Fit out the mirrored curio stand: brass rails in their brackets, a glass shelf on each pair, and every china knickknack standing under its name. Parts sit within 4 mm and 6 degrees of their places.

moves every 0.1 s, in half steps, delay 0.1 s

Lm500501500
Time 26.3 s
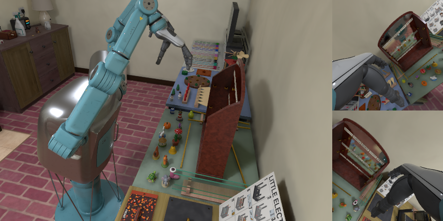C533 R513577461500600500598500479096t515488623i521606624m504606625e454584434 L498582573500600500402500521096t515512623i521394624m504394625e434590587

R510506492499498498500 L504510511498502501500t500494501i500506501m500506500
R525516482498496494500 L513528527496504500500t500489501i500511501m500512500
R541532467499494492500e524506412 L526550539491508499500t500489501i500512501m500512500
R549548455499492487500e522508386 L536568548489514498500t500487500i500512500m500512500
R548564447499492485500 L542580548486516497500t500488500i500511500m500512500
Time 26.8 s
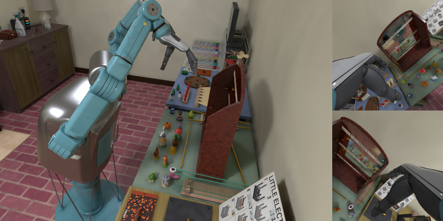C533 R521583455506600499598494482096t515488623i521606624m504606625e459585418 L503591580500600494404502527077t515500624i521408626m504407625e436599595

R542574443500492483500 L548588541488518496500t500496500i500502500m500501500
R536582443501490480500 L555594532490520495500t500485500i500509500m500506500
R530588444500490478500 L559598520489520494500t500497500i500503500
R521592445500490477500 L561598509490520491500t500490500i500506500m500505500
R516594447501490474500 L562598500492520490500t500503500i500499500e551598525
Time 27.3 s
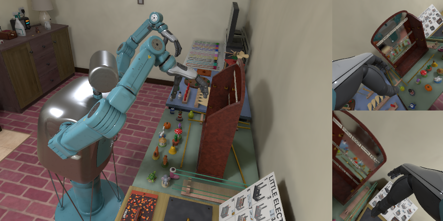C533 R530605440525597500596475490096t515488623i521606624m504606625e463598386 L517616587504598483410511543055t515487625i521417626m504416625e447623608

R512592448501492474500 L560594494495518491500i500499500e534582515
R509588451500494477500 L553588492497516493500i500499500e512550508
R505584453500496478500 L545586500500512494500
R500586451500498477500 L537596512500506496500
R495590448499498475500 L530606523501504497500
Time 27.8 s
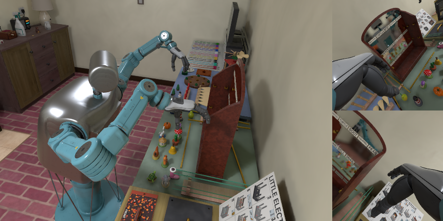C533 R534628427546589502589454494096t515488623i521606624m504606625e458617364 L531640587508598479417518553058t515490625i521417626m504416625e448634611

R487584456497498475500 L520610529504502499500
R483574466498496477500 L510612532506502498500
R481554477498496484500 L497612531
R482538486498496490500 L489612528502500495500
R490518495500498494500 L482614524503500490500
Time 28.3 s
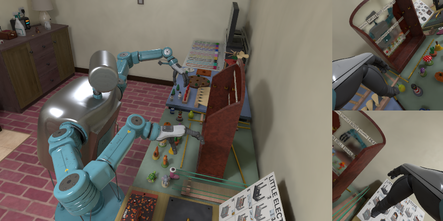C533 R530644419561579502579439498096t515488623i521606624m504606625e448632353 L533669594510598482419519555058t515490625i521417626m504416625e440634611

L474614521503500490500
R500500500 L469612519503498490500
L468608517505496490500
L471600513503496492500
L478588509502496495500
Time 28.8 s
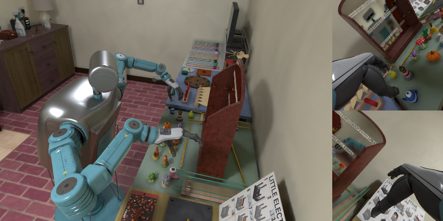C533 R529645419562578503578438498096t515488623i521606624m504606625e448633352 L526697599520597485420525554058t515490625i521417626m504416625e431638611

L487568505
L493546503502500499500
L498524501502500499500
hold
L500500500
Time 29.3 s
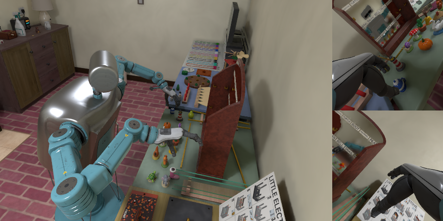C533 R530645419562578503579438498096t515488623i521606624m504606625e448633352 L524708600521597486420526554058t515490625i521417626m504416625e431642611

hold
hold
L500514500t500495500i500505500m500505500e503514501
L500530500500502500500e503526501
L500540500m500505500e507530502
L500540500t500496500i500505500m500505500e509524501
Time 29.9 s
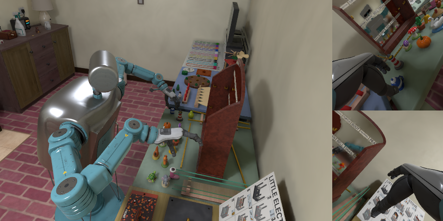C533 R530645419562579503579438498096t515488623i521606624m504606625e448633352 L524713600521597486420526554049t515486625i521421626m504421625e432646612

L500532500t500496500i500505500m500505500
L500524500t500496500i500506500m500505500
L500512500t500496500i500506500m500505500
Lt500496500i500506500m500505500
Lt500495500i500506500m500505500
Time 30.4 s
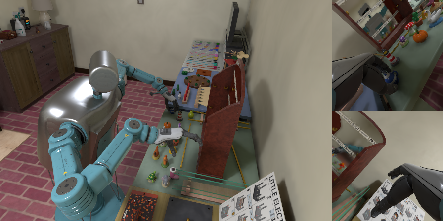C533 R529645419562578503579438498096t515488623i521606624m504606625e448633352 L524718600521597486420526554036t515480625i521429626m504428625e433648612

Lt500495500i500506500m500505500
Lt500495500i500507500m500505500
Lt500500499i500501500m500505500
Lt500495499i500504499m500501499
Lt501489498i500507498m500502499
Lt501484497i500510497m500502498
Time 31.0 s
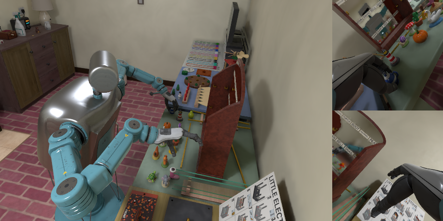C533 R530645419562578503579438498096t515488623i521606624m504606625e448633352 L524718600521597486420526554030t515479625i521433626m504433626e433648612

Lt501488498i500508498
Lt501488498m500504499
hold
Lt501487497i499509497
L502492499
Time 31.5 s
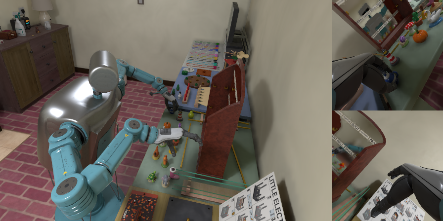C533 R530645419562578503579438498096t515488623i521606624m504606625e448633352 L524718600521597486420526554028t515477625i522434626m504433625e433648612

L504474499t502486497
L512454493500502500500
L527438487499506503500
L543430477500510504500t502485496i499510497m500504498
L558426467499512509500t502484496i499511497
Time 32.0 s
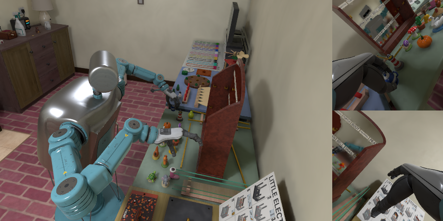C533 R529645419562578502578438498096t515488623i521606624m504606625e448633352 L528708598520597485421525556028t515477624i522434625m504433625e436644612

L566428455498514511500
L572434447499514513500
L571438440499514515500
L569442435498512518500
L564446428498508518500
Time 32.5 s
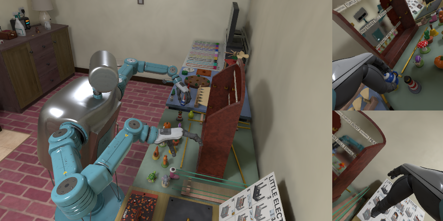C533 R530645419562578502579438498096t515488623i521606624m504606625e448633352 L545691585506598482427516566028t515477624i521434625m504433625e458645610

L560448423500504517500
L554448417504500516500
L548452413505494513500
L537466413507484506500
L525486415507474495500e519492488
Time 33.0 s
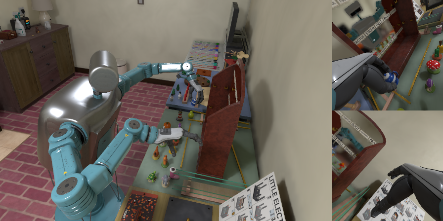C533 R530645419562578502579438498096t515488623i521606624m504606625e448633352 L559678564491598484425504566028t515477624i521434625m504433625e479646601

L517512421508468486500e500494500
L512538427506468483500
L520558430504468483500
L532568432505468485500
L542566430504470483500
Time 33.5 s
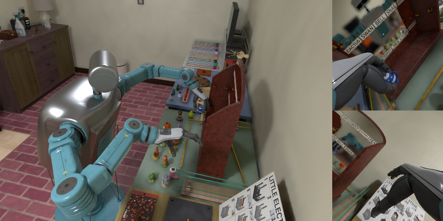C533 R530645419562579502579438498096t515488623i521606624m504606625e448633352 L565685544506599490410510543028t515477624i521434625m504433625e482647599

L552562429502472482500
L554554434500476483500
L549548444498480484500
L539540457499484487500
L529532474499490492500e525516471
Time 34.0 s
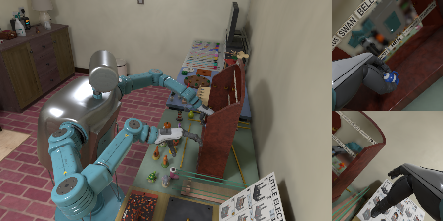C533 R530645419562579502579438498096t515488623i521606624m504606625e448633352 L578700528522597494406523523028t515477624i521434625m504433625e495654588

L518520486
hold
L502502499
hold
hold
L502504499501496497500
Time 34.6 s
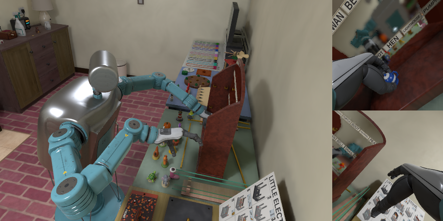C533 R530645419562578503579438498096t515488623i521606624m504606625e448633352 L582703525525597494405525521028t515477624i521434625m504433625e497655586

L504510499501492497500
L504512499501492497500
L504512499501492497500
L502512499
L502514499
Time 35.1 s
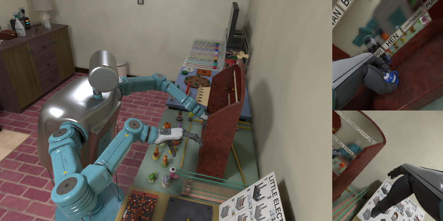C533 R530645419562578503579438498096t515488623i521606624m504606625e448633352 L582706525527596497405527515028t515477624i521434625m504433625e498657584

hold
hold
hold
L500500500t501492499i499506499m500502500
Lt500499500i500501500m500501500
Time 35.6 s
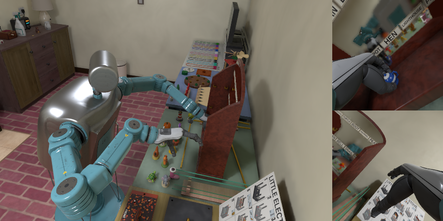C533 R530645419562578503579438498096t515488623i521606624m504606625e448633352 L583707525527596497405527515028t515477624i521434625m504433625e498658584

Lt500501500i500499500m500499500
Lt500501500i500498500m500498500
Lt500502500i500498500m500497500
Lt500502500i500497500m500497500
Lt500508500i500490500m500491500
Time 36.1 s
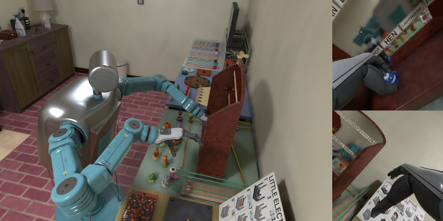C533 R530645419562578503579438498096t515488623i521606624m504606625e448633352 L583707525527596497405527515034t515480625i521431626m504430625e498658584

Lt500506500
Lm500493500
hold
hold
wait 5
L500478500
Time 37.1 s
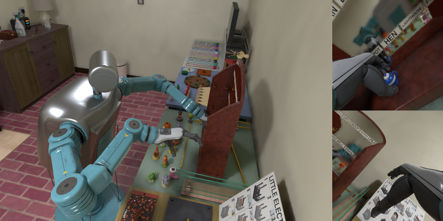C533 R530645419562578503579438498096t515488623i521606624m504606625e448633352 L583707525527596497405527515049t515486625i521421626m504421625e498658584

L498456501498498501500
L490444502
L480448503
L471460496
L461476487
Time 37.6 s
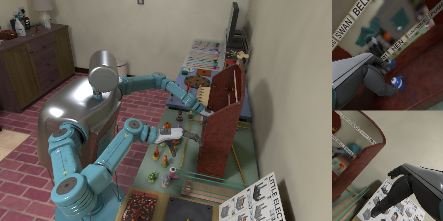C533 R530645419562578503579438498096t515488623i521606624m504606625e448633352 L580696525527596496405527514049t515486625i521421626m504421625e496654587

L443484479501502502500e489488515
L424488480503504501500e484484519
L411488496503506503500e468488534
L408488512501508504500e455490543
L416490528499508503500
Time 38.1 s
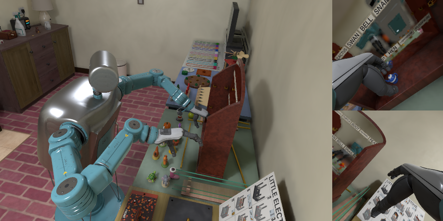C533 R530645419562578503579438498096t515488623i521606624m504606625e448633352 L562692522526597497405526517049t515486625i521421626m504421625e489651594

L430490536498506501500
L448494533497504499500
L464496523498504501500
L483498511
hold
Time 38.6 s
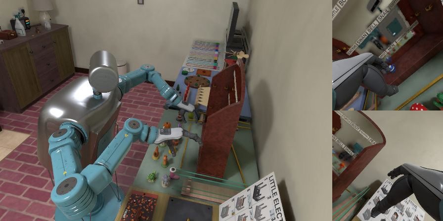C533 R529645419562578503579438498096t515488623i521606624m504606625e448633352 L547690529526596494406526521049t515486625i521421626m504421625e477649602

L500500500500500500500
hold
hold
R500496500 L500496500
R498486501e503508503 L500486500e496496501
R498472501e504510505 L498472501499500498500e493488498
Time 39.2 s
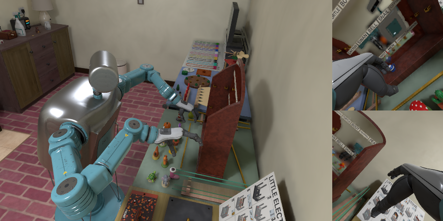C533 R529644419562579502579438498096t515488623i521606624m504606625e448633352 L547689529526596494406526521049t515486625i521421626m504421625e477649602

R496460500499500498500e503502507 L498460501e490476497
R497450499e502494510 L498450501e492472497
R500446500e502488512 L500444500e494470496
R500452500e501484513 L500450500e494470496
R500454500e498480511 L500454500e494470496
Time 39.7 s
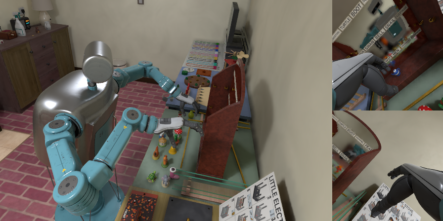C533 R529631419562578502578438498096t515488623i521606624m504606625e448631355 L546676529526596494406527521049t515486625i521421626m504421625e475642602

R500456500e498478511 L500456500e494470496
R500458500e497478510 L500460500e494472496
R500464500e495480510 L500466500e494474496
R500464500e495478510 L500462500e494472496
R500460500e496478512 L500460500e496472495
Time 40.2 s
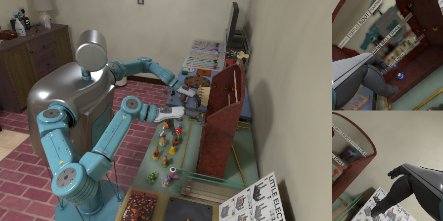C533 R529620419562578502578438498096t515488623i521606624m504606625e447625357 L546665529526596494406527521049t515486625i521421626m504421625e473634600

R502460499e498478511 L500462500e495472493
R502464499e498480511 L503464501e495472493
R502464499e499482513 L502464499e495476493
R502464499e499482513 L500462500e495476493
R503464501e499486515 L500464500e495478493
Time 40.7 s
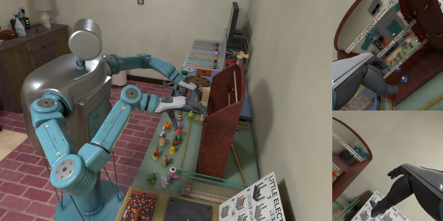C533 R529610419562578502578438498096t515488623i521606624m504606625e447620361 L547655529526596494406527521049t515486625i521421626m504421625e472627599

R502470499e500490517 L502470499e495482491
R502482499501500502500e498500518 L502482499501500502500e495488491
R502494499e501512515 Le497502493
Re504512509
hold
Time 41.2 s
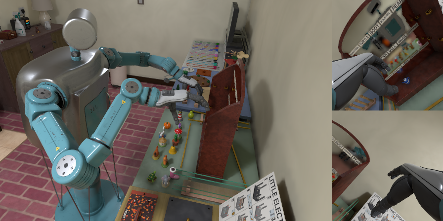C533 R530606419562579503579438498096t515488623i521606624m504606625e447621364 L547651529525597494406526521049t515486625i521421626m504421625e471625597

hold
hold
hold
L489514489t500504500i500495500m500495500
L477530474500502500500
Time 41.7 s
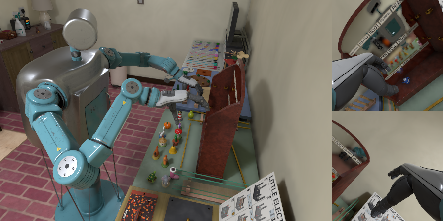C533 R530606419562579503579438498096t515488623i521606624m504606625e447621364 L546652528526596494406526521050t515486625i521421626m504420625e471626597

L463548459
L453558450501502502500
L442564445501502502500
L440564444500504500500
L437564443
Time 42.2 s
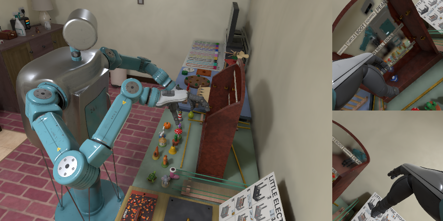C533 R530606419562579503579438498096t515488623i521606624m504606625e447621364 L533667516525597494406526524057t515489625i521417626m504416625e471636592

L435564444498502501500
L435562444498502501500
L436562445
R500500500 L436562445
L434562446e486556454
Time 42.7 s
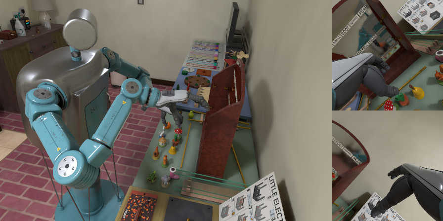C533 R530606419562579502579438498096t515488623i521606624m504606625e447621364 L517683501525597493407526525058t515489625i521417626m504416625e469651583

L434562446e484554453
L437560447502500499500e479552450
L445556453e476546456
L456550463
L470542477
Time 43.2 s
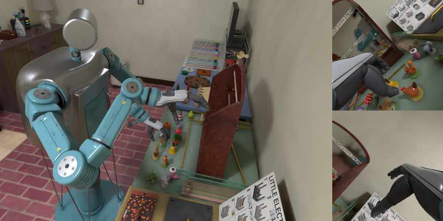C533 R530606419562579503579438498096t515488623i521606624m504606625e447621364 L502699488525597494407526525058t515489625i521417626m504416625e463663571

L484532487
L494518496
L497508499
L500502500
hold
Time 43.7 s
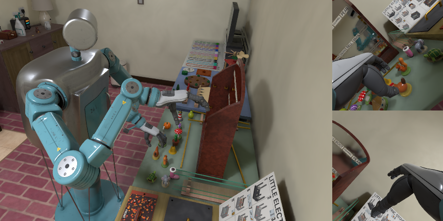C533 R530606419562579503579438498096t515488623i521606624m504606625e447621364 L499703486525597494407526525058t515489625i521417626m504416625e461666569

hold
L500518500t500494500i500504500m500505500
L500540500
L500552500m500505500
L500554500t500496500i500505500m500505500e494506500
L500546500t500496500i500506500m500505500
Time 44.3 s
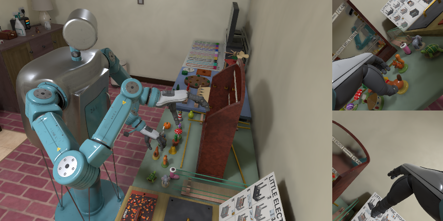C533 R530606419562579503579438498096t515488623i521606624m504606625e447621364 L499711486525597494407526525048t515484625i521420626m504421625e459667569

L500532500i500506500m500505500
L500518500t500496500i500507500m500505500
Lt500496500i500507500m500505500
Lt500496500i500507500m500505500
Lt500495500i500507500m500505500
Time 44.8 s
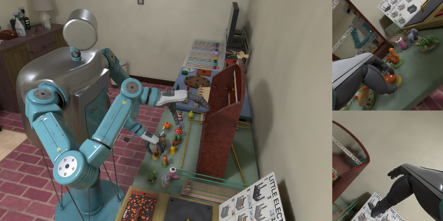C533 R530606419562579503579438498096t515488623i521606624m504606625e447621364 L499717486525597494407526525034t515479625i521430626m504429625e458668569

Lt500495500i500507500m500505500
Lt500495500i500507500m500505500
Lt500499500i500502499m500505500
Lm500505500
Lt501494498i500506498m500501499
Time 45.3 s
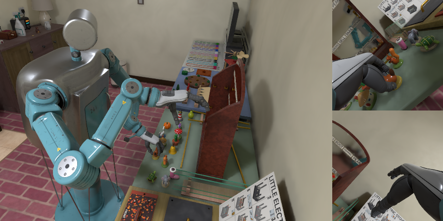C533 R530606419562579503579438498096t515488623i521606624m504606625e447621364 L500717486525597493407526525025t515476625i521436626m504435626e458668569

Lt501488497i499510498m501501499
Lt501484496i499512497m501503498
hold
hold
L502482499t502484497
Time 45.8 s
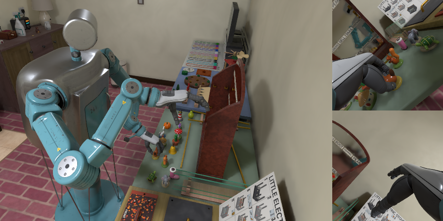C533 R530606419562579503579438498096t515488623i521606624m504606625e447621364 L500717486525597494407526525023t514475624i521438626m504436625e458668569

L506464500
L522444502t503484496i499512496m500504498
L539436506
L561432509500498500500t503483495e543470505
L579434510m500504499e548464503
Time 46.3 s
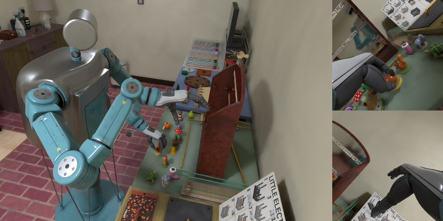C533 R530606419562579503579438498096t515488623i521606624m504606625e447621364 L505706487525597494407526525022t515475625i521438626m504436625e464664570

L591444514500498500500e546462504
L596456516500498500500e542464503
L600472521e537466503
L604484524500498500500e531468503
L603494529e527472498
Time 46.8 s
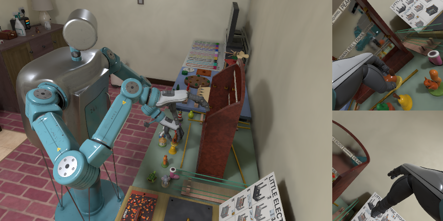C533 R530606419562579502579438498096t515488623i521606624m504606625e447621364 L530694492525597494406525523022t515474624i521437626m504436625e475654571

L602502531500498500500e524476495
L603508533e524478491
L603510533500498500500e527480485
L600510532e526482479
L598514531499498498500e526484473
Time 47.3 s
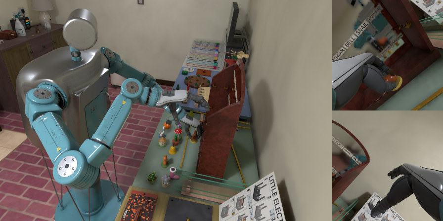C533 R530606419562579502579438498096t515488623i521606624m504606625e447621364 L557695500524597495405524522022t515474624i521437626m504436625e482649568

L587518524
L571522518
L550524508499500498500
L533524502
L515516499
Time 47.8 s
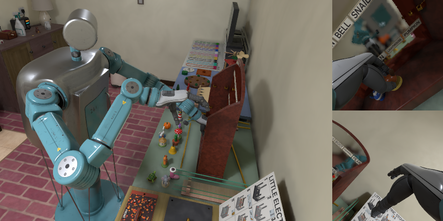C533 R530606419562579502579438498096t515488623i521606624m504606625e447621364 L576701505525597494405525521022t515474624i521437626m504436625e487647559

L504506499
hold
hold
L503508497502496499500
L507516495502492499500
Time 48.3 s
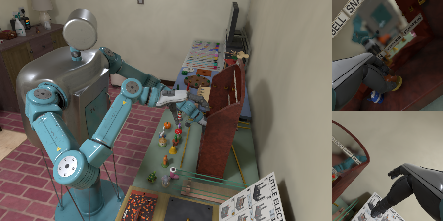C533 R530606419562579503579438498096t515488623i521606624m504606625e447621364 L577702505525597494406526520022t515474624i521437626m504436625e487647557

L505520496502492499500
L502518499
hold
L500504500
hold
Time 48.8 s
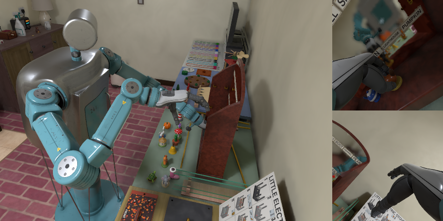C533 R530606419562579503579438498096t515488623i521606624m504606625e447621364 L578706504526597497405526517022t515474624i521437626m504436625e487649554

hold
Lt502488498i500509498m500503499
Lt501496499i500503499m500501499
Lt500501500i500499500m500499500
Lt500501500m500499500
Lt500502500i500498500m500498500
Lt500502500i500498500m500497500
Lt500505500i500493500m500494500
Lt500508500i500488499m500490500
Lt501505500i500490499
hold
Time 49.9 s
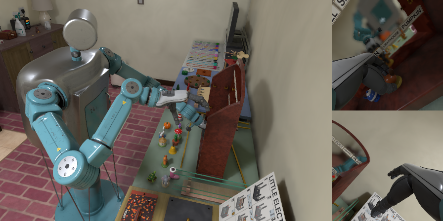C533 R530606419562579503579438498096t515488623i521606624m504606625e447621364 L578706504526597497405526517040t514482625i521427626m504427625e487649554

hold
hold
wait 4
L500478500t500505500i500495500m500495500
L501454502
L501438502
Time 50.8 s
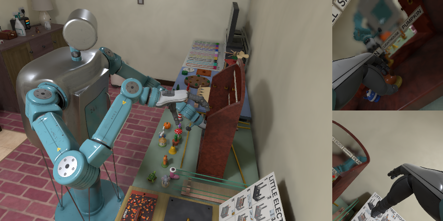C533 R530606419562579503579438498096t515488623i521606624m504606625e447621364 L578703504526596497405526517048t515485625i521421625m504421625e487647556

L496438501
L480448503e502482533
L465462509
L469478531497504508500
L485488555495508515500
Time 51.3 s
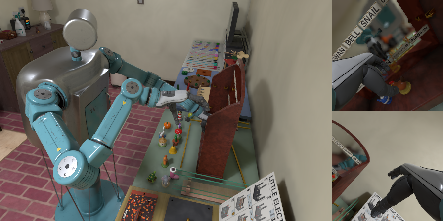C533 R530606419562579503579438498096t515488623i521606624m504606625e447621364 L574690506526597496405526517054t515488625i521419625m504419625e486643566

L493490582491514516500
L487492599489516515500
L480492609487518511500
L473496609488518509500
L466498607489516504500
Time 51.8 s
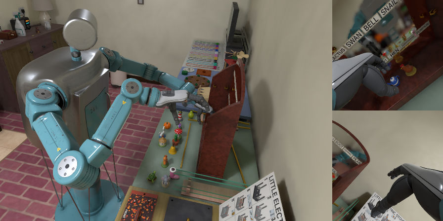C533 R530606419562579503579438498096t515488623i521606624m504606625e447621364 L569688529513598486405516528054t515488625i521419625m504419625e479635585

L459500604490516502500
L452504602492516497500
L448508597493514494500
L444514594497510493500
L441518591501508491500
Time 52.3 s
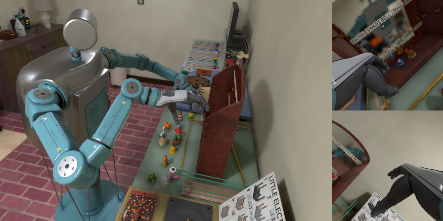C533 R530606419562579503579438498096t515488623i521606624m504606625e447621364 L557689556512597477410521539054t515488625i521419625m504419625e463628602

L437522587505508490500
L434526579508506488500
L438528567513504489500
L448530554514504492500
L461530537511504496500
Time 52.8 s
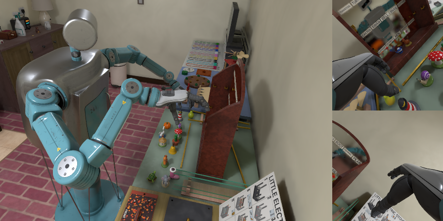C533 R530606419562579503579438498096t515488623i521606624m504606625e447621364 L541695576521596484415526545054t515488625i521419625m504419625e450620610

L474528523507502497500
L485516512
hold
hold
hold
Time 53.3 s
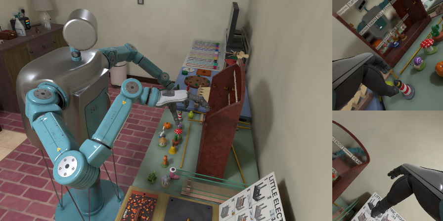C533 R530606419562579503579438498096t515488623i521606624m504606625e447621364 L537699581523597488416526547054t515488625i521419625m504419625e448620611

L500518500t500493500i500505500m500505500
L499536498
L499548498i500505500m500505500
L502548499t500495500i500505500m500505500
L502548499t500496500i500505500m500505500
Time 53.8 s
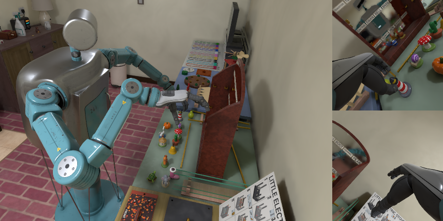C533 R530606419562579503579438498096t515488623i521606624m504606625e447621364 L536706581522597488416526547043t515481625i521423625m504424625e447629608

L500548500t500496500i500505500m500505500
L497540499t500496500i500505500m500505500
L497528499t500496500i500504500m500505500
L500514500t500495500i500504500m500505500
L500506500t500495500i500504500m500505500
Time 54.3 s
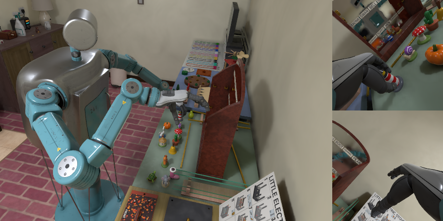C533 R530606419562579503579438498096t515488623i521606624m504606625e447621364 L536716581523597488416526547029t515476625i521431625m504432625e447637605

Lt500495500i500504500m500505500
Lt500495500i500504500m500505500
Lt500500499i500505500m500500499
Lt500498499i500501500m500501499
Lt500493498i500503499m500503499
Lt501487497i500505498m500505499
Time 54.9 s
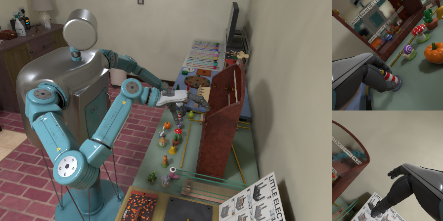C533 R530606419562579503579438498096t515488623i521606624m504606625e447621364 L536717581523597488416526547022t515473624i521436626m504435625e447637605

hold
hold
L502482499
L507464495498502501500
L514448480498504501500
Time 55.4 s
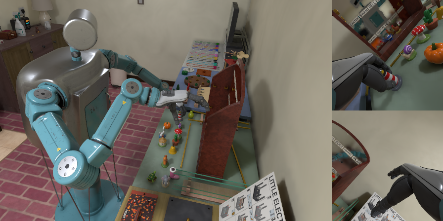C533 R530606419562579503579438498096t515488623i521606624m504606625e447621364 L537714580522597488416526547020t516471624i521436625m504436625e448635606

L521442460496506501500
L527442438497508503500t500488497i499506498m501505498
L532448421495510504500t500487496i499507498
L534456410495510504500t501485496i499508498m501506498
L533468403497510503500
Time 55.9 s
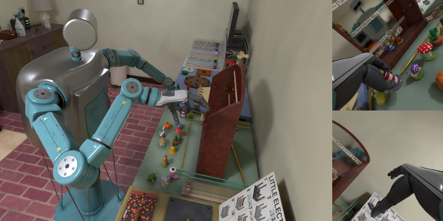C533 R530606419562579502579438498096t515488623i521606624m504606625e447621364 L543701566519597483419525552019t515471624i521436625m504436625e456627606

L532478400496508501500m500506498
L529488397496506501500e549514466
L526496396496506501500
L524498396498504501500
L522504395498502501500
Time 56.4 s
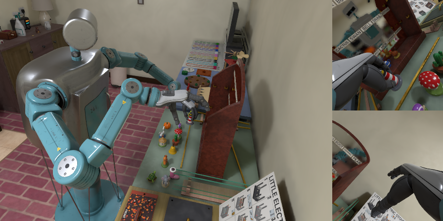C533 R530606419562579502579438498096t515488623i521606624m504606625e447621364 L551697539516597479422525557019t516470624i521436625m504436625e468632596

L522502395
L522502397
L525498398502496499500
L529496399503492497500
L534492399504490494500
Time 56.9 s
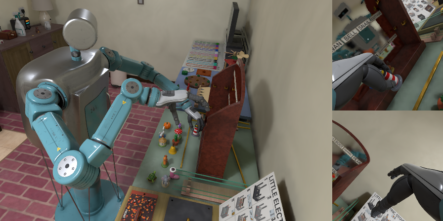C533 R530606419562579502579438498096t515488623i521606624m504606625e447621364 L557698512516597480421525556019t516470624i521436625m504436625e479642580

L542492402504488494500
L546492407504486494500
L543504423505488496500
L542516441506490498500
L533524464
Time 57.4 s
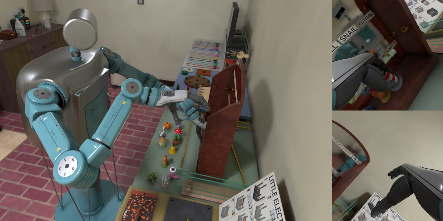C533 R530606418562579502579438498096t515488623i521606624m504606625e447621364 L568697489521597486416526549019t516470624i521436625m504436625e487648556

L523524481
L513516495501500497500
hold
hold
hold
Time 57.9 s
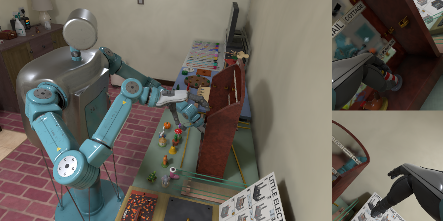C533 R530606419562579503579438498096t515488623i521606624m504606625e447621364 L573701485522597487416526548019t516470624i521436625m504436625e488648550

hold
hold
L502510499503500501500
L504518499506498504500
L504520499
L501514497503500501500
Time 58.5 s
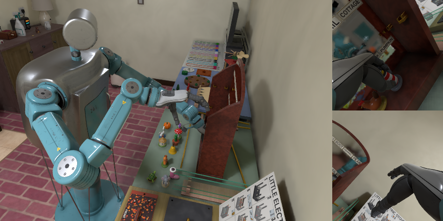C533 R530606418562579503579438498096t515488623i521606624m504606625e447621364 L573704485521597490415523548019t516470624i521436625m504436625e488648547

L500510500
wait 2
Lt500489497i500506498m500504498
Lt500496499i500502499m500502499
Lt500501500i500499500m500499500
Lt500501500i500499500m500499500
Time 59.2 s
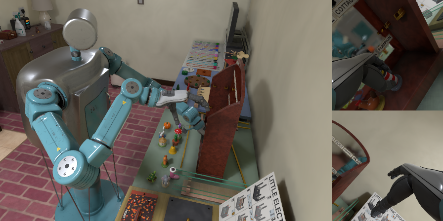C533 R530606419562579503579438498096t515488623i521606624m504606625e447621364 L573706485521597490415523548020t515471624i521436625m504435625e488648546

Lt500502500i500498500m500498500
Lt500502500i500498500m500497500
Lt500506500i500494500m500494500
Lt500508500i500492500m500492500
hold
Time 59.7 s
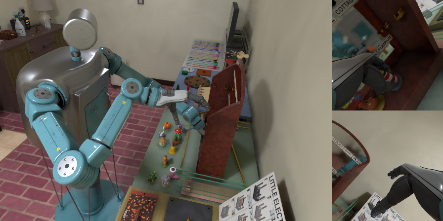C533 R530606419562579503579438498096t515488623i521606624m504606625e447621364 L573706485521597490415523548030t515476625i521431625m504430625e488648546

hold
hold
hold
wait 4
L500478500t500505500i500495500m501495500
L500454500t500511500i500489500m501490500
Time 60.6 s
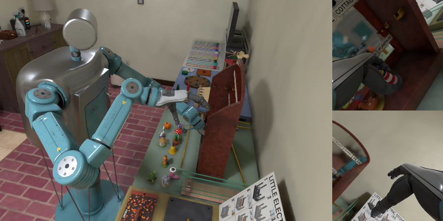C533 R530606419562579503579438498096t515488623i521606624m504606625e447621364 L573705485520597490415522548040t515481624i521426625m504425625e489648547

L502436499t500515500i500485500m500486500e513476527
L498434501m500489500
L484438504
L467450509
L455474517497500499500
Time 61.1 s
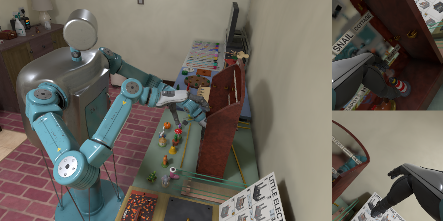C533 R530606418562579503579438498096t515488623i521606624m504606625e447621364 L571689485521597490415523548070t515496625i521410625m504410625e490643555

L453498529496498500500
L448514554493494498500
L442520576493492498500
L434522590494492496500
L432522591494492496500
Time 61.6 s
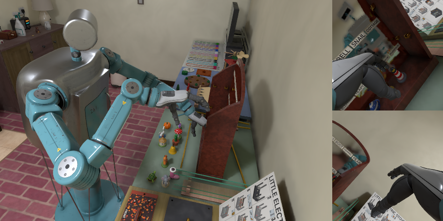C533 R530606419562579503579438498096t515488623i521606624m504606625e447621364 L557690498523596487414527543071t515496624i521410625m504410625e478648575

L430520589495492498500
L430520589497490497500
L429520588497490499500e429472577
L426522586497490499500e431462572
L428522586500488500500
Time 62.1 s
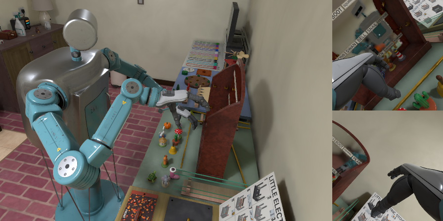C533 R530606419562579503579438498096t515488623i521606624m504606625e447621364 L539695522528595485411531535071t515496624i521410625m504410625e458643597

L429526588501486502500
L433526588503486503500
L438530588504486505500
L447530580507488506500
L456528570507490506500
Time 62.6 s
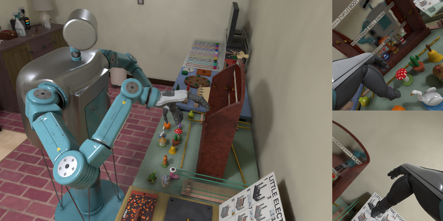C533 R530606419562579503579438498096t515488623i521606624m504606625e447621364 L521702545527596490407529524071t515496624i521410625m504410625e445630609

L470526550504492505500
L481524533503494503500
L491516516
hold
hold
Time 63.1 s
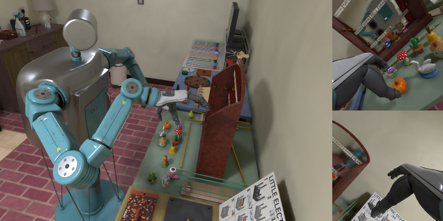C533 R530606419562579503579438498096t515488623i521606624m504606625e447621364 L515707555525597495406526521071t515496624i521410625m504410625e443626610

hold
L499516498t500495500i500506500m500505500
L499532498
L499542498t500495500i500506500m500505500
L500542500t500496500i500506500m500505500
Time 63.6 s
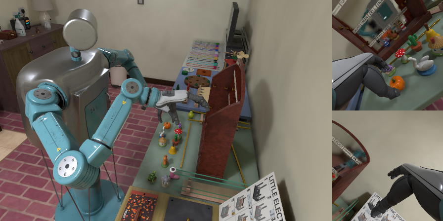C533 R530606419562579503579438498096t515488623i521606624m504606625e447621364 L515713554525597495405525521062t515492624i521416625m504415625e441632609

L500536500t500496500i500505500m500505500
L500526500t500496500i500505500m500505500
Lt500496500i500505500m500505500
L500504500t500496500i500505500m500505500
Lt500496500i500505500m500505500
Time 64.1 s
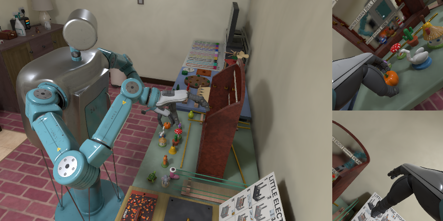C533 R530606419562579503579438498096t515488623i521606624m504606625e447621364 L515718555525597495406526521049t515487624i521423625m504422626e440637607

Lt500496500i500505500m500505500
Lt500496500i500499500m500505500
Lt500501500m500505500
Lt500499500i500501500m500501500
Lt500493499i500505500m500502499
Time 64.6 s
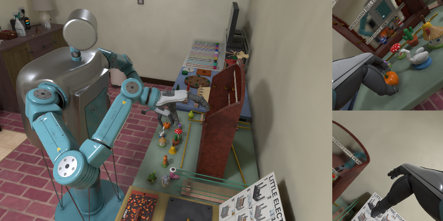C533 R530606419562579503579438498096t515488623i521606624m504606625e447621364 L515718554525597495406526521045t515486625i521424625m504427626e440637607

Lt500486498i500509499m500503499
Lt501484497i500509498m500504498
Lm500505498
L500490500t501485497i499510498m500507498
L502472499t500485498
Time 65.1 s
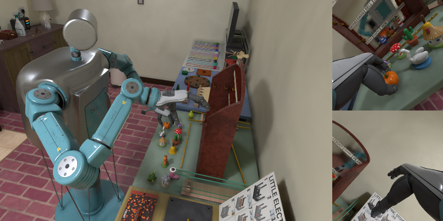C533 R530606419562579503579438498096t515488623i521606624m504606625e447621364 L515718555525597495405525521040t516483624i521427625m504427625e440637607

L507452491499500498500
L517436476497502499500
L528430457497502499500
L539434440495504498500
L545444423495504498500e536530477
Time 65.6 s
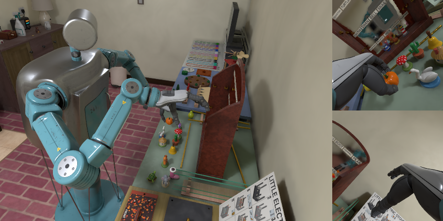C533 R530606419562579502579438498096t515488623i521606624m504606625e447621364 L520703546526596492406527521040t515483624i521428625m504428625e445632608

L550454414495504498500
L553464409497504497500
L553476409497504497500
L553484404499502496500
L553490404
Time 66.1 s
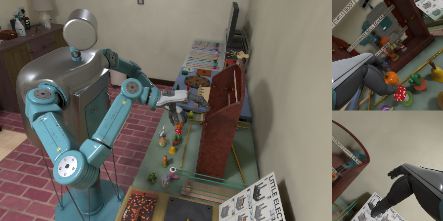C533 R530606419562579502579438498096t515488623i521606624m504606625e447621364 L534695523528595489407530523040t515483624i521428625m504428625e457648594

L552494403
L551496403502498499500
L550498401503496501500e558530400
L550500401
L551502403503498501500
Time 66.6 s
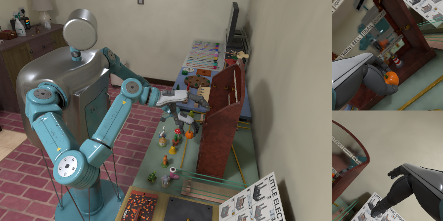C533 R530606419562579502579438498096t515488623i521606624m504606625e447621364 L548694497527596491407529522040t515483624i521428625m504428625e472658569

L551504403503498501500
L551508403503496501500
L553512404
L551520416501498502500
L549526432501498502500
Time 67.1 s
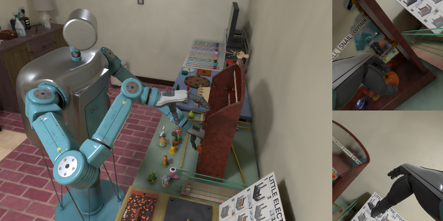C533 R530606418562579502579438498096t515488623i521606624m504606625e447621364 L562697472526596494406526521040t515483624i521428625m504428625e482657540

L540530453
L530530473502500499500
L518524491
L508512499
hold
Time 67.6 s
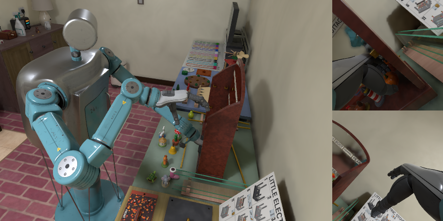C533 R530606419562579503579438498096t515488623i521606624m504606625e447621364 L568703465525597495406525521040t515483624i521428625m504428625e484653526

hold
L506508498501500504500
L509514496505500507500
L509516495
L506516498503500503500
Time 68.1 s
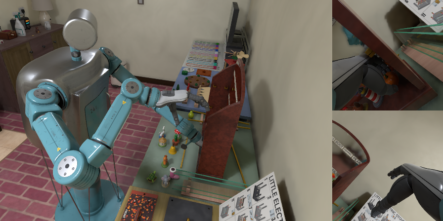C533 R530606418562579503579438498096t515488623i521606624m504606625e447621364 L570706465522597497405522521040t515483624i521428625m504428625e485650522

L500512500
hold
Lt500484497m501505499
hold
hold
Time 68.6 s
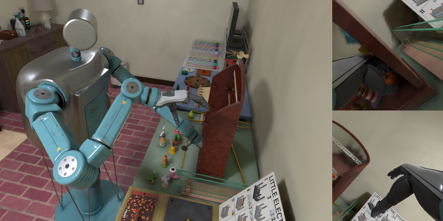C533 R530606419562579503579438498096t515488623i521606624m504606625e447621364 L570707465521598498405521521040t515483624i521428625m504427625e485650521

Lt500492499i500505499m500503499
Lt501500500i500501500m499500500
Lt500501500i500499500m500499500
Lt500501500i500498500m500498500
Lt500502500i500497500m500498500
Lt500502500i500497500m500497500
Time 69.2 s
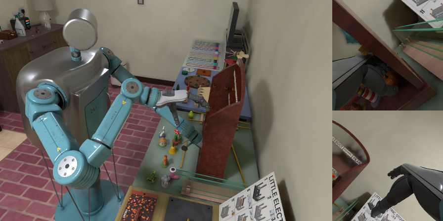C533 R530606419562579503579438498096t515488623i521606624m504606625e447621364 L570707465521598498405521521044t515485624i521426625m504426626e485650521

Lt500507500i500491500m500491500
Li500490500m500490500
hold
Lt500501500
hold
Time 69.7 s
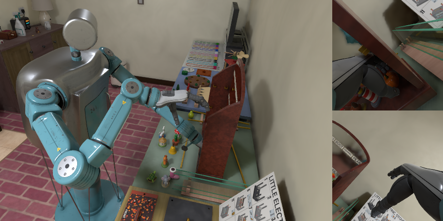C533 R530606419562579503579438498096t515488623i521606624m504606625e447621364 L570707465521598498405521521061t515492624i521415625m504415626e485650521

hold
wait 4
L502478499
L500456500
L491444504e512496532
L479446506501500502500e509500539
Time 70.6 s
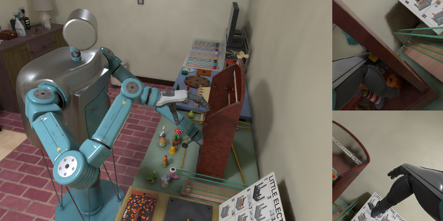C533 R530606419562579503579438498096t515488623i521606624m504606625e447621364 L569700465522598498405522521061t515492625i521415625m504415626e486649525

L471460513499498503500
L464476523
L458484546498498501500
L447486563498500501500
L427488550
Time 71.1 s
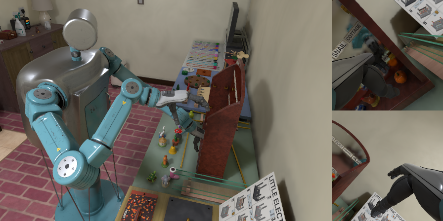C533 R530606419562579503579438498096t515488623i521606624m504606625e447621364 L559692474521598496404521520061t515492625i521415625m504415626e483655541

L405490522
L395494494e470528529
L395496483502500499500
L403496488
L415496496503500501500
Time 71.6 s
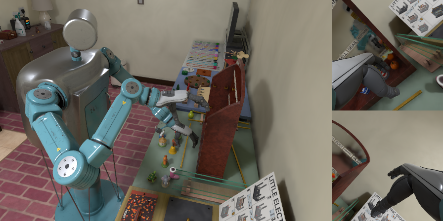C533 R530606419562579503579438498096t515488623i521606624m504606625e447621364 L533690474522598497405522520061t515492625i521415625m504415626e475663549

L436498501
L458498501
L477500502
L492500501
hold
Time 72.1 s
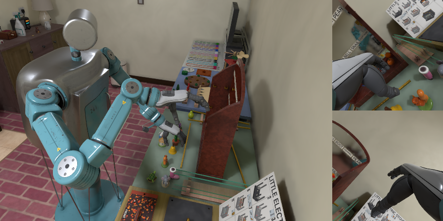C533 R530606419562579503579438498096t515488623i521606624m504606625e447621364 L523690475521598497404521520061t515492625i521415625m504415626e471665550

hold
hold
B500500497
B499500490
B498499479
B497498467
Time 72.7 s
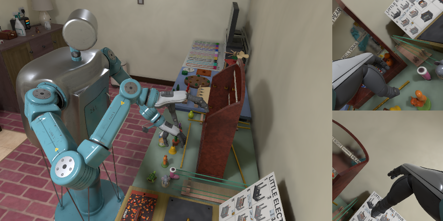C533 R527606415562579501579438496096t515488623i521606624m504606625e443621363 L522690471521598497405521524061t515492625i521415625m504415626e473665548

B497498456
B496498447
B495498439
B495498433
B495497428
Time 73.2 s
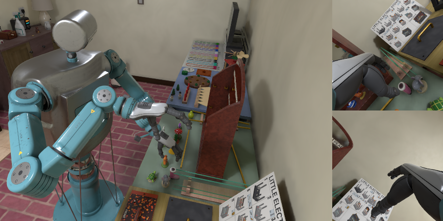C533 R507606388561579488576438479096t515488623i521606624m504606625e414621355 L514690444520598493412521543061t515492625i521415625m504415626e482665530

B494497424
B493497422
B494497422
B494497424
B494497428
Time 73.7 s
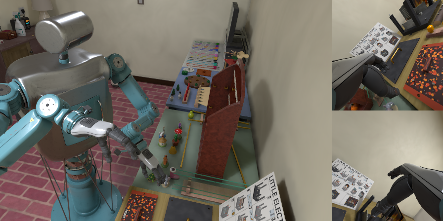C533 R471606360555579471567438458096t515488623i521606624m504606625e372621355 L494690411517598487428521566061t515492625i521415625m504415626e488665503

B495498433
B496498440
B496498448
B496498457
B497499467
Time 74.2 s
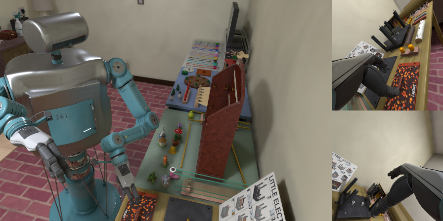C533 R439606346547579460556438445096t515488623i521606624m504606625e342621363 L473690392514598484444521580061t515492625i521415625m504415626e487665482

B498499478
B500499489
hold
hold
hold
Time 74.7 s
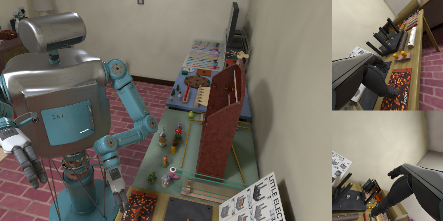C533 R433606344545579458554438442096t515488623i521606624m504606625e337621365 L469690388513598483448521583061t515492625i521415625m504415626e487665478

hold
L500500500
hold
hold
L505502502502508499500t500496500i500504500m500504500
L508504505506516500500t500490500i500505500m500505500
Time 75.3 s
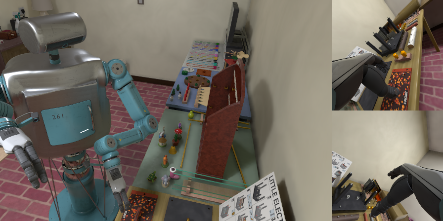C533 R433606344545579458554438442096t515488623i521606624m504606625e337621365 L469690388513598484450521584060t515491625i521415625m504416626e487665478

L516504509511524500500t500495500i500505500m500505500
L520502512513530499500t500496500i500505500m500505500
L521502515513534501500t500497500i500505500m500505500
L522500517511536502500i500505500m500505500
L521498522510536503500t500499500i500501500m500501500
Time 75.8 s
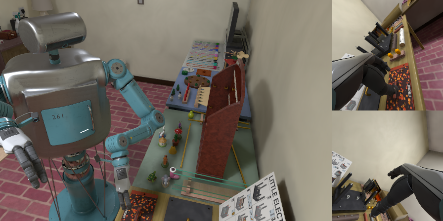C533 R433606344545579458554438442096t515488623i521606624m504606625e337621365 L474691392509599491474511596044t515483625i521424625m504424626e497660484

L521494526510536503500t500493499i500504499m500503499
L522494530510538503500t500499500i500501500m500501500
L523494532508538503500t500494499i500504499m500503499
L523494536508536503500t500502500i500499500m500499500
L520496540508536503500m500499500
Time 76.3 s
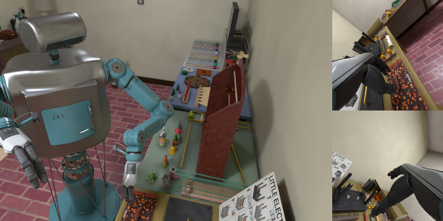C533 R433606344545579458554438442096t515488623i521606624m504606625e337621365 L479689400505600496507503600037t515479624i521427625m504426625e507651492

L519500544508538503500i500498501
L521502548507538506500
L521506550507538506500
L520510552506536504500
L519514555506536504500
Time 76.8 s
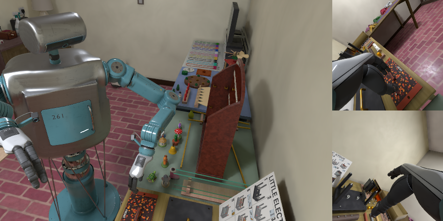C533 R433606344545579458554438442096t515488623i521606624m504606625e337621365 L484690413501600501540499592041t515481624i521425625m504425625e514642503

L519518555504538505500
L521520554504538505500
L522520552503538503500
L525520548501538504500
L527522547500540504500
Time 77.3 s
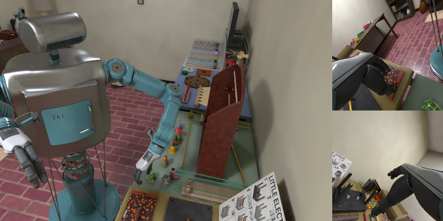C533 R433606344545579458554438442096t515488623i521606624m504606625e337621365 L490695427498600504569498573041t515481624i521425625m504425625e515637511

L529520542499540503500
L530520538497538503500
L533518535497538503500
L536518531496538501500
L538514526496538501500e503498486
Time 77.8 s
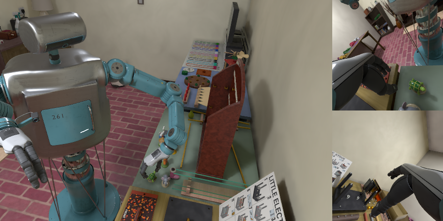C533 R433606344545579458554438442096t515488623i521606624m504606625e337621365 L498700437496600502589503545041t515481624i521425625m504425625e515637512

L538512522495538504500
L540510519495538504500
L537510518495538504500
L536506516498538505500
L535506514498536507500
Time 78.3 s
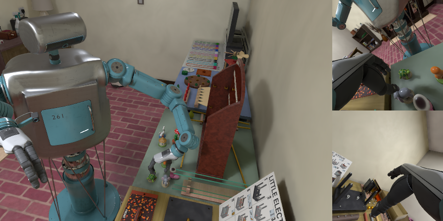C533 R433606344545579458554438442096t515488623i521606624m504606625e337621365 L507702442492600500599508512041t515481624i521425625m504425625e515639505

L530506512498532507500
L525508510498528507500
L517512506500520504500
L512516504501512502500
L505512502501506502500
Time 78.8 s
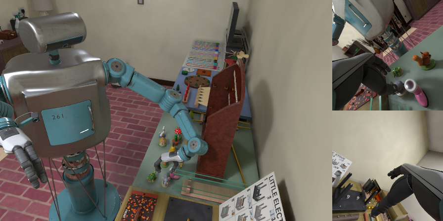C533 R433606344545579458554438442096t515488623i521606624m504606625e337621365 L513705445486599501599514490041t515481624i521425625m504425625e514640497

hold
hold
hold
L502514499501500497500
L502528499
L499536498
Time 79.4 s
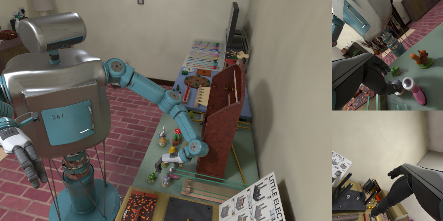C533 R433606344545579458554438442096t515488623i521606624m504606625e337621365 L514707445486599502598514489041t515481624i521425625m504425625e513642495

L499536498499500498500
L500530500
L500522500
L500512500
hold
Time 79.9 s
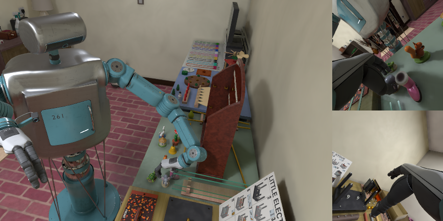C533 R433606344545579458554438442096t515488623i521606624m504606625e337621365 L514715444487599502599513489041t515481624i521425625m504425625e511644493

hold
hold
Lt500495500i500505500m500505500
hold
Li500505500
Lt500496500i500506500m500505500
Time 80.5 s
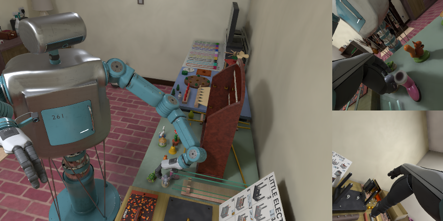C533 R433606344545579458554438442096t515488623i521606624m504606625e337621365 L514715444487599502599513489032t515477624i521430626m504429625e511644493

Lt500497500i500505500m500505500
Lt500497500i500506500
Lt500496500i500506500m500505500
Li500506500m500505500
Lt500496500i500506500m500505500
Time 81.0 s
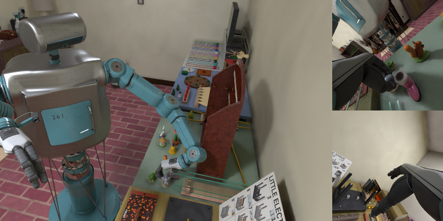C533 R433606344545579458554438442096t515488623i521606624m504606625e337621365 L514715444487599502599513489021t515473624i521438626m504436625e511644493

Lt499500500i500502500m500501500
Lt500494498i500503498m500501499
Lt501488497i500506497m500502498
Lt502485496i499508497m500504498
hold
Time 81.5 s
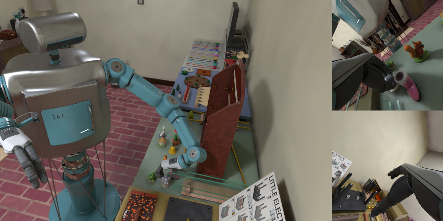C533 R433606344545579458554438442096t515488623i521606624m504606625e337621365 L514715445487599502599513489018t515471624i521440625m504437625e511644493

Li499509497m500505498
hold
hold
hold
hold
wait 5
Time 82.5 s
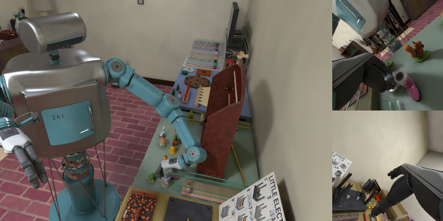C533 R433606344545579458554438442096t515488623i521606624m504606625e337621365 L514715444487599502599513489017t515471624i521440625m504437625e511644493

hold
Le494510500
Le487520499
Le483526500
Le482526498
Le481526496
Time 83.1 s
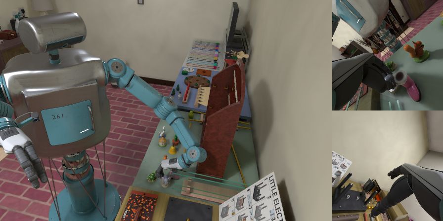C533 R433606344545579458554438442096t515488623i521606624m504606625e337621365 L514715444487599502599513489017t516471624i521440625m504437625e508649493

Le481524496
hold
hold
Lt500487497m501505499
hold
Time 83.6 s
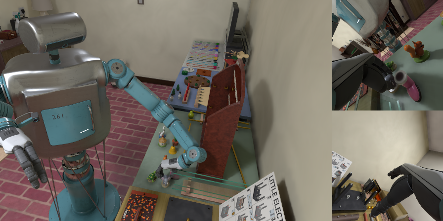C533 R433606344545579458554438442096t515488623i521606624m504606625e337621365 L513715445487599502599513489017t516471624i521440625m504437625e506652492

hold
hold
L500482500500498500500
L497466499501494497500e512488521
L489464498502486495500e514488535
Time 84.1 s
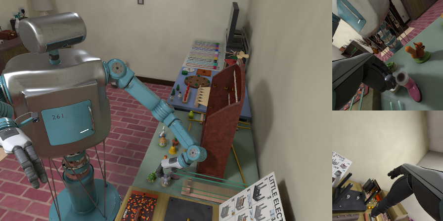C533 R433606344545579458554438442096t515488623i521606624m504606625e337621365 L513712444488599502599512491017t515471624i521440625m504437625e507651494

L480470499503476492500
L477474502503468492500
L478476504502464493500
L479480508502462493500
L483480511502462495500
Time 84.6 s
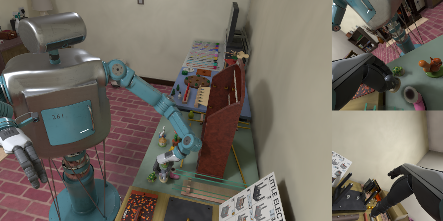C533 R433606344545579458554438442096t515488623i521606624m504606625e337621365 L508705445495600502598504519017t515471624i521440625m504437625e508650508

L488480513500462496500
L493480516501462497500e495492558
L496478519499462498500e493490559
L502478521500462500500
L507478523500462500500
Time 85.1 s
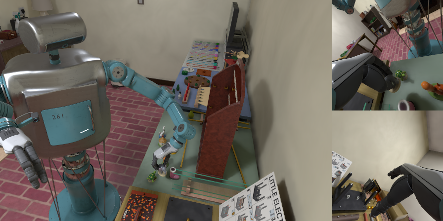C533 R433606344545579458554438442096t515488623i521606624m504606625e337621365 L507700449497600502586501551017t515471624i521440625m504437625e507647524

L513480527500462500500
L519480531500462500500t502486496i500508498m500505498
L524482536501462502500
L533484541501462502500
L539486545501462502500
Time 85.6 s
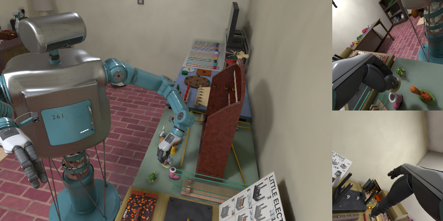C533 R433606344545579458554438442096t515488623i521606624m504606625e337621365 L512695458496600501563502578017t516471624i521440625m504437625e506636539

L545488549501462502500
L551492555501462502500
L555494560500462500500
L558494566502462499500
L559494569502462499500
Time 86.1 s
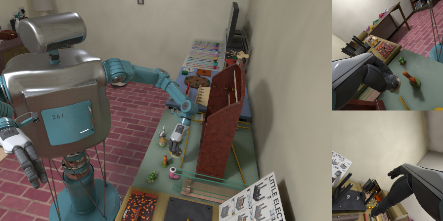C533 R433606344545579458554438442096t515488623i521606624m504606625e337621365 L525692473495600499532502595017t516471624i521440625m504437625e498634551

L560496573503462501500
L559498576502462499500
L559500574502462499500
L555500575500462500500
L552500574500462500500e475500518
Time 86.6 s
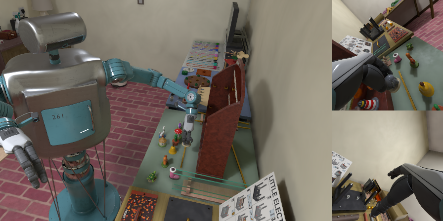C533 R433606344545579458554438442096t515488623i521606624m504606625e337621365 L541692492495600498498502600017t516471624i521440625m504437625e488638558

L550500573501462497500
L548500569501462497500
L546502568501460497500
L544500564501460497500
L543500561501462497500
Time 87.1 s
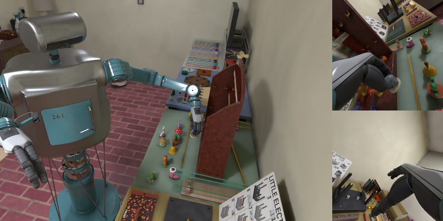C533 R433606344545579458554438442096t515488623i521606624m504606625e337621365 L553692511497600497463502593017t516471624i521440625m504437625e483638561

L541500557501462497500
L541502555500462496500
L541502555500462496500e492496507
L540500553500462496500
L541500551500462494500
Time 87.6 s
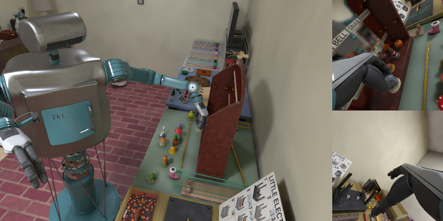C533 R433606344545579458554438442096t515488623i521606624m504606625e337621365 L564692525501600496434503575017t516471624i521440625m504437625e481638562

L542502548499462492500
L541502546497464493500
L544506543497464493500
L548508541496464491500
L548514535496468491500
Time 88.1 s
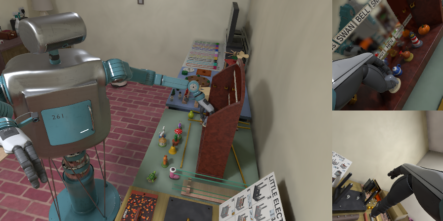C533 R433606344545579458554438442096t515488623i521606624m504606625e337621365 L576694537509599495413510549017t516471624i521440625m504437625e481640561

L547520527497472493500
L540524515500482494500
L530524506500490496500
L515516501
hold
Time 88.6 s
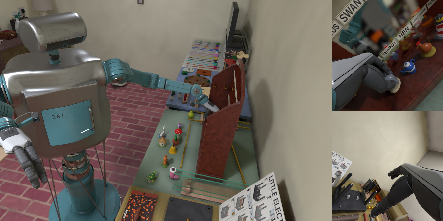C533 R433606344545579458554438442096t515488623i521606624m504606625e337621365 L585699541514599495408515535017t516471624i521440625m504437625e486642556

hold
hold
L504510499503500501500
L508520499507498502500
L508522499507498502500
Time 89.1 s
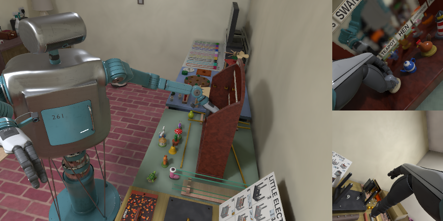C533 R433606344545579458554438442096t515488623i521606624m504606625e337621365 L586701541513599498407513535017t516471624i521440625m504437625e488642555

L506516498
L502510499503500501500
hold
hold
hold
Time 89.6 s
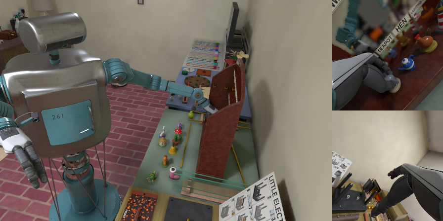C533 R433606344545579458554438442096t515488623i521606624m504606625e337621365 L586704541513599500407512535017t516471624i521440626m504437625e489643554

Lt500493498i500504499m500503499
Lt499500500i500501500m500501500
Lt500501500i500499500m500499500
Lt500501500i500498500m500498500
Lt500501500i500497500m500497500
Lt500502500i500497500m500497500
Lt500508500i500489500m500492500
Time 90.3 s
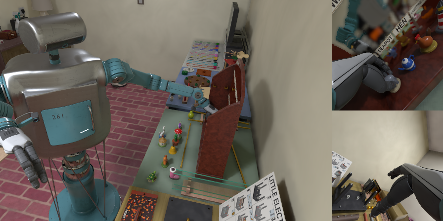C533 R433606344545579458554438442096t515488623i521606624m504606625e337621365 L586704541513599500407512535023t515473624i522437626m504434626e489643554

Lt500510500i500487500m500490500
Lt500508500
Lt500504500
hold
hold
hold
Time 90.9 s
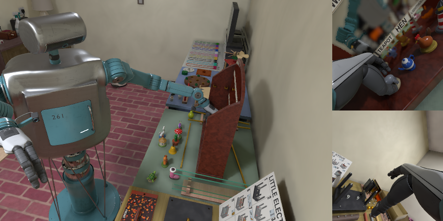C533 R433606344545579458554438442096t515488623i521606624m504606625e337621365 L586704541513599500407512535044t515483624i522424626m504424626e489643554

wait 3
L498500501
L496500501
L496500501
L496500501
hold
hold
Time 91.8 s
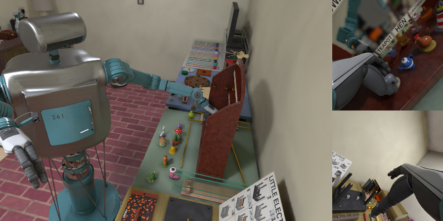C533 R433606344545579458554438442096t515488623i521606624m504606625e337621365 L585704541513599500407512535044t515483624i522424626m504424626e488643555

hold
L500478500e498484511
L498456501e493476520
L484448504e479476529
L468454506
L458466497500502500500
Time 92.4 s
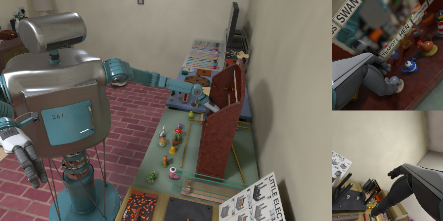C533 R433606344545579458554438442096t515488623i521606624m504606625e337621365 L583695542513599500407512535044t515483624i522424626m504424626e484638560

L453478479501506502500
L444486460504516505500
L438488445507526508500
L436490441511530511500
L438492440511534513500e489502504
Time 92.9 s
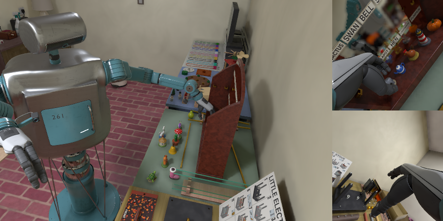C533 R433606344545579458554438442096t515488623i521606624m504606625e337621365 L569690533510600503412507548044t515483624i522424626m504424626e476636566

L440494444511534513500
L440492446511534513500
L439492448513534512500e500500500
L439490447513536510500e500508496
L437488447511534511500
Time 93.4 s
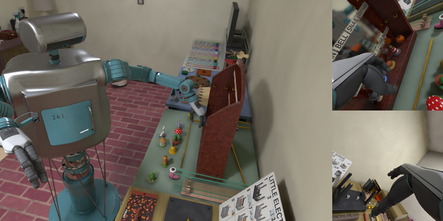C533 R433606344545579458554438442096t515488623i521606624m504606625e337621365 L553688519502599513431492572044t515483624i522424626m504424626e474637566

L435488448511534513500e507498497
L432488447513534512500e510508492
L432486447513534510500e515498494
L432486447510536509500
L431484449510536509500
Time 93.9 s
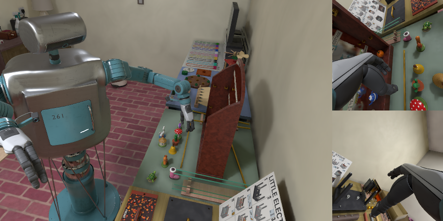C533 R433606344545579458554438442096t515488623i521606624m504606625e337621365 L535685506498597524457477588044t515483624i522424626m504424626e477636565

L430484452510534509500
L429484455511534511500e525498488
L430484458510536509500e525506482
L432484462510534509500
L438486473507530508500
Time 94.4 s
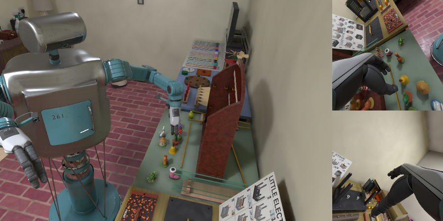C533 R433606344545579458554438442096t515488623i521606624m504606625e337621365 L517680494501594534489467594044t515483624i522424626m504424626e484634562

L447488480507526506500
L459492488506520504500
L471494492503514503500
hold
L496498500501502502500
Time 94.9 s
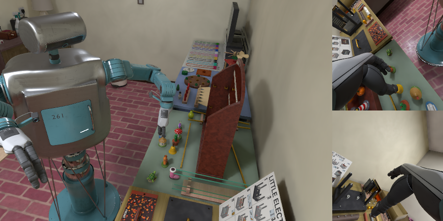C533 R433606344545579458554438442096t515488623i521606624m504606625e337621365 L506678490504592538508462592044t515483624i522424626m504424626e488632561

L500500500
hold
L500500500500500500500
L500500500 B499501500
B496505499
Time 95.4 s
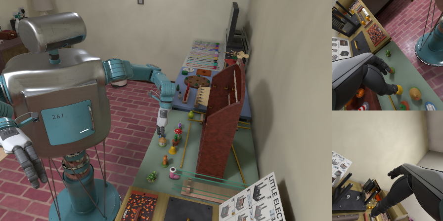C533 R433606344545579458554438442096t515488623i521606624m504606625e337621365 L506678490504592538509461592044t515483624i522424626m504424626e488632561

B491510497
B485516495
B480521493
B476526491
B472531490
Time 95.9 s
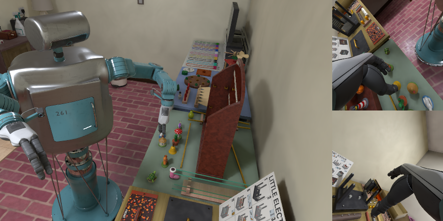C533 R433606354544579457553438441096t515488623i521606624m504606625e337621379 L508678498504592538511461592044t515483624i522424626m504424626e493632571

B469536489
B465539488
B462542487
B459546486
B457549485
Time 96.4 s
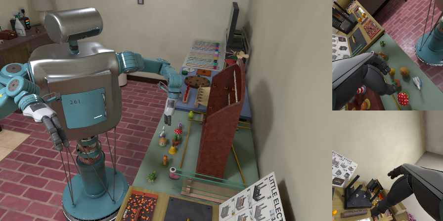C533 R435606379542579455550438439096t515488623i521606624m504606625e341621410 L517678520506592538515461591044t515483624i522424626m504424626e506632594

B455550484
B453551483
B453553483
B453554484
B453553484
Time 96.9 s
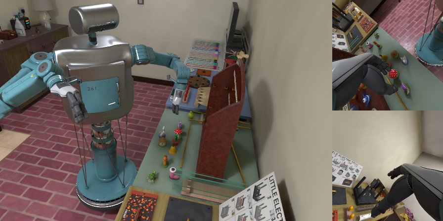C533 R440606412540579452546438436096t515488623i521606624m504606625e348621449 L530677548509592538520461590044t515483624i522424626m504424626e524632623

B453552483
B454551484
B456549485
B458547485
B461544486
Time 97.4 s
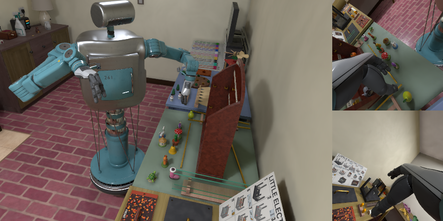C533 R447606445536579450542438434096t515488623i521606624m504606625e356621487 L545678575511592537526461589044t515483624i522424626m504424626e542632650

B464540487
B467536489
B471532490
B475528491
B480523493
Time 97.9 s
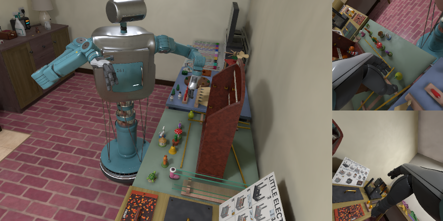C533 R453606469534579448539438432096t515488623i521606624m504606625e364621513 L557678594512592536530461587044t515483624i522424626m504424626e557632668

B484517495
B489512496
B493507497
hold
hold
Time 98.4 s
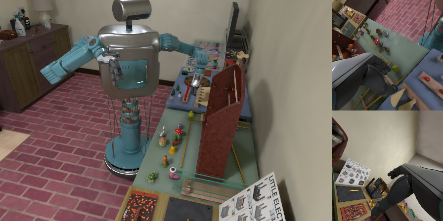C533 R455606478533579448538438431096t515488623i521606624m504606625e366621521 L561678601513592536531461587044t515483624i522424626m504424626e561632674

hold
hold
hold
L518512495t500494500i500506500m500505500
L537524490498498501500t500488500i500511500m500511500
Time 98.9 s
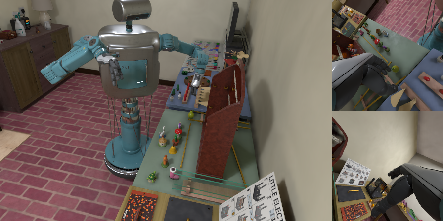C533 R455606477533579448538438431096t515488623i521606624m504606625e366621521 L561678601513592536531461587043t515483624i522424626m504424626e561632673

L559540486t500495499i499503499m500502499
L573552483t500491499i499505499m500503499
L578560479497500499500t500498500i500504500m500504500
L578564474i500504500m500505500
L577566472t500498500i500503500m500505500
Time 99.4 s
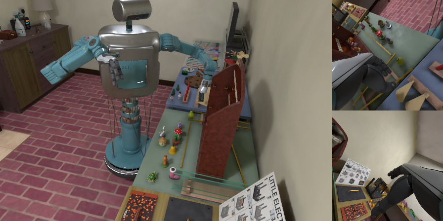C533 R455606477533579448538438431096t515488623i521606624m504606625e366621521 L578690596512593535531463588024t515472624i521434625m504432625e566631667

L579564472t500496499i500503499m500501499
L582558473502500499500t500499500i500501500m500501500
L582552475t500498500i500502500m500501500
L576544479501500497500t501493498i500504499m500503499
L562542483499502498500t500500501i500499500m500501500
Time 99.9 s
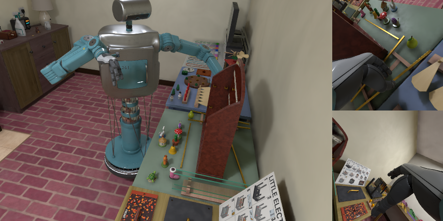C533 R455606477533579448538438431096t515488623i521606624m504606625e366621521 L599706589512592537530461587019t515470624i521437625m504436625e575628651

L538538487
L518532491500502500500t499504501i500497501m500499501
L507518495
hold
hold
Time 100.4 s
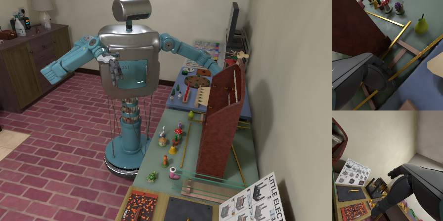C533 R455606477533579448538438431096t515488623i521606624m504606625e366621521 L607713587513592537532461587019t515470624i521435625m504436625e574635645

hold
L501514497499500498500
L500530496
L499534496
L499526498
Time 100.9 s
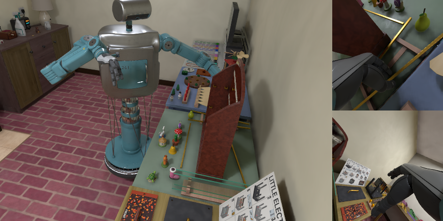C533 R455606477533579448538438431096t515488623i521606624m504606625e366621521 L606718587513592536531461587019t515470624i521436625m504436625e573639644

L500514500
L500506500501502497500
hold
L500498500500500500500
hold
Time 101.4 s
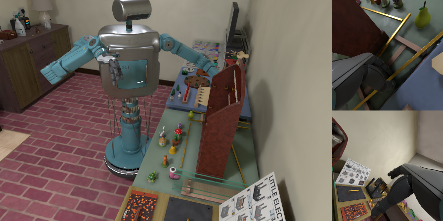C533 R455606477533579448538438431096t515488623i521606624m504606625e366621521 L607720587514592537531461586019t515470624i521436625m504436625e573640643

hold
Lt500495500i500505500m500505500
hold
Li500505500m500505500
Lt500496500i500506500m500505500
Lt500496500i500505500m500505500
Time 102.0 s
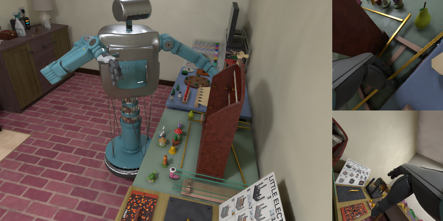C533 R455606477533579448538438431096t515488623i521606624m504606625e366621521 L607720587514592537531461587010t515466624i521441626m504441625e573640643

Lt500501500i500506500m500506500
Lt500498499i500502499m500501499
Lt501493498i500504498m500501498
Lt501487496i500505497m500501498
Lt501487496i499506498m500502499
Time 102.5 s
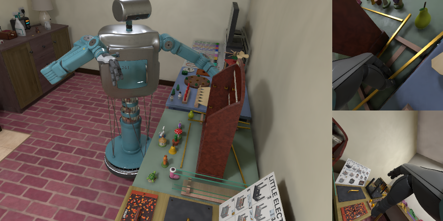C533 R455606477533579448538438431096t515488623i521606624m504606625e366621521 L607720587514592537531461587005t515465624i521445625m504444625e573640643

Lm500503499
Lt501490497i499507498m500504499
Lt501491497
hold
hold
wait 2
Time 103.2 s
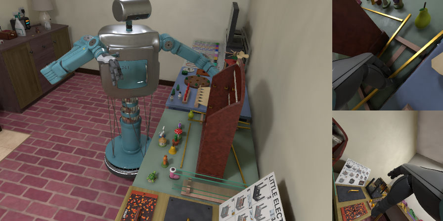C533 R455606477533579448538438431096t515488623i521606624m504606625e366621521 L607719587514592537531461587003t515463624i521445625m504444625e573640643

hold
L499494496500498500500
L497482493500494500500
L498462490500494500500
L500444494500496500500
L499432496
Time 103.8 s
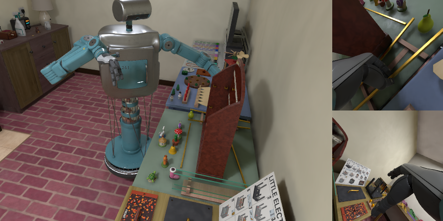C533 R455606477533579448538438431096t515488623i521606624m504606625e366621521 L606712585513592537528461588003t515463624i521445626m504444626e575636644

L495430498500498500500
L483440494498494501500
L461454487496490500500
L432470485493482498500e492490535
L415480490490474497500e476520550
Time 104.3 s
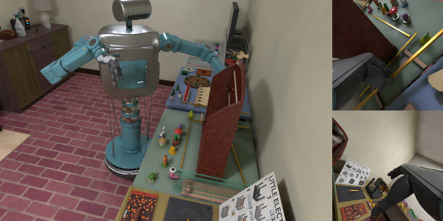C533 R455606477533579448538438431096t515488623i521606624m504606625e366621521 L598699582511593535521463591003t515463624i521445626m504444626e576625651

L414484499489468494500
L420484503487466490500
L426486503487466488500
L431486499486466486500
L434488489484466487500
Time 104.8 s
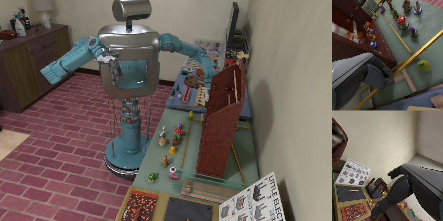C533 R455606477533579448538438431096t515488623i521606624m504606625e366621521 L577695582511595527490474596003t515463624i521445626m504444626e567635663

L436490480482468488500
L443488469480468488500
L449486462480470488500
L453484456479470489500
L457482450479472489500
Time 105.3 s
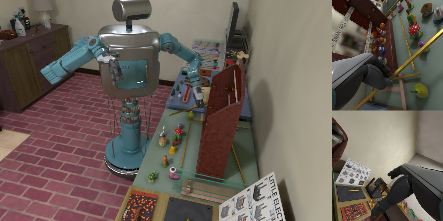C533 R455606477533579448538438431096t515488623i521606624m504606625e366621521 L563692574516598515461493592003t515463624i521445626m504444626e561647660

L464478445478472487500
L469476443477472485500
L472476440479470485500
L475474437482470486500
L480470433483470483500
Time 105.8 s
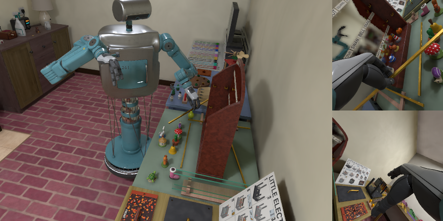C533 R455606477533579448538438431096t515488623i521606624m504606625e366621521 L555686558526596502439515578003t515463624i521445626m504444626e552665642

L481468430483470483500
L484468425483470483500
L486466420485470482500e445524391
L490462414486470482500e421522391
L491460411486470482500e405516393
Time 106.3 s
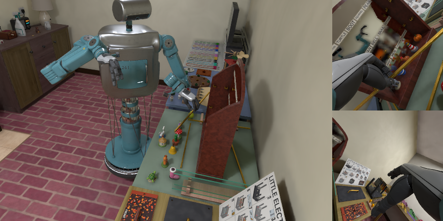C533 R455606477533579448538438431096t515488623i521606624m504606625e366621521 L552677537541591498424536555003t515463624i521445626m504444625e537674613

L494458408488470479500e413498392
L497454405489472478500e437476392
L500456412491476482500e461462399
L503460424494480483500
L511472444498486488500
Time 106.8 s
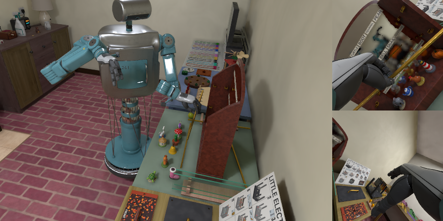C533 R455606477533579448538438431096t515488623i521606624m504606625e366621521 L552665514556583502421553532003t515463624i521445626m504444625e522667586

L516482464499492492500t500491498i500508497m501504498
L512492482
hold
hold
hold
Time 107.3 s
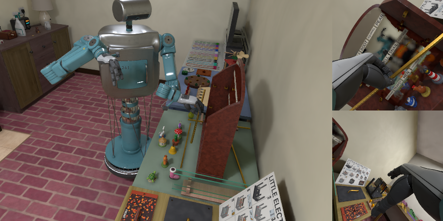C533 R455606477533579448538438431096t515488623i521606624m504606625e366621521 L554663509559581504422556529004t515464624i522446625m505444625e521664581

L520498497498496501500
L542496492497494499500
L561498487497494499500
L570502486
L573502485
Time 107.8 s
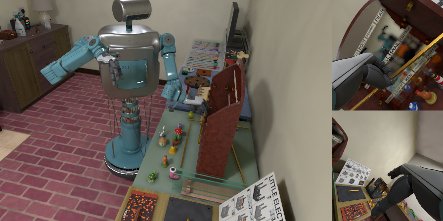C533 R455606477533579448538438431096t515488623i521606624m504606625e366621521 L566663507559580505421556525004t515464624i522446625m505444625e525662580

L573500485
L571502485t501490496i499506497
L569506484498502501500
L554516490494502502500
L536524494490500502500
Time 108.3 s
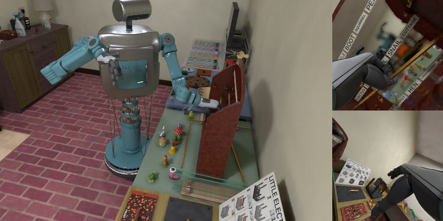C533 R455606477533579448538438431096t515488623i521606624m504606625e366621521 L583665503558581504421556525003t515464624i521445625m505444625e533658579

L518530497488500502500e514504514
L506526500488500502500e514504514
L501516502
hold
hold
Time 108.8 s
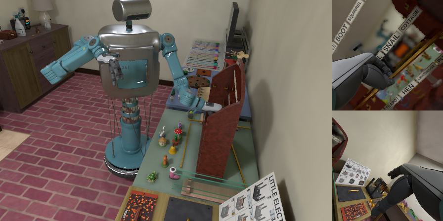C533 R455606477533579448538438431096t515488623i521606624m504606625e366621521 L586670503557582498420556521004t515464624i521445625m505445625e535659581

hold
L501504497504498499500
L500510496506496498500
L500516496506496498500
L500522500
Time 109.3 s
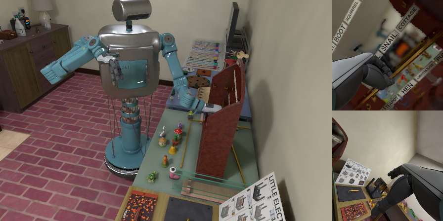C533 R455606477533579448538438431096t515488623i521606624m504606625e366621521 L586672502558581502420557521003t515464624i521445625m505445625e534658580

L501522502496498501500
L501520502493500503500
L500518500493500503500
L501518502492500501500t502490497i499506498m500504498
L501514502492500501500
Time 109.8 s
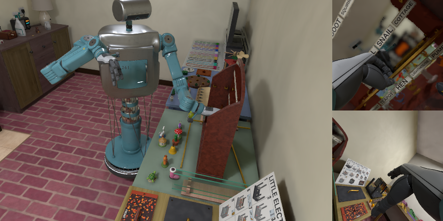C533 R455606477533579448538438431096t515488623i521606624m504606625e366621521 L586677503557582498419557517003t515464624i521445625m505445625e533659581

L501510502492500501500
hold
hold
hold
Lt501495499i500503499m500502499
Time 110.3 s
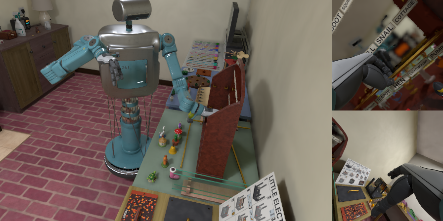C533 R455606477533579448538438431096t515488623i521606624m504606625e366621521 L586679503557582495419557515003t515463624i521445625m504444625e533660582

L500500500t501500500i500501500m500501500
Lt500501500i500499500m500499500
Lt500502500i500498500m500498500
Li500498500
Lm500498500
Li500499500
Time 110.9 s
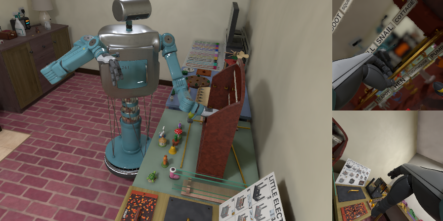C533 R455606477533579448538438431096t515488623i521606624m504606625e366621521 L586679503557582495419557515008t515466624i521443625m504442625e533660582

hold
hold
hold
Lm500498500
hold
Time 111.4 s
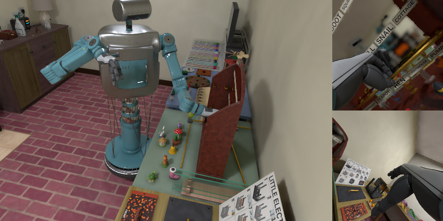C533 R455606477533579448538438431096t515488623i521606624m504606625e366621521 L586679503557582495419557515009t515466624i521442625m504442625e533660582

hold
L490484502t500504500i500495500m500492500
L477468502t500505500i500494500m500491500e506498500
L460462507t500504500m500494500e511496500
L451466512501502502500m500499500
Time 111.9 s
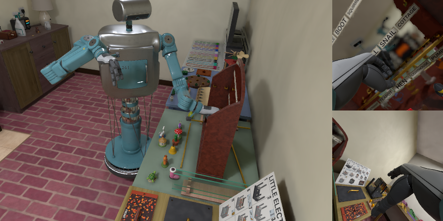C533 R455606477533579448538438431096t515488623i521606624m504606625e366621521 L582673503557582495419557515019t515470624i521437625m504434625e534660582

L456480530505506507500
L466498552509512512500
L478512575511520517500m500501500
L480520592514526520500
L477522597516530519500
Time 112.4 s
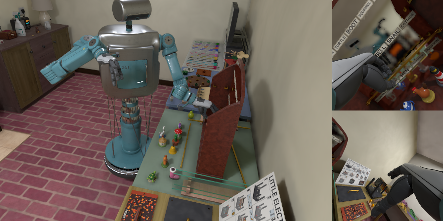C533 R455606477533579448538438431096t515488623i521606624m504606625e366621521 L572673518546589494416546531019t515470624i521436625m504435625e537668597

L475522596516532519500
L475522596516532519500
L475522596516530519500
L475524596514530520500
L475526597515530522500
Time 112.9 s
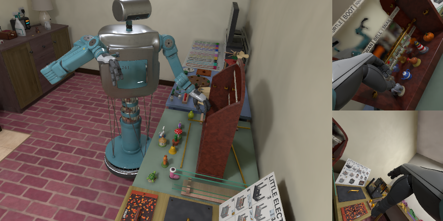C533 R455606477533579448538438431096t515488623i521606624m504606625e366621521 L564679543528596495423526559019t515470624i521436625m504436625e541673625

L481528600518528523500
L486528598517528521500
L495528592517528521500
L503528587519530521500
L519532576520530518500
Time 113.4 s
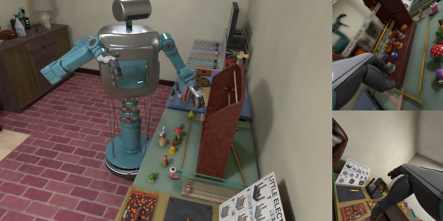C533 R455606477533579448538438431096t515488623i521606624m504606625e366621521 L561687569509599505440501580019t515470624i521436625m504436625e544666653

L532534565519530516500
L553536548518532514500
L571538535516534513500
L591538519511532513500
L603534505504530511500
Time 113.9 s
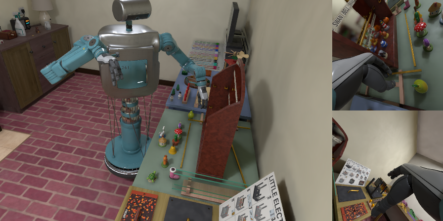C533 R455606477533579448538438431096t515488623i521606624m504606625e366621521 L576696581500598519466482593019t515470624i521436625m504436625e552654664

L611532493500526506500
L612530485497524503500
L609530477496522501500
L604530470494522502500
L595532463494526502500
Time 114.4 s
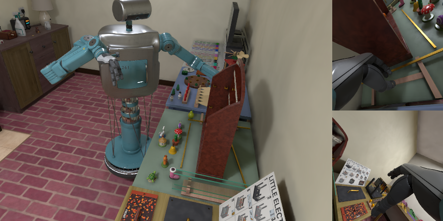C533 R455606477533579448538438431096t515488623i521606624m504606625e366621521 L604704577499599517489483598019t515470624i521436625m504436625e565647652

L586532456494528502500
L569528452496528500500
L551522450496528500500
L532520460496524500500
L517520472497518499500
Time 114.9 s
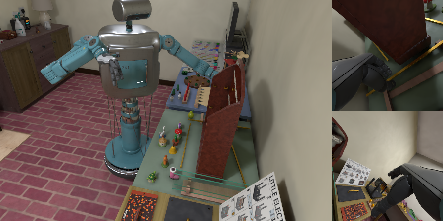C533 R455606477533579448538438431096t515488623i521606624m504606625e366621521 L621711565501599512513488598019t515470624i521436625m504436625e571646623

L507516484499510498500
hold
hold
hold
L503514501
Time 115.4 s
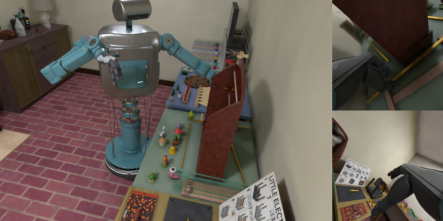C533 R455606477533579448538438431096t515488623i521606624m504606625e366621521 L621713563502599512517488598019t515470624i521436625m504436625e571645618

L504530500
L504532499
L502524499501498497500
L502514510502494499500
L502506523504490499500
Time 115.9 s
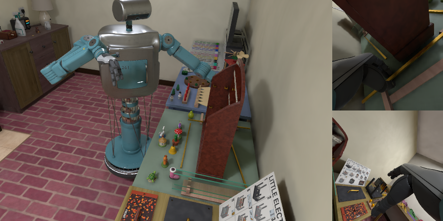C533 R455606477533579448538438431096t515488623i521606624m504606625e366621521 L622719564502599512515487598019t515470624i521436625m504436625e570645613

L505500528504488499500
L503500529504486500500
L502498527504486500500
L501498525504486500500
L500500523504488499500
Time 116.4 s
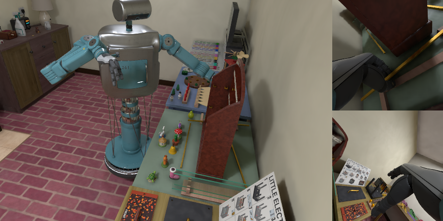C533 R455606477533579448538438431096t515488623i521606624m504606625e366621521 L623719571501599517504483599019t515470624i521436625m504436625e570648624

L500500522504488499500
L499500520504488500500
L498498518503490501500
L498500518503490501500
L500500517504490500500
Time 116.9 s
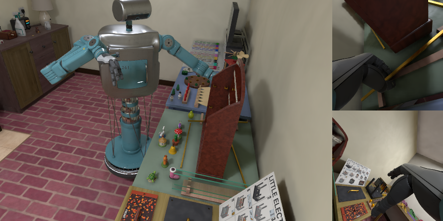C533 R455606477533579448538438431096t515488623i521606624m504606625e366621521 L622719576499598520494480598019t515470624i521436625m504436625e570648631

L500500517504490500500
L499498515502492499500
L499500509502494499500
hold
hold
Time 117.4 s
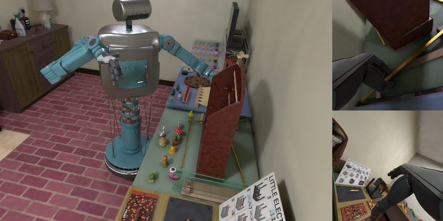C533 R455606477533579448538438431096t515488623i521606624m504606625e366621521 L622719579498598522487478597019t515470624i521436625m504436625e569648634

hold
hold
L499486496
L499472492499502503500
L495462491
L486462492
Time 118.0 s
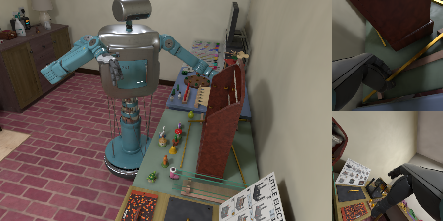C533 R455606477533579448538438431096t515488623i521606624m504606625e366621521 L622715578497598522488478597019t515470624i521436625m504436625e570646636

L461476494
L434490491
L424496491
L429500493500502500500
L447508497
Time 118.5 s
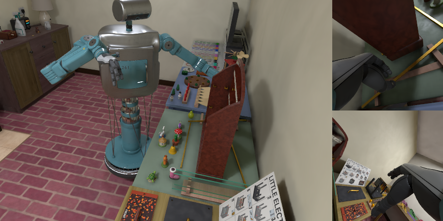C533 R455606477533579448538438431096t515488623i521606624m504606625e366621521 L608711576497598522488478597019t515470624i521436625m504436625e568646646

L468516500
L485512501
hold
hold
hold
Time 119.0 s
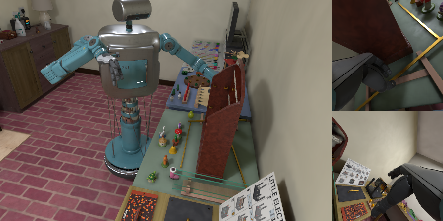C533 R455606477533579448538438431096t515488623i521606624m504606625e366621521 L602713576497598522489478597019t515470624i521436625m504436625e567648648

L502518499
L501532497499498498500
L501534497
L500526500
L500516500
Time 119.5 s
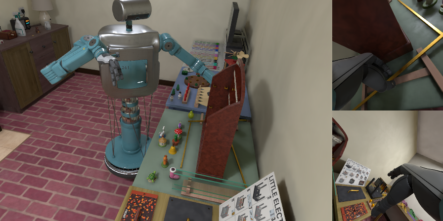C533 R455606477533579448538438431096t515488623i521606624m504606625e366621521 L602719575498598522488478597019t515470624i521436625m504436625e565650646

hold
L500500500
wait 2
Lt500496500i500505500m500504500
hold
Lm500504500
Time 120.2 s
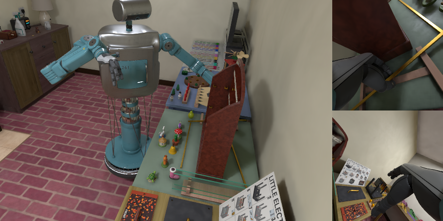C533 R455606477533579448538438431096t515488623i521606624m504606625e366621521 L602720575498598522488478597016t515469624i521438625m504437625e565651646

Lt500497500i500505500m500504500
Lt500497500i500505500m500504500
Lt500497500i500505500m500504500
Lt500497500i500506500m500504500
Lt500501500i500500499m500504500
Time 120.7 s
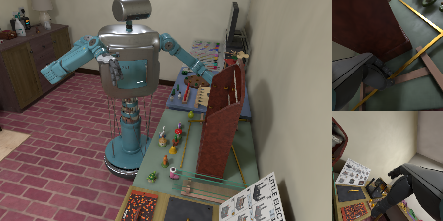C533 R455606477533579448538438431096t515488623i521606624m504606625e366621521 L602720575498598522488478597007t515465624i521444626m504443625e565651646

Li500500499m500505500
Lt500498500i500504499m499500500
Lt501492498i500507499m500500499
Lt501487497i500509498m500501499
Lt501486495i499509496m500503498
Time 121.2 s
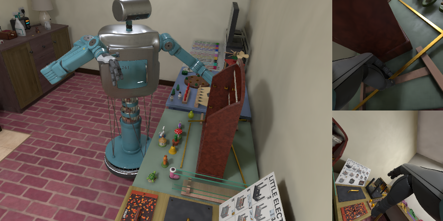C533 R455606477533579448538438431096t515488623i521606624m504606625e366621521 L602720575498598521488478597005t515466625i521447626m504445625e565651646

Lt501487496
Lt501487496i499510496
hold
hold
hold
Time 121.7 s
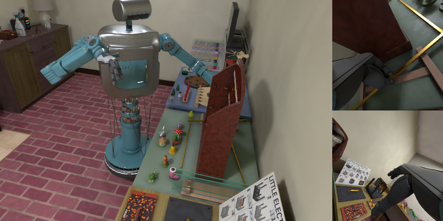C533 R455606477533579448538438431096t515488623i521606624m504606625e366621521 L602720575498598522488478597003t515465624i522447626m504446625e565651646

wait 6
L500478500
L500452500
L502432499
L498428501
L488436502499500498500
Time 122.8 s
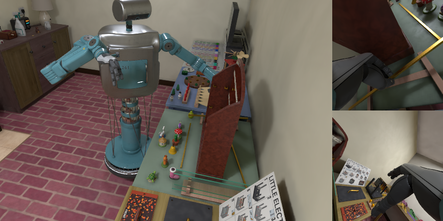C533 R455606477533579448538438431096t515488623i521606624m504606625e366621521 L602708575498598521488479597003t515464624i522447626m504445625e568645650

L472454506499498496500
L442478516496496491500
L413492525492492486500e451522568
L394490526492490484500e435534570
L391480517492486484500
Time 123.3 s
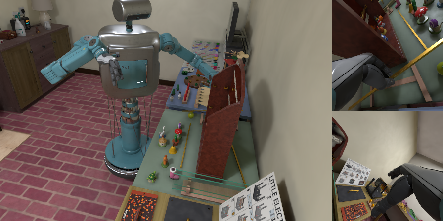C533 R455606477533579448538438431096t515488623i521606624m504606625e366621521 L586701580507598517481484597003t515464624i522447626m504445625e559647664

L393472494492484486500
L397468473493480488500
L408460452491476488500
L422456436491472488500
L437452426489470489500
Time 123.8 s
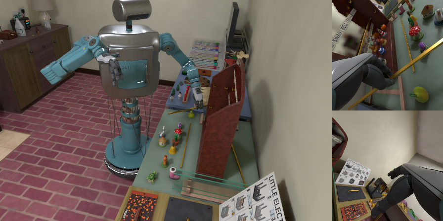C533 R455606477533579448538438431096t515488623i521606624m504606625e366621521 L561692571516598512461495592003t515464624i522447626m504445625e550659658

L448448421486468491500t503488496i498511496m501504498
L457450422484468491500
L466458423483468489500
L475466424485468489500
L481474424484468487500
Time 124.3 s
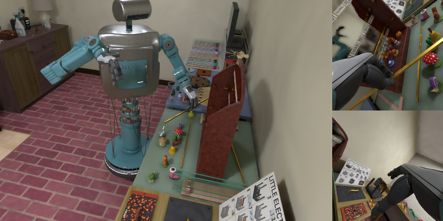C533 R455606477533579448538438431096t515488623i521606624m504606625e366621521 L551681551523597505436511576003t515465624i521447626m505445625e544672628

L484478420484468487500
L490482418486468486500e442510405
L495480414487468484500e424508403
L501476414489466483500e429494401
L507466414492466486500e445476397
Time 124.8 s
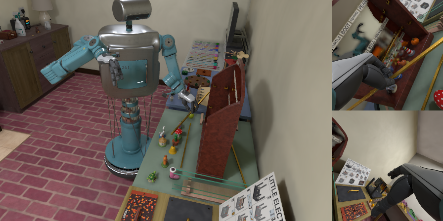C533 R455606477533579448538438431096t515488623i521606624m504606625e366621521 L549675529535594502420529552003t515465624i520447626m505445625e529673601

L512458414495466487500
L515454423496470489500
L518454435495474493500
L521464455497482497500m500503500
L521476472499490498500
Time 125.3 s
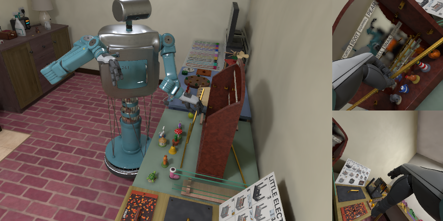C533 R455606477533579448538438431096t515488623i521606624m504606625e366621521 L553664511541591509412537529003t515465624i520447626m505445625e522661578

L514490486
hold
L500500500498500501500
hold
hold
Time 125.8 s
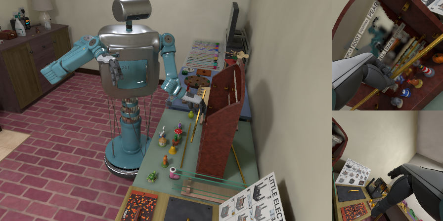C533 R455606477533579448538438431096t515488623i521606624m504606625e366621521 L555662509541591509411537527003t515465624i520447626m504445626e522659576

L508502499503496497500
L516502498507492495500
L528502494507490495500
L539504491503492497500
L551506489501496497500
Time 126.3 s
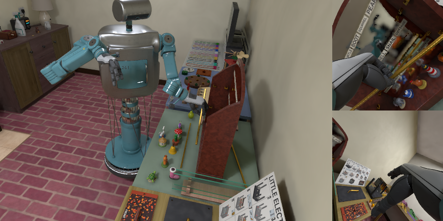C533 R455606477533579448538438431096t515488623i521606624m504606625e366621521 L561663508543589515411539523003t515465624i520447626m504445626e524657574

L556510489497498499500
L544518492494500500500
L526526496490500502500
L511528500488500502500
L503524501490500502500
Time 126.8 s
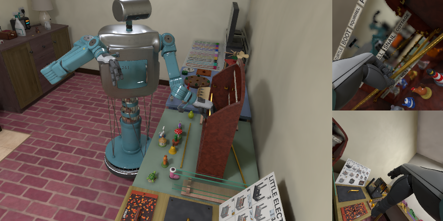C533 R455606477533579448538438431096t515488623i521606624m504606625e366621521 L570668506542590511410540520003t515465624i520447626m504445626e527657576

L500514500
L500504500498502501500
hold
hold
hold
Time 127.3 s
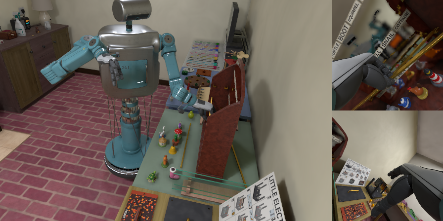C533 R455606477533579448538438431096t515488623i521606624m504606625e366621521 L570670506542591508410540520003t515465624i520447626m504445626e527659577

L502506499496500501500
L502514499493502503500
L502522499493504503500t502489497m500503498
L500524500494502500500
L501522502492500501500
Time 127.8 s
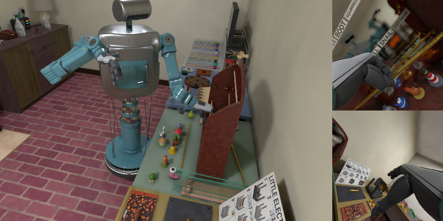C533 R455606477533579448538438431096t515488623i521606624m504606625e366621521 L571674506541591503410539519003t515465624i520447626m504446625e527661580

L501522502490500502500
L501518502490500502500
L498514501492500501500
hold
L500502500498500501500
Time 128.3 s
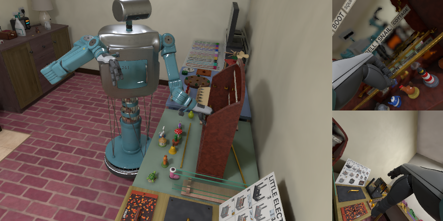C533 R455606477533579448538438431096t515488623i521606624m504606625e366621521 L571678506540592496410540516003t515465625i520448626m504446625e526664583

hold
hold
hold
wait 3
L500502500t501494498i500505498m500501499
Lt500501500i500501500m500501500
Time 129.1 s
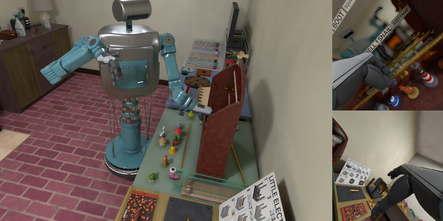C533 R455606477533579448538438431096t515488623i521606624m504606625e366621521 L571678506539592496409539516004t515465625i520447626m504446625e526664583

Li500499500m500499500
Lt500502500i500499500m500498500
Lt500502500i500498500m500497500
Lt500503500i500497500m500497500
Lt500506500i500488499m500492500
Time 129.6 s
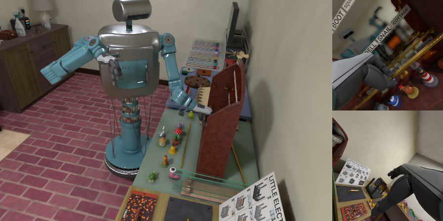C533 R455606477533579448538438431096t515488623i521606624m504606625e366621521 L571679506539592496409539516010t515468625i521444626m504443625e526664583

Lt500504500i500491499
Lt500501500
hold
hold
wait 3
Rt500505501i500495501m500494500 L492482501
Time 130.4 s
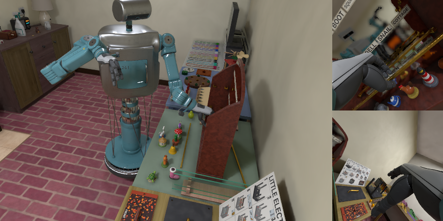C533 R455606477533579448538438431096t515488623i521606624m504606625e366621521 L571679506539592496409539516020t515471625i521436625m504436625e526664583

Rt500511501i500489501m500489500 L484466502
Ri500488501m500488500 L468458506e497494493
Rt500512500i500488500m500488500 L459462511
Rt500512500i500489500m500488500 L467476521497506497500
Rt500513500i500489500m500488500 L482492537496514495500
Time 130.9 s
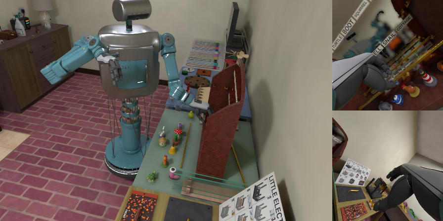C533 R455606477533579448538438431075t515501624i521591626m504592625e366621521 L564670508540592495410540516020t515471625i521436625m504436625e525664583

Rt500513500i500489500m500488500 L502510566495522491500
Rt500512500i500488500m500488500 L514522591494528490500
Rt500510500i500488500m500488500 L514530608491532488500
Rt500509500i500488500m500488500 L507532611490530491500e545528667
Rt500509500i500487500m500488500 L499536610492526495500
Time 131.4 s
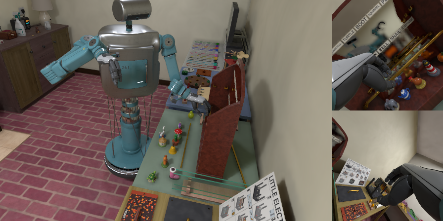C533 R455606477533579448538438431039t515519624i521573626m504573625e366621521 L565674528544587479419549534020t515471625i521436625m504436625e534676617

Rt500509500i500494500m500495500 L494540605492522497500
Rt500509500i500494500m500495500 L488548601492520497500
Rt500503499i500496499m500498499 L483554595494516496500e509462645
Rt501512496i500488497m500493498 L483554584495512498500e503458619
Rt500502500i500499500m500498500 L484550569497510499500e497460593
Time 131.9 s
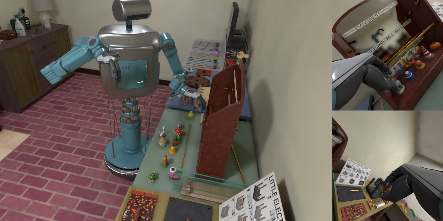C533 R455606477533579448538438431018t515530624i521561625m504564625e366621521 L562686554542584465429554544020t515471625i521436625m504436625e538669656

Rt501508498i500495498m500498499 L485538551498508501500e495468564
Rt499495502i500505501m500501501 L490526536e497476542
Rt500499500i500501500m500499500 L495514519500502500500e497488520
Rt500506498i500497499m500497499
Rt500499501i500503501m500500501
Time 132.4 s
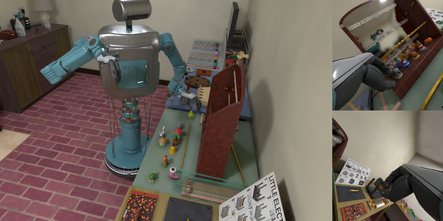C533 R455606477533579448538438431012t515533623i521559625m504561625e366621521 L559693564540583462431555547020t515471625i521436625m504436625e537663666

Ri500503501
hold
Rm500501500 B500499502
B501496506
B502491512
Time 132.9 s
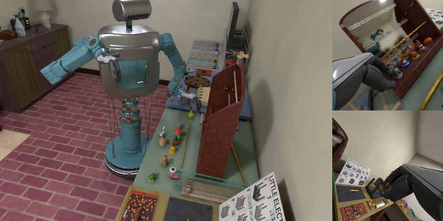C533 R455606477533579448538438431014t515532624i521561625m504561626e366621520 L559693564541583462431555547020t515471625i521436625m504436625e536664667

B504487519
B505483527
B506478533
B507474539
B508471545
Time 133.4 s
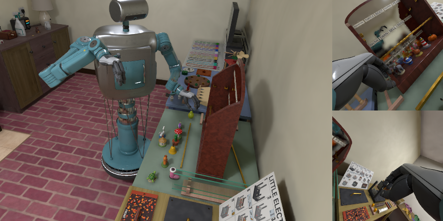C533 R462606474538579451545438435014t515532624i521561625m504562625e369621506 L556693570544583466427555540020t515471625i521436625m504436625e522664670

B509467551
B510464556
B511461560
B512458565
B514455569
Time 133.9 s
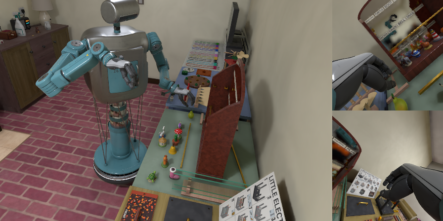C533 R476606468547579460557438446014t515532624i521561625m504562625e380621480 L549693582550583476420555524020t515471625i521436625m504436625e493663673

B515452573
B515451576
B515449579
B516448581
B517447582
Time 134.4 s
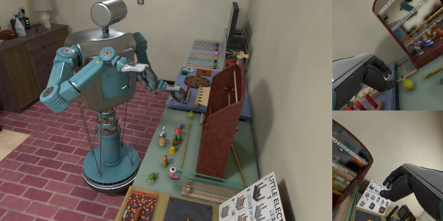C533 R498606466557579476570438464014t515532624i521561625m504562625e403621450 L535693596555583491417555500020t515471625i521436625m504436625e455663667

B517446583
B517446584
B517446584
B517446583
B517447582
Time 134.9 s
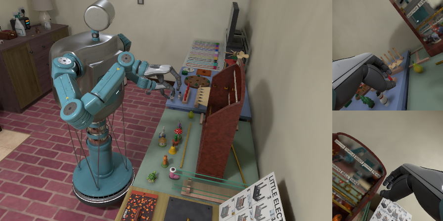C533 R521606471562579495578438488014t515532624i521561625m504562625e437621425 L516693606555583509421555474020t515471625i521436625m504436625e418663648

B516448581
B516450578
B515452575
B514454572
B513456569
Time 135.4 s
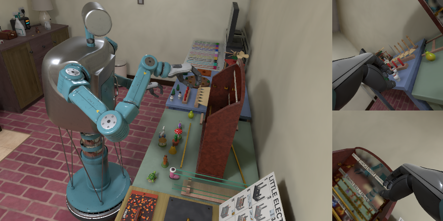C533 R541606482560579513578438512014t515532624i521561625m504562625e473621414 L496693610550583525432555452020t515471625i521436625m504436625e390663622

B512458564
B511461559
B510465554
B509468549
B508472544
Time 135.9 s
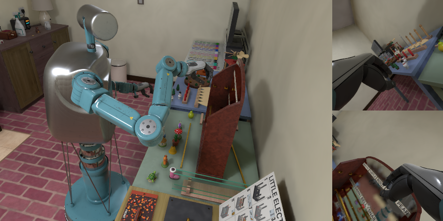C533 R554606494556579527573438529014t515532624i521561625m504562625e502621412 L480693608543583535445555437020t515471625i521436625m504436625e375664597

B507475538
B505479531
B504484525
B503489518
B502493511
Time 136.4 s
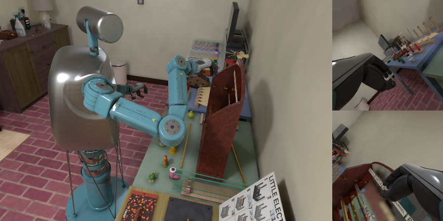C533 R559606502552579533569438538014t515532624i521561625m504562625e516621414 L472693606538583541453555431020t515471625i521436625m504436625e370664583

B501497505
hold
hold
hold
hold
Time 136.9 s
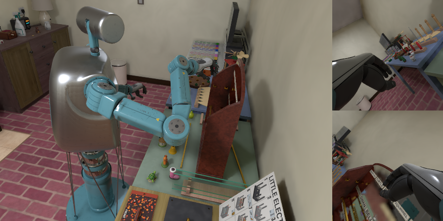C533 R560606503552579534568438539014t515532624i521561625m504562625e517621414 L471693606537583541454555430020t515471625i521436625m504436625e369664582

R502514484496496506500
R502528467492492514500
R501544446489486521500
R496554433487482527500
R487558428486476529500
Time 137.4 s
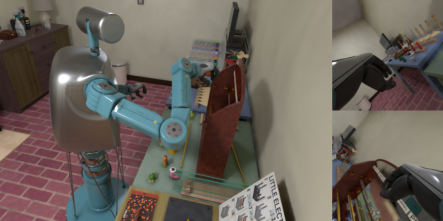C533 R560613495540586532571449548014t515532624i521561625m504562625e512621403 L471693606537583541454555430020t515471625i521436625m504436625e369664582

R479558424487474528500
R471564425489472526500
R463568426490470523500
R459576432490470523500
R457582439489472521500
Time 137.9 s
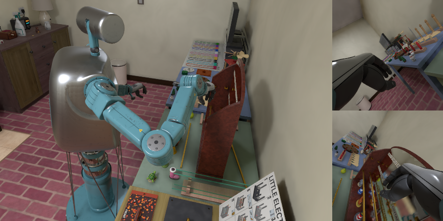C533 R551630476512595529566471569014t515532624i521561625m504562625e498619384 L471693606538583541454555430020t515471625i521436625m504436625e369664582

R456590446488472520500
R455592449488472518500
R455592451487474516500
R459592449486476514500
R465594447485476512500
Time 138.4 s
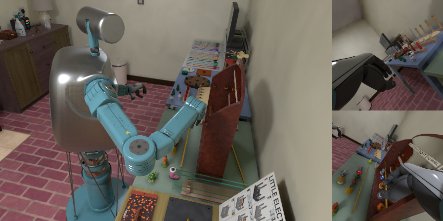C533 R539654461490598518550489586014t515532624i521561625m504562625e487616375 L471693606537583541454555430020t515471625i521436625m504436625e369664582

R471594442485476510500
R486592437486478508500
R504590432484480504500
R530580433485484499500
R553568437483486496500
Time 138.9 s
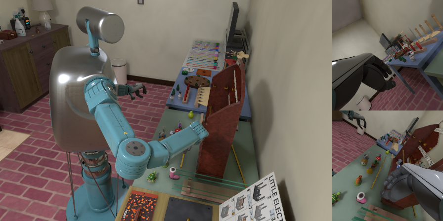C533 R535678444482598503533504594014t515532624i521561625m504562625e485619375 L471693606537583541454555430020t515471625i521436625m504436625e369664582

R575552443484490493500e533536530
R592538449484492491500
R603520460481492490500
R607508472481492490500
R602498482481492490500
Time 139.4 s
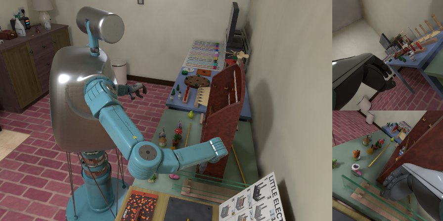C533 R558689431488598487525515596014t515532624i521561625m504562625e498629387 L471693606537583541454555430020t515471625i521436625m504436625e369664582

R588494490484494491500
R561504496486496492500
R536514499492496495500
R515514501495498498500
R506504500
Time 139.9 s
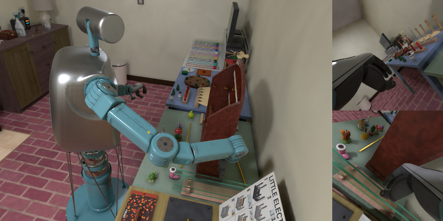C533 R574690428494597477521524595014t515532624i521561625m504562625e507631400 L471693606537583541454555430020t515471625i521436625m504436625e369664582

hold
hold
hold
R500522500499500498500
R500540500
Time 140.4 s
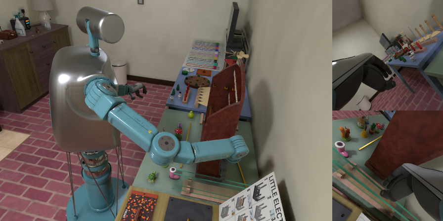C533 R575692428495597476522525594014t515532624i521561625m504562625e507631400 L471693606537583541454555430020t515471625i521436625m504436625e369664582

R501544502
R501534502
R500520500
hold
hold
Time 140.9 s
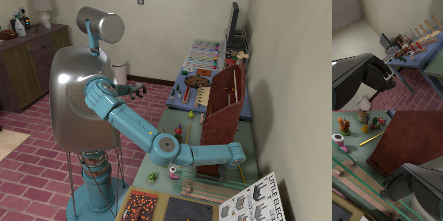C533 R575699428495597476522525594014t515532624i521561625m504562625e507634403 L471693606537583541454555430020t515471625i521436625m504436625e369664582

R500500500
hold
Rt500506500i500495500m500495500
R500500496
Ri500495500m500495500
R499500498t500505500i500495500m500495500
Rt500503500i500495500m500495500
Rt500501500i500499500m500499500
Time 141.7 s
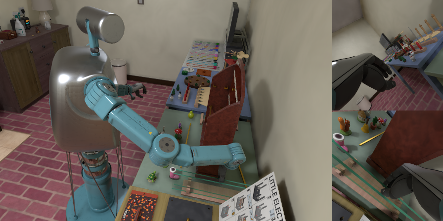C533 R575699428495597476522525594003t515537625i521556626m504556626e507634402 L471693606537583541454555430020t515471625i521436625m504436625e369664582

Rt501514495i499492497m500496498
Rt503527488i499485493m500493496
Rt504535482i498479489m501489494
Rt504533483i498479489m501489494
Rt504533483i497478489m501488494
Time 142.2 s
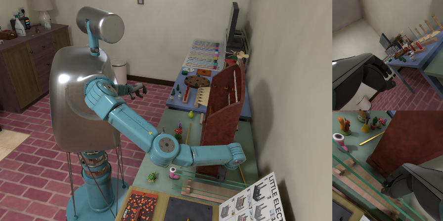C533 R575699428495597476522525594000t515540624i522554625m504555625e507634402 L471693606537583541454555430020t515471625i521436625m504436625e369664582

hold
hold
R501486504
R503470507
R504456509
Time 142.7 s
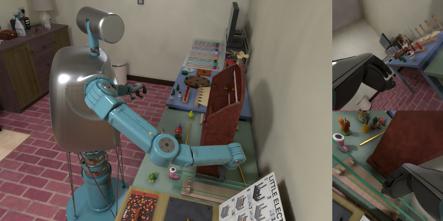C533 R575698428495597476522525594000t515540624i521554625m504555626e507633402 L472693606537583541454555430020t515471625i521436625m504436625e369664582

R502446510
R501442508
R500438506e501472485
R495428504503500497500e494470474
R485414501506502493500e482470460
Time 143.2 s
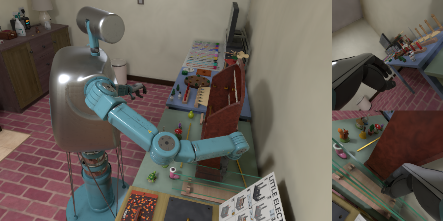C533 R575685430495597476522525594000t515540624i521554625m504555626e507628398 L472693606537583541454555430020t515471625i521436625m504436625e369664582

R463406499508506488500e458466435
R441406497507510484500
R422416502502518484500
R416430509499526487500
R421450518497534493500
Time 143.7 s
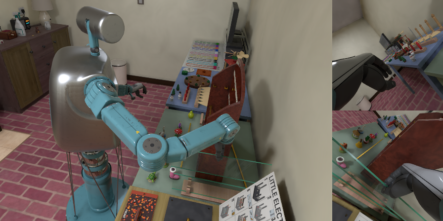C533 R562662430505598480534518592000t515541624i521554625m504555626e492617379 L471693606537583541454555430020t515471625i521436625m504436625e369663582

R433468522496538495500m501487493
R445484524496538495500
R452492525498538494500
R458500525502540493500
R464506524503540492500
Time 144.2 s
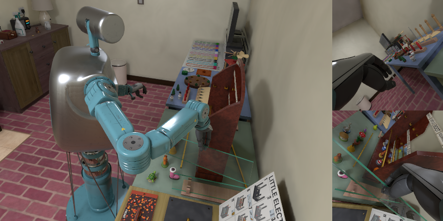C533 R546657435503597475563517575000t515541624i521554625m506555626e485611373 L471693606537583541454555430020t515471625i521436625m504436625e369663582

R470514527505538492500
R474516527506538489500
R477522528508536486500
R482526531509534484500
R484532536510532481500
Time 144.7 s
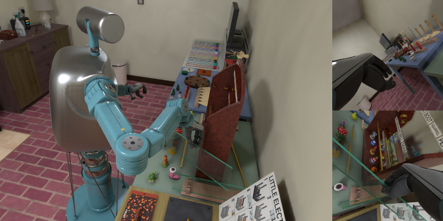C533 R539662442506598479586506550000t515541624i521554625m506555626e485614374 L471693606537583541454555430020t515471625i521436625m504436625e369663582

R487534544510530477500
R488536552511528474500
R488534558511526472500
R487528567512524470500t505531484m499486492e535592564
R486520574511522468500e533596579
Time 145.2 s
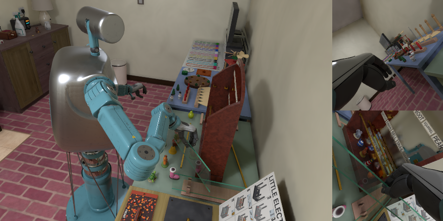C533 R536672455522596485595482526000t515541624i521554625m506555626e493633385 L471693606537583541454555430020t515471625i521436625m504436625e369664582

R483508579510520466500e528598594
R482498582510520466500e521592605
R483488584510518464500e519578611
R485480583507516463500e507570613
R489472582507514463500e491566609
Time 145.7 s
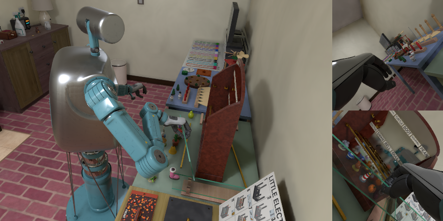C533 R533673476548587488588453506000t516541624i521554626m506555626e498655412 L471693606537583541454555430020t515471625i521436625m504436625e369664582

R491466576507514463500e475562602
R497460570506512461500e470552593
R500458566504510460500e468542583
R502456566504508460500e469532576
R503454563501506459500e471524569
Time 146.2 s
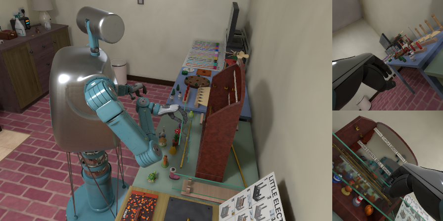C533 R533663495572568485568427494000t516541624i521555626m506555626e490668436 L471693606537583541454555430020t515471625i521436625m504436625e369664582

R506454560499506460500e471518563
R506454555499504460500e473512558
R509456550498502462500e480508548
R512464542496502467500t505530485i498476488m499485491e487502539
R516474530497502475500e499496526
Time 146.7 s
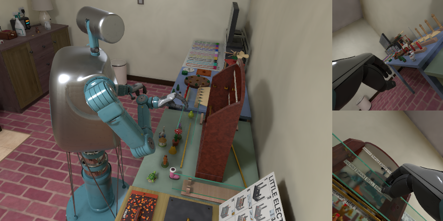C533 R535652510590540481539408492000t516541624i521555626m507555626e484671450 L471693606537583541454555430020t515471625i521436625m504436625e369664582

R515480518498500484500
R509488507m496484490
R503494503499500496500
hold
Rm500486492
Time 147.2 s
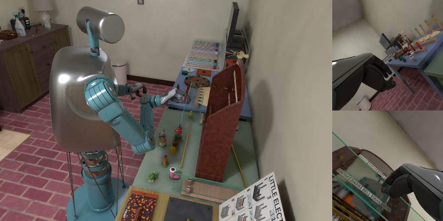C533 R538648514593531480530405494000t516541624i521555626m504555626e485670453 L471693606537583541454555430020t515471625i521436625m504436625e369664582

hold
R511498496499498496500
R531500490497498497500
R551502487495498498500
R561504485
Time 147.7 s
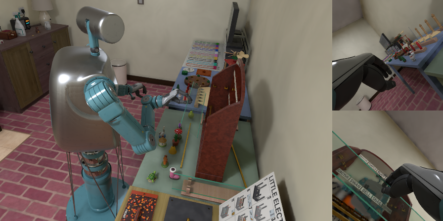C533 R543648512593530480529405495000t516541624i521555626m503555626e488669450 L471693606537583541454555430020t515471625i521436625m504436625e369664582

R567504485499500498500
R567506485
R567506485
R567506485e527482492
R565508486e526480494
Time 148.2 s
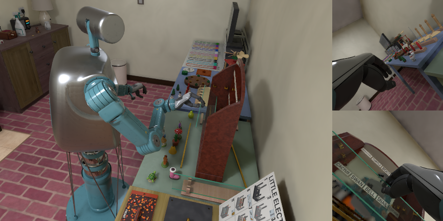C533 R561650509593529480529404496000t516541624i521555626m503555626e494665447 L471693606537583541454555430020t515471625i521436625m504436625e369664582

R561514487e520484497
R547524488
R525534492t504529485i498476487m502487492
R508542499
R501546502
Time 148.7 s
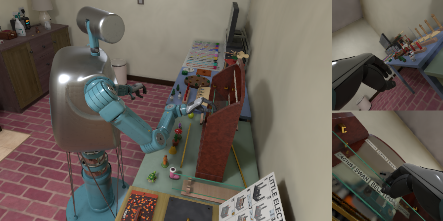C533 R573657506593529480529404496000t516541624i521555626m504555626e495664447 L472693606537583541454555430020t515471625i521436625m504436625e369664582

R496542501
R491538505
R486536508
R483538506501500502500
R482536505502502506500
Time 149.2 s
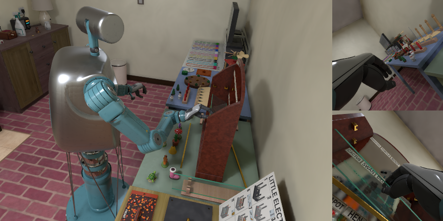C533 R570667506594529480529404496000t516541624i521555625m505554625e492666449 L471693606537583541454555430020t515471625i521436625m504436625e369664582

R479528506505504509500
R479524506505502507500
R484524504
R492524501
R496522500500502500500
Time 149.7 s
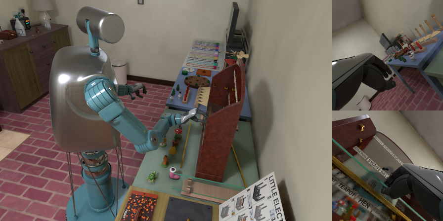C533 R566675507592533480533406493000t515539624i521553625m505553624e489668452 L471693606537583541454555430020t515471625i521436625m504436625e369664582

R497516499t505533484i498479490
hold
R500504500
Ri497481490m500489494
R500502500501500502500
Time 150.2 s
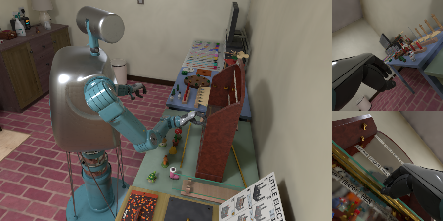C533 R566678507592532479532405493000t516538625i522552625m505553624e488668453 L471693606537583541454555430020t515471625i521436625m504436625e369664582

R500500500500500500500
hold
hold
hold
R500500500500500500500
hold
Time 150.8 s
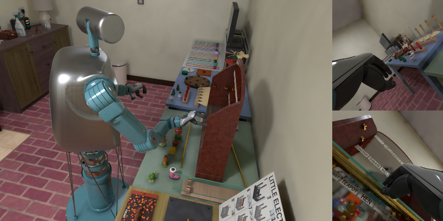C533 R566678507593531479530405493000t516538625i522552625m505553624e488668453 L471693606537583541454555430020t515471625i521436625m504436625e369664582

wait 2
Rt504533484i497482491m500490495
Rt502517494i498491496m500495498
Rt500499500i501500500m500501500
Ri501501500
Rt500499500i501502500m500502500
Rt500499500i500502500m500502500
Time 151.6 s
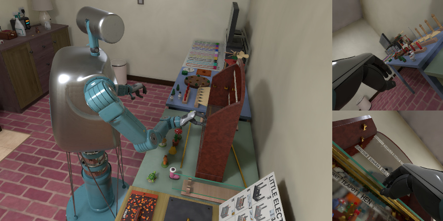C533 R566678507593531479531405493004t516535625i523554625m505555624e488668453 L471693606537583541454555430020t515471625i521436625m504436625e369664582

Rt500497500i500503500m500504500
Rt500495499i500507500m500506500
Rt499497499i499507500m499505501
Ri499505500m499504501
hold
hold
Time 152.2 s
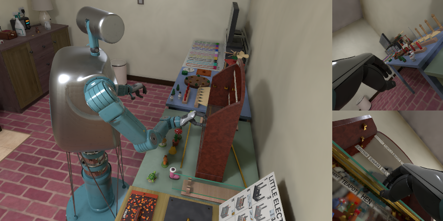C533 R566678507593532479531405493015t515532624i522562625m504561625e488668453 L471693606537583541454555430020t515471625i521436625m504436625e369664582

hold
R488500502501500502500
R472502506501500504500
R467494509i499500500
R475480508
R493478503
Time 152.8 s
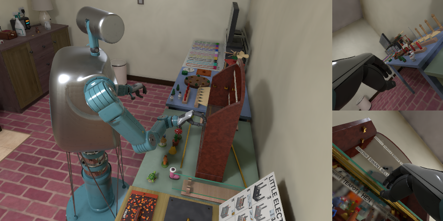C533 R561677509592533479532406492015t515531624i521562625m504562625e486670452 L471693606537583541454555430020t515471625i521436625m504436625e369664582

R508486499
R518492495
R519498495
R514500497
Rt500501500
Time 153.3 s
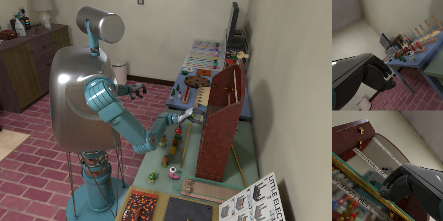C533 R563674508592533479532406492015t515531624i521562625m504562625e488669452 L471693606537583541454555430020t515471625i521436625m504436625e369664582

hold
hold
R486496503
R472492506501500502500
R467488504
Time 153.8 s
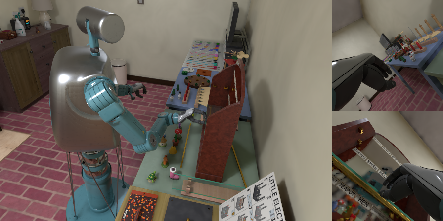C533 R561673509592534479533406492015t515532624i521562625m504562625e487669451 L471693606537583541454555430020t515471625i521436625m504436625e369664582

R470484501
R464478501
R455476507
R449476513499500498500
R449478518
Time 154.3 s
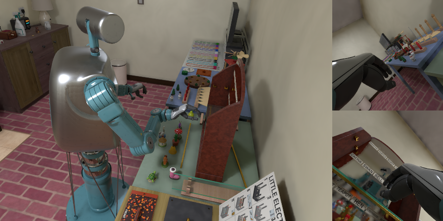C533 R550668510592534479533406492015t515532624i521562625m504562625e483672450 L471693606537583541454555430020t515471625i521436625m504436625e369664582

R456484515
R469490510e496502506
R485494506
hold
R500500500
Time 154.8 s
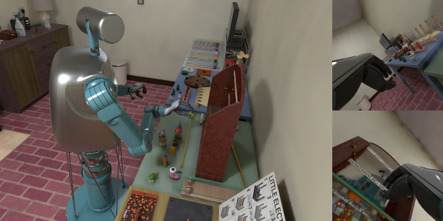C533 R544665512592533479532406492015t515532624i521562625m504562625e482672451 L471693606537583541454555430020t515471625i521436625m504436625e369664582

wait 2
B500503500
B500511500
B501522499
B501533498
B501543498
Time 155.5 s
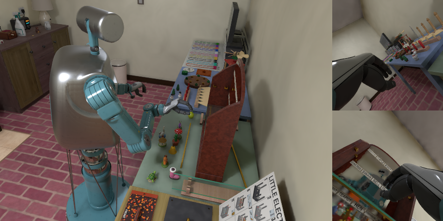C533 R541665520592533479533406492015t515532624i521562625m504562625e479672459 L469693614537583541454555430020t515471625i521436625m504436625e367664590

B501552498
B502559498
B502563498
B502565497
B502565497
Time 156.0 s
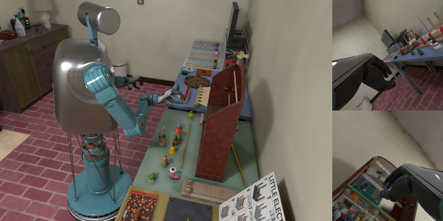C533 R532665550592533478532406492015t515532624i521562625m504562625e469672489 L461693644538583541453555431020t515471625i521436625m504436625e359664621

B502563498
B502559498
B502553498
B501545498
B501536498
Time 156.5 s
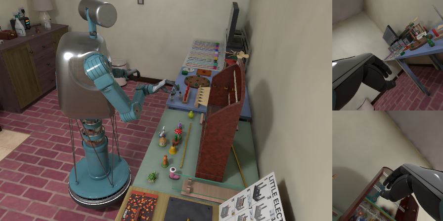C533 R523665579592533477532406492015t515532624i521562625m504562625e460672519 L453693674538583540453555431020t515471625i521436625m504436625e351664651

B501525499
B501514500
hold
hold
hold
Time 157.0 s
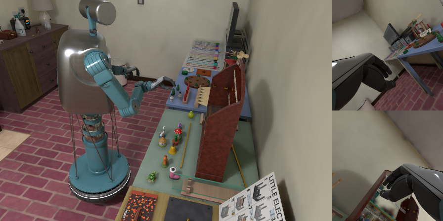C533 R522665585591533477532406492015t515532624i521562625m504562625e458672526 L451693680538583540453555431020t515471625i521436625m504436625e349664658

hold
hold
hold
hold
R510504498495496504500t500494500i500506500m500506500
R519508495489492511500t500489500i500511500m500512500
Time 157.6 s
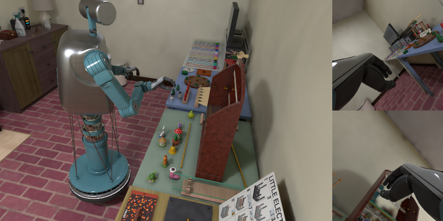C533 R522665585591534478533406492015t515532624i521562625m504562625e459672525 L451693680538583540453555431020t515471625i521436625m504436625e349664658

R527512492481488518500t500484500i500516500m500516500
R531516492478484521500t500482500i500518500m500517500
R531516492476480520500t500481500i500518500m500518500
R529514491476480520500i500513500
R524512491474478521500
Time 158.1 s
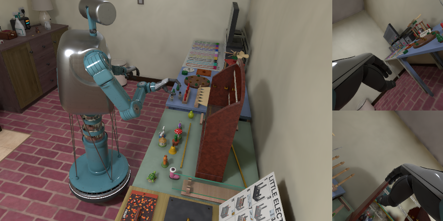C533 R529669584588544482547413514061t515509625i521586625m504585625e463671515 L451693680538583540453555431020t515471625i521436625m504436625e349664658

R519512493474478521500
R517512494475476518500
R512510493477476518500e525478454
R510510492477476518500e528474455
R505510492475476518500
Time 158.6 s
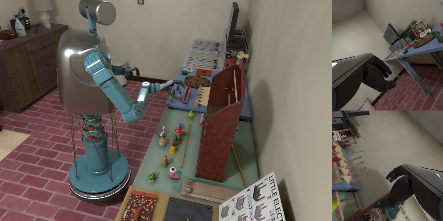C533 R533673582582556488555428544071t515504624i521590625m504590625e469666503 L451693680538583540453555431020t515471625i521436625m504436625e349664658

R501510491475474518500
R499508492476474516500
R498508490476474516500
R495510487476474516500
R490510487477474518500
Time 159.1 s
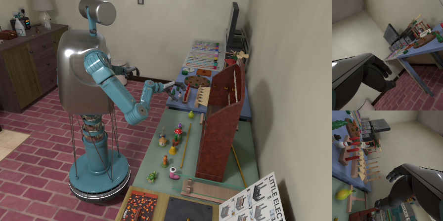C533 R533676580575565493550449570071t515504624i521590625m504590625e474658492 L451693680538583540453555431020t515471625i521436625m504436625e349664658

R488508485477474518500
R487506484477474518500
R486506482477474518500
R486506480477474518500
R485506478477474518500
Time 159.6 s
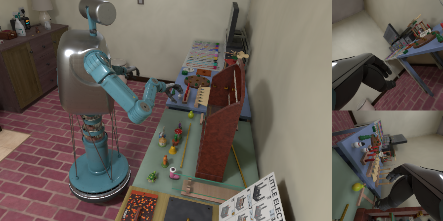C533 R529678575566575495537474589071t515504624i521590625m504590625e479647483 L451693680538583540453555431020t515471625i521436625m504436625e349664658

R482504477477474519500
R482504475480474521500
R480502471480472521500e514444471
R480500469480472521500e511444474
R481498467482472520500
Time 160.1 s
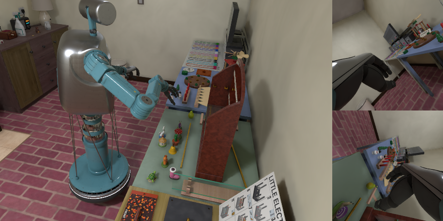C533 R524679569555583494516497599071t515504624i521590625m504590625e483633476 L451693680538583540453555431020t515471625i521436625m504436625e349664658

R481498467482472520500
R480498465482470520500
R484496463485470521500
R485496461485470521500
R487496460486468518500
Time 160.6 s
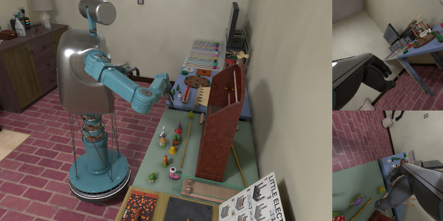C533 R519679559541591493488512599071t515504624i521590625m504590625e483624471 L451693680538583540453555431020t515471625i521436625m504436625e349664658

R489500459488466518500
R490504459490466519500
R494506457491466516500
R497510454491466516500
R498516451491464516500
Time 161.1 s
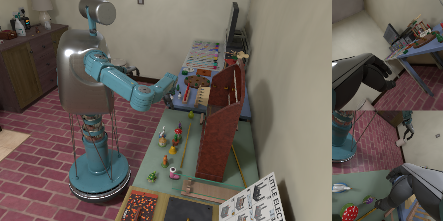C533 R516679548529596495457518589071t515504624i521590625m504590625e482621468 L451693680538583540453555431020t515471625i521436625m504436625e349664658

R498520451493464516500
R498524449493464516500
R497526448495464515500
R495528448498464516500
R494530446498466518500
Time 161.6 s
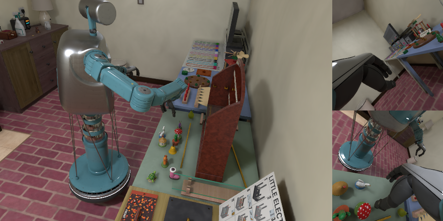C533 R515685535516599497429514569071t515504624i521590625m504590625e483623469 L451693680538583540453555431020t515471625i521436625m504436625e349664658

R492534447500466517500
R490536446503466518500
R485538446503466520500
R485538446503468520500
R484542453503472520500
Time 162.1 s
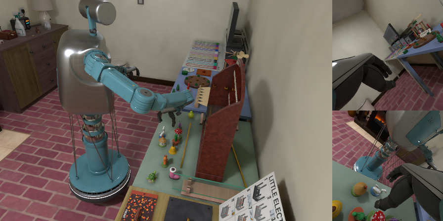C533 R512694521499600502410498544071t515504624i521590625m504590625e483627472 L451693680538583540453555431020t515471625i521436625m504436625e349664658

R484542459505478518500e507516519
R487540471502486512500
R491534482502492506500
R495522491501496504500
hold
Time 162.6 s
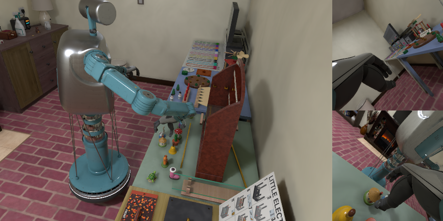C533 R508704513487599505406486530071t515504624i521590625m504590625e484631476 L451693680538583540453555431020t515471625i521436625m504436625e349664658

hold
hold
R503518501497500499500t500506500i500494500m500495500
R504538500497502499500
R502550499i500494500m500495500
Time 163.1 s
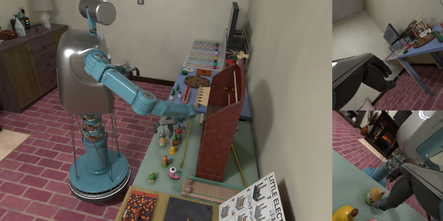C533 R508707513487599504406486530066t515506624i521587625m504588625e484633478 L451693680538583540453555431020t515471625i521436625m504436625e349664658

R502548499499502498500t500505500i500494500m500495500
R500542500t500504500i500495500m500495500
R500530500t500504500i500495500m500495500
R500516500t500504500i500495500m500495500
Rt500504500i500495500m500495500
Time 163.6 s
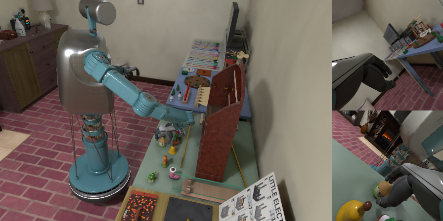C533 R508717513487599504406487531052t515513624i521579625m504580625e485638482 L451693680538583540453555431020t515471625i521436625m504436625e349664658

Rt500504500i500495500m500495500
Rt500504500i500501500m500495500
Rt500504500m500495500
Rt500504500m500495500
Rt500504500m500501500
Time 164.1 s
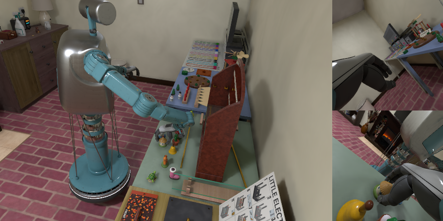C533 R508718512487599504406487531042t515518624i521577625m504573625e485638482 L451693680538583540453555431020t515471625i521436625m504436625e349664658

Ri500497500m500499500
Rt500508499i500494500m500498499
Rt501512498i500491499m500494498
Rt501512497i500492499m500494498
Rt500511498m500492499
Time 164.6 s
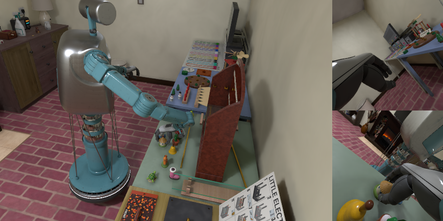C533 R509718512487599504406487531036t516522624i521574625m504572625e485638482 L451693680538583540453555431020t515471625i521436625m504436625e349664658

Rt500508499i500494499m500494499
R501490502
R503472501500502500500
R507454502499508498500m500497499
R512442504497520497500e498466467
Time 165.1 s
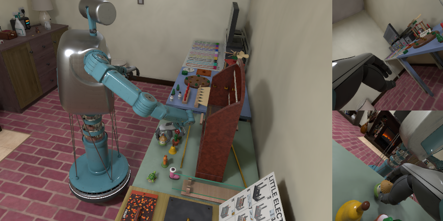C533 R509713513488599504407488533035t515522624i521573625m504570625e484636479 L451693680538583540453555431020t515471625i521436625m504436625e349664658

R516440507494530496500t500510498i500494499m501496499e494464464
R517448506494536496500t501511498i499493499e491470465
R517456504494538496500t501513498i499492499m501495499e488476468
R519460504494538496500e489478472
R520464503494538496500
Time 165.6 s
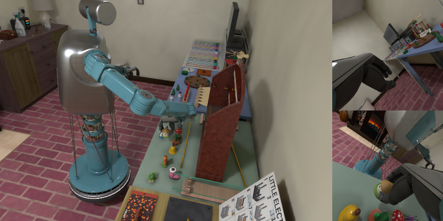C533 R514700514493600501421494561034t515523624i521573625m504571625e482628471 L451693680538583540453555431020t515471625i521436625m504436625e349664658

R520466503494540496500
R520466501495540498500
R521468498495540498500
R521470498495538498500
R523468500495538498500
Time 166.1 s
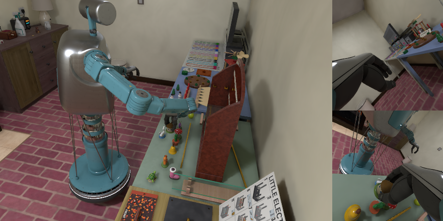C533 R519691514495600497447500585034t515523624i521573625m504571625e479623465 L451693680538583540453555431020t515471625i521436625m504436625e349664658

R525468497497538497500
R524472495497540497500
R523472493497540497500
R525472492497538497500
R528472494497538497500
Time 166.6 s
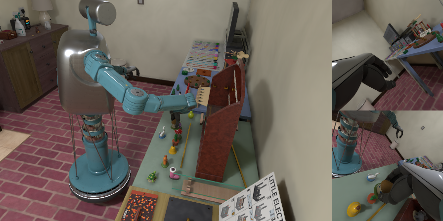C533 R526684513496600495481504598034t515523624i521573625m504571625e475620460 L451693680538583540453555431020t515471625i521436625m504436625e349664658

R529474491497538497500
R530474488497538497500e491482488
R529474487496540495500e490478487
R531474486496540495500
R531476486498538494500
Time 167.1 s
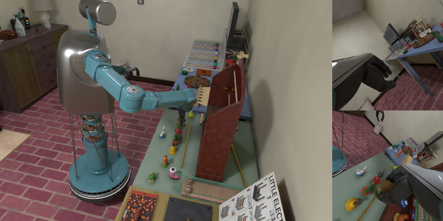C533 R534677510497600493517508598034t515523624i521573625m504571625e472615457 L451693680538583540453555431020t515471625i521436625m504436625e349664658

R532478483498538494500
R531478481498540494500
R533478481500540494500
R533478481500538494500
R533480479500538494500
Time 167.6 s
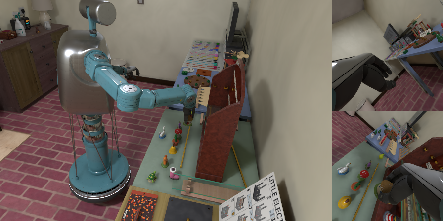C533 R543671505500600492550507586034t515523624i521573625m504571625e470613454 L451693680538583540453555431020t515471625i521436625m504436625e349664658

R531482475500540494500
R530484473500540494500
R530484473500538494500
R530484471500538496500
R527486470502540495500
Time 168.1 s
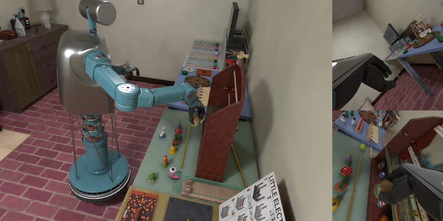C533 R551667498501600492577504563034t515523624i521573625m504571625e469612453 L451693680538583540453555431020t515471625i521436625m504436625e349664658

R526488468502540495500
R524490467500540496500
R523490465500540496500
R521492466503538497500
R520494464503538497500
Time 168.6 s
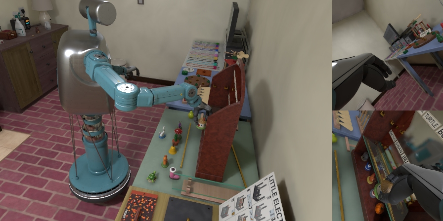C533 R557665489503600493595500532034t515523624i521573625m504571625e468611453 L451693680538583540453555431020t515471625i521436625m504436625e349664658

R519496465502540495500
R518494463502540495500
R517494461502538495500
R517496461502538493500
R517496461502540493500e503496503
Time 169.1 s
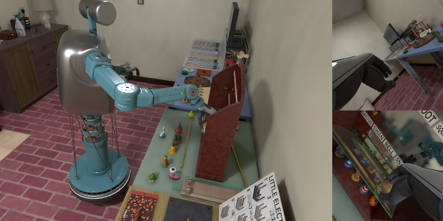C533 R562664479505600494600495497034t515523624i521573625m504571625e469612453 L451693680538583540453555431020t515471625i521436625m504436625e349664658

R517496461503538490500e506498504
R517498461503538490500e506498504
R516502464503536490500
R517502466501532491500
R514506471501526491500
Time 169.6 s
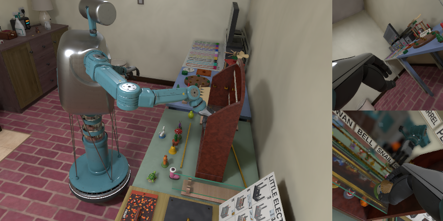C533 R567664470511599494593488464034t515523624i521573625m504571625e471612455 L451693680538583540453555431020t515471625i521436625m504436625e349664658

R513510478500518494500
R512510487500510496500
hold
hold
R498498501498500501500
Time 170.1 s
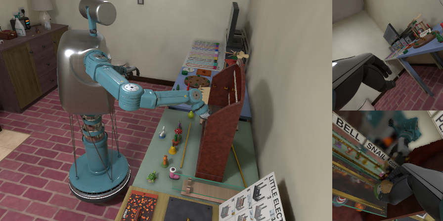C533 R569666467514599494589485456034t515523624i521573625m504571625e472613456 L451693680538583540453555431020t515471625i521436625m504436625e349664658

hold
hold
R501506497501500504500t500511497m500495498
R501512497505500507500t500509498i500494499
R504514499505500507500
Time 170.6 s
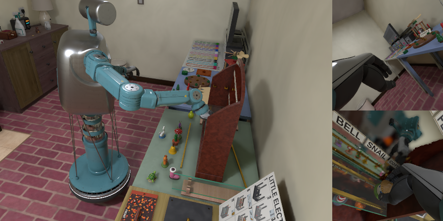C533 R569667466511599494589488456034t515523624i521573625m504570625e473613457 L451693680538583540453555431020t515471625i521436625m504436625e349664658

R504514499503500507500t500508499i500495499m500496499
R502514499502500506500
R501512497t500508499m500497499
R502508499i500496499
hold
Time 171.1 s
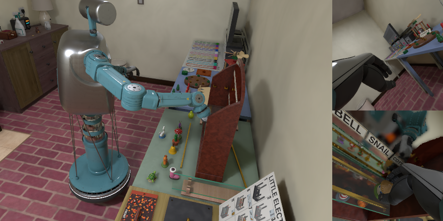C533 R570670466507600496589492456034t515522624i521573625m504570625e474614458 L451693680538583540453555431020t515471625i521436625m504436625e349664658

hold
Rt501507499
hold
Rt498491500i500504500m500503500
Rt497489501i499504500
Ri499504500m500503499
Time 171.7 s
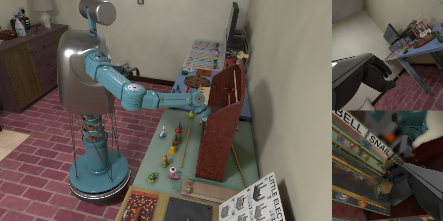C533 R570670466507600496589492456042t514517625i521575625m504572625e475614458 L451693680538583540453555431020t515471625i521436625m504436625e349664658

Rt498489500i500504500m500503499
Rt499491500i501504500m500503500
Rt499492500
Rt499495500
Rt499495500m501499501
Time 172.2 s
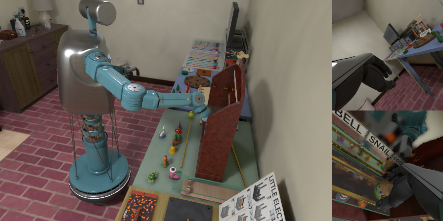C533 R570670466507600496589492456060t512503625i522580625m504577625e475614458 L451693680538583540453555431020t515471625i521436625m504436625e349664658

Rt499495500m501497501
Rt499496499
Rm500496499
Rm499497499
Rt500499500m498499499
Rm498501499
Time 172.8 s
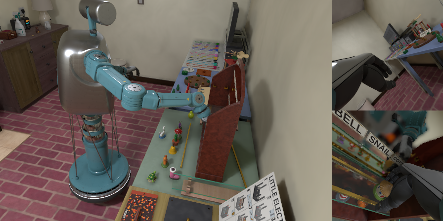C533 R570670466507600496589492456063t511499624i522580625m504573625e475614458 L451693680538583540453555431020t515471625i521436625m504436625e349664658

Rm499502499
Rm500503499
Rm502503500
Rm502502501
Rm501500501
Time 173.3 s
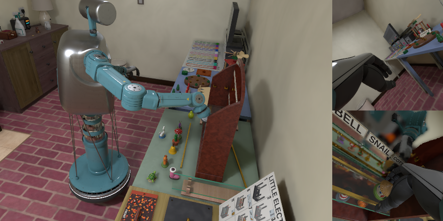C533 R570670466507600496589492456065t511498624i522580625m504576624e475614458 L451693680538583540453555431020t515471625i521436625m504436625e349664658

Rm500498501
R500492500
R499476498t500499500m500499500
R499460498501502502500
R498450501
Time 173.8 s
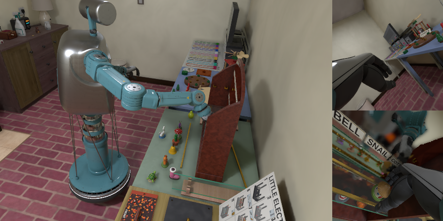C533 R570666466507600496589492455065t511497624i522580625m504575625e474613458 L451693680538583540453555431020t515471625i521436625m504436625e349664658

R494450502
R484456502i499500501
R475468503
R474482506
R481492505
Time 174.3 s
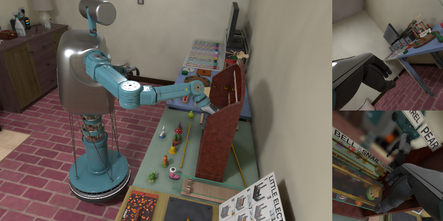C533 R566656467507600496589492455066t511497624i521580626m504575625e471610455 L451693680538583540453555431020t515471625i521436625m504436625e349664658

hold
hold
hold
hold
R496498519502500499500t505508500i500509500m500514500
R491496538503500497500
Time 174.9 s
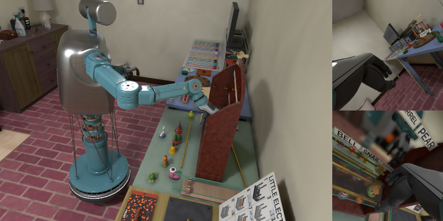C533 R564656468507600497589492455066t511498625i521582626m504577625e470610454 L451693680538583540453555431020t515471625i521436625m504436625e349664658

R481502563504502494500
R471510580504504494500t501502500
R462522590506504493500
R455532588507504491500e503504503
R450548577507504491500
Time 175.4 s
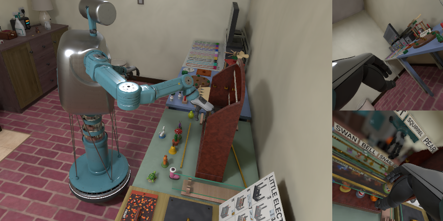C533 R556660488513599501587489452069t515504625i521589626m504589625e470611454 L451693680538583540453555431020t515471625i521436625m504436625e349664658

R448560565510506492500
R446572555510506494500
R446576549510504494500
R445578545510504494500
R444578543510504494500
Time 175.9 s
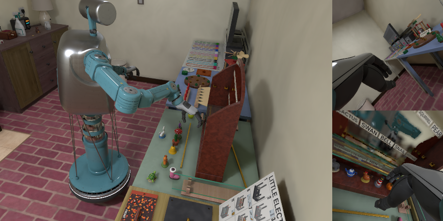C533 R542677503520598508584487447069t515505625i521589626m504589625e470617455 L451693680538583540453555431020t515471625i521436625m504436625e349664658

R442576544510502494500
R444572543510502494500
R451564538510502494500
R461558532509502495500
R476548520505502496500
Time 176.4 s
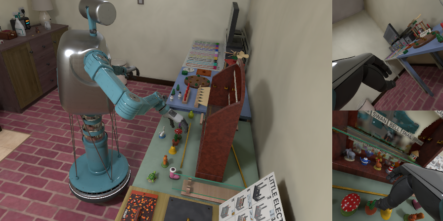C533 R529695514526595516582487444069t515505625i521589626m504589625e470626457 L451693680538583540453555431020t515471625i521436625m504436625e349664658

R487536510e506514510
R495520504502500499500
hold
hold
hold
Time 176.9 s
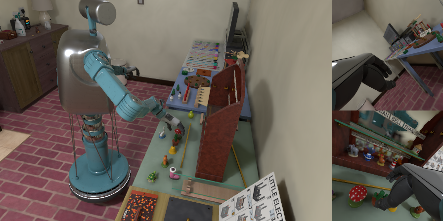C533 R528700515527595518581487443069t515505625i521589626m504589625e471628459 L451693680538583540453555431020t515471625i521436625m504436625e349664658

hold
hold
R501498497
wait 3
R500518500t500504500i500497500m500495500
R500536500
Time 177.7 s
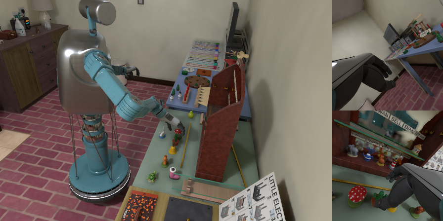C533 R528701515527595518581487443068t515505625i521589626m504588625e471628459 L451693680538583540453555431020t515471625i521436625m504436625e349664658

R499548503500502500500t500504500i500496500m500495500
R499552503t500504500i500497500m500495500
R500552500t500504500i500496500m500495500
R499548498t500504500i500496500m500495500
R500540500t500504500i500496500m500495500
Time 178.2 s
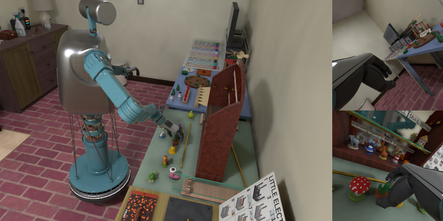C533 R528714515528595517581487443055t515511625i521583626m504580625e472635463 L451693680538583540453555431020t515471625i521436625m504436625e349664658

R500530500t500504500i500496500m500495500
R498516501t500504500i500495500m500495500e507504508
Rt500504500i500495500m500495500
Rt500504500i500495500m500495500
Rt500504500i500494500m500495500
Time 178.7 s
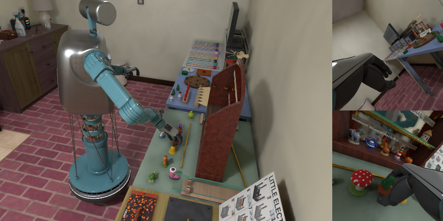C533 R527718515528595517581487443043t515517625i521576626m504573625e473636465 L451693680538583540453555431020t515471625i521436625m504436625e349664658

Rt500504500i500494500m500495500
Rt499500500i500494500m499500500
Rt500501500i500498500m500499500
Rt500507499i500496499m500498499
Rt501513498i500494498m500496499
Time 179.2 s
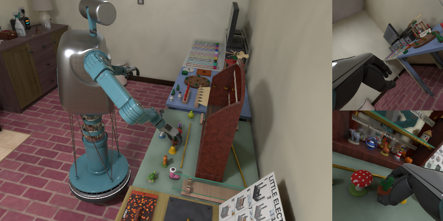C533 R527718515528595517581487443037t515518625i521571625m504570625e472636464 L451693680538583540453555431020t515471625i521436625m504436625e349664658

hold
Rt501512498i500493499m500495499
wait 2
R503482501
R505462502
R513440506
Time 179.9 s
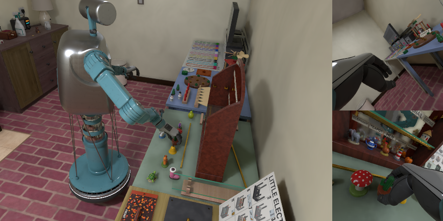C533 R528716515528595517581487443037t515519624i521571626m504570626e472635463 L451693680538583540453555431020t515471625i521436625m504436625e349664658

R522426513499498498500
R536416520t501513498i500492498
R546414529499498498500t501514497i500491497m500494498
R557414536499498496500t501516497i499490497e529474519
R561418541e537476529
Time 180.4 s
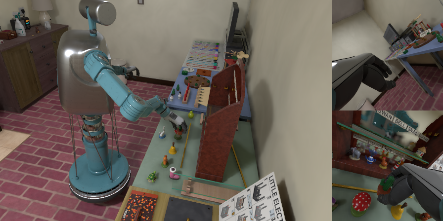C533 R536696520529594517581485444036t515519624i521570625m504570626e476628464 L451693680538583540453555431020t515471625i521436625m504436625e349664658

R563422546497498499500m501494498
R564426548
R569428551498496501500
R571432550498496501500
R575438550499494503500e542476559
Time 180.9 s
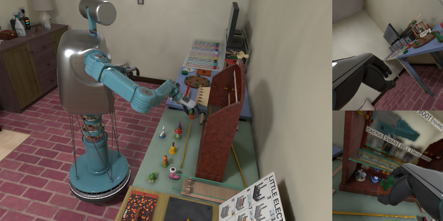C533 R553676533529595516583484446036t515519624i521570625m504569625e487624475 L451693680538583540453555431020t515471625i521436625m504436625e349664658

R579444549501494502500
R588452543503494501500
R591464536503494501500
R586482523502494499500
R576498514504494499500
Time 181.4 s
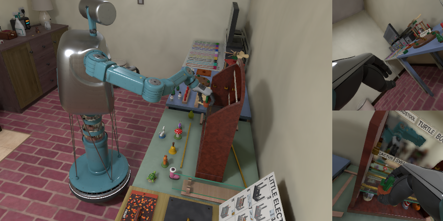C533 R575664544525595518586487450036t515519624i521570625m504569625e495619492 L451693680538583540453555431020t515471625i521436625m504436625e349664658

R555514502
R535520497
R518516495
R506506498499500498500
hold
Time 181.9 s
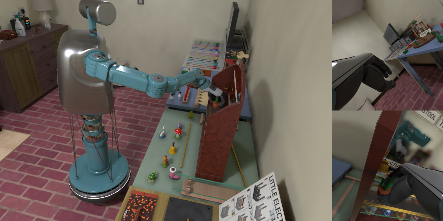C533 R586667545525595520587487452036t515519624i521570625m504569625e497621499 L451693680538583540453555431020t515471625i521436625m504436625e349664658

hold
hold
hold
R505508496500496500500e502494499
R509514495500494500500t501514498i500492499m500495499
R509516495500494500500t501513498
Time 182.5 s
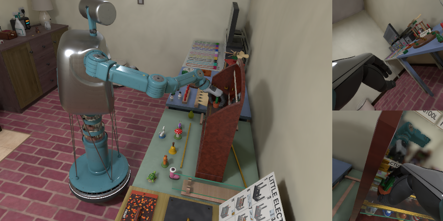C533 R587668545525595520588487454036t515519624i521570625m504569625e497620499 L451693680538583540453555431020t515471625i521436625m504436625e349664658

R506516500t501512498i500493499
hold
Rt501511498
Rm500495498
hold
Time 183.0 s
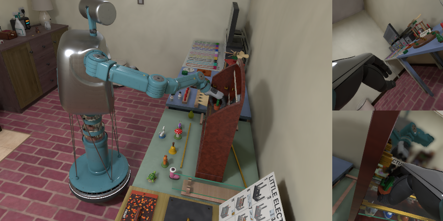C533 R588670544525595521589487455036t516519624i521571626m504570626e497621499 L451693680538583540453555431020t515471625i521436625m504436625e349664658

hold
Rt498491500i500505500m500503500
Rt497489500i499505500
Ri499506500m501503499
Rt498490500i499505501m501503500
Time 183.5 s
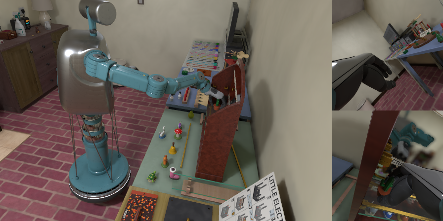C533 R588670544525595521589487455047t514511625i521574626m504572625e497621499 L451693680538583540453555431020t515471625i521436625m504436625e349664658

Rt499495500i500505500m500504500
Rt499496501i501504500m500504501
Rt499497500m500504500
Rt499497500i501503500m500504500
Rt499495500i500503500
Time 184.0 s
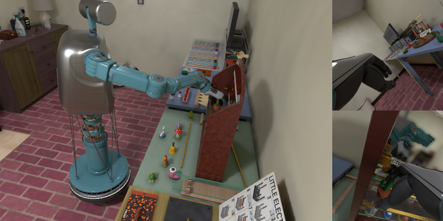C533 R588670544525595521589487455060t512503625i521580626m504577625e497621499 L451693680538583540453555431020t515471625i521436625m504436625e349664658

hold
Rt500496500
Rt500496499
Rt500497499
R500490500
R500470500
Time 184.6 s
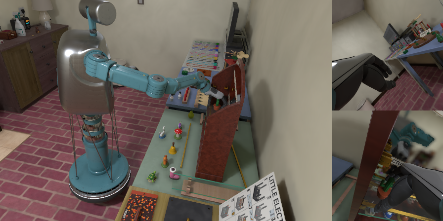C533 R588670544525595521589487455070t511496624i521583626m504579625e497621499 L451693680538583540453555431020t515471625i521436625m504436625e349664658

R500450500
R498440501
R494438500
R487440501
R480454503
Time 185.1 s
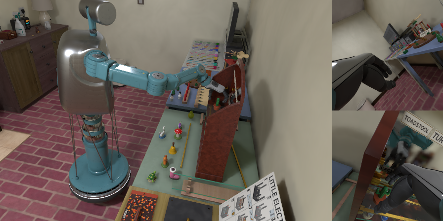C533 R587657544525595521588487455070t511496624i521583626m504579625e497615496 L451693680538583540453555431020t515471625i521436625m504436625e349664658

R472472506
R476490505
R488496502
hold
hold
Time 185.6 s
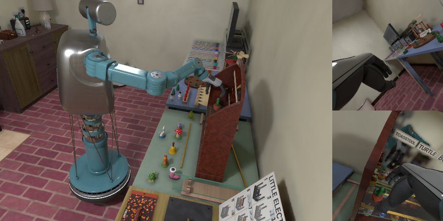C533 R582651545525595521588487455070t511495624i521583626m504579625e496614494 L451693680538583540453555431020t515471625i521436625m504436625e349664658

hold
R485502489496498501500t504506501m500504500
R467506476494496500500t504511501e486496458
R440516472493494498500t503512500e479498440
R419528473492494497500t501510500
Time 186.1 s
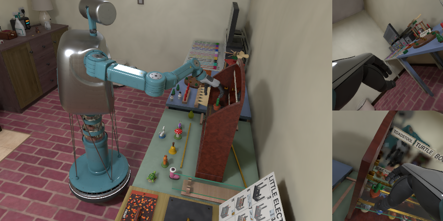C533 R575652542525595518589485458063t515504625i521583626m504583625e494614486 L451693680538583540453555431020t515471625i521436625m504436625e349664658

R410544473492498495500t501499500i500498500m500499500
R412556472492500495500t500502500i500496499m500498499
R417568474492500497500t500499500i500501500m500501500
R423574478492502497500t500505500i500499500m500499500
R427578483493502498500t500501499i500503500m500502500e478524476
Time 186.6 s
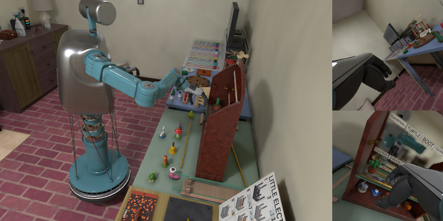C533 R553667534529595511589477460059t515508625i521582626m504582625e486620473 L451693680538583540453555431020t515471625i521436625m504436625e349664658

R428578487494502500500t500501500i500500499m500500501
R425576490493502503500t500501500i500502500m500501500
R422576494493502503500i500501500
R419572497491504504500
R416566500489506504500e498536516
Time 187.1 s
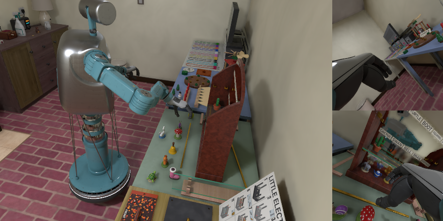C533 R533687531529596504588475460058t515510625i521583625m504583625e482629471 L451693680538583540453555431020t515471625i521436625m504436625e349664658

R413560502487510505500e503538525
R411552502485512506500e503542531
R417542502485512506500
R430534501490512506500
R449528501491510505500
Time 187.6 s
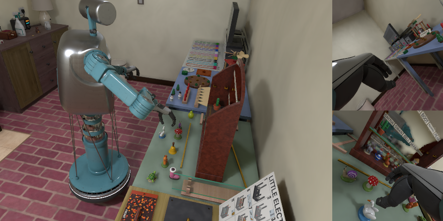C533 R512700531524597491585474454058t515510625i521583625m504583625e481639478 L451693680538583540453555431020t515471625i521436625m504436625e349664658

R466522500493508505500
R483512500
R494504500
hold
hold
R503520501t500502500i500497500m500497500
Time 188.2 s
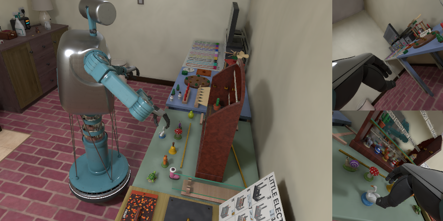C533 R507703531522597487584474452058t515510625i521583625m504583625e481643480 L451693680538583540453555431020t515471625i521436625m504436625e349664658

R503540501t500505500i500495500m500495500
R500554500i500495500e494518513
R500554500501500497500t500504500i500495500m500495500e495518515
R501546502t500504500i500495500m500495500
R500534500t500504500i500495500m500495500
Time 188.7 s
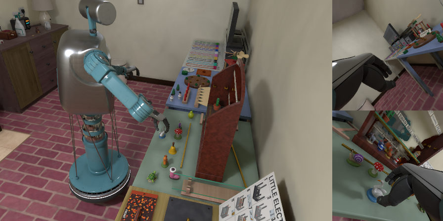C533 R507714531523597487584474452047t515515625i521577625m504577625e479647483 L451693680538583540453555431020t515471625i521436625m504436625e349664658

R500518500t500504500i500495500m500495500
Rt500504500i500495500m500495500
Rt500505500i500495500m500495500
Rt500505500i500495500m500495500
Rt500505500i500495500m500495500
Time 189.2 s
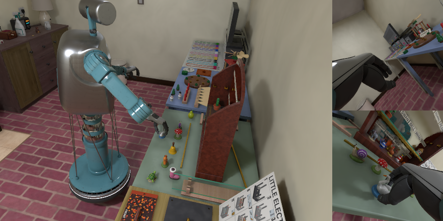C533 R507717531523597487584474452033t515521625i521570625m504570625e479648483 L451693680538583540453555431020t515471625i521436625m504436625e349664658

Rt500505500i500495500m500495500
Rt500506500i500495500m500495500
Rt500506500i500495500m500498500
Rt499502500i500499500
Rt500508498i500496499m500498499
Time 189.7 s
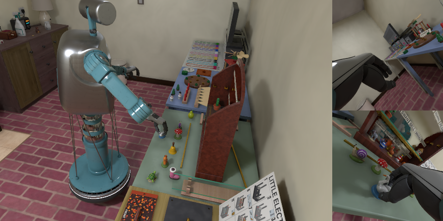C533 R507717531523597487583474452024t516526625i521564626m504565626e479648483 L451693680538583540453555431020t515471625i521436625m504436625e349664658

Rt500513496i500493497m500495498
Rt501516495i500491497m500494498
hold
Rt501516496i499490497m500493498
hold
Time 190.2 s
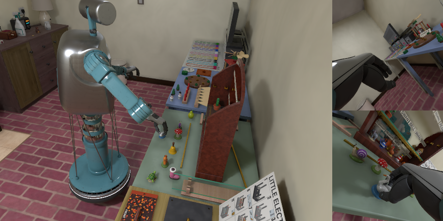C533 R507717531523597487584474452022t516527624i521564625m504565626e479648483 L451693680538583540453555431020t515471625i521436625m504436625e349664658

R501490502
R503472501
R515450501
R530434501498498501500e518462486
R551424499498496501500e524450484
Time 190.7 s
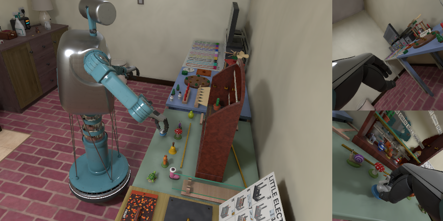C533 R510708531523597487584474452022t515527625i520563625m504564626e481644482 L451693680538583540453555431020t515471625i521436625m504436625e349664658

R568422499498492501500
R580422497498490501500
R584424495500490500500
R585424493500490500500
R585424493500488500500e511448483
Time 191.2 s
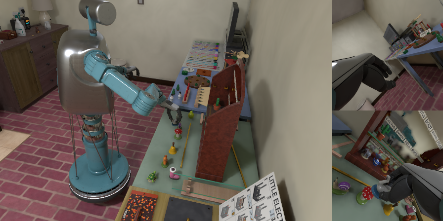C533 R530688531523597488588474459022t515527625i520563625m504564626e485630477 L451693680538583540453555431020t515471625i521436625m504436625e349664658

R587426492500488500500e509450486
R588428490502488499500e506456489
R590434489502488499500e506462493
R594438487500488500500
R598446488500486500500
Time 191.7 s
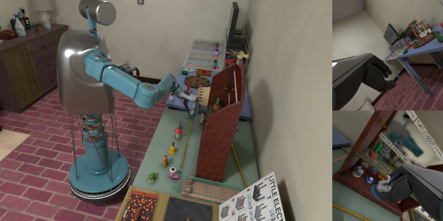C533 R554670528523597491592475469022t515527625i520563625m504564626e487619475 L451693680538583540453555431020t515471625i521436625m504436625e349664658

R602454486502486499500
R597468484501486497500
R588484483501490497500
R570500488501492497500e514496525
R550514489e511500522
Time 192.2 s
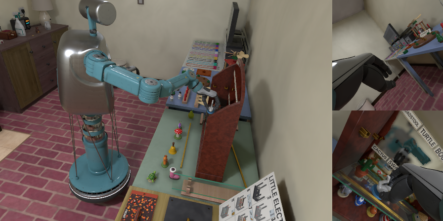C533 R578663525525597494594475479022t515527625i520563625m504564626e491616480 L451693680538583540453555431020t515471625i521436625m504436625e349664658

R526516494
R510512498
hold
hold
hold
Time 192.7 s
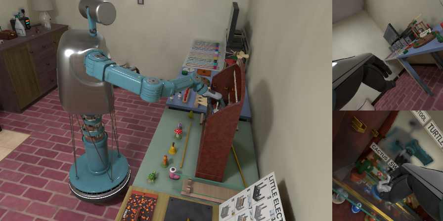C533 R581665524525597494594474479022t515527625i520563625m504564626e492617482 L451693680538583540453555431020t515471625i521436625m504436625e349664658

hold
hold
hold
R498500501
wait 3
R502504499500496500500t500514497i500492498
R503508497500492500500m501494498
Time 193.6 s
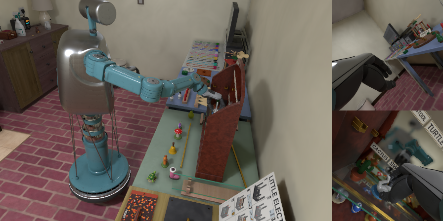C533 R581666524525597495595474480022t515527625i521563625m504564626e492617482 L451693680538583540453555431020t515471625i521436625m504436625e349664658

R505512496501490502500t500513497i500493498m501495498
R506510498501490502500
R506512500501492502500t500512497i500494498
R504512499
R502508499502498499500
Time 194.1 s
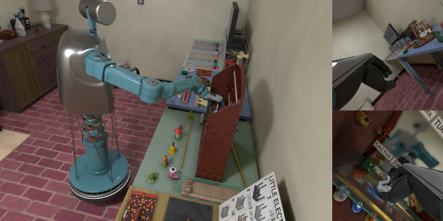C533 R582669523524597497596476487022t515526625i521563625m504564625e491618481 L451693680538583540453555431020t515471625i521436625m504436625e349664658

hold
R500500500
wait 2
Rt498492501i499502500m500503500
hold
Rt499492501i499502500m501503500
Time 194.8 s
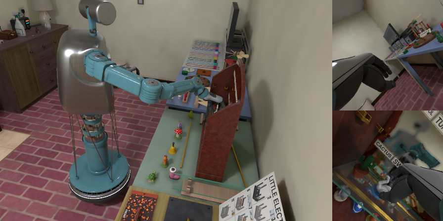C533 R583670523525597498596475487026t514524625i521564625m504565625e491618481 L451693680538583540453555431020t515471625i521436625m504436625e349664658

Rt499492500i500502500m501503500
Rt499492500i500502500m500503500
Rt498492500i500503500
Rt498492499i500503500m499503499
Rt499493499i500503500m499503500
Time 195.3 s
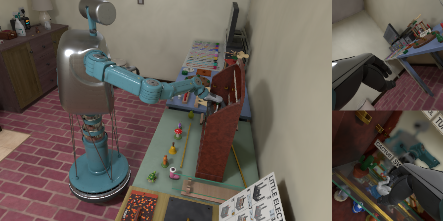C533 R583669523525597498596475487042t512512626i520567625m505570625e491618481 L451693680538583540453555431020t515471625i521436625m504436625e349664658

Rt499494499i501504500m500503500
Rt499494499i501504500m500504500
Ri500504500m500504500
Ri500504500m500504500
Ri500505500m500503500
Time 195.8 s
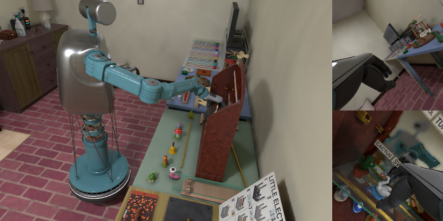C533 R583669523525597498596475487056t511503624i521573625m504575625e491618481 L451693680538583540453555431020t515471625i521436625m504436625e349664658

R500490500t500501500m500502500
R500474500t500501500i500503500
R501456502498498501500
R501446502
R494446502
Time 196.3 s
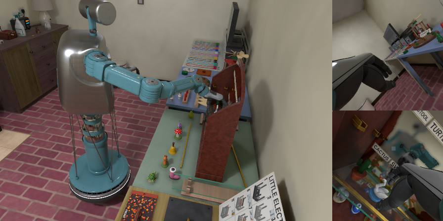C533 R583663524525597497596475488059t511503624i521577625m504577625e491615480 L451693680538583540453555431020t515471625i521436625m504436625e349664658

R485450501
R478464504
R474478506
R481490505e496488489
R490496502
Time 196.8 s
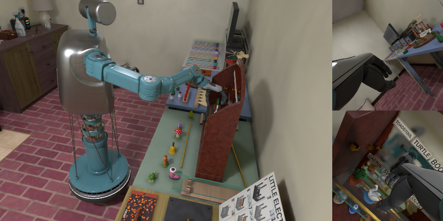C533 R578654525525597497596475488059t511504624i521578625m504577625e490612477 L451693680538583540453555431020t515471625i521436625m504436625e349664658

hold
hold
hold
R489508487502500506500t504504500i500505500m500505500
R470518473502498510500
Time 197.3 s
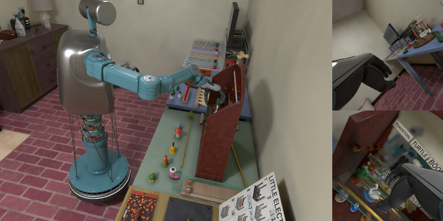C533 R576654524523597497596477488059t511504624i521578625m504578625e489611476 L451693680538583540453555431020t515471625i521436625m504436625e349664658

R445536468503492514500t504505500
R424552476504488516500t502501500i500501500
R414564482504486511500t501505500i500497500m500499500
R414572484505484507500t500503500i500501500m500501500
R419580478504486505500i500501500
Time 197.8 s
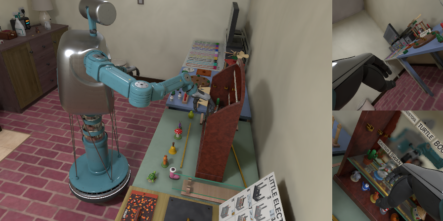C533 R557668518514599502599486498056t515510624i521581625m504582625e478615462 L451693680538583540453555431020t515471625i521436625m504436625e349664658

R424582469503490503500m500501500
R427582462502494499500
R428578453
R429572448497498499500
R429568448496496500500
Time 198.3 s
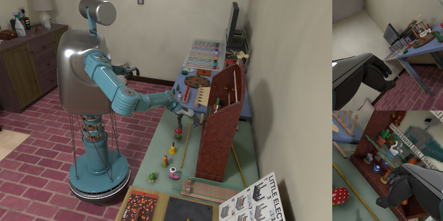C533 R538688507514599504599486503057t515511624i521583625m504583625e465616451 L451693680538583540453555431020t515471625i521436625m504436625e349664659

R431560456496494500500
R437552464496492500500
R452542476496494501500
R469532486498496501500
R485518495498498501500
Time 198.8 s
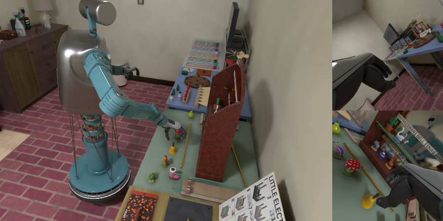C533 R524701499514599501599486509057t515511624i521583625m504583625e457615447 L451693680538583540453555431020t515471625i521436625m504436625e349664658

R495506498
hold
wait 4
R503500501
hold
hold
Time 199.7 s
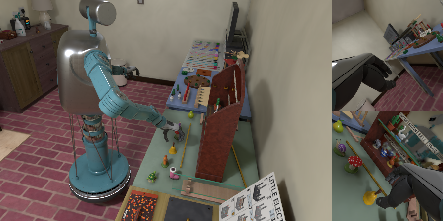C533 R523702499514599501599486509057t515511624i521583625m504583625e457616447 L451693680538583540453555431020t515471625i521436625m504436625e349664658

hold
R498520501502500499500t500505500i500495500m500495500
R498544501
R498558501t500505500i500495500m500495500e521524515
R498558501t500504500i500495500m500495500
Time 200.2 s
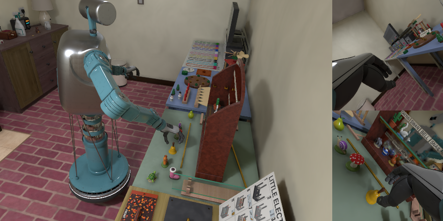C533 R523709499514599501599486509048t515515624i521578625m504578625e460619449 L451693680538583540453555431020t515471625i521436625m504436625e349664658

R501548502t500504500i500495500m500495500
R498538501t500504500m500495500
R500520500t500504500i500496500m500495500
Rt500504500i500496500m500495500
Rt500504500i500496500m500495500
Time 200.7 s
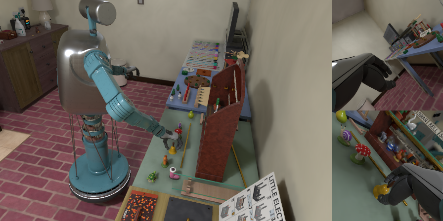C533 R523717499514599501599486509036t515520624i521572625m504571625e462623451 L451693680538583540453555431020t515471625i521436625m504436625e349664658

Rt500504500i500496500m500495500
Rt500504500i500496500m500495500
Rt500504500i500496500m500495500
Rt500504500i500496500m500495500
Rt500504500i500496500m500495500
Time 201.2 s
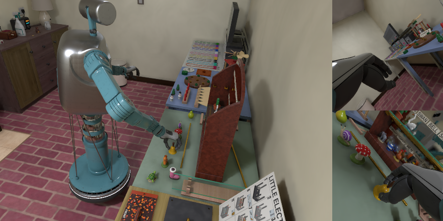C533 R523717499514599501599486509024t516525624i521566625m504564625e462623451 L451693680538583540453555431020t515471625i521436625m504436625e349664658

Rt499500500i500496500m499500500
Rt500501500i501500500m500499500
Rt500507498i500498499m500498499
Rt501513497i500495498m501496498
Rt501512497
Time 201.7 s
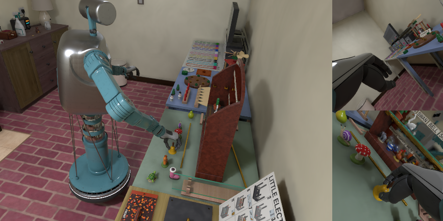C533 R523717499514599501599486509021t516527624i521564625m504563625e462623451 L451693680538583540453555431020t515471625i521436625m504436625e349664658

Ri499494499m500496499
Rm500495499
hold
Rt500509498i500494498
hold
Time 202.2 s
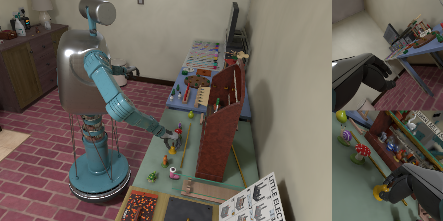C533 R523717499514599501599486509020t516527624i521564625m504562626e462623451 L451693680538583540453555431020t515471625i521436625m504436625e349664658

hold
R503484501
R510466505
R532448517497502499500
R550440530497504499500
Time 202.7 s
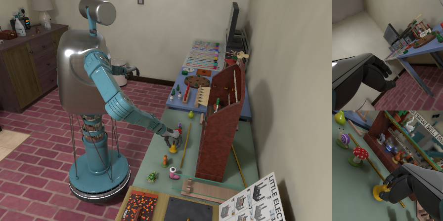C533 R526711500514599501599486508020t516527624i521563625m504562626e462621451 L451693680538583540453555431020t515471625i521436625m504436625e349664658

R562430538496504500500t501512497m500496498
R566422539t501513497i499493498m500495498
R562412534t501515496
R556404523i499492498e521472509
R549400511t501514496i500492498
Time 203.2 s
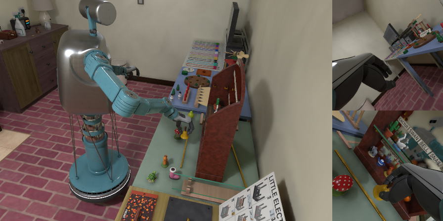C533 R542690509514599498599486507020t516528624i521563625m504562626e469617454 L451693680538583540453555431020t515471625i521436625m504436625e349664658

R548398501
R555404492502498499500
R565410486504498499500
R580428486504498499500
R593448490503498501500
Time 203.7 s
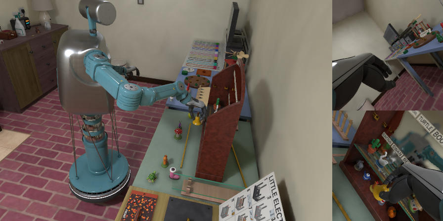C533 R558666507515599500599485508020t516528624i521563625m504562626e473612456 L451693680538583540453555431020t515471625i521436625m504436625e349664658

R593474492
R583494494502498499500e548498548
R560512494
R538518494
R518516495
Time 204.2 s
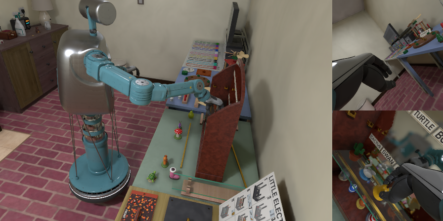C533 R577665506514599502599486509020t516528624i521563625m504562626e483612467 L451693680538583540453555431020t515471625i521436625m504436625e349664658

hold
hold
hold
hold
R503508501
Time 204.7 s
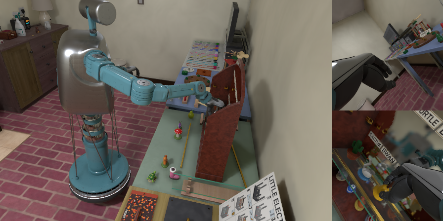C533 R577665505514599502599486509020t516528624i521563625m504562626e483612467 L451693680538583540453555431020t515471625i521436625m504436625e349664658

R506516500498500501500t501511497i499493498
R506518500i499494498
R504514500t500510498
Rt500510498m501496498
R500502500t500509498i500495498
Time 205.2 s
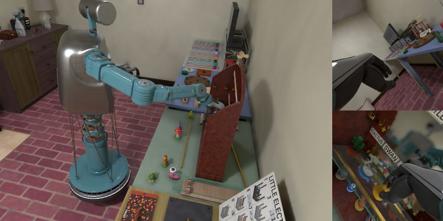C533 R578669505514599501599486509020t516527624i521563625m504562625e484614469 L451693680538583540453555431020t515471625i521436625m504436625e349664658

Ri500495499
hold
Ri500496499
Rt498492501i499502500m500503500
hold
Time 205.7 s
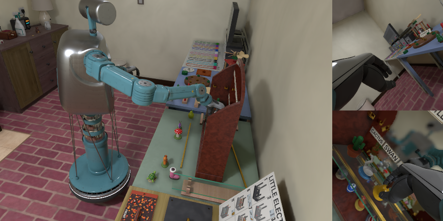C533 R578669505514599501599486509021t516526625i521564625m504562625e484614469 L451693680538583540453555431020t515471625i521436625m504436625e349664658

Ri499502500
Rt498492500i500502500m500503500
Rt498492500i501502500m500503500
Rt498492500i501503500
Rt498492499i501503500
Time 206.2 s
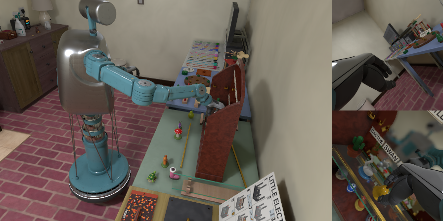C533 R578669505514599501599486509038t513514625i521567625m504567625e484614469 L451693680538583540453555431020t515471625i521436625m504436625e349664658

Rt498492499i500503500
Rt499492499
hold
hold
Rt500498500
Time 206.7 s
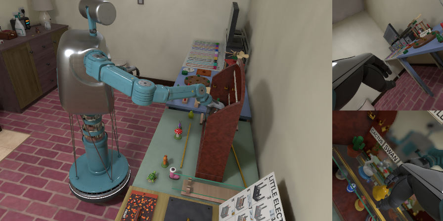C533 R578669505514599501599486509050t511504624i521570625m504567625e484614469 L451693680538583540453555431020t515471625i521436625m504436625e349664658

hold
R500498500
R500482500
R500462500
R500448500
R498444501500502500500
R492446501
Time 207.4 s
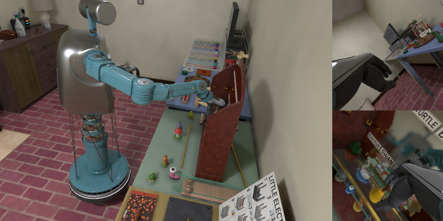C533 R578661505514599501599486509051t511503624i521570625m504567625e484611468 L451693680538583540453555431020t515471625i521436625m504436625e349664658

R482452505
R476468505
R474484506
R484496504
R494500500
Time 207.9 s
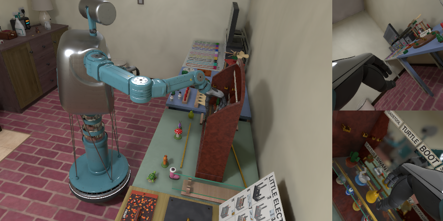C533 R573652506514599501599486508051t511503624i521570625m504567625e481608464 L451693680538583540453555431020t515471625i521436625m504436625e349664658

hold
hold
R491506514t504502500i500506500m500509500
R478512532501502497500t504508500
R465526554501504497500t503511500
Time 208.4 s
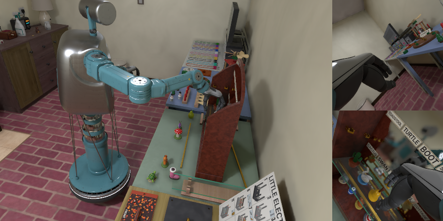C533 R571653509515599501599485508053t514505624i521574625m504574625e481609464 L451693680538583540453555431020t515471625i521436625m504436625e349664658

R456538570499506498500t501507500e508510510
R450550577499508496500i500498500m500499500e512512515
R447558574500508494500t500503500i500501500m499500500
R449570567500508494500t500503500i500499500m500499500
R450576560500508496500t501508500i500498500m500499500
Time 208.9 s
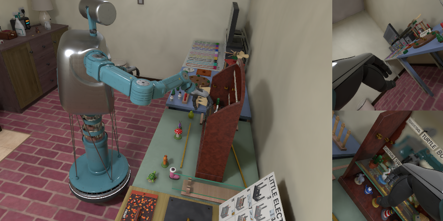C533 R558667528519598499598481501047t515514624i521575625m504576625e483614468 L451693680538583540453555431020t515471625i521436625m504436625e349664658

R451580557500510496500t500501500i500501500m500501500
R453582555500510496500t500502500
R450582554499508496500e517544543
R448580554499508496500e516546547
R448576554500510496500e512552553
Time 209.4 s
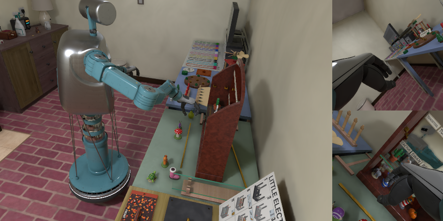C533 R545688542523597497597477493044t515517625i521576625m504576625e487626478 L451693680538583540453555431020t515471625i521436625m504436625e349664658

R449576552501510497500e508556555
R457570544501508497500e502550551
R468564534501506497500e500544543
R480552521
R489540511
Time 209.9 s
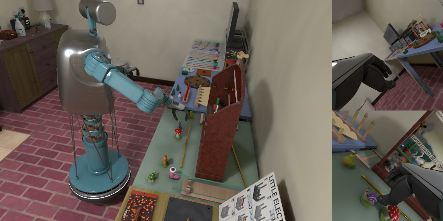C533 R536705552525597497596475487044t515517625i521576625m504576625e488638490 L451693680538583540453555431020t515471625i521436625m504436625e349664658

R497520503
hold
hold
hold
R502518499499500498500t500505500i500495500m500495500
R502536499499498498500
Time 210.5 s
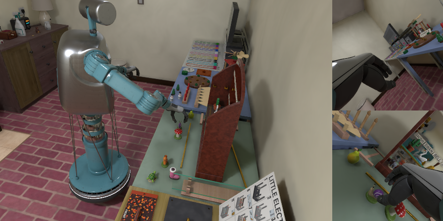C533 R535708553525597497596474487044t515517625i521576625m504576625e487640491 L451693680538583540453555431020t515471625i521436625m504436625e349664658

R499540498t500505500m500495500
R500530500t500505500i500496500m500495500
R498518501t500504500i500496500m500495500
Rt500505500i500496500m500495500
Rt500505500i500496500m500495500
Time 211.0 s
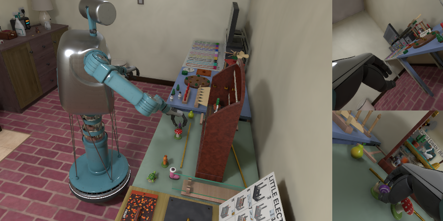C533 R535716553526597497596474488029t515524625i521569625m504568625e486644492 L451693680538583540453555431020t515471625i521436625m504436625e349664658

Rt500505500i500496500m500495500
R502500499t500505500i500496500m500495500
Rt500505500i500496500m500495500
Rt499500500i500496500m500495500
Ri500495500m500500499
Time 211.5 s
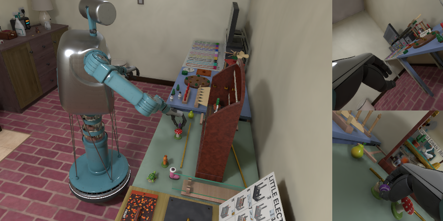C533 R535716553526597497596474488018t516530625i521564625m504562626e486644492 L451693680538583540453555431020t515471625i521436625m504436625e349664658

Rt500505499i500498500m500498499
Rt501513497i500497499m500497499
Rt501518495i500494497m500495498
Rt501514496
Rt500513496i499492497m501494498
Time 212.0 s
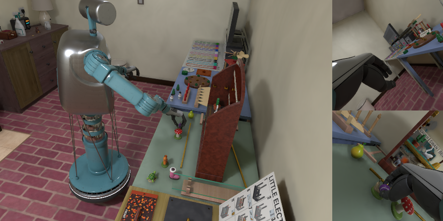C533 R535716553526597497596474488015t516532625i521563625m504562626e486644492 L451693680538583540453555431020t515471625i521436625m504436625e349664658

hold
hold
R502482499
R503464497e509478490
R510444487
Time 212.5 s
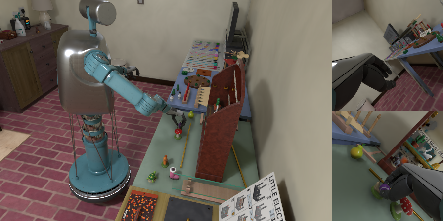C533 R536712552526596497596474488015t516532625i521562625m504562626e487642491 L451693680538583540453555431020t515471625i521436625m504436625e349664658

R516434475499502503500
R523426455499504503500t500515496i500491498m500493498
R529424442499504503500t500515495m500493497
R531426430499504503500e492446441
R529428426501504502500i500491497e486446441
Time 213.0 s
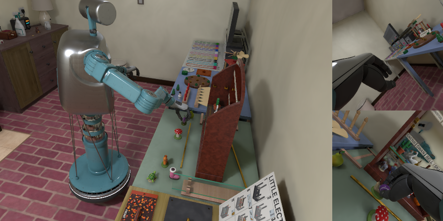C533 R542694540524597495596475486015t516531625i521562625m504561626e486630479 L451693680538583540453555431020t515471625i521436625m504436625e349664658

R526430423500504500500e480448441
R524430424500504500500
R524432422500504500500
R525434422
R529438420500502500500
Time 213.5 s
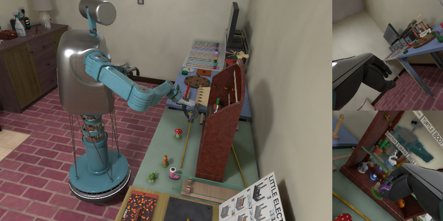C533 R549676520524597495595476482015t516531625i522561625m504561625e479618463 L451693680538583540453555431020t515471625i521436625m504436625e349664658

R535442418
R543448417499502498500
R549456417499502498500
R556466416
R559476419501502497500
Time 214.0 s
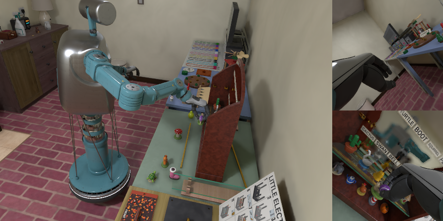C533 R560663498524597494595475481015t516531625i522561625m504561625e472612456 L451693680538583540453555431020t515471625i521436625m504436625e349664658

R554488430e503490501
R549498444499502498500
R539508463499502498500
R528516478
R513512490
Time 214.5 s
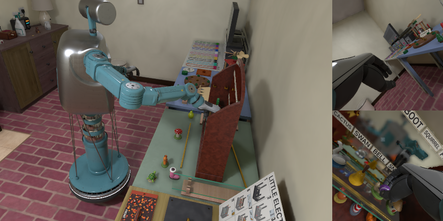C533 R572663485525597494594474480015t516531625i522561625m504561625e473612457 L451693680538583540453555431020t515471625i521436625m504436625e349663658

R504504499
hold
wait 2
R502504499500498500500t501515496i499493498m500495498
R504510499501494502500t501514496i499494498
R504512499501492504500t501513496
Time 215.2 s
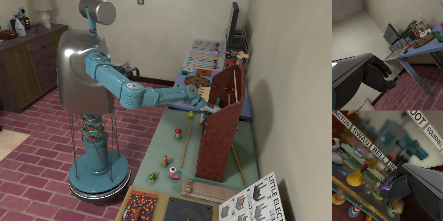C533 R573664485525597495595474481015t516531625i521561625m504561625e474612458 L451693680538583540453555431020t515471625i521436625m504436625e349663658

R504512499501492504500
R504512499t501512497i500494498m501496499
R504512499500496500500t500511497
R502508499500498500500
hold
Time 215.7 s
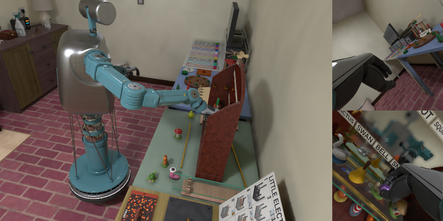C533 R574668484524597496596476486015t516531625i521562625m504561626e474613458 L451693680538583540453555431020t515471625i521436625m504436625e349663658

Ri499495498
hold
hold
Rt498493501i500502500m500503500
Rt498492501m501503500
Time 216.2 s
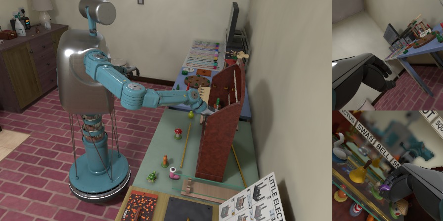C533 R574668485523597496596476485016t516531625i521562625m504561626e474613458 L451693680538583540453555431020t515471625i521436625m504436625e349663658

Rt499492501i500502500
Rt499492501i500502500m501503500
Rt498492500i500502500m500503500
Rt498492500i500503500
Ri500503500m499503499
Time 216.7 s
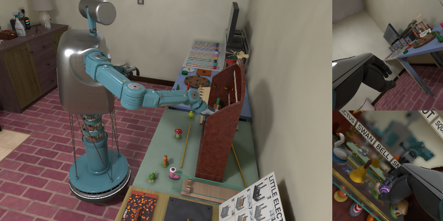C533 R574668485523597496596476485032t514519626i521565625m505566626e474613458 L451693680538583540453555431020t515471625i521436625m504436625e349663658

Rt498494499i500503500
Rt499494499i500504500m499503499
Rt499494499i500504500m500503500
Rt499494499i500504500m500504500
Ri500505500m500504500
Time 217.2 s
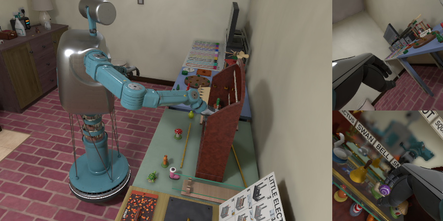C533 R574668485523597496596476485045t512510625i521571625m504570625e474613458 L451693680538583540453555431020t515471625i521436625m504436625e349663658

Ri500505500m500504500
R500490500
R500470500
R490456502
R472454506
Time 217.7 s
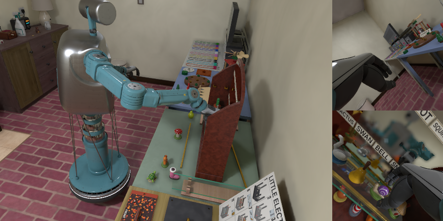C533 R574664485524597497596476486053t511507624i521576625m504574625e473611457 L451693680538583540453555431020t515471625i521436625m504436625e349663658

R473462513496502501500
R491466521491504504500
R503468540488506507500m500501500
R495460564489510511500
R467460564497510510500
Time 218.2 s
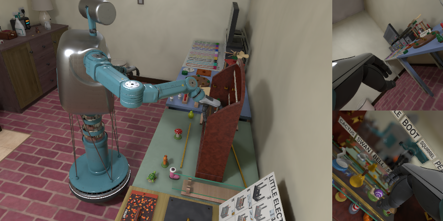C533 R570654491520597490596478484053t511507624i521576625m504575625e477609460 L451693680538583540453555431020t515471625i521436625m504436625e349663658

R436470540508504505500
R416494505513498501500
R410518477514496497500
R413530469509496495500
R421524473503496492500
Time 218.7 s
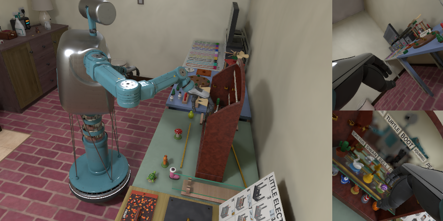C533 R551652495519598496596481481054t511507624i521576625m504575625e463608449 L451693680538583540453555431020t515471625i521436625m504436625e349663658

R433514483500494494500
R450508493499494496500
R470504499497494499500
R487500501
hold
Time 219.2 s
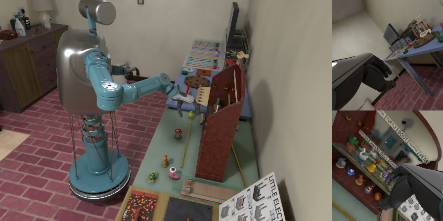C533 R538654492524597496596476486054t511507624i521576625m504575625e453606444 L451693680538583540453555431020t515471625i521436625m504436625e349663658

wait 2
Ri500502501m500499500
Rt501496501i499508502m500491497
Rt502490500i497519501m501475479
Rt504488500i495521499m502469459
Rt503486499i495520497m501478458
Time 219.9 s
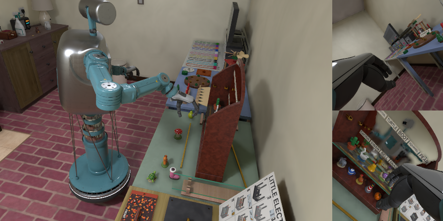C533 R538654492523597496596477486057t512501625i519589627m505558614e453606444 L451693680538583540453555431020t515471625i521436625m504436625e349663658

Rt502489498i498512497m501492471
Ri499506499
Ri500503499m500500495
Rm500500497
hold
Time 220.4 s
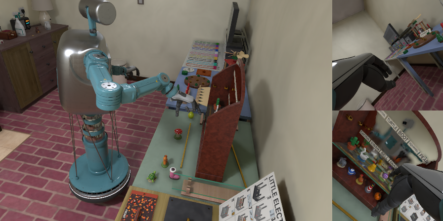C533 R538654492523597496596477486071t515488623i516606624m506543575e453606444 L451693680538583540453555431020t515471625i521436625m504436625e349663658

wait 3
Rt500510502i499489502
Rt500515501i499484501
Rt500516498i499483496
Rt500513493i500487490
Rt500512485i501488483
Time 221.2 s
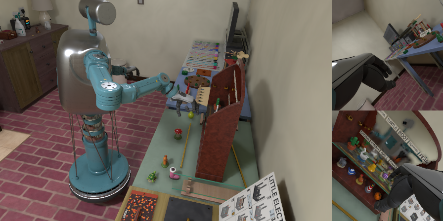C533 R538654492523597496596477486044t515505622i515586621m506543574e453606444 L451693680538583540453555431020t515471625i521436625m504436625e349663658

Rt501510485i502489487
Rt501511489i501490492
Rt501512495i501490498
Rt501510498i501488500
Rt502511499i501495500
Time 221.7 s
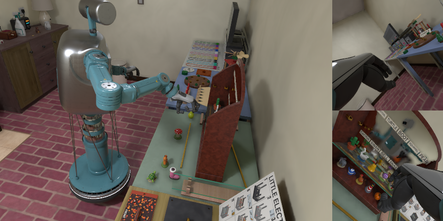C533 R538654492523597496596477486019t516522607i517569608m506543574e453606444 L451693680538583540453555431020t515471625i521436625m504436625e349663658

Ri501495500
Rt501505500
Rt499493499i500496499
Rt499493500i500499500
Rt500501500i500499500
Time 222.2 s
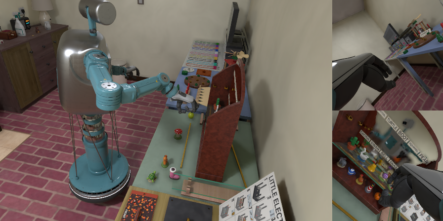C533 R538654492523597496596477486014t517524606i518564607m506543574e453606444 L451693680538583540453555431020t515471625i521436625m504436625e349663658

Rt500503500
Rt500504500
Rt500500499i500499500
Rt500502499i500497499m500500499
Rt501502500i499500500m500501500
Rt500501500i500499499
Rt500500501i500501501m500500501
Rt500501500
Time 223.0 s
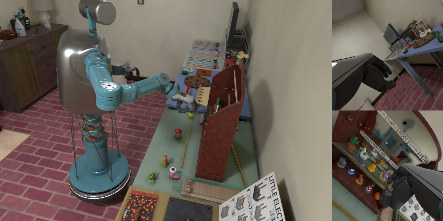C533 R538654492523597496596477486008t518530606i518564607m506543574e453606444 L451693680538583540453555431020t515471625i521436625m504436625e349663658

Ri500501500
Rt500501500
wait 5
R501506502
R506522510501502502500
R512544521500502506500
R519566533501502508500
R520582540499502509500e557524531
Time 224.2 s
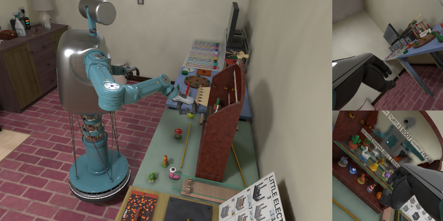C533 R540660495520598496597479485008t518530606i518564607m506543574e459609447 L451693680538583540453555431020t515471625i521436625m504436625e349663658

R517592543499502509500e559526537
R517594543501502508500e556526539
R511596541502502510500
R510596537502502510500
R507598536503502507500
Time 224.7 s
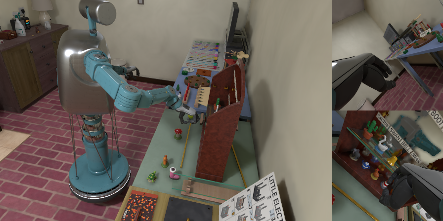C533 R544685506511599496598488483008t518530606i518564607m506543574e473617458 L451693680538583540453555431020t515471625i521436625m504436625e349664658

R507600534503502507500
R504598533503502507500
R503594531502504506500
R502582527501502504500e523538543
R501570519501502504500
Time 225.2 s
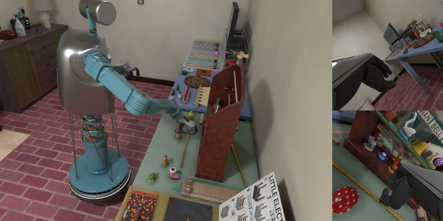C533 R545710515505600498598495480008t518530606i518564607m506543574e481629470 L451693680538583540453555431020t515471625i521436625m504436625e349664658

R502550510
R500534504
R501516502
hold
R500500500
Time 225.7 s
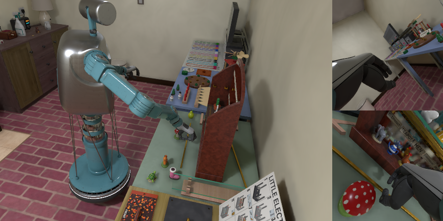C533 R545720517504600499598496479008t518530606i518564607m506543574e482633474 L451693680538583540453555431020t515471625i521436625m504436625e349664658

hold
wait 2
R500516500502500499500
R500530500
R498532501
R499524503
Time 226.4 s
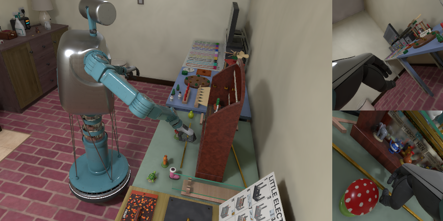C533 R545724517504600500598496479008t518530606i518564607m506543574e482635475 L451693680538583540453555431020t515471625i521436625m504436625e349664658

R501514502
hold
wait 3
R499504498t500502500i500498500
Rt500504500i500495500
hold
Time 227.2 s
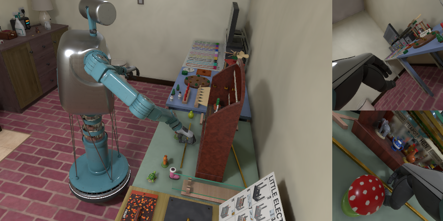C533 R545727517504600500598496479007t518531606i518563607m506543574e482637476 L451693680538583540453555431020t515471625i521436625m504436625e349664658

Ri500495500
R500504500i501495500
Rt500502501
Rt500502501i500495501
Rt500503500i500496500
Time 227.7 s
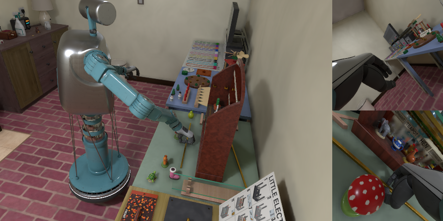C533 R545727517504600500598496479000t517535606i519556608m506543574e482637476 L451693680538583540453555431020t515471625i521436625m504436625e349664658

Rt500500499i500499499
Rt501503498i501497498m500500498
Rt501505496i501495496m500500497
Rt501506497i501494497
Rt501507497i501493497m500500497
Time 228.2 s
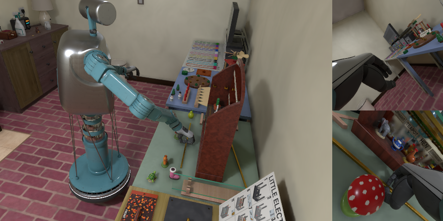C533 R545727517504600500598496479000t518536605i519555607m506543572e482637476 L451693680538583540453555431020t515471625i521436625m504436625e349664658

R498490501m500500497
R498466501m500500497
R502440499m500500497e500464478
R502426499m500500497e501456474
R502424499
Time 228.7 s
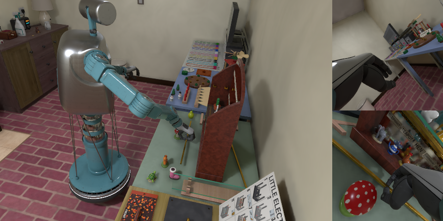C533 R545716517504600500598496479000t518536606i519555608m506543568e482631472 L451693680538583540453555431020t515471625i521436625m504436625e349664658

R503430501499498498500m500500497
R508424499497498493500
R510412494494496483500
R513400490490496474500m500501498
R513402489488496468500e486470475
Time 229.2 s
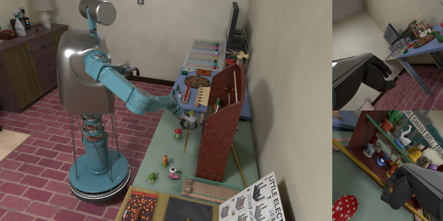C533 R547695516516599495597484482000t518536606i519555608m506544564e479623465 L451693680538583540453555431020t515471625i521436625m504436625e349664658

R511406489486496465500e488474479
R510410492486496463500e486480480
R508412493487496462500e487484484
R507412491487496462500
R505412492486496465500
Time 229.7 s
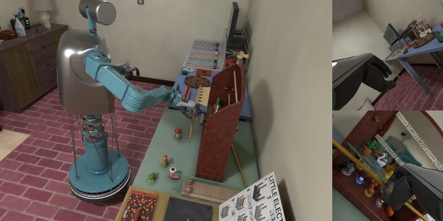C533 R551670513547587486587451490000t518536606i519555608m506544563e475617460 L451693680538583540453555431020t515471625i521436625m504436625e349664658

R505410492484498465500
R505412492484498463500
R505414492486498463500
R505414492486498463500
R503416492486498463500
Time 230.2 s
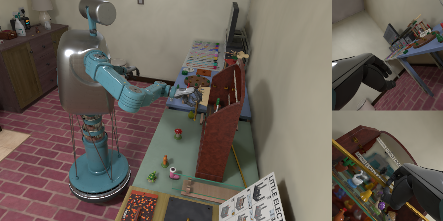C533 R553646510573564477566425500000t518536606i519555608m506544563e472615457 L451693680538583540453555431020t515471625i521436625m504436625e349664658

R503422492486498465500
R506430493488498470500e493490492
R510444494491498476500e496490495
R517462494494498483500e499492498
R516480496496498491500e503496503
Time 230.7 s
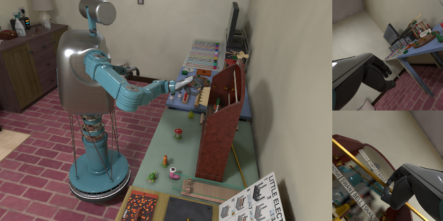C533 R556629509587542473545411508000t518536606i519555608m506544563e471613455 L451693680538583540453555431020t515471625i521436625m504436625e349664658

R507490497498500494500
hold
hold
R501502502
R504502500
R521502498503498503500
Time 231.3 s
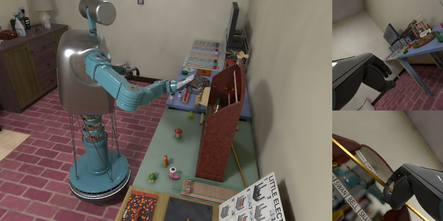C533 R557628508588539473543410509000t518536606i519555608m506544563e471613455 L451693680538583540453555431020t515471625i521436625m504436625e349664658

R541502495
R560502488
R569502484501500502500
R571502485
R571502485t500507497i501493496m500501499
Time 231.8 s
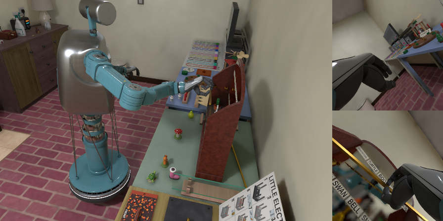C533 R571628506587542474545411508000t518536606i519555608m506544563e475614459 L451693680538583540453555431020t515471625i521436625m504436625e349664658

R571504483
R567506485502500499500e525500527
R551516489506500498500
R535526491509500496500
R518532495512500498500
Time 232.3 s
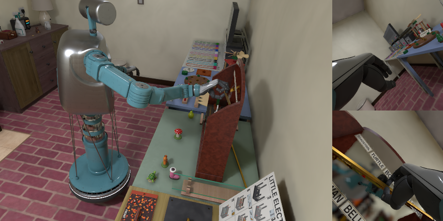C533 R587631503588542475544410506000t517536606i519555608m506545562e481616466 L451693680538583540453555431020t515471625i521436625m504436625e349664658

R506526498510500498500
R500514500506500500500
hold
R500500500
hold
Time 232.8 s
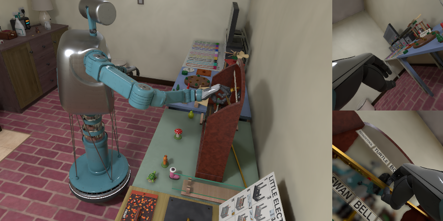C533 R588636502588542478543410500000t517536606i519555608m506545562e482617467 L451693680538583540453555431020t515471625i521436625m504436625e349664658

hold
R500502500504502499500
R499502498507506497500
R499502498509508496500
R500504500509508496500
R500510500507506495500
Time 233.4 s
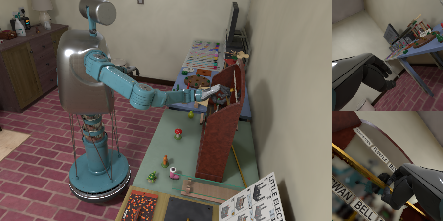C533 R588636502588542476541409493000t517536606i519555608m506545562e483619468 L451693680538583540453555431020t515471625i521436625m504436625e349664658

R500516500505504496500
R500520500506502498500
R499522498506502500500
R499520498508500499500
R500520500510500498500
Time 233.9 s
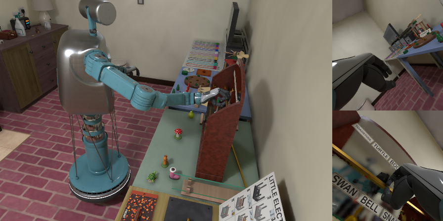C533 R588641502588541477539409487000t517536606i519555608m506545562e484622470 L451693680538583540453555431020t515471625i521436625m504436625e349664658

R500518500510500498500
R500512500507500497500
R500506500504500499500
hold
hold
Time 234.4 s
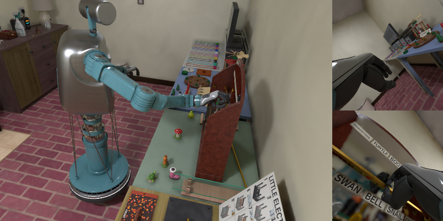C533 R588644502589541479538409482000t517536606i519555608m506545562e484623471 L451693680538583540453555431020t515471625i521436625m504436625e349664658

Rt501503499i501496498
Rt500499500i500499500
Ri500501500
Rt500498500i500502500
Rt500498500i500503500
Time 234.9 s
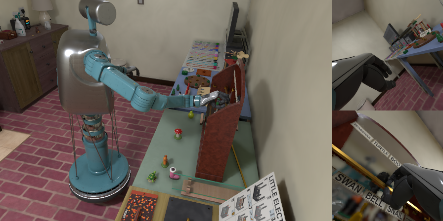C533 R588644502589541479538409482001t517534606i519556608m506545562e484623471 L451693680538583540453555431020t515471625i521436625m504436625e349664658

Rt500497500i499503500
R500500500t500496501i499506500m500499504
Rt500497500m500498507
Rt501498500m500499508
Rt501500500m500499507
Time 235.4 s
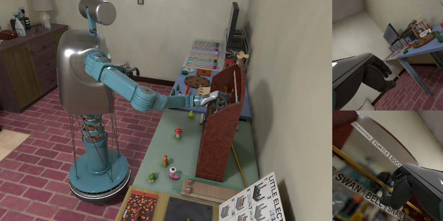C533 R588644502589541479538409482008t517530606i518562608m506543568e484623471 L451693680538583540453555431020t515471625i521436625m504436625e349664658

Rt501502500m500500505
Rm500500502
Rt500501500m500500502
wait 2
Lt500501500i500498501
Lt500510502i499488503m500508494
Lt500524502i497473502m501519477
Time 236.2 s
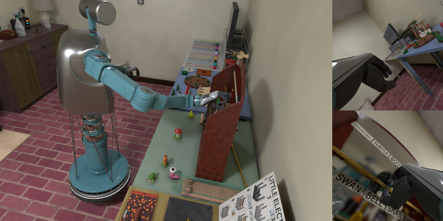C533 R588644502589541479538409482007t517531607i518563608m506543574e484623471 L451693680538583540453555431021t515471625i521434626m504436625e349664658

Lt500535499i495466498m502520461
Lt501532497i496471496m502512458
Li497483496m501504475
Lm500501489
Lm500500495
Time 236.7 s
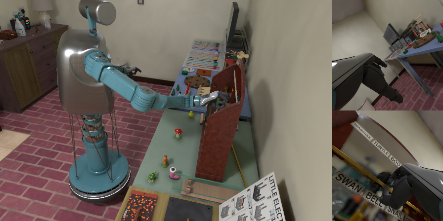C533 R588644502589541479538409482007t517531607i518563608m506543574e484623471 L451693680538583540453555431069t515510624i516395624m506457579e349664658

Lm500499496
R492496501 L501496513499500503500t500492501i500505502
R476488505e492488486 L500486534498500505500t500486501i500511502
R462478508e487482477 L502470561495502508500t500486500i500511502
R451472512 L505454580491506514500t500489495i500512498
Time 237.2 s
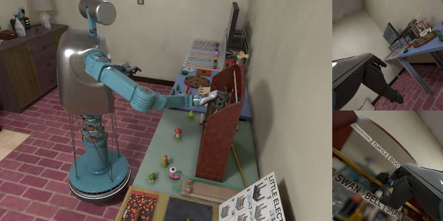C533 R585642502589541479538409482007t517531607i518563608m506543574e482621469 L451691685536585539451553431057t516502625i515402626m506457574e349660665

R452472508 L512434586488510520500t500490489i500510493
R458478497 L516418580489514521500t500488483i500510488e524402611
R450486498 L514410574488516524500t500491486i501511484e522388601
R429492510 L509408567487518527500t501489491i501510488e516394575
R411496524 L500408566486520525500t501489497i501510493
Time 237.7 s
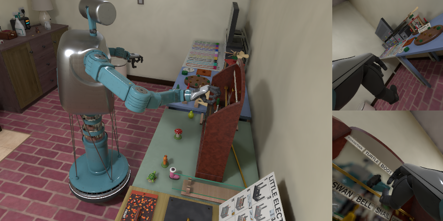C533 R572637504589541479538409482007t517531607i518563608m506543574e477619461 L454672705523593527435535433031t516485608i516421611m506457574e354636690

R402496529 L490410573486522518500t501489499i501510498
R408496527 L478416577485522512500t501491500i501511500
R419496525 L469422581486522508500i500505500
R434498519 L462430585487522505500t500496500i500505500
R452498514e499498498 L457438589489524504500t499506499
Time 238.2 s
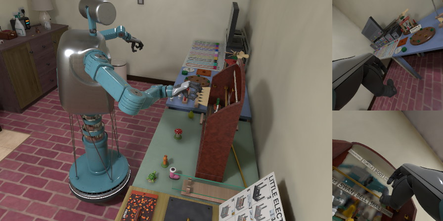C533 R548636510589541479538409482007t517531607i518563608m506543574e472620458 L448650725514598511419518444011t518471607i517434608m506457574e353627693

R471498509 L453446589490526502500t499504499i501506498m500500498
R489500504 L449452590490530502500t500501500i500501500m500499500
L449458584491532499500m500500501
L453464572494530496500t501496501m500500501
L459472554498524494500t500499500i500501500
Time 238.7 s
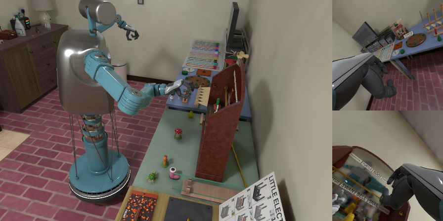C533 R543635511589541479538409482007t517531607i518563608m506543574e473619458 L436637747515599498407513465011t517472606i518436608m506456574e359621697

L469480538500518496500t500497498i501504498m500500498
L483488522501510497500t500499499i500501499m500499500
L493494509t500499500i500499500m500500501
L499500503500500500500
hold
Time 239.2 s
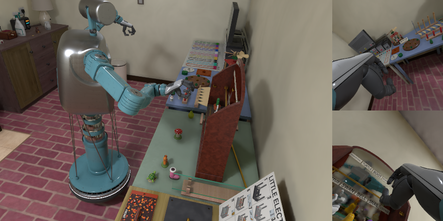C533 R543635511589541479538409482007t517531607i518563608m506543574e473619458 L430633754518598495404516476008t517470606i518437607m506456574e361617699

hold
hold
B500501497
B501503491
B502505485
R500500500 B502507479
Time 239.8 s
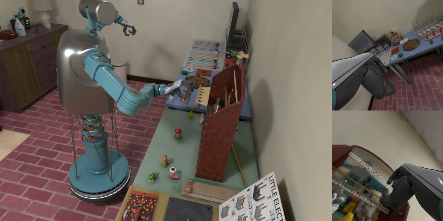C533 R542635510588541478537409481007t517531607i518563608m506543574e470619457 L434633754518598495404516477008t517470606i518436607m506457575e365617701

L500500500 B503509473
B504511467
B504514461
B505516455
B506517450
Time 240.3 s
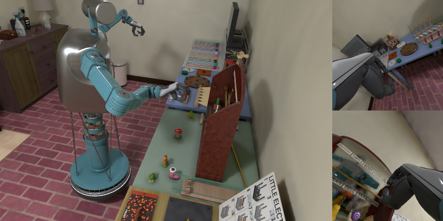C533 R534635498585541467535409477007t517531607i518563608m506543574e455619454 L456633753517598493402516489008t517470606i518436607m506457575e383617710

B507518446
B507520441
B507522436
B508523432
B509524429
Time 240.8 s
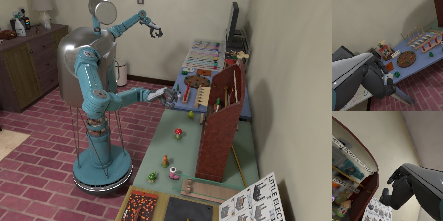C533 R516635479576541449529409470007t517531607i518563608m506543574e428619454 L497633745515598489402516511008t517470606i518436607m506457575e417617719

B509525426
B509526423
B510527421
B510528419
B511528417
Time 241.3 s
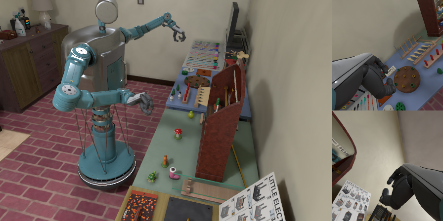C533 R488635461558541429519409463007t517531607i518563608m506543574e396619463 L546633722511598485409516539008t517470606i518436607m506457575e463617720

B511528416
B511529416
B510529416
B510528416
B511528416
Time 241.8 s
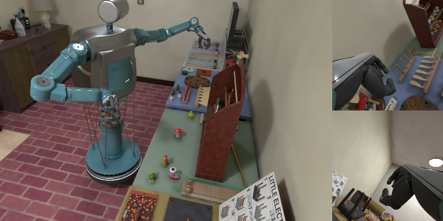C533 R452635452532541415506409459007t517531607i518563608m506543574e365619483 L590633681506598483426516566008t517470606i518436607m506457575e510617705

B511528418
B510527420
B509526422
B509526425
B509525428
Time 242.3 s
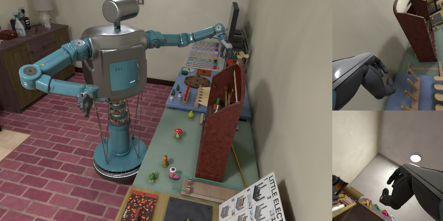C533 R416635454505541409493409459007t517531607i518563608m506543574e343619510 L617633630500598482450516585008t517470606i518436607m506457575e548617678

B509523431
B508522435
B507521439
B506519444
B506517449
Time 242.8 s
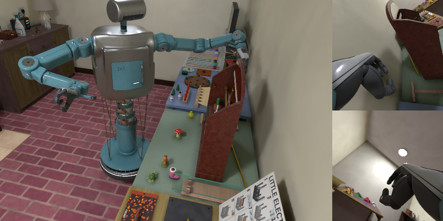C533 R388635464482541411483409462007t517531607i518563608m506543574e332619535 L627633585496598482473516595008t517470606i518436607m506457575e572617649

B506516454
B505514459
B504512464
B503510470
B502508477
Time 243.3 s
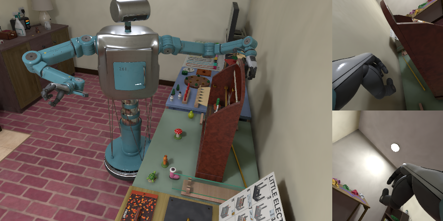C533 R373635474468541415477409465007t517531607i518563608m506543574e328619552 L627633555493598483488516598008t517470606i518436607m506457575e582617629

B501506483
B501504489
B501502495
hold
hold
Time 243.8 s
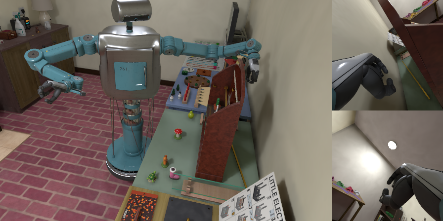C533 R368635477464541416476409466007t517531607i518563608m506543574e328619556 L627633546492598483493516598008t517470606i518436607m506457575e585617624

hold
hold
hold
R500504500 L500504500
R500514500e499534509 L500514500e499528487
R501532497e497566514 L499530498e500556477
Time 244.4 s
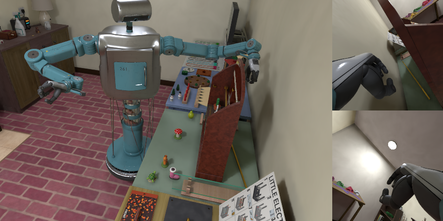C533 R368636477464541416475409466007t517531607i518563608m506543574e328622557 L627634546492598483493516598008t517470606i518436607m506457575e585619623

R501548497e498584516 L500546496e498572473
R501552497500500500500e499582513 L500554496502500499500e496574474
R500550500e500574511 L500550500e497570475
R498542501500500500500e498564507 L501542502e498562477
R500542500e499564509 L500542500e498562477
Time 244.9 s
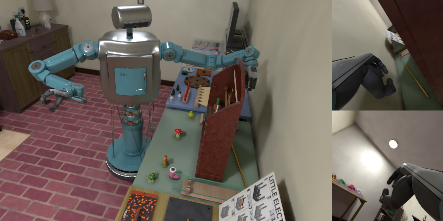C533 R369649477464542417475410465007t517531607i518563608m506543574e328642560 L627646546493598484493516599008t517470606i518436607m506457575e584638617

R500540500e501564508 L500542500e498560477
R500540500e502566510 L500538500e498558477
R501532502e502568512 L499532503e499554475
R501520502498500501500e504568516 L499520503e501546474
R499506503e504550516 L499508503498500501500e502526482
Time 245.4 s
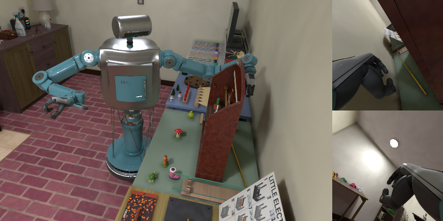C533 R369658477464542417475410465007t517531607i518563608m506543574e328659563 L627656546493598484493516598008t517470606i518436607m506457575e583653610

Re504522511 Le503510490
hold
hold
hold
L496524495503504501500
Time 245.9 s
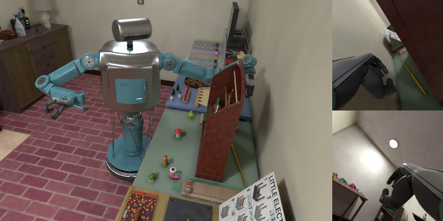C533 R368658477464541416476409466007t517531607i518563608m506543574e329662564 L627656546492598483493517598008t517470606i518436607m506457575e583654609

L492550490505508502500
L486580486508512505500
L481598484510514505500
L476606483510514505500
L475608486510514505500
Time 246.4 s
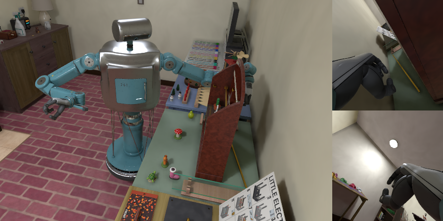C533 R368658477464541416476409466007t517531607i518563608m506543574e329662564 L623674544488599490501510600008t517470606i518436607m506457575e580661609

L474610489510514505500
L473610491508514503500
L470610494508514503500
L469606497508512503500
L472596500505510502500
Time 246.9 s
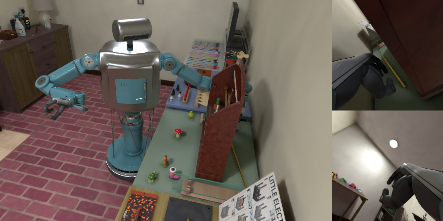C533 R368658477464541416476409466007t517531607i518563608m506543574e329662564 L616702542483599501514502599008t517470606i518436607m506457575e575670607

L479582502503508501500
L487564501503504501500
L494544500
L498524501
hold
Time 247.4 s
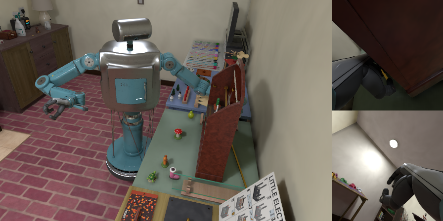C533 R368658477464541416476409466007t517531607i518563608m506543574e329662564 L611720542482598504518500598008t517470606i518436607m506457575e572675606

hold
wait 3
L502498499
hold
L500498500
hold
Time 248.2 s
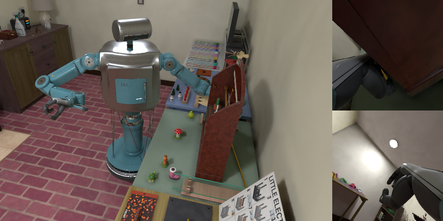C533 R368658477464541416476409466007t517531607i518563608m506543574e329662564 L612720542482598504518500598008t517470606i518436607m506457575e572675606

hold
hold
L499514498
L499528498500502500500
L499532498
L504524499499500498500
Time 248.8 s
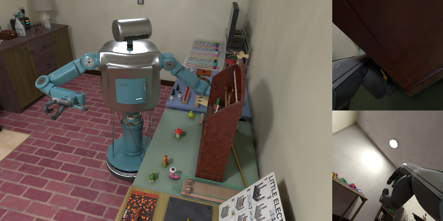C533 R368658477464541416476409466007t517531607i518563608m506543574e329662564 L612723542482598504519500598008t517470606i518436607m506457575e572676605

L517514500499498496500
L530504499499498492500
L536500499498498490500
L538500498498496490500
L540500497498494490500
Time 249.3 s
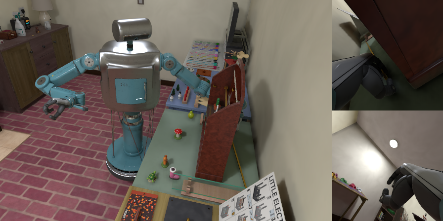C533 R368658477464541416476409466007t517531607i518563608m506543574e329662564 L618726541487599502517500599008t517470606i518436607m506457575e573673602

L537498496498492490500
L535500497498490490500
L533500496498490490500
L528500495501490491500
L524500495501488491500
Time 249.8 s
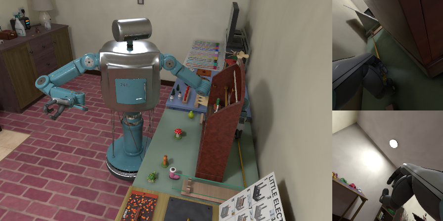C533 R368658477464541416476409466007t517531607i518563608m506543574e329662564 L627726540496600500510500600008t517470606i518436607m506457575e575671600

L523500493499488492500
L521500494499488492500
L519500495500490494500
L516500496500490496500
L513500495500490496500
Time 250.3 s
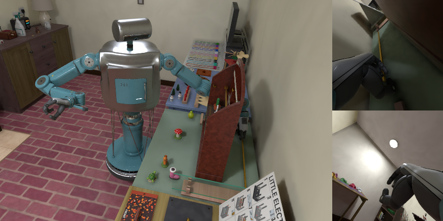C533 R368658477464541416476409466007t517531607i518563608m506543574e329662564 L633726539502600500499500600008t517470606i518436607m506457575e575671599

L513500495500490496500
L513500495500490496500
L511500496499492496500
hold
L503500501499498498500
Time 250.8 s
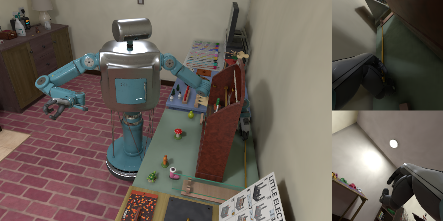C533 R368658477464541416476409466007t517531607i518563608m506543574e329662564 L636726538506600500491500600008t517470606i518436607m506457575e575671599

hold
hold
hold
Le507490508
Le515478518
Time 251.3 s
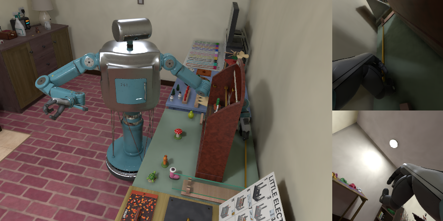C533 R368658477464541416476409466007t517531607i518563608m506543574e329662564 L637726538506600500491500600008t517470606i518436607m506457575e575671600

L500500500e519470523
Le521468520
Le522466517
Le518466514
Le519464510
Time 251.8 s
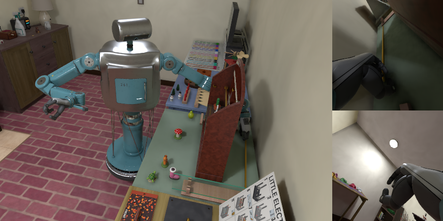C533 R368658477464541416476409466007t517531607i518563608m506543574e329662564 L637726538506600501491500600008t517470606i518436607m506457575e580662605

Le516466507
hold
hold
hold
L500482500
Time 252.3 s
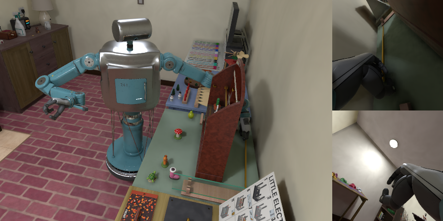C533 R368658477464541416476409466007t517531607i518563608m506543574e329662564 L637726538506600500491500600008t517470606i518436607m506457575e582658606

L500466500501498502500
L503466501501494504500
L505480502500490506500
L510490503499482509500
L512494504499476513500
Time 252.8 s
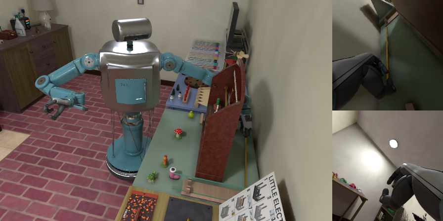C533 R368658477464541416476409466007t517531607i518563608m506543574e329662564 L638720538502600501483499599008t517470606i518436607m506457575e583654607

L512494504498472516500
L510494503498470518500
L504496500498468518500
L499494496498468518500
L495496493498468516500
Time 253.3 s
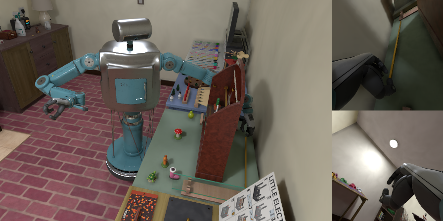C533 R368658477464541416476409466007t517531607i518563608m506543574e329662564 L639718539486599497457496590008t517470606i518436607m506457575e584653607

L494498490497468514500
L495504491496468512500e504484509
L498506490495466508500
L506508493494466502500
L510512494492466497500
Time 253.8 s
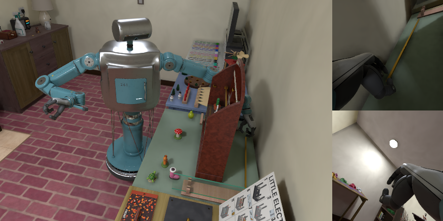C533 R368658477464541416476409466007t517531607i518563608m506543574e329662564 L638719536480597488433495574008t517470606i518436607m506457575e585649609

L512512493492472495500
L510508494489478494500
L509504495490484495500
L505502496492488497500
L503502497495494498500
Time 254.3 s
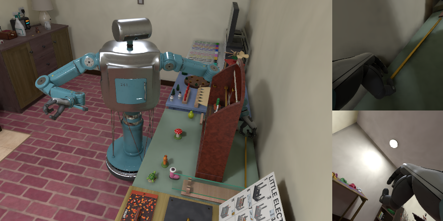C533 R368658477464541416476409466007t517531607i518563608m506543574e329662564 L641721534487596477420503560008t517470606i518436607m506457575e585648611

hold
hold
hold
L502512499
L502524499
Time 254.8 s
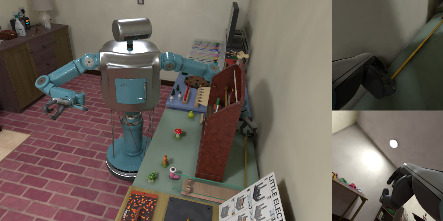C533 R368658477464541416476409466007t517531607i518563608m506543574e329662564 L641722534488596476420505559008t517470606i518436607m506457575e585649611

L501528502
L500522500
L500514500
hold
hold
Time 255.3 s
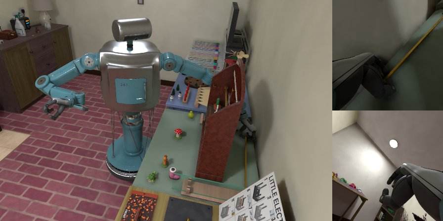C533 R368658477464541416476409466007t517531607i518563608m506543574e329662564 L641726534488596476420505559008t518470606i518436607m506457575e583654610

hold
Lt500501500
Lt500495500i500504500
L500504500
Lt500496500i500505500
L500504500i501505500
Lt500499500i501505500
Lt500499501i501505500
Lt500502501i499500500
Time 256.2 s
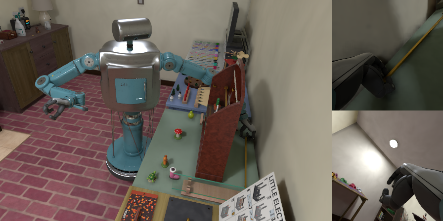C533 R368658477464541416476409466007t517531607i518563608m506543574e329662564 L641726534488596476420505559000t518465606i519443608m506457575e583654609

Lt500499499i500502498m500500498
Lt500496497i501505496m500500497
Lt500494497i501507496
Li501506497m500500497
Lt500493498i501508497m500500497
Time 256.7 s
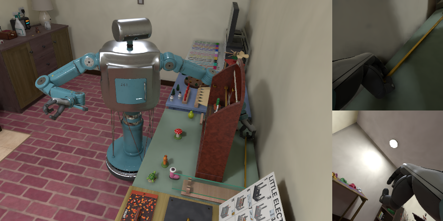C533 R368658477464541416476409466007t517531607i518563608m506543574e329662564 L641726534488596476419505559000t518465605i519444607m506457572e583654609

Lm500500497
L501500502t500493497m500500497
L500490506504500499500m500500497
L504480516507500497500
L507478536m500500497
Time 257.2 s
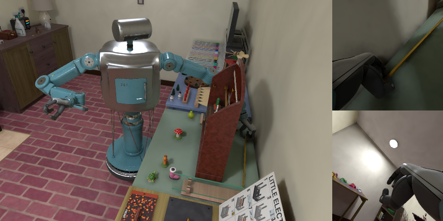C533 R368658477464541416476409466007t517531607i518563608m506543574e329662564 L641725535489597478419504559000t518465606i519444608m506456567e584650611

L511488556502500499500t501491496i502508495m500500497
L513494568502500499500
L516494569t500493497i501507496m500499498
L517488571504498499500t500494498i501506497
L517480571506498498500t500495498m500499499
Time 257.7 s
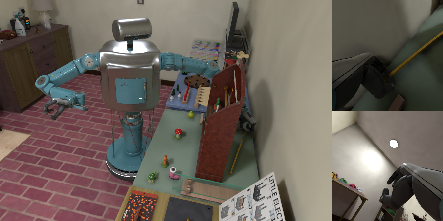C533 R368658477464541416476409466007t517531607i518563608m506543574e329662564 L645722552490598480419503558000t517464606i519445608m506456563e584645621

L515474567509500496500t501497498i501503498
L515472567511500496500i501504498
L514472565511498496500t501496498i500505497e482506543
L514474565511498496500t501495498e479518540
L514480565509498496500t501494498i501506497e476522537
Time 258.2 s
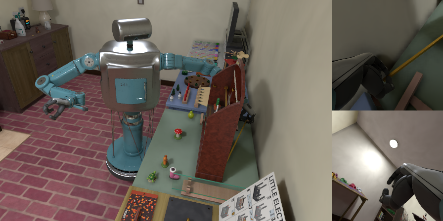C533 R368658477464541416476409466007t517531607i518563608m506543574e329662564 L649715570494599489418501558000t518464606i519445608m506455563e579647633

L515486567509500496500t501493497
L516490569507500497500t501492496i501507496
L517492571507500495500e482510526
L515492571507498495500t501492496i501508495e480518525
L514492570507498497500t501493497i501507496
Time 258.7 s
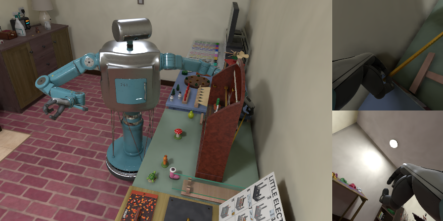C533 R368658477464541416476409466007t517531607i518563608m506543574e329662564 L653712589497600496418500557000t518464606i519445608m506455563e574650640

L516490569507500497500t501495498i501505498
L516490569507500497500t501496498i501504498
L516488569507498497500m500500501
L515490567506498498500
L514498559
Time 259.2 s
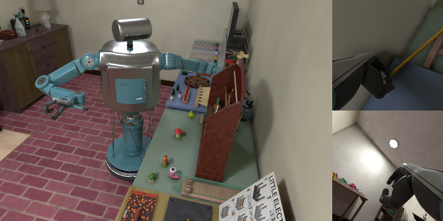C533 R368658477464541416476409466007t517531607i518563608m506543574e329662564 L657709607500600502417499556000t518464606i519445608m506455564e572650644

L509508546497500499500
L506516526496500500500
L502520512496500501500
L501514502498500501500
L500506500
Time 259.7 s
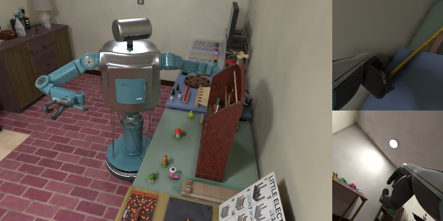C533 R368658477464541416476409466007t517531607i518563608m506543574e329662564 L658713613499600499417500556000t518464606i519445608m506455564e571653643

hold
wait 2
L500500500498500501500t500497499i500503499
Lt500499500i500501500
Lt500501500i500499500
Lt500502500i500499500
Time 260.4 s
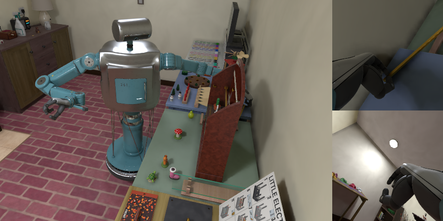C533 R368658477464541416476409466007t517531607i518563608m506543574e329662564 L658713613499600498417500556000t518464606i519445609m506455564e571653643

Lt500502500i500498499
Lt500503501i500497500
Lt500506500i499493499m500500502
Lt500507501i499491500m500501505
Lt500504500m500500506
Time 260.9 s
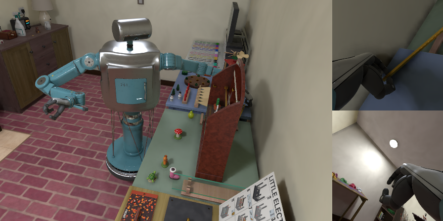C533 R368658477464541416476409466007t517531607i518563608m506543574e329662564 L658713613499600498417500556007t518470606i518439608m506455565e571653643

Lt500501500m500500506
Li500499500m500500505
Lm500501504
hold
hold
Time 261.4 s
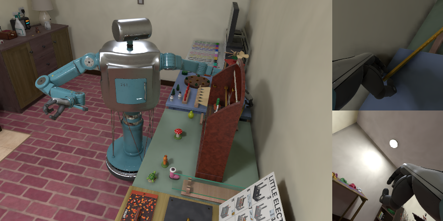C533 R368658477464541416476409466007t517531607i518563608m506543574e329662564 L658713613499600498417500556011t518472606i518434608m506457573e571653643

L501484502
L500466500
L494456490501500497500
L486456475502500495500e487492522
L472458455503496490500e473518525
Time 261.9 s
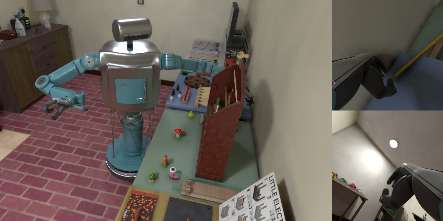C533 R368658477464541416476409466007t517531607i518563608m506543574e329662564 L657705611501600499417501556011t518472606i518434608m506457574e570651647

L458458435502494484500e464528529
L447458424503492480500e464536523
L446456420503492480500e473530513
L451462429502492482500e486520503
L457468439503494486500e496508500
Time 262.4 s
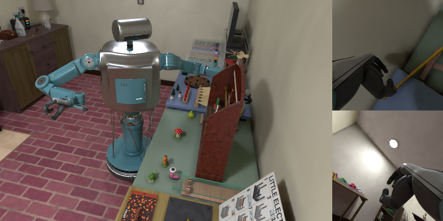C533 R368658477464541416476409466007t517531607i518563608m506543574e329662564 L646694593518598503415514551011t518472606i518434608m506457574e562658651

L466476455503494490500e499504498
L478482470500496494500
L490490485499498496500
hold
L499500498
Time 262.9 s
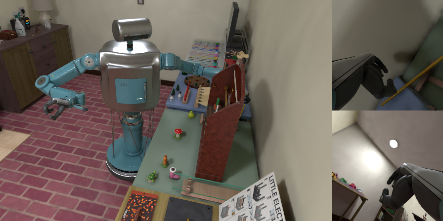C533 R368658477464541416476409466007t517531607i518563608m506543574e329662564 L641690586523597504414518548011t518472606i518434608m506457574e562659651

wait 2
R500496500 L500496500
R500484500e508510514 L501488502e498504494
R499470503e516512526 L501474502e496504491
R500460504e520506531 L501462502e498492490
R499450503498500501500e523502527 L498452501e501482491
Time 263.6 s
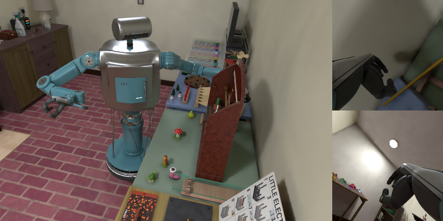C533 R368654478464541416475409466007t517531607i518563608m506543574e331663568 L641686586523597504414519548011t518472606i518434608m506457574e562659649

R500444500e526502524 L500446500e503478490
R500452500e526496522 L500450500e503476492
R500454500e527492520 L500452500e502474493
R500456500e526490518 L500456500e502472493
R500458500e525488516 L500458500e502472495
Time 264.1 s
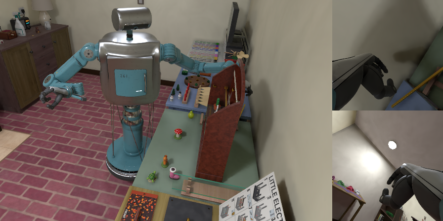C533 R368640478464540416476409467007t517531607i518563608m506543574e338662574 L641672586523597504414519548011t518472606i518434608m506457574e563652647

R500462500e525486516 L500462500e500472496
R500460500e527486515 L500458500e500470494
R500460500e530486516 L500458500e500470494
R500460500e534486515 L499460498e500470494
R499460498e538488515 L499460498e499470492
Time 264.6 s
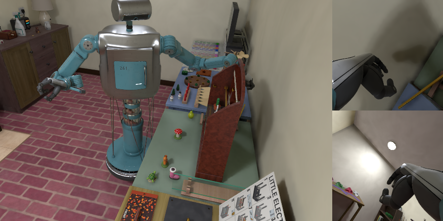C533 R368630478464541416476409467007t517531607i518563608m506543574e346658578 L641661586523597504414518548011t518472606i518434608m506457574e563644646

R499458498e544492515 L500458500e500472489
R502464499e550494517 L500462500e498476488
R502474499502500499500e554496522 L500474500e493478488
Re555506521 L501486497e493490488
Le496502491
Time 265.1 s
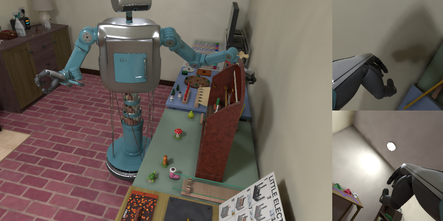C533 R368621477464541416475409466007t517531607i518563608m506543574e359657583 L641652586523597504414518548011t518472606i518434608m506457574e562639643

R499502498e514510503 L500502500
hold
hold
hold
hold
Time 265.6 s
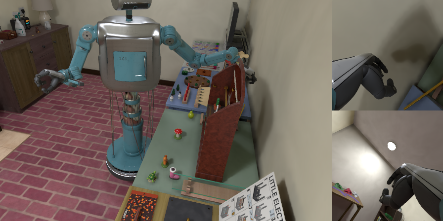C533 R368621477464541416475409466007t517531607i518563608m506543574e360658583 L641653586523597504414518548011t518472606i518434608m506457574e562639642

Lt500504506i499495508m499500507
Lt500516515i499481516m498492528
Lt500529517i501467515m498466546
Lt498533511i503467507m498444543
Lt499525503i505479501m499449524
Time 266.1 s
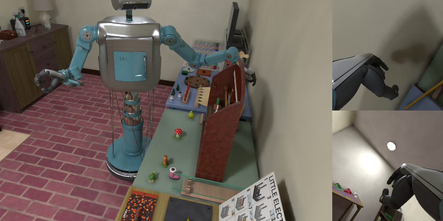C533 R368621477464541416475409466007t517531607i518563608m506543574e360658583 L641653586523597504414518548066t517498624i518403625m504430619e562639642

Lt498513499m501466506
Lt499506499i502498500m500484500
hold
hold
Lm500499500
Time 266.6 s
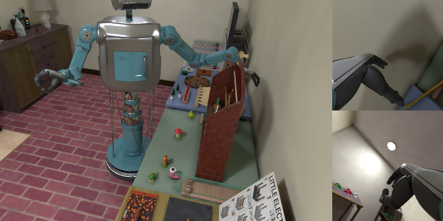C533 R368621477464541416475409466007t517531607i518563608m506543574e360658583 L641652586523597504414518548096t515512623i521394624m504394625e562639642

L499506498t500492501i500503501m500504500
L498524490503500501500t500489501i500509501m500510500
L497546482t500488501i500511501m500512500
L494566474503498501500t500487500i500512500m500512500
L490584469t499488500i500511500m500512500
L490594468t499488500i500512500m500512500
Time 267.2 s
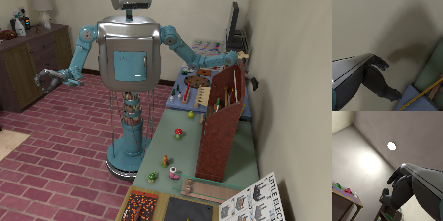C533 R368621477464541416475409466007t517531607i518563608m506543574e360658583 L640663582522597506414517548074t516497624i521408625m504407625e559643640

L488596468t500486500i500512500m500512500
L487598471t500487500i500511500m500512500
L488598475t500490500i500512500m500512500
L487598477t500491500i500512500m500512500
L488594481497502499500t500491500i500512500m500512500
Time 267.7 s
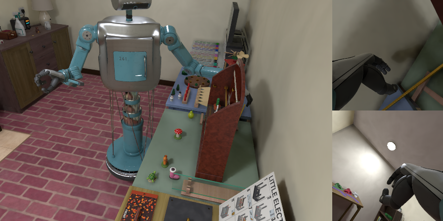C533 R368621477464541416475409466007t517531607i518563608m506543574e360658583 L637689574522597506414517547038t515479624i521426626m504426625e553651633

L490584485t500499500i500502500m500501500
L492568490497502499500t500501500i500501500m500501500
L494550496t500497500i500503500m500503500
L497534499t501495499i500505499m500504499
L500516500t500499500i500502500m500501500
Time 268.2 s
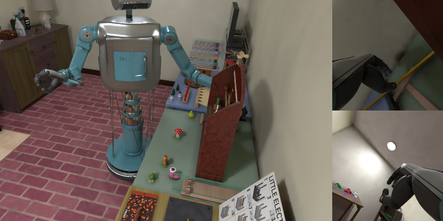C533 R368621477464541416475409466007t517531607i518563608m506543574e360658583 L635707571523597504414518548026t515474625i521434626m504433626e549655628

Lt500499500i500501500m500501500
Lt500495499i500504499m500502500
Lt500498500i500501500m500502500
L500500500
L499510498
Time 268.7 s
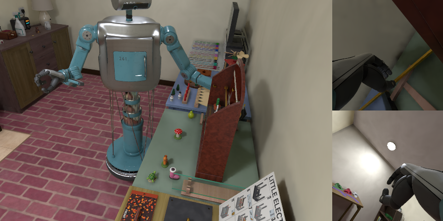C533 R368621477464541416475409466007t517531607i518563608m506543574e360658583 L635709571523597504414518548018t515470624i521437625m504436625e549655628

L500526496
L500532496
L499528498
L500518500
L500508500
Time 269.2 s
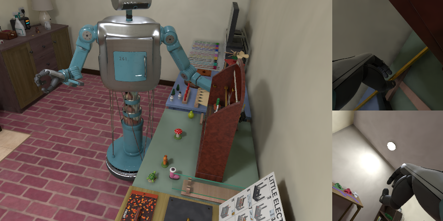C533 R368621477464541416475409466007t517531607i518563608m506543574e360658583 L635715571523597504414518548019t515471624i521436625m504436625e548656625

hold
hold
Lt500497500i500504500m500504500
Lt500496500i500505500m500505500
Lt500496500i500505500m500505500
Lt500496500i500505500m500505500
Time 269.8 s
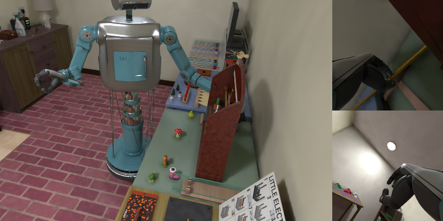C533 R368621477464541416475409466007t517531607i518563608m506543574e360658583 L635715571523597504414518548013t515468624i521440625m504440625e548656625

Lt500496500i500505500m500505500
Lt500496500i500506500m500505500
Lt500496500i500506500m500506500
Lt500497499i500502499m500501499
Lt501492497i499504497m500502498
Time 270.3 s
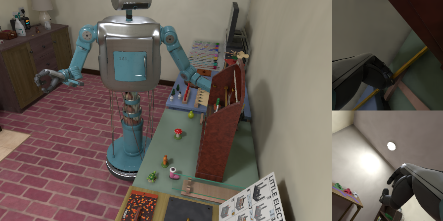C533 R368621477464541416475409466007t517531607i518563608m506543574e360658583 L635715571523597504414518548005t515465625i521445626m504445626e548656625

Lt501488495i499506496m501502497
Lt501488496i499507497
Lm500504499
hold
Lm500504499
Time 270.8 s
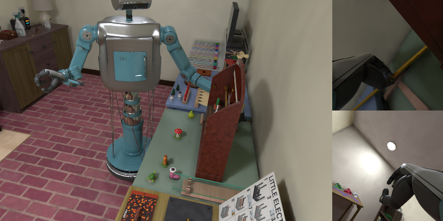C533 R368621477464541416475409466007t517531607i518563608m506543574e360658583 L635715571523597504414518548003t515464624i521445625m504445625e548656625

hold
hold
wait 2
L500478500
L501456502
L504436509500498500500
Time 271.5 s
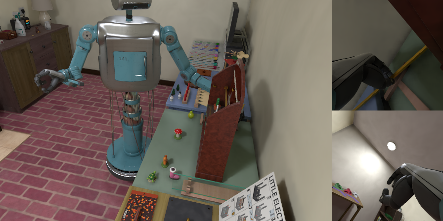C533 R368621477464541416475409466007t517531607i518563608m506543574e360658583 L635712571523597504414518548003t515464624i521445625m504445625e548655627

L506428521501496502500
L510418543503496503500
L513416561505494502500
L512416575505494502500
L510418582506496504500
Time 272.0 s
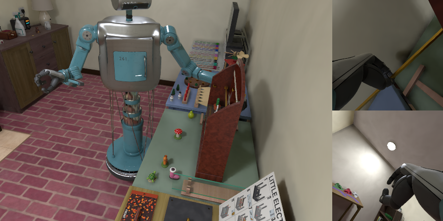C533 R368621477464541416475409466007t517531607i518563608m506543574e360658583 L637692581521597507412516545003t515464624i521445625m504445625e551650639

L505420584506498504500
L499418582506500504500
L485418579507502502500e497460563
L471420574507504502500
L448430565506508504500
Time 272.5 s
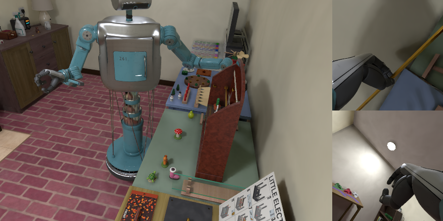C533 R368621477464541416475409466007t517531607i518563608m506543574e360658583 L635671603519597512412511546003t515464624i521445625m504445625e550640655

L426442552507510506500
L404466535507510508500
L393492518508508510500
L391520501508506510500
L394538487506502510500
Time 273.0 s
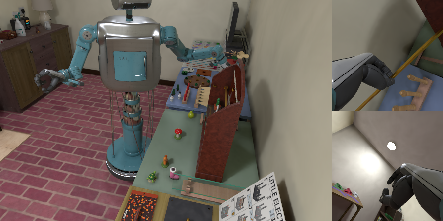C533 R368621477464541416475409466007t517531607i518563608m506543574e360658583 L613661613515597517416503553003t515464624i521445625m504445625e536638667

L399550472507498512500
L406556461504496511500
L413558448503496507500
L418554437502496506500e483526479
L423548429501494504500e501522476
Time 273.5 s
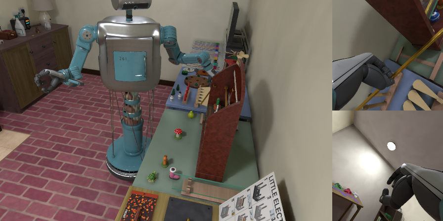C533 R368621477464541416475409466007t517531607i518563608m506543574e360658583 L588675603507597522415495552003t515464624i521445625m504445625e526646664

L427542423500494500500e500532461
L428530414496496495500e491546443
L430518409495496493500
L435504405493498492500
L442490400491498488500e504540421
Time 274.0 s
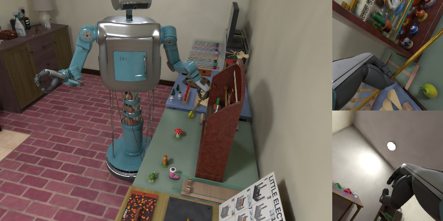C533 R368621477464541416475409466007t517531607i518563608m506543574e360658583 L569683581509597520412498548003t515464624i521445625m504445625e524657649

L448476400490498485500e509536413
L455464401490498485500e505534402
L462452403490498485500e499530393
L470442405489496483500e501520386
L477434408490494480500
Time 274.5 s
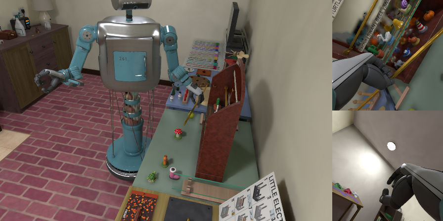C533 R368621477464541416475409466007t517531607i518563608m506543574e360658583 L558675555522597512412515545003t515464624i521445625m504445625e526665623

L483430412491494482500
L488424414494492483500
L491420416494492483500
L492418417492492484500
L493416421492492484500e486466392
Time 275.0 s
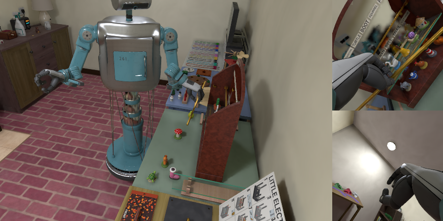C533 R368621477464541416475409466007t517531607i518563608m506543574e360658583 L555655532538592508413532538003t515464624i521445625m504445625e525662591

L493412426494492485500e477460397
L492412430494492485500e478454404
L493418438495494487500e485452418
L498428449496496489500e489456433
L503446463499498492500e484466453
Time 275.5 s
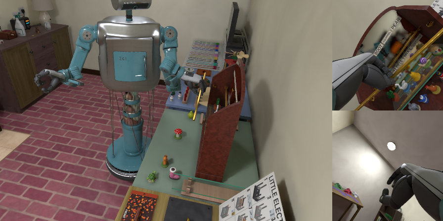C533 R368621477464541416475409466007t517531607i518563608m506543574e360658583 L554633514548587507416545529003t515464624i521445625m504445625e521650568

L507464474498498494500e478478472
L506482487e484490487
hold
hold
hold
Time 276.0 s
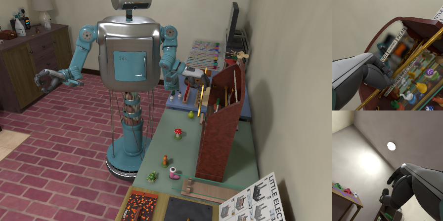C533 R368621477464541416475409466007t517531607i518563608m506543574e360658583 L555626509551586506417548528003t515464624i521445625m504445625e518647564

hold
L513500495507500497500
L531500490511500496500
L551502487509500496500
L563506486
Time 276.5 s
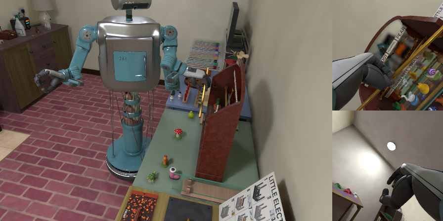C533 R368621477464541416475409466007t517531607i518563608m506543574e360658583 L559626508553584511418548530003t515464624i521445625m504445625e521646563

L556516489494500502500
L540526493488500502500
L521530498488502502500
L507528502490502502500
L501516502494500500500
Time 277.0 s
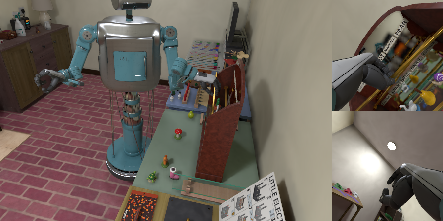C533 R368621477464541416475409466007t517531607i518563608m506543574e360658583 L570632506552586505417548528003t515464624i521445625m504445625e524649567

hold
L500500500
hold
hold
L500510500496500501500
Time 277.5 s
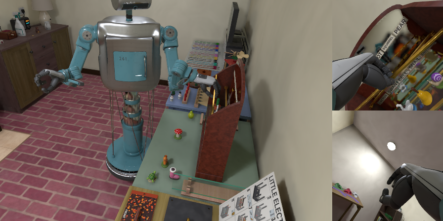C533 R368621477464541416475409466007t517531607i518563608m506543574e360658583 L570633506552586504417549527003t515464624i521445625m504445625e524649568

L501520502494500502500
L501526502493500503500
L500524500493500503500t500489496i500506498
L500522500493500503500
L501520502490500502500
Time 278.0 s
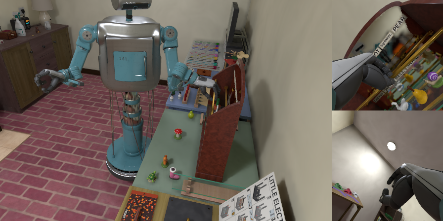C533 R368621477464541416475409466007t517531607i518563608m506543574e360658583 L570639506550587499416548524003t515464624i521445625m504445625e523652572

L501516502490500502500
L501512502492500501500
L500506500
hold
hold
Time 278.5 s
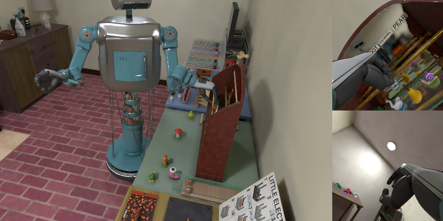C533 R368621477464541416475409466007t517531607i518563608m506543574e360658583 L570642506549587493415549521003t515464624i521445625m504445625e522654574

hold
hold
Lt500495499i500503499m500502499
Lt499500500i500501500m500501500
Lt500501500i500499500m500499500
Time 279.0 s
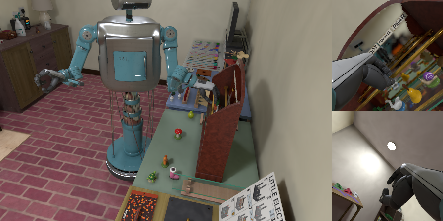C533 R368621477464541416475409466007t517531607i518563608m506543574e360658583 L570642506549587494415549521004t515464624i521445625m504445625e522654574

Lt500501500i500498500m500498500
Lt500502500i500497500m500497500
Lt500502500i500497500m500497500
Lt500506500i500493500m500493500
Lt500505500
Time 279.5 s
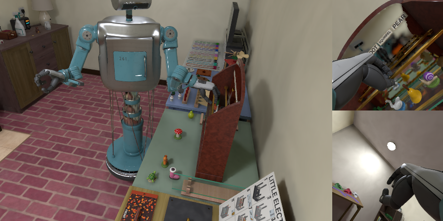C533 R368621477464541416475409466007t517531607i518563608m506543574e360658583 L570642506549587494415549521010t515467624i521441626m504441626e522654574

Lt500503500
Lm500498500
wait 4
Rt500500501i500501502m500500501
Rt501494508i499510511m499499510
Rt501480517i498525517m498512533
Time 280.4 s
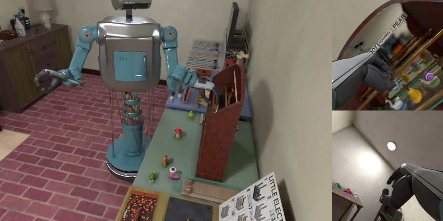C533 R368621477464541416475409466009t518530608i517565612m506542576e360658583 L570642506549587494415549521020t515471624i521436626m504436625e522654574

Rt501465517i501536514m497542548
Rt499467510i502529506m498556541
Rt498476501m499547520
Rt497488497i504507498m501526503
Rm501514499
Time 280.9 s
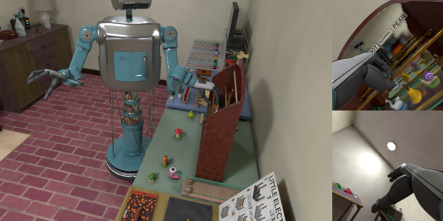C533 R368621477464541416475409466094t517491624i519603625m504598626e360658583 L570642506549587494415549521020t515471624i521436626m504436625e522654574

hold
hold
R498506501506496500500t500506501i501500500m500497500 L490486502
R497512503515490501500t500512501i500495500m500491500 L478470504
R496518506524486501500t500516501i500491500m500488500 L464460507
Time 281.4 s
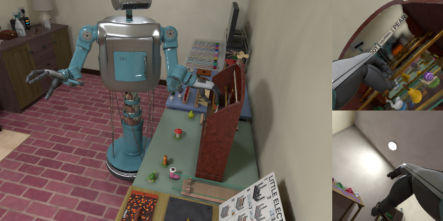C533 R368622478467545417477411461092t515494624i521599626m504602625e358657583 L568639506549587494415549521020t515471624i521436626m504436625e521654573

R498524507529482504500t500514500m500488500 L454464509e485492484
R504528511532480505500t500513500i500496498m500488500 L447480508498504501500e483500496
R506528515533478507500t500514500i500494499m500488500 L442502505497510499500
R506528517533478507500t500516500i500490499m500488500 L434530513494518496500
R505530519531478507500t500513500i500489500m500488500 L426554520491528493500
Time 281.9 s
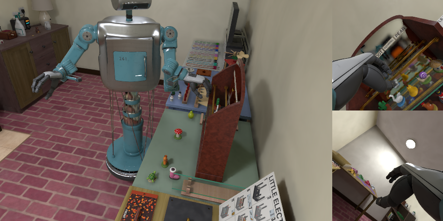C533 R369630481478566428490425434054t515516624i521587626m504583625e343647585 L554637508550586488418551526020t515471624i521436626m504436625e516656575

R505528524531476507500t500510500i500489500m500488500 L424568525491534493500
R506528526531476507500t500508500i500488500m500488500 L422570526491534493500e514538604
R506526526531474507500t500508500i500488500m500488500 L422570526490534495500e539526594
R504528526530474506500t500502500i500488500m500495500e445426513 L423568523490532497500e554514578
R503526529528474506500t500502500i500495500m500495500e450424515 L429560521493528498500e539506562
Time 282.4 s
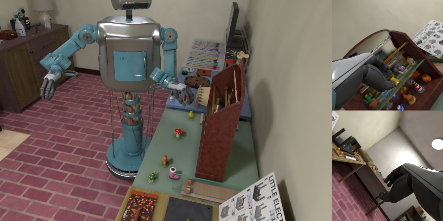C533 R371638488487582444512446417024t515529624i521569625m505566625e328631589 L533654514547581465432559544020t515471624i521436626m504436625e521665600

R503526531527474504500t500502500i500495500 L438548517495524498500e519504550
R503526531529474504500t500502499i500499499 L454536514497518499500e506504538
R505528530529472504500t500507498i500495499m500497499 L468526510498512501500e503502525
R506528532529472502500t500501500i500499500m500499500 L484512504
R504532533529472502500t500504499i500496499m500498499
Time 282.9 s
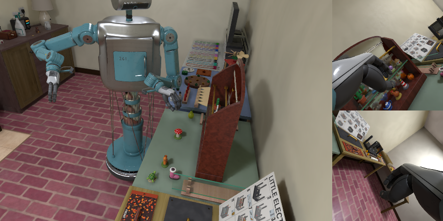C533 R372646497494593464535468412015t515533623i521563625m505563625e319614591 L522663517542579456439561551020t515471624i521436626m504436625e523665609

R500538534527472504500t501508498i500494499m500497499 L500500500500502500500
R497546536526472505500t500498501i500500501m500501500
R494552539525470503500i500502501
R491556542525470503500
R488558546523468504500
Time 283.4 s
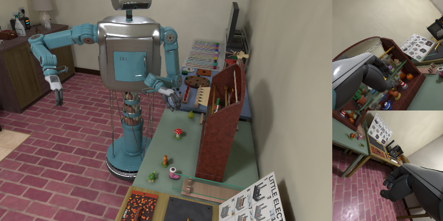C533 R371658508497599486559490420016t515531624i521563625m505563625e318608593 L522663517542579456440561552020t515471624i521436626m504436625e524665609

R488558547520466503500
R489554545517468500500
R490546540512474498500
R493536531507480497500
R495524521506484498500
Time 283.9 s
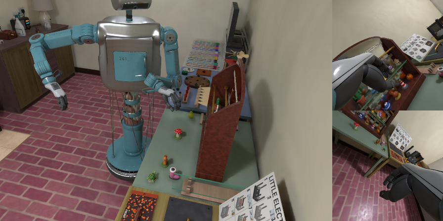C533 R369671519500600498577499436018t515531625i521563625m505563625e318609596 L522663517542579456440561552020t515471624i521436626m504436625e524665609

R498512511
hold
hold
hold
R500500500 B500499501
B501497505
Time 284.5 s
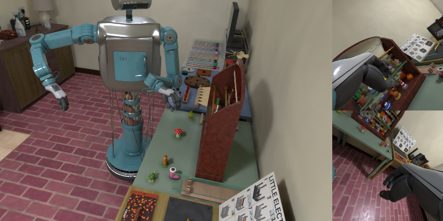C533 R368672521500600500579500439018t515531625i521563625m505563625e318609596 L522663517542579456439561551020t515471624i521436626m504436625e524665609

B501493511
B502489516
B503485522
B503482527
B504479532
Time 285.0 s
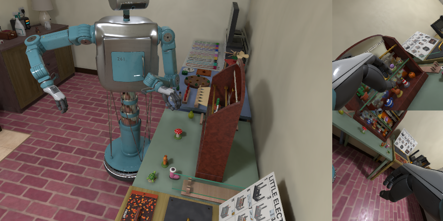C533 R369673513500600500583500445018t515531625i521563625m505563625e313609585 L522663520545579459436561547020t515471624i521436626m504436625e518665612

B505475537
B506472543
B506469547
B507466552
B508463556
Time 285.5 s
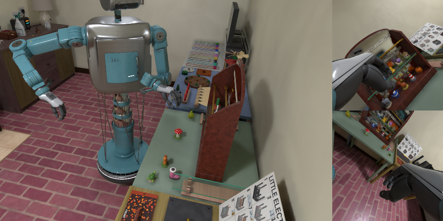C533 R373672495500600500591500460018t515531625i521563625m505563625e306609557 L523663528551579467429561536020t515471624i521436626m504436625e503665618

B509460560
B509458564
B510456568
B511454571
B511451573
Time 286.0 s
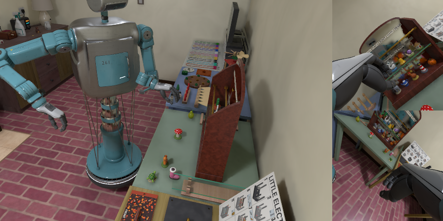C533 R384672471500600500599500483018t515531625i521563625m505563625e304609514 L521663539558579481422561517020t515471624i521436626m504436625e480665622

B511450576
B512448579
B513447581
B513446582
B513446583
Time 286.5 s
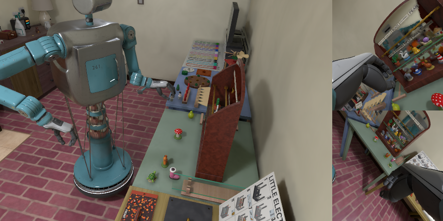C533 R404673445500600500599500514018t515531625i521563625m505563625e315609462 L515663551561579499421561493020t515471624i521436626m504436625e451665618

B514445584
B514444585
B514444586
B513444586
B513445585
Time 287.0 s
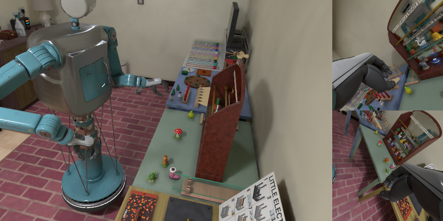C533 R434673426500600500589500545018t515531625i521563625m505563625e345609414 L505663562558579518427561468020t515471624i521436626m504436625e423665605

B513445583
B513446582
B513447581
B512449579
B512450576
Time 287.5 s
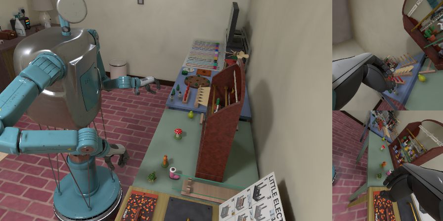C533 R468673418500600500571500570018t515531625i521563625m505563625e386609378 L493663569550579535441561447020t515471624i521436626m504436625e401665584

B511451574
B511453571
B510456568
B509458564
B509460560
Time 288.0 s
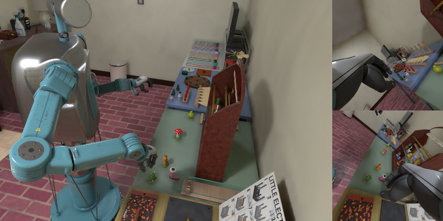C533 R497673419500600500550500587018t515531625i521563625m505563625e428609359 L481663572538579547457561433020t515471624i521436626m504436625e389665562

B508463556
B507466552
B506469548
B506472543
B505475538
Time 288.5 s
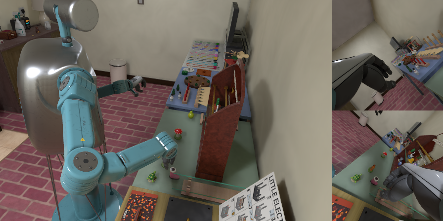C533 R517672425500600500532500595018t515531625i521563625m505563625e461609353 L472663572529579554470561426020t515471624i521436626m504436625e384665544

B504478532
B503482527
B503486522
B502489517
B501492511
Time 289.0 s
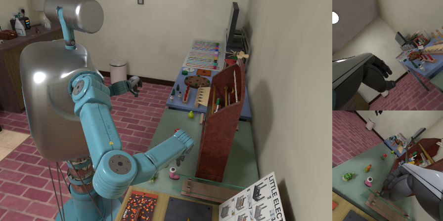C533 R527673429500600500523500597018t515531625i521563625m505563625e478609352 L468663571523579556478561424020t515471624i521436626m504436625e382665535

B501496505
hold
hold
hold
hold
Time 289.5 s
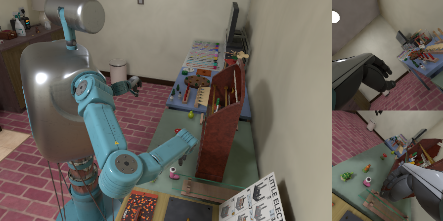C533 R528672430500600500522500597018t515531625i521563625m505563625e480609352 L467663571523579557478561424020t515471624i521436626m504436625e383665534

hold
hold
R518510495502500499500
R540522487504498500500
R563530475506500498500
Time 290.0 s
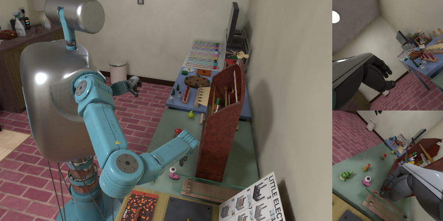C533 R531675429500600502522498598018t515531625i521563625m505563625e482608353 L467663571523579557478561424020t515471624i521436626m504436625e383665534

R578532468503502497500
R580528469e530516523
R578522474501502497500e520554531
R575522484499500498500e517580543
R586524490497500499500e532586565
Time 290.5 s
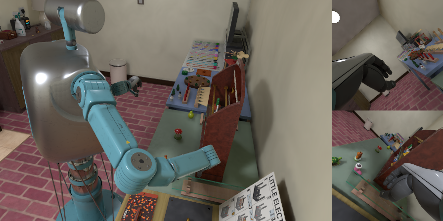C533 R552682422502600503523496597018t515531625i521563625m505563625e489617361 L467663571523579557478561424020t515471624i521436626m504436625e383665534

R593524496496500501500e549572582
R586524501494498502500
R570524503
R546524504496500500500
R525522503498500501500
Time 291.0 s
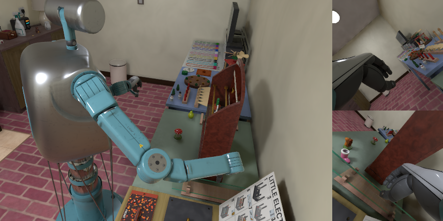C533 R571689422500600500521500598018t515531625i521563625m505563625e501629381 L467663571522579557478561424020t515471624i521436626m504436625e383665534

R509514501
hold
hold
hold
R501520497
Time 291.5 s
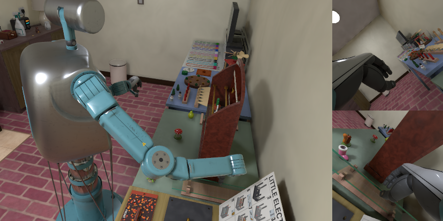C533 R572690422500600500521500598018t515531625i521563625m505563625e502629383 L467663571523579557478561424020t515471624i521436626m504436625e383665534

R503540497499500498500
R502544499
R502536499
R500520500
hold
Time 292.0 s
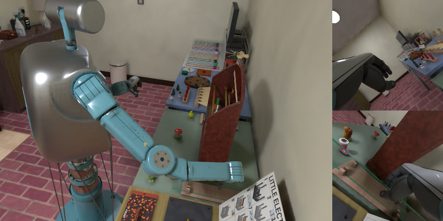C533 R572699422500600500521500598018t515531625i521563625m505563625e503632387 L467663571523579557478561424020t515471624i521436626m504436625e383665534

R500500500
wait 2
Rt500506500i500496500m500495500
hold
Rt500506500i500495500
Rt500505500i500495500m500495500
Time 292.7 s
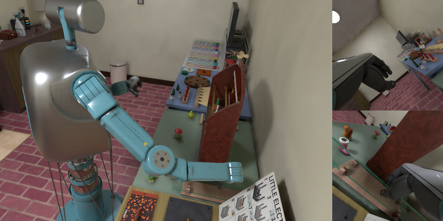C533 R572699422501600500521500598008t515536625i521559625m505559625e503632387 L467663571523579557478561424020t515471624i521436626m504436625e383665534

Rt500505500i500495500m500495500
Rt500505500i500495500
Rt500501500i500495500m499500500
Rt500508497i500495498m500497499
Rt502521491i499488494m500493496
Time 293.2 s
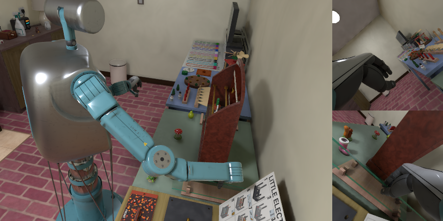C533 R572699422501600500521500598002t515538625i521555626m504556626e503632387 L467663571523579557478561424020t515471624i521436626m504436625e383665534

Rt504533484i498481490m501489495
Rt504534482i498479489m501489494
hold
Rm500489494
hold
Ri498479489
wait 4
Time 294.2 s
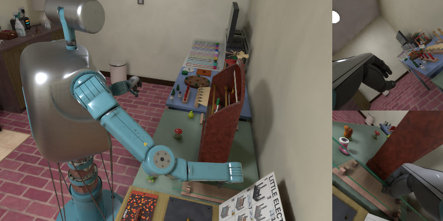C533 R572699422501600500521500598000t515541624i521554625m504555625e503632387 L467663571523579557478561424020t515471624i521436626m504436625e383665534

hold
R500484500
R500468500
R502456499
R500448500500502500500
R498442501
R494442502500504500500
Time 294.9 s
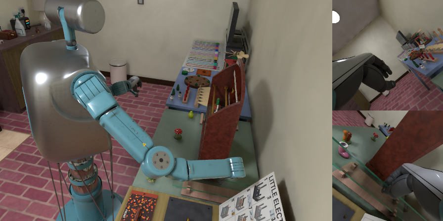C533 R572691422501600500522500598000t515541624i520554625m504555625e502629382 L467663571522579557478561424020t515471624i521436626m504436625e383665534

R481448507497514499500
R463452516494526496500
R441452531495532493500e456452419
R424452547498534490500
R411456558501534487500
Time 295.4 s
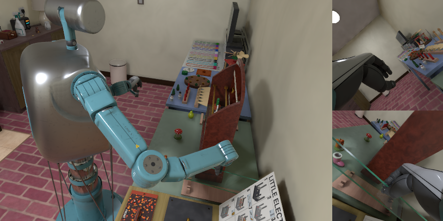C533 R563678425504600495540503592000t515541624i520555625m504555625e493619365 L467663571522579557478561424020t515471624i521436626m504436625e383665534

R407460564503530486500
R406466568506530487500e475492480
R416472567506532487500
R435476559507534484500
R453474557506536483500
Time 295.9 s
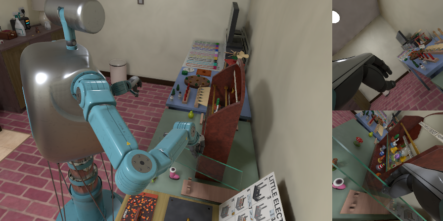C533 R541670441515599494564494577000t515541624i520554625m504555625e486621361 L467663571522579557478561424020t515471624i521436626m504436625e383665534

R467472553507536480500
R474468555507534480500
R479464555509530479500
R480460559510528477500
R480456559511528474500
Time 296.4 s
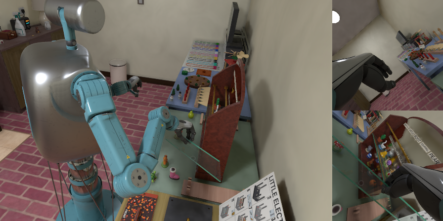C533 R534663456531595495582477553000t515541624i520555625m504555625e483645379 L467663571522579557478561424020t515471624i521436626m504436625e383665534

R479450562511526472500
R479446562510524470500
R481442561510522470500t505532483i499478489
R483440562511522468500
R486440563511520468500e491524604
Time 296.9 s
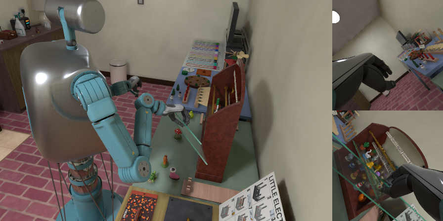C533 R529650472552585495582452530000t515541624i521555625m504555625e482657406 L467663571522579557478561424020t515471624i521436626m504436625e383665534

R488442564509520467500e475524606
R493442565509520467500e474514600
R496440568508518465500
R503440569510518464500
R510444569510516464500
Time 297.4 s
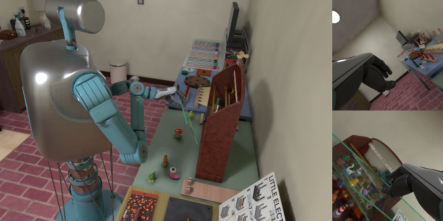C533 R528634489574567490568427512000t515541624i521555625m504555625e479659432 L467663571522579557478561424020t515471624i521436626m504436625e383665534

R514444570508516465500
R516442569508514465500
R520442567508512465500
R523446560507510467500t505531484m501487493e532456556
R526454550506508470500e543450545
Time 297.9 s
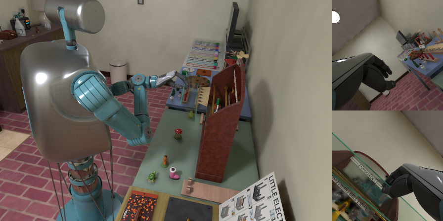C533 R533619507589543482543410498000t515542624i521555625m504555626e484650450 L467663571522579557478561424020t515471624i521436626m504436625e383665534

R526466535505506479500e539456530
R525476520503504486500e530466516
R514486508e517482506
R505494502
hold
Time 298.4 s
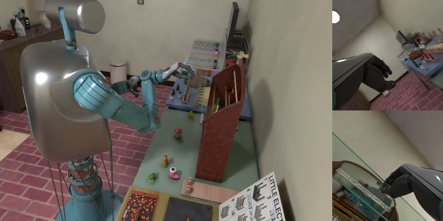C533 R539612513593531479530405493000t516542624i521555625m506556626e490642455 L467663571522579557478561424020t515471624i521436626m504436625e383665534

hold
R497498499499500498500
hold
hold
hold
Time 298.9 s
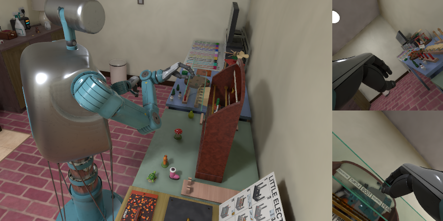C533 R539612513593531479530405494000t516542624i521555625m506556626e490642455 L467663571522579557478561424020t515471624i521436626m504436625e383665534

hold
R498498501
Rt505530484m499486492
hold
hold
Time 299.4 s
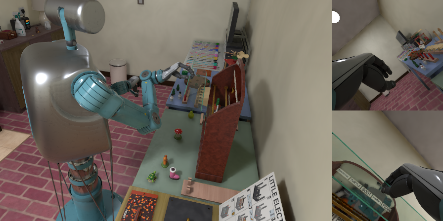C533 R539612514593531479530405494000t516542624i521555625m505556626e490642455 L467663571522579557478561424020t515471624i521436626m504436625e383665534

R513496495497502493500
R529498491496502489500
R549502488496502491500
R561504485
R567504485499500496500
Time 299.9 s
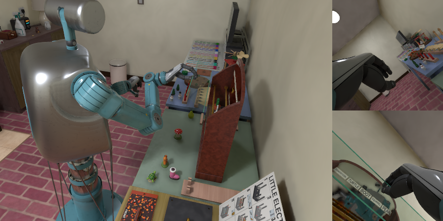C533 R546613512594525477525403496000t515542624i521556626m503555626e494641452 L467663571522579557478561424020t515471624i521436626m504436625e383665534

R567506485499500498500
R566506483
R566506483
R565508486
R561512487t505529485
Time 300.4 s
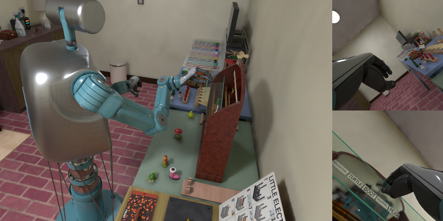C533 R564615508594525477525403496000t515542624i521556626m503555626e499639448 L467663571523579557478561424020t515471624i521436626m504436625e383665534

R543524490
R523536493
R509544496
R502542499
R496542501e494506500
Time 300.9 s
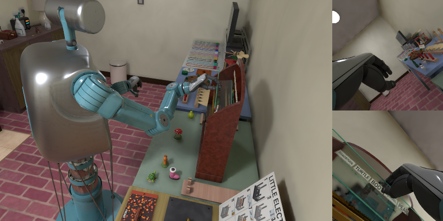C533 R573624506594525477525403496000t515542624i521556626m503555626e498639448 L467663571522579557478561424020t515471624i521436626m504436625e383665534

R490538502e493506503
R484534504i499476487e490508502
R480530503501500502500
R481524505502500506500
R482518505504502509500
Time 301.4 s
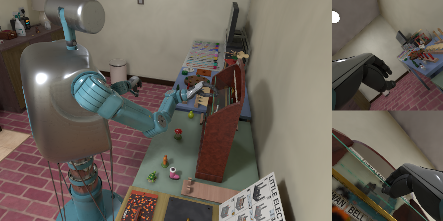C533 R570633506594526477526403496000t515541624i520554625m503555625e496642448 L467663571522579557478561424020t515471624i521436626m504436625e383666534

R482516505504502511500i499478489m501488493
R484514502504500511500
R488518502503500507500
R492522501
R494522502502500499500t505533484i498481490m502490495
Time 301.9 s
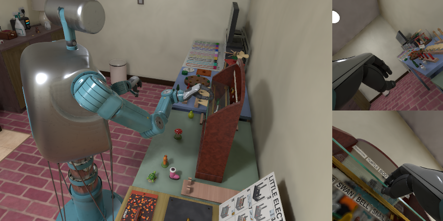C533 R566638507591534478533406493000t515539624i521553624m503553624e493643449 L467663571523579557478561424020t515471624i521436626m504436625e383666534

R498520501
hold
R499504498t504535483i497483492
R500502500
hold
hold
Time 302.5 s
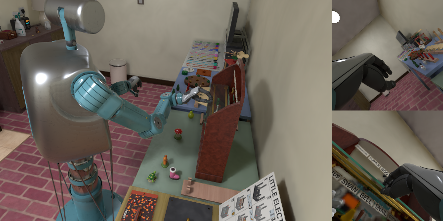C533 R566641507592533478532406492000t516538625i522552624m503553624e492644450 L467663571523579557478561424020t515471624i521436626m504436625e383666534

Rt502518493i498491496m501495498
Rt500501500i500499500m500499500
Rt500499500i500501500m500501500
Rt500499500i501501500m500502500
Rt500499500i501502500m500503500
R502502499t500498500i501503500m500503500
Rt500495499i500507500m500507500
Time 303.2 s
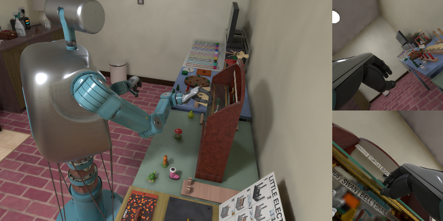C533 R566642507592534478533406492006t516535625i523555625m504556624e492644449 L467663571523579557478561424020t515471624i521436626m504436625e383666534

Rt500496499i500508500m500505501
Rt500498499i498506500
Ri499502501
hold
hold
R492500501t499500500
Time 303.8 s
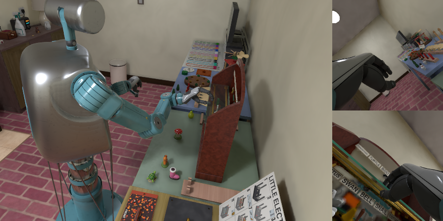C533 R566642507591534478533406492015t516532624i522562626m503561625e492644449 L467663571523579557478561424020t515471624i521436626m504436625e383666534

R478500504m501501500
R469496508
R469490508
R481484507
R497482503
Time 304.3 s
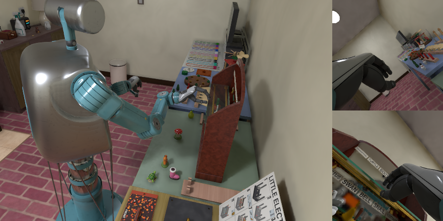C533 R560640509592534478533406492015t515531624i522562626m504562625e491645450 L467663571523579557478561424020t515471624i521436626m504436625e383666534

R508484499
R514492497
R516498496
R516500496
R514500497
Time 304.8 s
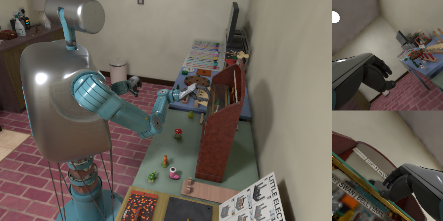C533 R562638508591534478533406492016t515531624i522562626m504562625e492644450 L467663571523579557478561424020t515471624i521436626m504436625e383666534

hold
hold
hold
R502500499
R504500499t501501500
hold
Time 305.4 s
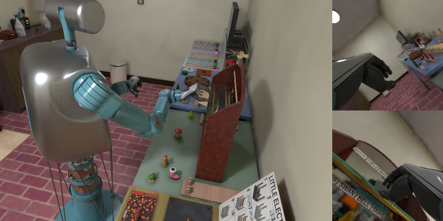C533 R564638508592534478533406492016t515531624i522562626m504562625e492644449 L467663571523579557478561424020t515471624i521436626m504436625e383666534

hold
hold
R484496504 L504512494497506503500t500502500i500497500m500497500
R468490506t500501500 L508524488492512507500t500508500i500492500m500492500
R464486501 L511538483489518511500t500513500i500486500m500487500
R469486486499496503500 L512548476486522514500t500517500i500483500m500483500
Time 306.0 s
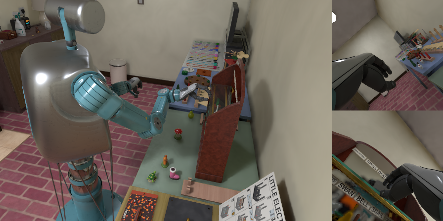C533 R560636509592534478533406492015t516532624i522562626m504562625e491645449 L468666569523582552472557423028t515475624i521431626m504431625e381665534

R462494463498486505500t500499500 L514558469484524515500t500519500i500482500m500482500
R445502442498476505500e503536396 L513560463482524515500
R430508430498470507500e498534374 L513560456482526515500
R425510428498466507500e493526372 L512560454482526515500
R430510435497470508500e489516384 L512562454482526515500
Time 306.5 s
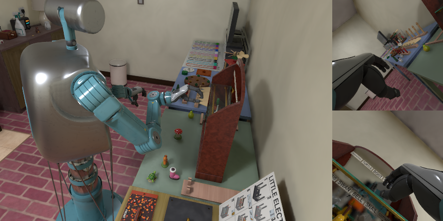C533 R546636497592538495539408500015t515532624i522562626m504562625e491653423 L472682559521591535448540425069t515495624i521411626m504411626e378665535

R440506446498474505500 L513558456484524515500
R456504459498482505500 L512550463486522514500
R468504474499488503500 L507542469487518511500
R484502487 L504530477490514508500e502498512
R494500496500498500500 L502522484493510505500
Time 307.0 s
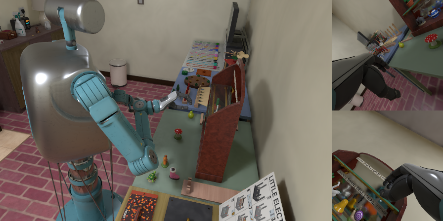C533 R533638486590543511542410509016t515531624i522562626m504562625e489654406 L474696549514597519430524432070t515496624i521411626m504411625e379665536

L503512492495506504500
hold
L500500500500500500500
hold
hold
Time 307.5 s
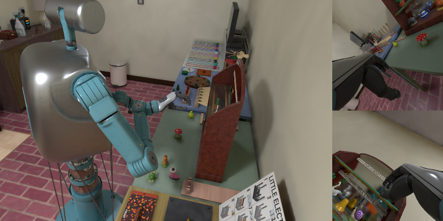C533 R533638486590543511542410509016t515531624i522562626m504562625e489654406 L475698547513598517428521434070t515496624i521411626m504411625e379665537

B501502498
B502505491
B505511482
B508517473
B511523464
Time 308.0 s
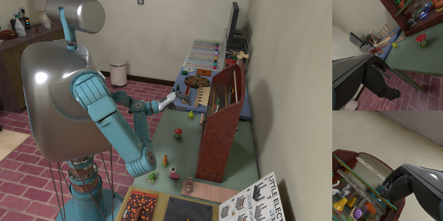C533 R534638484590542508542410508016t515531624i522562626m504562625e485654407 L477698548514598516425521437070t515496624i521411626m504411625e382665543

B514528455
L500500500 B516533447
B519537440
B521540435
B523543430
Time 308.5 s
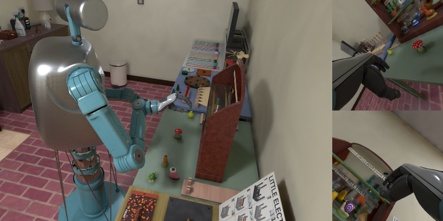C533 R534638478590542491543410500016t515531624i522562626m504562625e471654412 L491698552516598513414521453070t515496624i521411626m504411625e398665567

B524545425
B525547422
B526549420
B526549420
B526549420
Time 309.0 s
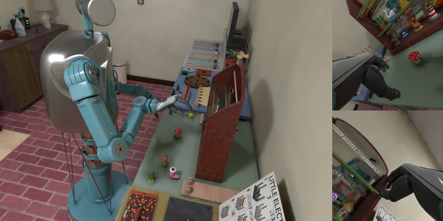C533 R534638469583543465541410487016t515531624i522562626m504562625e453654424 L514698552520598508404521479070t515496624i521411626m504411625e429665593

B526548421
B525546423
B523544427
B522541432
B520538438
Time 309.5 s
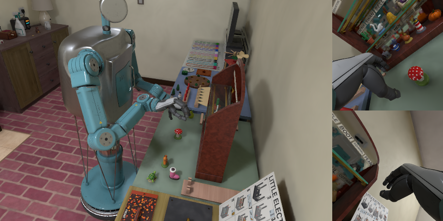C533 R530638461570543442535410476016t515531624i522562626m504562625e441654440 L535698545521598502402521508070t515496624i521411626m504411625e465665609

B517534445
B514530452
B512525460
B510520468
B507514477
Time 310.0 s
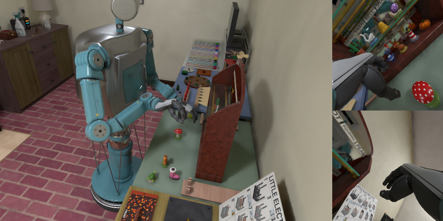C533 R527638456558542430530410470016t515531624i522562626m504562625e435654451 L547698538521598498406521526070t515496624i521411626m504411625e489665614

B504508487
R497500499
hold
hold
hold
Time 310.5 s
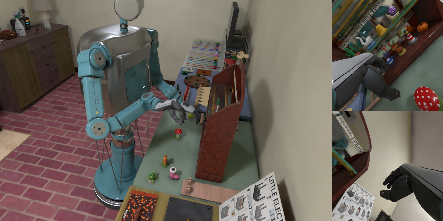C533 R526638455555542428529410469016t515531624i522562626m504562625e435654453 L549698537521598497407521529070t515496624i521411626m504411625e492665614

L488504496501506504500
L473508491502512510500
L456514487504518516500
L447516484505520519500
L444516483505520519500
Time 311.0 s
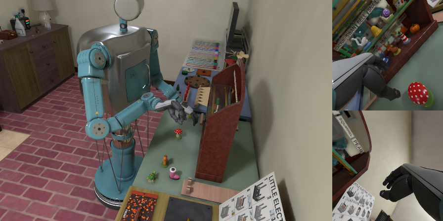C533 R526638455555542428529410469016t515531624i522562626m504562625e435654453 L542700535513599498408513538070t515496624i521411626m504411625e492665615

L449514485502518516500
L463518488502514512500
L478522493501508508500
L490516497
hold
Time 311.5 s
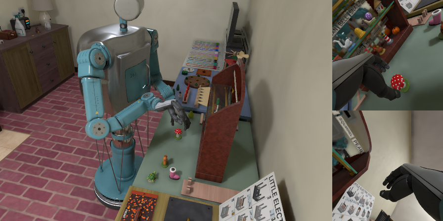C533 R526638455555543428529410469016t515531624i522562626m504562625e435654453 L532705532501600499413501549070t515496624i521411626m504411625e491665615

hold
hold
L502516499t500494500i500504500m500505500
L501534497502500499500
L499538498i500504500m500505500
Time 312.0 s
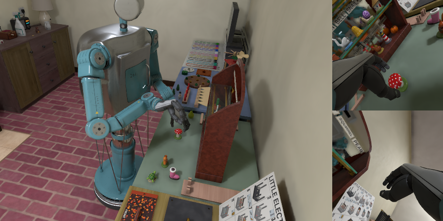C533 R526638455555542428529410469016t515531624i522562626m504562625e435654453 L532708532501600500413501549063t515492624i521414626m504414626e490665614

L498528501t500495500i500504500m500505500
L500516500t500495500i500504500m500505500
Li500504500m500505500
L500500500t500496500i500505500m500505500
Lt500496500i500505500m500505500
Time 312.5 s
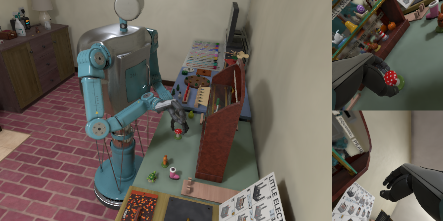C533 R526638455555543428529410469016t515531624i522562626m504562625e435654453 L532712531501600500413501549051t515486624i521419626m504421626e489665614

Lt500496500i500505500m500506500
Lt500496500i500505500m500500499
Lt500501500i500506500
Li500506500
Lt500497500i500502500m500503500
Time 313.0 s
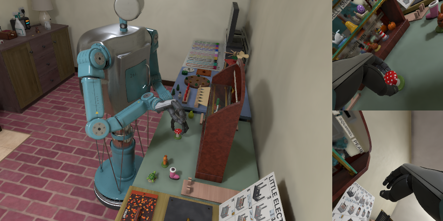C533 R526638455555542428529410469016t515531624i522562626m504562625e435654453 L532712532501600500413501549047t515486624i521426626m504422625e489665614

Lt501489499i500504499m500504500
Lt501483497i500507498m500506499
Li499508498
Lt501484498i499510498m500506499
hold
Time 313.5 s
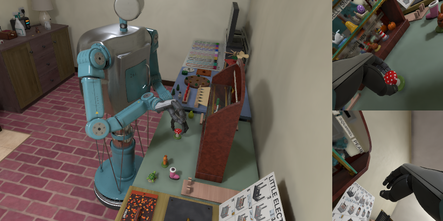C533 R526638455555542428529410469016t515531624i522562626m504562625e435654453 L532712532501600500413501549043t515483624i521426625m504424625e489665614

Lt501486498
L503490501
L505474502498500501500e511498506
L513452512494502502500e521492522
L526436529490504506500
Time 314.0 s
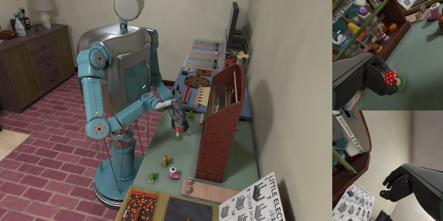C533 R526638455555543428529410469016t515531624i522562626m504562625e435654453 L533707533501600498413502550043t516483624i521426625m504425625e491664616

L538424543484506508500
L540414549484508513500
L536404548486506514500
L529398542489504515500
L526396535493500516500e559470524
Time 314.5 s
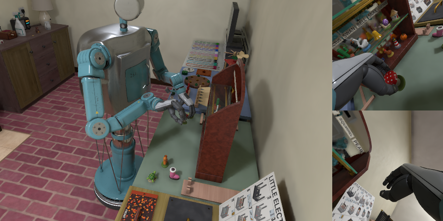C533 R526638455555542428529410469016t515531624i522562626m504562625e435653453 L542684544490598485416499554043t516483624i521426625m504425625e503657630

L528392528495496515500
L531392520498490511500t500485497
L532392511500486511500
L532392505504484509500
L534392500505482507500e596448454
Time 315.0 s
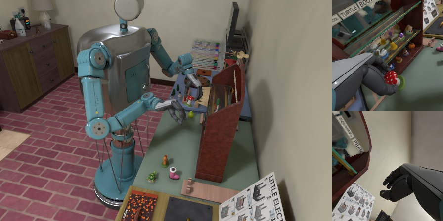C533 R526638455555542428529410469016t515531624i522562626m504562625e435654453 L549656548481597482412491546042t515483624i521426625m504425625e520651625

L536394494506478504500e609418466
L542394492507474502500e608400469
L547400488510472498500e597388467
L551412482512470498500e585372476
L556432483514466497500e566370483
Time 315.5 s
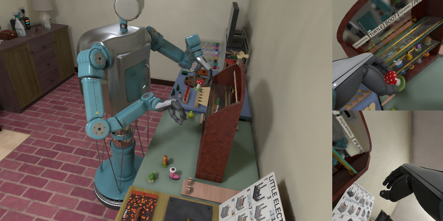C533 R526638455555542428529410469016t515531624i522562626m504562625e435654453 L560630546484598486404487524042t515483624i521426625m504424625e546624616

L561452485514464492500e547386482
L564468488513464490500e531406480
L565480490513466489500e519426478
L562490493512470487500e512444476
L557498497512474487500e508458477
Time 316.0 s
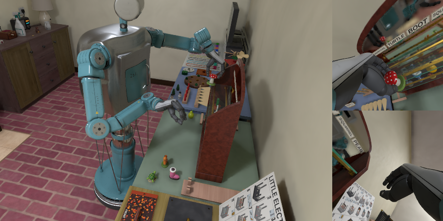C533 R526638455555542428529410469016t515531624i522562626m504562625e435653453 L577622544494600495401494491042t515483624i521426625m504424625e554601611

L549504500510480487500e506468487
L539508500507486491500t500486498i500510498m501507498e503472492
L524510501504492494500e502482499
L511504500e501492502
L503500501499500498500
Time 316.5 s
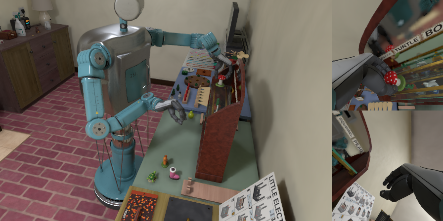C533 R526638455555543428529410469016t515531624i522562626m504562625e435654453 L586624544501600501402501479043t515483624i521426625m504425625e555595609

L500498500
hold
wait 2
L502504499504500499500t501487498i499509498m500506498
L504508499506500498500t501488499i499508499e501490491
L505512496507500497500t501489499i499507499m500505499e501486491
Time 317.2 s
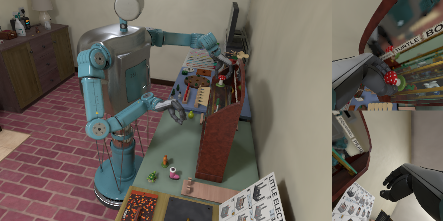C533 R526638455555542428529410469016t515531624i522562626m504562625e435654453 L587625544502600502402503480043t515483624i521426625m504425625e555595609

L505510496507500497500i500507499e501486491
L504512499t500489499e500490496
L503512501502500499500e500492500
L503508501t500490499i500506499e500494500
Lm500504499
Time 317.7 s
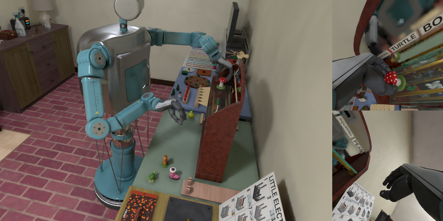C533 R526638455555542428529410469016t515531624i522562626m504562625e435653453 L588628544504600507402505480043t515484624i521426626m504425625e555592608

hold
hold
Lt498510500i500495500m500496500
Lt498506501
Lt497506501i499494501m501497500
Lt498504500i499495500m500496500
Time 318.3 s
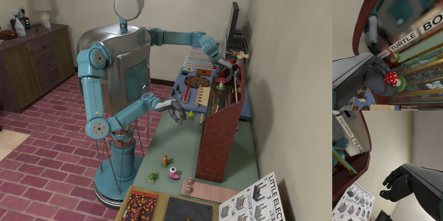C533 R526638455555542428529410469016t515531624i522562626m504562625e435653453 L588628544504600507402505480052t513490625i522423626m504422625e555592608

Lt499505500m500498500
Lt499505500i500498499
Lt500504500
Lt500504500
Lt500504500
hold
Lt499504500
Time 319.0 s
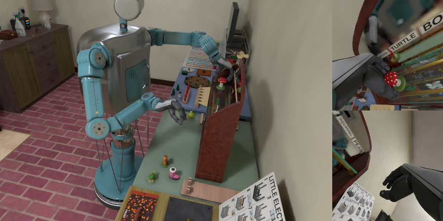C533 R526638455555542428529410469016t515531624i522562626m504562625e435653453 L588628544504600507402505480066t511500625i521418625m504420625e555592608

Lt499504499
Lt499505499
L500492500t499505499
L500476500503500501500e500472496
L494464500e499456498
L482462505t500501500e498456505
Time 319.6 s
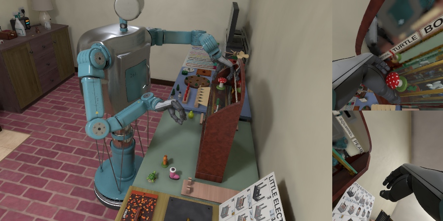C533 R526638455555543428529410469016t515531624i522562626m504562625e435654453 L587624544504600508402505480072t510506624i521418625m504420625e555587607

L475470508e497464508
L475482508e497472508
L482490505e498484505
Le499494503
L497500499
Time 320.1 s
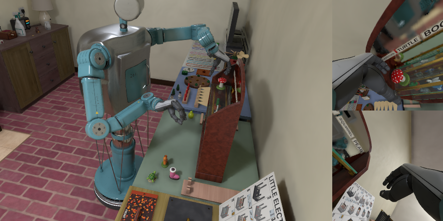C533 R526638455555542428529410469016t515531624i522562626m504562625e435654453 L582619545504600508402505480073t510507624i521418625m504420625e555582609

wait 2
L500500500
hold
L496498495498504501500t505496500i500493500m500492500
L488492485496510501500t505490500e497482499
L483490483493518505500t504490500m500493500e495476510
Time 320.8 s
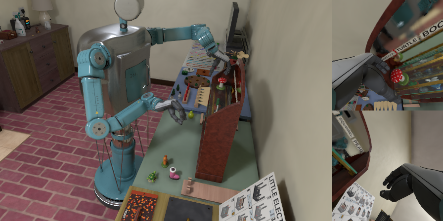C533 R526638455555542428529410469016t515531624i522562626m504562625e435654453 L581619544503600506402504483074t514503625i521413625m504414625e555580609

L480490488490526508500t501501500i500500501m500498500e494486530
L481494496489532511500t501499501i500504500m500501500
L482494503489534511500t500499500i500501500m500499500
L479496508490536508500t500492500i500502500m500501500
L480496510490536506500t500490500i500503500m500502500
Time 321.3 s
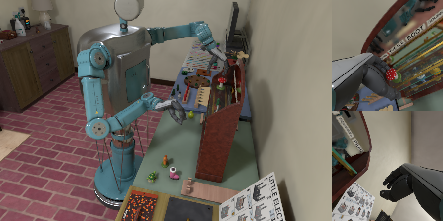C533 R526638455555542428529410469016t515531624i522562626m504562625e435654453 L576617542496600498401496511069t515497625i521414625m504412625e553580619

L479500512491538505500t500491500i500504500
L480502514491538505500t500501500i500497500m500498500
L479504517493538505500
L477504519495538504500
L477508519497538503500m500499500
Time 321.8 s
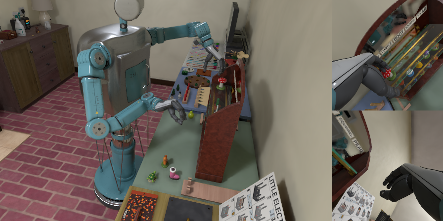C533 R526638455555542428529410469016t515531624i522562626m504562625e435654453 L570618546490599493411494545067t515494625i521412626m504411625e549584632

L479512519496538501500
L479518519496538501500
L480522521497538503500
L480526521498538505500
L483528522498538505500
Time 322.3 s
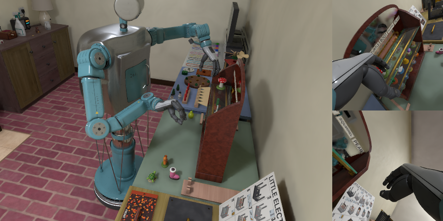C533 R526638455555542428529410469016t515531624i522562626m504562625e435654453 L564622551486599495431494572068t515494625i521412626m504411625e544588643

L485532523497538503500
L487538522497538503500
L490542523497538503500
L493546526495538504500
L496550527494538502500
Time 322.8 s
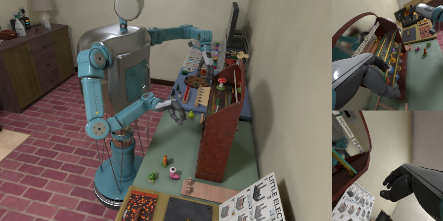C533 R526638455555543428529410469016t515531624i522562626m504562625e435654453 L561632558482598497460495592068t515494625i521412626m504411625e539593649

L499556530494538502500
L501562532494538500500
L505568535491538499500
L504572537491538499500
L505574541490538497500
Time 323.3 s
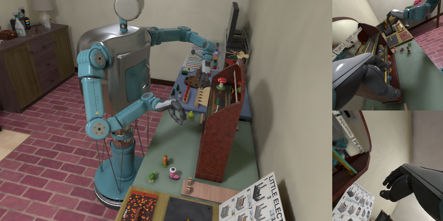C533 R526638455555543428529410469016t515531624i522562626m504562625e435654453 L561649566480598497493502600068t515494625i521412626m504411625e535598653

L503576542492538495500
L501578542492536495500
L499578541489536494500
L499576541489538494500
L495574543487538494500e505520490
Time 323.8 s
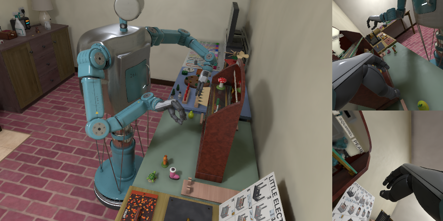C533 R526638455555543428529410469016t515531624i522562626m504562625e435654453 L561669577483598494527511596068t515494625i521412626m504411625e534604653

L492574540485536495500
L489576539484534493500
L486582535483534494500
L486582531483530496500
L488582524486524497500
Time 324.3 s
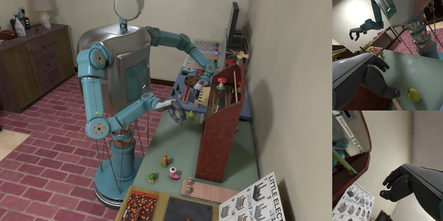C533 R526638455555543428529410469016t515531624i522562626m504562625e435653453 L558690586483597484554522581068t515494625i521412626m504411625e535613649

L491570516490516497500
L495552508495510498500
L499532503
hold
L500504500
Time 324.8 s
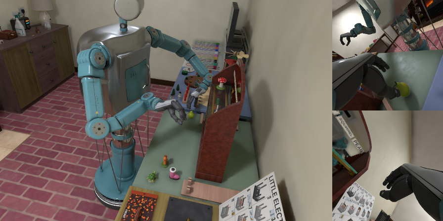C533 R526638455555543428529410469016t515531624i522562626m504562625e435653453 L557702588483597481561526575068t515494625i521412626m504411625e536620644

hold
hold
L503516501499496498500t500498500i500504500m500505500
L503532501499494498500e501512491
L502542499499494498500m500505500e502520484
L504544499t500498500i500504500m500505500e502526478
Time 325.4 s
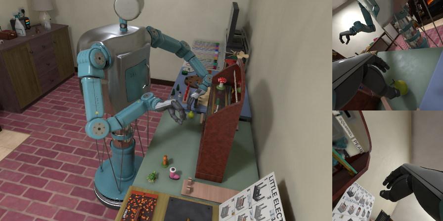C533 R526638455555543428529410469016t515531624i522562626m504562625e435654453 L557706589485597480559525577063t515493625i521415626m504415625e536622642

L500546500500498500500t500498500i500504500m500505500e501530474
L500544500t500498500i500504500m500505500e500530472
L500536500t500497500i500504500m500505500e500524477
L500526500i500505500m500505500e500518483
L500514500t500497500i500505500m500505500e501508491
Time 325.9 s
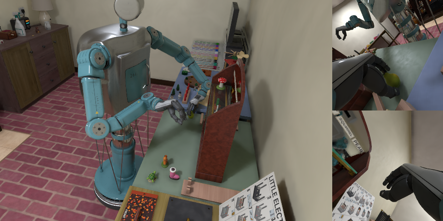C533 R526638455555543428529410469016t515531624i522562626m504562625e435654453 L557717589485597480558525577054t515490625i521421626m504422625e536629636

Lt500497500i500506500m500505500
Lt500497500i500506500m500505500
L500500500t500496500i500506500m500505500
Lt500495500i500506500m500505500
Lt500495500i500506500m500505500
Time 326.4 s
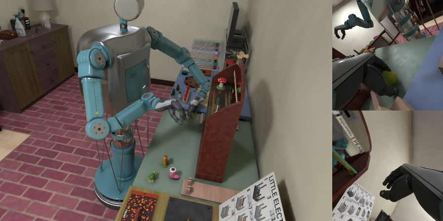C533 R526638455555542428529410469016t515531624i522562626m504562625e435654453 L557718588485597480558525577041t515486625i521429626m504430625e536629635

Lt500494500i500506500m500505500
Lt500499500i500501500m500505500
Lt500494499i500503499m500501500
Lt501489498i500507498m500502499
Lt501484497i500509497m500502498
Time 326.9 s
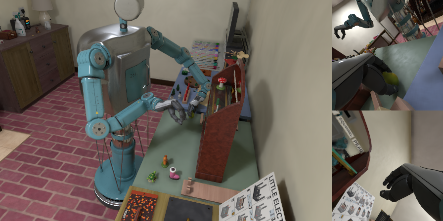C533 R526638455555542428529410469016t515531624i522562626m504562625e435654453 L557718589485597480558525577035t515483625i521433626m504433626e536629635

Lt501488498i500507498
hold
Li499508498m500504499
R498502501 L500496500t500488498
R491514499501494502500 L500482500
R481530496503488503500 L501462497
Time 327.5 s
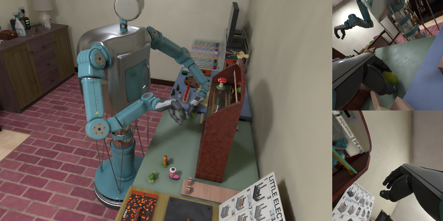C533 R526638455556543429529410469016t515531624i522562626m504562625e433654452 L557717589485597480558525577034t515482624i521433625m504433625e536628636

R470546494503480503500 L502438489500496500500t501487498
R464556495504478505500 L501420476503494501500t501486498i500509498
R464556497504478505500 L497408460507490502500t501485497i500510497m501505498
R469550497503480503500 L494406446507488502500
R475538497503484503500 L490408435507484502500e504450522
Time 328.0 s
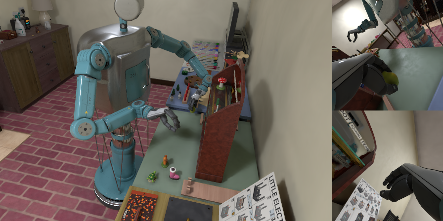C533 R518651454566547441538412472016t515531624i522562626m504562625e417648445 L557699582486597482554522581033t515482624i521433625m504433625e536617646

R482528498503488503500 L487412428507480502500e507456512
L486416424505478502500e507466506
R498504501 L485420422503478503500e510474498
R500500500 L485422422501478504500
L486422420501476504500
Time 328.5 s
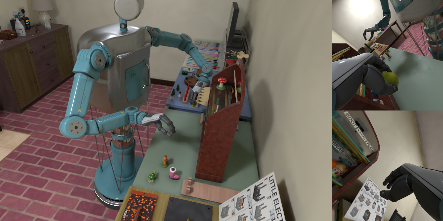C533 R515656454569548446541413474016t515531624i522562626m504562625e414645443 L554677563488598485538518591033t515482624i521434625m505433625e538608647

L487424417501476504500
L489424416501476504500
L491426416499476503500
L495428414499474503500
L498430413499472503500e534470448
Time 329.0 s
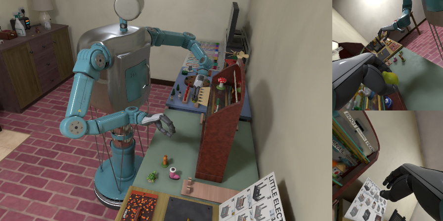C533 R515656454569549446541413473016t515531624i522562626m504562625e414645443 L552657541489598484518518597033t515482624i521434625m505433625e545603638

L502430411501472502500
L506432410501472502500
L510438408498470501500
L513442407497468499500
L514444404497466499500
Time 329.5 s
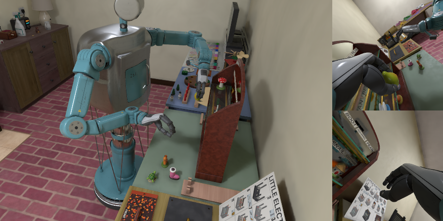C533 R515655454569548446541413473016t515531624i522562626m504562625e414645443 L553640518493598481492518598033t515482624i521434625m505433625e553595620

L518448403497464499500
L520454402499462496500
L521462404498462494500e503474396
L520470407498462494500e495476399
L520478413498460494500e488480402
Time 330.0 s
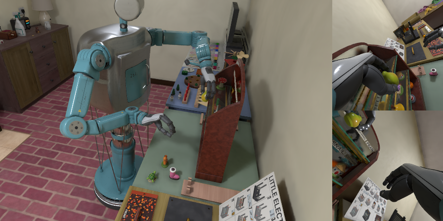C533 R515656454569549446541413473016t515531624i522562626m504562625e414645443 L559628492502598479462520590033t515482624i521434625m505433625e555589594

L520484417498460494500
L518492424498462494500
L518500431499462492500
L518510442499466492500
L518518452500470494500t502484497m500505498
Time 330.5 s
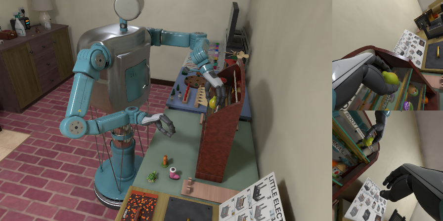C533 R515656454569549446541413473016t515531624i522562626m504562625e414645443 L564625472514597481435524572033t515482624i521434625m505433625e549587570

L520526469500480496500
L519528482500488496500
L512518493
hold
L500500500
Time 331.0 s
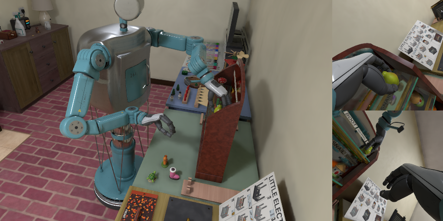C533 R516656454569549446541413473016t515531624i522562626m504562625e414645443 L568630466520597483427526563033t516482624i521434625m504434625e545589563

hold
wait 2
L506508498498500501500t501485498i499509498
L511516496t501487498i499508498m500504499
L512520498499500503500t501488498
L506514498i499508498
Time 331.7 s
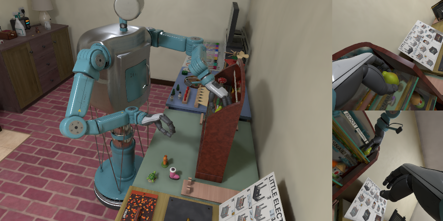C533 R515656454569549446541413474016t515531624i522562626m504562625e414645443 L570632465520596482427526563034t516482624i521433625m504433625e545591563

L502508499t501489498i500507498
L500502500m500503499
Lt500489499
hold
hold
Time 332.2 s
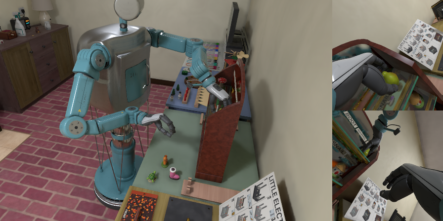C533 R515656454569549446541413474016t515531624i522562626m504562625e414645443 L570634465519597482427526563034t516483624i521433625m504433625e545592563

Lt498509500i500498500m500497500
Lt497511500
Li499498500
Lt498511500i499497500m500497500
Lt499507500i500497500
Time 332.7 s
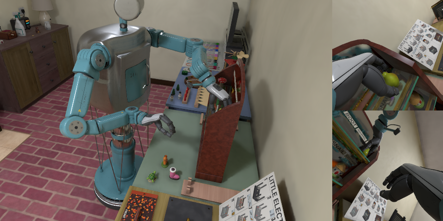C533 R515655454569549446541413474016t515531624i522562626m504562625e414645443 L570634465519597482427526563046t513492625i521432625m504431625e545592563

Lt499504500i500497500
Lt499503500i500496500
Lt499503500i500497500
Lt499503500
Lt499503499
Lt499504499
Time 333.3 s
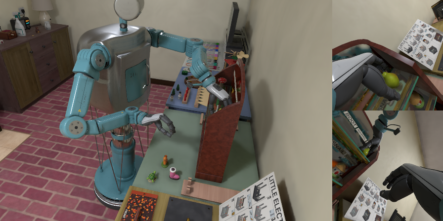C533 R515656454569549446541413474016t515531624i522562626m504562625e414645443 L570634465519597482427526563058t511501625i521426625m504429625e545592563

hold
hold
R502514506503496507500t500495500i500505500m500505500 L500480500t500501500
R502528512506492515500t500489500i500511500m500511500e502494493 L500458500e500472500
R501544519511488522500t500484500i500516500m500516500e500492489 L500440500e500462500
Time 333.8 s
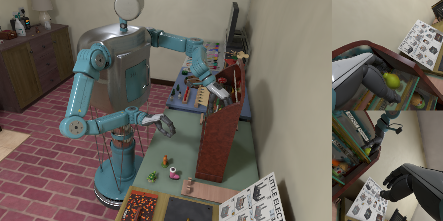C533 R516658456568553449546415473024t515527624i522566626m504567625e414645442 L570630465519597482427526563062t511504624i521426625m504429625e545589563

R499554524513486527500 L498438501499500498500e499464503
R499560526514484531500 L486442503
R497560527515482533500 L471454509
R497560527517480532500 L465474520496500500500
R497558525516480530500 L468494534494500496500
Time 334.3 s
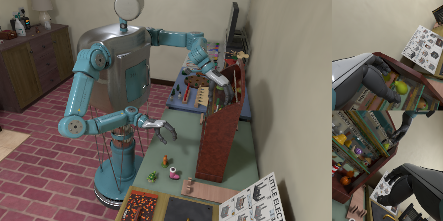C533 R515674463557575466570435472049t515515624i522578626m504579625e413643440 L565617467520596481427528563062t511504624i521426625m504429625e546582565

R499558524516482530500 L474516559490502491500
R499558524517482532500 L479530583487504490500
R499556524517482532500e520488486 L477540597487506490500e536526598
R497556525516482530500e522488485 L475546597487506488500e529530596
R496556523515484527500e522492489 L473556592487506488500
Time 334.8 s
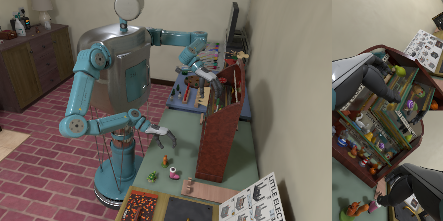C533 R514690470537592486589461478049t515515624i522579626m504579625e417640437 L559624487528591469433542561062t511504624i521426625m504429625e554588586

R495554519513486523500 L473564590489506487500
R497546514508490516500 L471568586489506487500
R499538509505494509500 L472570584487504488500
R500522504 L479570583485502489500
R498508501501500502500 L486568585487500490500e481556584
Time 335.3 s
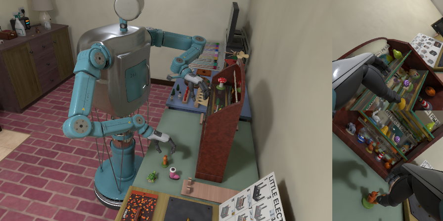C533 R512702474526597495595474483049t515515624i522579626m504579625e420641438 L552641509537582457441557558062t511504624i521426625m504429625e554604608

R500500500 L496566585489498489500e477544584
L508562583489494487500e473538581
L514554576491494488500
L512544564496494491500
L508534548499496492500
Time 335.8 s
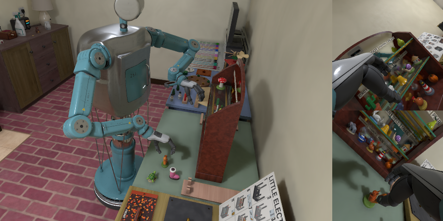C533 R512702474525597495595474483049t515515624i522579626m504579625e420641437 L554656529546575452445566551062t511504624i521426625m504429625e547613628

L507524534
L505512518
hold
hold
hold
hold
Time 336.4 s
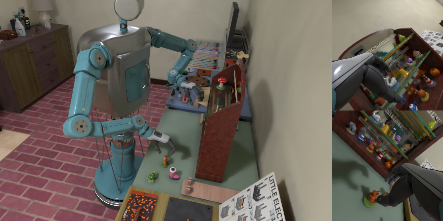C533 R512702474525597495595474483049t515515624i522579626m504579625e420641437 L555659534548574453446568550062t511504624i521426625m504429625e545614632

R500522500500498500500t500504500i499496500m500497500
R501544502t500506500i499494500m500495500
R501556502
R500556500t500505500i500493500m500495500
R500550500t500504500i500493500m500495500
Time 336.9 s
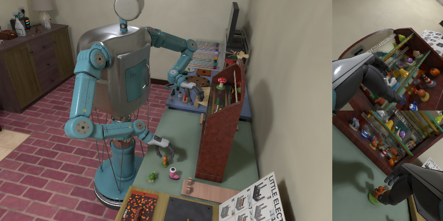C533 R513712474525597495595474484038t515520624i521572626m504574625e420645441 L555659534548574453446568550062t511504624i521426625m504429625e545614632

R498538501t500504500i500493500m500495500
R498520501t500504500i500493500m500495500
Rt500504500i500493500m500495500
R500502500t500504500i500493499m500495500
Rt500505500i500493499m500495500
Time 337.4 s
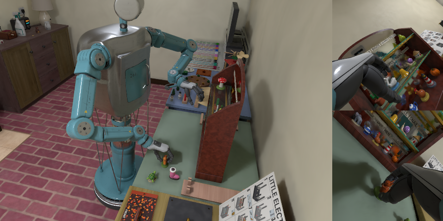C533 R512717474526597495595474484023t516526625i521562626m505566625e420647444 L555659534548574453446568550062t511504624i521426625m504429625e545614632

Rt499505500i500499499m500495500
Rt499500500m500495500
Rm500495500
Rm500495500
Rt501502500i500501500m499500500
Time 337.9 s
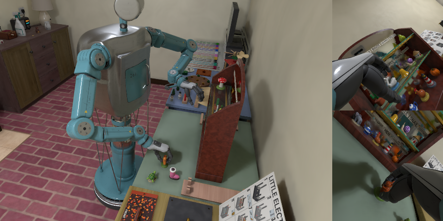C533 R512717474525597495595474484019t515527625i521561625m505560626e420647444 L555659534548574453446568550062t511504624i521426625m504429625e545614632

Rt501509498i500497499m500499499
Rt501513497i500494498m500498498
Rt501510498i500495499
Rt500510497i500494498m500496498
R500488500
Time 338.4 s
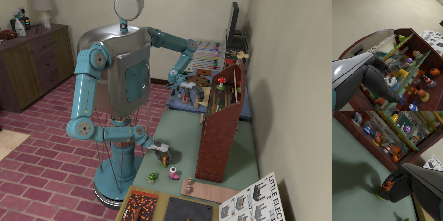C533 R512717474525597495595474484015t515530624i521561625m504560625e420647444 L555659534548574453446568550062t511504624i521426625m504429625e545614632

R502472499t500510497i499493498m500495498e504484483
R506448500
R514428503t501511497
R524412508t501512497i500493498
R535402512500502500500t501514496i500492497
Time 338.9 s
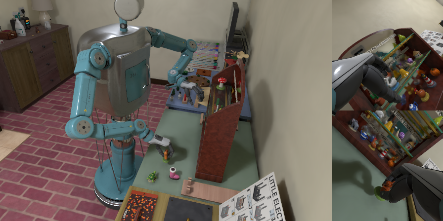C533 R515703475525597495595474484015t515530624i521560625m504559625e423642439 L555659534548574453446568550062t511504624i521426625m504429625e545614632

R541398516m501495498e544482485
R544398519499502498500i499492497e553484488
R545398521
R547398521
R546398519500502500500
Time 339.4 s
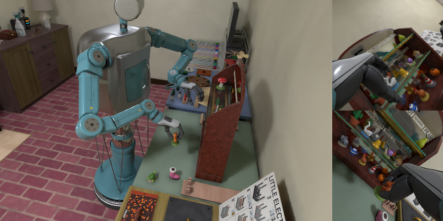C533 R526676479526596495595473482014t515530624i521560625m504559625e436638436 L555659534548574453446568550062t511504624i521426625m504429625e545614632

R543398518
R543398516e574472503
R543398516500502500500e579464506
R545398517e582462511
R550400517e582458518
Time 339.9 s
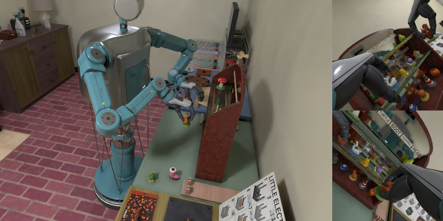C533 R538649484526596494595474481014t515530624i521560625m504559625e456631438 L555659534548574453446568550062t511504624i521426625m504429625e545614632

R560406516
R569412512
R579424510
R592440510
R594462504
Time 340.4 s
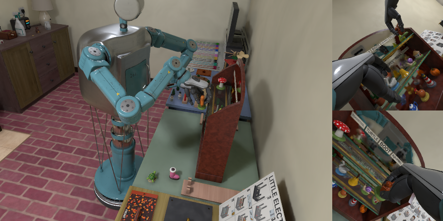C533 R557628487525597494595474481014t515530624i521560625m504559625e476619446 L555659534548574453446568550062t511504624i521426625m504429625e545614632

R587486498500502500500
R569506495
R547520495t500514496
R526520496
hold
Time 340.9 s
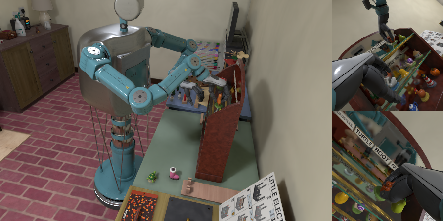C533 R573629487525597494595475480014t515530624i521560625m504559625e483616453 L555659534548574453446568550062t511504624i521426625m504429625e545614632

hold
hold
R504506499501502502500t500512497i500493498
R506510498500502504500t499511497i500494498
R508512499500502506500m500496499
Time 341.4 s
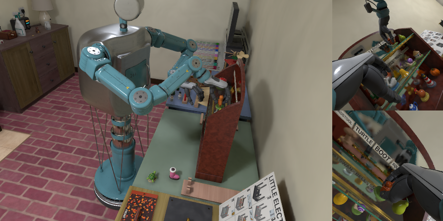C533 R573630487524597494595476479015t515530624i521560625m505559625e484616454 L555659534548574453446568550062t511504624i521426625m504429625e545614632

R508512499500504506500t499510498i499495499
R506512500
R502512499499502503500t501510498
R500508500501500502500e501494497
R500502500t501509497
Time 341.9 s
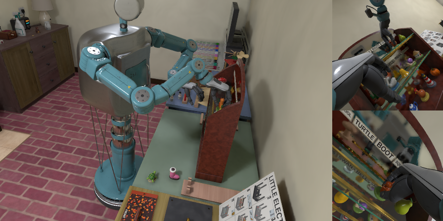C533 R575634486520598494595479477015t514530625i521560625m504560625e485616455 L555659534548574453446568550062t511504624i521426625m504429625e545614632

Ri500495498m500496498
hold
hold
Rt498492501i499502500m500503500
Rm501503500
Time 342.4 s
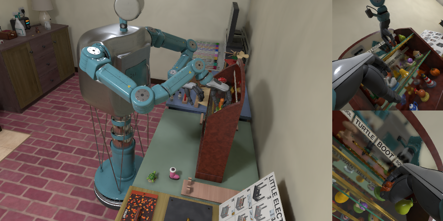C533 R575633486520598494595479477016t514529624i521560625m504560625e485615455 L555659534548574453446568550062t511504624i521426625m504429625e545614632

Rt499492501i499502500
Rt499492500i499502500m501503500
Rt499492500i500502500m500503500
Rt498492500i501502500
Rt498492500i501502500m499503500
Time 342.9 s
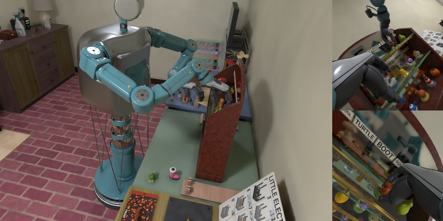C533 R575633486520598494595479477033t512516625i520563625m505564625e485615455 L555659534548574453446568550062t511504624i521426625m504429625e545614632

Rt498492500i501503500m499503500
Rt499492499i500503500
Rt499494499i500503500m500503500
Ri500504500m500503500
Ri500504500m500503500
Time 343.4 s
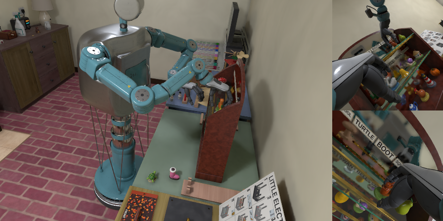C533 R575633486520598494595479477047t510506624i521567625m504569625e485615455 L555659534548574453446568550062t511504624i521426625m504429625e545614632

Ri500504501m500504501
R500490500i500505501m500503500
R500472500
R500454500
R500446500499500503500t500501500
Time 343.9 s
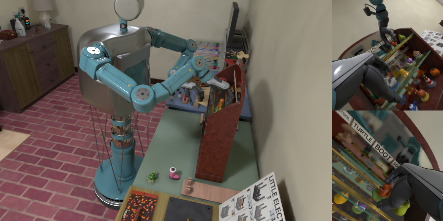C533 R575628486520598494595479477052t510505624i521573626m504572625e486613455 L555659534548574453446568550062t511504624i521426625m504429625e545614632

R496444501
R486446503
R479458506
R474474506
R478490504
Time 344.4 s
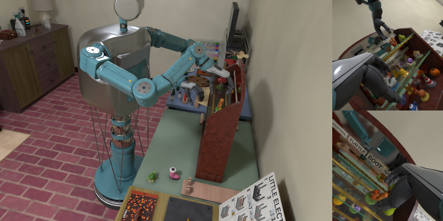C533 R571616487519598494595480478052t510506624i521573626m504572625e487607455 L555659534548574453446568550062t511504624i521426625m504429625e545614632

R488498502
hold
hold
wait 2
R484498481500504500500t505508500i500506500m500507500
R465500464501508502500
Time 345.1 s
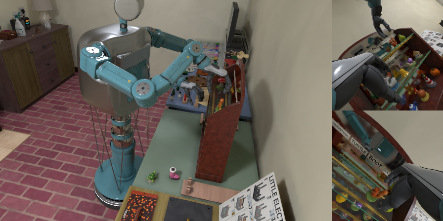C533 R569616487519598494595480477052t510506624i521574626m504573625e486608453 L555659534548574453446568550062t511504624i521426625m504429625e545614632

R442514456502520506500
R428530459505530507500
R428546468505536507500e468528474
R433556472503538507500
R442564473503540507500
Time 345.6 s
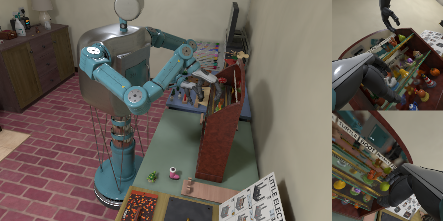C533 R553623477513599493588485456050t515514624i521579626m504579625e478614446 L555659534548574453446568550062t511504624i521426625m504429625e545614632

R449570473504540505500
R457576472503540503500
R464582469501540504500
R470590467501540502500
R476596464500540500500e469544503
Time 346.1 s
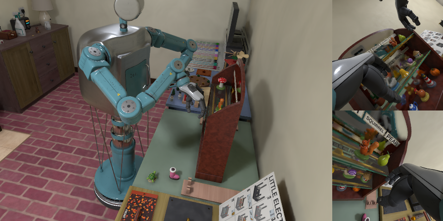C533 R541643470507599492567489427050t515514624i521579626m504579625e470626445 L555659534548574453446568550062t511504624i521426625m504429625e545614632

R479602463500540500500e471542507
R480606465498540501500e473542513
R481606467498540501500
R481602469496538501500
R478596472496538501500
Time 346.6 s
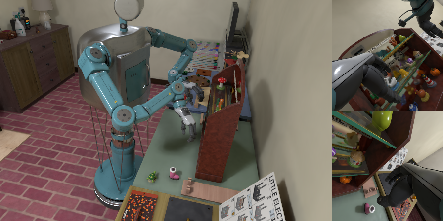C533 R535670460503599489536489407050t515514624i521579626m504579625e464638449 L555659534548574453446568550062t511504624i521426625m504429625e545614632

R478588476494538500500
R478580481493540498500
R476576482491540499500e501524532
R473570485489538500500
R474562489489536500500
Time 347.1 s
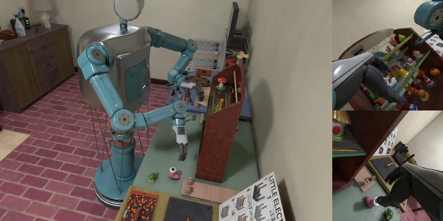C533 R529692454498599483502483401050t515514624i521579626m504579625e463645458 L555659534548574453446568550062t511504624i521426625m504429625e545614632

R476552492489532500500
R478544493491528499500
R483536496493522498500
R487528499493514498500
R494516500496506500500
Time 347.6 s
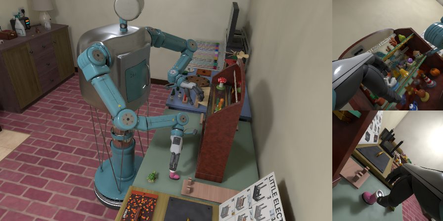C533 R523704452493597476477475406050t515514624i521579626m504579625e464649466 L555659534548574453446568550062t511504624i521426625m504429625e545614632

hold
hold
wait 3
R501500497
hold
hold
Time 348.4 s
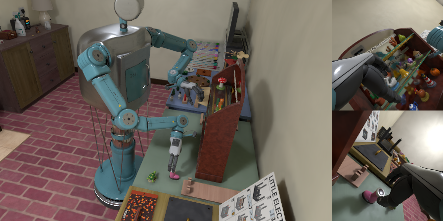C533 R523705452493597475475474407050t515514624i521579626m504579625e465649466 L555659534548574453446568550062t511504624i521426625m504429625e545614632

hold
R501514502t501506500i500495500m500495500
R501530504502502499500
R500540504i500494500m500495500
R499540503t500504500i500494500m500495500
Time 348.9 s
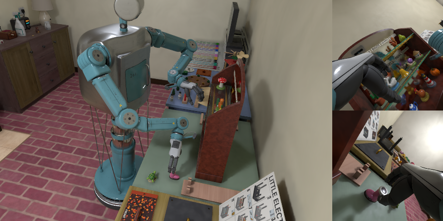C533 R523710452493597476474475407041t515519624i521575626m504575625e465650469 L555659534548574453446568550062t511504624i521426625m504429625e545614632

R498534501t500503500i500494500m500495500
R501524502t500503500i500494500m500495500
Rt500504500i500494500m500495500
R500504500t500504500i500494500m500495500
Rt500504500i500493500m500495500
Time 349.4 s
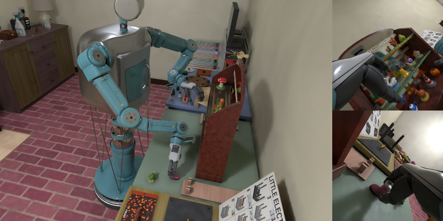C533 R523716452493597476474475407028t515524624i521566626m504567625e466650472 L555659534548574453446568550062t511504624i521426625m504429625e545614632

Rt500504500i500498499m500495500
Rt500504500m500495500
Rt500499500m500495500
Rt500503499i500496499m500500499
Rt500508498i500492499m500499499
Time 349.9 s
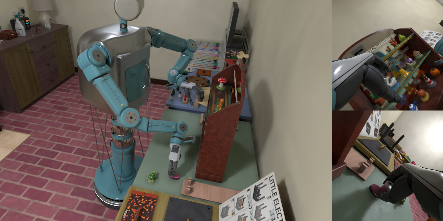C533 R523716452493597476474475407023t516525624i521564625m504562626e466650472 L555659534548574453446568550062t511504624i521426625m504429625e545614632

Rt500512497m500499498
Rm500497499
Ri500493498
R502490499500498500500t501510498
R504472500499496498500m501496499
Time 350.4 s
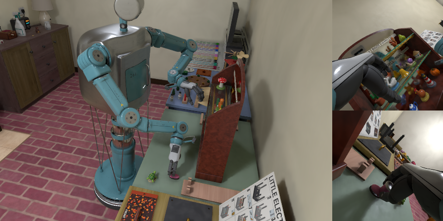C533 R523715452493597476475475407021t515527624i522562626m504563625e466650471 L555659534548574453446568550062t511504624i521426625m504429625e545614632

R513454501501490497500i499493498e495490470
R526446505501478497500
R536444510503468497500t502512498i499493498
R539442517503464497500t502513497i499492498
R538440522503462497500t502515496i499491497m500496498
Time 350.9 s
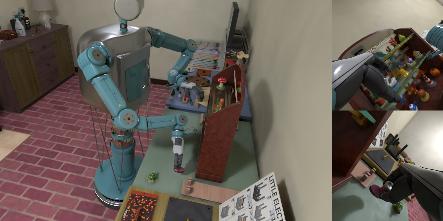C533 R530702454501597477494477403020t516527624i521562626m504563625e464648463 L555659534548574453446568550062t511504624i521426625m504429625e545614632

R536440527503462497500
R533436530503460497500
R529432536504460499500e505476468
R528426539504462499500e510472470
R525418544504462499500e512472476
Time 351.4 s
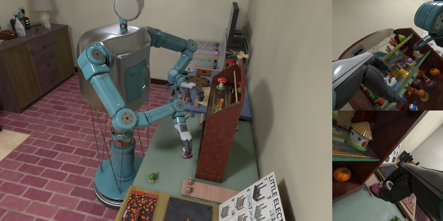C533 R539684463511598482528479406020t516527624i521562625m504563625e465642456 L555659534548574453446568550062t511504624i521426625m504429625e545614632

R523410549504462499500e513472478
R519404550505462496500e516468481
R518402551503462497500e521466483
R515400550504462499500e525462486
R516400552502462499500e529460491
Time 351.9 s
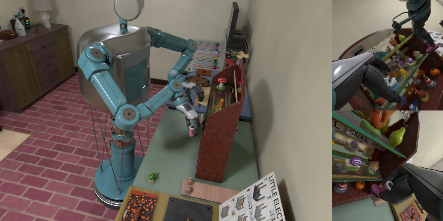C533 R544660477518598490559481421020t516527624i521562625m504563625e470634451 L555659534548574453446568550062t511504624i521426625m504429625e545614632

R518400553499462498500e533458496
R522406552497460499500e535456502
R528412551496460500500e536454505
R537418550495462498500e538452509
R548426552493462498500e543446516
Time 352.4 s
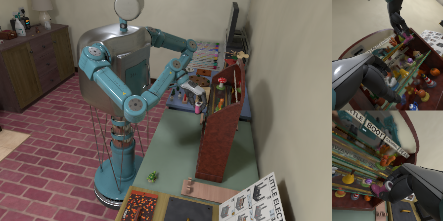C533 R551636490522597494582478447020t516527624i521562625m504563625e479622452 L555659534548574453446568550062t511504624i521426625m504429625e545614632

R563434551491462499500e544432515
R577444550491462499500e543432522
R583464543493468498500e535452529
R582490530497476497500e528474534
R569510516499484496500
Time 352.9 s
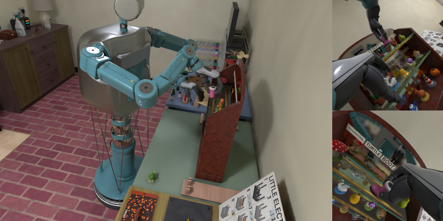C533 R570624502524597494594475476020t516527624i521562625m504563625e489608459 L555659534548574453446568550062t511504624i521426625m504429625e545614632

R549524505499492498500
R527522498
R510514498
hold
hold
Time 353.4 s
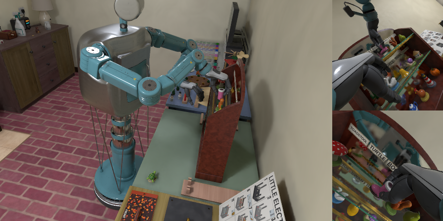C533 R577628503525597495594474479020t516527624i521562625m504563625e491609462 L555659534548574453446568550062t511504624i521426625m504429625e545614632

Ri500490496m500497499
Rt501513497i500490497m500497500
R502504499503498501500
R506508498503496503500t501511498i499492498m500498500
R507512497503496503500
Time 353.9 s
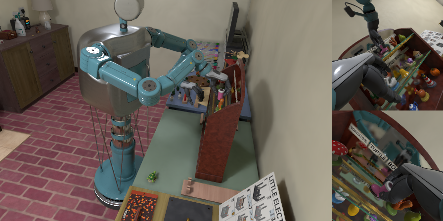C533 R577629503524597496595475480020t516527624i521561625m504563626e491609461 L555659534548574453446568550062t511504624i521426625m504429625e545614632

R506512498504496505500t501510497i499493497
R504512499503496503500
R503510501i500493498
R502508499t501510498
hold
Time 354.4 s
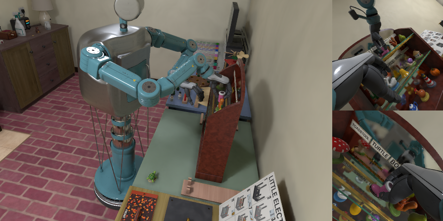C533 R578632503522597499596478482021t516527624i521562625m504563626e490610461 L555659534548574453446568550062t511504624i521426625m504429625e545614632

hold
hold
Rt499494500i500502500m500503500
Rt498492501i499502500
Ri499502500
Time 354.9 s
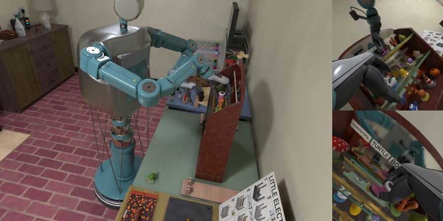C533 R578632503523597499596478482026t515523625i521563625m504565625e490611461 L555659534548574453446568550062t511504624i521426625m504429625e545614632

Rt499492500i499502500m500503500
Rt499492500i500502500
Rt499492500i500502500m500503500
Rt499492500i500502500m500503500
Rt499492500i500502500
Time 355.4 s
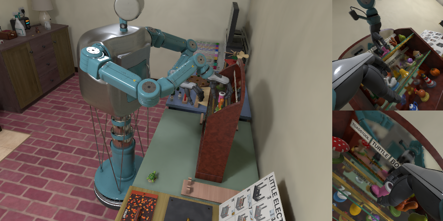C533 R578632503523597499596478482040t513511625i521566625m504568626e490610461 L555659534548574453446568550062t511504624i521426625m504429625e545614632

Rt499492499i500502500m500503500
Rt499493499i500502500m500503500
Rt499495499i500502500m500503500
Ri500502500m500503500
Ri500503500
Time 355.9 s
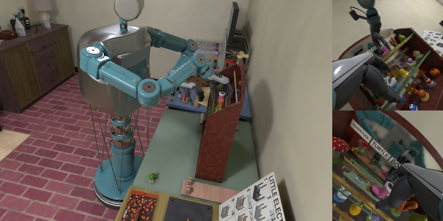C533 R578632503523597499596478482054t512502624i521569625m504573626e490611461 L555659534548574453446568550062t511504624i521426625m504429625e545614632

R500490500
R498470501501500502500i500503500
R494454502i500503500
R487448505i500503500
R479458506i500503500
R472474506
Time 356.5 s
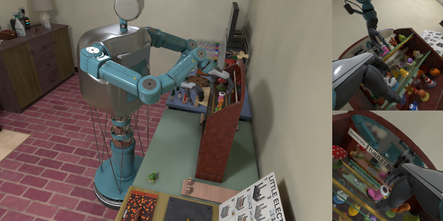C533 R576622503522598499596478482057t511502624i521573625m504574626e491606461 L555659534548574453446568550062t511504624i521426625m504429625e545614632

R478490504
R488496502
hold
hold
hold
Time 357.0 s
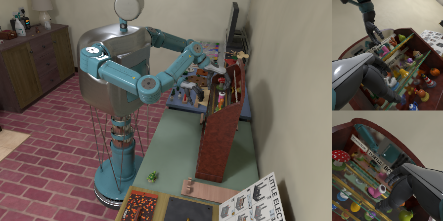C533 R573620504522598499596478482058t511502624i521575626m504574626e491606460 L555659534548574453446568550062t511504624i521426625m504429625e545614632

R480502488t504506500i500506500m500507500 L500514500499500496500
R457506478e477508464 L502530499496500495500e498516490
R432520473500504500500t503506500e463520450 L500542496495500493500e499522485
R413534474500506500500t501507501 L502542495495500493500e496526484
R407550471498508501500 L501538497496500495500e496524489
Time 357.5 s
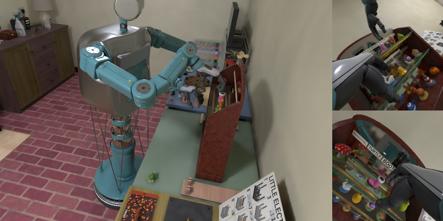C533 R560624499522597499595478480057t515508624i521580626m504581626e484610451 L555666533551570451449571548062t511504624i521426625m504429625e545619630

R410560468497508499500t500504500 L500526500497500497500
R419568463499508498500 L499514498
R425574456499510498500
R434578451500510500500
R437582449500508500500
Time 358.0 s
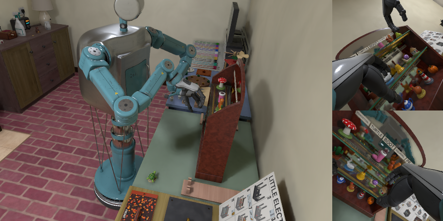C533 R539641488524597496593476472053t515512624i521581626m504581626e465623439 L555670533552569449450573547062t511504624i521426625m504429625e544621628

R441582448500508500500e409530464
R444582449499508498500e410522468
R444582449497510499500e411518474
R443584447498508501500e410514479
R443582447498508501500e412506483
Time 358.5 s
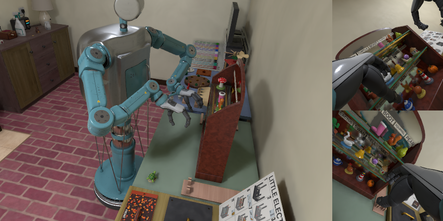C533 R524663474525597493590475466053t515512624i521581626m504581626e441629431 L555670533552569450450573547062t511504624i521426625m504429625e544621628

R443582447498508501500
R442580445498510501500
R442580445498510501500
R442580445498510501500
R445580446500510500500
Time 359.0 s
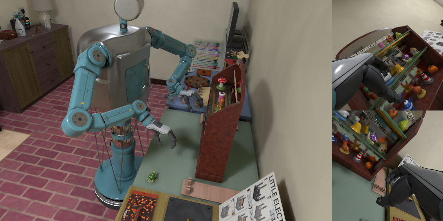C533 R509684460523597489587474459053t515512624i521581626m504581626e421628429 L555670533552569450450573547062t511504624i521426625m504429625e544621628

R446582448500508500500e455492500
R449584451498508501500e465496503
R457580461e477504507
R468572472500504500500
R481558484
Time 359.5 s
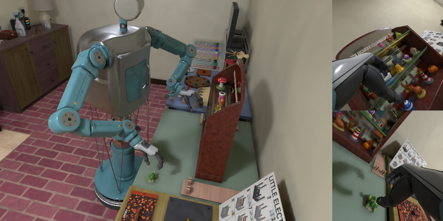C533 R497705449523597488585474454053t515512624i521581626m504581626e412629430 L555670533552569450450573547062t511504624i521426625m504429625e544621628

R493542492
R497522499
R500508500
hold
hold
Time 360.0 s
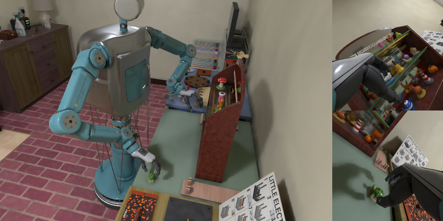C533 R496711448523597488585474453053t515512624i521581626m504581626e412631431 L555670533552569450450573547062t511504624i521426625m504429625e544621628

hold
R500516500501502502500t500505500i500495500m500494500
R502532499501504502500
R503536501i500495500
R500528500t500504500i500495500m500494500
R500516500t500504500i500495500m500494500
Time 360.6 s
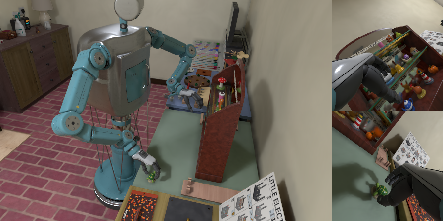C533 R496717448522597488584475452043t515517624i521576626m504575626e414635434 L555670533552569450450573547062t511504624i521426625m504429625e544621628

Rt500504500i500495500m500494500
Rt500504500i500494500m500494500
Rt500504500i500494500m500494500
Rt500504500i500494500m500494500
Rt500504500i500494500m500494500
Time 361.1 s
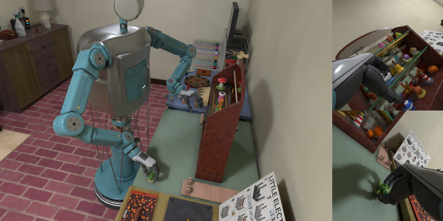C533 R496718448522597488584475452029t515522624i521567626m504566626e414635434 L555670533552569450450573547062t511504624i521426625m504429625e544621628

Rt499500500i500499500m500499500
Rt500506499i500497499m500498499
Rt501512498i500494498m500497498
Rt501516496i500491497m500495497
hold
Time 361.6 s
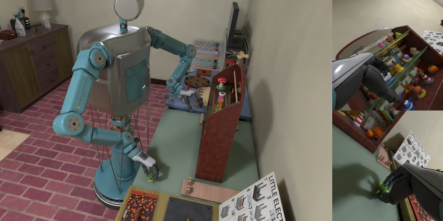C533 R496718448522597488584475452025t515524624i521565625m504564626e414635434 L555670533552569450450573547062t511504624i521426625m504429625e544621628

Rt501515496i500490497m501493498
hold
R500490500
R503472501
R510450505
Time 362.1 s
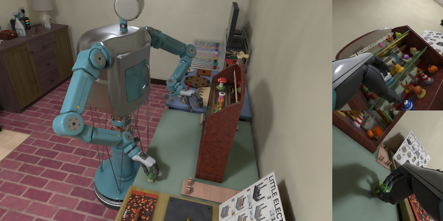C533 R496716448522597488584475452024t516524624i522564625m504564626e413634433 L555670533552569450450573547062t511504624i521426625m504429625e544621628

R522432513499498498500
R539422523e520482486
R552420536499496498500e534492489
R563422546499492498500e545502495
R567426551499492498500e554510501
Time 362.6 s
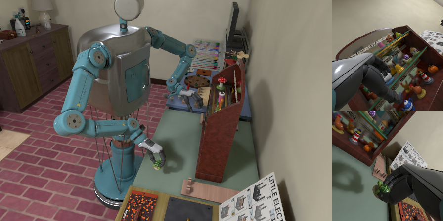C533 R507696455523596488585474455024t516524624i522564625m504564626e419631430 L555670533552569450450573547062t511504624i521426625m504429625e544621628

R568426555501492497500e562512506
R567428556501492497500e566512509
R566426554499492498500e571508511
R562426555499492498500e574504514
R558422557502492499500
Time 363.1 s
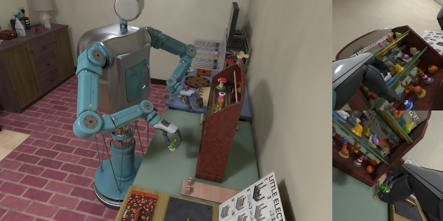C533 R524677469526596490588472461024t516524624i522564625m504564626e437633433 L555670533552569450450573547062t511504624i521426625m504429625e544621628

R557422557502494499500
R553420559502494499500
R551418560502492499500
R549416560500492500500e586478529
R547418561500494500500e588470534
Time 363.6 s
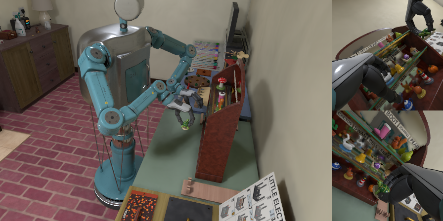C533 R538656485526596493590473466024t516524624i522564625m504564626e458631440 L555670533552569450450573547062t511504624i521426625m504429625e544621628

R550420562500494500500e586468540
R551422564500492500500e585466547
R553428565501492502500e580462553
R558432568501492502500
R565440569498492501500
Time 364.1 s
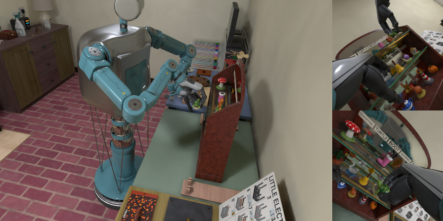C533 R552636502526597495592474472024t516524624i522564625m504564626e480622453 L555670533552569450450573547062t511504624i521426625m504429625e544621628

R570448570498492501500
R576458569500494500500
R581470570500494500500t502515496e553444570
R582486563500494500500e544430558
R576500548e532434550
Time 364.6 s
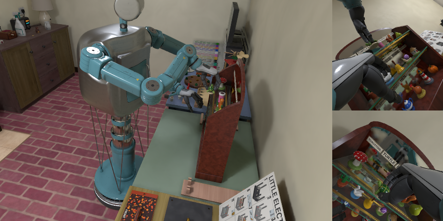C533 R572627520524597495594475478024t516524624i522564625m504563626e495608471 L555670533552569450450573547062t511504624i521426625m504429625e544621628

R563512529499498498500e520452540
R544520513e511468524
R527520503e505482509
hold
hold
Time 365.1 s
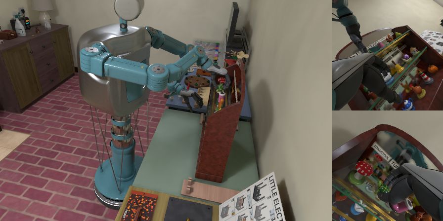C533 R582631525525597494595475479024t517524624i522564625m504563626e498600478 L555670533552569450450573547062t511504624i521426625m504429625e544621628

R499500498
hold
hold
hold
R502506499500496500500t500514497i499492498
R504512499500492500500t500513497i499493498e498496490
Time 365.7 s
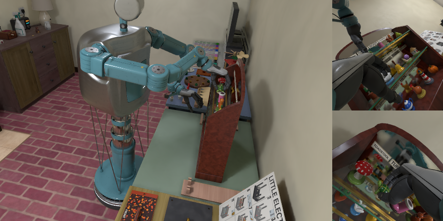C533 R582631525525597495595474480024t517524624i522564625m504563626e498600477 L555670533552569450450573547062t511504624i521426625m504429625e544621628

R506516498500492500500t500512498m500495498e498492490
R505514496500494500500t500511498e499492492
R502508499500496500500i499494499
hold
Rt500511498
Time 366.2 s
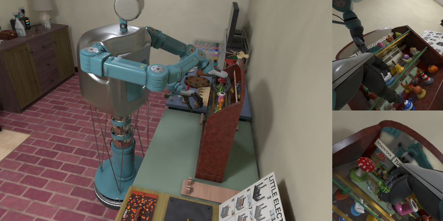C533 R583634524525597496595474485025t516524624i521564626m504563626e498599475 L555670533552569450450573547062t511504624i521426625m504429625e544621628

R500500500i500494498
hold
Rt497492500i499502500m500503500
Rt497491501
Rt497491501m501503500
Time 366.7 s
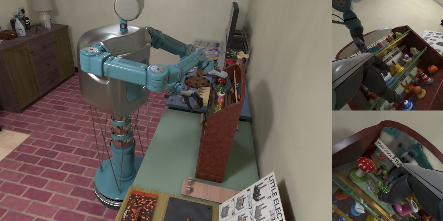C533 R583634524525597496595474485031t515519625i520565626m504565626e498599475 L555670533552569450450573547062t511504624i521426625m504429625e544621628

Rt498491500i499502500m501503500
Rt498492500i500502500m500503500
Rt498492499i501502499
Rt499492499i501502500m499503499
Rt499493499i501502500
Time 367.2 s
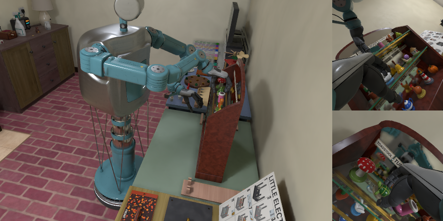C533 R583634524525597496595475485046t512507625i520568625m504569625e498599475 L555670533552569450450573547062t511504624i521426625m504429625e544621628

Ri501504500m500503499
R500502500m500504500
Rt500498500i500503500m500504501
Ri500504500m500505501
Rt500498500i500504500
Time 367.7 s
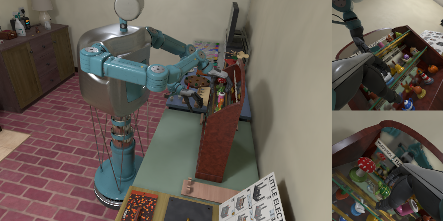C533 R583634524525597496595475485056t511502624i521572625m504574625e498599475 L555670533552569450450573547062t511504624i521426625m504429625e544621628

R500496500i500504500
R500478500t499498500i500504500e502476499
R496460501i500504500e503452497
R480456503e499442485
R462464506e493454477
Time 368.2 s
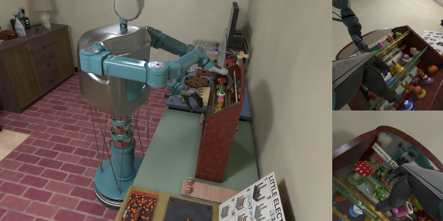C533 R581628525525597496595474485063t511499624i521578625m504576625e498592474 L555670533552569450450573547062t511504624i521426625m504429625e544621628

R450474498499500498500e490474468
R444484494499500496500e485488461
R429492504497500493500e486494465
R412494521498502488500e491496476
R401496532497502486500e494500485
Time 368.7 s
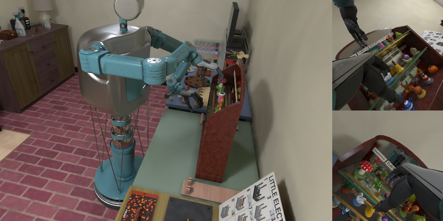C533 R564623526531595495594468485063t510499624i521579625m504576625e495588465 L555670533552569450450573547062t511504624i521426625m504429625e544621628

R401496532497500486500e499500496
R410500528498500488500e501500504
R425502523498500488500e504498511
R445500519499500492500
R462500513500500494500
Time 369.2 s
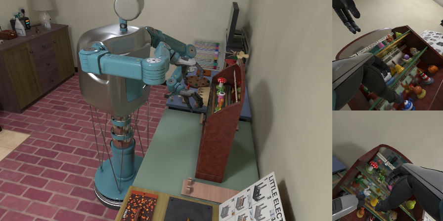C533 R543623532542590493589457486063t510499624i521579625m504576625e495587466 L555670533552569450450573547062t511504624i521426625m504429625e544621628

R479498506
R493500503
hold
hold
R500500500
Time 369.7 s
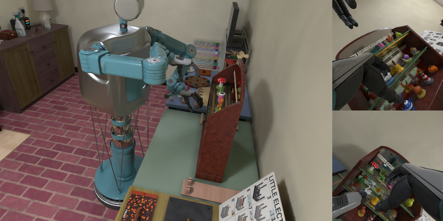C533 R541623533544590493589456486063t510499624i521579625m504576625e495588467 L555670533552569450450573547062t511504624i521426625m504429625e544621628

L495502508497500497500
L484504525493500494500
L472510543489500489500
L458512557485500484500
L453512561483500483500e474522527
L455510556483500485500e477518519
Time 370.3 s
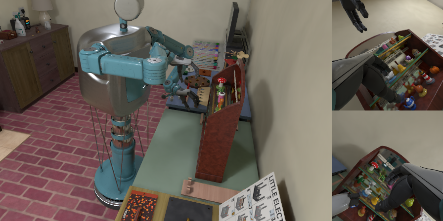C533 R541623533543590493589456486063t510499624i521579625m504576625e495588467 L548671543558559444457581540062t511504624i521426625m504429625e538625635

L466510545489500487500
L474508534492500490500
L485504521495500493500
L492500507497500497500
L498502501
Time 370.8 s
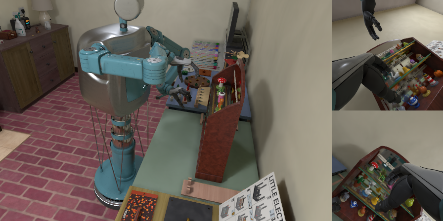C533 R541623533543590493589456486063t510499624i521579625m504576625e495588467 L541672552563548439465588533062t511504624i521426625m504429625e535628638

hold
hold
hold
hold
hold
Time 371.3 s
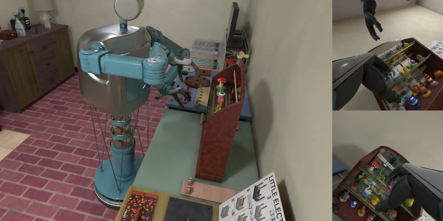C533 R541623533543590493589456486063t510499624i521579625m504576625e495588467 L541672552563548439465588533062t511504624i521426625m504429625e535628638

hold
hold
hold
hold
hold
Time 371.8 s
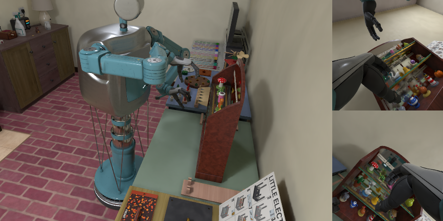C533 R541623533543590493589456486063t510499624i521579625m504576625e495588467 L541672552563548439465588533062t511504624i521426625m504429625e535628638

done
